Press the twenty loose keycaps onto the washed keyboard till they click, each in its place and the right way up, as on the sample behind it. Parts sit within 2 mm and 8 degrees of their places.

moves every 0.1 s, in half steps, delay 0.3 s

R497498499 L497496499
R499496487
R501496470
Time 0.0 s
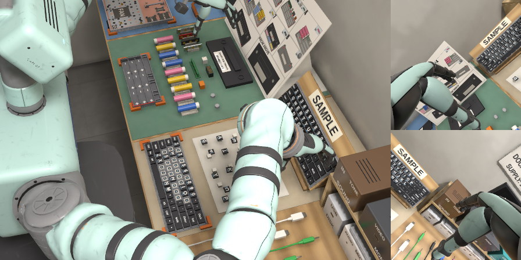C550 R546691386500600500596500526081t513490603i518589604m503590605e501644307 L507687489500600500404500473080t513510603i518411604m503411605e430665530

R505496447
R510498421
R512498408
R511498406
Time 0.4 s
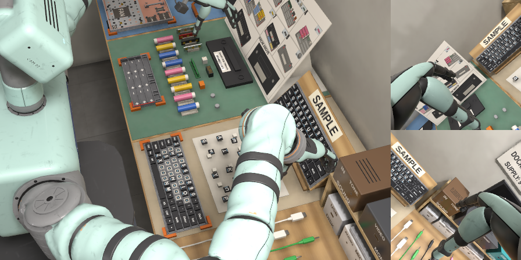C550 R547691381500600500596500527081t513490603i518589604m503590605e499644305 L507687489500600500404500473080t513510603i518411604m503410605e430665530

R512498408
R512496410
R511496417
R510498425
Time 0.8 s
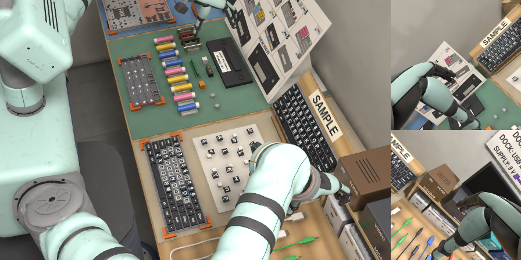C550 R550691361500600500596500527081t513490603i518589604m503590605e489646292 L507687489500600500404500473080t513510603i518411604m503410605e430665530

R506496444
R503496464
R502496482 L498498501
hold
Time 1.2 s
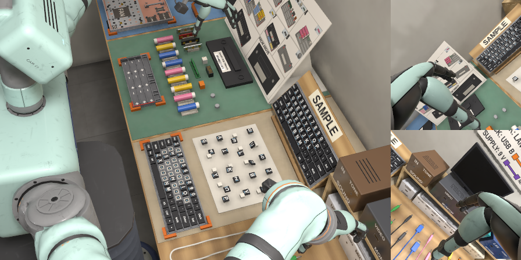C550 R552692344500600500596500527081t513490603i518589604m503590605e479647284 L507687489500600500404500473080t513510603i518411604m503410605e430665530

hold
hold
hold
R496496500
R496494500
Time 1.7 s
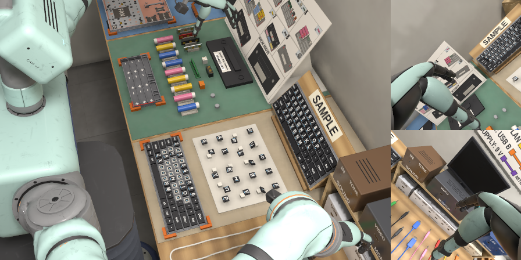C550 R553691340500600500596500526081t513490603i518589604m503590605e477647282 L507687489500600500404500473080t513510603i518411604m503410605e430665530

R496494501
R496496501
hold
hold
B497502500
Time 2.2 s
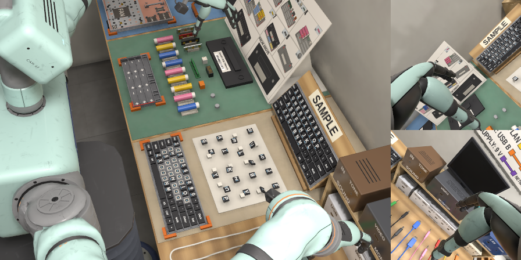C550 R553691340500600500596500526081t513490603i518589604m503590605e477647282 L507687489500600500404500473080t513510603i518411604m503411605e430665530

B488508500
B479514500
B478515500
B486510500
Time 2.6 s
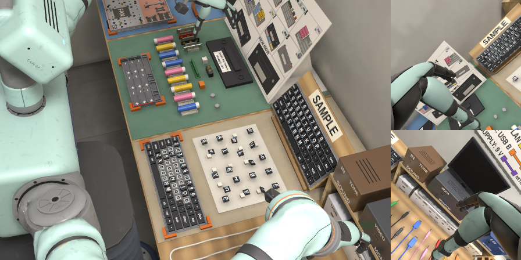C550 R552692340499600500596501526081t513490603i518589604m503590605e476647282 L507688489499600500404499473080t513510603i518411604m503410605e430665530

hold
hold
hold
hold
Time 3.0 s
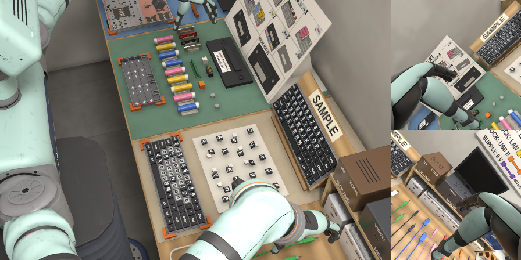C550 R540689345501600500596499526081t513490603i518589604m503590605e467647285 L494686493501600500404501473080t513510603i518411604m503411605e420665533

hold
hold
hold
hold
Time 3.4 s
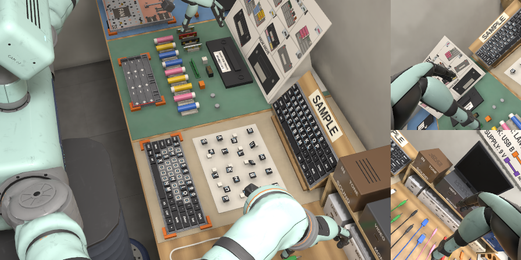C550 R544692343499600500596501526081t513490603i518589604m503590605e467647286 L499688492499600500404499473080t513510603i518411604m503410605e421665533

hold
hold
Lm500501500
Li498500500m500516499
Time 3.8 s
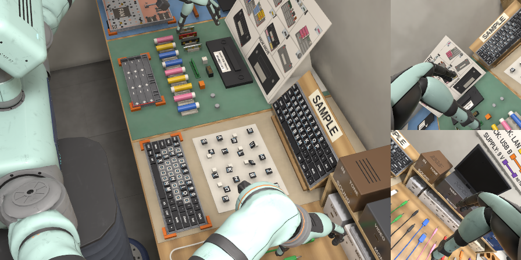C550 R543691344500600500596500526081t513490603i518589604m503590605e467647286 L497687492500600500404500473080t513510603i518411604m503411605e421665533

Li496500500m500537488
Li496500500m501547468
Li497500500m502536463
Lm501517472
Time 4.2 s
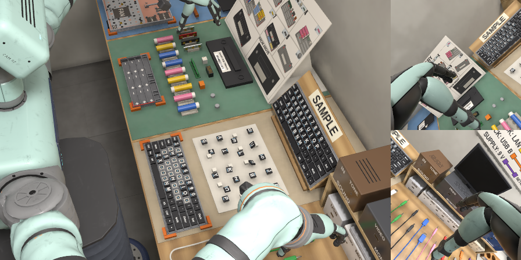C550 R543691344500600500596500526081t513490603i518589604m503590605e467647285 L497687492500600500404500473080t513510603i517411604m503420605e421665533

hold
Lm500502494
Lm500500496
L498502488499502503500
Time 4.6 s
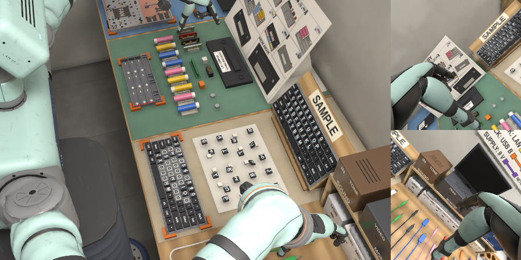C550 R543691344500600500596500526081t513490603i518589604m503590605e467647285 L497687492500600500404500473061t513510603i513411604m505463567e421665533

L499522447492506512500
L492550385484512525500
L478566341486516535500e605500451
L460564340495518538500e607488440
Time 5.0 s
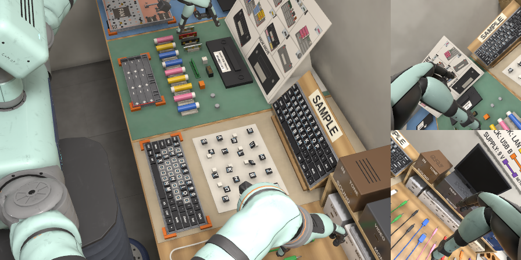C550 R543691344500600500596500526081t513490603i518589604m503590605e467647285 L497688490498600499403497475061t513511603i513411604m505463563e422665533

L455548378502514533500e586488444
L467526436503508520500e550494462
L484506480e515494488
Le502500499
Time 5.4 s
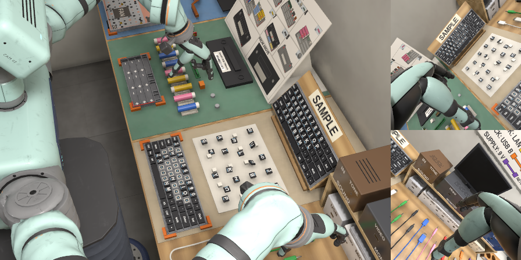C550 R543691344500600500596500526081t513490603i518589604m503590605e467647286 L491703458472596494405471486061t513511603i513411604m505463563e442665524

L497498503
L498498501
L500502496499500498500t500496501i500504501
L505518490500500496500t500492501i500509500
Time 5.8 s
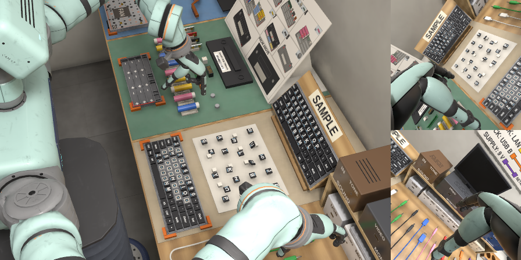C550 R543691344500600500596500526081t513490603i518589604m503590605e467647285 L488705453466594496407466488061t513511603i513411604m505463563e448663519

L510538481501500491500t500489496i500512494
L518558469501502487500t500487490i500514487
L524574461501502485500t500488487i500511487
L525580458500502483500t500490489i500510492e526580467
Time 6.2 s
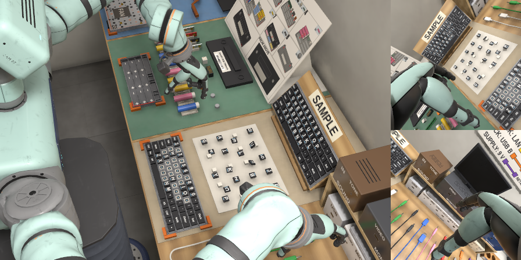C550 R543691343500600500596500526081t513490603i518589604m503590605e467647285 L489708451468595496406468488052t513505604i513418605m505463563e449665518

L524580457502502482500t500489494i500509498e521584464
L524580457501502480500t500491498i500504500
L524578457501502480500t500495499i500504500
L525580458501502480500i500502500
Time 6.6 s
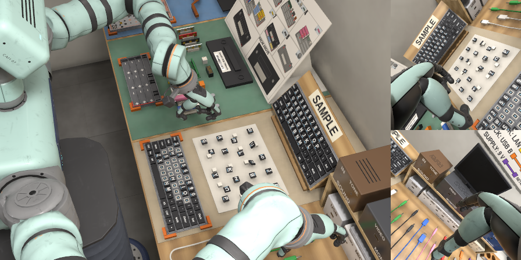C550 R543691344500600500596500526081t513490603i518589604m503590605e467647285 L495725442478598498403478489029t513490592i513434591m505463563e455678512

L524578461500502483500
L519568467501502485500t501499500
L515552473501502485500t500501500i500503499
L510534481t501500500i500501500
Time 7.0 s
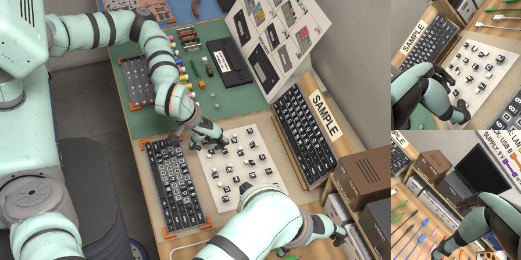C550 R543691343500600500596500526081t513490603i518589604m503590605e467647285 L502743433491600499401491491020t513483590i514439592m505463563e458695503

L505518490500500494500t500499500i500499500
L499506498i500499500
L498500501
hold
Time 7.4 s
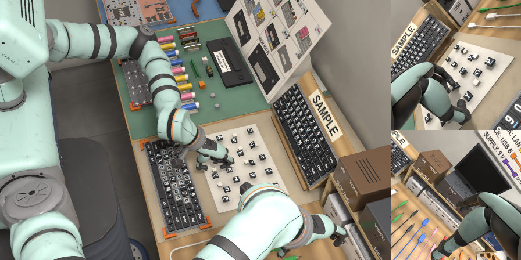C550 R543691343500600500596500526081t513490603i518589604m503590605e467647285 L505753427499600500400499492019t514483590i514440591m505463563e458704497

hold
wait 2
L497494503
hold
hold
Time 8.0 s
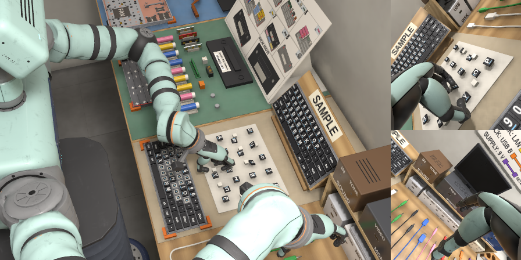C550 R543691343500600500596500526081t513490603i518589604m503590605e467647285 L506754427500600500400500491018t514482590i514439591m505463563e457705496

L496512501t500499500i500501500
L498528501
L498526501t501494499i501506498m500500499
L498520501t500498500i500502500m501500500
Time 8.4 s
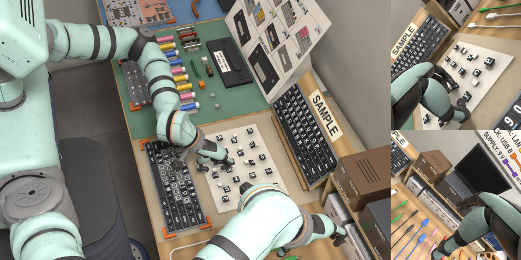C550 R543691343500600500596500526081t513490603i518589604m503590605e467647285 L506754427500600500400500491018t514482590i514439591m505463563e457705496

L498512501t500497499i500503499
L498506501t501489497i502510497m500500498
Lt500500501i500500501m499500500
Lt501495499i501506499m500500499
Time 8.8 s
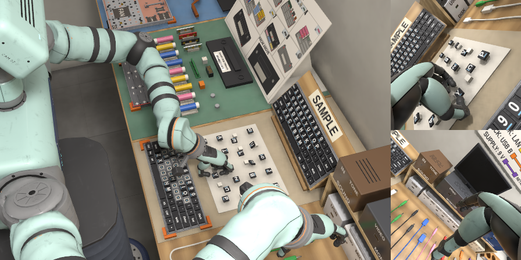C550 R543691343500600500596500526081t513490603i518589604m503590605e467647285 L506760427500600500400500491013t514478590i514443591m505463562e456708496

Lt500505502i499495502m500500501
Li499497501
Lm500500501
Lt500499501i500502501
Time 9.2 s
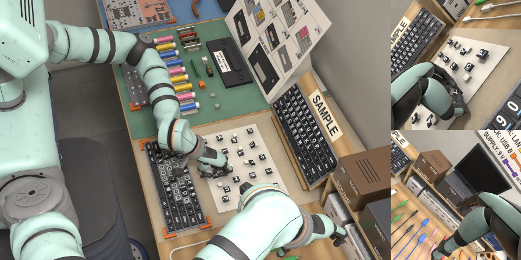C550 R543691343500600500596500526081t513490603i518589604m503590605e467647285 L506761427500600500400500491005t515474589i515448590m505463561e456709495

L496494501t500496500i500505500
L496490501t500495500i501505500
Li501505500
Li501505500
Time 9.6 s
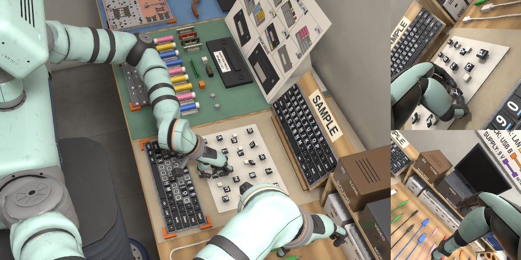C550 R543691343500600500596500526081t513490603i518589604m503590605e467647285 L506761427500600500400500491009t515476591i514445592m505463562e456709495

Li500505500
Lt500498500i500505500
L498496501t500497500i500505500
Lt500496500i501504500
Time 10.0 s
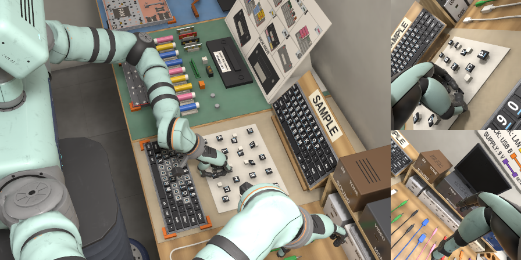C550 R543691343500600500596500526081t513490603i518589604m503590605e467647285 L505760427500600500400500491002t515472591i516452592m505463562e456708496

Lt500496500
Lt500495500
Lt500501500i499495500
L498496501t500507499i499489499
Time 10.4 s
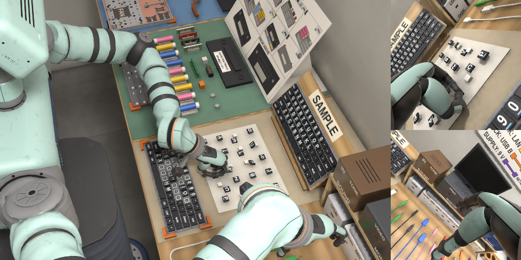C550 R543691343500600500596500526081t513490603i518589604m503590605e467647285 L505760427500600500400500491000t515469591i516457592m505463562e456708496

L498494501t499513500i498485500
L498488501t499513500i498487500
L499480503
L497476503
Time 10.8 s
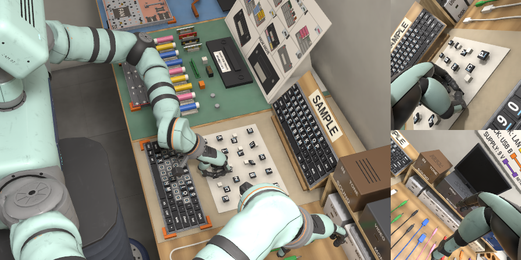C550 R543691343500600500596500526081t513490603i518589604m503590605e467647285 L506760427500600500400500491001t515471591i516450591m505463562e456708495

L496478501
L498482501
L498484501
hold
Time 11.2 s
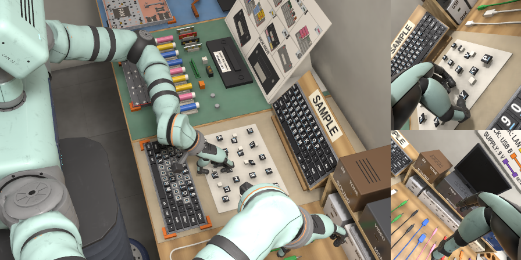C550 R543691343500600500596500526081t513490603i518589604m503590605e467647285 L505756427500600500400500492017t514482591i514440592m505463562e456707496

hold
hold
L496512501500502500500t501495500i501505500e503500501
L497524503t500497499i500503499m500500499
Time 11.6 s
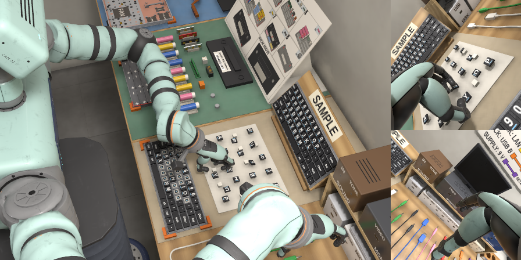C550 R543691343500600500596500526081t513490603i518589604m503590605e467647285 L506754427500600500400500491018t514482591i514440592m505463562e457706496

L499522503500502500500t500498500i500502500m500500501
L498516501t500501500i500501500m500500501
L496510501499502498500t500500499i500502499m500500499
L496504501t500497500i500502500m500500499
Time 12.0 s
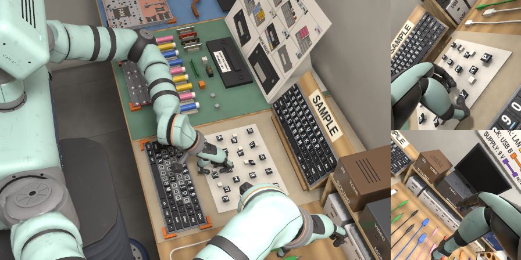C550 R543691343500600500596500526081t513490603i518589604m503590605e467648285 L506758427500600500400500492013t514479590i514443591m505463562e457707496

L499500503t500499499i500502499
Lt500499500i500501500m500500501
Li500501500
Lt500499500i500502500m500500498
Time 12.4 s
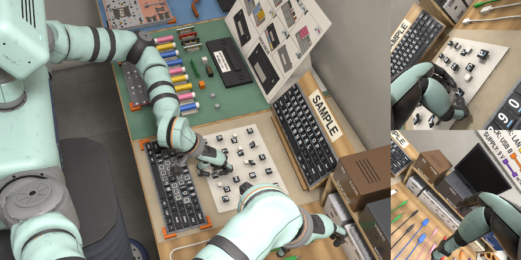C550 R543691343500600500596500526081t513490603i518589604m503590605e467647285 L505760427500600500400500494011t514478590i514444591m505463562e456708496

Lt500496501i500503501m500500501
Lt501496500i501504500m500500501
Lt501496500i501505500m500500501
Li501505500
Lt500498500i500505500
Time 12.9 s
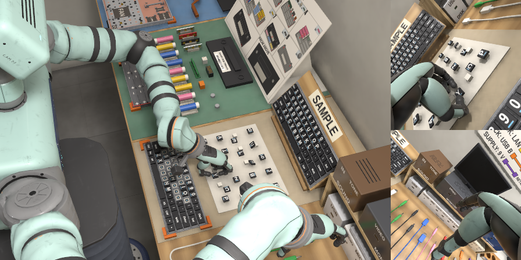C550 R543691343500600500596500526081t513490603i518589604m503590605e467647285 L506760428500600500400500494008t514476591i515447592m505464562e456708497

Lt500498500i500505500
Lt500498500i500505500
Lt500497500i501505500
Lt500496500
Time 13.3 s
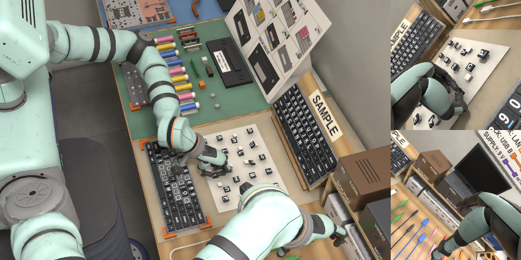C550 R543691343500600500596500526081t513490603i518589604m503590605e467647285 L506760428500600500400500494002t515472590i515452592m505464562e456708497

Lt500496500
Lt500496500
Lt500496500
Lt500495500
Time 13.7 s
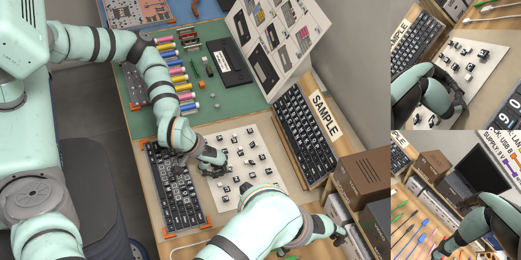C550 R543691343500600500596500526081t513490603i518589604m503590605e467647285 L506760428500600500400500494000t515469591i516457592m505464562e456708497

Lt500499498i500502498
Lt500498498i500503498m500500498
hold
Lt500502500i500498500
L498494501t500510500i499488500m500500501
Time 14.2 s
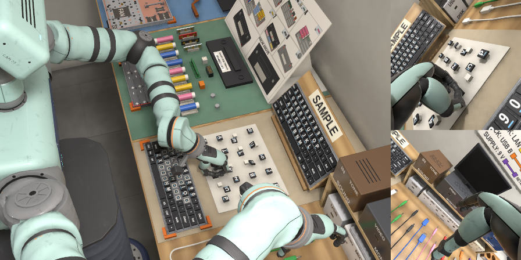C550 R543691343500600500596500526081t513490603i518589604m503590605e467647285 L506760428500600500400500494000t514466591i516457592m505464562e456708497

L498486501t500513500i498483500m500500502
L496480501t499513501i498485500
L496478501
L498476501t500504500
L498480501
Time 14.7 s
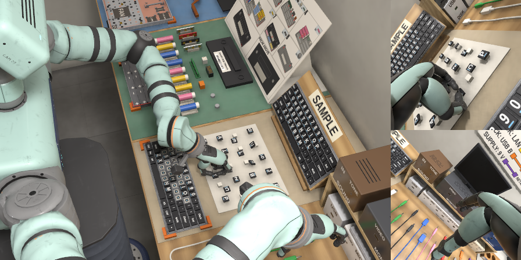C550 R543691343500600500596500526081t513490603i518589604m503590605e467647285 L506759427500600500400500494005t514474590i515448592m505464561e456708497

L498484501
hold
hold
hold
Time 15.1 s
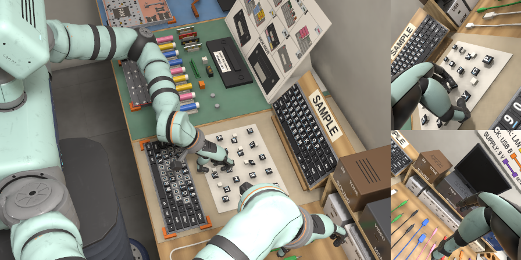C550 R543691343500600500596500526081t513490603i518589604m503590605e467647285 L505755427500600500400500494017t514482591i514440592m505464562e457706497

L498510501t500495500i500505500
L498524501
L496524501
L496516501t500501500
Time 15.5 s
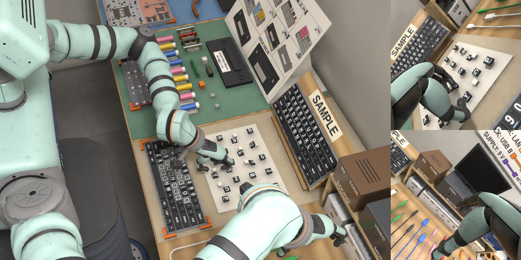C550 R543691343500600500596500526081t513490603i518589604m503590605e467647285 L506754427500600500400500494017t514482590i514440592m505464562e457705497

L498510501t500500499i500502499m500500498
L498506501t500499500i500501500m499500500
Lt500499499i500503499m500500499
Lt500499500i500500501m500500501
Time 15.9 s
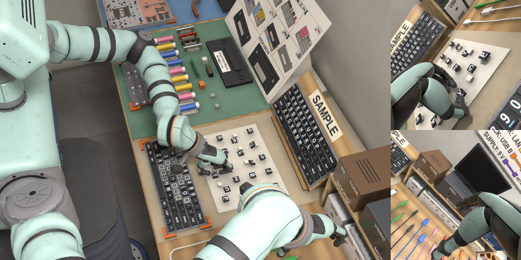C550 R543691343500600500596500526081t513490603i518589604m503590605e467647285 L505759427500600500400500494011t514477590i514444592m505464562e456708497

Li500499500
hold
Lt500498501i500503500
Lt501496500i501505500
hold
Lt500496500i500505500
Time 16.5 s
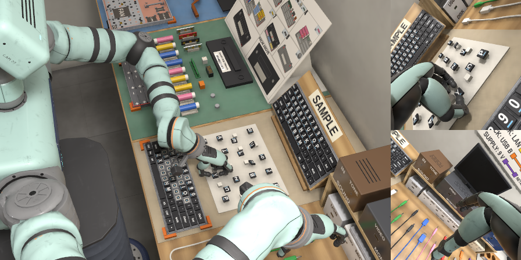C550 R543691343500600500596500526081t513490603i518589604m503590605e467647285 L506760427500600500400500494010t514477590i515445592m505464562e456709496

Lt500498500i500505500
Lt500498500i500505500
Lt500498500i501505500
Lt500497500i501505499
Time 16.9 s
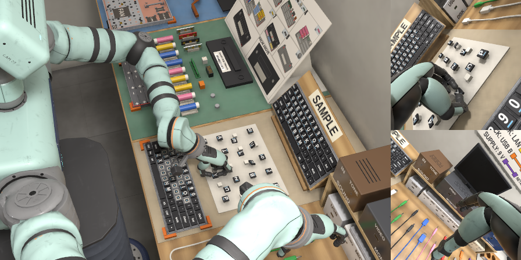C550 R543691343500600500596500526081t513490603i518589604m503590605e467647285 L506760427500600500400500494003t515473590i515450592m505464562e456709496

Lt500496500
Lt500496500i500502500
Lt500496500i500501500
Lt500496500
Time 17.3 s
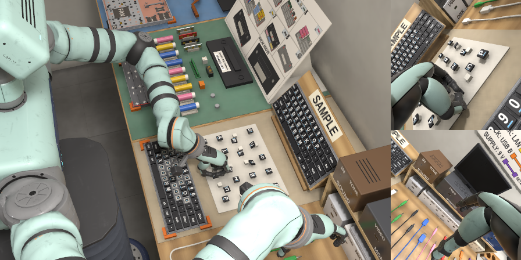C550 R543691343500600500596500526081t513490603i518589604m503590605e467647285 L506760427500600500400500494000t515470590i516456592m505464562e456709496

Lt500500499
Lt500498498i500503498m500500499
Lm500500498
hold
Lt500502500i500498500
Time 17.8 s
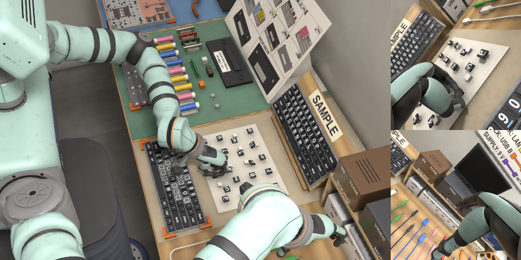C550 R543691343500600500596500526081t513490603i518589604m503590605e467647285 L506760427500600500400500494000t514467591i516457592m505464562e456709496

L498494501t500510501i499488501m500500501
L498486501t500513500i498483500m500500502
L496480501t500513501i498485500
L496476501e507484502
L498476501t499504500
L498480501
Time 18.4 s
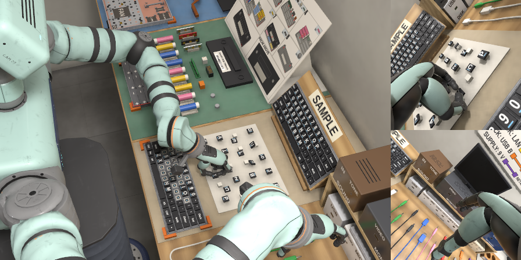C550 R543691343500600500596500526081t513490603i518589604m503590605e467647285 L506759427500600500400500494005t514474591i515448592m505464561e456708496

L498484501
hold
hold
hold
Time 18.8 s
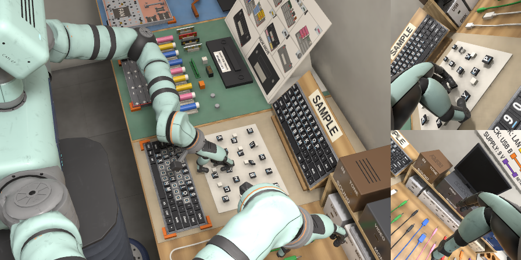C550 R543691343500600500596500526081t513490603i518589604m503590605e467647285 L505755427500600500400500494017t514482591i514440591m505464562e457706497

L498510501t501495500i501505500
L498524501
L496524501
L496516501t500499500i499500500
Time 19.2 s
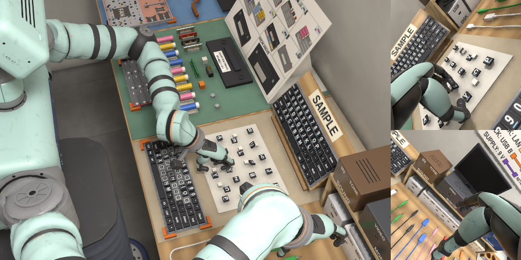C550 R543691343500600500596500526081t513490603i518589604m503590605e467647285 L506754427500600500400500494017t513482590i514440591m505464562e457705497

L498510501500500500500t500500499i500502499m500500499
L498506501t500501500i500501500m500500501
Lt500501500m499500500
Lt500499500i500502500m500500499
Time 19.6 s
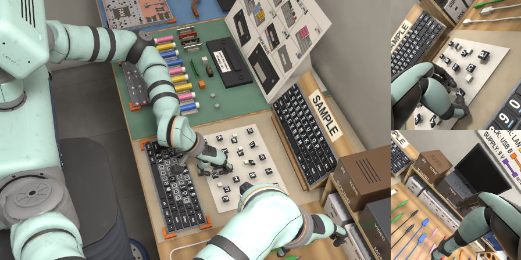C550 R543691343500600500596500526081t513490603i518589604m503590605e467647285 L505760427500600500400500494011t514477591i514444591m505464562e456708496

Lt500499500i500501500m500499500
Li500499500m500500501
Lt500498500i500502500m500500501
Lt500495500i500504500
hold
Li500505500
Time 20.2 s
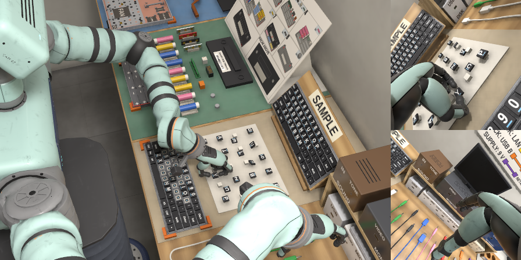C550 R543691343500600500596500526081t513490603i518589604m503590605e467647285 L505760427500600500400500494010t514477590i515445591m505463562e456708496

Li500505500
Lt500498500
Li500505500
Lt500497500i500505500
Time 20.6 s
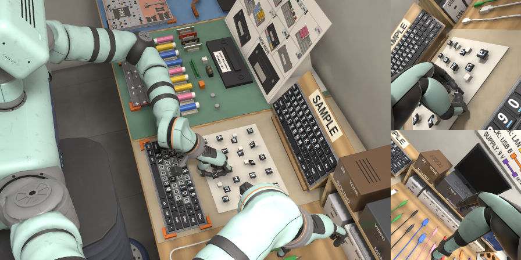C550 R543691343500600500596500526081t513490603i518589604m503590605e467647285 L505760427500600500400500494003t514472590i515450592m505464562e456708496

Lt500496500
Lt500496500i500503499
Lt500496500
Lt500496500i500501500
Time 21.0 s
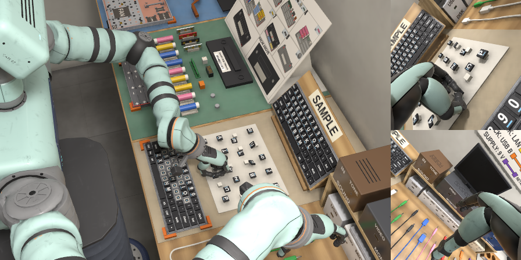C550 R543691343500600500596500526081t513490603i518589604m503590605e467647285 L505760427500600500400500494000t514470590i516456592m505464562e456708496

Lt500496500i500501500
Lt501498499i501503499m500500499
Lt501498498i501504498m500500498
hold
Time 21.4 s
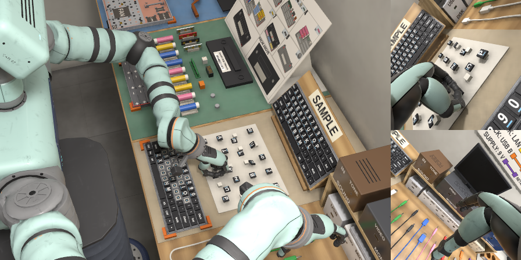C550 R543691343500600500596500526081t513490603i518589604m503590605e467647285 L505760427500600500400500494000t514466591i516456592m505464562e456708496

Lt500502499i500498499
L498494501t500509501i499488500m500500501
L498488501t499514500i498483500m500500502
L496482501t499514501i497485500
L496478501i498491500
L499478503t500504500
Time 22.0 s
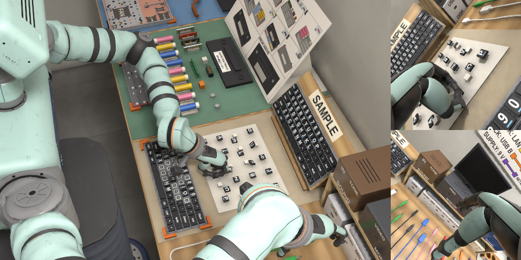C550 R543691343500600500596500526081t513490603i518589604m503590605e467647285 L505760427500600500400500494000t514469590i516454591m505464561e456708496

L498482501
L498486501
hold
hold
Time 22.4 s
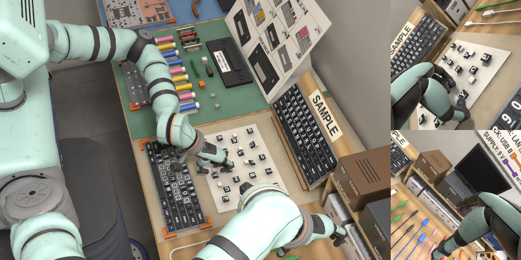C550 R543691343500600500596500526081t513490603i518589604m503590605e467647285 L505756428500600500400500494018t514482591i514439592m505464562e456707497

hold
L498512501t500496500i500503500
L498526501t500497499i500503499m500500499
L496526501t500498500i500502500m500499500e499506496
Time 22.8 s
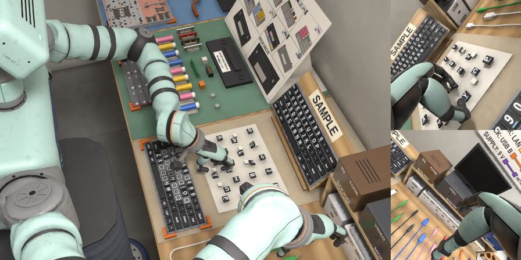C550 R543691343500600500596500526081t513490603i518589604m503590605e467647285 L506755427500600500400500494018t514482591i514439592m505464562e457706497

L496518501m500499500e501502497
L498510501t500499500i500502500m500500499e499504498
L498506501i500501500m500501500e499504498
Lt500499499i500503499m500501499e499502498
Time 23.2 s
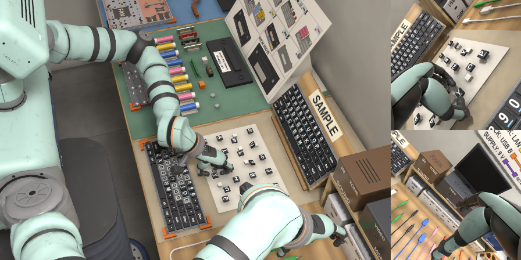C550 R543691343500600500596500526081t513490603i518589604m503590605e467647285 L505760427500600500400500494014t514479591i514441591m505463562e456708496

Lt500499500i500501500m500500501
Lt500499500i500502500m500499500
Lt500498500i500502500m500500498
Lt501500500i500500501m500500501
L498498501i500499500m500500501
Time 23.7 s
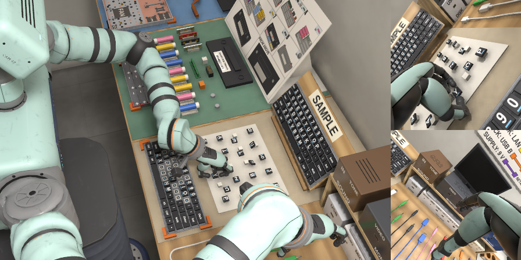C550 R543691343500600500596500526081t513490603i518589604m503590605e467647285 L506762427500600500400500494011t514478590i514444591m505463562e456709496

L498500501t500501500
Li500499500
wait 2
L497494503t500496500i500504501
L497490503
L498492501t500496500i500505500
Lt500497500i500505500
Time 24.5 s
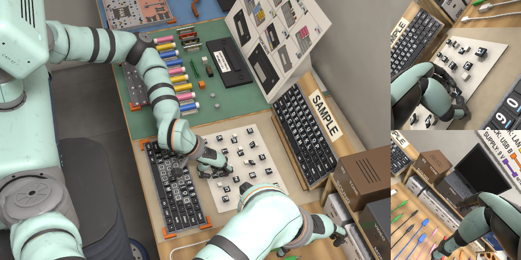C550 R543691343500600500596500526081t513490603i518589604m503590605e467647285 L505762427500600500400500494011t514478590i515444591m505463562e456709496

Li500505500
Lt500500501i500503500
Lt500500499i500502498m500500499
Lm500500497
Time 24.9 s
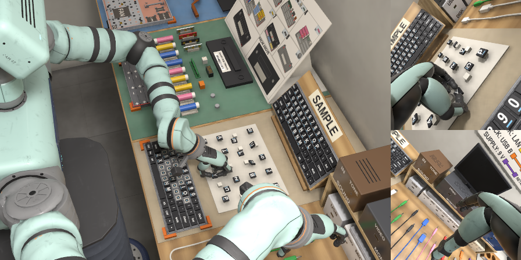C550 R543691343500600500596500526081t513490603i518589604m503590605e467647285 L506761427500600500400500494005t514474590i515449592m505463562e456708496

Lt501497498i501503499
Lm500500497
L498494501m500500498
L498482501m500500498
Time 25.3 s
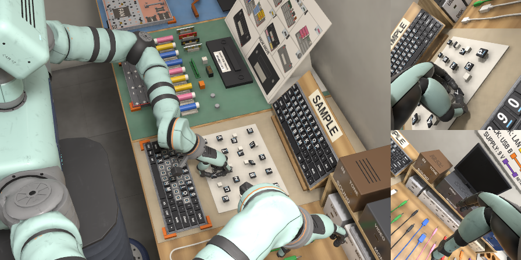C550 R543691343500600500596500526081t513490603i518589604m503590605e467647285 L506761427500600500400500494005t514475590i515451591m505463561e456708496

L494470502
L482468503500496500500
L464472501500492500500
L439482502500486500500
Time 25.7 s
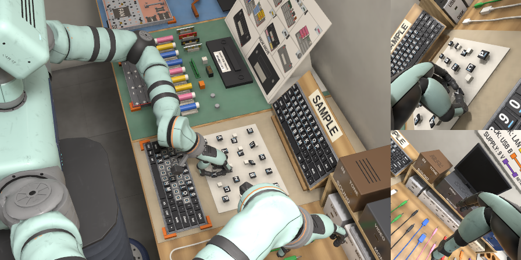C550 R543691343500600500596500526081t513490603i518589604m503590605e467647285 L505759427500600500400500494005t515474590i516451592m505463558e456708496

L422492502500480500500e487524499
L424502503501480502500e484528493
L435510504503484501500e482532492
L453514501502488499500e484526491
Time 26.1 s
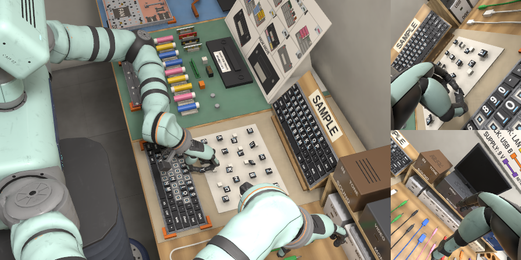C550 R543691343500600500596500526081t513490603i518589604m503590605e467647285 L496754428500600499401500486005t515474590i516451592m505463557e455708498

L470514501500492500500e489520494
L485506501
L494502500
hold
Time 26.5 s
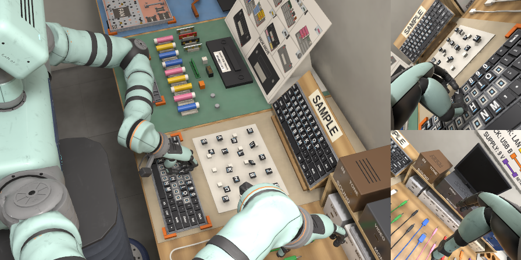C550 R543691343500600500596500526081t513490603i518589604m503590605e467647285 L484757428501600500403501475005t515474590i516451592m505463557e451715497

hold
L498504501500498500500
L497510499500496500500
L497510499
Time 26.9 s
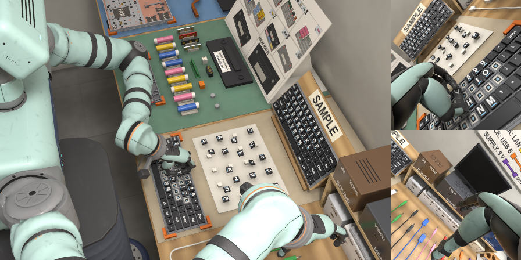C550 R543691343500600500596500526081t513490603i518589604m503590605e467647286 L483758428500600500403500474005t515474590i516451592m505463557e450716496

L498508501
hold
hold
Lt500498500i500502499
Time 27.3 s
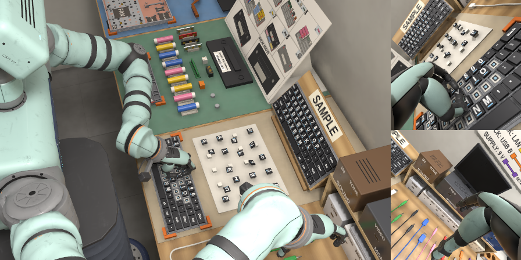C550 R543691343500600500596500526081t513490603i518589604m503590605e467647285 L483760428500600500404500472005t515474590i516451592m505463557e450717495

Lt500499500i500501500
Lt500501500i500499500
hold
L496498501t500501500
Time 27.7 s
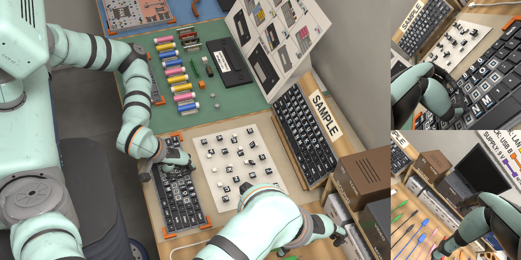C550 R543691343500600500596500526081t513490603i518589604m503590605e467647286 L483760428500600500404500472005t515474590i516451592m505463557e450717496

L496494501t500501500i500499500
L496492501i500499500
L496492501t500499500i500497500m500500501
L497492503t500498500i499498500m500500503
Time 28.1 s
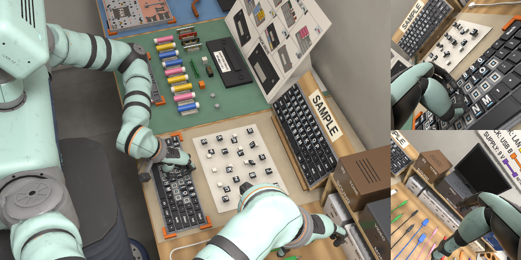C550 R543691343500600500596500526081t513490603i518589604m503590605e467647286 L482760428500600500404500472006t515475590i516450592m505463557e450718496

L497494503m500500504
hold
Lm500500502
hold
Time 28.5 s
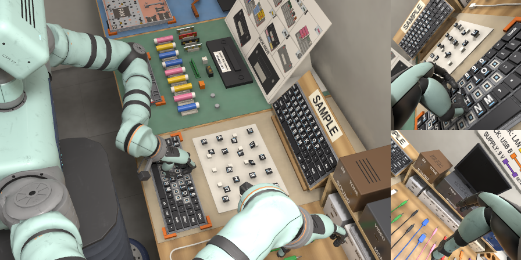C550 R543691343500600500596500526081t513490603i518589604m503590605e467647286 L482759428500600500404500472006t515474590i515448592m505463559e450717496

Lt500498500i501503500m500500501
Lt500496500i501506500
L498498501
Lt500497500i501506499
Lt500497500i501505499
L498498501t500497500i500504499
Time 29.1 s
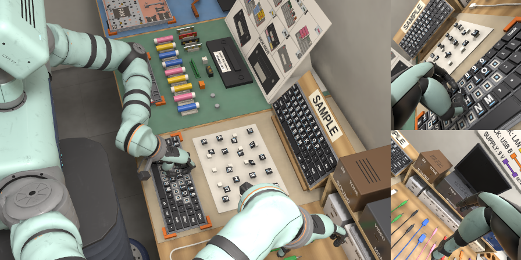C550 R543691343500600500596500526081t513490603i518589604m503590605e467647286 L482759428500600500404500472003t515472590i515450592m505463562e449717496

L498500501t500497500
L498504501t500496500
L498506501t500496500i500501500
L498504501500502500500t500500499
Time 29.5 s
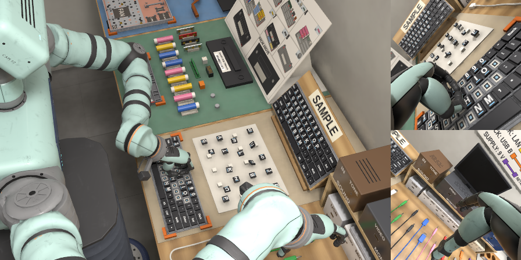C550 R543691343500600500596500526081t513490603i518589604m503590605e467647286 L482759428500600500404500472000t515469590i516457591m505463562e449717496

L498506501m500500499
L499508503
L497510503
L496510501
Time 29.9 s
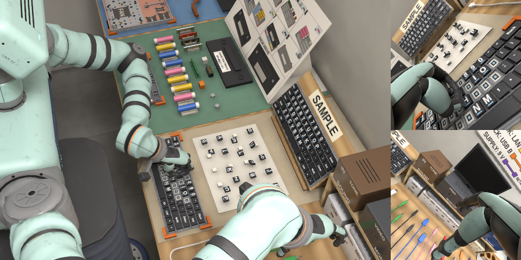C550 R543691343500600500596500526081t513490603i518589604m503590605e467647286 L482760428500600500404500473000t515466590i516457591m505463562e449717496

Lt500499501
hold
hold
L496490501t500501501i500498501
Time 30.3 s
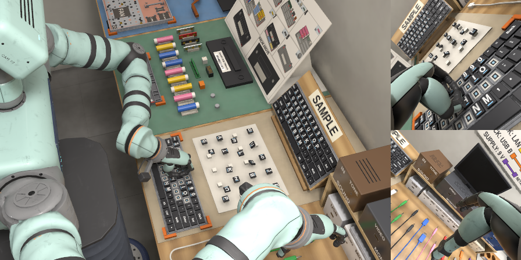C550 R543691343500600500596500526081t513490603i518589604m503590605e467647286 L483761428501600500404500473000t515468589i516458590m505463561e449717496

L499470503t500507503i499492502e509488501
L518462502t499511501i498485501m500500501
L537468501t499513500i498484500
L563478502
L587486503
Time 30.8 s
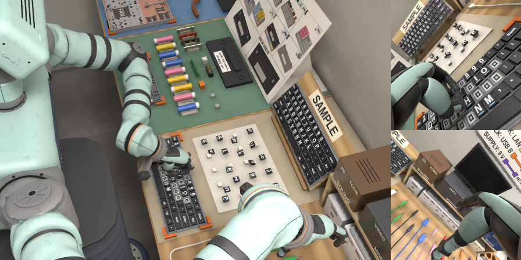C550 R543691344500600500596500526081t513490603i518589604m503590605e467647286 L483758428500600500404500473000t515469590i516455591m505463561e450717496

L596492504
L598494503e530470482
L598496503e529470476
L596496504
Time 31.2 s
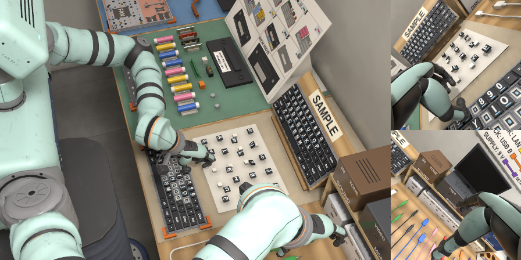C550 R543691343500600500596500526081t513490603i518589604m503590605e467647285 L496754428499600500404500473017t514481590i514440591m505463562e455711495

L594496505
L593494503
L584494502
L570494503
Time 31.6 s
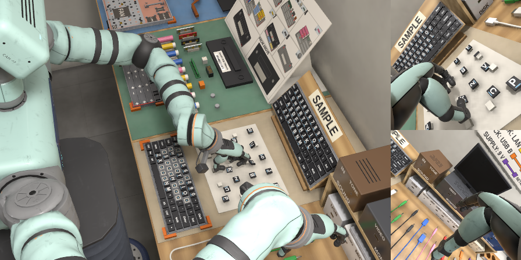C550 R543691343500600500596500526081t513490603i518589604m503590605e467647285 L518754429499600500404499473018t514482590i514439591m505463562e461705489

L548492503
L527494503
L512496504
hold
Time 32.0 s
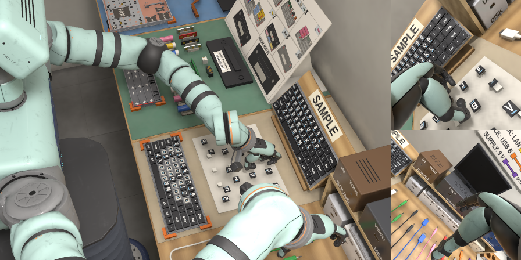C550 R543691343500600500596500526081t513490603i518589604m503590605e467647285 L537753429499600500404499473018t514482590i514439591m505463562e467701480

hold
hold
hold
L496512501t501497500i500503500
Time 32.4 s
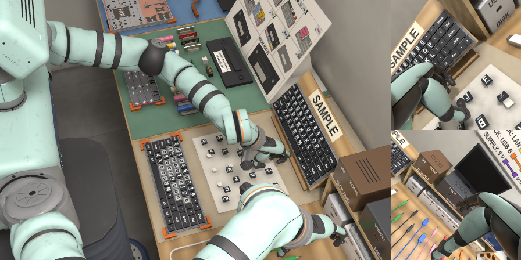C550 R543691344500600500596500526081t513490603i518589604m503590605e467647285 L542753429500600500404500473018t514482590i514439591m505463562e468700478

L496526501t501495500i500505500
L498526501500502500500
L498518501i500505500
L497508503i501505500
L497502503t500499500i501505500
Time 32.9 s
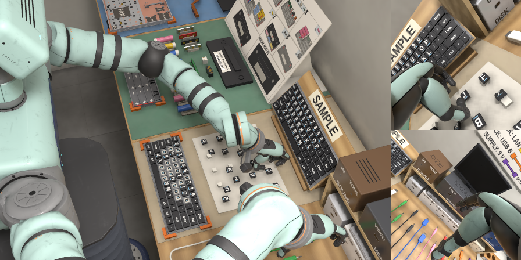C550 R543691343500600500596500526081t513490603i518589604m503590605e467647285 L541756429500600500404500473015t514480590i514441591m505463562e467702477

Lt500498500i501505500
Lt500497500i500505500
Lt500496500i500505500
Li500505500
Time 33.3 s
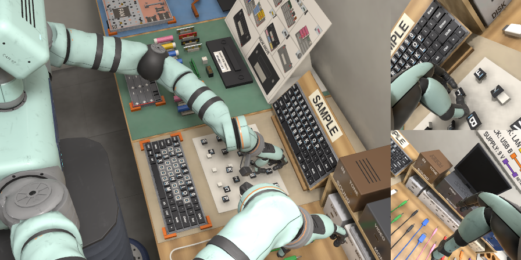C550 R543691343500600500596500526081t513490603i518589604m503590605e467647285 L542759430500600500403500474008t515477590i515447591m505463562e467703477

Lt500500499i500501499
Lt500499498i500502498m500500498
Lm500500497
Lt501496499i501503499
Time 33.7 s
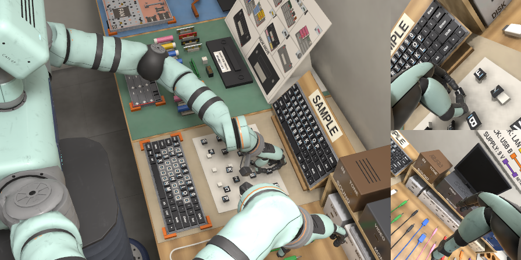C550 R543691343500600500596500526081t513490603i518589604m503590605e467647285 L542759429500600500403500474005t514475591i515451592m506463562e467703476

Lm500500497
L498488501e506490500
L494480500t500497499
L478474498
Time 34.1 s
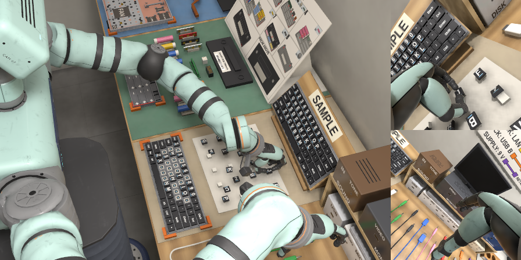C550 R543691343500600500596500526081t513490603i518589604m503590605e467647285 L542759429500600500403500474005t514475590i515451592m506463560e467703476

L455474496
L427482494
L406492489
L394496487e477520530
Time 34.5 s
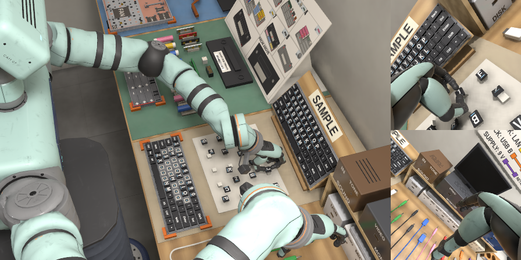C550 R543691343500600500596500526081t513490603i518589604m503590605e467647285 L540756429500600500403500474005t515475591i516451592m506463558e467702479

L392498486e480520525
L394500487e479524519
L394500487e479528512
L394500487e479530506
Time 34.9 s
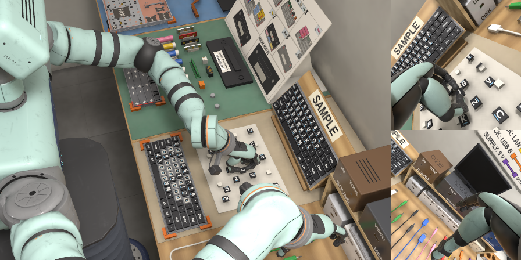C550 R543691344500600500596500526081t513490603i518589604m503590605e467647285 L521754427501600500403501474005t515475591i516452592m506463558e462705487

L396502486e478534498
L408506488e476534494
L424510491e477532492
L444514494e484526491
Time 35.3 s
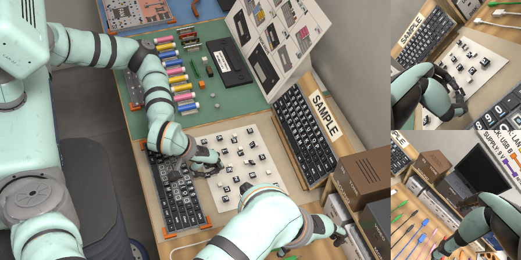C550 R543691343500600500596500526081t513490603i518589604m503590605e467647285 L498754424501600500403501474004t515475591i516452592m506463558e457711491

L464514497e489518494
L482508498e494508496
hold
hold
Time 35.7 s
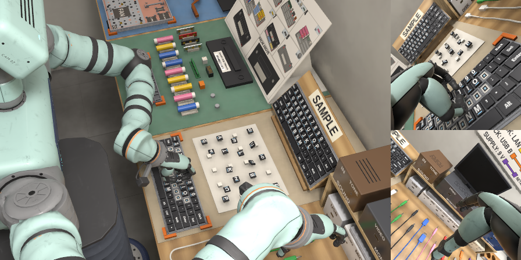C550 R543691343500600500596500526081t513490603i518589604m503590605e467647286 L482757421500600500403500474004t515475591i516452592m506463558e452718490

hold
L497502503500496500500
L497508503500492500500
L497508503500492500500
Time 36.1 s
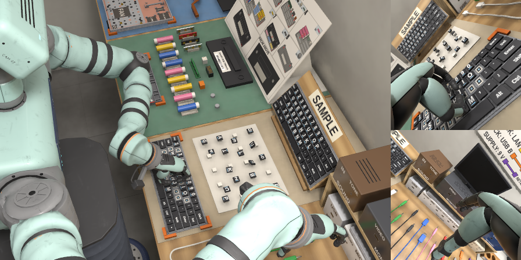C550 R543691343500600500596500526081t513490603i518589604m503590605e467647286 L480758421500600500403500474005t515475591i516452592m506463558e451720489

L498504501
L498500501
hold
hold
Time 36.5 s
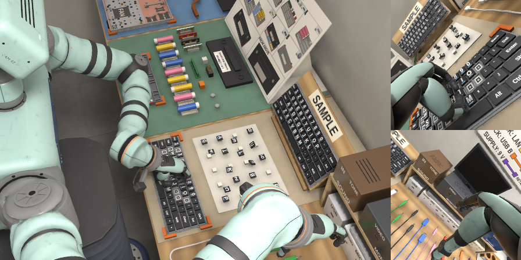C550 R543691343500600500596500526081t513490603i518589604m503590605e467647286 L479760421500600500405500469005t515475591i516452592m506463558e450721489

Lt501498499i500502499
Lt500499500i500501500
Lt500501500i500499500
Lt500502500i500498500
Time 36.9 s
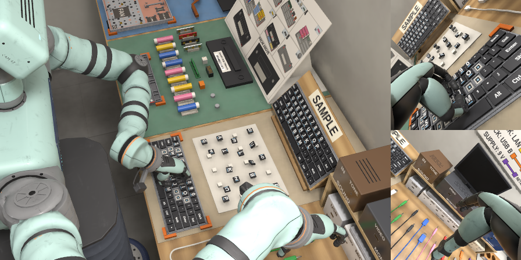C550 R543691343500600500596500526081t513490603i518589604m503590605e467647286 L479760421500600500405500469005t515475591i516452592m506463558e450721488

hold
L496494501t500499500i500497500m500500502
L496492501t500497500i499498500m500500503
L496492501m500500504
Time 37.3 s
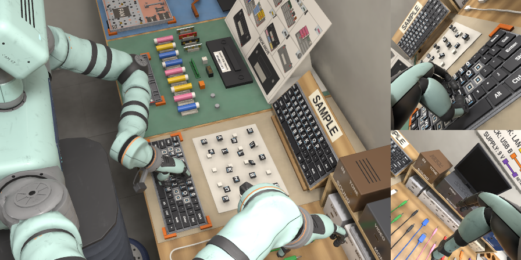C550 R543691343500600500596500526081t513490603i518589604m503590605e467647286 L480760421500600500405500469007t515476591i516450592m506463558e450721488

L495492504
hold
hold
hold
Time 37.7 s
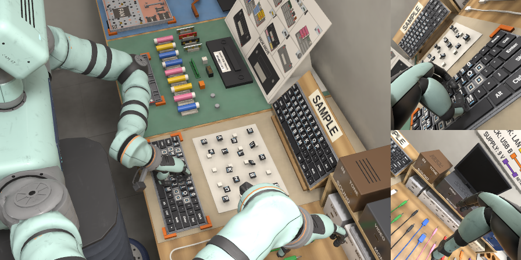C550 R543691343500600500596500526081t513490603i518589604m503590605e467647286 L479759422500600500405500469005t515474591i515448592m506464561e450721489

L497498499t500496500i501506500
L499498496
Lt500496500i501506500
L497496499t500497499i501506499
Lt500497499
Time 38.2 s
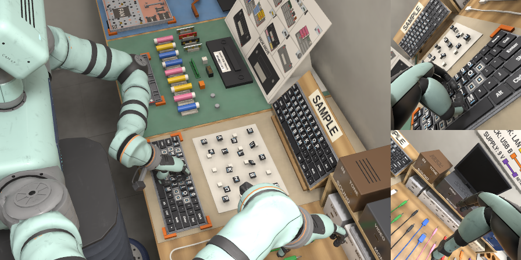C550 R543691343500600500596500526081t513490603i518589604m503590605e467647286 L479759422500600500405500469002t515472591i515451592m506463562e450721489

L498500501t500497499i500503499
L498504501t500497500
L496506501t500496500
L496504501500502500500t500496500
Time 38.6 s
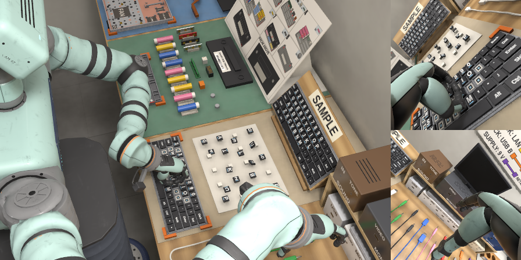C550 R543691343500600500596500526081t513490603i518589604m503590605e467647286 L479759421500600500405500469000t515468590i516457592m506463562e450722488

L498504501500504500500t500500499
L498506501
L499510503t500501500m500500499
hold
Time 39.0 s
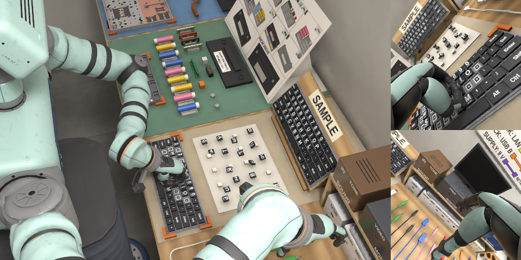C550 R543691343500600500596500526081t513490603i518589604m503590605e467647286 L479760421500600500404500470000t515466591i516457591m506463562e450722488

hold
L496488501
L499470503t500503501i499496501e508492499
L518464502t499509501i498488501m500500501
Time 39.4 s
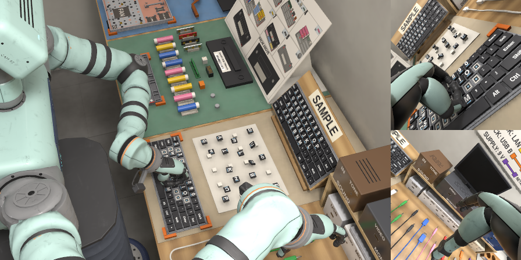C550 R543691343500600500596500526081t513490603i518589604m503590605e467647286 L479761421500600500404500471000t515467589i516458590m506463561e450721489

L542470503t499512500i498483500
L570478505500502500500t499512501
L595486507t500508501
L604490507499502498500t500504500
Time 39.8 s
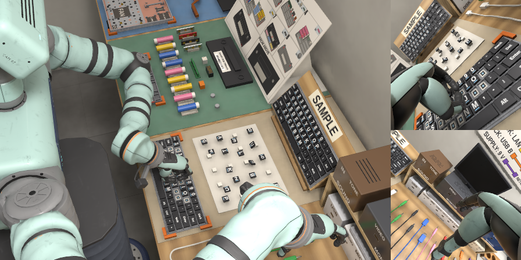C550 R543691344500600500596500526081t513490603i518589604m503590605e467647286 L482756421500600500404500471003t514472591i515450592m506463561e452720489

L604494507i500499500e529462491
L592494505499502498500
L575492506
L553492503499502496500
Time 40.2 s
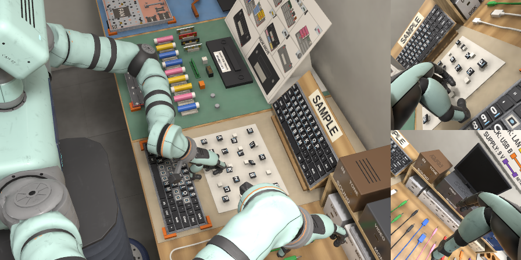C550 R543691343500600500596500526081t513490603i518589604m503590605e467647286 L503753422499600501404499472018t514482591i514440591m506463562e458712488

L531494503
L514496503
hold
hold
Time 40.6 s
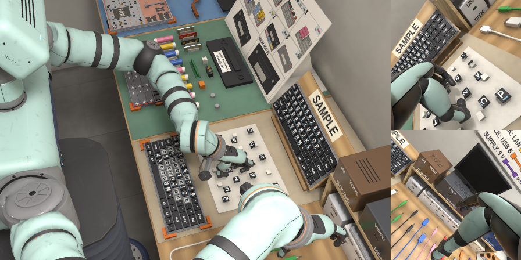C550 R543691343500600500596500526081t513490603i518589604m503590605e467647285 L519753423500600501404500473018t514482591i514439592m506463562e462707485

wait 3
L496498501
hold
hold
L496512501t500497500i500503500
L498526501t501495500i501505500
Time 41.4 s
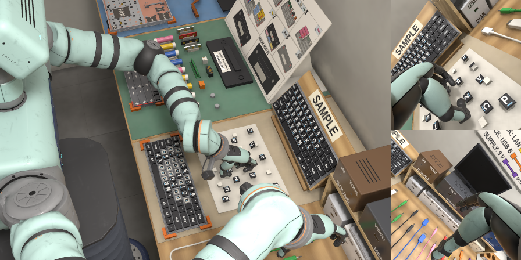C550 R543691343500600500596500526081t513490603i518589604m503590605e467647285 L520753423500600500404500473018t514482591i514439592m506463562e463706484

L498526501
L498518501i501505500
L496510501t500498500i500505500
L496502501t500498500i500505500
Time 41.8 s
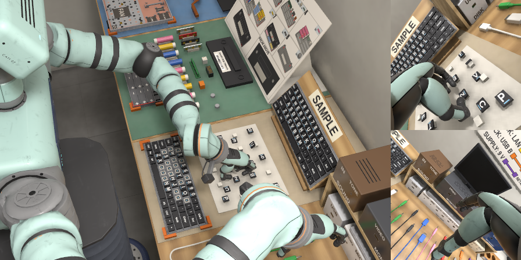C550 R543691343500600500596500526081t513490603i518589604m503590605e467647285 L520757423500600500404500473013t514479591i514443592m506463562e462708484

Lt500498500i500505500
Lt500497500i500505500
Lt500497500i500505500
Lt500500499i500501500
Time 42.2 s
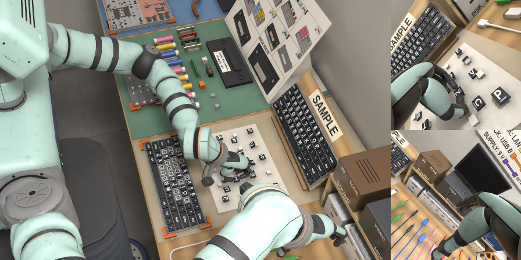C550 R543691343500600500596500526081t513490603i518589604m503590605e467647285 L520759423500600500404500473007t514476591i515448592m506463562e461709483

Lt500499498i500502498m500500499
Lm500500498
Lt501497499i501503499m500500497
hold
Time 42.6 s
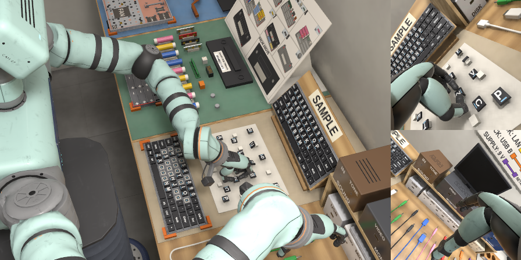C550 R543691343500600500596500526081t513490603i518589604m503590605e467647285 L520759423500600500404500473005t514475591i515451592m506463562e461709483

Lm500500498
L498490501t500498499m500500498
L497480503500504500500
L485474510500516500500
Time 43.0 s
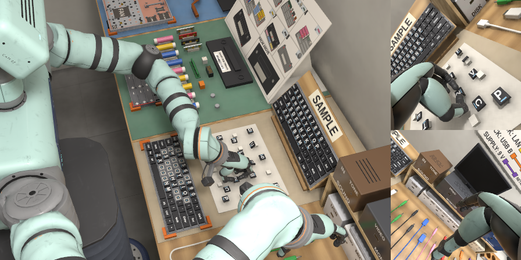C550 R543691343500600500596500526081t513490603i518589604m503590605e467647285 L520759423500600500404500473005t515475591i516451592m506463559e461709483

L470474518498530501500e491478550
L456482530498550501500
L443492541500568500500
L434496545501574502500
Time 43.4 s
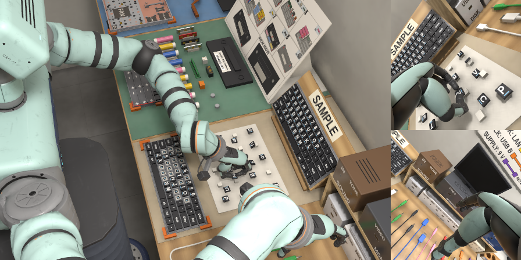C550 R543691343500600500596500526081t513490603i518589604m503590605e467647285 L518755425500600500402500482005t515475591i516451592m506463557e461708486

L434498545501576502500
L435498544499576503500
L435498542499576503500
L433500543498578501500e463432555
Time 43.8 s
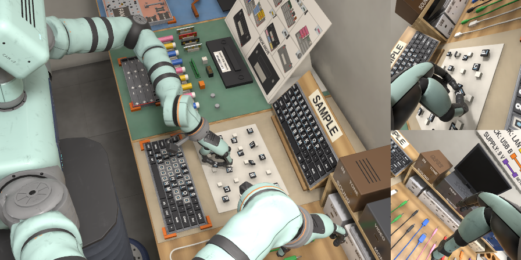C550 R543691344500600500596500526081t513490603i518589604m503590605e467647285 L505754433500600501405500532005t515475591i516451592m506463557e453702505

L435502544499576503500e475428540
L445506540499566503500
L455510532498554501500
L467512521498538501500
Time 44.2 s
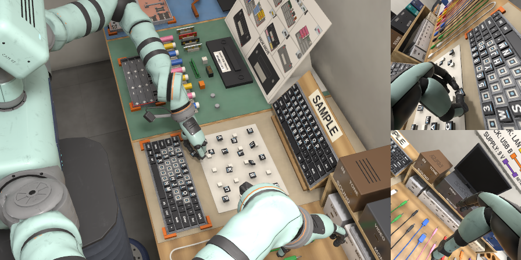C550 R543691344500600500596500526081t513490603i518589604m503590605e467647285 L491755442501600501439500579004t515475590i516451592m506463557e443690520

L479510512499524503500
L490506506501512502500
hold
L498498501
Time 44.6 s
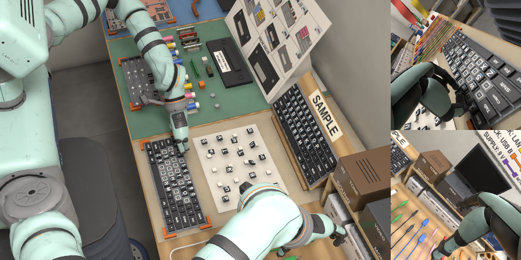C550 R543691344500600500596500526081t513490603i518589604m503590605e467647285 L482757448501600500470500595005t515475590i516451592m506463557e439683525

hold
hold
L496504501500494500500
L494508502500488500500
L496508501
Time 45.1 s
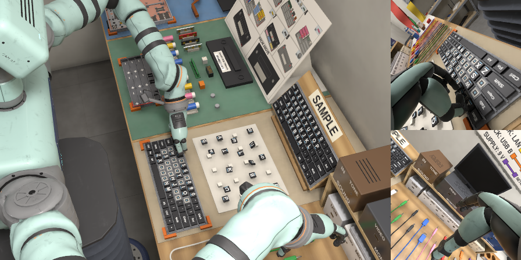C550 R543691344500600500596500526081t513490603i518589604m503590605e467647285 L482758449500600500473500596005t515475591i516451592m506463557e439683525

L496506501
hold
hold
Lt500499500
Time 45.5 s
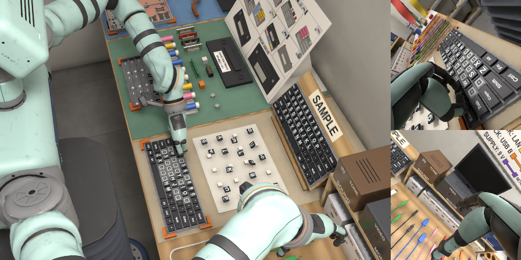C550 R543691344500600500596500526081t513490603i518589604m503590605e467647285 L481760449500600500468500595005t515475590i516451592m506463557e438684525

Li500501500
Lt500501500i500499500
Lt500502500i500498500
hold
L498494501t500499500
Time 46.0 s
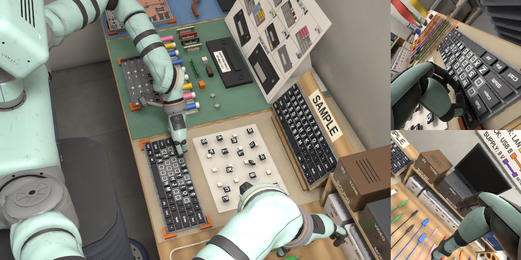C550 R543691344500600500596500526081t513490603i518589604m503590605e467647285 L481760449500600500468500595005t515475591i516451592m506463557e438684525

L498492501t500498500
L500492500i499498500m500500502
L501492502t500498500m500500503
Lm500500504
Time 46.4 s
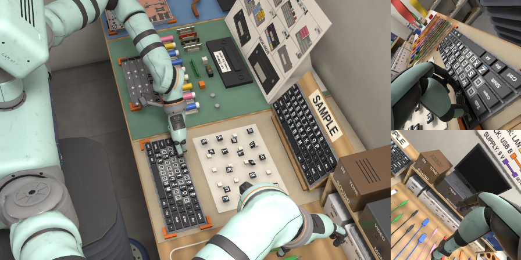C550 R543691344500600500596500526081t513490603i518589604m503590605e467647285 L481760449500600500468500595007t515476591i516450592m506463557e438684525

hold
hold
Lt500495500i501506500m499500501
hold
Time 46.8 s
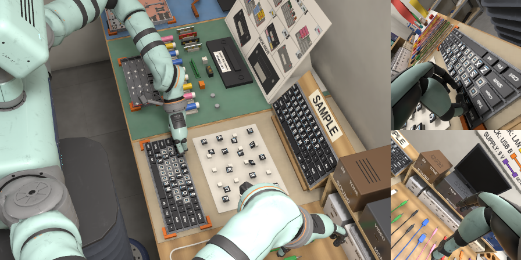C550 R543691344500600500596500526081t513490603i518589604m503590605e467647285 L482759450500600500468500595005t515474591i515448592m506463561e438683525

hold
Lt500497500i501506499
Lt500497500
Li500504499
Lt500496500
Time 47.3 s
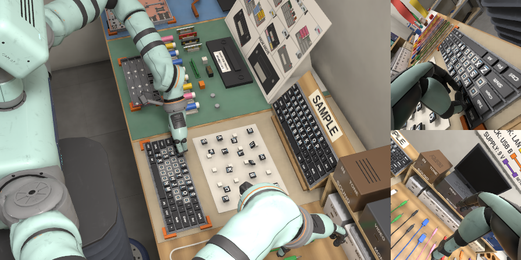C550 R543691344500600500596500526081t513490603i518589604m503590605e467647285 L482759450500600500468500595000t515469591i516453592m505464562e438683525

Lt500500499i500501500
Lt500500499
L497500499t500500499i500502499m500500499
L497502499
L496506501
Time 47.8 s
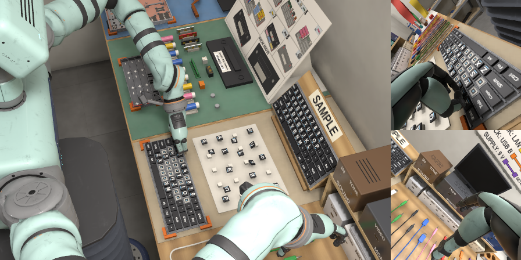C550 R543691344500600500596500526081t513490603i518589604m503590605e467647285 L482759450500600500468500595000t515467591i516457592m505464562e438683525

L496506501500492500500
L498504501500478500500
L498506501500478500500
L498510501
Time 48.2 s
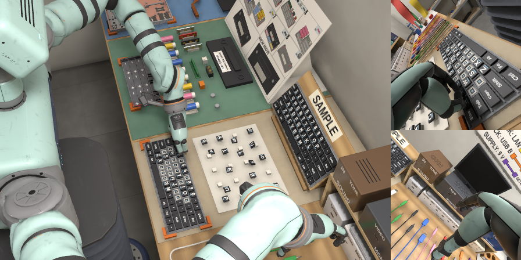C550 R543691344500600500596500526081t513490603i518589604m503590605e467647285 L481760450500600500468500595000t514467591i516457591m505464561e438684525

hold
L497508503
hold
hold
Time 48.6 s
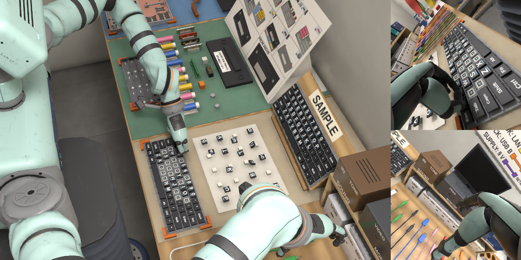C550 R543691344500600500596500526081t513490603i518589604m503590605e467647286 L482761449500600500457500590000t514467590i516458590m505464561e436686526

hold
L497490503t501500501i500499501
L501472502t500506503i499492502
L518464502t500512501i498485501m500500501
L539470500500504500500t499514500i498483500
L566478500500508500500m500500501
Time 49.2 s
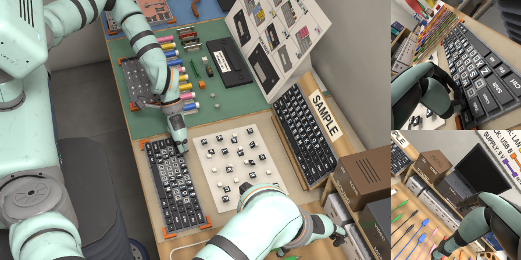C550 R543691343500600500596500526081t513490603i518589604m503590605e467647286 L481760450500600500457500590000t514468590i516457591m505464561e436685526

L591486504500510500500
L602492504499512498500
L602494504499512498500
L600496504499510498500
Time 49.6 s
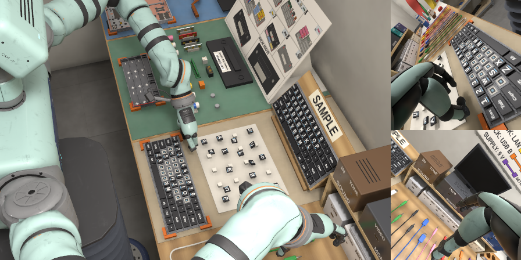C550 R543691344500600500596500526081t513490603i518589604m503590605e467647285 L491754450499600500460500592015t514480591i514441592m505464562e441681524

L598496505501510497500
L587498503501508497500
L574498502501506497500
L550496502501504497500
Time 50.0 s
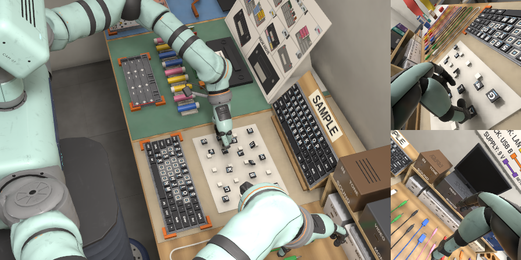C550 R543691344500600500596500526081t513490603i518589604m503590605e467647285 L514753451499600499468500595018t514482591i514439592m505464562e452686513

L529496502501502497500
L512498504502502499500
hold
hold
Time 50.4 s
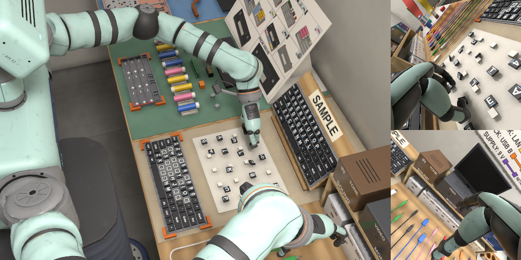C550 R543691343500600500596500526081t513490603i518589604m503590605e467647285 L530753451499600499474501597018t514482591i514439592m505464562e461691500

hold
L496512501t501495500i500505500e502504495
L496526501e503512490
L496526501i501505500e500516489
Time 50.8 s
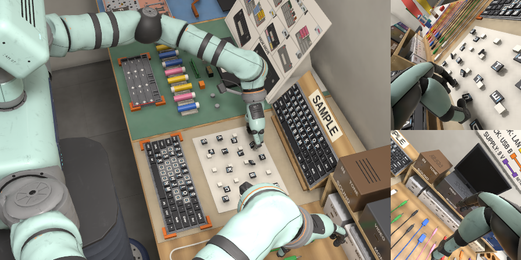C550 R543691344500600500596500526081t513490603i518589604m503590605e467647285 L532753451499600500475500597018t514482591i514439592m505464562e463691498

L496518501i500505500
L496508501t500499500i501505500
L496502500t500498500i500505500
Lt500497500i501505500
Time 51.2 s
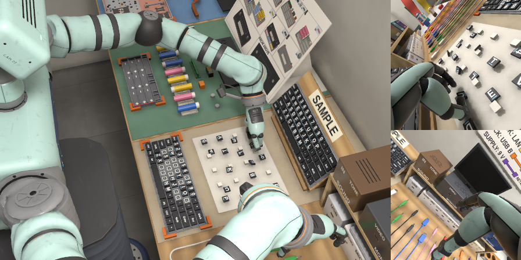C550 R543691343500600500596500526081t513490603i518589604m503590605e467647285 L532758451499600500475500597012t514478591i514443592m505464562e463693497

L496498501t500497500i500505500
Lt500496500i501505500
Li500505500
Lt500500499i500502499
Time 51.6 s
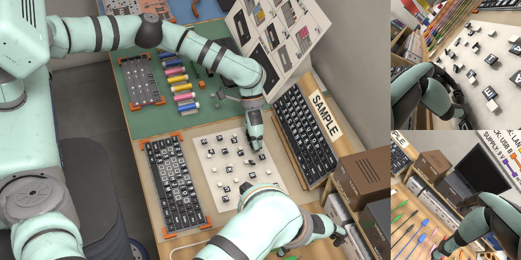C550 R543691343500600500596500526081t513490603i518589604m503590605e467647285 L532760451499600500475500597007t514476591i515449592m505464562e463694496

Lt500499498i500502498m500500498
Lt501497498i501504498
Lt500497499m500500497
hold
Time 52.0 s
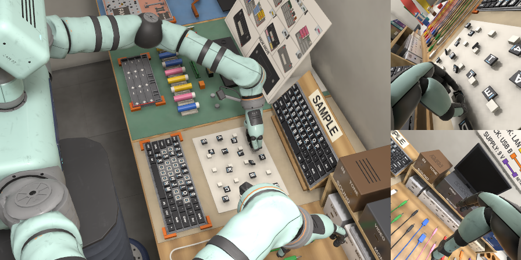C550 R543691343500600500596500526081t513490603i518589604m503590605e467647285 L532759451500600500475500597004t514475592i515452593m505464562e463694496

Lt500501501i499493501m500500502
Lt499507501i498487501m500500502
L496492501t499510501i498485500
L496486501i498489500m500500502
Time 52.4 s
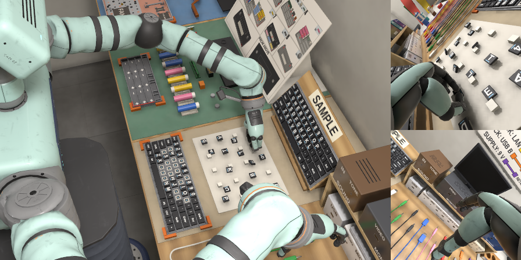C550 R543691344500600500596500526081t513490603i518589604m503590605e467647285 L532760451499600500475500597000t515472590i516455591m505464559e463694496

L498482501i499495500
L498478501
L496476501
L496480501
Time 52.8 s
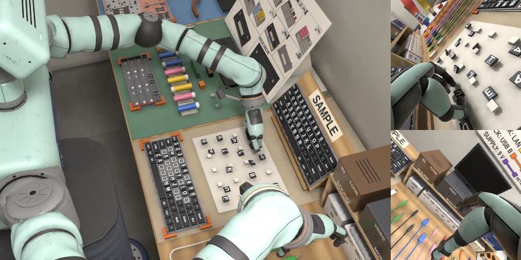C550 R543691343500600500596500526081t513490603i518589604m503590605e467647285 L532759451500600500475500597015t514480591i514441591m505464561e463693497

L498484501
hold
hold
hold
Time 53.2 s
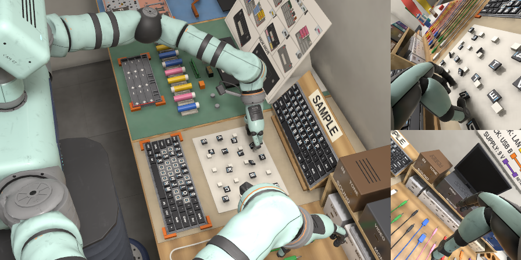C550 R543691343500600500596500526081t513490603i518589604m503590605e467647285 L532755451500600500475500597017t514482591i514439592m505464562e463691498

L497510499499496498500t501495500i501505500
L499524498499490498500
L499522498500490500500t501496500i501503500
L499516498500494500500t500499499i500501499m500500499
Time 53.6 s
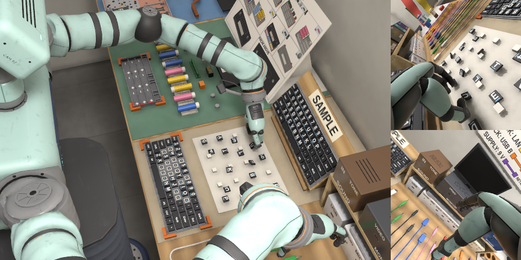C550 R543691343500600500596500526081t513490603i518589604m503590605e467647285 L532754451500600500475500597017t514482591i514439592m505464562e463690498

L498510501500496500500t500502500i500502500m500499500
L498504501t500503500i500501500
Lt500500499i500503499m500500499
Lt500500499i500501500m500500501
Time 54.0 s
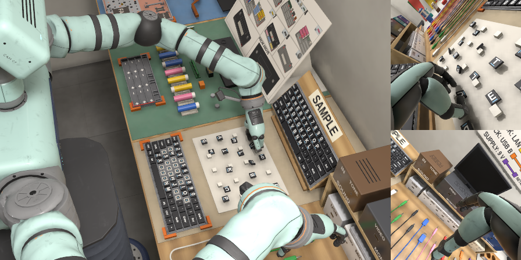C550 R543691344500600500596500526081t513490603i518589604m503590605e467647285 L532759451500600500469500595011t514477591i515443592m505464562e462693497

Lt500497499i500502499m500500499
Lt500498501i500499501m500500501
Lt500498500i500501500m500500499
Lt500497501i500504501m500500501
Lt500496500
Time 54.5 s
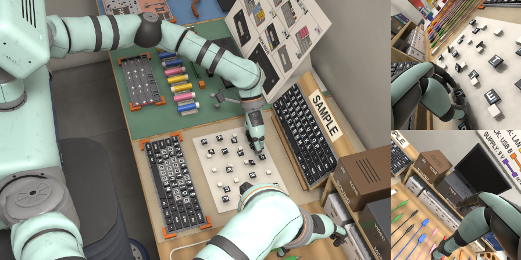C550 R543691343500600500596500526081t513490603i518589604m503590605e467647285 L533760451500600500468500595011t514478590i515445591m505464562e462694497

Lt500496500i500505500
Li501506500
Lt500498500i501506500
Lt500501499i500502499m500500499
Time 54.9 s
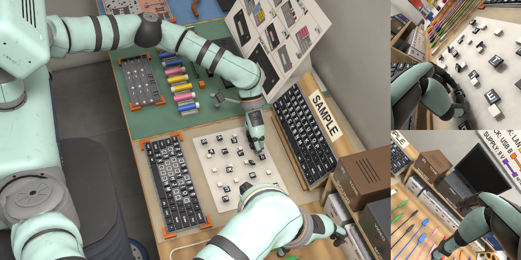C550 R543691343500600500596500526081t513490603i518589604m503590605e467647285 L533760451500600500468500595006t514475591i515448592m505464562e462694497

Lt500499498i500502498m500500498
Lm500500497
Lt501496499i501503499m500500497
hold
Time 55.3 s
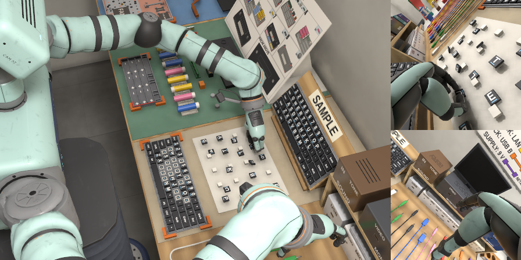C550 R543691343500600500596500526081t513490603i518589604m503590605e467647285 L533760451500600500468500595004t514474591i515451593m505464562e462694497

Lm500500498
hold
hold
L496488501
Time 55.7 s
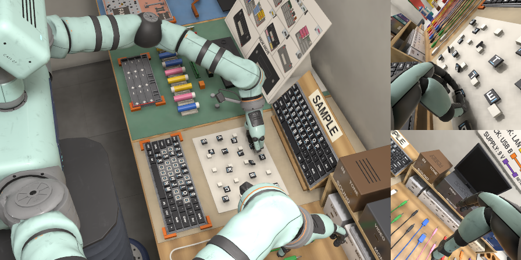C550 R543691344500600500596500526081t513490603i518589604m503590605e467647285 L533760451500600500468500595004t515474591i516451592m505464559e462694497

L494478500
L482474492
L465474481
L442480471500502500500e485474534
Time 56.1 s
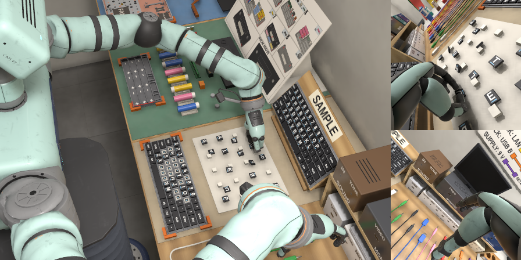C550 R543691343500600500596500526081t513490603i518589604m503590605e467647285 L533759451500600500468500595004t515474591i516451593m505463558e462693498

L425488460e483474534
L416494455498502501500e485478527
L416498453498504501500
L416498453
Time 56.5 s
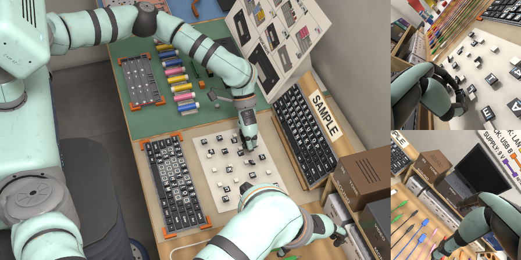C550 R543691343500600500596500526081t513490603i518589604m503590605e467647285 L525754446500600500469500595004t515474591i516451593m505463558e460688504

L416498455501504502500
L416498453
L418500454498504501500
L427506460498504501500
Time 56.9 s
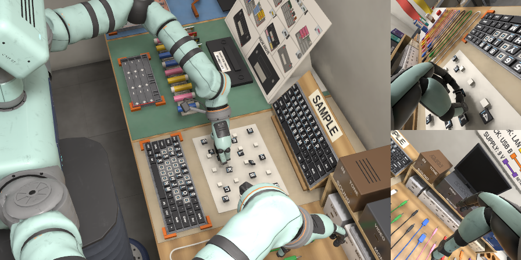C550 R543691343500600500596500526081t513490603i518589604m503590605e467647285 L507754436501600500470500595004t515474591i516451593m505463558e457683509

L438510468
L455514477
L471514485500502500500
L484506493
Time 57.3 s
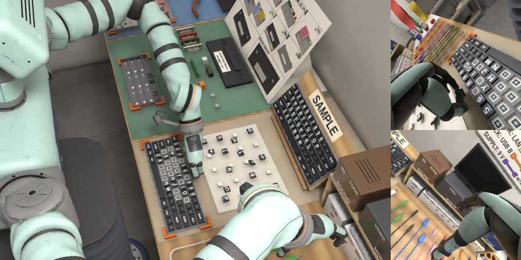C550 R543691343500600500596500526081t513490603i518589604m503590605e467647285 L490755426501600500473500596004t515474591i516451593m505463558e457681509

hold
hold
hold
L497502503500492500500
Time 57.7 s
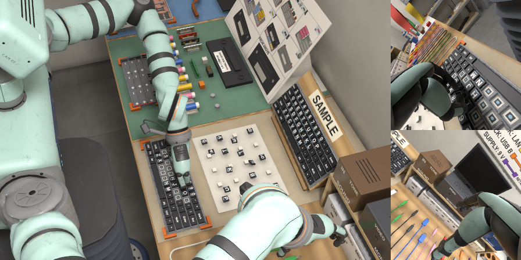C550 R543691343500600500596500526081t513490603i518589604m503590605e467647285 L484758423501600500474500596004t515474591i516451593m505463558e457685509

L497508503500486500500
L496508501500490500500
L496506500
hold
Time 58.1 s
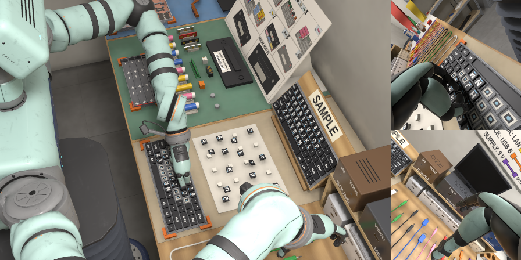C550 R543691343500600500596500526081t513490603i518589604m503590605e467647285 L484759423500600500470500595004t515474591i516451593m505463558e456686509

hold
Lt501498499
Lt500499500i500501500
Lt500501500i500499500
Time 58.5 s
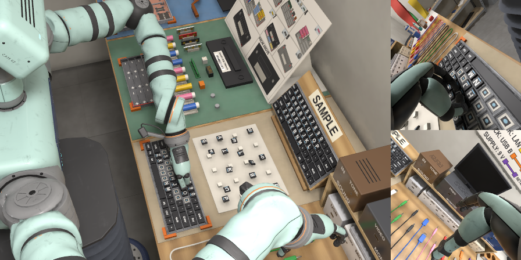C550 R543691343500600500596500526081t513490603i518589604m503590605e467647285 L483760423500600500467500594004t515474591i516451592m505463558e456688509

Li500498500
Lt500502500
Lt500501500
Lt500499500
hold
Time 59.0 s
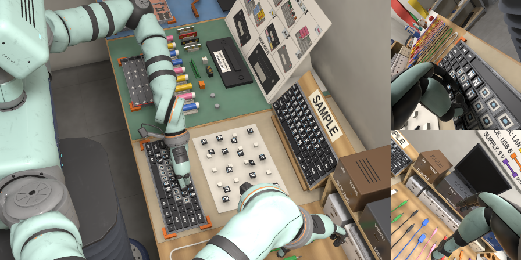C550 R543691343500600500596500526081t513490603i518589604m503590605e467647285 L483760423500600500467500594005t515475591i516450592m505463558e456688509

L499496503i500498501
L499494503
L496492501i500499500
L499492503i499499500m500500502
L501492504t500499500i499499499m500500503
Lm500500504
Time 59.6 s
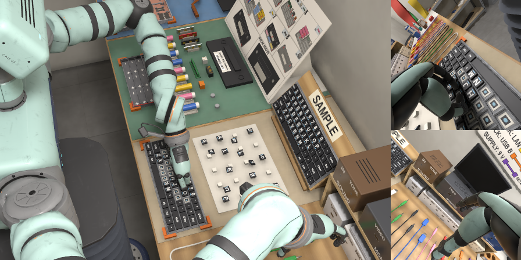C550 R543691343500600500596500526081t513490603i518589604m503590605e467647285 L483760423500600500467500594006t515474591i516448593m505463558e456688509

Li500500499
hold
hold
Lt500495499i500505500
hold
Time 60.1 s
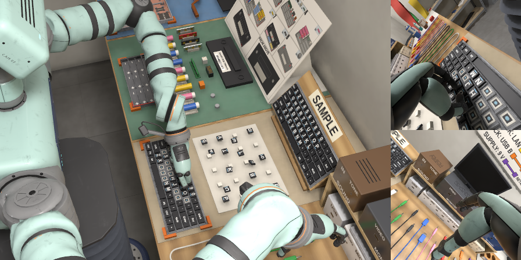C550 R543691343500600500596500526081t513490603i518589604m503590605e467647285 L484759423500600500467500594005t515473591i515447592m505464562e456687510

L497498499i500505500
Lt500497500i501505500
Li501505500
Lt500498500i501505499
Lt500497500
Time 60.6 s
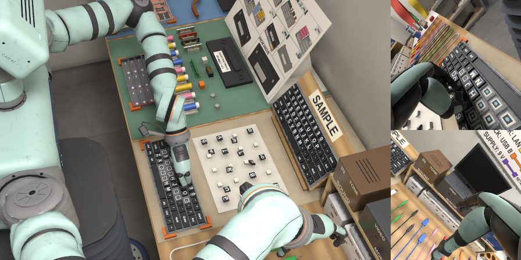C550 R543691343500600500596500526081t513490603i518589604m503590605e467647285 L484759423500600500467500594000t515469590i515452592m505464562e456687509

Lt500496500
Lt500496500i500501500
Lt500500499
Lt500500499i500502499m500500499
L496498501
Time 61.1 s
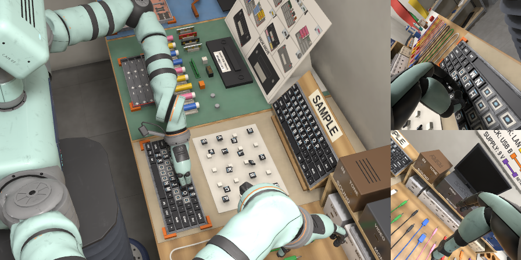C550 R543691343500600500596500526081t513490603i518589604m503590605e467647285 L484759423500600500467500594000t515466591i516456592m505464562e456687509

L496502501
L498506501
L498506501500512500500
L496504501500532500500
L498506501500534500500
L498508501500518500500
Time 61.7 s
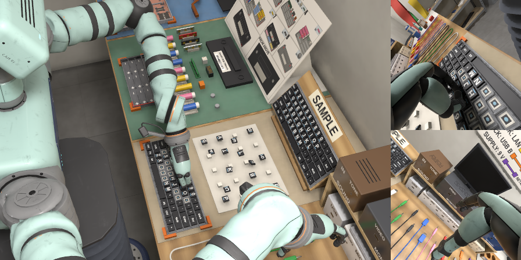C550 R543691343500600500596500526081t513490603i518589604m503590605e467647285 L484760423500600500467500594000t514467591i516457592m505464561e456688509

L498510501
hold
L497508503
hold
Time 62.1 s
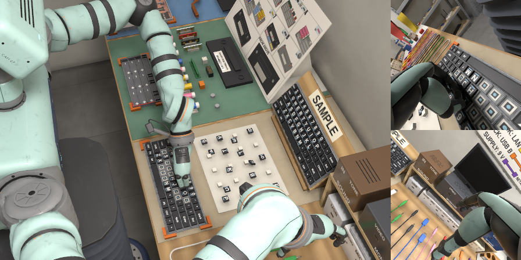C550 R543691343500600500596500526081t513490603i518589604m503590605e467647285 L484761423500600500486500599000t514467590i516458591m505464561e459684507

hold
L497488503t500500501i500499501
L498472501t500506503i499492502e504476500
L512464493500498500500t499512501i498485501m500500501
L528468485500496500500t499514500i498484500
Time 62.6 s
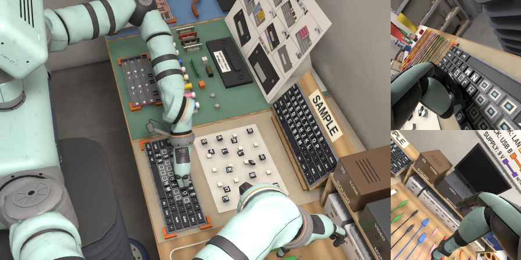C550 R543691343500600500596500526081t513490603i518589604m503590605e467647286 L484761423500600500486500599000t515467590i516458590m505464561e459684506

L548478473500494500500
L564486465500492500500m500500501
L571492462499490498500
L571496462499490498500
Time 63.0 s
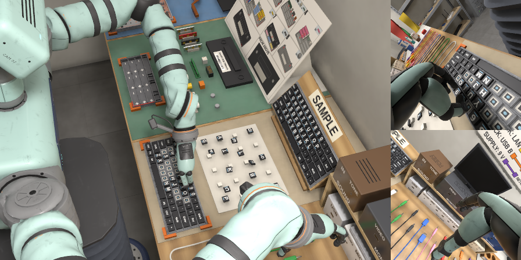C550 R543691344500600500596500526081t513490603i518589604m503590605e467647285 L487755421500600500485500599010t514477591i515445592m505464562e461679505

L564496467499492498500
L552496474499492498500
L536494482499494498500
L520494490499496498500
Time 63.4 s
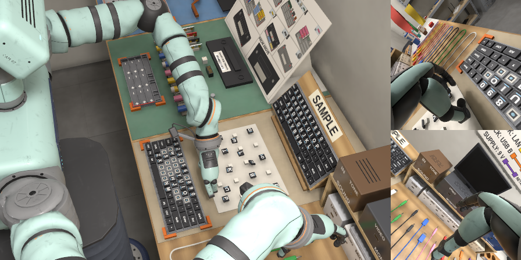C550 R543691343500600500596500526081t513490603i518589604m503590605e467647285 L503753413499600500478500598017t513482591i514440592m505464562e467681494

L507496495
L500496500
hold
hold
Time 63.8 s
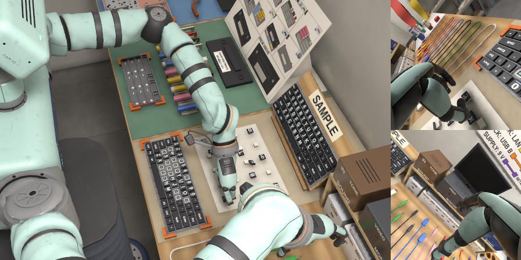C550 R543691343500600500596500526081t513490603i518589604m503590605e467647285 L512753408499600500474500597017t513482591i514440592m505464562e470683488

L498512501t501497500i500503500
L498526501t501495500i500505500
L498526501
L499518503i501505500
L497510503t500498500i501505500
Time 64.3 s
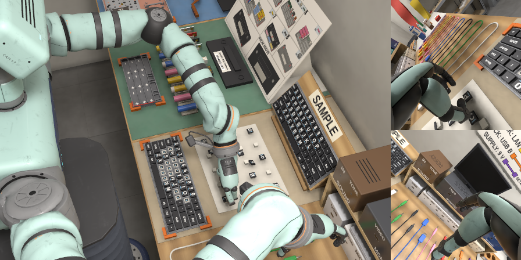C550 R543691343500600500596500526081t513490603i518589604m503590605e467647285 L512754408500600500474500596017t514482591i514440592m505464562e470684487

Li501505500
L498498501t500498500i500505500
Lt500497500i500505500
Lt500496500i500505500
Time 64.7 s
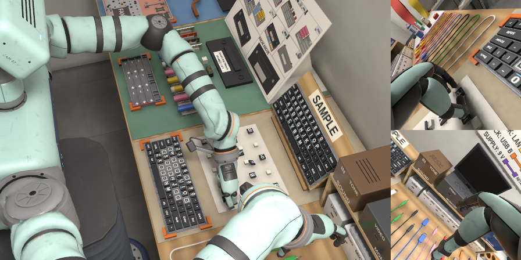C550 R543691343500600500596500526081t513490603i518589604m503590605e467647285 L512759408500600500474500596009t514477591i515446592m505464562e469687486

Li500505500
Lt500499498i500502498m500500499
Li501502498m500500498
Lm500500497
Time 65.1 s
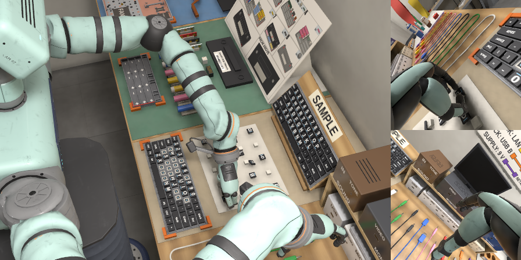C550 R543691343500600500596500526081t513490603i518589604m503590605e467647285 L512759408500600500474500596005t514475591i515451592m505464562e469688486

Lt501497499i501503499
Lm500500498
L496488501
L494480500
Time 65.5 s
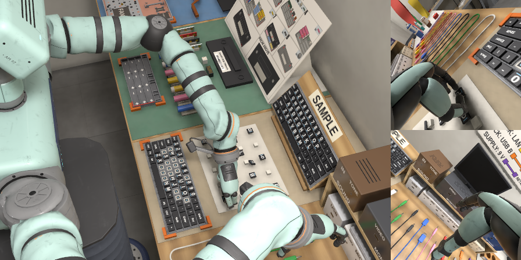C550 R543691343500600500596500526081t513490603i518589604m503590605e467647285 L512759408500600500474500596005t514475590i516451592m505464561e469688486

L479474502m500500498e503474507
L460474502e500464517
L435484504
L416496504
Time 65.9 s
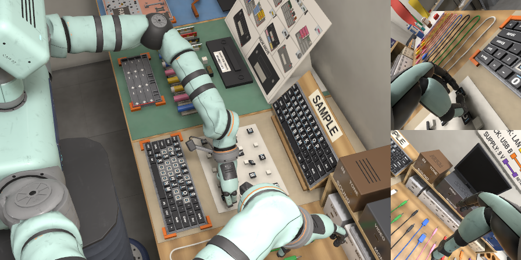C550 R543691343500600500596500526081t513490603i518589604m503590605e467647285 L512757408500600500474500596005t515475591i516452592m505464559e469686487

L416506504
L428512502
L449514500
L468512501
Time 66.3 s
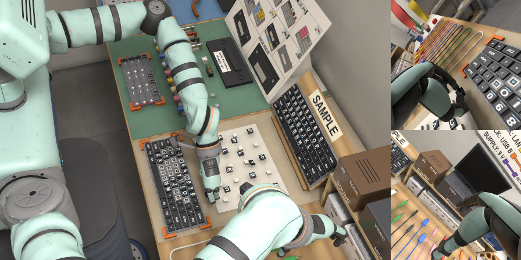C550 R543691343500600500596500526081t513490603i518589604m503590605e467647285 L499754409500600500473500596005t515475591i516452592m505464557e469678492

L484506502
L492500501
hold
hold
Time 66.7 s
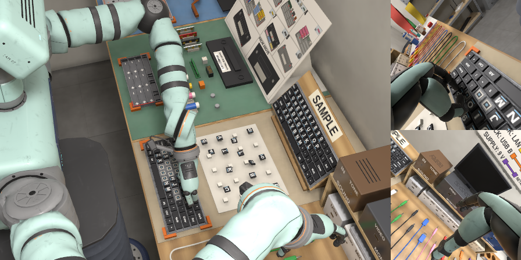C550 R543691343500600500596500526081t513490603i518589604m503590605e467647285 L488757409500600500473500596005t515475591i516452592m505464557e467681495

L498504501500496500500
L499508503500492500500
L499508503
L498504501
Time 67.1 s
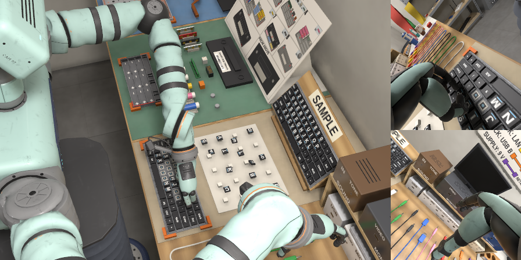C550 R543691343500600500596500526081t513490603i518589604m503590605e467647285 L487758409500600500474500596005t515475591i516452592m505464557e467681495

hold
L496498501
hold
hold
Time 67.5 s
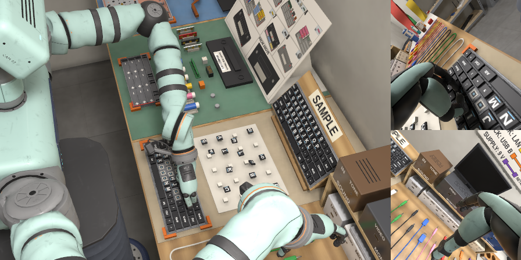C550 R543691344500600500596500526081t513490603i518589604m503590605e467647285 L488760409500600500470500595005t515475591i516452592m505464557e466684495

Lt500498499
Lt500499500i500501500
Lt500501500i500499500
Lt500502500i500498500
hold
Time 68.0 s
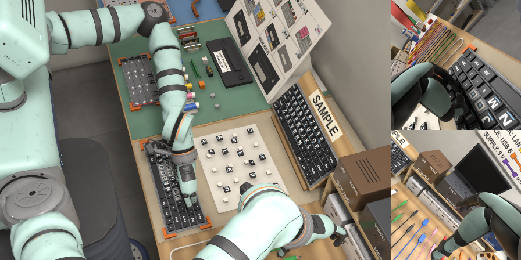C550 R543691343500600500596500526081t513490603i518589604m503590605e467647285 L488760409500600500470500595005t515475591i516452592m505464557e466684495

Lt500499500i500496500m500500502
Lt500497500i499497500m500500503
Lm500500503
hold
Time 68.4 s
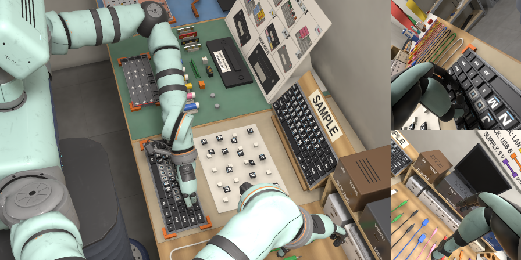C550 R543691343500600500596500526081t513490603i518589604m503590605e467647285 L487760409500600500470500595007t515477591i516450592m505464557e466684495

L498494501
L499492503
L499492503
L499492503m500500501
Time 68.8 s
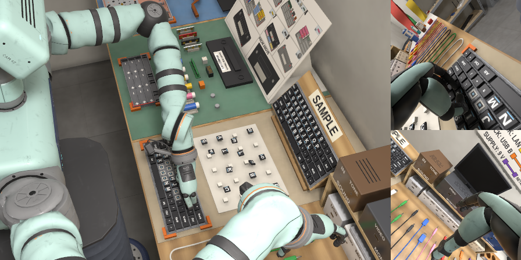C550 R543691343500600500596500526081t513490603i518589604m503590605e467647285 L488760409500600500470500595006t515474591i515447592m505464560e466684495

L499494503i500501499
Lm500500502
hold
hold
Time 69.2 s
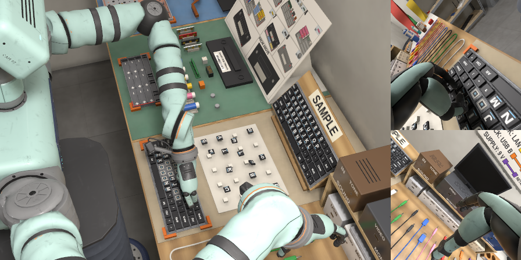C550 R543691343500600500596500526081t513490603i518589604m503590605e467647285 L488759409500600500470500595005t515474591i515447592m505464561e466683496

L496498501t500496499i501505500
L494498500
hold
Lt500497500i500505500
Li500505500
L496500501t499497500
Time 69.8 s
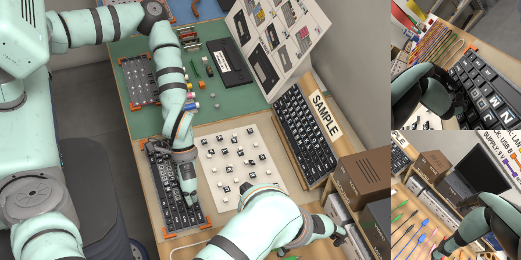C550 R543691343500600500596500526081t513490603i518589604m503590605e467647285 L488759409500600500470500595001t515471590i516451592m505464562e466683496

L496504501t500496500
L498506501500496500500t500496500i500502500
L496506501500474500500t500496500
L497504503500456500500t500500499i500501500
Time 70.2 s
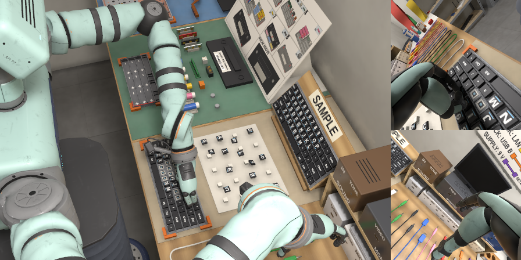C550 R543691343500600500596500526081t513490603i518589604m503590605e467647285 L487759409500600500470500595000t515468590i516456592m505464562e466683496

L499506503499468498500m500500499
L499510503501488497500
Li500501500
hold
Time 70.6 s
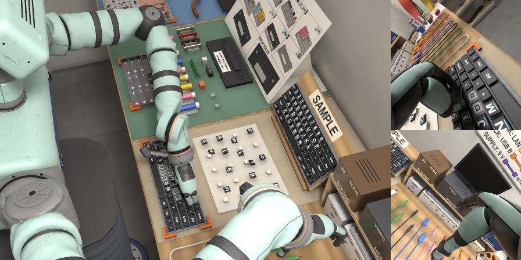C550 R543691343500600500596500526081t513490603i518589604m503590605e467647285 L487760409499600500454500589000t514466590i516457592m505464562e463690498

hold
hold
L497488503t500500501i500499501
L501470504t500506503i499492502
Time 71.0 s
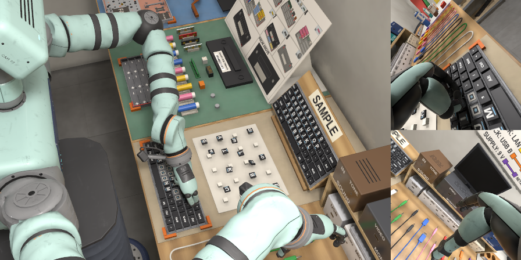C550 R543691343500600500596500526081t513490603i518589604m503590605e467647286 L487761409500600500449500586000t514467589i516458590m505464561e462692498

L517464504500504500500t500511501i498485501m500500501
L538470505500508500500t500514500i498484500
L565480507500514500500t499510499
L588486511500518500500i499494499
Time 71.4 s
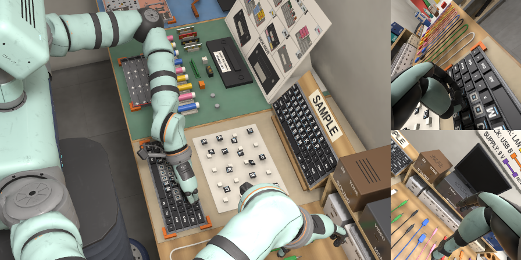C550 R543691344500600500596500526081t513490603i518589604m503590605e467647286 L488758410500600500449500586000t514468591i516456592m505464561e463690498

L599490513500518500500e522476462
L601492513499516498500t500501500e512520465
L588494511499516498500e507542467
L568498510499514498500e506544466
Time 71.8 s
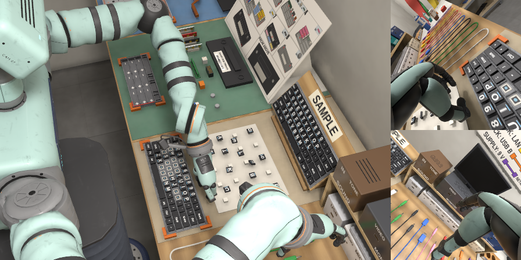C550 R543691343500600500596500526081t513490603i518589604m503590605e467647285 L502754411499600501458499591016t514481590i514440592m505464562e467679494

L546504508499510498500e505536468
L526508505499506498500e503526475
L510506503
L501500502
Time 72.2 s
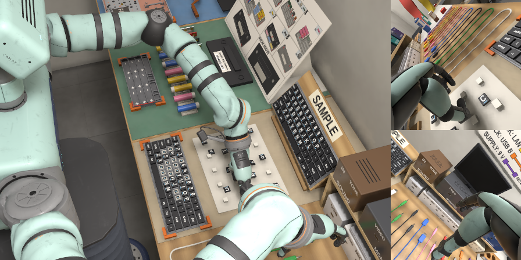C550 R543691344500600500596500526081t513490603i518589604m503590605e467647285 L522753413500600500469500595018t514482590i514439591m505464562e470685486

L496498501500500500500
hold
hold
L499512503t500497500i500502500
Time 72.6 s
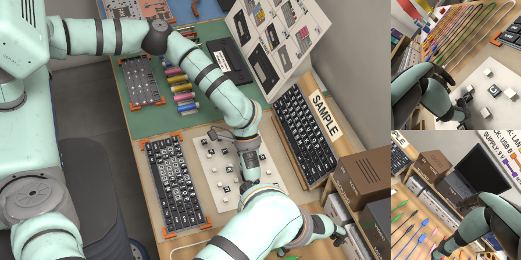C550 R543691343500600500596500526081t513490603i518589604m503590605e467647285 L526755414500600500472500596018t514482590i514439591m505464562e470688483

L499526503t501495500i501505500
L496526501
L496518501i500505500
L496508501i500505500
L498500501t500499500i500505500
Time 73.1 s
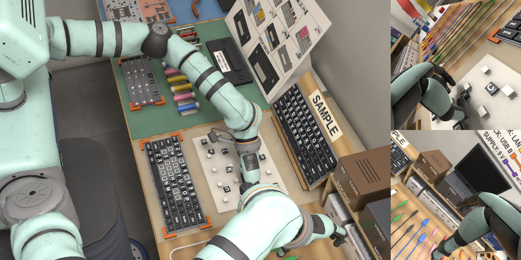C550 R543691343500600500596500526081t513490603i518589604m503590605e467647285 L526758414500600500472500596015t514480591i514441591m505464562e470691482

L498498501t500498500i501505500
Lt500497500i501505500
Lt500497500i501505500
Lt500497500i500505500
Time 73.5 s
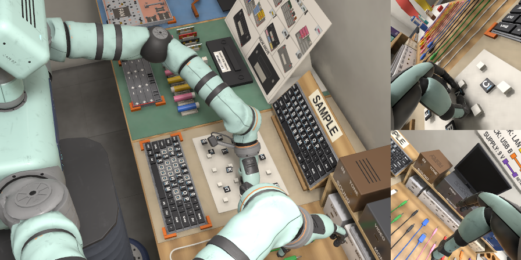C550 R543691343500600500596500526081t513490603i518589604m503590605e467647285 L526761414500600500472500596009t515477591i515447591m505464562e469693482

Lt500500499i500501500
Lt500499498i500502498m500500499
Lm500500498
Lt500497499i500503499m500500497
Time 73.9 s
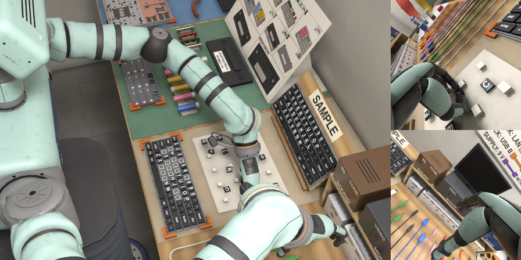C550 R543691343500600500596500526081t513490603i518589604m503590605e467647285 L526761414500600500472500596005t515475591i515451592m505464562e469693482

L496494501
L496482501m500500498
L494470502m500500498
L481468505
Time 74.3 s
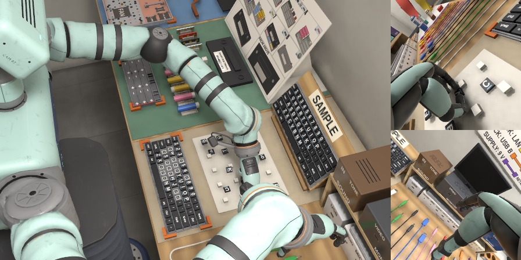C550 R543691343500600500596500526081t513490603i518589604m503590605e467647285 L526761414500600500472500596005t515475590i515451591m506464560e469693482

L462472512
L437480520e488466552
L416488526500502500500
L408492529
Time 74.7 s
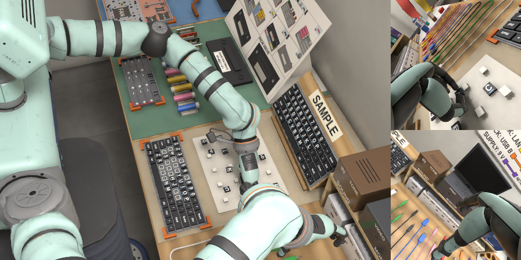C550 R543691343500600500596500526081t513490603i518589604m503590605e467647285 L524757414500600500472500596005t515475591i515451592m506464558e469690485

L406496529
L406498528
L406498528501502502500
L406500528
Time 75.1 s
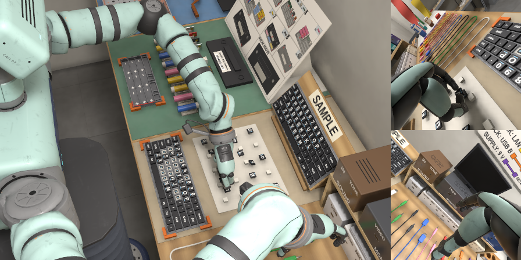C550 R543691344500600500596500526081t513490603i518589604m503590605e467647285 L508754419501600500472500596005t515475591i515451592m506464558e465682498

L407502527
L418508525
L431512520
L450514515501502502500
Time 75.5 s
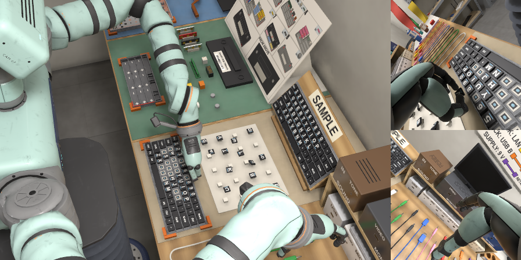C550 R543691343500600500596500526081t513490603i518589604m503590605e467647285 L488754426501600500473500596005t515475591i515451592m506464558e458678509

L469514510
L484508504
hold
hold
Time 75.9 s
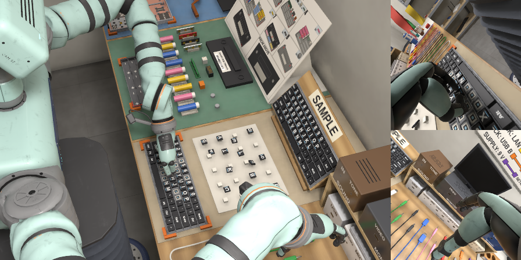C550 R543691344500600500596500526081t513490603i518589604m503590605e467647285 L474757430501600500473500596005t515475591i515451592m506464558e450682516

hold
L496502500498496501500
L494508500498492501500
L494508500
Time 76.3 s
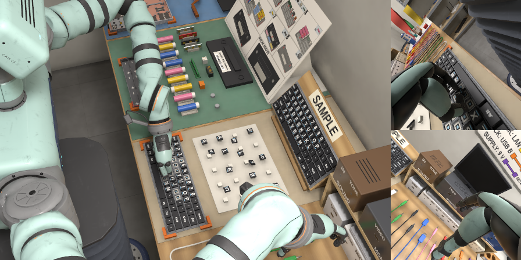C550 R543691344500600500596500526081t513490603i518589604m503590605e467647285 L472758431500600500474500596005t515475591i515451592m506464558e449683517

L496506500
L498502501
hold
hold
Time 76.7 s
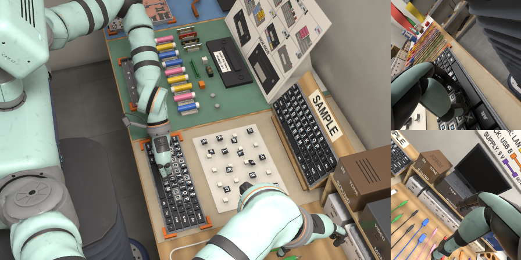C550 R543691344500600500596500526081t513490603i518589604m503590605e467647285 L471760430500600500470500596005t515475591i515451592m506464558e448686517

Lt500498499i500502499
Lt500499500i500501500
Lt500501500i500499500
Lt500502500i500498500
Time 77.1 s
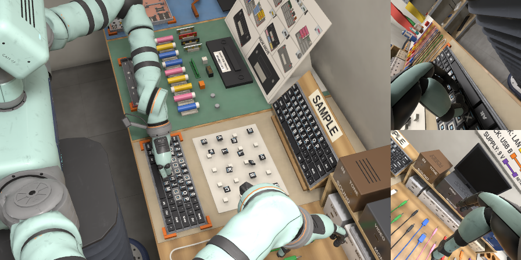C550 R543691343500600500596500526081t513490603i518589604m503590605e467647285 L471760430500600500470500596004t514475591i515451592m506464558e448686517

hold
Lt500499500i500497500m500500502
Lt500497500i500498499m500500503
Lm500500504
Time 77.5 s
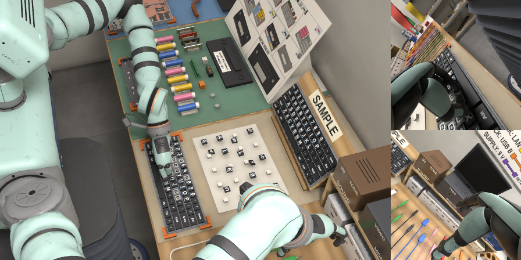C550 R543691344500600500596500526081t513490603i518589604m503590605e467647285 L471760430500600500470500596006t514476591i515450592m506464558e448686517

L498496501
L498492501
L499490503
L501492502
L501496502
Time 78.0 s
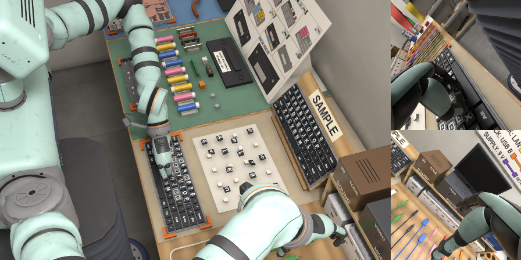C550 R543691344500600500596500526081t513490603i518589604m503590605e467647285 L471760430500600500470500596005t515474591i515448592m506464561e448686517

hold
hold
hold
Lt500496500i500505500
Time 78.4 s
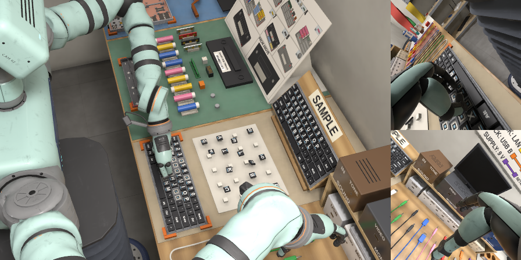C550 R543691344500600500596500526081t513490603i518589604m503590605e467647285 L472759431500600500470500596005t515473591i515448592m506464562e448685517

L496496501
Li500505500
Lt500497500i501505500
L498498501t500497500i501505500
Lt500497500i501505500
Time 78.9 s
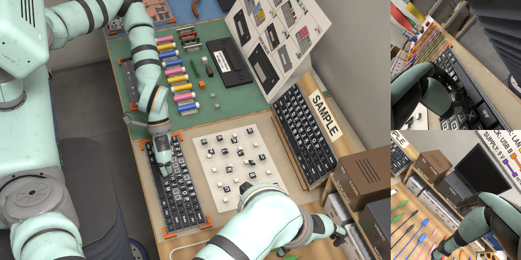C550 R543691344500600500596500526081t513490603i518589604m503590605e467647285 L472759431500600500470500596000t515470591i515452592m506464562e448685518

Lt500496500
Lt500496500
Lt500499499i500502499
hold
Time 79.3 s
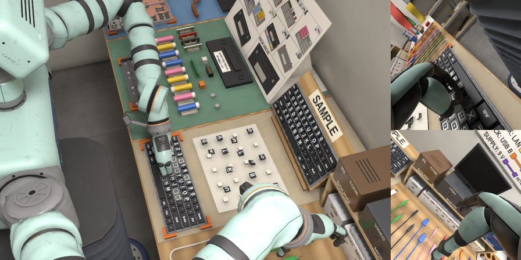C550 R543691344500600500596500526081t513490603i518589604m503590605e467647285 L472759431500600500470500596000t515467591i516457592m506464562e448685518

Lt500499499m500500499
L498498501
L498502501
L498506501
L498506501502498499500
L498504501502492499500
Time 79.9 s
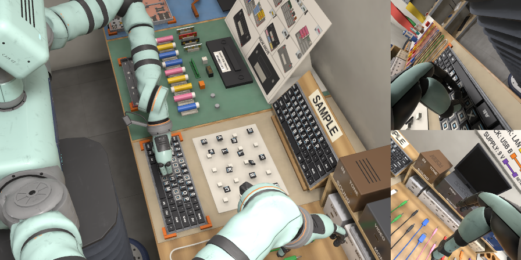C550 R543691344500600500596500526081t513490603i518589604m503590605e467647285 L472759431500600500470500596000t514467591i516457592m506464561e448685518

L496504501499492498500
L496510501
hold
L496508501t501499500
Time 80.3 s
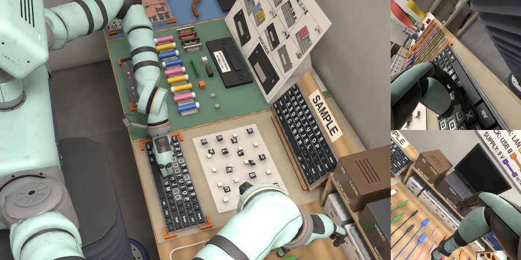C550 R543691343500600500596500526081t513490603i518589604m503590605e467647285 L472760431500600500467500594000t514467591i516458591m506464561e448687518

hold
hold
L496490501t501500500i500499500
L499472503t500506502i499492501m500500501
L517464504500500500500t500512501i498484500
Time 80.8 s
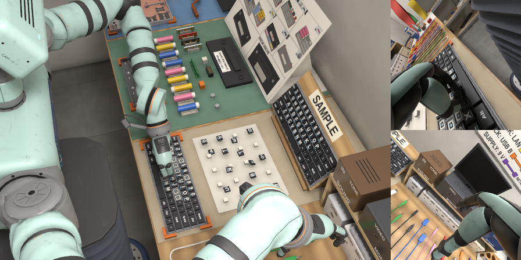C550 R543691343500600500596500526081t513490603i518589604m503590605e467647286 L472760431501600500466500594000t514467590i516458591m506464561e447688518

L536468505t499514501i498483500
L560478507500502500500
L582486512500504500500i499495500
L591492514t500502499
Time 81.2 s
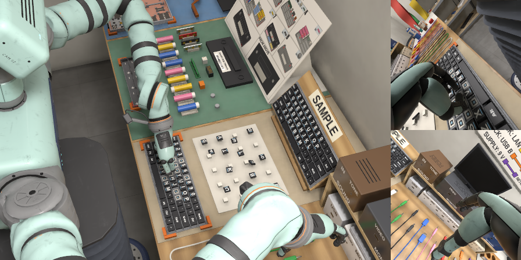C550 R543691344500600500596500526081t513490603i518589604m503590605e467647285 L475755432500600500466500594006t514474591i515447592m506464562e448684518

L593496514500502500500
L591496514
L589496515499504498500
L589498513
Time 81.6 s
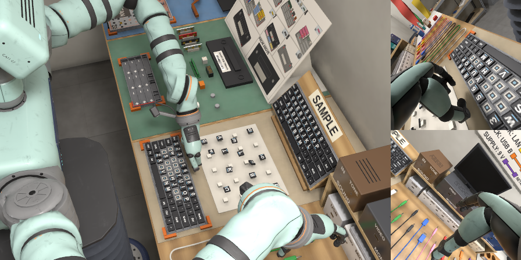C550 R543691343500600500596500526081t513490603i518589604m503590605e467647285 L493753434500600500468500595017t514482591i514439591m506464562e455675513

L589498513501502497500
L591498514502502499500
L589498513502502499500
L578496513501502497500
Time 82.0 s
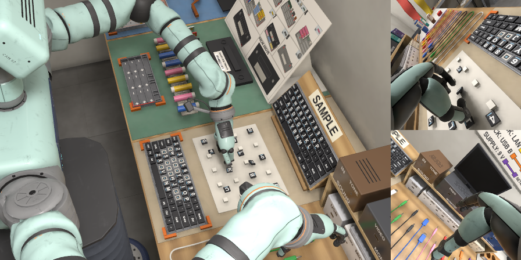C550 R543691344500600500596500526081t513490603i518589604m503590605e467647285 L514753437500600500471500596018t514482591i514439591m506464562e459681507

L564496510499502498500
L543496507
L524496506501500497500
L508496505
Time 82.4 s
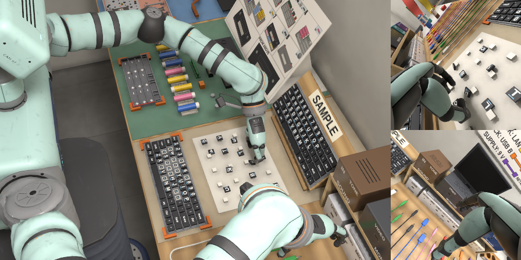C550 R543691343500600500596500526081t513490603i518589604m503590605e467647285 L533753439499600500473500596018t514482591i514439591m506464562e466688494

L499498503
hold
hold
L498512501t500497500i500503500
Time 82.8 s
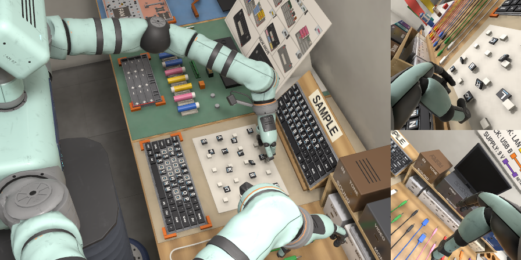C550 R543691343500600500596500526081t513490603i518589604m503590605e467647285 L539753440500600500473500596018t514482591i514439591m506464562e468690487

L498526501t501495500i501505500
L496526501
L496518501i501505500
L496510501500502500500t500498500i500505500
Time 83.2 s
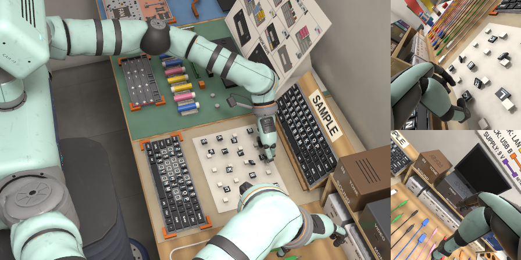C550 R543691343500600500596500526081t513490603i518589604m503590605e467647285 L539755440500600500473500596016t514481591i514441592m506464562e469691486

Li500505500
Lt500498500i500505500
Lt500497500i501505500
Lt500496500i501505500
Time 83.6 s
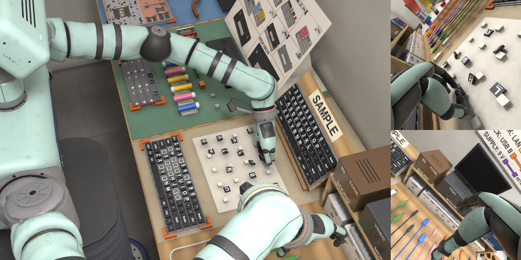C550 R543691344500600500596500526081t513490603i518589604m503590605e467647285 L539759440500600500474500597008t515477591i515447592m506464562e468694483

Li501505500
L496498501t500499499i500502499
Lt500499498i500502498m500500498
hold
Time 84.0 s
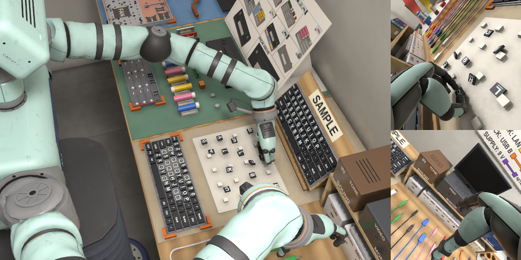C550 R543691343500600500596500526081t513490603i518589604m503590605e467647285 L539759440500600500474500597004t515475591i515451592m506464562e468694483

Lm500500497
L496496501
L496488501
L494478500502498499500e502482512
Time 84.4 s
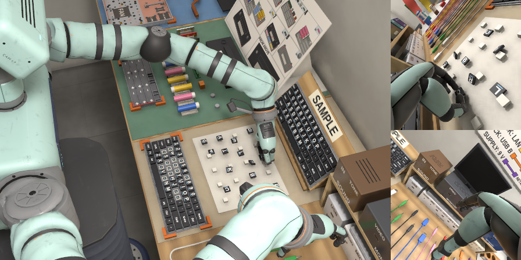C550 R543691343500600500596500526081t513490603i518589604m503590605e467647285 L539759440500600500474500597005t515475591i515451592m506464560e468694483

L474474506502488499500m500499499e490470551
L447474512500476500500e473460585
L415480518500458500500e458436604
L390492521500444500500e461404588
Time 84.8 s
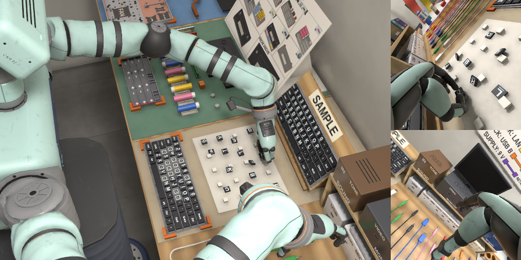C550 R543691343500600500596500526081t513490603i518589604m503590605e467647285 L538757440500600501472499596005t515475590i515451592m506464559e469692485

L398496518498448501500e476400548
L414496511496458501500e476448533
L424500508497462503500e457522551
L421502511497452503500e440564562
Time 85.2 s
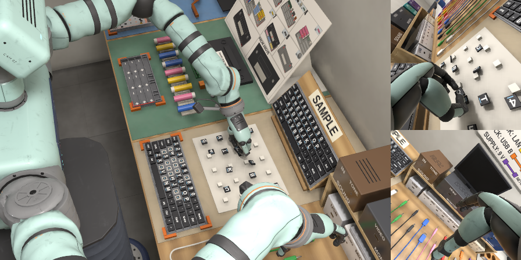C550 R543691344500600500596500526081t513490603i518589604m503590605e467647285 L519754444501600502442499581005t515475590i515451592m506463558e461676505

L410498517498436501500e435570553
L403496520500424500500
L404498518502416499500
L413504514502420499500
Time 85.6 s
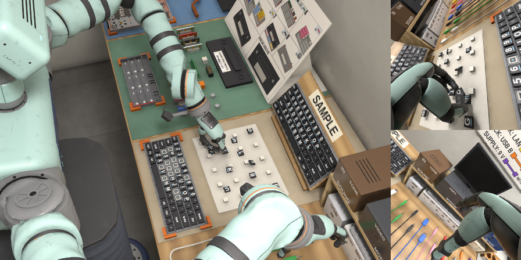C550 R543691343500600500596500526081t513490603i518589604m503590605e467648285 L502755446499600500417499556005t515475590i515451592m506463558e451676516

L429510510502430499500
L447514507502444499500e501554480
L464516507503462501500e504540481
L478512504503478501500e504526488
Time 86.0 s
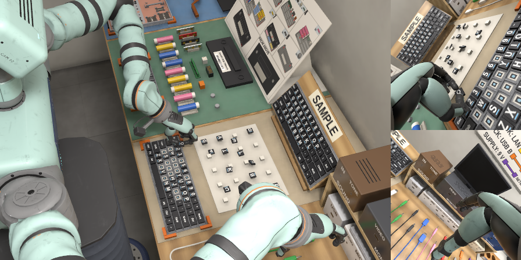C550 R543691344500600500596500526081t513490603i518589604m503590605e467647285 L482755450500600499400500499005t515475590i515451592m506463558e442690521

hold
L496500500501498502500
hold
hold
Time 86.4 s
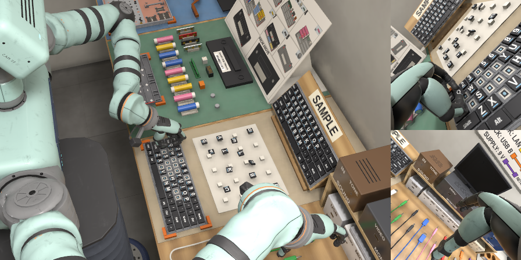C550 R543691344500600500596500526081t513490603i518589604m503590605e467647286 L476758451501600500403501474005t515475590i515451592m506463558e441700518

L498504501500496500500
L498510501500492500500t500498500i500503499
L496508501
L496504501
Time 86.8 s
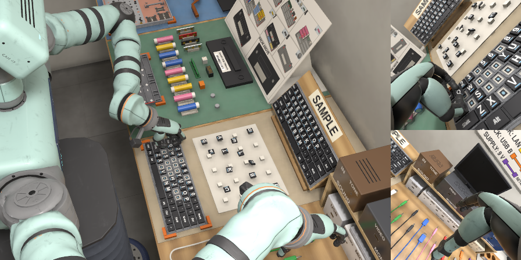C550 R543691344500600500596500526081t513490603i518589604m503590605e467647285 L476758451500600500404500473005t515475590i515451592m506463558e442700518

L498502501
hold
hold
Lt500498499
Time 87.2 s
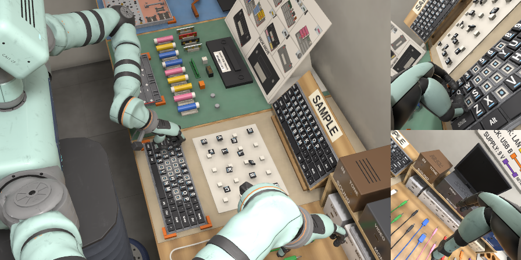C550 R543691344500600500596500526081t513490603i518589604m503590605e467647285 L476760451500600500405500470005t515475591i515451592m506463558e441702517

Lt500499500i500501500
Lt500501500i500499500
Lt500502500i500498500
L498496501
L498494501t500499500
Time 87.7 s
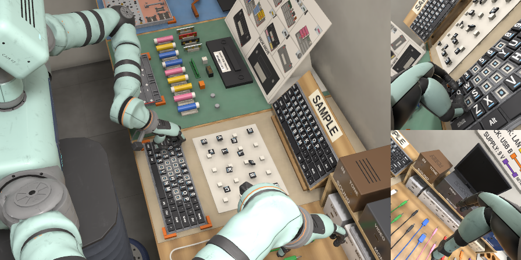C550 R543691344500600500596500526081t513490603i518589604m503590605e467647285 L476760451500600500405500470005t515475591i515451592m506463558e441702517

L496492501t500498500i500498500m500500501
L494492502m500500503
L495492504t500498500m500501504
hold
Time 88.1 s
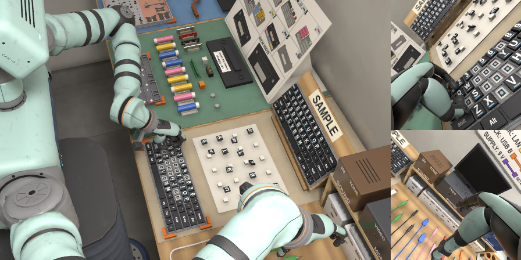C550 R543691344500600500596500526081t513490603i518589604m503590605e467647285 L476760451500600500405500470007t515476591i515450592m506463558e441702517

hold
hold
L497498499t500495499i500505500
hold
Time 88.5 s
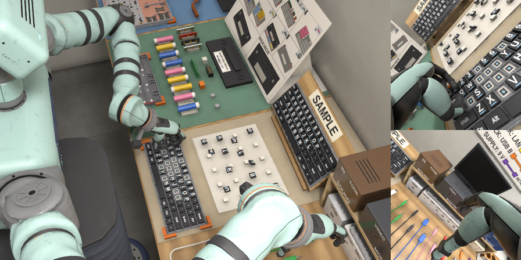C550 R543691344500600500596500526081t513490603i518589604m503590605e467647285 L476759452500600500405500470005t515474591i515448592m506464562e441701517

L497498499i500505500
Lt500497500i501505500m499500501
Li501505499
L498500501t500497500
L498504501t500496500
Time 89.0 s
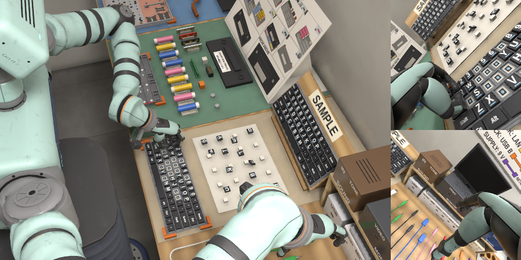C550 R543691344500600500596500526081t513490603i518589604m503590605e467647285 L475759451500600500405500470000t515470590i515452592m506464562e441702517

L498506501t500496500
L498504501500508500500t500500499
L498502501500514500500t500500499m500499499
L498506501
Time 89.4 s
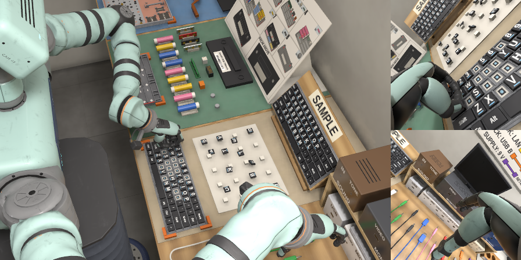C550 R543691344500600500596500526081t513490603i518589604m503590605e467647285 L476760451500600500405500470000t515467591i516457592m505464562e441702517

L496510501
hold
Lm500500499
hold
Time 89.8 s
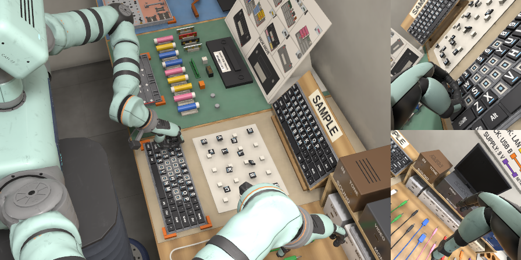C550 R543691343500600500596500526081t513490603i518589604m503590605e467647286 L476760451500600500403500476000t515467590i516457591m505463562e440701518

hold
L496488500t500501501i499499501
L498470501t500507503i499492502m500500501
L517464504t500512502i498485501e512470504
L535470508t499514501i498484500m500500502e516466502
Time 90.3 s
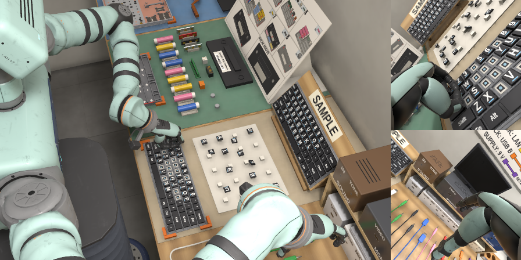C550 R543691343500600500596500526081t513490603i518589604m503590605e467647286 L476760451500600500403500476000t514467590i516457591m505463561e440701518

L558478512e517468500
L579486517500498500500e520472497
L589492519t500502499e521478492
L589494519499498498500e521486488
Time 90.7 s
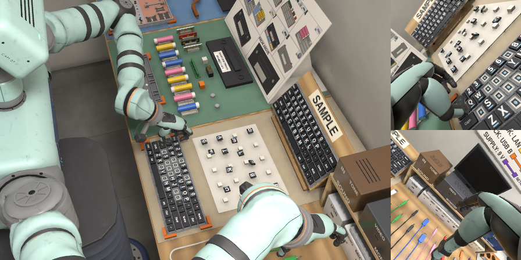C550 R543691344500600500596500526081t513490603i518589604m503590605e467647286 L481754453500600500403500476013t514479592i514442592m505463562e442696519

L577494517499496498500e518490487
L561496515e517494487
L542494510
L526494507
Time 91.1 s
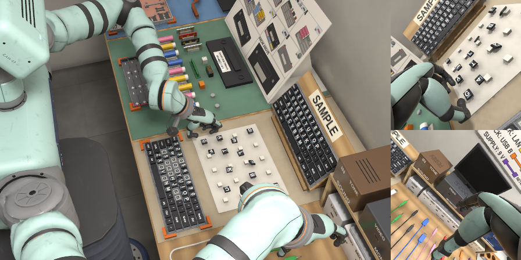C550 R543691344500600500596500526081t513490603i518589604m503590605e467647285 L501753457499600500403499474018t514482591i514439592m505463562e447691517

L512496504
hold
hold
hold
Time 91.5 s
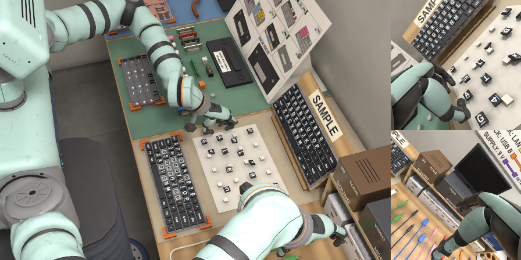C550 R543691343500600500596500526081t513490603i518589604m503590605e467647285 L510753458499600500404499474018t514482591i514439592m505463562e450690515

L498512501t501495500i501505500
L498526501
L498526501i501505500
L496520501i500505500
L496510501t500499500i500505500
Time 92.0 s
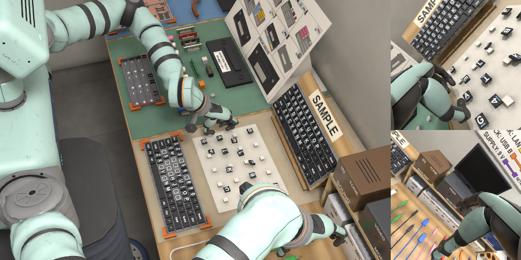C550 R543691343500600500596500526081t513490603i518589604m503590605e467647285 L510754458500600500404500474017t514481591i514440592m505463562e450691514

L498502501t500498500i501505500
Lt500497500i501505500
Lt500497500i501505500
Lt500497500i500505500
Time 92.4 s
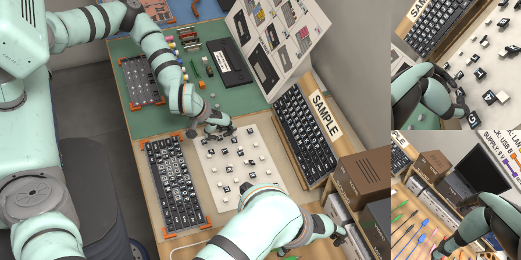C550 R543691344500600500596500526081t513490603i518589604m503590605e467647285 L510759458500600500404500474009t515477591i515446592m505463562e449694514

Lt500500499i500501500
Lt500499498i500502498m500500499
Lm500500497
Lt500497499i500503499
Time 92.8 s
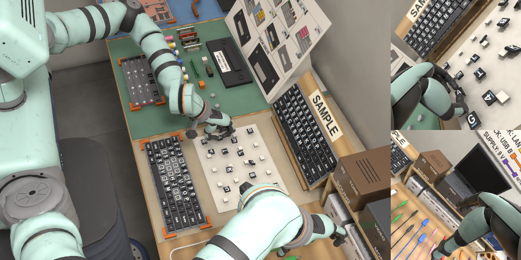C550 R543691343500600500596500526081t513490603i518589604m503590605e467647285 L510759458500600500404500474005t515475591i516451592m505463562e449694514

Lm500500497
L498496501m500500498
L498488501m500500498
L494480500
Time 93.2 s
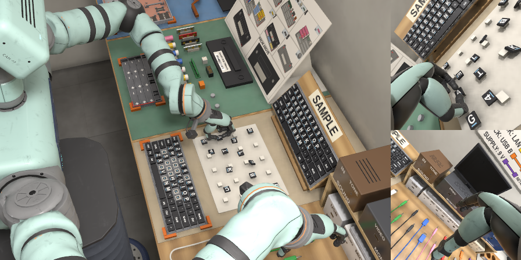C550 R543691344500600500596500526081t513490603i518589604m503590605e467647285 L510759458500600500404500474005t515475590i515451592m505463560e449694514

L477476496
L458476490
L430482484e488496513
L406492478e485504512
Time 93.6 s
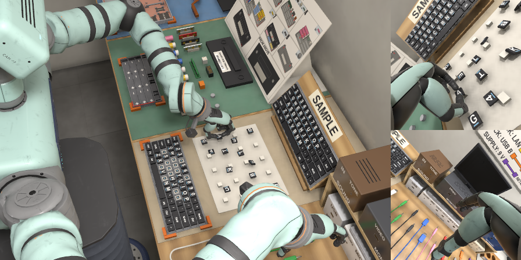C550 R543691344500600500596500526081t513490603i518589604m503590605e467647285 L510757458500600500404500474005t514475591i515451592m505463558e449693514

L397498477
L399502477
L410508479
L424512482
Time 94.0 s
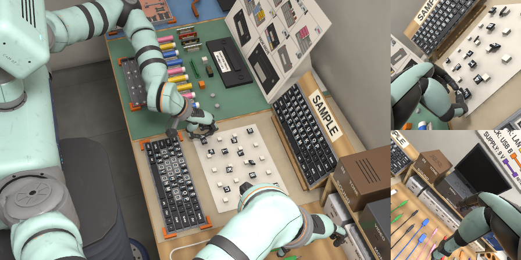C550 R543691344500600500596500526081t513490603i518589604m503590605e467647285 L495754455500600500404500474005t514475591i515451592m505463558e446693517

L446514487e493526492
L465512492e495516493
L481508496e499508496
Le501502497
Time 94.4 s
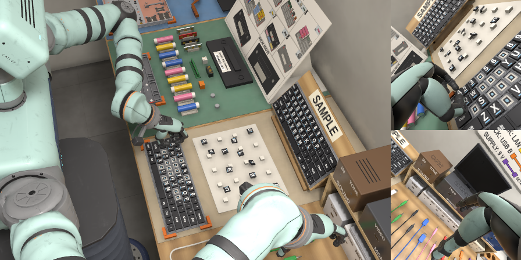C550 R543691344500600500596500526081t513490603i518589604m503590605e467647285 L476756450500600500404500474005t514475591i515451592m505463558e442700517

hold
hold
L498502501500496500500
L500508500500492500500
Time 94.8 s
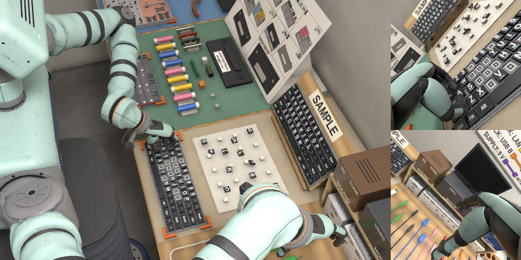C550 R543691344500600500596500526081t513490603i518589604m503590605e467647286 L472758449500600500404500474005t514475591i515451592m505463558e442702516

L500508500
L498504501
hold
hold
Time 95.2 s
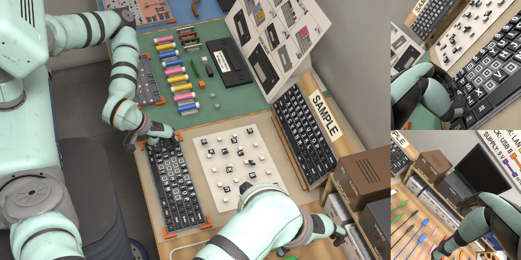C550 R543691344500600500596500526081t513490603i518589604m503590605e467647286 L472759449500600500405500470005t514475591i515451592m505463558e442703515

L498498501t500498499
Lt500499500i500501500
Lt500501500i500499500
Lt500502500i500498500
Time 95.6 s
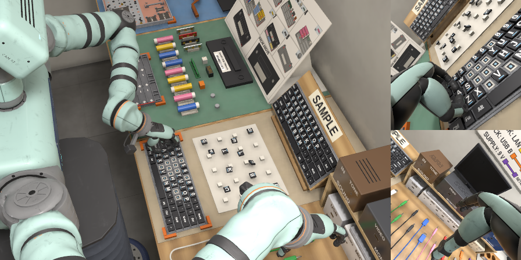C550 R543691344500600500596500526081t513490603i518589604m503590605e467647286 L472760449500600500405500470005t514475591i515451592m505463558e442704515

hold
Lt500499500i499497500m500500502
Lt500497500m500500503
Lm500500502
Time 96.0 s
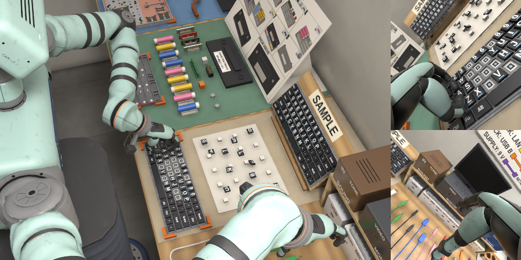C550 R543691344500600500596500526081t513490603i518589604m503590605e467647286 L472760449500600500405500470007t514476591i515450592m505463558e442704515

Lm500500501
L496494501
L496492501i500499499
L496492501i500500499m500500501
L497494503m500500502
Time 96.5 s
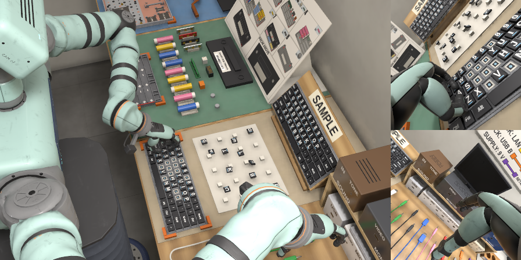C550 R543691344500600500596500526081t513490603i518589604m503590605e467647286 L472760449500600500405500470006t514474591i515448592m505463560e442704515

L497496503
hold
Lm500500501
hold
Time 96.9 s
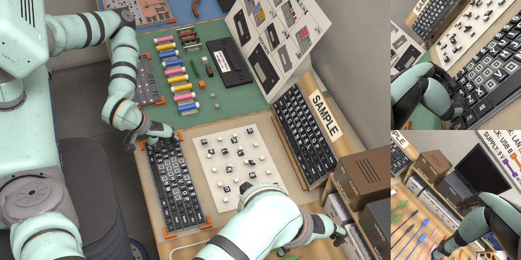C550 R543691344500600500596500526081t513490603i518589604m503590605e467647286 L472759449500600500405500470005t514474591i515447592m505463561e442704516

Lt500498500i500503500
Lt500496500i500505500
L497496499t500496500i501505500
Lt500496500i501505500
Lt500497500i501505500
L496500501t500497500i500505500
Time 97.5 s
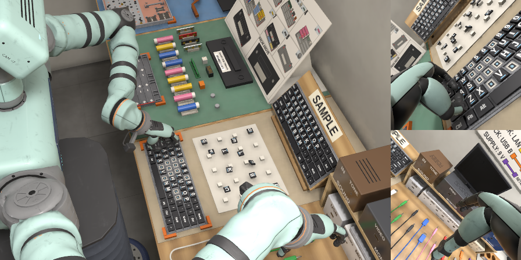C550 R543691344500600500596500526081t513490603i518589604m503590605e467647286 L471759449500600500405500470001t515471591i515451592m505464562e441704516

Lt500496500
L498504501t500496499
L498506501499496498500t500500499i500501499
L497504499499478498500t500500499i500502499m500500499
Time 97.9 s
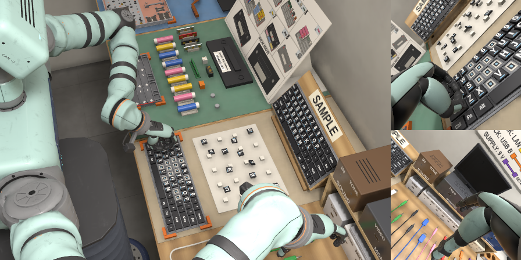C550 R543691344500600500596500526081t513490603i518589604m503590605e467647286 L471759449500600500405500470000t515468591i516456592m505464562e441704516

L497504499500464500500
L497506499500474500500e488546479
L496510500500490500500i500501500
Le490518495
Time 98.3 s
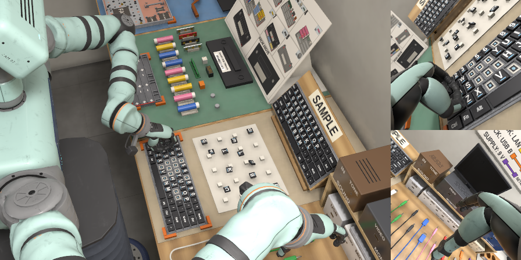C550 R543691344500600500596500526081t513490603i518589604m503590605e467647285 L471760449500600500408500460000t514467590i516457591m505464562e441707514

hold
hold
L498488501
L500470500t500503501i499496501
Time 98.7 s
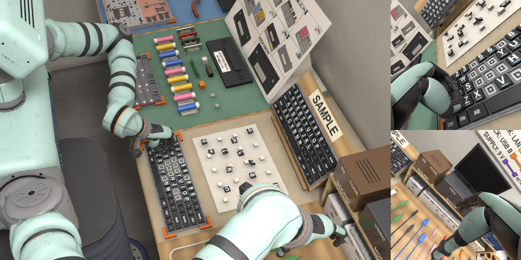C550 R543691343500600500596500526081t513490603i518589604m503590605e467647286 L471761449501600500412500452000t514467590i516457591m505464561e439713512

L517464504500502500500t500509501i499488501m500500501
L538470511500504500500t500514501i498483500
L565478518502508499500t499512500
L588486524502510499500
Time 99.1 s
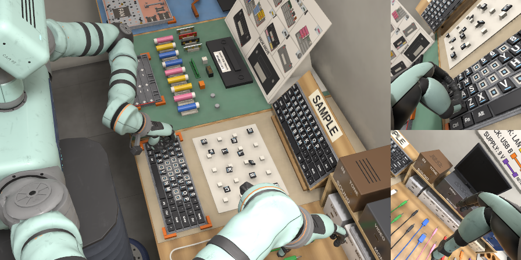C550 R543691344500600500596500526081t513490603i518589604m503590605e467648286 L472757449500600500412500453000t514468590i516455592m505464561e439713512

L598492527500510500500
L600494526497512499500e517464504
L598494527499512498500e519468499
L599494529499512498500t501501500e521478492
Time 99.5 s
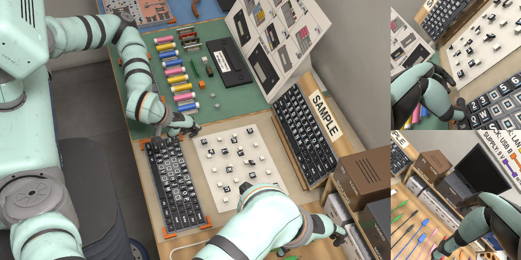C550 R543691343500600500596500526081t513490603i518589604m503590605e467647285 L488754453499600501409500458016t513481591i514440592m505464562e443705514

L600496526499512498500e523484487
L597496525499510496500e525488482
L586496523499510496500
L570494520499508498500
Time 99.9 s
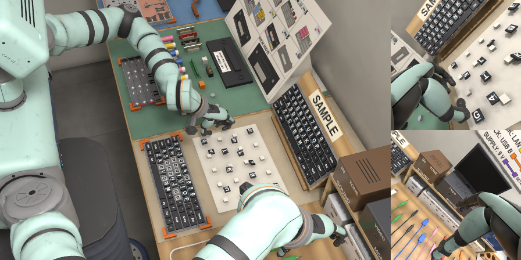C550 R543691344500600500596500526081t513490603i518589604m503590605e467647285 L511753459499600500406499466017t514482591i514440592m505464562e447699513

L549494516499506498500
L530496510
L510496505
L501496502
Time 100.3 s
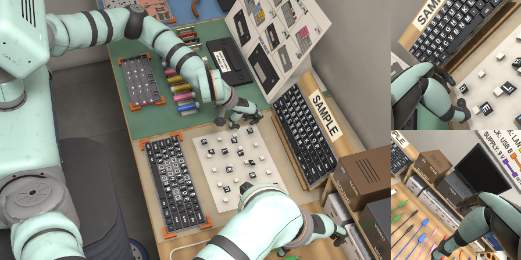C550 R543691344500600500596500526081t513490603i518589604m503590605e467647285 L529753463499600500404499472018t514482591i514440592m505464562e453696509

hold
hold
L498514501t500497500i500503500
L498528501t500495500i500505500
L498526501
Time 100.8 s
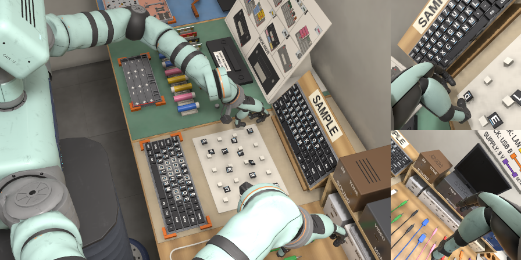C550 R543691343500600500596500526081t513490603i518589604m503590605e467647285 L532753464500600500404500473018t514482591i514440592m505464562e454696508

L499518503i500505500
L498508501t500498500i500505500
L496502501i501505500
Lt501498500i501505500
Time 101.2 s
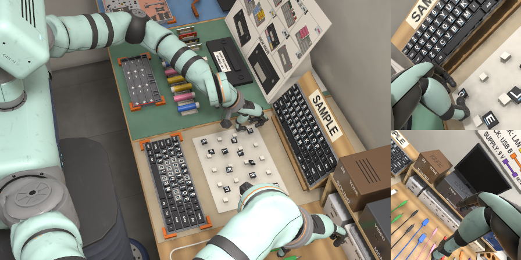C550 R543691343500600500596500526081t513490603i518589604m503590605e467647285 L532757464500600500404500473012t514478591i514443592m505464562e454699507

L498498501t501497500i501505500
Lt500496500i500505500
Lt500496500i500505500
Lt500499499i500502499
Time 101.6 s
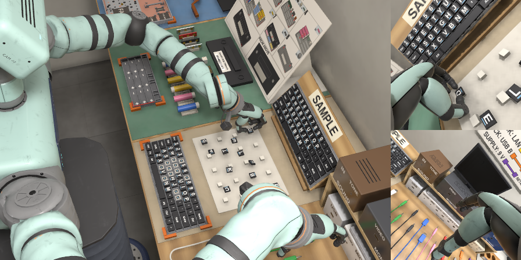C550 R543691343500600500596500526081t513490603i518589604m503590605e467647285 L532759464500600500404500473007t514476591i515449592m505464562e453700506

Lt500499498m500500498
hold
Lt501496498i501504498m500500497
L496496501
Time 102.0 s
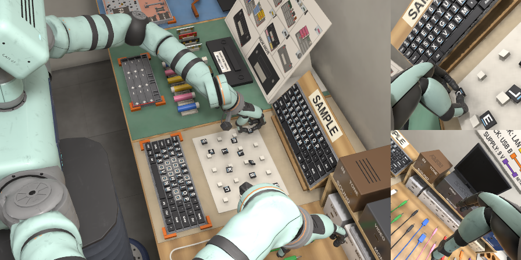C550 R543691343500600500596500526081t513490603i518589604m503590605e467647285 L532759464500600500404500473005t514475591i515452593m505464562e454700506

L496488501
L496480500500504500500t500497499m500500498
L480474493500516500500
L459474483500530500500
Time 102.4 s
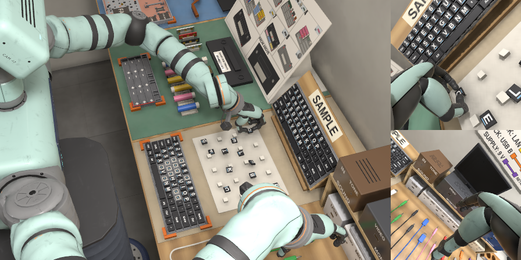C550 R543691344500600500596500526081t513490603i518589604m503590605e467647285 L532759464500600500404500473005t515475591i516451592m505464559e453700506

L434482472500550500500e469480542
L411492463500568500500e458478548
L401496461498576501500e457480544
L400498457498576501500e463478538
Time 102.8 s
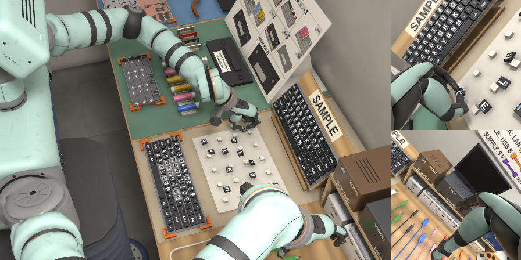C550 R543691343500600500596500526081t513490603i518589604m503590605e467647285 L526754461500600500400500490005t515475591i516452592m505464557e451697510

L402498456499576503500e473476530
L403498458499578503500e481472522
L403500458499578503500
L404502457499574503500
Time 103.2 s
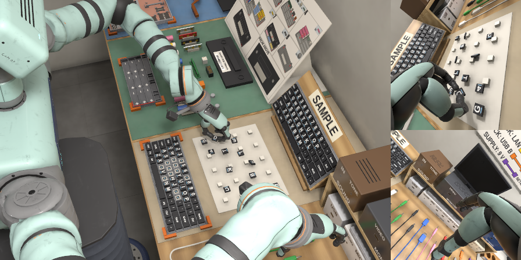C550 R543691344500600500596500526081t513490603i518589604m503590605e467647285 L505754452501600501411501545005t515475591i516452592m505464557e442693520

L413506463499566503500
L428510468498556501500
L448512477498540501500
L467512487499526503500
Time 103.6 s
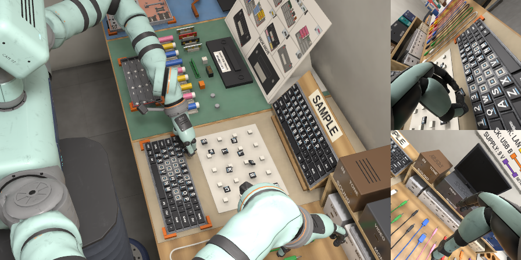C550 R543691344500600500596500526081t513490603i518589604m503590605e467647285 L484755443501600501449500586004t515475591i516452592m505464557e439687524

L483506494
L493500498501504502500
hold
L497498499
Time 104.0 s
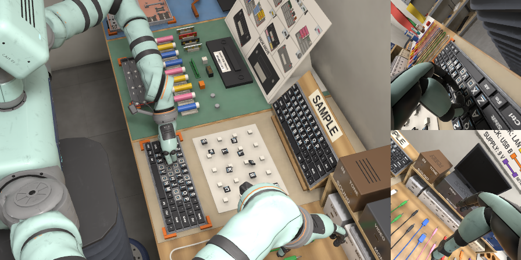C550 R543691344500600500596500526081t513490603i518589604m503590605e467647285 L475758439500600500473500596004t515475591i516452592m505464557e441686523

hold
L497504499500496500500
L497508499500492500500
L497508499
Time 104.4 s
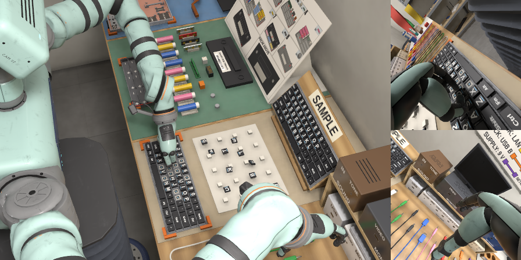C550 R543691344500600500596500526081t513490603i518589604m503590605e467647285 L475758439500600500474500597005t515475591i516452592m505464557e441686522

L498506501
L498502501
hold
hold
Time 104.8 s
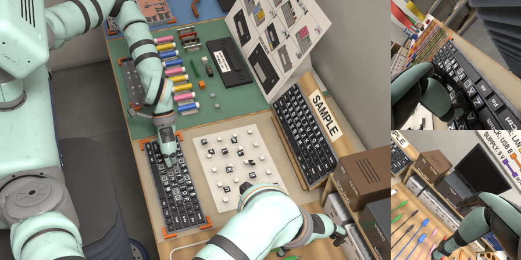C550 R543691344500600500596500526081t513490603i518589604m503590605e467647285 L475760438500600500471500596005t515475591i516452592m505464557e441688522

Lt500498499i500502499
Lt501500500i500501500
Lt500501500i500499500
Lt500502500i500498500
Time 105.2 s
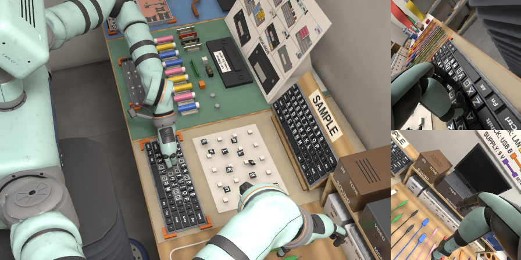C550 R543691344500600500596500526081t513490603i518589604m503590605e467647285 L475760438500600500471500596005t515475591i516452592m505464557e441689522

hold
Lt500499500i500496500m500500502
Lt500497500m500500503
Lm500500503
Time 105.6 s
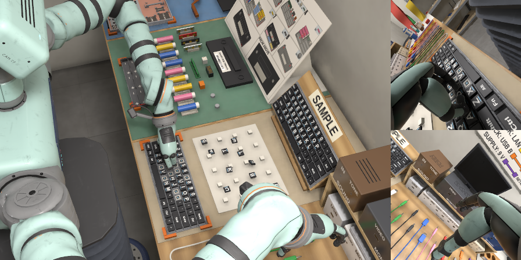C550 R543691344500600500596500526081t513490603i518589604m503590605e467647285 L475760438500600500471500596007t515477591i515451592m505464557e441689522

L498496501t500498499m500500502
L496492501i499500499m500500502
L499490503
L501492502
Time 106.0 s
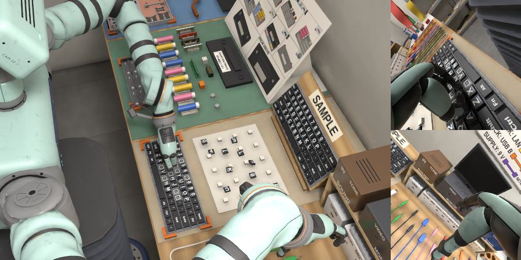C550 R543691344500600500596500526081t513490603i518589604m503590605e467647285 L475760438500600500471500596006t515474591i515447592m505464560e441689522

L501494502
hold
L498498501499500498500
hold
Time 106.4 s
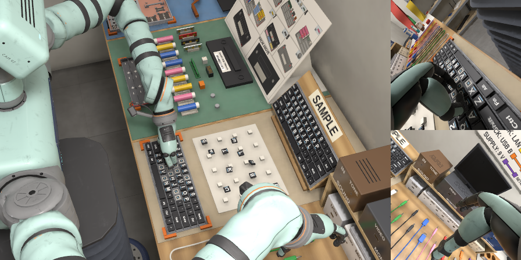C550 R543691344500600500596500526081t513490603i518589604m503590605e467647285 L475759439500600500471500596005t515474590i515447591m505464562e441688523

hold
Lt500496500i501505500
L496498501
hold
Lt499497500i500505500
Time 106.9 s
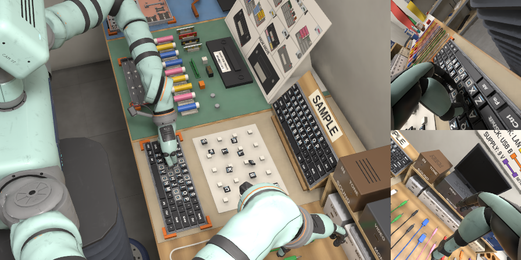C550 R543691344500600500596500526081t513490603i518589604m503590605e467647285 L475759439500600500471500596005t515474590i515447591m505464562e441688523

Li500505500
L498500501t500497500
L498504501t500496500i500503500
L496506501500498500500t500496500i500502500
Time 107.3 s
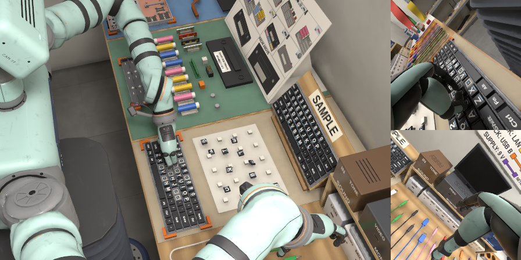C550 R543691344500600500596500526081t513490603i518589604m503590605e467647285 L475759439500600500471500596000t515470590i516453592m505464562e441688523

L496504501500490500500t500496500
L498504501500484500500t500500499
L498508501500488500500
L498510501i500501500m500500499
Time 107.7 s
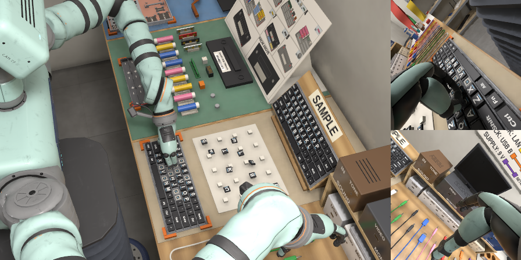C550 R543691344500600500596500526081t513490603i518589604m503590605e467647285 L475760439500600500470500595000t514467591i516457592m505464562e440688523

L496510501
L496508501
hold
hold
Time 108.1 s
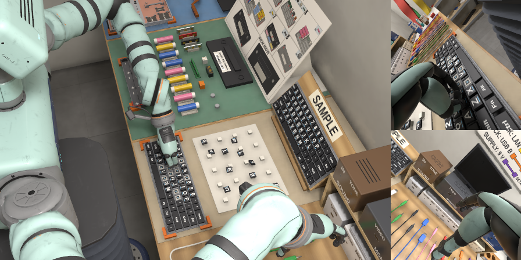C550 R543691344500600500596500526081t513490603i518589604m503590605e467647286 L475761439500600500462500593000t514467590i516457591m505464562e439691523

L496488501t501500501i500499501
L499470503500498500500t500506503i499492502m500500501
L516464498500486500500t500511501i498485500
L535470491500472500500t499514500i498484500
L561478485500454500500m500500501
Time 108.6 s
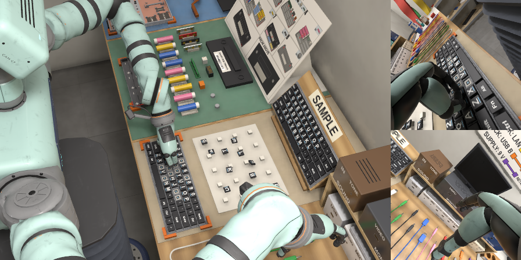C550 R543691344500600500596500526081t513490603i518589604m503590605e467647286 L475759439500600500462500593000t514468590i516457592m505464561e439690523

L581486482500438500500
L591492480501430497500
L593496479501430497500
L590496478499430498500
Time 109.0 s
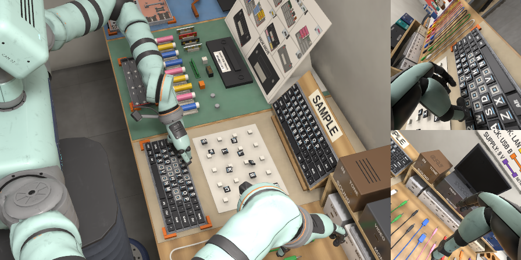C550 R543691344500600500596500526081t513490603i518589604m503590605e467647285 L485754437499600500439499579016t514481591i514440592m505464562e442690521

L590496478500430496500
L590496478501428497500
L588496479501430497500
L577496483503440497500e544506414
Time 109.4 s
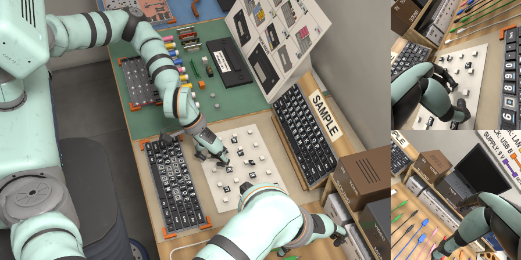C550 R543691344500600500596500526081t513490603i518589604m503590605e467647285 L506753432499600499407499537018t514482591i514440592m505464562e451699510

L565494486501450497500e537498424
L545494489501464497500
L526496494501476497500
L510496498
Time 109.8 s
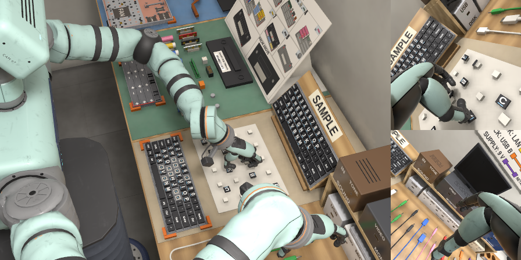C550 R543691343500600500596500526081t513490603i518589604m503590605e467647285 L525753428499600500401499489018t514482591i514440592m505464562e462703491

hold
hold
hold
L498512501t500497500i500503500
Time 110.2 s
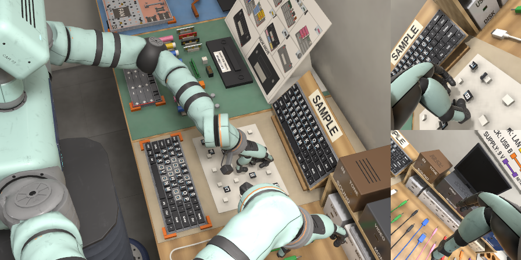C550 R543691343500600500596500526081t513490603i518589604m503590605e467647285 L530753427500600500403500474018t514482591i514440592m505464562e465703483

L498526501t501495500i501505500
L498526501i501505500
L499518503i501505500
L497508503t500498500i500505500
L496502501t500498500i500505500
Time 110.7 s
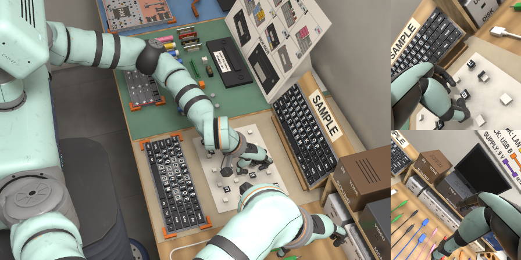C550 R543691343500600500596500526081t513490603i518589604m503590605e467647285 L530756427500600500403500474014t514480591i514442592m505464562e465704482

Lt500498500i500505500
Lt500497500i500505500
Lt500497500i500505500
Lt500500499i500501500
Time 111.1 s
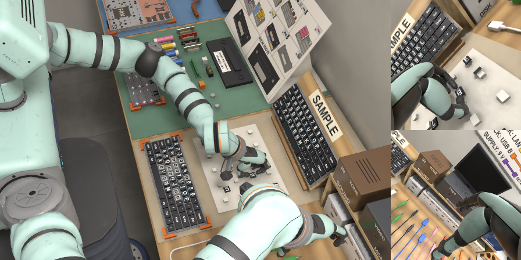C550 R543691343500600500596500526081t513490603i518589604m503590605e467647285 L530759427500600500403500474008t514476591i515448592m505464562e464705481

Lt500499498i500502498m500500499
Lm500500498
Lt501497499i501503499m500500497
hold
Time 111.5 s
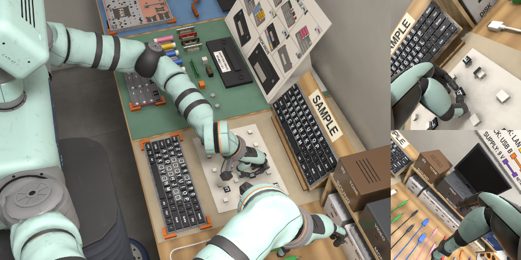C550 R543691343500600500596500526081t513490603i518589604m503590605e467647285 L530759427500600500403500474005t514475591i515451593m505464562e464705481

L498494501m500500498
L498488501m500500498
L496480501500502500500
L488476502500514500500
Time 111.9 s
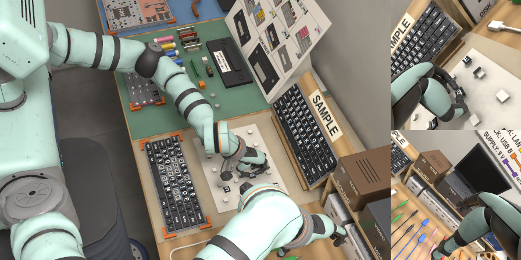C550 R543691343500600500596500526081t513490603i518589604m503590605e467647285 L530759427500600500403500474005t515475591i516451592m506464560e464705481

L477476502500532500500
L462482502500552500500e487482554
L451492500500570500500e480480565
L447496501498578501500
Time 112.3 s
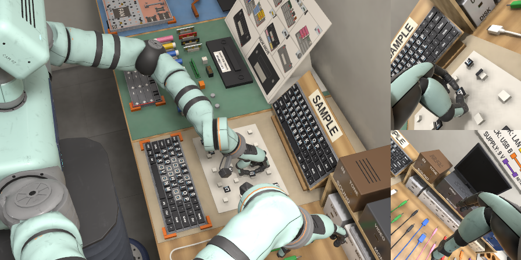C550 R543691343500600500596500526081t513490603i518589604m503590605e467647285 L530756427500600500402500479004t515475591i516451592m506464558e464704484

L447498501498580501500
L449498500498580501500
L449498500499578503500
L446496499499578503500
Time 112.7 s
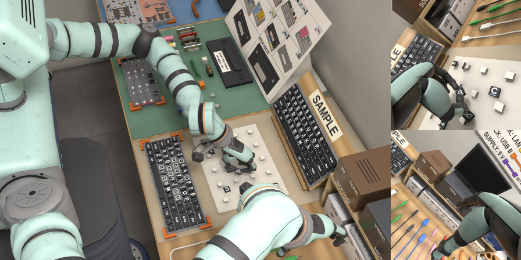C550 R543691344500600500596500526081t513490603i518589604m503590605e467647285 L520754427500600501404500527004t515475591i516452592m506464558e460700497

L446496499498580501500
L447498501498580501500
L449498502501578502500
L449496500501578502500
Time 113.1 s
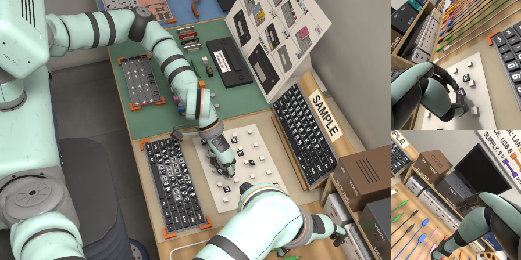C550 R543691343500600500596500526081t513490603i518589604m503590605e467647285 L509754426500600501436500577004t515475591i516452592m506464558e457694505

L448496499499580503500
L446498499499580503500
L446498499499580503500
L446498499501580502500
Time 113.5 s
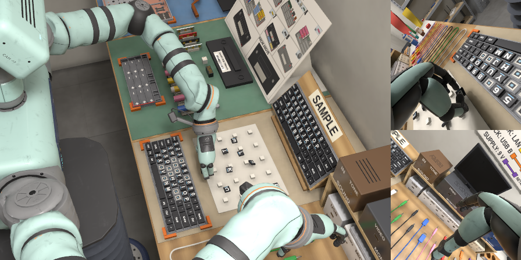C550 R543691343500600500596500526081t513490603i518589604m503590605e467647285 L498754426501600501491499600004t515475591i516452592m506464558e457692507

L446498499501580502500
L448498499501580502500
L448500499501578502500
L452506499501570502500
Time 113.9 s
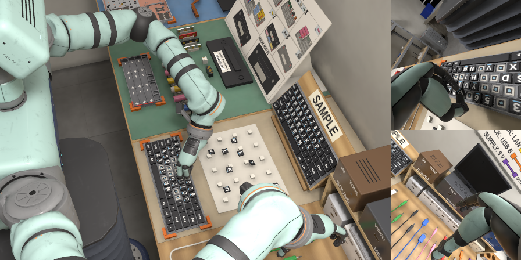C550 R543691344500600500596500526081t513490603i518589604m503590605e467647285 L487754426501600500549500587004t515475591i516452592m506464558e459694502

L461512500500558500500
L472514500500540500500
L481512501503526501500
L490506502
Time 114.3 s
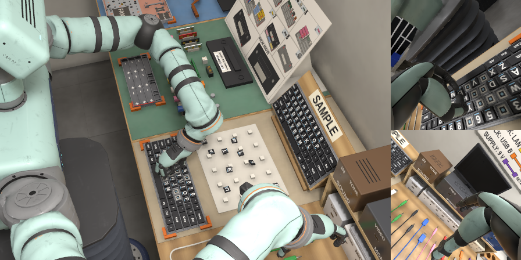C550 R543691343500600500596500526081t513490603i518589604m503590605e467647285 L476755426500600499589500546004t515475590i516452592m506464558e463695495

hold
L496498501500500500500
hold
Lt500498500i500503498m500499499
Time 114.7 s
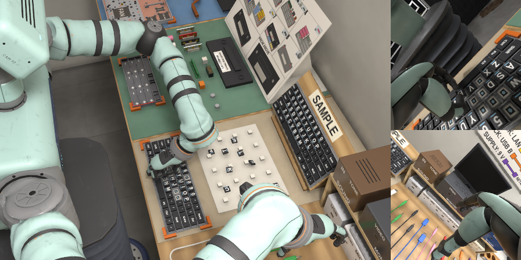C550 R543691343500600500596500526081t513490603i518589604m503590605e467647285 L472758426500600500596500526004t515475591i516452592m506464558e465696491

L498502501500494500500
L498508501500488500500
L498508501
L498506501
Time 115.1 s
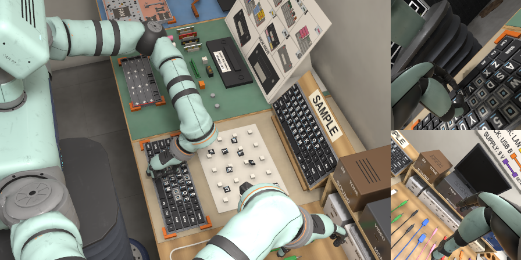C550 R543691343500600500596500526081t513490603i518589604m503590605e467647285 L472758426500600500596500527005t515475591i516452592m506463557e465696491

hold
Lt500497499i500502500
hold
hold
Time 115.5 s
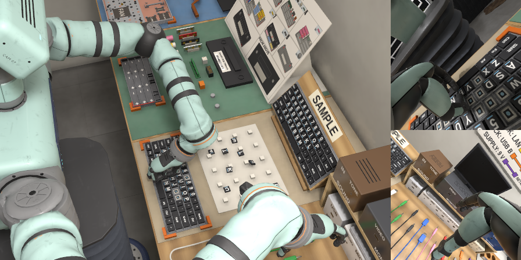C550 R543691344500600500596500526081t513490603i518589604m503590605e467647285 L472760425500600500595500531003t515474591i516454591m506463557e464698492

hold
Lt500498499
hold
Li500498500m500500502
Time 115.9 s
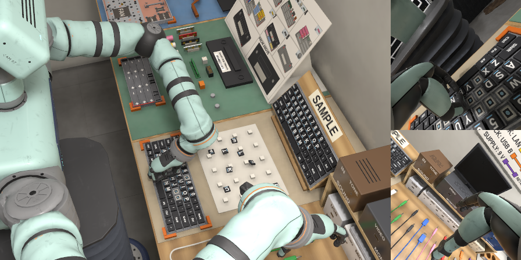C550 R543691344500600500596500526081t513490603i518589604m503590605e467647285 L472760426500600500595500531001t515473591i516455591m506463557e464698492

L498496501t499501500i499494500m500499503
L498496501499500498500i499493501
Lm500500502
L498494501t500501501m500500502
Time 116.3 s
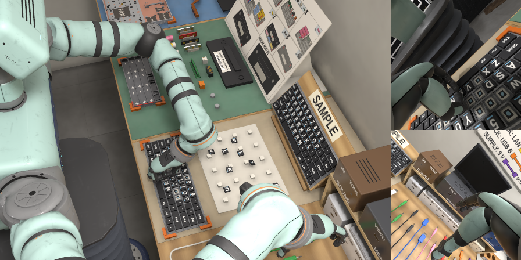C550 R543691343500600500596500526081t513490603i518589604m503590605e467647285 L472760425500600500595500531000t515472590i516455591m506463558e464698492

L498492501
L500492500m500500501
L499492498
L499494498m500501501
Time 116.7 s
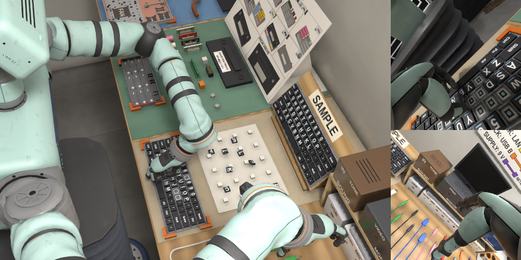C550 R543691343500600500596500526081t513490603i518589604m503590605e467647285 L472760425500600500595500531005t514473590i515449592m506462561e464697492

hold
hold
L498496501t500501500i500499500
L497494503t500503500i500496500
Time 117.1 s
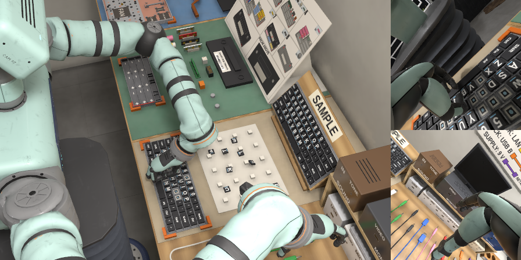C550 R543691343500600500596500526081t513490603i518589604m503590605e467647285 L472759425500600500595500531005t514473591i515448592m506463562e464697492

L497498508500502500500
L497502510500504500500
L497504508500504500500
L497504503
L498504501
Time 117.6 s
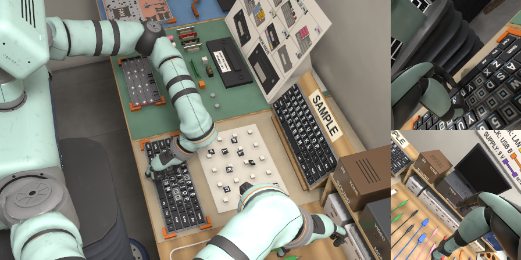C550 R543691343500600500596500526081t513490603i518589604m503590605e467647285 L472759426500600500595500530009t514476591i515445592m506463562e464697492

L498502501
hold
hold
Lt500495500i500505500
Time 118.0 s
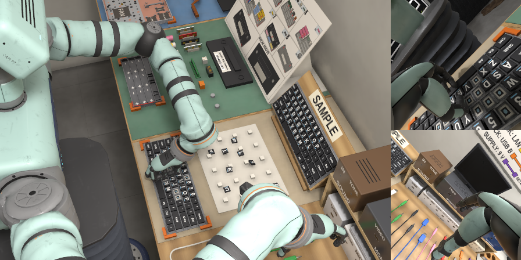C550 R543691343500600500596500526081t513490603i518589604m503590605e467647285 L472760426500600500596500529010t514476591i515444592m506463562e464697492

hold
Li500505500
Li500505500
Lt500503500i501505500
Lt500502499i500501499
Lt500500498i500502498m500500499
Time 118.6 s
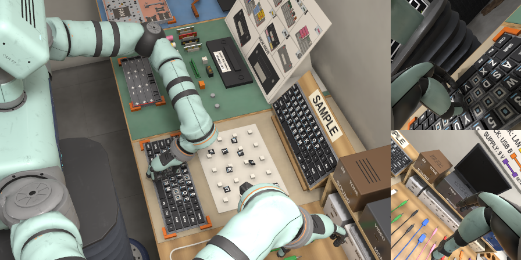C550 R543691343500600500596500526081t513490603i518589604m503590605e467647285 L472760426500600500596500529003t514472591i515449592m506463562e464697492

L499500503i500501498m500500497
Lt501498499i501503499
Lm500500497
hold
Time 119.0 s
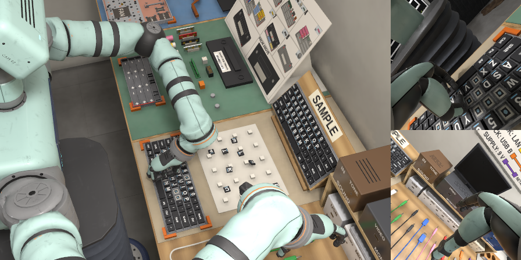C550 R543691343500600500596500526081t513490603i518589604m503590605e467647285 L472760426500600500596500529004t514474590i515451591m506463562e464697492

Li500502500
Lt500499500m500500499
hold
L498498501
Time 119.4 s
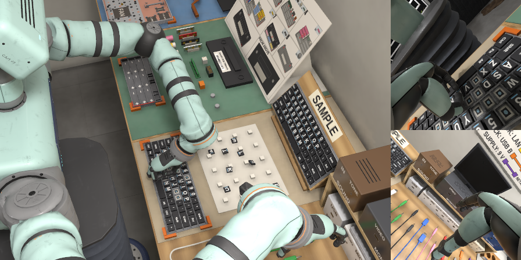C550 R543691343500600500596500526081t513490603i518589604m503590605e467647285 L472760426500600500596500529001t515472589i516453591m506463558e464697492

hold
Lt500499500i500502500
hold
hold
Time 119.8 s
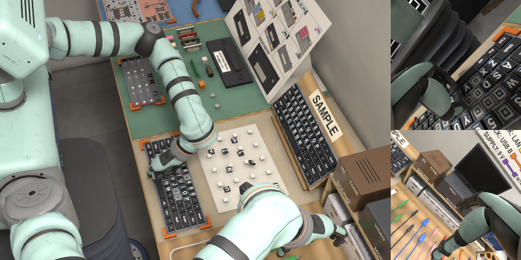C550 R543691343500600500596500526081t513490603i518589604m503590605e467647286 L472760426500600500596500529001t515471589i516453591m506463558e464697492

L498494501
L499490503
L499488503t500498500i500502499
L498486501i500501500
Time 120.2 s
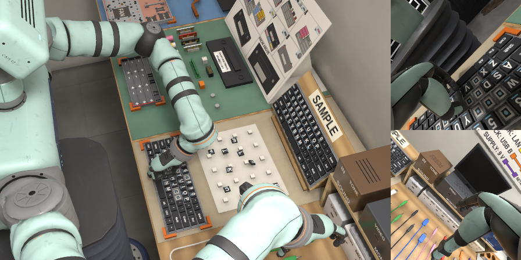C550 R543691343500600500596500526081t513490603i518589604m503590605e467647286 L472760426500600500596500529000t515471589i516454591m506463557e464697492

Lt499496501i500503501m499500505
Lt499496501i500502501
Lt500496501
L498498501t500496500
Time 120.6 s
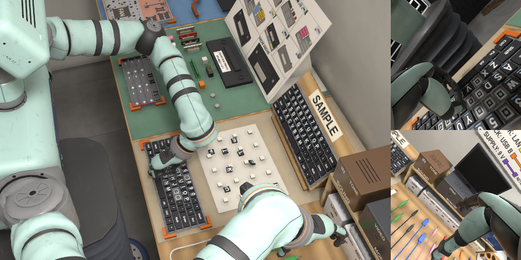C550 R543691343500600500596500526081t513490603i518589604m503590605e467647285 L472758426500600500596500529000t515470589i516456591m506463557e464696493

L500502500t501499499i501502498
L500506500t500499499i500503498m500500499
L498508501m500500498
L498506501t500499499i500502499
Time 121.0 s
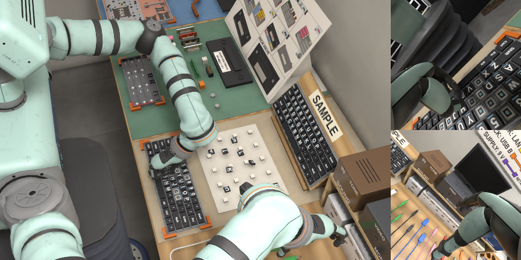C550 R543691343500600500596500526081t513490603i518589604m503590605e467647285 L472758426500600500596500529000t514466591i516456592m505464562e464696492

hold
L498500501500496500500t500499500
L498500501500484500500
L497500499499472498500
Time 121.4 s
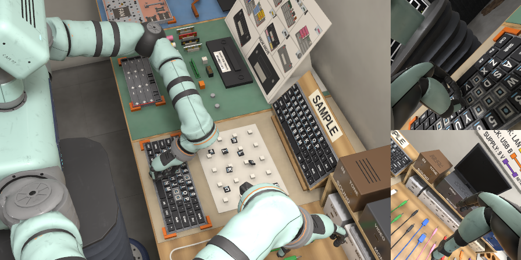C550 R543691343500600500596500526081t513490603i518589604m503590605e467647285 L472760426500600500596500529000t514467590i516457591m505464560e464697492

L497500499499468498500i500501500
L497500499498472501500t500499500
L497500499498482501500
L497502499500492500500
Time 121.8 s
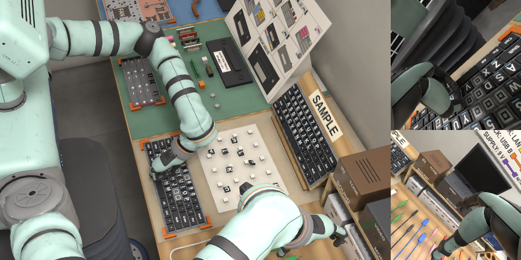C550 R543691343500600500596500526081t513490603i518589604m503590605e467647285 L473760426500600500592500540000t514467590i516458591m505464560e463698494

L498506501
L499510503
hold
hold
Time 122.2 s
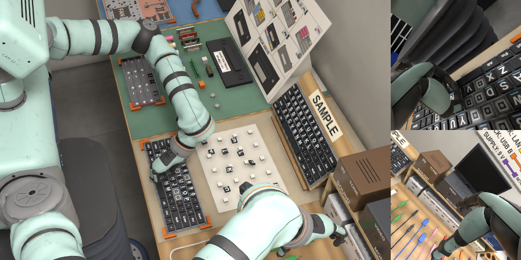C550 R543691344500600500596500526081t513490603i518589604m503590605e467647285 L472760425500600500585500552000t514467590i516458591m505464560e461699497

L498488501t501500500
L501472502t500504501i499494501m500500501
L514464509500502500500t499511502i498487501m500500502
L531468518500506500500t499514500i498483500
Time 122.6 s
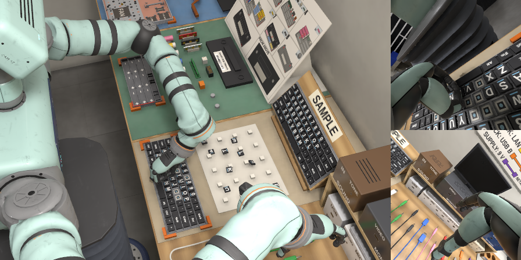C550 R543691343500600500596500526081t513490603i518589604m503590605e467647286 L473761425500600500585500553000t514467590i516458591m505464560e461699497

L551478527500512500500
L570486537500516500500
L578494541500518500500
L580496542499518498500i500499500
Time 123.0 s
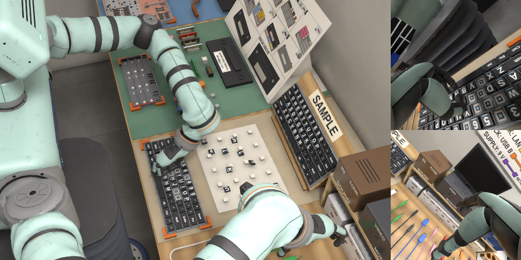C550 R543691343500600500596500526081t513490603i518589604m503590605e467647285 L476755427500600500586500551008t514476592i515446592m505464562e462695497

L580498542499516498500
L578496541501516497500
L567496536501516497500
L556496530501514497500
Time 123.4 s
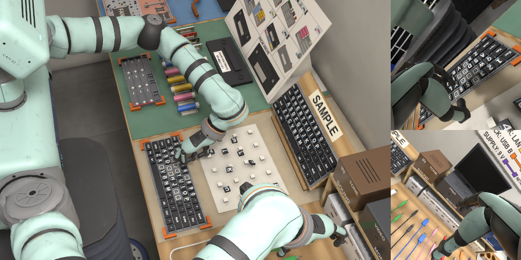C550 R543691343500600500596500526081t513490603i518589604m503590605e467647285 L493753436499600499592501539017t514482590i514440592m505464562e466691491

L539496524503510497500
L523496515
L509496507502502499500
hold
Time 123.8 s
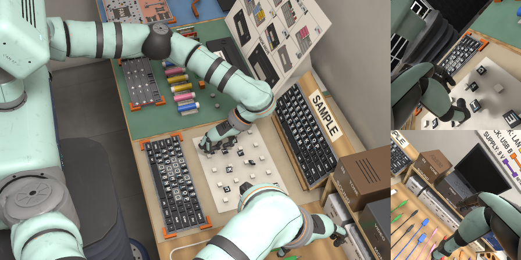C550 R543691343500600500596500526081t513490603i518589604m503590605e467647285 L509753444499600499596501529018t514482590i514439592m505464562e471690479

hold
hold
L496512501t501495500i501505500
L496526501e495530481
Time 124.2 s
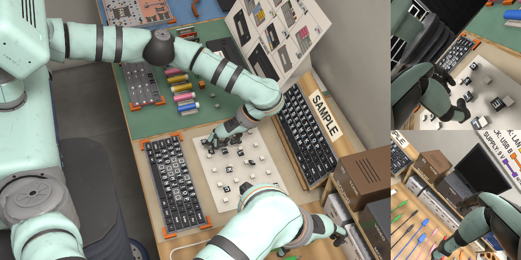C550 R543691343500600500596500526081t513490603i518589604m503590605e467647285 L513753445499600500596501526018t514482590i514439592m505464562e472690475

L496526501i501505500
L496518501i500505500
L498510501t500499500i500505500
L498502501499502498500t500498500i500505500
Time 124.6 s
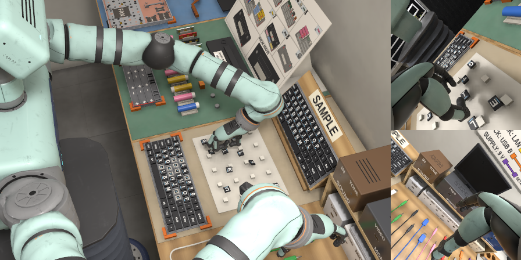C550 R543691343500600500596500526081t513490603i518589604m503590605e467647285 L513756445500600500596500526013t514479591i515443592m505464562e471693473

Lt500497500i500505500
Lt500497500i500505500
Lt500497500i501505500
Lt500501500i500501500
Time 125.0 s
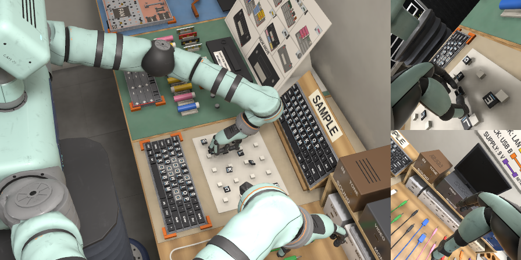C550 R543691343500600500596500526081t513490603i518589604m503590605e467647285 L513759445500600500597500526008t514476591i515448592m505464562e471695471

Lt500499498i500502498m500500499
Li500502498m500500498
Lt501497499i501503499m500500497
hold
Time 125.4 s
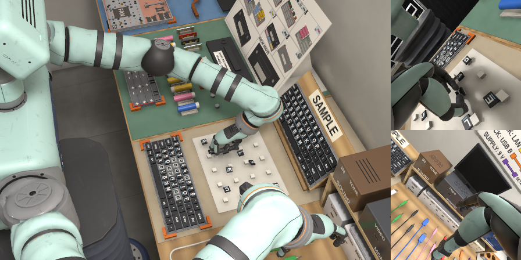C550 R543691343500600500596500526081t513490603i518589604m503590605e467647285 L513759445500600500597500526005t514475591i515451593m505464562e471695471

Lm500500498
Lt500497499m500500498
L494494502
L494484502
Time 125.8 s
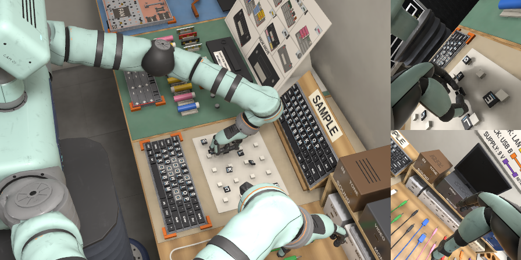C550 R543691343500600500596500526081t513490603i518589604m503590605e467647285 L513759445500600500597500526005t515475591i516451592m505464559e471695471

L496476501500490500500
L496474500500472500500
L493478498500448500500
L489488500500424500500
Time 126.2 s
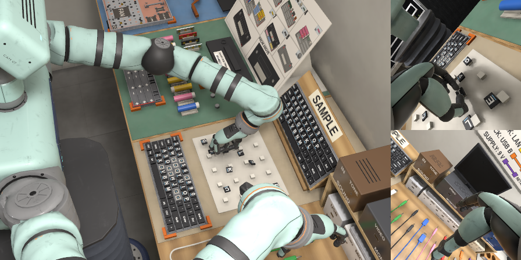C550 R543691343500600500596500526081t513490603i518589604m503590605e467647285 L513758445500600500597500526005t515475591i516452592m505464557e471694473

L489494500498410501500
L487496499498406501500
L484498498497408499500e451506585
L481498496497412499500
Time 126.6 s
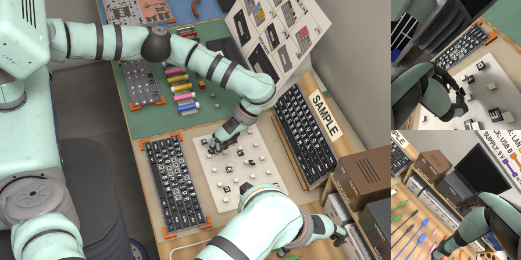C550 R543691343500600500596500526081t513490603i518589604m503590605e467647285 L512754445501600501580499560005t515475591i516452592m505464557e468694485

L479498495497412499500
L478498493498414501500
L476498492498416501500
L473498491499418498500
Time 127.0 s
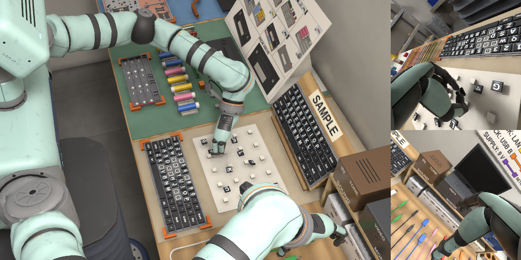C550 R543691344500600500596500526081t513490603i518589604m503590605e467647285 L509754444500600501523499597004t515475591i516452592m505464557e458695504

L469498491499422498500
L465498488497426499500
L465498486497426499500
L465496486499426498500
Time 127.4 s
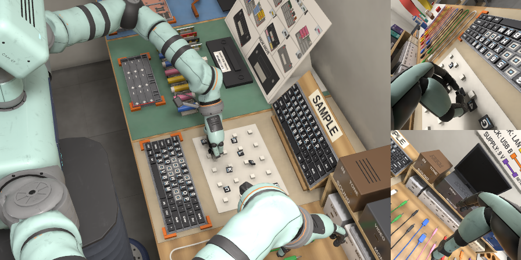C550 R543691344500600500596500526081t513490603i518589604m503590605e467647285 L505754442500600502460498592004t515475591i516452592m505464557e449691515

L463496486500428500500
L460498485500428500500
L458500484502430499500
L456500485502434499500
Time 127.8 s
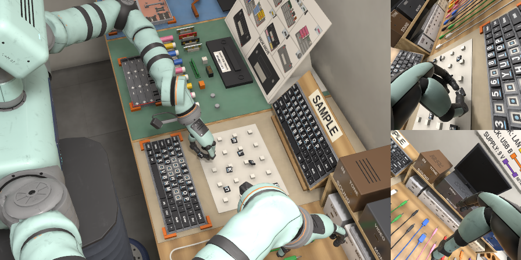C550 R543691344500600500596500526081t513490603i518589604m503590605e467647285 L497754439499600501417499556004t515475591i516452592m505464557e444696517

L458504484502440499500
L460510485502448499500
L468514489502462499500
L478514493503476501500
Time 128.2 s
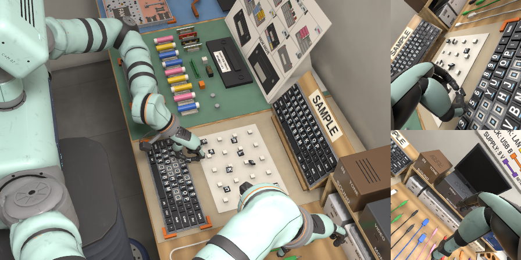C550 R543691343500600500596500526081t513490603i518589604m503590605e467647285 L488754436499600499400499506004t515475591i516452592m505464557e444709510

L486510497503486501500
hold
L496500500
hold
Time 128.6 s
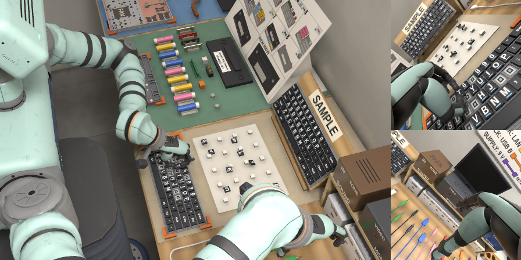C550 R543691343500600500596500526081t513490603i518589604m503590605e467647286 L482757433500600499403500476004t515475591i516452592m505464557e442720501

L498498501
hold
hold
L501496502
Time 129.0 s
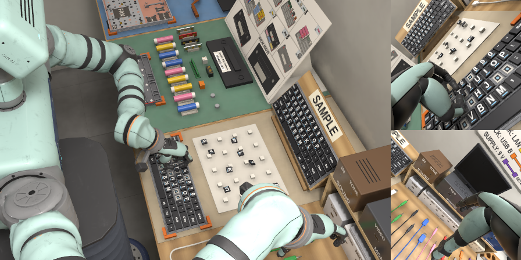C550 R543691343500600500596500526081t513490603i518589604m503590605e467647286 L481758433500600500403500474004t515475591i516452592m505464557e442722499

hold
L498498501
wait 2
L499502503500494500500
L499508503500488500500
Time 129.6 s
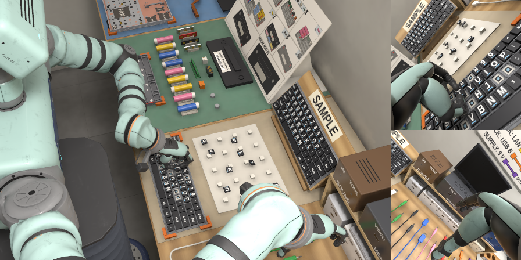C550 R543691343500600500596500526081t513490603i518589604m503590605e467647286 L481758433500600500403500474004t515475591i516452592m505464557e442722499

L496508501
L496506501
hold
L498498501
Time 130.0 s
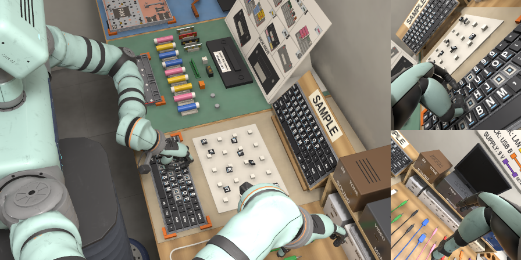C550 R543691343500600500596500526081t513490603i518589604m503590605e467647286 L481759433499600500405499469005t515475591i516452593m505464557e441723498

hold
hold
Lt501499499i500501499
Lt500499500i500501500
Lt500501500i500499500
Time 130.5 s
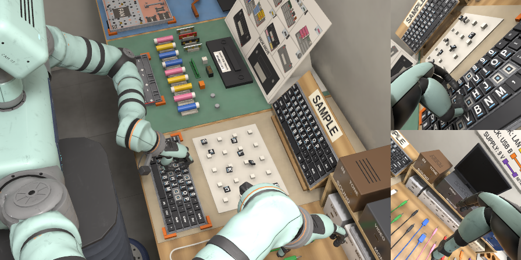C550 R543691343500600500596500526081t513490603i518589604m503590605e467647286 L481760433499600500405500469005t515475591i516452592m505464557e441724498

Lt500502500i500498500
hold
Lt500501500
Lt500498500
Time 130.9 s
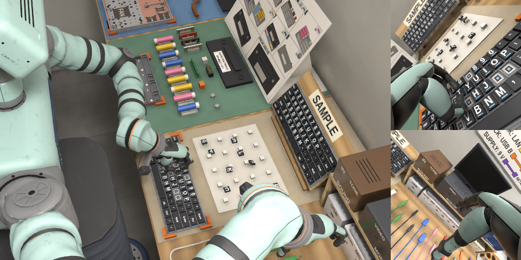C550 R543691343500600500596500526081t513490603i518589604m503590605e467647286 L481760433499600500405500469005t515475591i516451592m505464557e441724498

hold
L496496501
L496492501
L496490501i500498500m500500502
L497492503t500499500i499498500m500500503
L497494503m500500504
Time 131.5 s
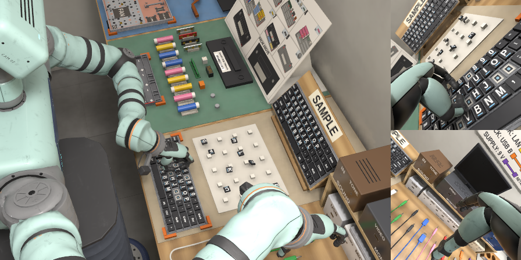C550 R543691343500600500596500526081t513490603i518589604m503590605e467647286 L481760433499600500405500469005t515475591i516450592m505464557e441724498

hold
hold
L496498500t500497499i501504499m500500501
Lt500495499i501506499
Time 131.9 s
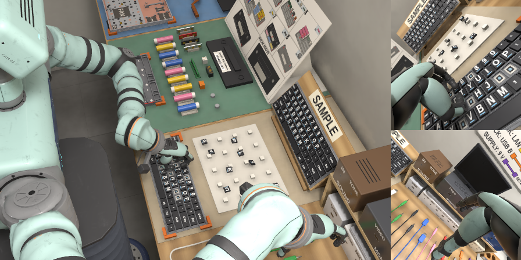C550 R543691343500600500596500526081t513490603i518589604m503590605e467647286 L481759433499600500405500469006t515474591i515448592m505464561e441724498

L497498499t500495500
Li500505500
Lt500498500i500505500
L498500501t499497500
L498504501t500496500
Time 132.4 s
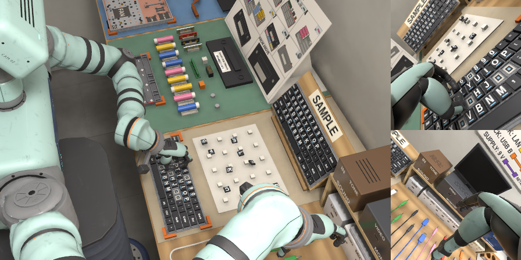C550 R543691343500600500596500526081t513490603i518589604m503590605e467647286 L481759433499600500405500469000t515470590i516452591m505464562e441724498

L496506501t500496500i500502500
L496504501t500498500i500501500
L496504501t500500499i500502499
L496508501m500500499
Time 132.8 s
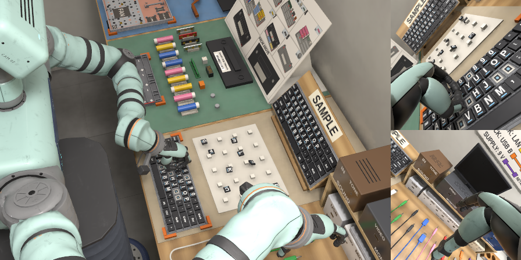C550 R543691343500600500596500526081t513490603i518589604m503590605e467647286 L481760433499600500405500469000t514467591i516456592m505464562e441724498

L498510501
hold
L496506501
hold
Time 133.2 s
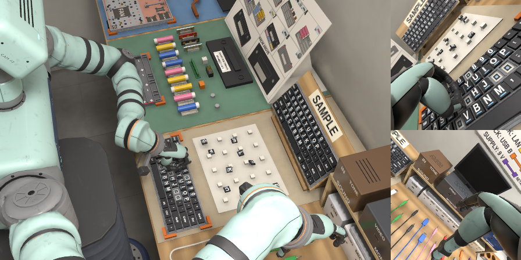C550 R543691343500600500596500526081t513490603i518589604m503590605e467647286 L481760433500600500405500469000t515466590i516457591m505464562e440724498

hold
L496488501t500501501i500499501e507496502
L499470503500500500500t500507503i499492502m500500501e509494501
L515464511t499512501i498485501e512484508
L533470524500502500500t499514500i498484500
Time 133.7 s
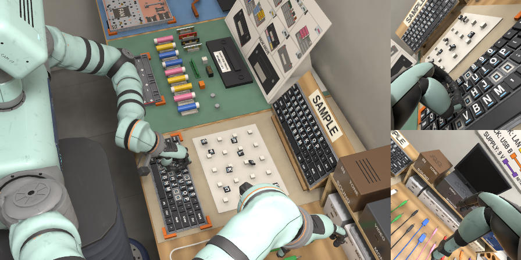C550 R543691343500600500596500526081t513490603i518589604m503590605e467647286 L481760433500600500405500469000t515467590i516457591m505464561e440724498

L556478539500504500500
L575484550500506500500t500505499
L574492549499508498500
L563496542499506498500
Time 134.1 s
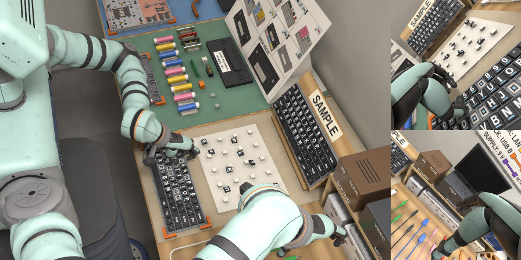C550 R543691343500600500596500526081t513490603i518589604m503590605e467647286 L486754437500600500405500470013t514479591i514442592m505464562e443721500

L542502531
L524506519499502498500e504488509
L510504509e502492506
hold
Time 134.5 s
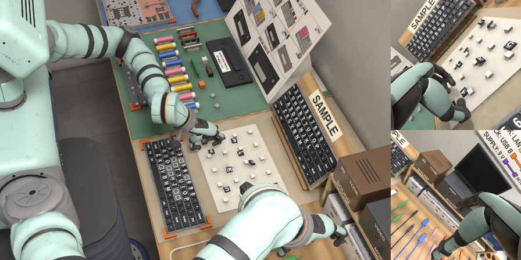C550 R543691344500600500596500526081t513490603i518589604m503590605e467647285 L502753446499600500403500474018t514482590i514439592m505464562e445712507

hold
hold
hold
hold
L496514501t500495500i500505500
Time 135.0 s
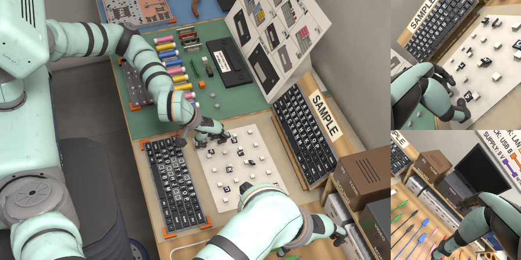C550 R543691343500600500596500526081t513490603i518589604m503590605e467647285 L504755448500600500403500475018t514482590i514439592m505464562e445710508

L496528501
L498524501i500505500
L499518503i501505500
L496510501i501505500
L496502501t501498500i501505500
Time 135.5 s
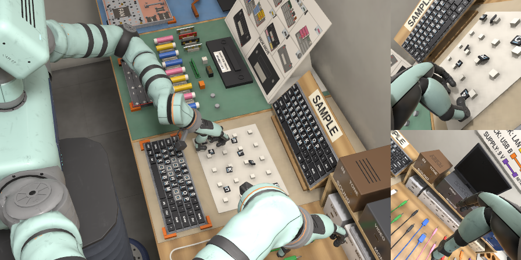C550 R543691343500600500596500526081t513490603i518589604m503590605e467647285 L504758448500600500403500475013t514479590i514443592m505464562e444712508

Lt500497500i500505500
L499498503t500497500i500505500
Lt500496500i500505500
Lt500501500i500501500
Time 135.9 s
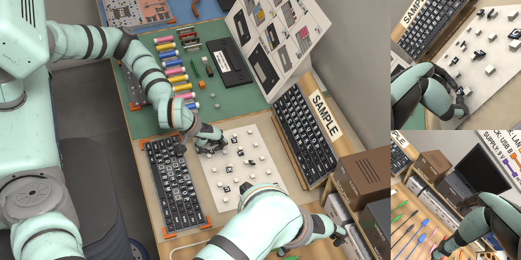C550 R543691343500600500596500526081t513490603i518589604m503590605e467647285 L504761448500600500403500475008t514476590i515448592m505464562e443713507

Lt500499498i500502498m500499499
Lm500500498
Lt501497499i501503499m500500498
Lm500500497
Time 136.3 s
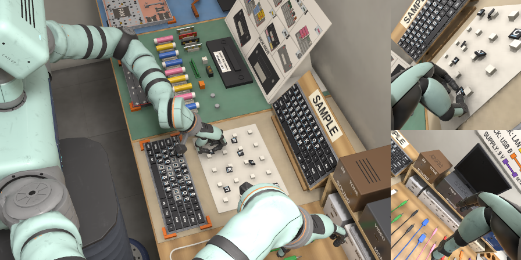C550 R543691343500600500596500526081t513490603i518589604m503590605e467647285 L504761448500600500403500475005t514475591i515451593m505464562e443713507

L498494501
L498484501
L496472500500502500500
L490468497500514500500
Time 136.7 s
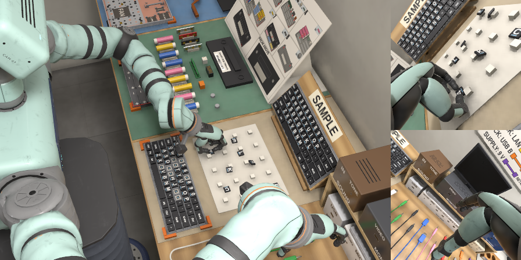C550 R543691344500600500596500526081t513490603i518589604m503590605e467647285 L504761448500600500403500475005t515475591i516451592m505464559e443713507

L485472495500530500500
L476480492500552500500
L468488489498568501500
L465492488498574501500
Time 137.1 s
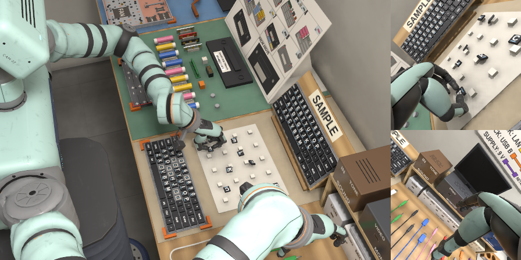C550 R543691343500600500596500526081t513490603i518589604m503590605e467647285 L503757448500600500402500479005t515475591i516452592m505463558e444711509

L465496488500574500500e486454535
L465498488500576500500e492452529
L465498488498576501500
L465498488498574501500
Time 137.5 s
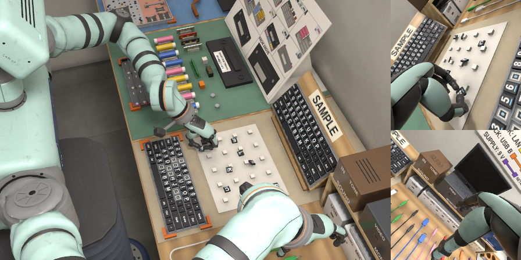C550 R543691344500600500596500526081t513490603i518589604m503590605e467647285 L497754445500600500403500526005t515475591i516452592m505463558e439704517

L468500489499574503500
L470506490499566503500
L475510490498554501500
L482512492498538501500
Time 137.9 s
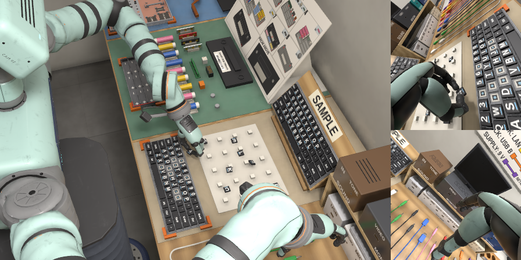C550 R543691344500600500596500526081t513490603i518589604m503590605e467647285 L490754442501600501433500574005t515475591i516452592m505463558e439694522

L488512496499524503500
L493506498501512502500
L496500500500504500500
hold
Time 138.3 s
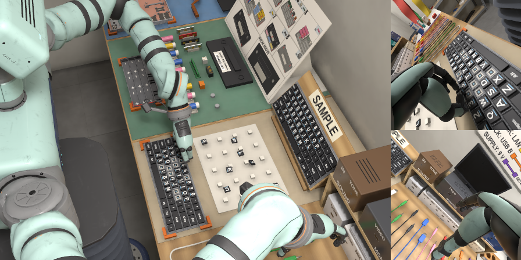C550 R543691344500600500596500526081t513490603i518589604m503590605e467647285 L485757440500600500468500595005t515475591i516452592m505463558e442689521

hold
L498504501500496500500
L498508501500492500500
L498508501500494500500
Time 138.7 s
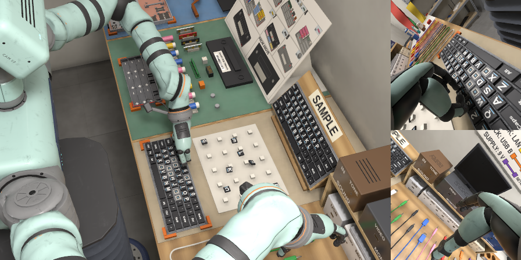C550 R543691344500600500596500526081t513490603i518589604m503590605e467647285 L484758440500600500474500597005t515475591i516452592m505463558e443690521

L498506501
hold
hold
hold
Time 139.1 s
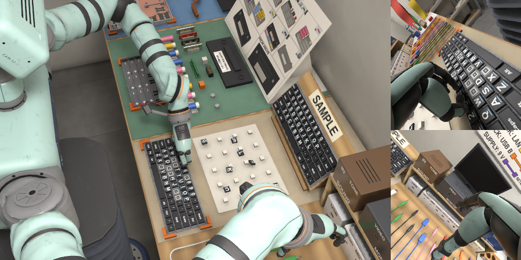C550 R543691344500600500596500526081t513490603i518589604m503590605e467647285 L484759440500600500470500595005t515475591i516452592m505463558e442691521

Lt500499499i500502499
Lt500501500i500501500
Li500499500
Lt500502500i500498500
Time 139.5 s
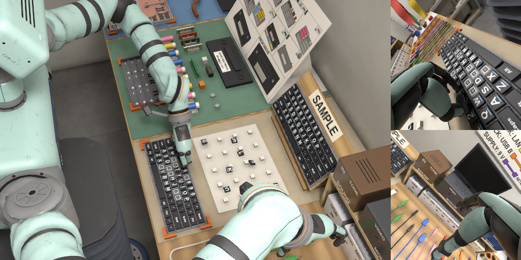C550 R543691344500600500596500526081t513490603i518589604m503590605e467647285 L484760440500600500470500595005t515475591i516452593m505463558e442691520

Lt500501500
Lt500499500
L498496501t500498500
L498492501
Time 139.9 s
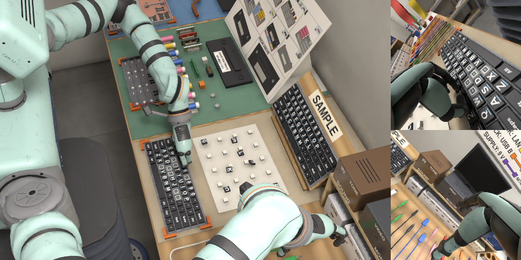C550 R543691344500600500596500526081t513490603i518589604m503590605e467647285 L484760440500600500470500595007t515477591i516450592m505463558e442691520

L499492503i500497500m500500501
L499492503t500499500m500500503
L501494502i499498499
Li499500499m500500503
Lt499499500
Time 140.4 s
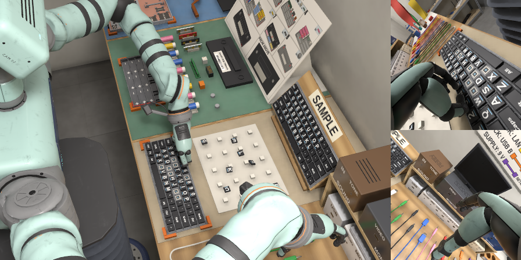C550 R543691344500600500596500526081t513490603i518589604m503590605e467647285 L484759440500600500470500595006t515475591i516449592m505463558e442691521

hold
Lt500499500m500500501
L496496501t500496500i500505500
L494496500t500496500
L494498500t500496500i501505500
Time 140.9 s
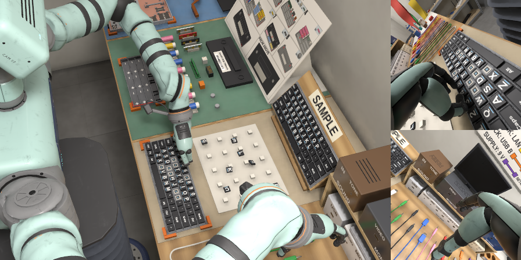C550 R543691344500600500596500526081t513490603i518589604m503590605e467647285 L485759440500600500470500595005t514474591i515447592m505464562e442691521

L494498500t500497500i501505500
L496498500t500497500i501505500
Lt500497500i500505500
L498502501t500496500
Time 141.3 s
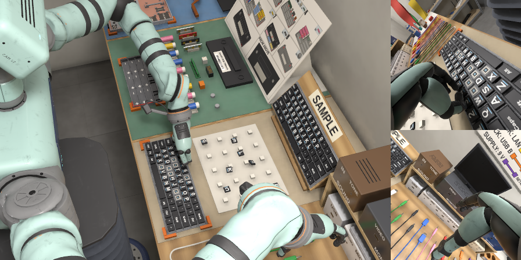C550 R543691344500600500596500526081t513490603i518589604m503590605e467647285 L484759441500600500470500595000t515470591i515452592m505464562e442691521

L498506501t500496499
L498506501500504500500t500499499i500502499
L498504501500516500500m500500499
L498506501500518500500
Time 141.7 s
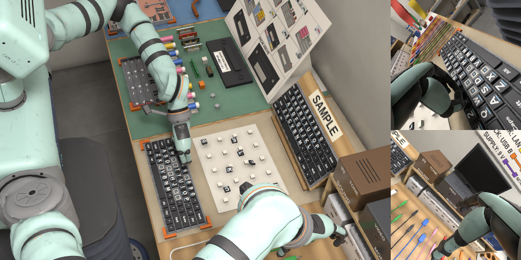C550 R543691344500600500596500526081t513490603i518589604m503590605e467647285 L484760440500600500470500595000t514467591i516457592m505464562e442691521

L498508501
L496510501
Li500501500
L497508503
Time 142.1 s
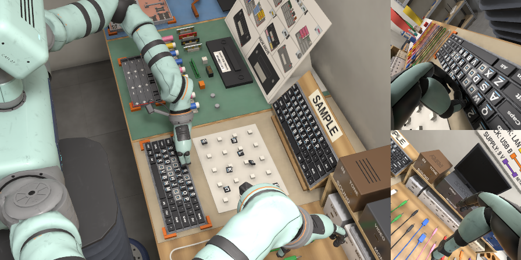C550 R543691343500600500596500526081t513490603i518589604m503590605e467647285 L484760440499600500479500598000t514467590i516457591m505464561e443691520

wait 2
L497488503t500500501i500499501
L498472505t500507502i499492501
L509464512t499512501i498485501m500500501
L521468522499498498500t500514500i498484500
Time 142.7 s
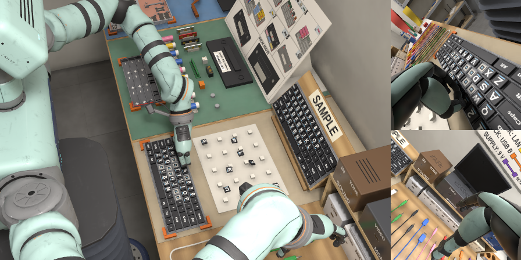C550 R543691343500600500596500526081t513490603i518589604m503590605e467647286 L484761440500600500479500598000t514467590i516457591m505464561e443692520

L537478535500496500500
L548486546500494500500t500505499
L548492546500494500500
L541496540500496500500
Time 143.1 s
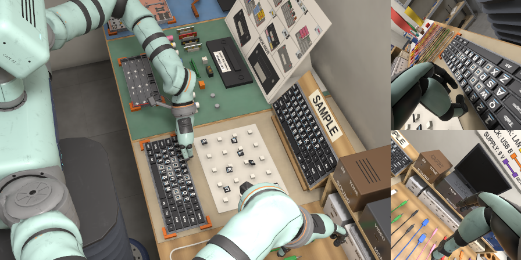C550 R543691344500600500596500526081t513490603i518589604m503590605e467647285 L487755443500600500478500598010t514477591i515445592m505464562e443687521

L528496528
L515494516501498497500
L505496509
L501496502
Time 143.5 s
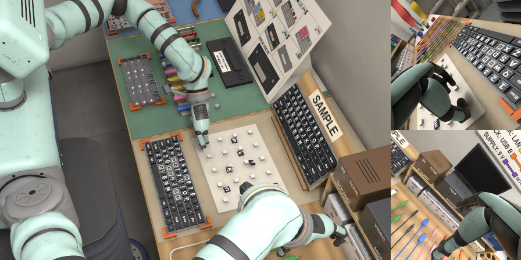C550 R543691344500600500596500526081t513490603i518589604m503590605e467647285 L497753452499600500475500597017t514482590i514440592m505464562e442687522

hold
hold
L498512501t500497500i500503500
L497526499t500495500i500505500
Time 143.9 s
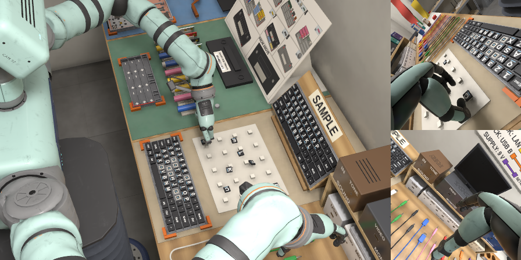C550 R543691344500600500596500526081t513490603i518589604m503590605e467647285 L500753455500600500474500597017t514482590i514439592m505464562e442687522

L497526499
L498518501i501505500
L498508501i501505500
L498502501t501498500i501505500
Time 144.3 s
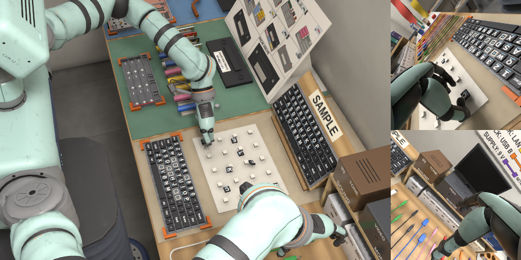C550 R543691344500600500596500526081t513490603i518589604m503590605e467647285 L500756454500600500474500597014t514480590i514442592m505464562e442689521

L498500501t501498500i501505500
Lt500497500i500505500
Lt500497500i500505500
Lt500497500i500505500
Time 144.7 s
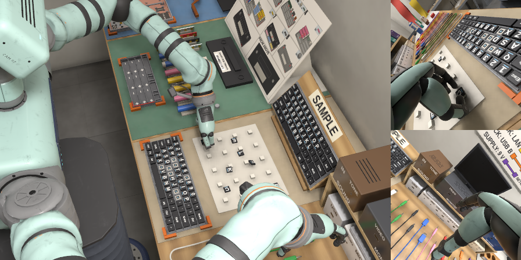C550 R543691344500600500596500526081t513490603i518589604m503590605e467647285 L500759454500600500474500597008t514476590i515448592m505464562e443691521

Lt500499499i500502498
Lm500500498
Lm500500497
Lt501496499i501504499
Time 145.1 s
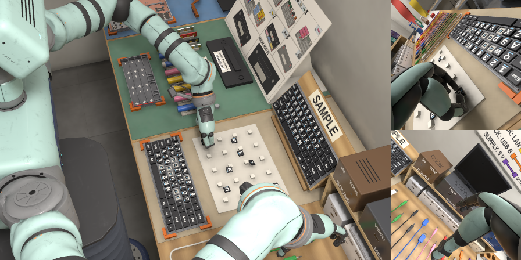C550 R543691344500600500596500526081t513490603i518589604m503590605e467647285 L500759454500600500474500597004t514475591i515451593m505464562e443691520

L497496499m500500498
L497488499
L495480498m500500498
L485476489
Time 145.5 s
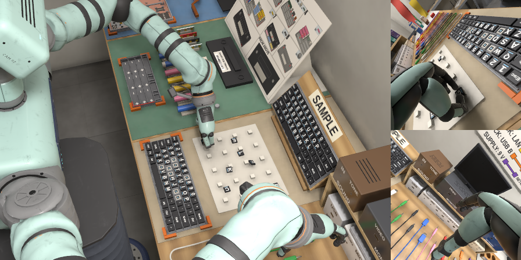C550 R543691344500600500596500526081t513490603i518589604m503590605e467647285 L500759454500600500474500597005t515475591i515451592m505464560e443691520

L473476474
L458482456
L446492442
L439498436
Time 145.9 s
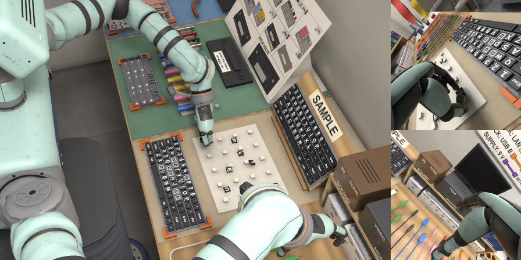C550 R543691344500600500596500526081t513490603i518589604m503590605e467647285 L499756453500600500474500597005t515475591i516452592m505464558e442689521

L439500436
L446506442
L454510453
L466512468
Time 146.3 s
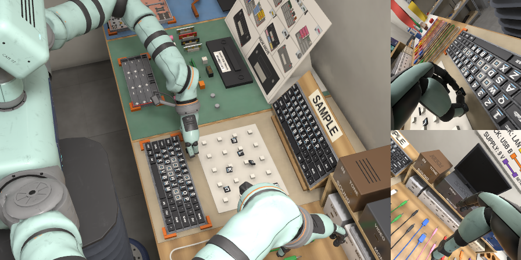C550 R543691344500600500596500526081t513490603i518589604m503590605e467647285 L488754441501600500474500597004t515475591i516452592m505464557e444687521

L479512480
L488506490
L495500498
hold
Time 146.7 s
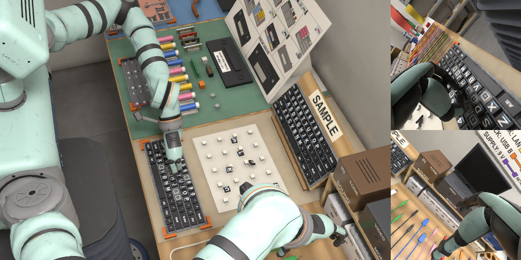C550 R543691343500600500596500526081t513490603i518589604m503590605e467647285 L478757431500600500474500596004t515475591i516452592m505464557e446692518

hold
L498502501500496500500
L500508500500492500500
L500508500500494500500e501504497
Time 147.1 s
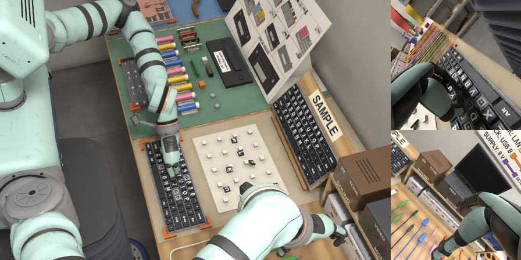C550 R543691344500600500596500526081t513490603i518589604m503590605e467647285 L477758429500600500474500597004t515475591i516452593m505464557e446694517

L498506501
hold
hold
hold
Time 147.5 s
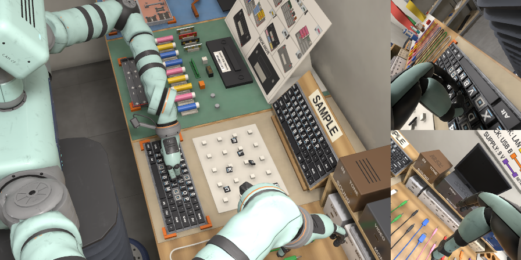C550 R543691344500600500596500526081t513490603i518589604m503590605e467647285 L477759429500600500470500595004t515475591i516452593m505464557e446695517

Lt500498499i500502499
Lt500501500i500501500
Li500499500
Lt500502500i500498500
Li500497500
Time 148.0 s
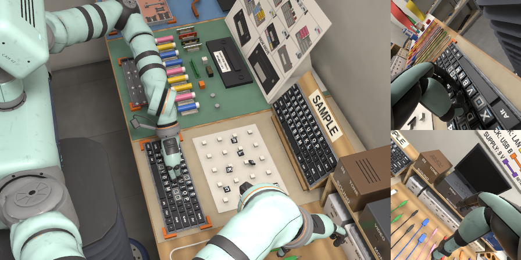C550 R543691344500600500596500526081t513490603i518589604m503590605e467647285 L477760429500600500470500595005t515475591i516452592m505464557e446695517

Lt500499500i500498500
hold
hold
L499496503
L497494503
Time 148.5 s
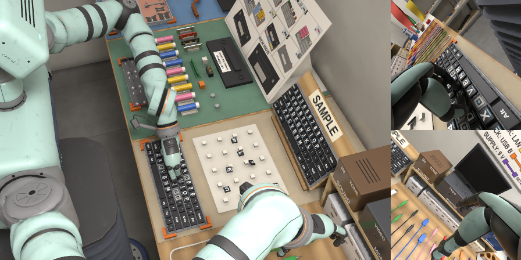C550 R543691344500600500596500526081t513490603i518589604m503590605e467647285 L477760429500600500470500595007t515476591i516450592m505464557e446695517

L498492501t500499500i500498500m500500502
L501492502i499498499m500500503
L501494502t500498499m500500504
hold
hold
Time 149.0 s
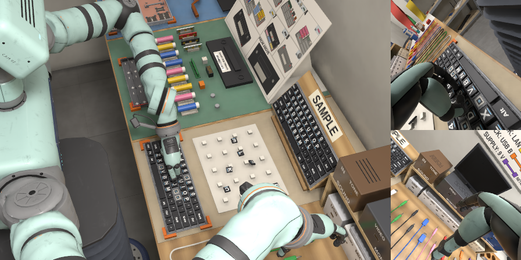C550 R543691344500600500596500526081t513490603i518589604m503590605e467647285 L477759430500600500470500595006t515475591i516449592m505464558e446694517

Lm500500501
hold
L496496501t500496500i501505500
L494496502
hold
Lt499497500i500505500
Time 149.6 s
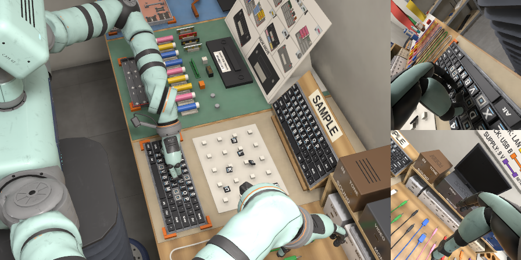C550 R543691344500600500596500526081t513490603i518589604m503590605e467647285 L478759430500600500470500595005t515473590i515447591m506464562e446694517

Li500505500
L496500501t500497500
L496502501t500496500i500503500
L498506501
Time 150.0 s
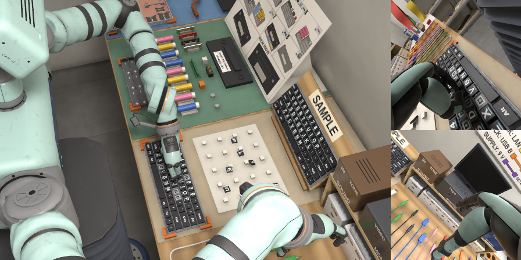C550 R543691344500600500596500526081t513490603i518589604m503590605e467647285 L477759430500600500470500595000t515469591i516454592m506464562e445694517

L497506499t500496500
L497504499500504500500t500500499i500502499
L498506501m500500499
L498510501
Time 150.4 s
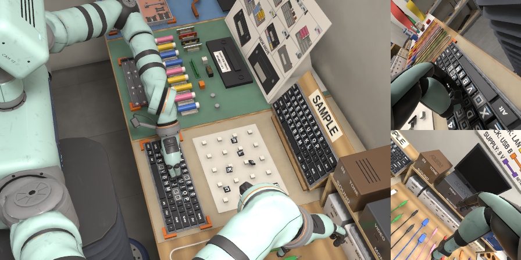C550 R543691344500600500596500526081t513490603i518589604m503590605e467647285 L477760430500600500470500595000t514466591i516457592m506464562e445695517

L497510503
L497508503
hold
hold
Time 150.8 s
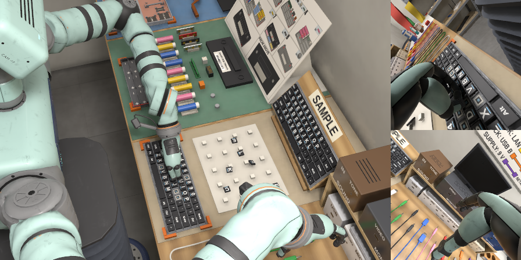C550 R543691343500600500596500526081t513490603i518589604m503590605e467647286 L477761430500600500472500596000t514467590i516458591m506464561e446695517

L497488503t501500501i500499501
L499470503t500506503i499492502
L515464494t500512501i498485500m500499501
L537470486t499514500i498484500
L563478476
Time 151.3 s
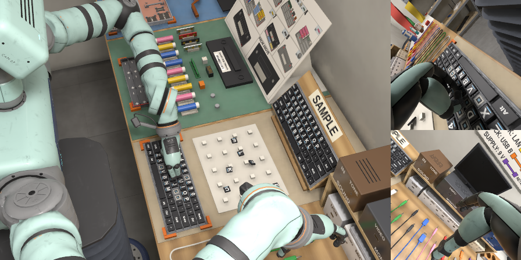C550 R543691344500600500596500526081t513490603i518589604m503590605e467647286 L477759430500600500472500596000t514468590i516457592m506464561e446694517

L584486468500498500500
L592492465
L592494467499498498500
L581496471
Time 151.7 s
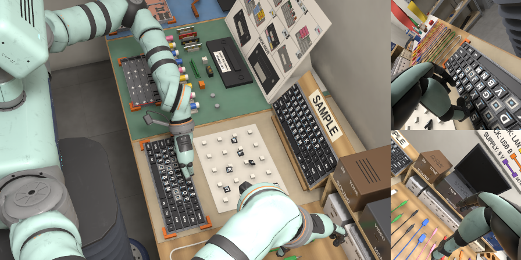C550 R543691344500600500596500526081t513490603i518589604m503590605e467647285 L488754426500600500472500596016t514481591i514440592m506463562e452690513

L565498475499498498500
L546502485
L527506492
L511504496
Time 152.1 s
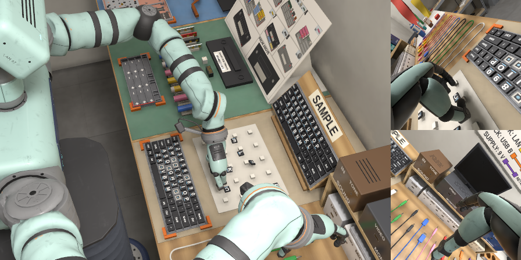C550 R543691343500600500596500526081t513490603i518589604m503590605e467647285 L508753418499600500471500596018t514482591i514440592m506463562e462690500

L502500499
hold
hold
L498512501t501495500i501505500
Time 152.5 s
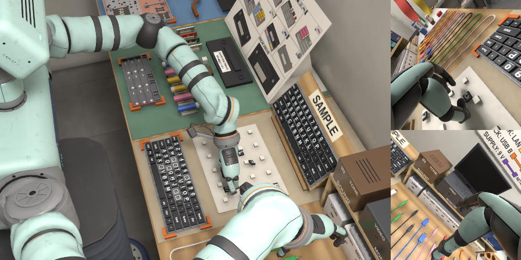C550 R543691343500600500596500526081t513490603i518589604m503590605e467647285 L513755416499600500470500596018t514482591i514439592m506463562e464692494

L499526503
L499526503i501505500
L499518503i500505500
L498510501t500498500i500505500
Li500505500
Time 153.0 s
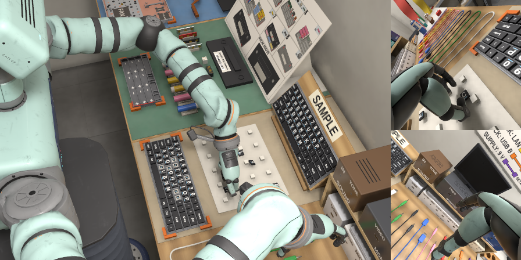C550 R543691343500600500596500526081t513490603i518589604m503590605e467647285 L514758416500600500470500596013t514479591i515443592m506463562e464694493

Lt500497500i501505500
Lt500497500i501505500
Lt500496500i501505500
L496498501t500501499i500501499
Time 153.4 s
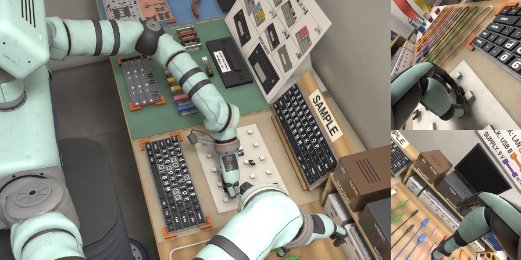C550 R543691343500600500596500526081t513490603i518589604m503590605e467647285 L514761417500600500470500595008t514476591i515448592m506463562e464697493

Lt500499498i500503498m500500499
Li500502498m500500497
Lt500497499i500503499
Lm500500497
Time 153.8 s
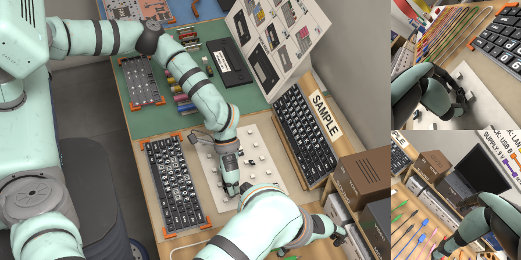C550 R543691343500600500596500526081t513490603i518589604m503590605e467647285 L514761416500600500470500595005t514475592i516451593m506463562e464696493

L498494501
L498484501
L496472501500496500500
L487468505500482500500
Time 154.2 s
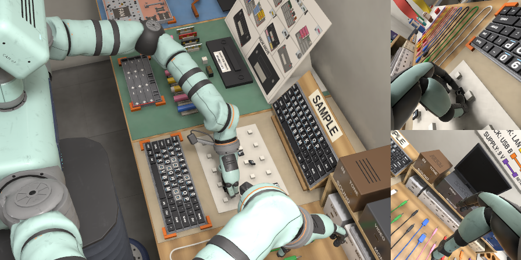C550 R543691344500600500596500526081t513490603i518589604m503590605e467647285 L514761417500600500470500595005t514475591i515452592m506463559e464696493

L475472512500464500500
L456482519500444500500e478494543
L441490525501428502500e461532545
L436492529500422500500
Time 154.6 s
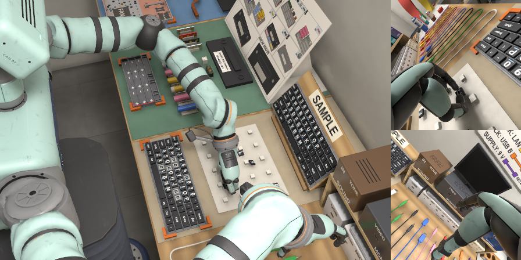C550 R543691343500600500596500526081t513490603i518589604m503590605e467647285 L513757417500600500464500593005t514475591i515452592m506463558e464693495

L435494531500420500500
L430498531500422500500
L427500532502426499500
L421500535502430499500
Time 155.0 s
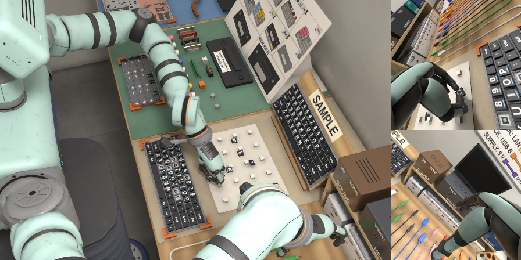C550 R543691344500600500596500526081t513490603i518589604m503590605e467647285 L501754422499600500424499565005t514475591i515452592m506463558e456696505

L419502535503434501500
L426508535503442501500
L434514530503454501500
L450516521503468501500
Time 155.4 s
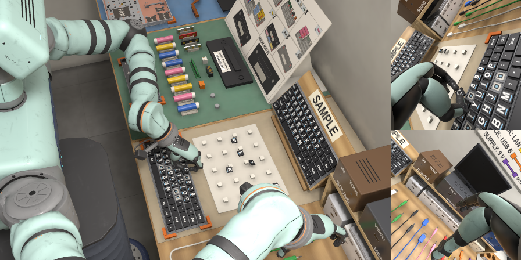C550 R543691343500600500596500526081t513490603i518589604m503590605e467647285 L486754429500600499401500513005t514475591i515452592m506463558e449708507

L467514515503480501500
L481510507
hold
hold
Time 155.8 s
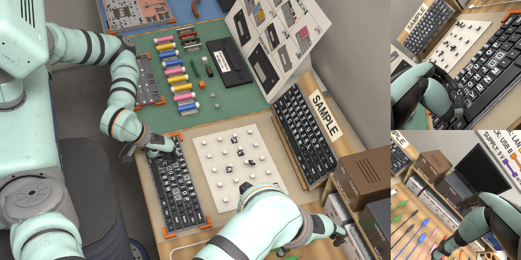C550 R543691343500600500596500526081t513490603i518589604m503590605e467647286 L472756435501600499402500478005t514475591i515452592m506463558e440720505

hold
L499504503500494500500
L501510502500490500500
L499508503
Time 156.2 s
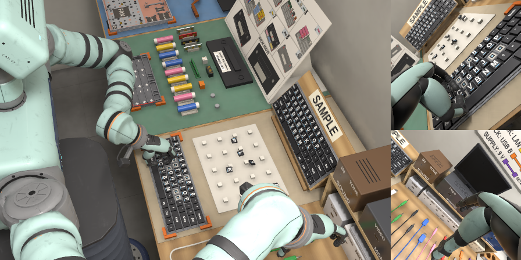C550 R543691343500600500596500526081t513490603i518589604m503590605e467647286 L470758436500600500403500474005t514475591i515452592m506463558e438722504

L498504501
L498502501
hold
hold
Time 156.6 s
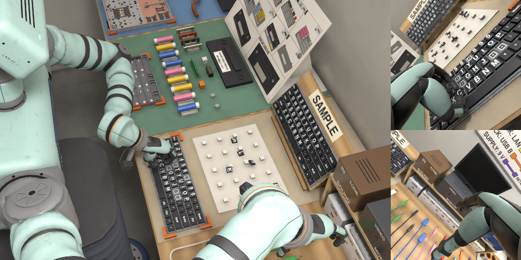C550 R543691343500600500596500526081t513490603i518589604m503590605e467647286 L470760436500600500405500470005t514475591i515452592m506463558e437723503

Lt500498499i500502499
Lt500499500i500501500
Lt500501500i500499500
Lt500502500i500498500
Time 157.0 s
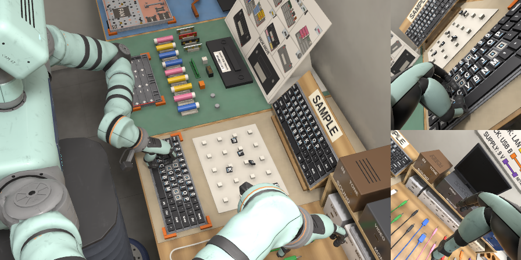C550 R543691343500600500596500526081t513490603i518589604m503590605e467647286 L471760436500600500405500470005t514475591i515452592m506463558e437723503

hold
Lt500501500
Lt500498500
hold
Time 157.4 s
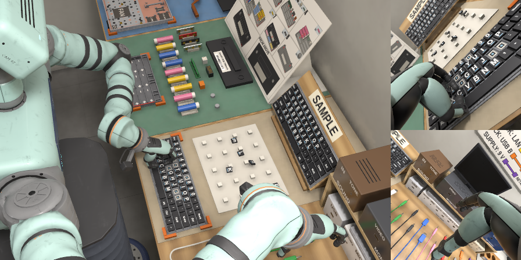C550 R543691343500600500596500526081t513490603i518589604m503590605e467647286 L471760436500600500405500470006t514476591i515451592m506463558e437723503

L496496501
L496494501e506494500
L498492501t500499500i499497500m500500502
L497492503m500500503
L495492504t500499499i500498499m500500503
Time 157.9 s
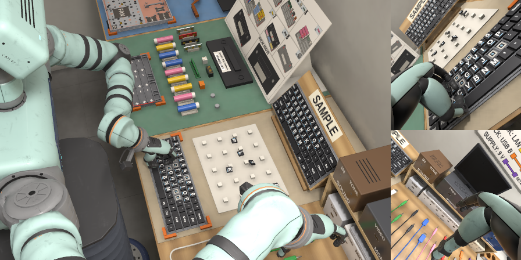C550 R543691343500600500596500526081t513490603i518589604m503590605e467647286 L470760436500600500405500470006t514475591i515450592m506463558e437723503

Li500500499m500500502
Lm500500502
Lt500499500
hold
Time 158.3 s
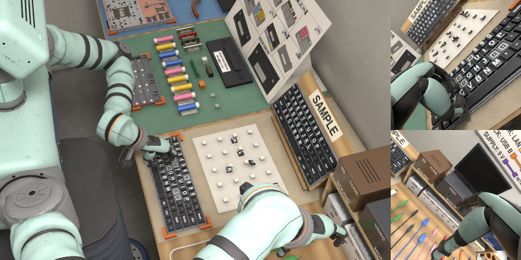C550 R543691343500600500596500526081t513490603i518589604m503590605e467647286 L470759437500600500405500470006t514474591i515447592m506463561e437723504

Lt500498500i500503500
L497498499t500496500i500505500
L495498498
Lt500497500i500505500
Lt500497500i501505500
Lt500497500i501505500
L498500501t500497500
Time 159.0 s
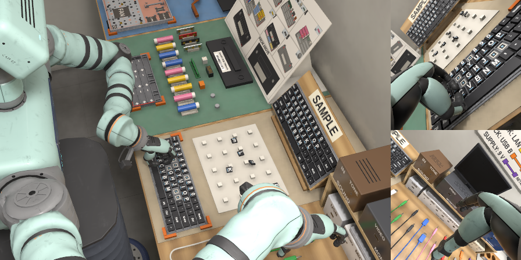C550 R543691343500600500596500526081t513490603i518589604m503590605e467647286 L470759436500600500405500470001t514471590i515451592m506463562e437723503

L498504501t500496500
L498506501t500496500
L498504501500498500500t500500499i500501499
L498504501500494500500t500500499i500502499m500500499
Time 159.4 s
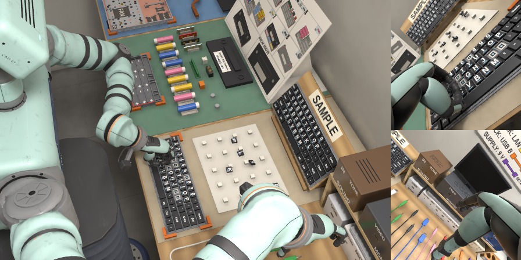C550 R543691343500600500596500526081t513490603i518589604m503590605e467647286 L470759436500600500405500470000t515468591i516457592m506463562e437723503

L498508501
L496510501
L496508501
hold
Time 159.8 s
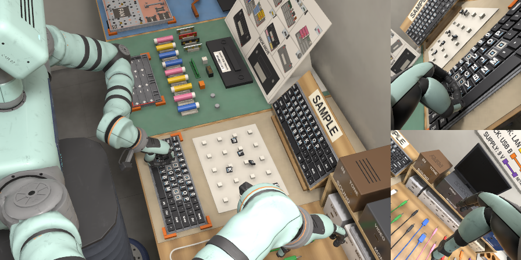C550 R543691343500600500596500526081t513490603i518589604m503590605e467647286 L470760436500600500405500468000t514467590i516457591m506463562e437724503

Lm500500499
hold
L496504501
L496488501t500503501i499496501
L500472500t500510502i498488502m499500501e507498495
L518464495t500512500i498483500
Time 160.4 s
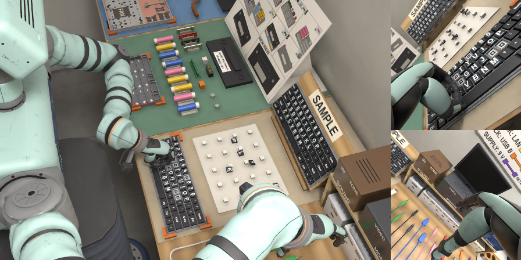C550 R543691343500600500596500526081t513490603i518589604m503590605e467647286 L470761436500600500405500468000t514467589i516458590m506463561e436724503

L539468489t500512501i498486500
L568478482500502500500t500508501m500500501
L592486478t500504500
L602492476499504498500e558462471
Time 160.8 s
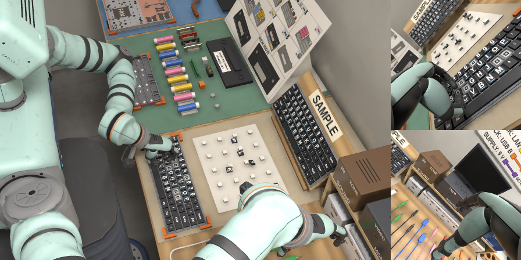C550 R543691344500600500596500526081t513490603i518589604m503590605e467647286 L473755436500600500405500468010t514476591i514445592m505463561e438724501

L604494475e555462470
L602494476e548466464
L602494476499502498500
L601496474499504498500
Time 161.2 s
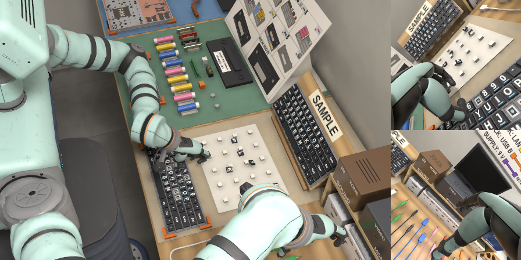C550 R543691343500600500596500526081t513490603i518589604m503590605e467647286 L494754430499600501405499470018t514482591i514440592m505463562e449718496

L602496476
L604496475499502496500
L600496477499504496500
L589496481
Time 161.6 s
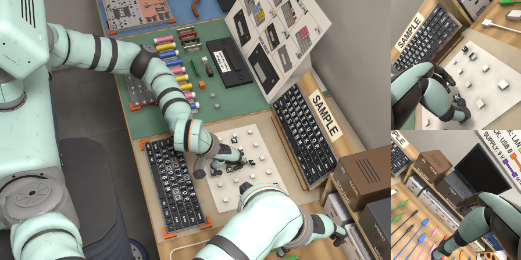C550 R543691343500600500596500526081t513490603i518589604m503590605e467647285 L517753424498600501404499471018t514482591i514440592m505463562e459711486

L575496482
L551496489499502496500
L530496495
L513496499
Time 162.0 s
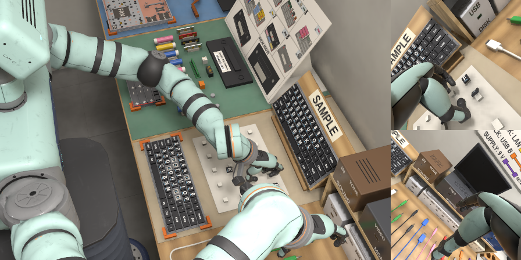C550 R543691343500600500596500526081t513490603i518589604m503590605e467647285 L538754419499600501404499472018t514482591i514440592m505463562e467705472

hold
hold
hold
L498510501t500497500i500503500
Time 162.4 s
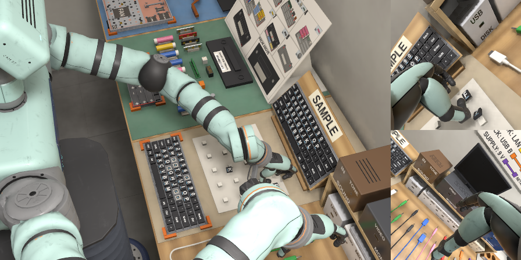C550 R543691343500600500596500526081t513490603i518589604m503590605e467647285 L544753418499600500404500473018t514482591i514440592m505463562e469702465

L499524503t500495500i500505500e499502492
L499522503
L499514503i500505500
L497508503i501505500
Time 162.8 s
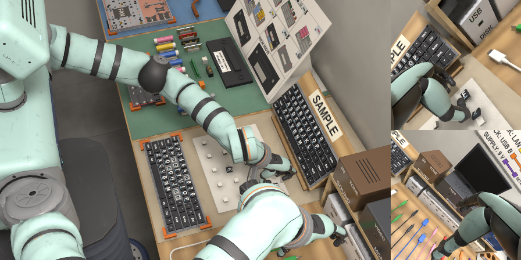C550 R543691343500600500596500526081t513490603i518589604m503590605e467647285 L544756418500600500404500473016t514481591i514441592m505463562e469702465

L496502501t501498500i501505500
Lt501498500i501505500
Lt500497500i500505500
Lt500497500i500505500
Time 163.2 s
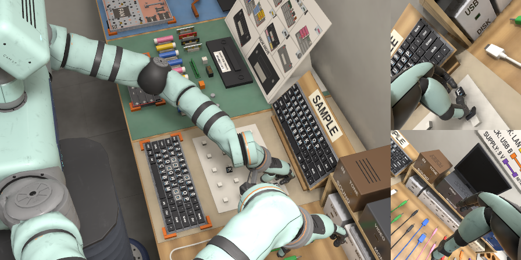C550 R543691343500600500596500526081t513490603i518589604m503590605e467647285 L545759418500600500404500473009t514477591i515447592m505463562e469703464

Lt500497500i501505500
Lt500499499i500502499
Lt500499498i500502498m500500498
Lm500500497
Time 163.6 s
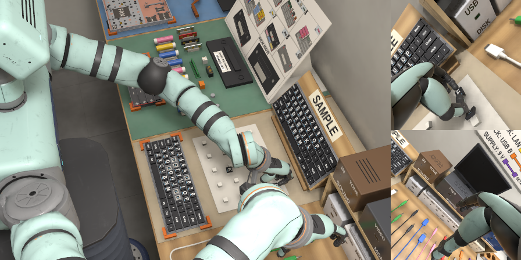C550 R543691343500600500596500526081t513490603i518589604m503590605e467647285 L545759418500600500404500473005t515475591i515451592m505463562e469703464

Lt501496498i501504498
Lt500497499m500500497
L496488501
L494478502
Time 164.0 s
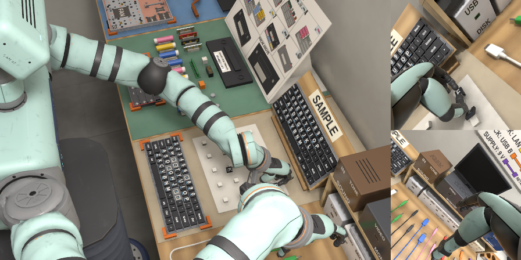C550 R543691343500600500596500526081t513490603i518589604m503590605e467647285 L545759418500600500404500473005t515475590i515451592m505463560e469703464

L479474506
L458474514
L432482518
L411492524e474524566
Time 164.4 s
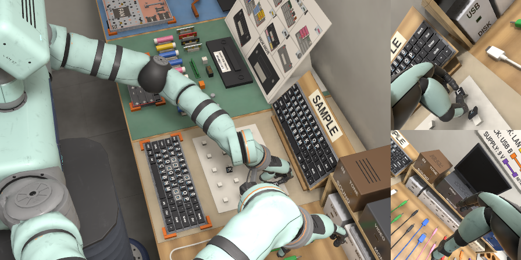C550 R543691343500600500596500526081t513490603i518589604m503590605e467647285 L544757418500600500404500473005t515475591i516451592m505463558e469702465

L400498525e469526565
L399498526e466526558
L400500525e464526552
L400498525e464526546
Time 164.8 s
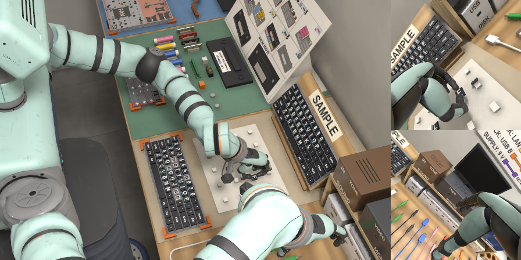C550 R543691344500600500596500526081t513490603i518589604m503590605e467647285 L528754422501600500404501473005t515475591i516452592m505463558e465706478

L400500525e463526542
L400500525e459524539
L400500525e458524535
L402502525e456524532
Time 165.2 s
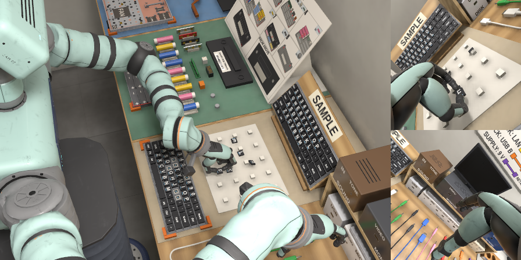C550 R543691343500600500596500526081t513490603i518589604m503590605e467647285 L506754428501600500404501473005t515475591i516452592m505463558e457712490

L412508521e459524527
L427512517501500502500
L447516514
L467514508
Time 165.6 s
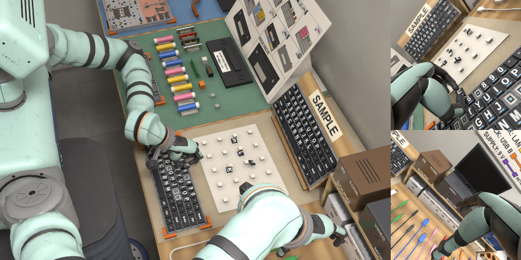C550 R543691344500600500596500526081t513490603i518589604m503590605e467647285 L485754433501600500404501474005t515475591i516452592m505463558e447718499

L482508505
hold
hold
hold
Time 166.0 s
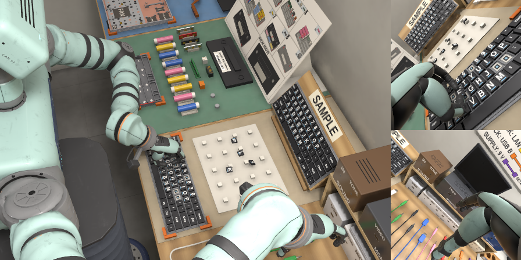C550 R543691343500600500596500526081t513490603i518589604m503590605e467647286 L476758435500600500404500474005t515475591i516452592m505463558e440722502

L499502503500494500500
L499508503500488500500
L499508503
L499504503
L498502501
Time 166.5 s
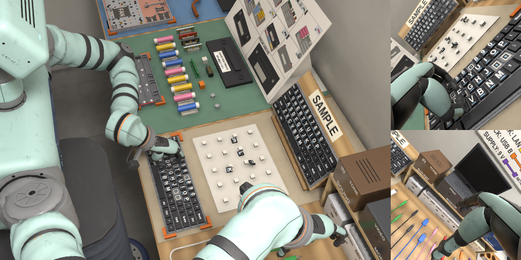C550 R543691343500600500596500526081t513490603i518589604m503590605e467647286 L476758435500600500404500472005t515475591i516452592m505463558e439723502

hold
hold
hold
Lt500498499i500502499
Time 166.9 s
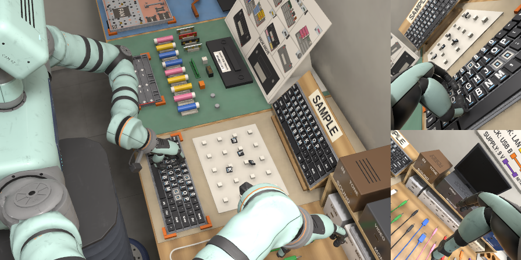C550 R543691343500600500596500526081t513490603i518589604m503590605e467647286 L476760436500600500405500468005t515475591i516452592m505463558e438724501

Lt500499500i500501500
Lt500501500i500499500
Lt500502500i500498500
hold
L496496501
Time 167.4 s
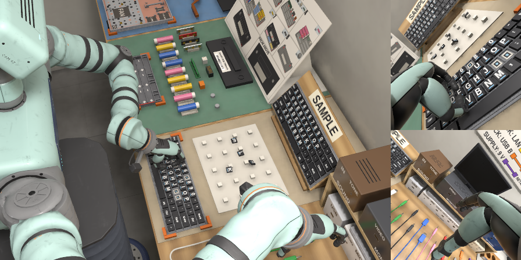C550 R543691343500600500596500526081t513490603i518589604m503590605e467647286 L476760435500600500405500469005t515475591i515452592m505463558e438724501

hold
Lt500499500i500498500m500500502
L498496501t500497500m500500503
L498492501m500500503
L496492501t500497499m500500503
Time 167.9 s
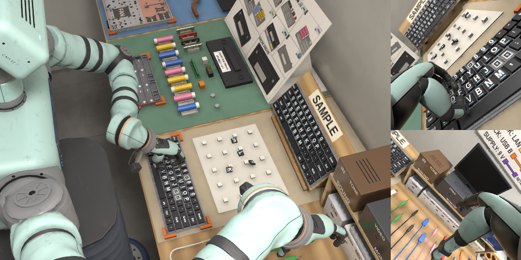C550 R543691343500600500596500526081t513490603i518589604m503590605e467647286 L476760436500600500405500469008t515477591i515450592m505463558e438724501

L495494504
L495494504i499500499
hold
hold
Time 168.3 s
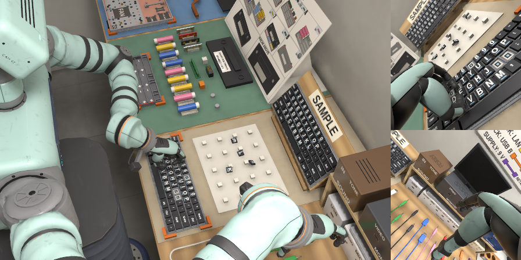C550 R543691343500600500596500526081t513490603i518589604m503590605e467647286 L475759436500600500405500469006t515474591i515448592m505463561e438724501

hold
L497496499t500496500i501505500
L497496497
hold
Lt500497500i500505500
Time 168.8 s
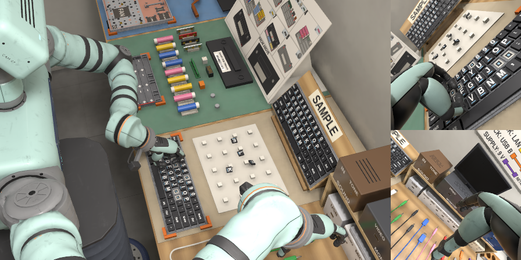C550 R543691343500600500596500526081t513490603i518589604m503590605e467647286 L475759436500600500405500469005t515473590i515448591m505463562e438724501

L498500501i500505500
Lt500497500
L496502501t500497500i500503500
L496506501500498500500t500496500
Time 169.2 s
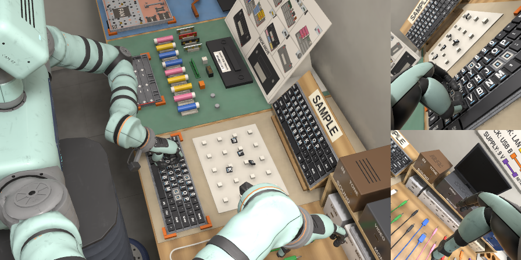C550 R543691343500600500596500526081t513490603i518589604m503590605e467647286 L475759435500600500405500469000t515469590i516454592m505463562e438724501

L498506501500490500500t500496500
L498504501500486500500t500500499i500501499e496514484
L498508501500490500500m500500499
L498510501i500502500
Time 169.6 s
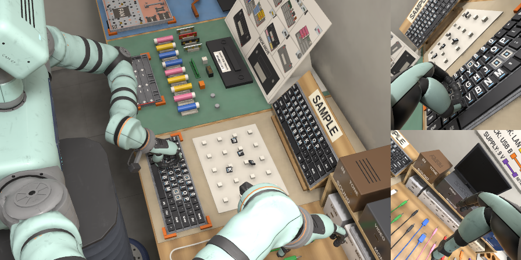C550 R543691343500600500596500526081t513490603i518589604m503590605e467647286 L475760436500600500406500467000t514466591i516457592m505463562e438725501

hold
L496508500i500501501
L496508500
hold
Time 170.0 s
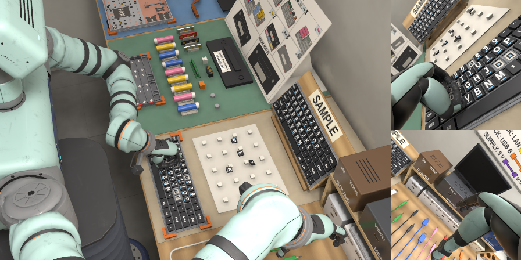C550 R543691343500600500596500526081t513490603i518589604m503590605e467647286 L475761436500600500408500461000t514467589i516458590m505463561e437727499

L496504500i500500501
L496488500t500503501i499496501
L500472500t500509502i498488502m500500501
L517464504t500513501i498483500
L538470509t499512501i498485500e529472508
L566478515500502500500t500508501
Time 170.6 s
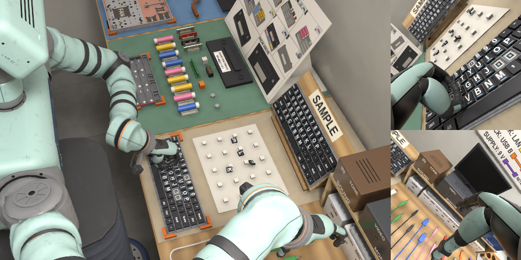C550 R543691343500600500596500526081t513490603i518589604m503590605e467647286 L475760436500600500408500461000t514468590i516457591m505463561e436727498

L588486522500506500500t500504500
L597490525499506498500t500501499i500499500
L599494524499504498500
L598496522499506498500e534460500
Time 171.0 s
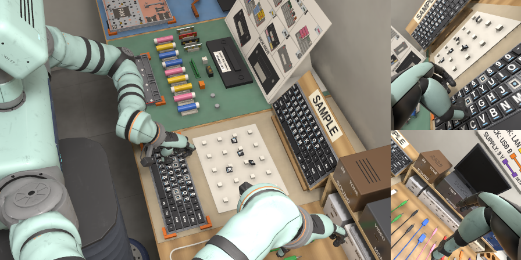C550 R543691343500600500596500526081t513490603i518589604m503590605e467647286 L484754437499600500408500462016t514481591i514440591m505463562e442722499

L596496521499506498500e533462496
L585496521499504498500
L571498518497504499500
L550504513
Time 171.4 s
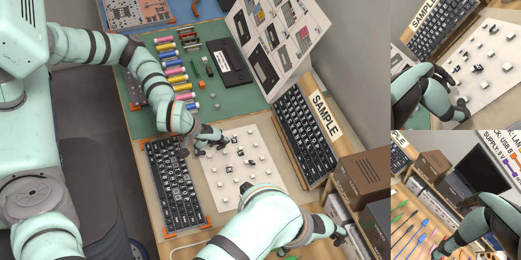C550 R543691344500600500596500526081t513490603i518589604m503590605e467647285 L506754442499600501406499466018t514482590i514439592m505463562e450713501

L529508508499502498500
L510506505
L501500502
hold
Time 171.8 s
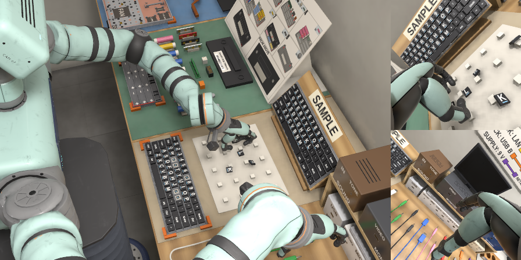C550 R543691343500600500596500526081t513490603i518589604m503590605e467647285 L522754446499600500405499468018t514482590i514439592m505463562e454709498

L498498501499500498500
hold
hold
L496512501t500497500i500503500
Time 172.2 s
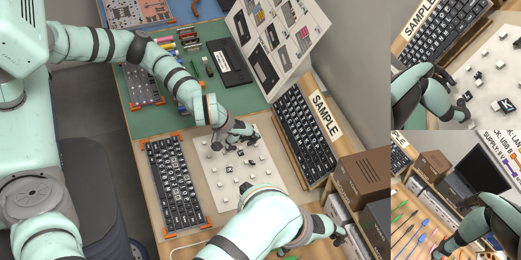C550 R543691343500600500596500526081t513490603i518589604m503590605e467647285 L524755446499600500405499469018t514482590i514439592m505463562e455709498

L496524501t501495500i501505500
L498522501
L498516501i501505500
L498508501i500505500
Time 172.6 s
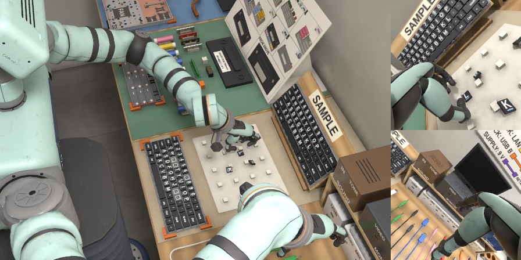C550 R543691343500600500596500526081t513490603i518589604m503590605e467647285 L524757446500600500405500469017t514481590i514439592m505463562e454709497

L496502501t500499500i500505500
Lt500498500i500505500
L499498503t500497500i501505500
Lt500496500i501505500
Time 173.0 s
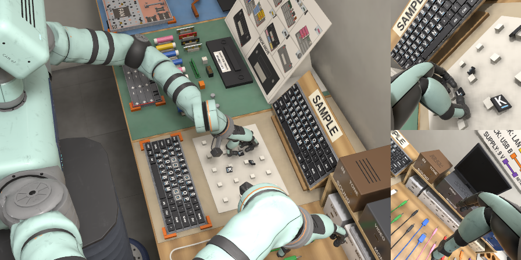C550 R543691343500600500596500526081t513490603i518589604m503590605e467647285 L524761446500600500405500469010t515477590i515446592m505463562e454711497

Li501505500
Lt500500499i500501499
Lt500499498i500502498m500500498
Lm500500497
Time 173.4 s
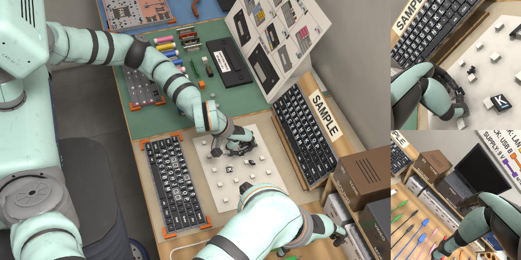C550 R543691343500600500596500526081t513490603i518589604m503590605e467647285 L524761446500600500405500469005t515475591i515451592m505463562e454711497

Lt500496499i500503499
L496494501t500497499m500500497
L496482501
L496470500
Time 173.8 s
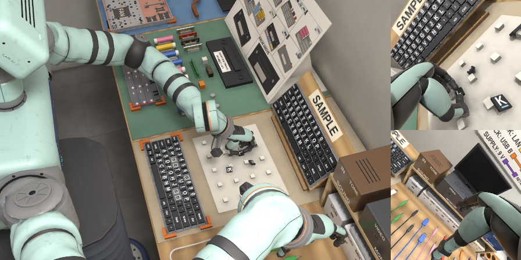C550 R543691343500600500596500526081t513490603i518589604m503590605e467647285 L524761446500600500405500469005t515475590i515451592m505463560e454711497

L485468489
L470472477e504494500
L450480464500502500500
L434488450
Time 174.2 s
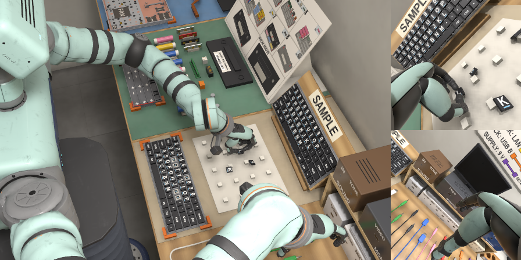C550 R543691343500600500596500526081t513490603i518589604m503590605e467647285 L524758446500600500405500469005t515475591i515451592m505463558e454710497

L427494444500502500500
L427496444501504502500
L427498444e497526469
L427500444500502500500e497528465
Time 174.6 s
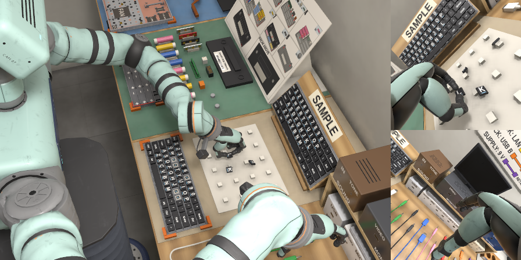C550 R543691343500600500596500526081t513490603i518589604m503590605e467647285 L514754438500600500405500470005t515475590i515451592m505463558e453712496

L427500444500502500500
L430500445501502502500
L436506452501502502500
L446512459500502500500
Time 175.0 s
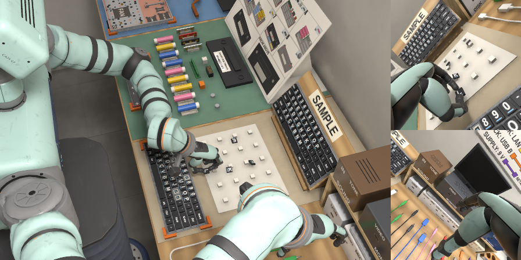C550 R543691343500600500596500526081t513490603i518589604m503590605e467647285 L498754426500600500404500472004t515475590i515451592m505463558e452718490

L461514472500502500500e491518476
L476512483
L487506494
hold
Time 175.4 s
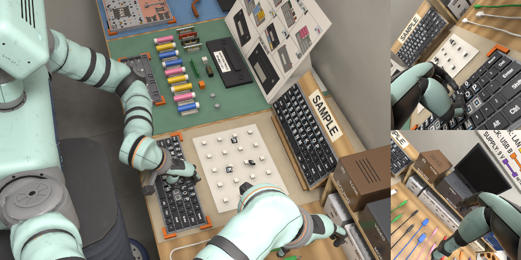C550 R543691343500600500596500526081t513490603i518589604m503590605e467647286 L485756415500600500404500473004t515475590i515451592m505463558e448727480

hold
hold
L498502501500496500500
L498508501500494500500
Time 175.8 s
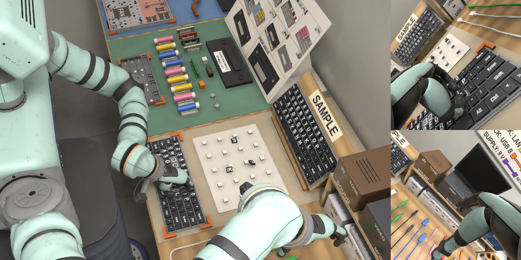C550 R543691344500600500596500526081t513490603i518589604m503590605e467647286 L482758412500600500404500473005t515475590i515451592m505463558e447729479

L498508501500496500500
L499506503
hold
hold
L498498501t500498499
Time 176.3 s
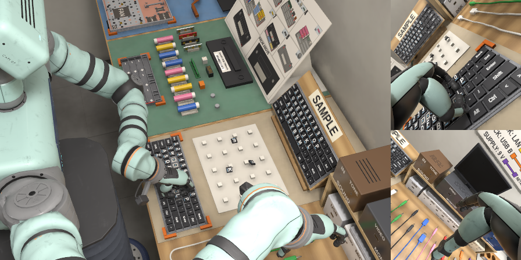C550 R543691343500600500596500526081t513490603i518589604m503590605e467647286 L482760412500600500404500471005t515475590i515451592m505463558e447730478

Lt500499500i500501500
Lt500501500i500499500
Lt500502500i500498500
L496496501
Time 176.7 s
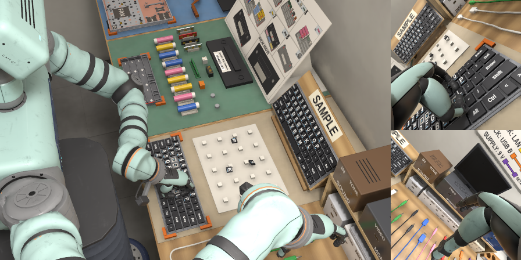C550 R543691343500600500596500526081t513490603i518589604m503590605e467647286 L482760412500600500404500471005t515475591i515451592m505463558e447729478

L496494501t500499500
L496492501t500498500i499497500m500500501
L496492501t500497500i500498500m500500503
L495494504m500500504
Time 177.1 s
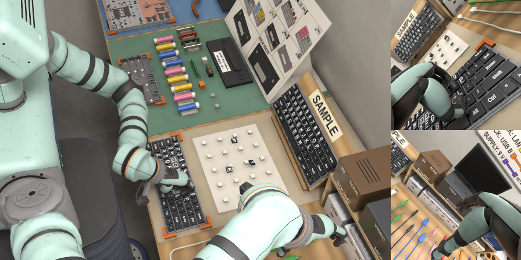C550 R543691343500600500596500526081t513490603i518589604m503590605e467647286 L482760412500600500404500471007t515476591i515450592m505463558e447730478

hold
Lm500500502
L498496501
hold
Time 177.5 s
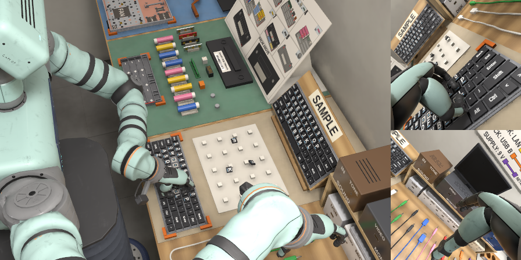C550 R543691343500600500596500526081t513490603i518589604m503590605e467647286 L481759413500600500404500471006t515474591i515447592m505463560e446730478

Lt500498500i500504500
Lt500496500i500506500
L497496499t500496500
Lt500496500i501506500
Lt500497500i501506499
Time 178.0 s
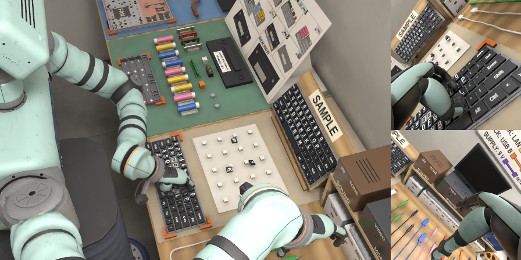C550 R543691343500600500596500526081t513490603i518589604m503590605e467647286 L481759413500600500404500471004t515473591i515449592m505463562e446730478

L498498501t500497500
L498500501t500496500
L496504501t500496500
L496506501t500500499
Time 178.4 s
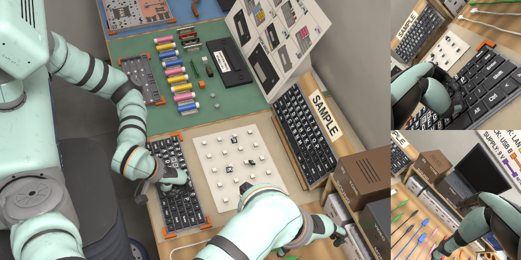C550 R543691343500600500596500526081t513490603i518589604m503590605e467647286 L481759412500600500404500471000t515468591i516456592m505463562e446730478

L498504501t500500499i500502499
L498504501m500500499
L496508501
L496510501t500499500
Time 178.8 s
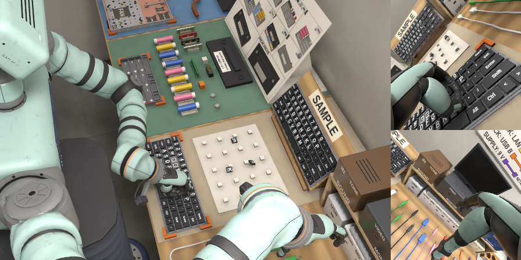C550 R543691343500600500596500526081t513490603i518589604m503590605e467647286 L481760412500600500404500471000t515467591i516457592m505463562e446730478

hold
L496508501
hold
hold
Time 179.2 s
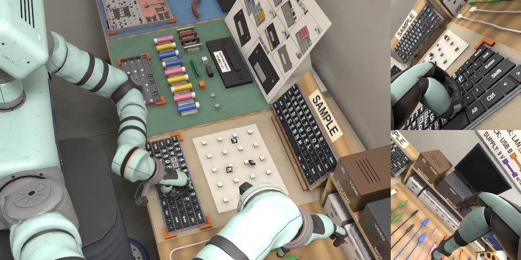C550 R543691343500600500596500526081t513490603i518589604m503590605e467647286 L481761412500600500404500471000t514467590i516458591m505463561e446730478

L496490501t500500501i500499501e502498499
L500472504t500506502i499492501e503498497
L515464511t499512501i498485501m500500501e510488505
L534468521500502500500t500514500i498483500
L559478535500504500500
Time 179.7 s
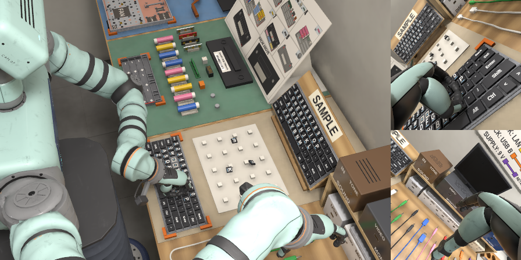C550 R543691343500600500596500526081t513490603i518589604m503590605e467647286 L481759413500600500404500471000t514468591i516457592m505463561e446730478

L578486547499506498500t500505499
L588490552499506498500
L587494553500506500500e524450540
L575496546e518458531
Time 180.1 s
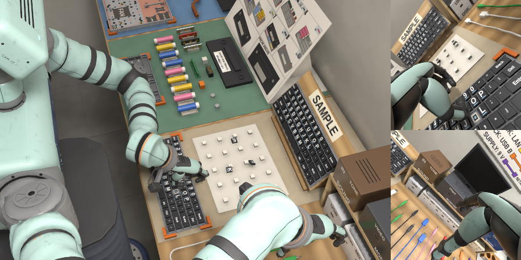C550 R543691343500600500596500526081t513490603i518589604m503590605e467647286 L492754418499600500404500473017t514481591i514440592m505463562e450724482

L562496538499504498500
L545496528499504498500
L526496518
L510496509
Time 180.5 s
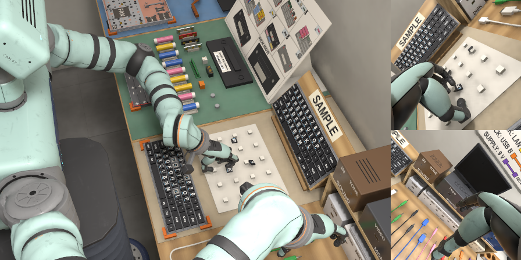C550 R543691344500600500596500526081t513490603i518589604m503590605e467647285 L510753429499600501403499476018t514482590i514439592m505463562e455714491

hold
hold
hold
hold
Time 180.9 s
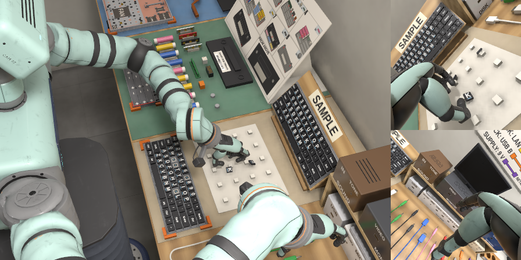C550 R543691343500600500596500526081t513490603i518589604m503590605e467647285 L515753432500600500403500477018t514482590i514439592m505463562e456711492

L498514501t500497500i500503500
L498528501t500495500i500505500
L498526501
L498518501i501505500
L496510501i501505500
Lt501499500i501505500
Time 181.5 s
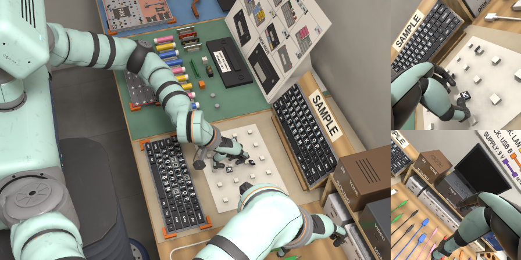C550 R543691343500600500596500526081t513490603i518589604m503590605e467647285 L516757432500600501403500477015t514480591i514441592m505463562e456713492

L498498501t501498500i501505500
Lt500497500i500505500
Lt500497500i500505500
Lt500496500i500505500
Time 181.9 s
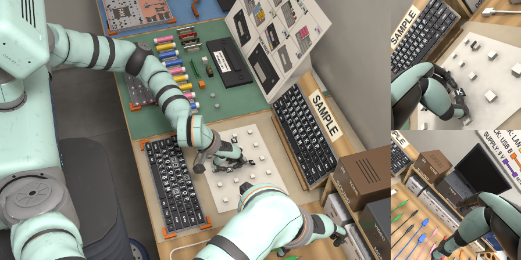C550 R543691343500600500596500526081t513490603i518589604m503590605e467647285 L515760432500600501403500477009t514477591i515447592m505463562e455714492

Lt500500499i500501499
Lt500499498i500502498m500500499
Li501502498m500500497
Lt501497499i501504499
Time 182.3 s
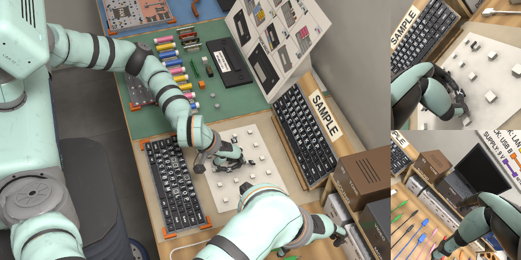C550 R543691343500600500596500526081t513490603i518589604m503590605e467647285 L516760432500600500403500477005t515475591i515451593m506463562e455714492

Lt500497499m500500497
L498488501
L494478500
L478472493
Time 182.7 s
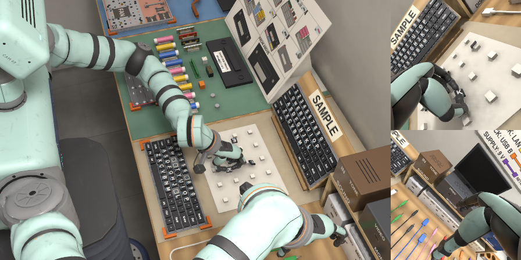C550 R543691343500600500596500526081t513490603i518589604m503590605e467647285 L516760432500600500403500477005t515475590i516451592m506463560e455714492

L460474485e499500503
L437482475500498500500e492512497
L414490466e484528487
L406496461500496500500e481540477
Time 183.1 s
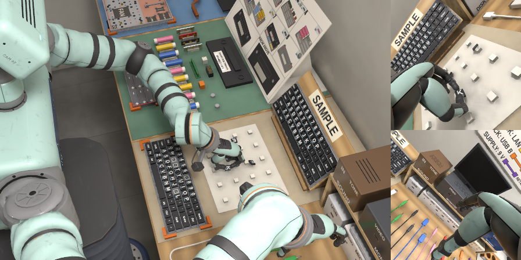C550 R543691343500600500596500526081t513490603i518589604m503590605e467647285 L514756431500600500403500478005t514475591i516452593m506463558e455713492

L406502461e478546470
L416508466501496502500e475544469
L432512473
L450514481
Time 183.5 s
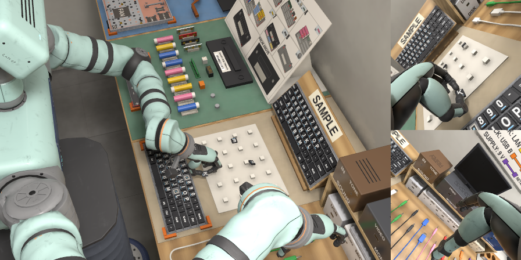C550 R543691343500600500596500526081t513490603i518589604m503590605e467647285 L497754424501600500403501476004t514475591i516452593m506463558e452719490

L468512489
L483506496
hold
L498498501
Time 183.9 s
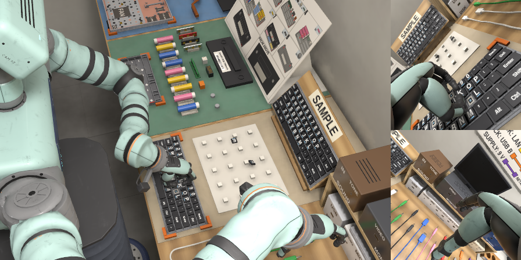C550 R543691343500600500596500526081t513490603i518589604m503590605e467647286 L482757418500600500403500474004t514475591i516452593m506463558e446728484

hold
L498498501500498500500
L500500500500488500500
L501502502500482500500
L498504501499488498500
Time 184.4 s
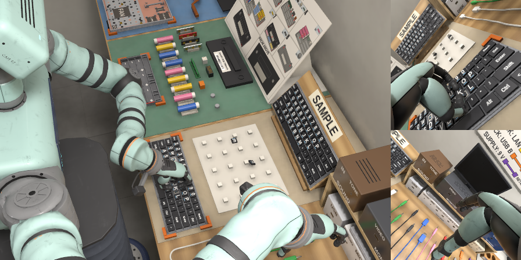C550 R543691343500600500596500526081t513490603i518589604m503590605e467647286 L480758417500600500403500474005t514475591i516452593m506463558e445729483

L498504501
L499504503
L499504503
hold
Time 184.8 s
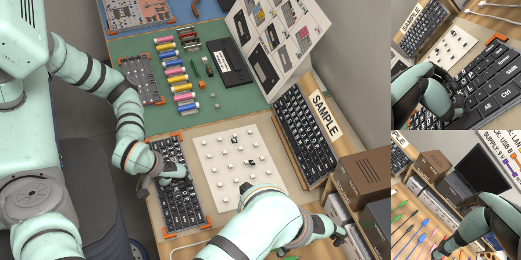C550 R543691343500600500596500526081t513490603i518589604m503590605e467647286 L481759417500600500406500465005t514475591i516452593m506463558e442732480

hold
Lt501498499i500503498
Lt500499500i500501500
Lt500501500i500499500
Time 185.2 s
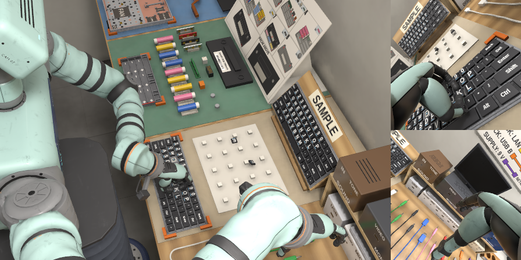C550 R543691344500600500596500526081t513490603i518589604m503590605e467647286 L481760417500600500406500465005t514475591i516452593m506463558e443732480

Li500498500
Lt500502500
Lt500501500
Lt500499500i500498501
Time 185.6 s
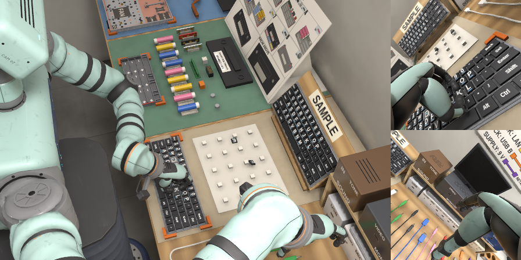C550 R543691343500600500596500526081t513490603i518589604m503590605e467647286 L481760417500600500406500465005t514475591i516452592m506463558e443732480

Lt500498500
L496496500t500498500
L496494500
L496492501
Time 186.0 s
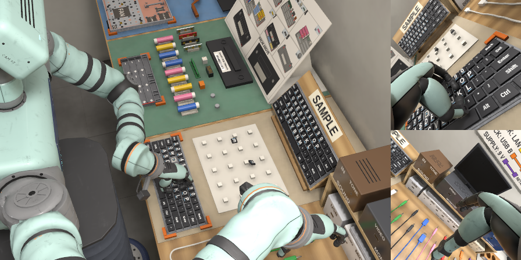C550 R543691343500600500596500526081t513490603i518589604m503590605e467647286 L481760417500600500406500465006t514476591i516450592m506463558e443732480

L497492503t500499500i499497500m500500502
L495494504i499498499m500500503
Lm500500503
Li500500499m500500502
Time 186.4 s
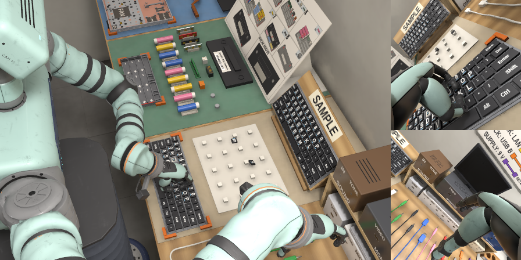C550 R543691343500600500596500526081t513490603i518589604m503590605e467647286 L481759417500600500406500465006t514475591i516449593m506463558e442732480

Lt500499499m500500502
L498496501i500501500
Lt500497500i500503500
Lt500496500i500505500
L496498500i501505500
Lt501497500i501505500e506498498
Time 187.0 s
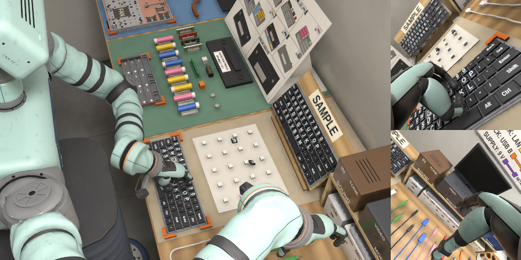C550 R543691343500600500596500526081t513490603i518589604m503590605e467647286 L480759417500600500406500465005t514474590i515448592m506464562e442732480

Lt501497500i501505500
Lt500497500i500505499
L498498501t500497500
L498504501t500496500
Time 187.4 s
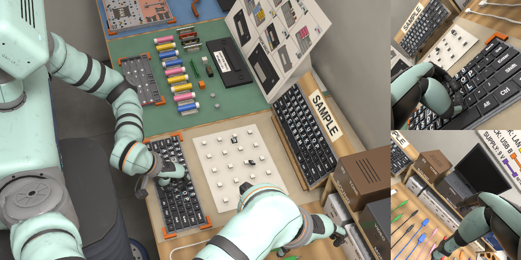C550 R543691343500600500596500526081t513490603i518589604m503590605e467647286 L480759417500600500406500465000t515470591i516453592m506464562e442732480

L498506501500498500500t500496500
L496504501500492500500t500500499
L496504501500486500500t500500499m500500499
L498508501500490500500e476520481
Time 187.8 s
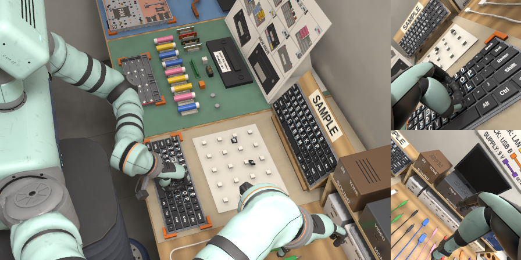C550 R543691343500600500596500526081t513490603i518589604m503590605e467647286 L480760417500600500406500465000t515467591i516457592m506464562e442732480

L498510501i500501500e484512491
L496508501e495502498
Le501500502
hold
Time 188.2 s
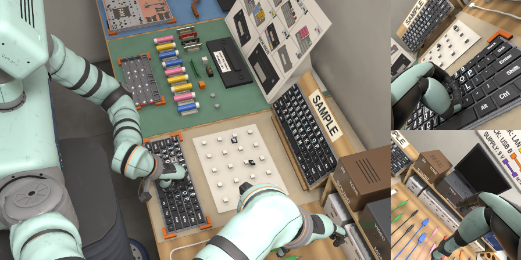C550 R543691343500600500596500526081t513490603i518589604m503590605e467647286 L480761417500600500409500459000t514467590i516457590m506464561e439736477

hold
L496488501m500500499
L499470503t500503502i499496502
L511464513t499510501i498488501m500500501e500500496
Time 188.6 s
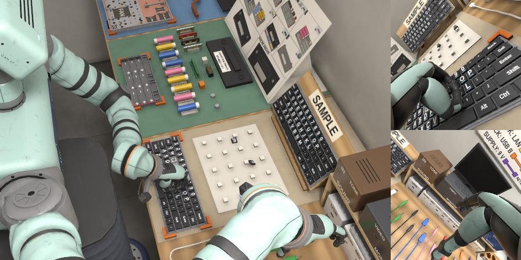C550 R543691343500600500596500526081t513490603i518589604m503590605e467647286 L480761417501600500409501459000t515467589i516457590m506464561e438736477

L523470527500504500500t499513501i498484500e522478524
L541480546500508500500t499512500i498486500e542454559
L558486561500508500500e550436579
L565490569500508500500e540432581
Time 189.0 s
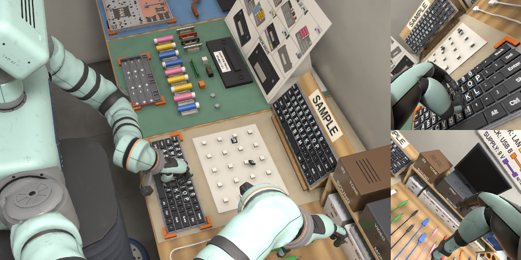C550 R543691343500600500596500526081t513490603i518589604m503590605e467647286 L482756419500600500409500459003t514472591i515450592m506464561e436738475

L565494569500510500500e523438572
L564496567500510500500e512446564
L563496568499510498500e504452554
L563496568499510498500
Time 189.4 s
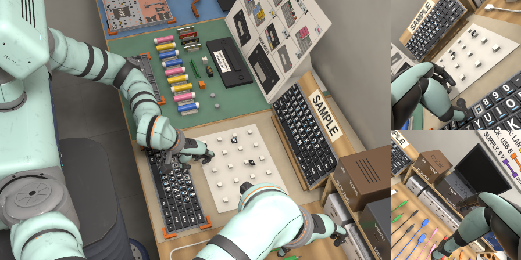C550 R543691344500600500596500526081t513490603i518589604m503590605e467647286 L495753432500600500406500465017t513481591i514439592m506464562e445726490

L562496566499510498500
L555496560499508498500
L545498551498506501500
L531504535500504500500
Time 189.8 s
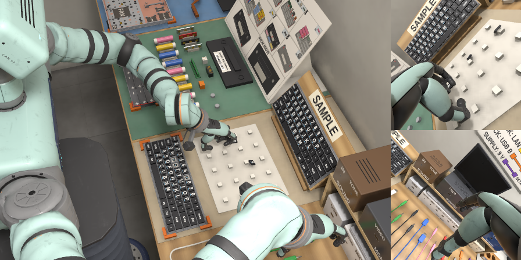C550 R543691343500600500596500526081t513490603i518589604m503590605e467647285 L510753447500600501404500473018t513482591i514439592m506464562e446715502

L517508521499502498500
L506504510499502498500
hold
L498498501
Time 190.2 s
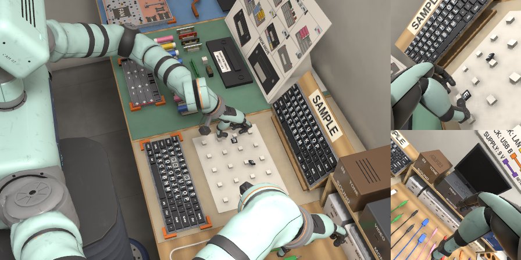C550 R543691344500600500596500526081t513490603i518589604m503590605e467647285 L519754457500600500403500477018t513482591i514439592m506464562e446710507

hold
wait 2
L498514501t501495500i501505500
L497528499
L497524499i501505500
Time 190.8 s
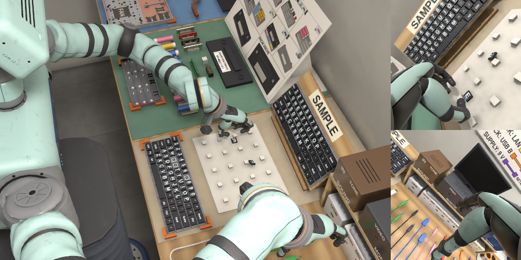C550 R543691343500600500596500526081t513490603i518589604m503590605e467647285 L520755457500600500403500477018t513482591i514439592m506464562e446710507

L498516501i501505500
L498510501i500505500
Lt500499500i500505500
Lt500497500i500505500
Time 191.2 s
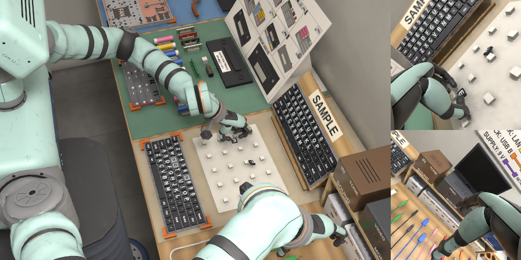C550 R543691344500600500596500526081t513490603i518589604m503590605e467647285 L520760457500600500403500477011t514477591i515444592m506464562e445712506

L498498501i501505500
Lt501496500i501505500
Lt500501499i500501499
Lt500499498i500503498m500500499
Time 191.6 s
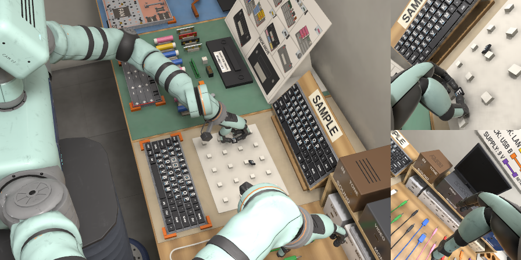C550 R543691343500600500596500526081t513490603i518589604m503590605e467647285 L520761457500600500403500477005t514475591i515450592m506464562e445713506

Lm500500498
Lt500497499m500500497
hold
L498494501m500500498
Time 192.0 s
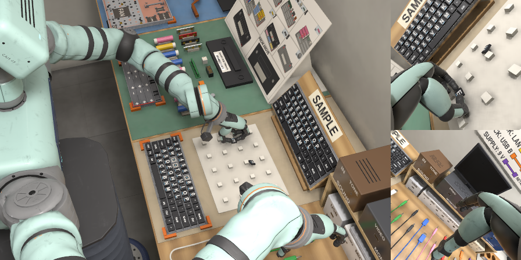C550 R543691343500600500596500526081t513490603i518589604m503590605e467647285 L520761457500600500403500477005t514476591i515452592m506464562e445713506

L498484501m500500498
L496472501500502500500
L491468499500516500500
L488470496500534500500e496470529
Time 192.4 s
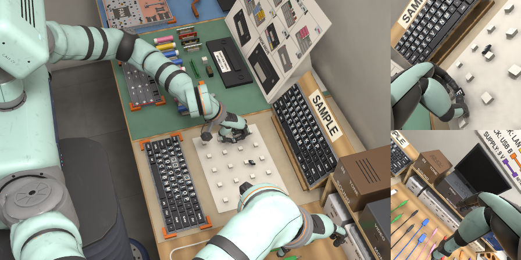C550 R543691343500600500596500526081t513490603i518589604m503590605e467647285 L520761457500600500403500477005t514475591i515451592m506463559e445713506

L481480495500558500500
L474488493498576501500
L472492494498582501500
L471494492498584501500
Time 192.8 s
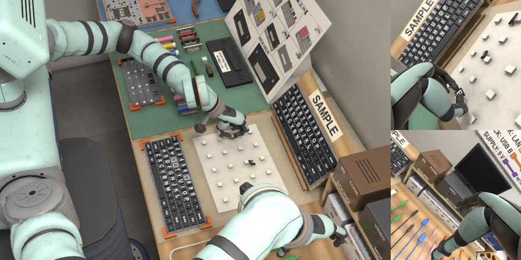C550 R543691343500600500596500526081t513490603i518589604m503590605e467647285 L519755456500600501400500496005t514475591i515452592m506464558e445709510

L471496492498586501500
L474498493498586501500
L473498491498584501500
L473496491498584501500
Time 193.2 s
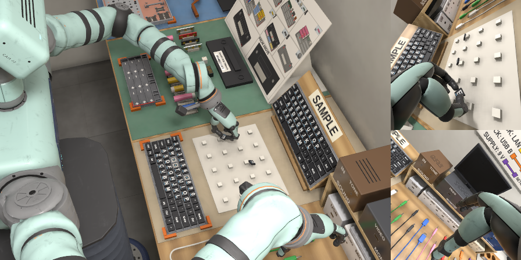C550 R543691344500600500596500526081t513490603i518589604m503590605e467647285 L513754454500600501417499556005t514475591i515452592m506464558e441701517

L471496492498586501500
L470496490498586501500
L472496489500586500500
L472496489501586502500
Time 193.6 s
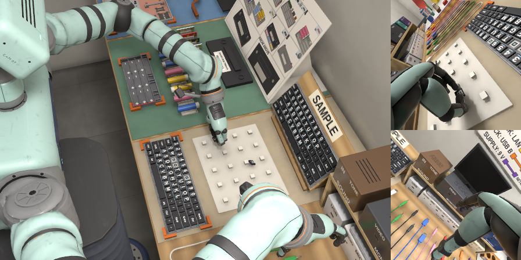C550 R543691344500600500596500526081t513490603i518589604m503590605e467647285 L507754453500600501467499594004t514475591i515452592m506464558e443697518

L470498490501586502500
L470498490501586502500
L470498490501584502500
L471496492501584502500
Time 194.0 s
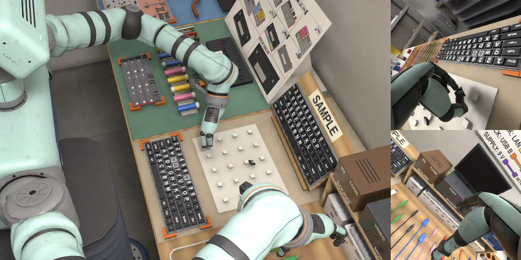C550 R543691344500600500596500526081t513490603i518589604m503590605e467647285 L501754450500600500531500595004t514475591i515452592m506464558e450698511

L471496492500586500500
L470498490502586499500
L471498492503586501500
L471498492503586501500
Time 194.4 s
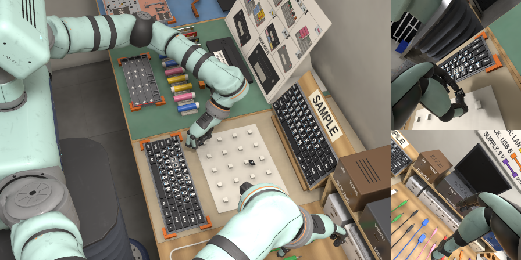C550 R543691343500600500596500526081t513490603i518589604m503590605e467647285 L495754448500600500582500557004t514475591i515452592m506464558e458697502

L471498492500586500500
L473496491500584500500
L470496490502584499500e521478471
L470498490502584499500e522466472
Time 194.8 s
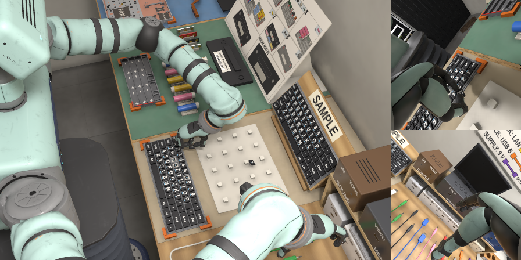C550 R543691343500600500596500526081t513490603i518589604m503590605e467647285 L489754446500600500600500495004t514475591i515452592m506464558e464695494

L471500492500584500500e520466473
L473500491501582502500e513478478
L476504494501572502500e508488482
L479510495500558500500e504502488
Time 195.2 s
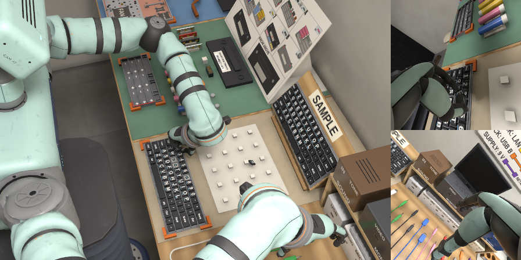C550 R543691343500600500596500526081t513490603i518589604m503590605e467647285 L483754444501600500576499435004t514475591i515452592m506464558e468690488

L483514496500542500500
L489512498500526500500
L496506500500512500500
hold
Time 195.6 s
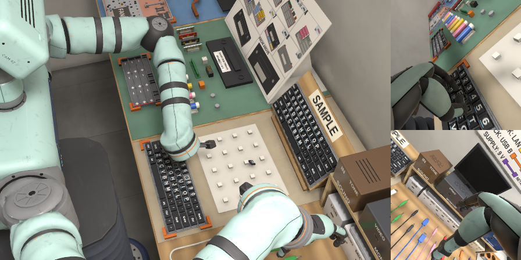C550 R543691343500600500596500526081t513490603i518589604m503590605e467647285 L478756442500600500535500406004t514475591i515452592m506464558e470687485

hold
L496496501
hold
hold
L499504503499496498500
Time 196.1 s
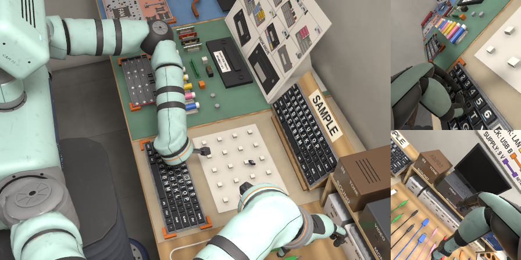C550 R543691343500600500596500526081t513490603i518589604m503590605e467647285 L478758442500600500526500404004t514475591i515452592m506464558e469690484

L497510503499492498500
L496508501500492500500
L498504501
hold
hold
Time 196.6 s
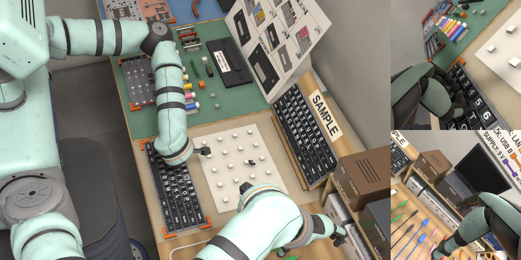C550 R543691343500600500596500526081t513490603i518589604m503590605e467647285 L478759442500600500529500404005t514475591i515452592m506464558e469691485

hold
Lt500498499i500502499
Lt500499500i500501500
Lt500501500i500499500
Lt500502500i500498500
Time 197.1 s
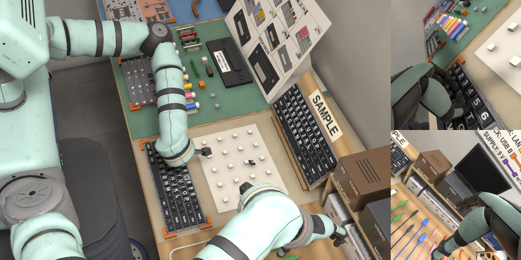C550 R543691343500600500596500526081t513490603i518589604m503590605e467647285 L478760442500600500531500405005t514475591i515451592m506464558e469691484

L498496501
L497494499t500499500i499497500m500500502
L496492500t500497500m500500503
L496492500m500500504
L496494500
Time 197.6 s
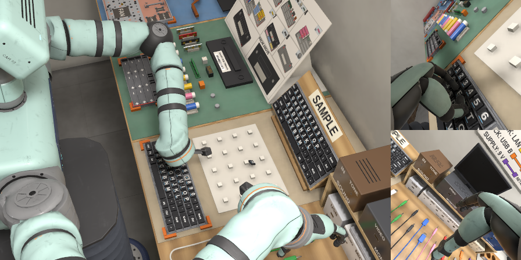C550 R543691343500600500596500526081t513490603i518589604m503590605e467647285 L478760442500600500531500405007t514477591i515450592m506464558e469691484

hold
hold
Lt500498500i500503500
L497496499t500496500i501506500
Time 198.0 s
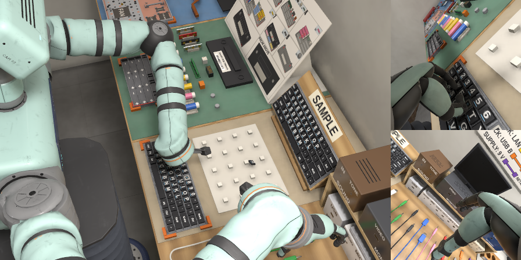C550 R543691343500600500596500526081t513490603i518589604m503590605e467647285 L477759442500600500531500405005t514474591i515448592m506464561e469690484

hold
L498498501t500496499i501506499
Lt500497499i500506499
L498500501t500497500
L498504501t500497500i500502500
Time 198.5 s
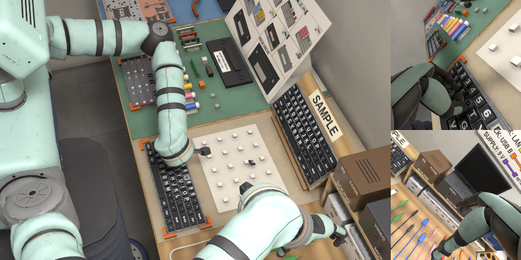C550 R543691343500600500596500526081t513490603i518589604m503590605e467647285 L477759441500600500531500405000t514471591i515452592m506464562e469690484

L498506501t500496500i500501500m499500501
L498504501t500496500
L498504501t500500499
L499508503i500502499m500500499
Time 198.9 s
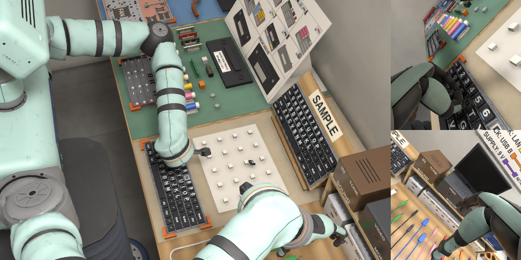C550 R543691343500600500596500526081t513490603i518589604m503590605e467647285 L477760441500600500531500405000t514468591i516457592m506464562e469691484

L499510503
L498508501
L498508501m500500499
Li500501501
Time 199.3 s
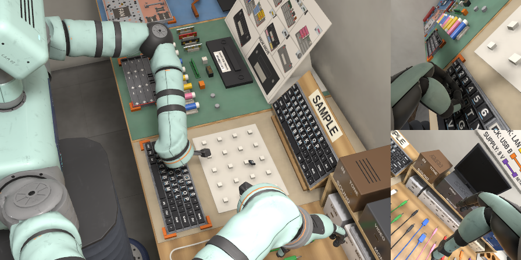C550 R543691343500600500596500526081t513490603i518589604m503590605e467647286 L477760441500600500531500405000t514467590i516457591m505464562e469692484

hold
L498504501
L498488501t500503502i499496502
L501472502t500509502i498488502m500500501
L515464501t500513501i498483500
L534468500500496500500t499512501i498486500
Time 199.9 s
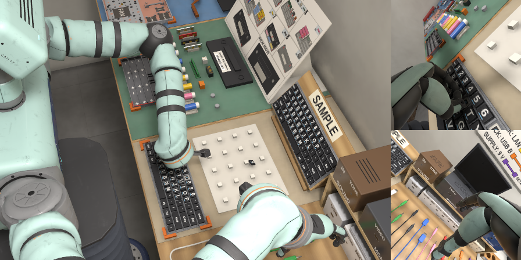C550 R543691343500600500596500526081t513490603i518589604m503590605e467647286 L477761441500600500531500405000t514467589i516458590m505464561e469692484

L559478499500492500500t500508500m500500501
L581486499500492500500t500503499e511488472
L590492500499492498500t500501499e510496464
L589496498499490498500e508510459
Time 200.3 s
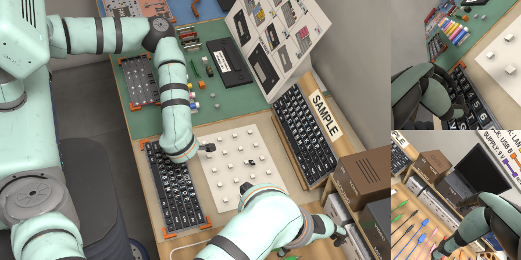C550 R543691343500600500596500526081t513490603i518589604m503590605e467647285 L481755441500600500532500405013t514479591i514443592m505464562e471686483

L589496498499490498500
L587498499499492498500
L578496498500494496500
L564496499500494496500
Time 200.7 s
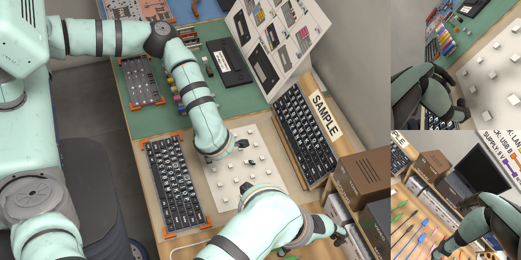C550 R543691343500600500596500526081t513490603i518589604m503590605e467647285 L501753441499600500539501408017t514482590i514440592m505464562e473685476

L543498501
L524500501499498496500
L510500503
L501498502501500497500
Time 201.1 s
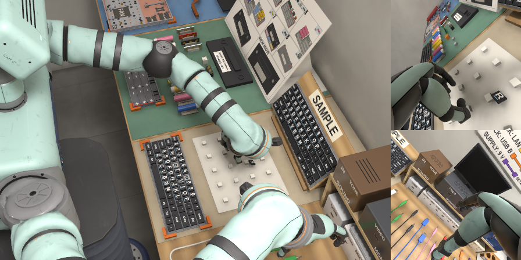C550 R543691343500600500596500526081t513490603i518589604m503590605e467647285 L519753440499600500545501411017t514482590i514440592m505464562e473689462

hold
hold
hold
hold
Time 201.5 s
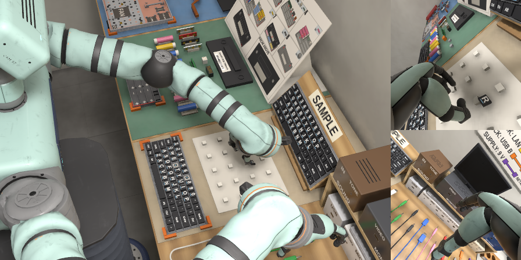C550 R543691344500600500596500526081t513490603i518589604m503590605e467647285 L522754440500600500546500411017t514482590i514440592m505464562e473691457

L494496502
L493496503
hold
hold
hold
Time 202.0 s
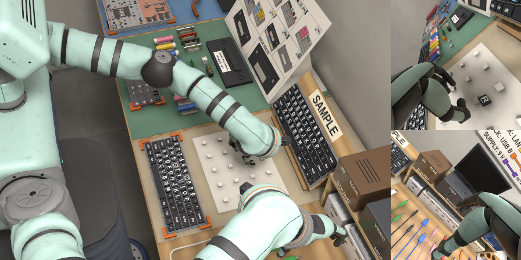C550 R543691343500600500596500526081t513490603i518589604m503590605e467647285 L522754440500600500546500411017t514482590i514440592m505464562e473691457

B503498500
B512492500
B519486500
B518487500
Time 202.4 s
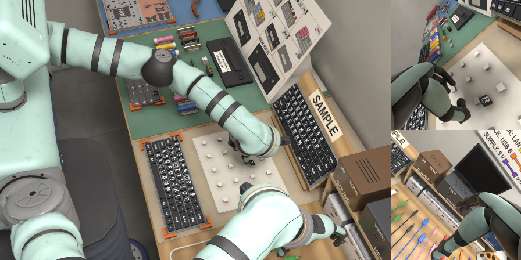C550 R543691343500600500596500526081t513490603i518589604m503590605e467647285 L522754440500600500546500411017t514482590i514440592m505464562e473690458

B510493500
hold
hold
hold
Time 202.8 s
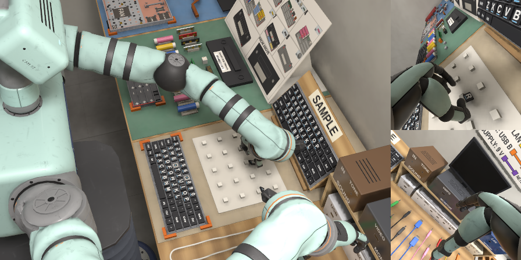C550 R553692340499600500596501526081t513490603i518589604m503590605e475647283 L531754437499600500546501411017t514482590i514440592m505464562e480691454

hold
hold
hold
hold
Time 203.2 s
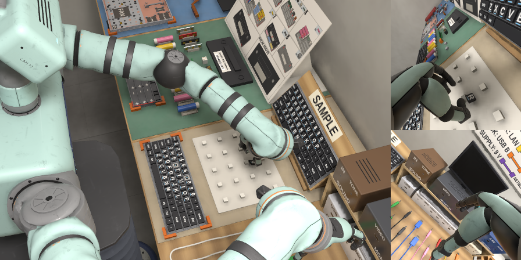C550 R549690341500600500596500526081t513490603i518589604m503590605e475647282 L529753438501600500546500411017t514482590i514440592m505464562e481690455

hold
hold
L493510503t500497500i500503500
L494526502t501495500i501505500
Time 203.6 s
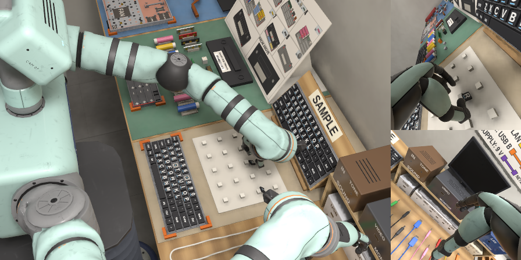C550 R552691340499600500596500526081t513490603i518589604m503590605e475647282 L531754437500600500546500411017t514482590i514440592m505464562e481691454

L496524501i501505500
L496516501i501505500
Lt500498500i500505500
L494500502i500505500
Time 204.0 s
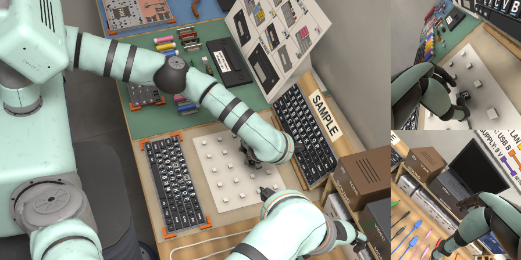C550 R551691340500600500596500526081t513490603i518589604m503590605e475647282 L530758437500600500546500411013t514479590i514443592m505464562e480693454

Lt500498500i500505500
Lt500497500i501505500
Lt500496500i501506500
Lt500496500i501506500
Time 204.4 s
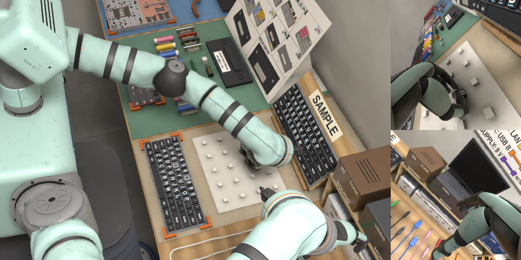C550 R551691341500600500596500526081t513490603i518589604m503590605e475647282 L530760437500600500546500411007t514476591i515449592m505464562e480694453

Li500505499
Lt500497500
Lt500496500i500502499
Lt500496500
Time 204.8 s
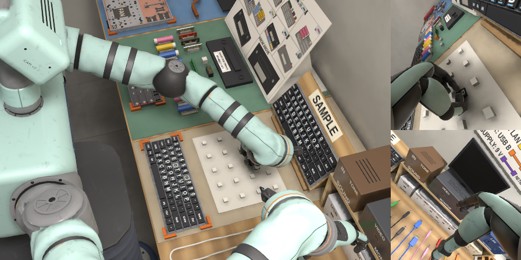C550 R551691340500600500596500526081t513490603i518589604m503590605e475647282 L530760437500600500546500411000t514472591i516455592m505464562e480694453

Lt500501500i499494500
Lt500507500i499488500
L496492501t499513501i498483500
L496486501t499512500
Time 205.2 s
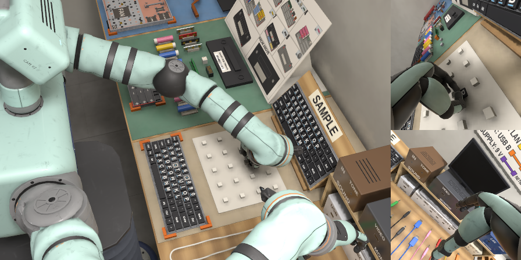C550 R551691340500600500596500526081t513490603i518589604m503590605e475647282 L530760437500600500546500411000t514468591i516457591m505464562e480694453

L496480501
L496476501t500503499
L494476502
L494480502
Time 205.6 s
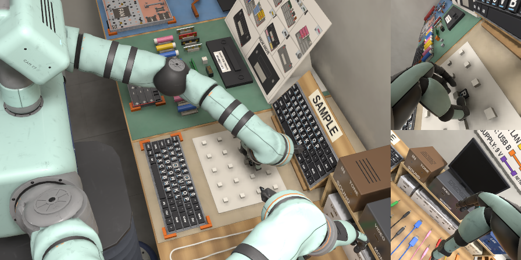C550 R551691340500600500596500526081t513490603i518589604m503590605e475647282 L530758437500600500546500411015t514480591i514441591m505464562e480694453

L496484501
hold
hold
hold
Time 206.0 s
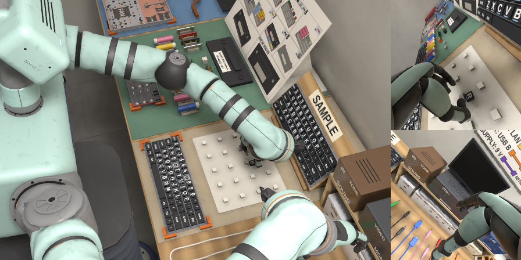C550 R551691341500600500596500526081t513490603i518589604m503590605e475647282 L530754437500600500546500411018t514482590i514439591m505464562e481691456

L496512501500512500500t500495500i500505500
L499528503500524500500
L499528503500522500500
L498520501500516500500t500499500i500501500
L496512501499512498500i500502499m500500499
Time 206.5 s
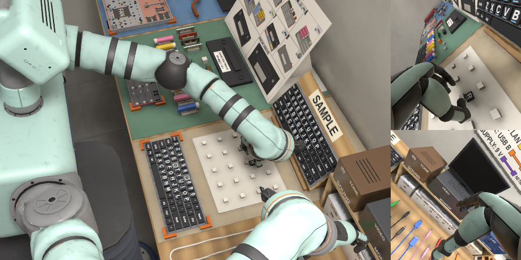C550 R551691340500600500596500526081t513490603i518589604m503590605e475647282 L530755437500600500542500409017t514481590i514440591m505464562e481692456

L496506501499508498500t500501500i500501500m500499500
Li500501500
Lt500499499i500502499m500500499
Lt500499500i500501500m500501500
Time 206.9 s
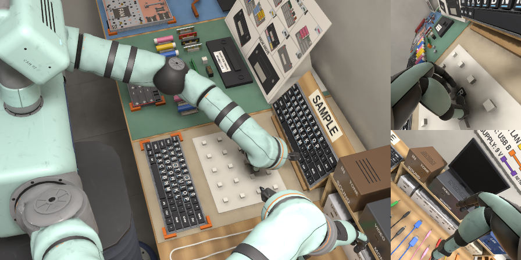C550 R551691340500600500596500526081t513490603i518589604m503590605e475647282 L530761437500600500530500404011t514477591i514444591m505464562e479696457

Lt500498499i500502499m500500499
Lt501498501i500502501m500500501
Lt501496501i501504501
Lt501496501
Lt500496500i500505500
Li500505500
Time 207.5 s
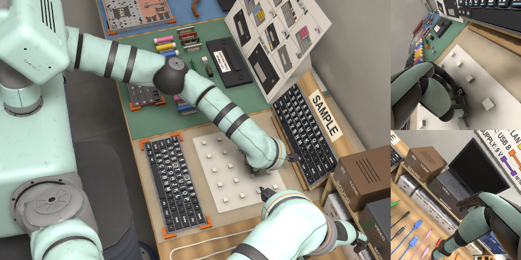C550 R551691340500600500596500526081t513490603i518589604m503590605e475647282 L530761437500600500528500404008t514476590i515447591m505464562e479696457

Lt500502499i500501499
Lt500500498i500502498m500500499
Lm500500497
Lt500497499i500503499
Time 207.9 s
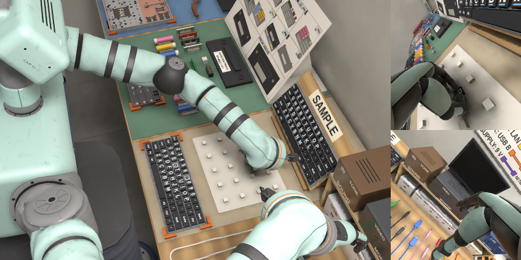C550 R551691340500600500596500526081t513490603i518589604m503590605e475647282 L530761438500600500528500404004t514474591i515450593m505464562e479696457

Lm500500497
Lm500500498
Lm500500498
hold
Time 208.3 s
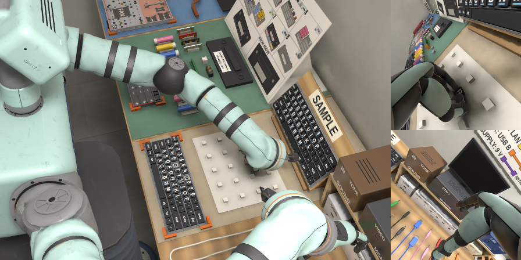C550 R551691340500600500596500526081t513490603i518589604m503590605e475647282 L530761437500600500528500404005t514474590i515451592m505463560e479696457

L496494501
L496482501
L494470500
L477466502
L454472503
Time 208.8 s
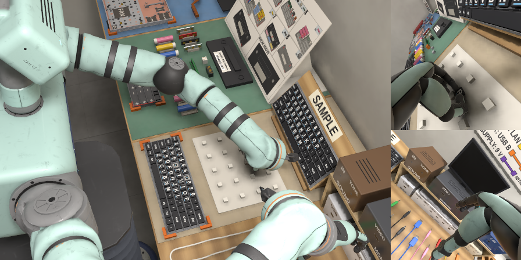C550 R551691340500600500596500526081t513490603i518589604m503590605e475647282 L530761437500600500528500404005t514474591i515451592m505463557e479696457

L426480503
L404486500498502501500
L391494501499502503500
L389498502
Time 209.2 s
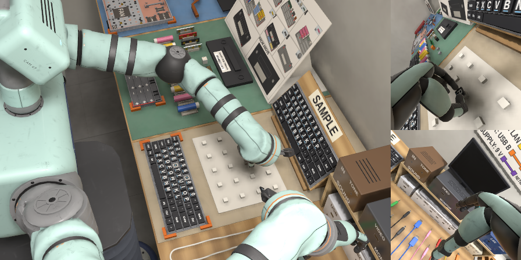C550 R551691340500600500596500526081t513490603i518589604m503590605e475647282 L525755437501600500528500404005t514474591i515451592m505463557e481692464

L391498501
L394502502501500504500
L406508502
L422510502
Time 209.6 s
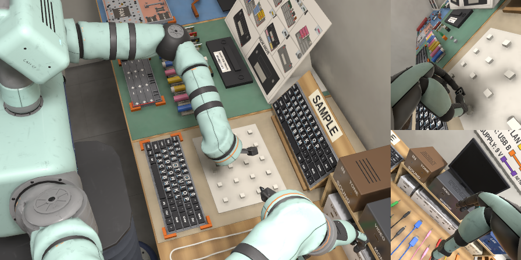C550 R551691341500600500596500526081t513490603i518589604m503590605e475647282 L503754437502600499526499404004t514474591i515451592m505463557e480686477

L442512501
L464514501499500503500
L481508501
hold
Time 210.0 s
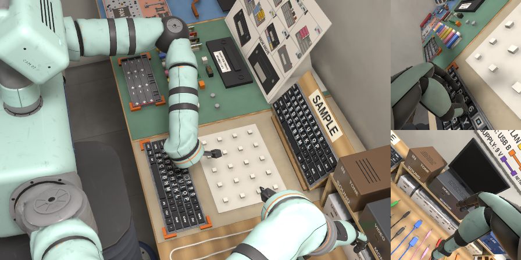C550 R551691340500600500596500526081t513490603i518589604m503590605e475647282 L483755438501600500526500403005t514474591i515451592m505463557e479684480

hold
hold
hold
L498498501
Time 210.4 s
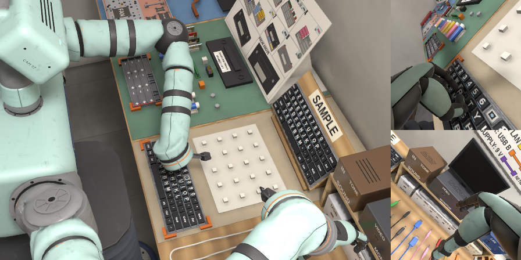C550 R551691341500600500596500526081t513490603i518589604m503590605e475647283 L478758438500600500526500403005t514474591i515451592m505463557e479686480

L500498500
hold
L498498501
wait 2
L498504501500494500500
L498508501500490500500
L496508501
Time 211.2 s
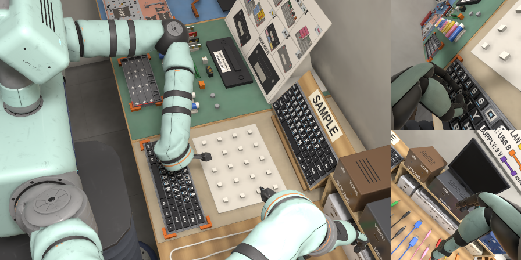C550 R551691340500600500596500526081t513490603i518589604m503590605e475647283 L479758437500600500526500403005t514474591i515451592m505463557e479686480

L498506501
L498502501
hold
hold
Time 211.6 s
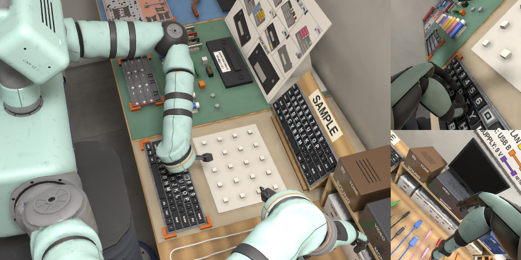C550 R551691340500600500596500526081t513490603i518589604m503590605e475647283 L478760437500600500530500405005t514474591i515451592m505463557e479687480

Lt500498499i500502499
Lt500499500i500501500
Lt500501500i500499500
hold
L498496501t500501500
L498494501t500499500i500499500
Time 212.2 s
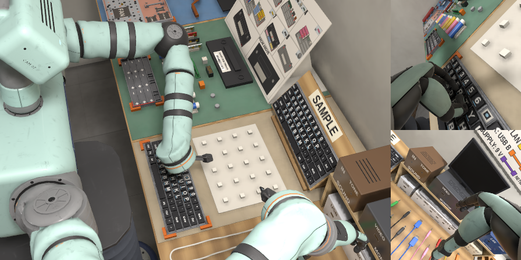C550 R551691340500600500596500526081t513490603i518589604m503590605e475647283 L478760437500600500530500405005t514475591i515451592m505463557e479688479

L498492501i500498500m500500502
L496492500m500500503
L495492498t500499500m500500504
hold
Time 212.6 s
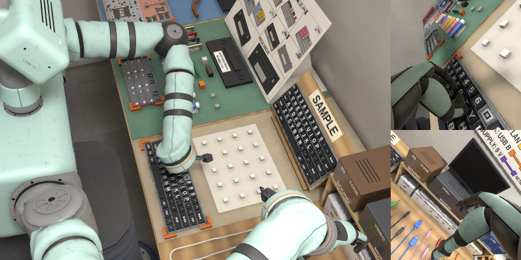C550 R551691340500600500596500526081t513490603i518589604m503590605e475647283 L478760437500600500530500405006t514475591i515450592m505463557e479688479

Lt500499500m500500502
hold
hold
L499498503t500495500i500505500
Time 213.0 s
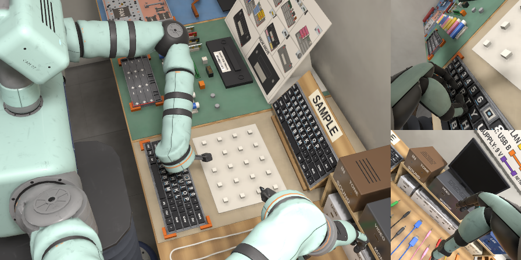C550 R551691340500600500596500526081t513490603i518589604m503590605e475647283 L478759437500600500530500405005t514474591i515448592m505464562e479687479

L501498502
Li500505500
Lt500497500i501505500
L498498501t500497500i501505500
L498500501t500497499i501504499
L498504501t500496499
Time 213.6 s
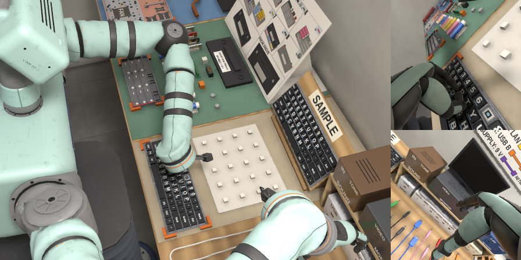C550 R551691340500600500596500526081t513490603i518589604m503590605e475647283 L478759437500600500530500405000t514469591i515452592m505464562e479687479

L498506501500498500500t500500499
L496504501500496500500
L496504501499494498500m500500499
L498506501
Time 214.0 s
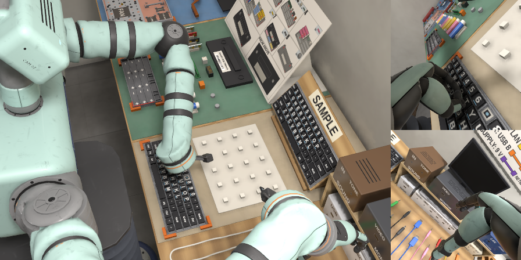C550 R551691340500600500596500526081t513490603i518589604m503590605e475647283 L479760437500600500530500405000t514467591i516457592m505464562e479687479

L498510501500498500500
hold
hold
L498488501
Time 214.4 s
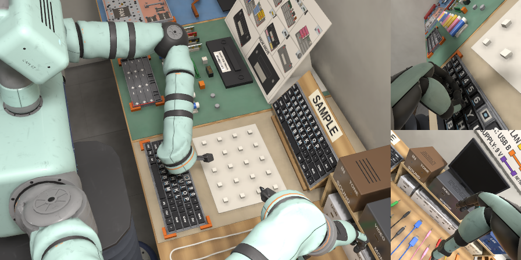C550 R551691340500600500596500526081t513490603i518589604m503590605e475647283 L478760437500600500533500406000t514467589i516457591m505464561e479688479

L498470501500496500500t500503502i499496502
L500464500500480500500t499509501i498488501m500500501e504476505
L504470499500458500500t500513501i498483500
L509480496500432500500t500512501
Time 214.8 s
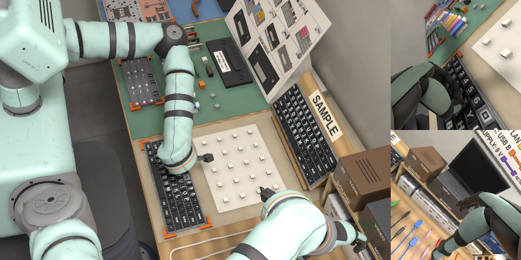C550 R551691340500600500596500526081t513490603i518589604m503590605e475647283 L478760437500600500534500406000t514468590i516457591m505464561e479687479

L515486494500410500500
L523492493500404500500t500503500i499497500
L529496491498404501500t500501499
L532498490498406501500
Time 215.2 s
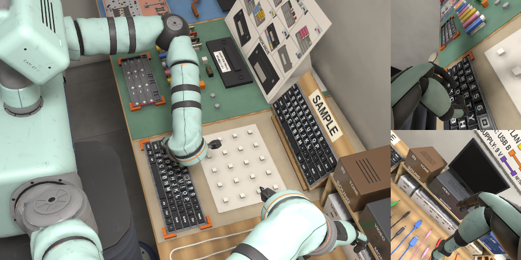C550 R551691340500600500596500526081t513490603i518589604m503590605e475648282 L480754436500600500562500421013t514479591i514442592m505464562e480682480

L534498489500410500500
L540496487499412498500
L545498483499412498500
L550498481499414498500
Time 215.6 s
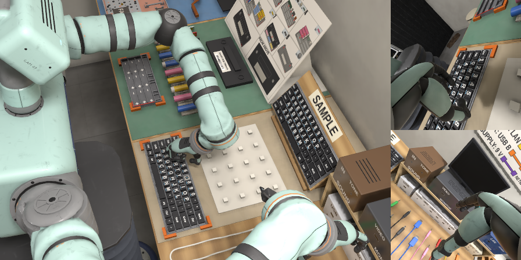C550 R551691341500600500596500526081t513490603i518589604m503590605e475647282 L486753434499600500599501483017t514482591i514439592m505464562e478682485

L555498481499418498500
L559498480499422498500
L563498476499422498500e497504503
L567498474499424498500e502500495
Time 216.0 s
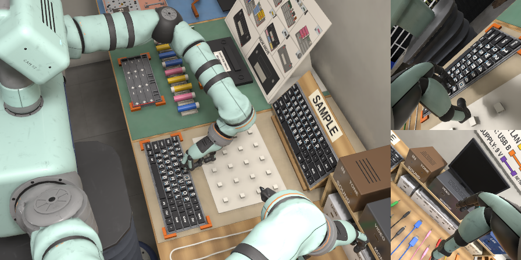C550 R551691341500600500596500526081t513490603i518589604m503590605e475647282 L497753430499600501587500549018t514482590i514439592m505464562e475685490

L574498474499426496500e504500488
L577498473499428496500e509498479
L578498470499432496500e515496471
L575498471499442496500
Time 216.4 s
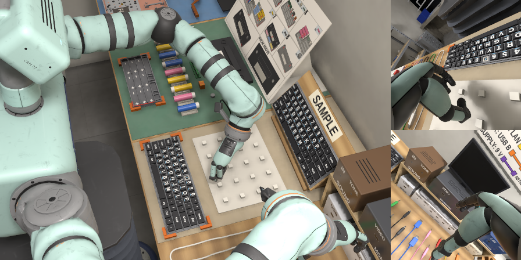C550 R551691341500600500596500526081t513490603i518589604m503590605e475648282 L512753424498600501544500590018t514482590i514439592m505464562e475685490

L563498476499454498500
L544498481501468497500
L525500488500480496500
L511500496500490496500
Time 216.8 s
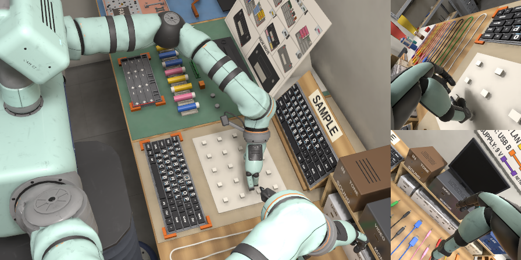C550 R551691340500600500596500526081t513490603i518589604m503590605e475647282 L529753418499600500495500600018t514482590i514439592m505464562e478685484

hold
hold
hold
L498510501500500500500t500495500i500505500
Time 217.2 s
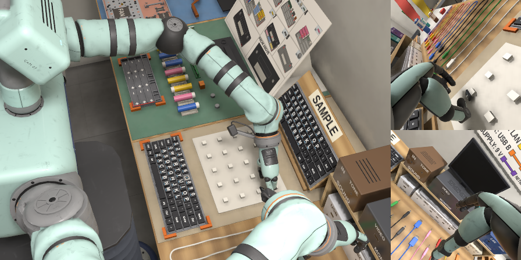C550 R551691340500600500596500526081t513490603i518589604m503590605e475647282 L537754415499600500477500597018t514482590i514439592m505464562e479684479

L498524501
L496524501i500505500
L496516500i500505500
L498508501t500499500i500505500
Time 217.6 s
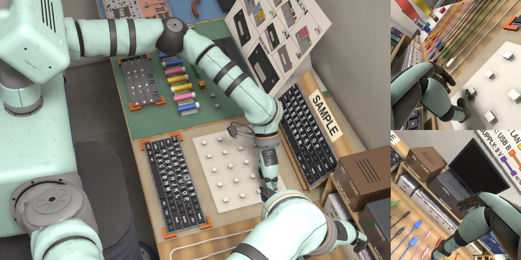C550 R551691340500600500596500526081t513490603i518589604m503590605e475647282 L537755415500600500477500597017t514481590i514440592m505464562e479685479

L496502501t501499500i501505500
L496498501t501497500i501505500
Lt500497500i500505500
Lt500496500i501505500
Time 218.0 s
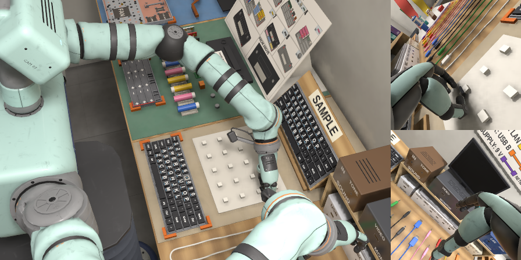C550 R551691341500600500596500526081t513490603i518589604m503590605e475647282 L537759415500600500477500597009t514477590i515447592m505464562e479689477

Li501505500
Lt500500499i500502498
Lt500499498i500503497m500500498
hold
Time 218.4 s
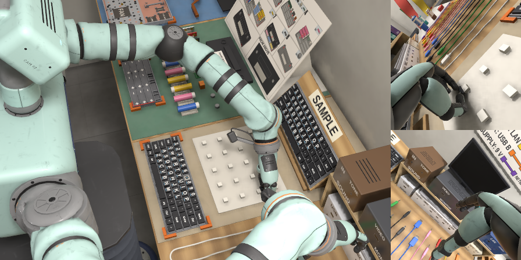C550 R551691340500600500596500526081t513490603i518589604m503590605e475647282 L537760415500600500477500597004t515474591i515452592m506464562e479689478

Lt500496499i500503499m500500497
Lt500497499i501504499
L501496502
L506494504m500500498
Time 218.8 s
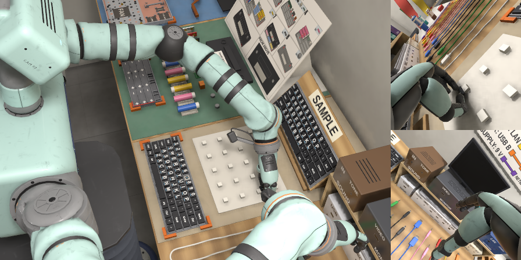C550 R551691340500600500596500526081t513490603i518589604m503590605e475647282 L537760415500600500477500597004t515475590i515452592m506464561e479689478

L508496503
L505498502
L501500502
L496502501
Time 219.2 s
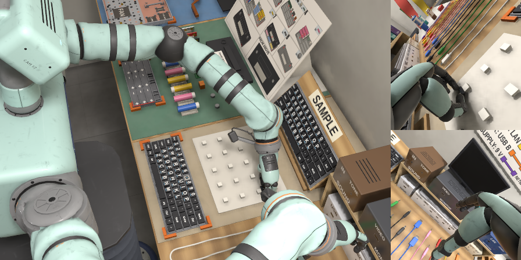C550 R551691340500600500596500526081t513490603i518589604m503590605e475647282 L538759415500600500477500597004t515475591i516452592m506464559e479689477

hold
L496502501
Lt500497499i500503499
hold
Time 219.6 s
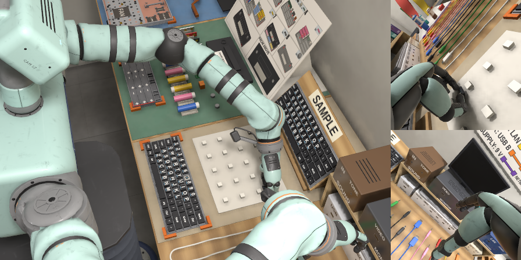C550 R551691340500600500596500526081t513490603i518589604m503590605e475647282 L539760415500600500477500597004t515475591i516452592m506464557e479690476

Lt500496501i500502501m500500505
Lt500496501
Lt500496501
Lt500502500i499492500
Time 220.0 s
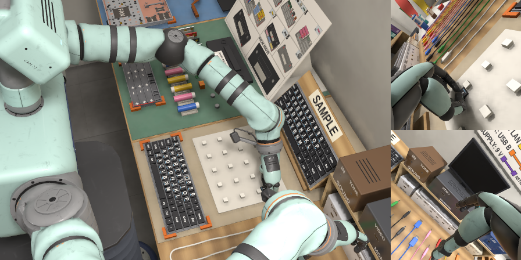C550 R551691341500600500596500526081t513490603i518589604m503590605e475647282 L539761415500600500477500597000t515471589i516456591m506464557e479690476

Lt499509500i498487500
L496496501t499514500i498483499
L496490501i498488500
L496482500
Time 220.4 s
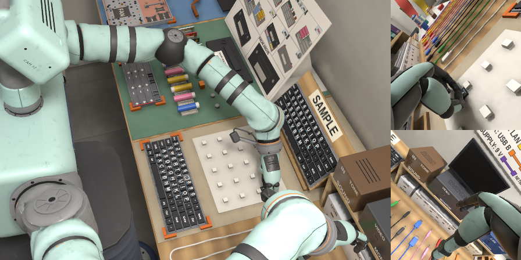C550 R551691340500600500596500526081t513490603i518589604m503590605e475647282 L539761415500600500477500597000t515468591i516456592m506464562e479690476

L494478500
L494478500
L494480500
L496484500
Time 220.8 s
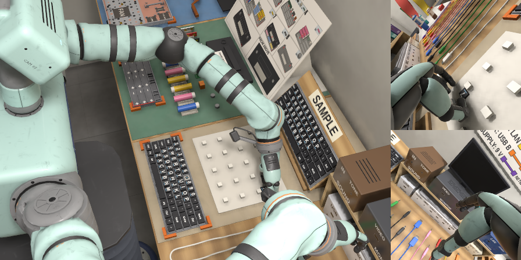C550 R551691341500600500596500526081t513490603i518589604m503590605e475647282 L539759415500600500477500597017t514481591i514440592m506464562e479689477

hold
hold
L497510503499498498500t500499500i500501500
L496522506499496498500t501495500i501505500
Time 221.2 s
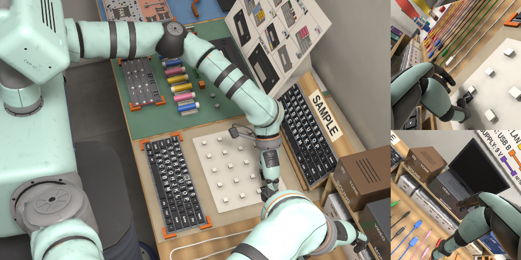C550 R551691340500600500596500526081t513490603i518589604m503590605e475647282 L538755415500600500477500597018t514482591i514439592m506464562e479686478

L496522506500496500500
L495516504500496500500i501505500
L496508501t500498500i500505500
L496502501i500505500
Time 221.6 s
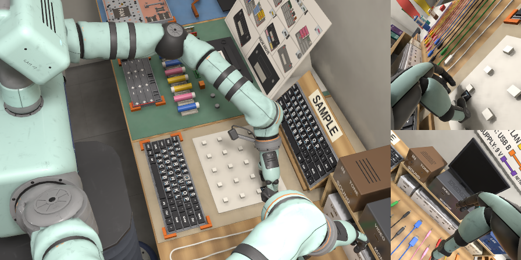C550 R551691340500600500596500526081t513490603i518589604m503590605e475647282 L538758415500600500475500597016t514481591i514441592m506464562e479688478

Lt500498500i500505500
Lt500497500i501505500
Lt500497500i501505500
Lt500497500i501505500
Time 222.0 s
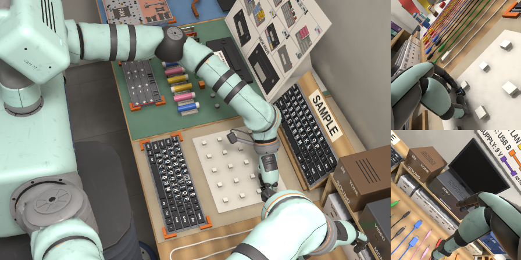C550 R551691340500600500596500526081t513490603i518589604m503590605e475647282 L538761416500600500474500596009t515477591i515447592m506464562e479690478

Lt500500499i500501499
Lt500499498i500502498m500500498
hold
Lt500496499i500503499m500500497
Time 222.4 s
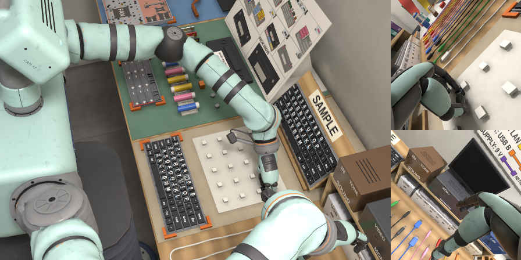C550 R551691340500600500596500526081t513490603i518589604m503590605e475647282 L538761416500600500474500596005t514475591i516451593m506464562e479690478

hold
Lm500500498
Lt501497499m500500498
L496496501
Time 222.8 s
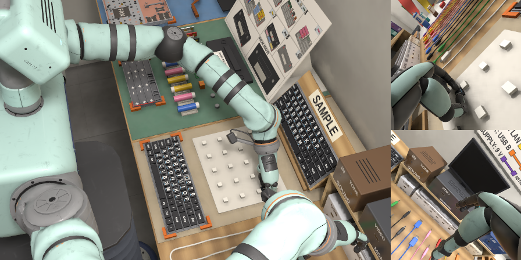C550 R551691340500600500596500526081t513490603i518589604m503590605e475647282 L538761416500600500474500596005t514475590i515451592m506464560e479690478

hold
hold
L496482501
L494468502
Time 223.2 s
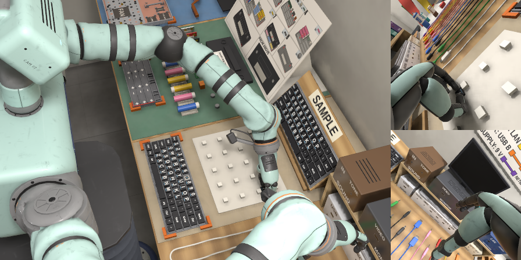C550 R551691340500600500596500526081t513490603i518589604m503590605e475647282 L538761416500600500474500596005t515475591i515451592m506463558e479690478

L479468506
L457472510e493464539
L427480517e487454554
L403488522e481452561
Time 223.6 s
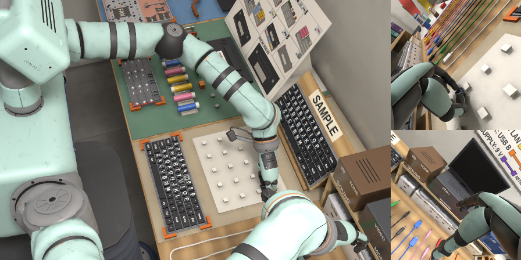C550 R551691340500600500596500526081t513490603i518589604m503590605e475647282 L537758416500600500474500596005t515475591i515452592m506464557e479688480

L395492521e478452554
L395496521e481450539
L395500521e483444528
L397504522e489444515
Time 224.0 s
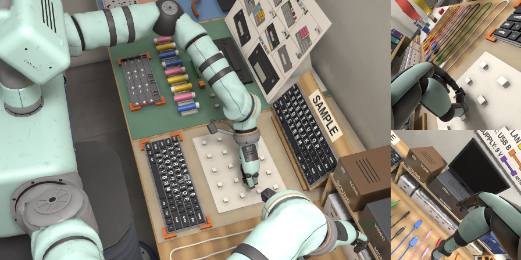C550 R551691341500600500596500526081t513490603i518589604m503590605e475648282 L523754419501600500473500596005t515475591i515452592m506464557e476677491

L405506519e486472518
L416512515
L440514510
L462514506
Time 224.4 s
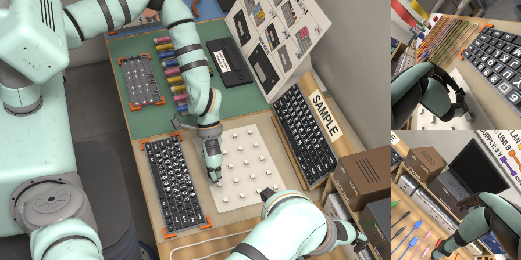C550 R551691340500600500596500526081t513490603i518589604m503590605e475647282 L501754424501600500473500596005t515475591i515452592m506464557e472664498

L482508503
L494500500
hold
hold
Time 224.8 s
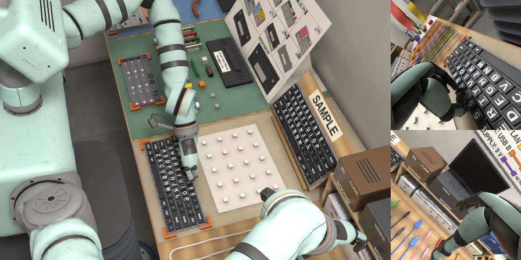C550 R551691341500600500596500526081t513490603i518589604m503590605e475647282 L488757426501600500473500596005t515475591i515452592m506464557e467670506

L497504499498498501500
L497510499498494501500
L497508499
L498506501
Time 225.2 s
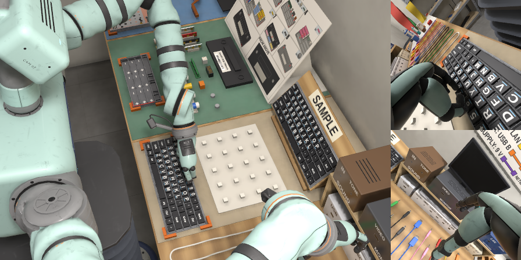C550 R551691340500600500596500526081t513490603i518589604m503590605e475647282 L488757426500600500474500596005t515475591i515452592m506464557e467671506

hold
hold
hold
Lt500498499i501502499
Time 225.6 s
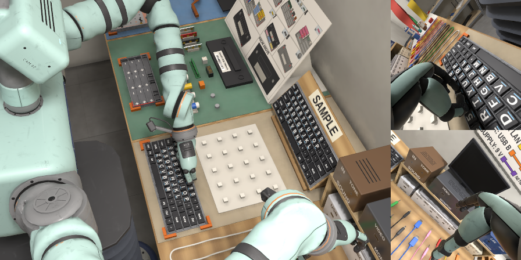C550 R551691341500600500596500526081t513490603i518589604m503590605e475647282 L488760426500600499471501596005t515475591i515452592m506464557e466674507

Lt500499500i500501500
Lt500501500i500499500
Lt500502500i499498500
hold
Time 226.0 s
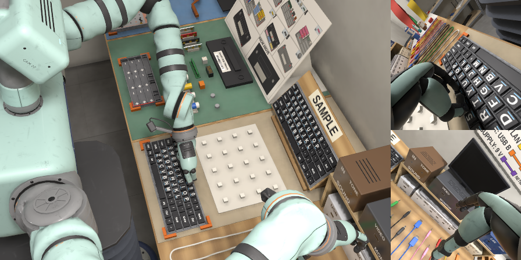C550 R551691340500600500596500526081t513490603i518589604m503590605e475647282 L488760426500600499471501596005t515475591i515452592m506464557e466674507

Lt500499500i500497500m500500502
Lt500497500m500500503
Li500498499m500500504
L496496501
L496492501
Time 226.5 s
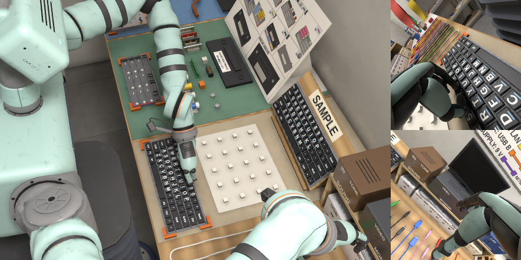C550 R551691340500600500596500526081t513490603i518589604m503590605e475647282 L488760426500600499471501596007t515476591i515449592m506464558e466674507

L498492501
L501492502
hold
L499496503
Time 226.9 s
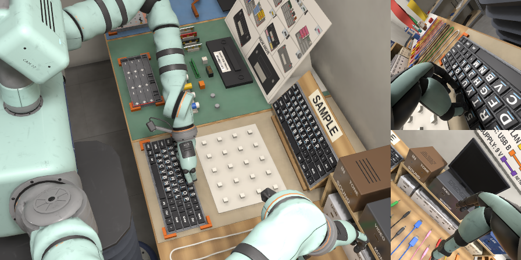C550 R551691341500600500596500526081t513490603i518589604m503590605e475647282 L488759426500600499471501596005t515474591i515448591m506464562e466674507

Lm499500501
hold
hold
Lt499496499i500505500
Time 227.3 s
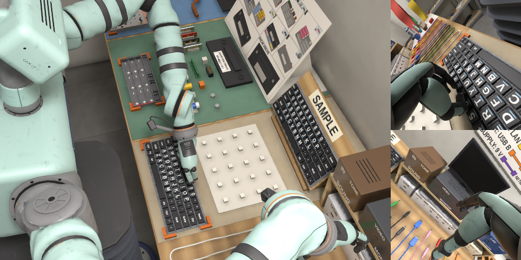C550 R551691340500600500596500526081t513490603i518589604m503590605e475647282 L488759426500600499471501596005t515474591i515447591m506464562e466673507

L496498501502498499500
hold
L496498500500500500500t500497500i500505500
Li501505500
L498500501t501497500i501505500
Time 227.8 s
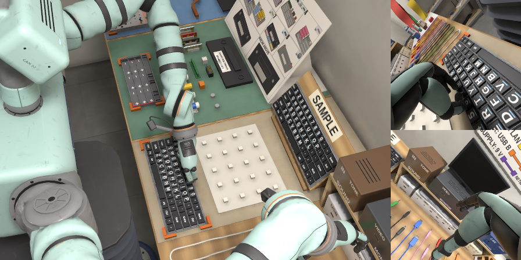C550 R551691340500600500596500526081t513490603i518589604m503590605e475647282 L488759427500600500470500596001t514471590i515451592m505464562e466673507

L498504501t500497500
L496506501t500496500i500503499
L496504501500498500500t500496500
L498502501500496500500t500500499i500501499
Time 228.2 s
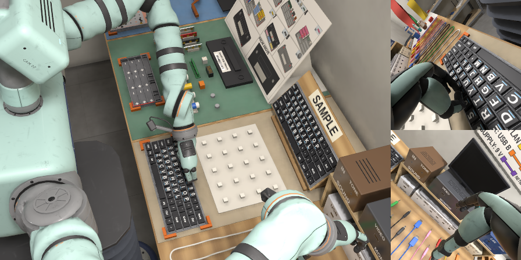C550 R551691340500600500596500526081t513490603i518589604m503590605e475647282 L488759427500600500471500596000t515468590i516456592m505464562e466673507

L498506501500496500500m500500499
L496510501i500501500
hold
hold
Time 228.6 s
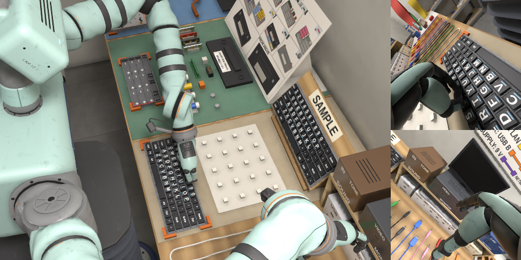C550 R551691341500600500596500526081t513490603i518589604m503590605e475647282 L488760426500600500469500595000t514466590i516457591m505464562e465675507

L497492503t501500501m500500499
L497478503500498500500t500508509i498492509
L498462501499492498500t498525515i496472515m500500501
L497448499499484498500t498540512i496457511
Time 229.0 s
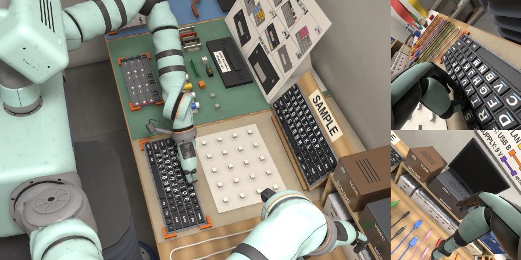C550 R551691340500600500596500526081t513490603i518589604m503590605e475647283 L488760426500600500468500595000t514467589i516457591m505464561e465676507

L496426500500474500500t500533506i498465504
L496408501500466500500t500521499i501480497
L498410501500466500500t500509498
L498424501500472500500
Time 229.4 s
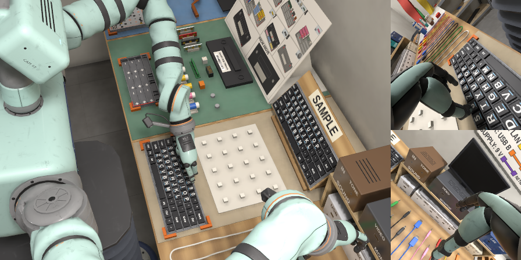C550 R551691341500600500596500526081t513490603i518589604m503590605e475647282 L488751426500600500460500592040t513496605i512423607m505464562e463673510

L498444501500480500500i500497499
L498466501500488500500
L496482501
hold
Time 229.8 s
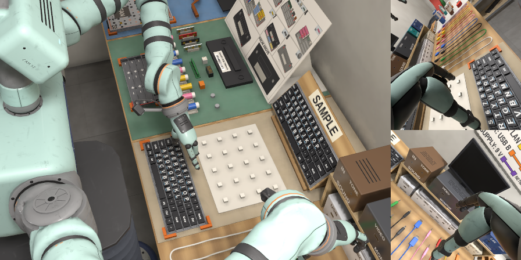C550 R551691341500600500596500526081t513490603i518589604m503590605e475647282 L488733427500600500440500580059t513510603i513415605m505464562e459665513

L498498501
hold
hold
hold
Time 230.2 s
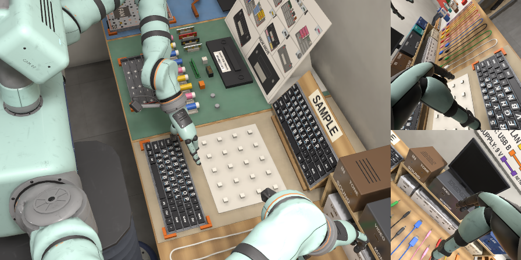C550 R551691341500600500596500526081t513490603i518589604m503590605e475647283 L488730427500600500437500577060t513511603i513412604m505464562e459662513

hold
L498498501
hold
hold
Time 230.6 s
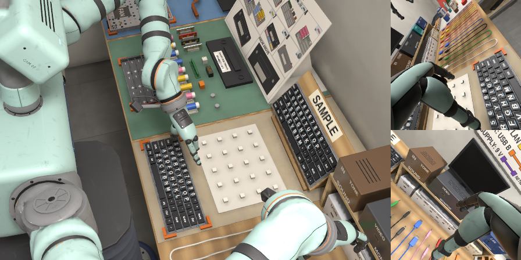C550 R551691341500600500596500526081t513490603i518589604m503590605e475647282 L488730427500600500437500577060t513511603i513412604m505464562e459662513

hold
hold
hold
hold
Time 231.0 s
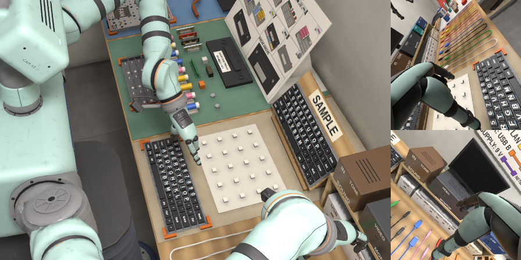C550 R551691341500600500596500526081t513490603i518589604m503590605e475647282 L488731427500600500437500577060t513511603i513412604m505464562e459662513

done
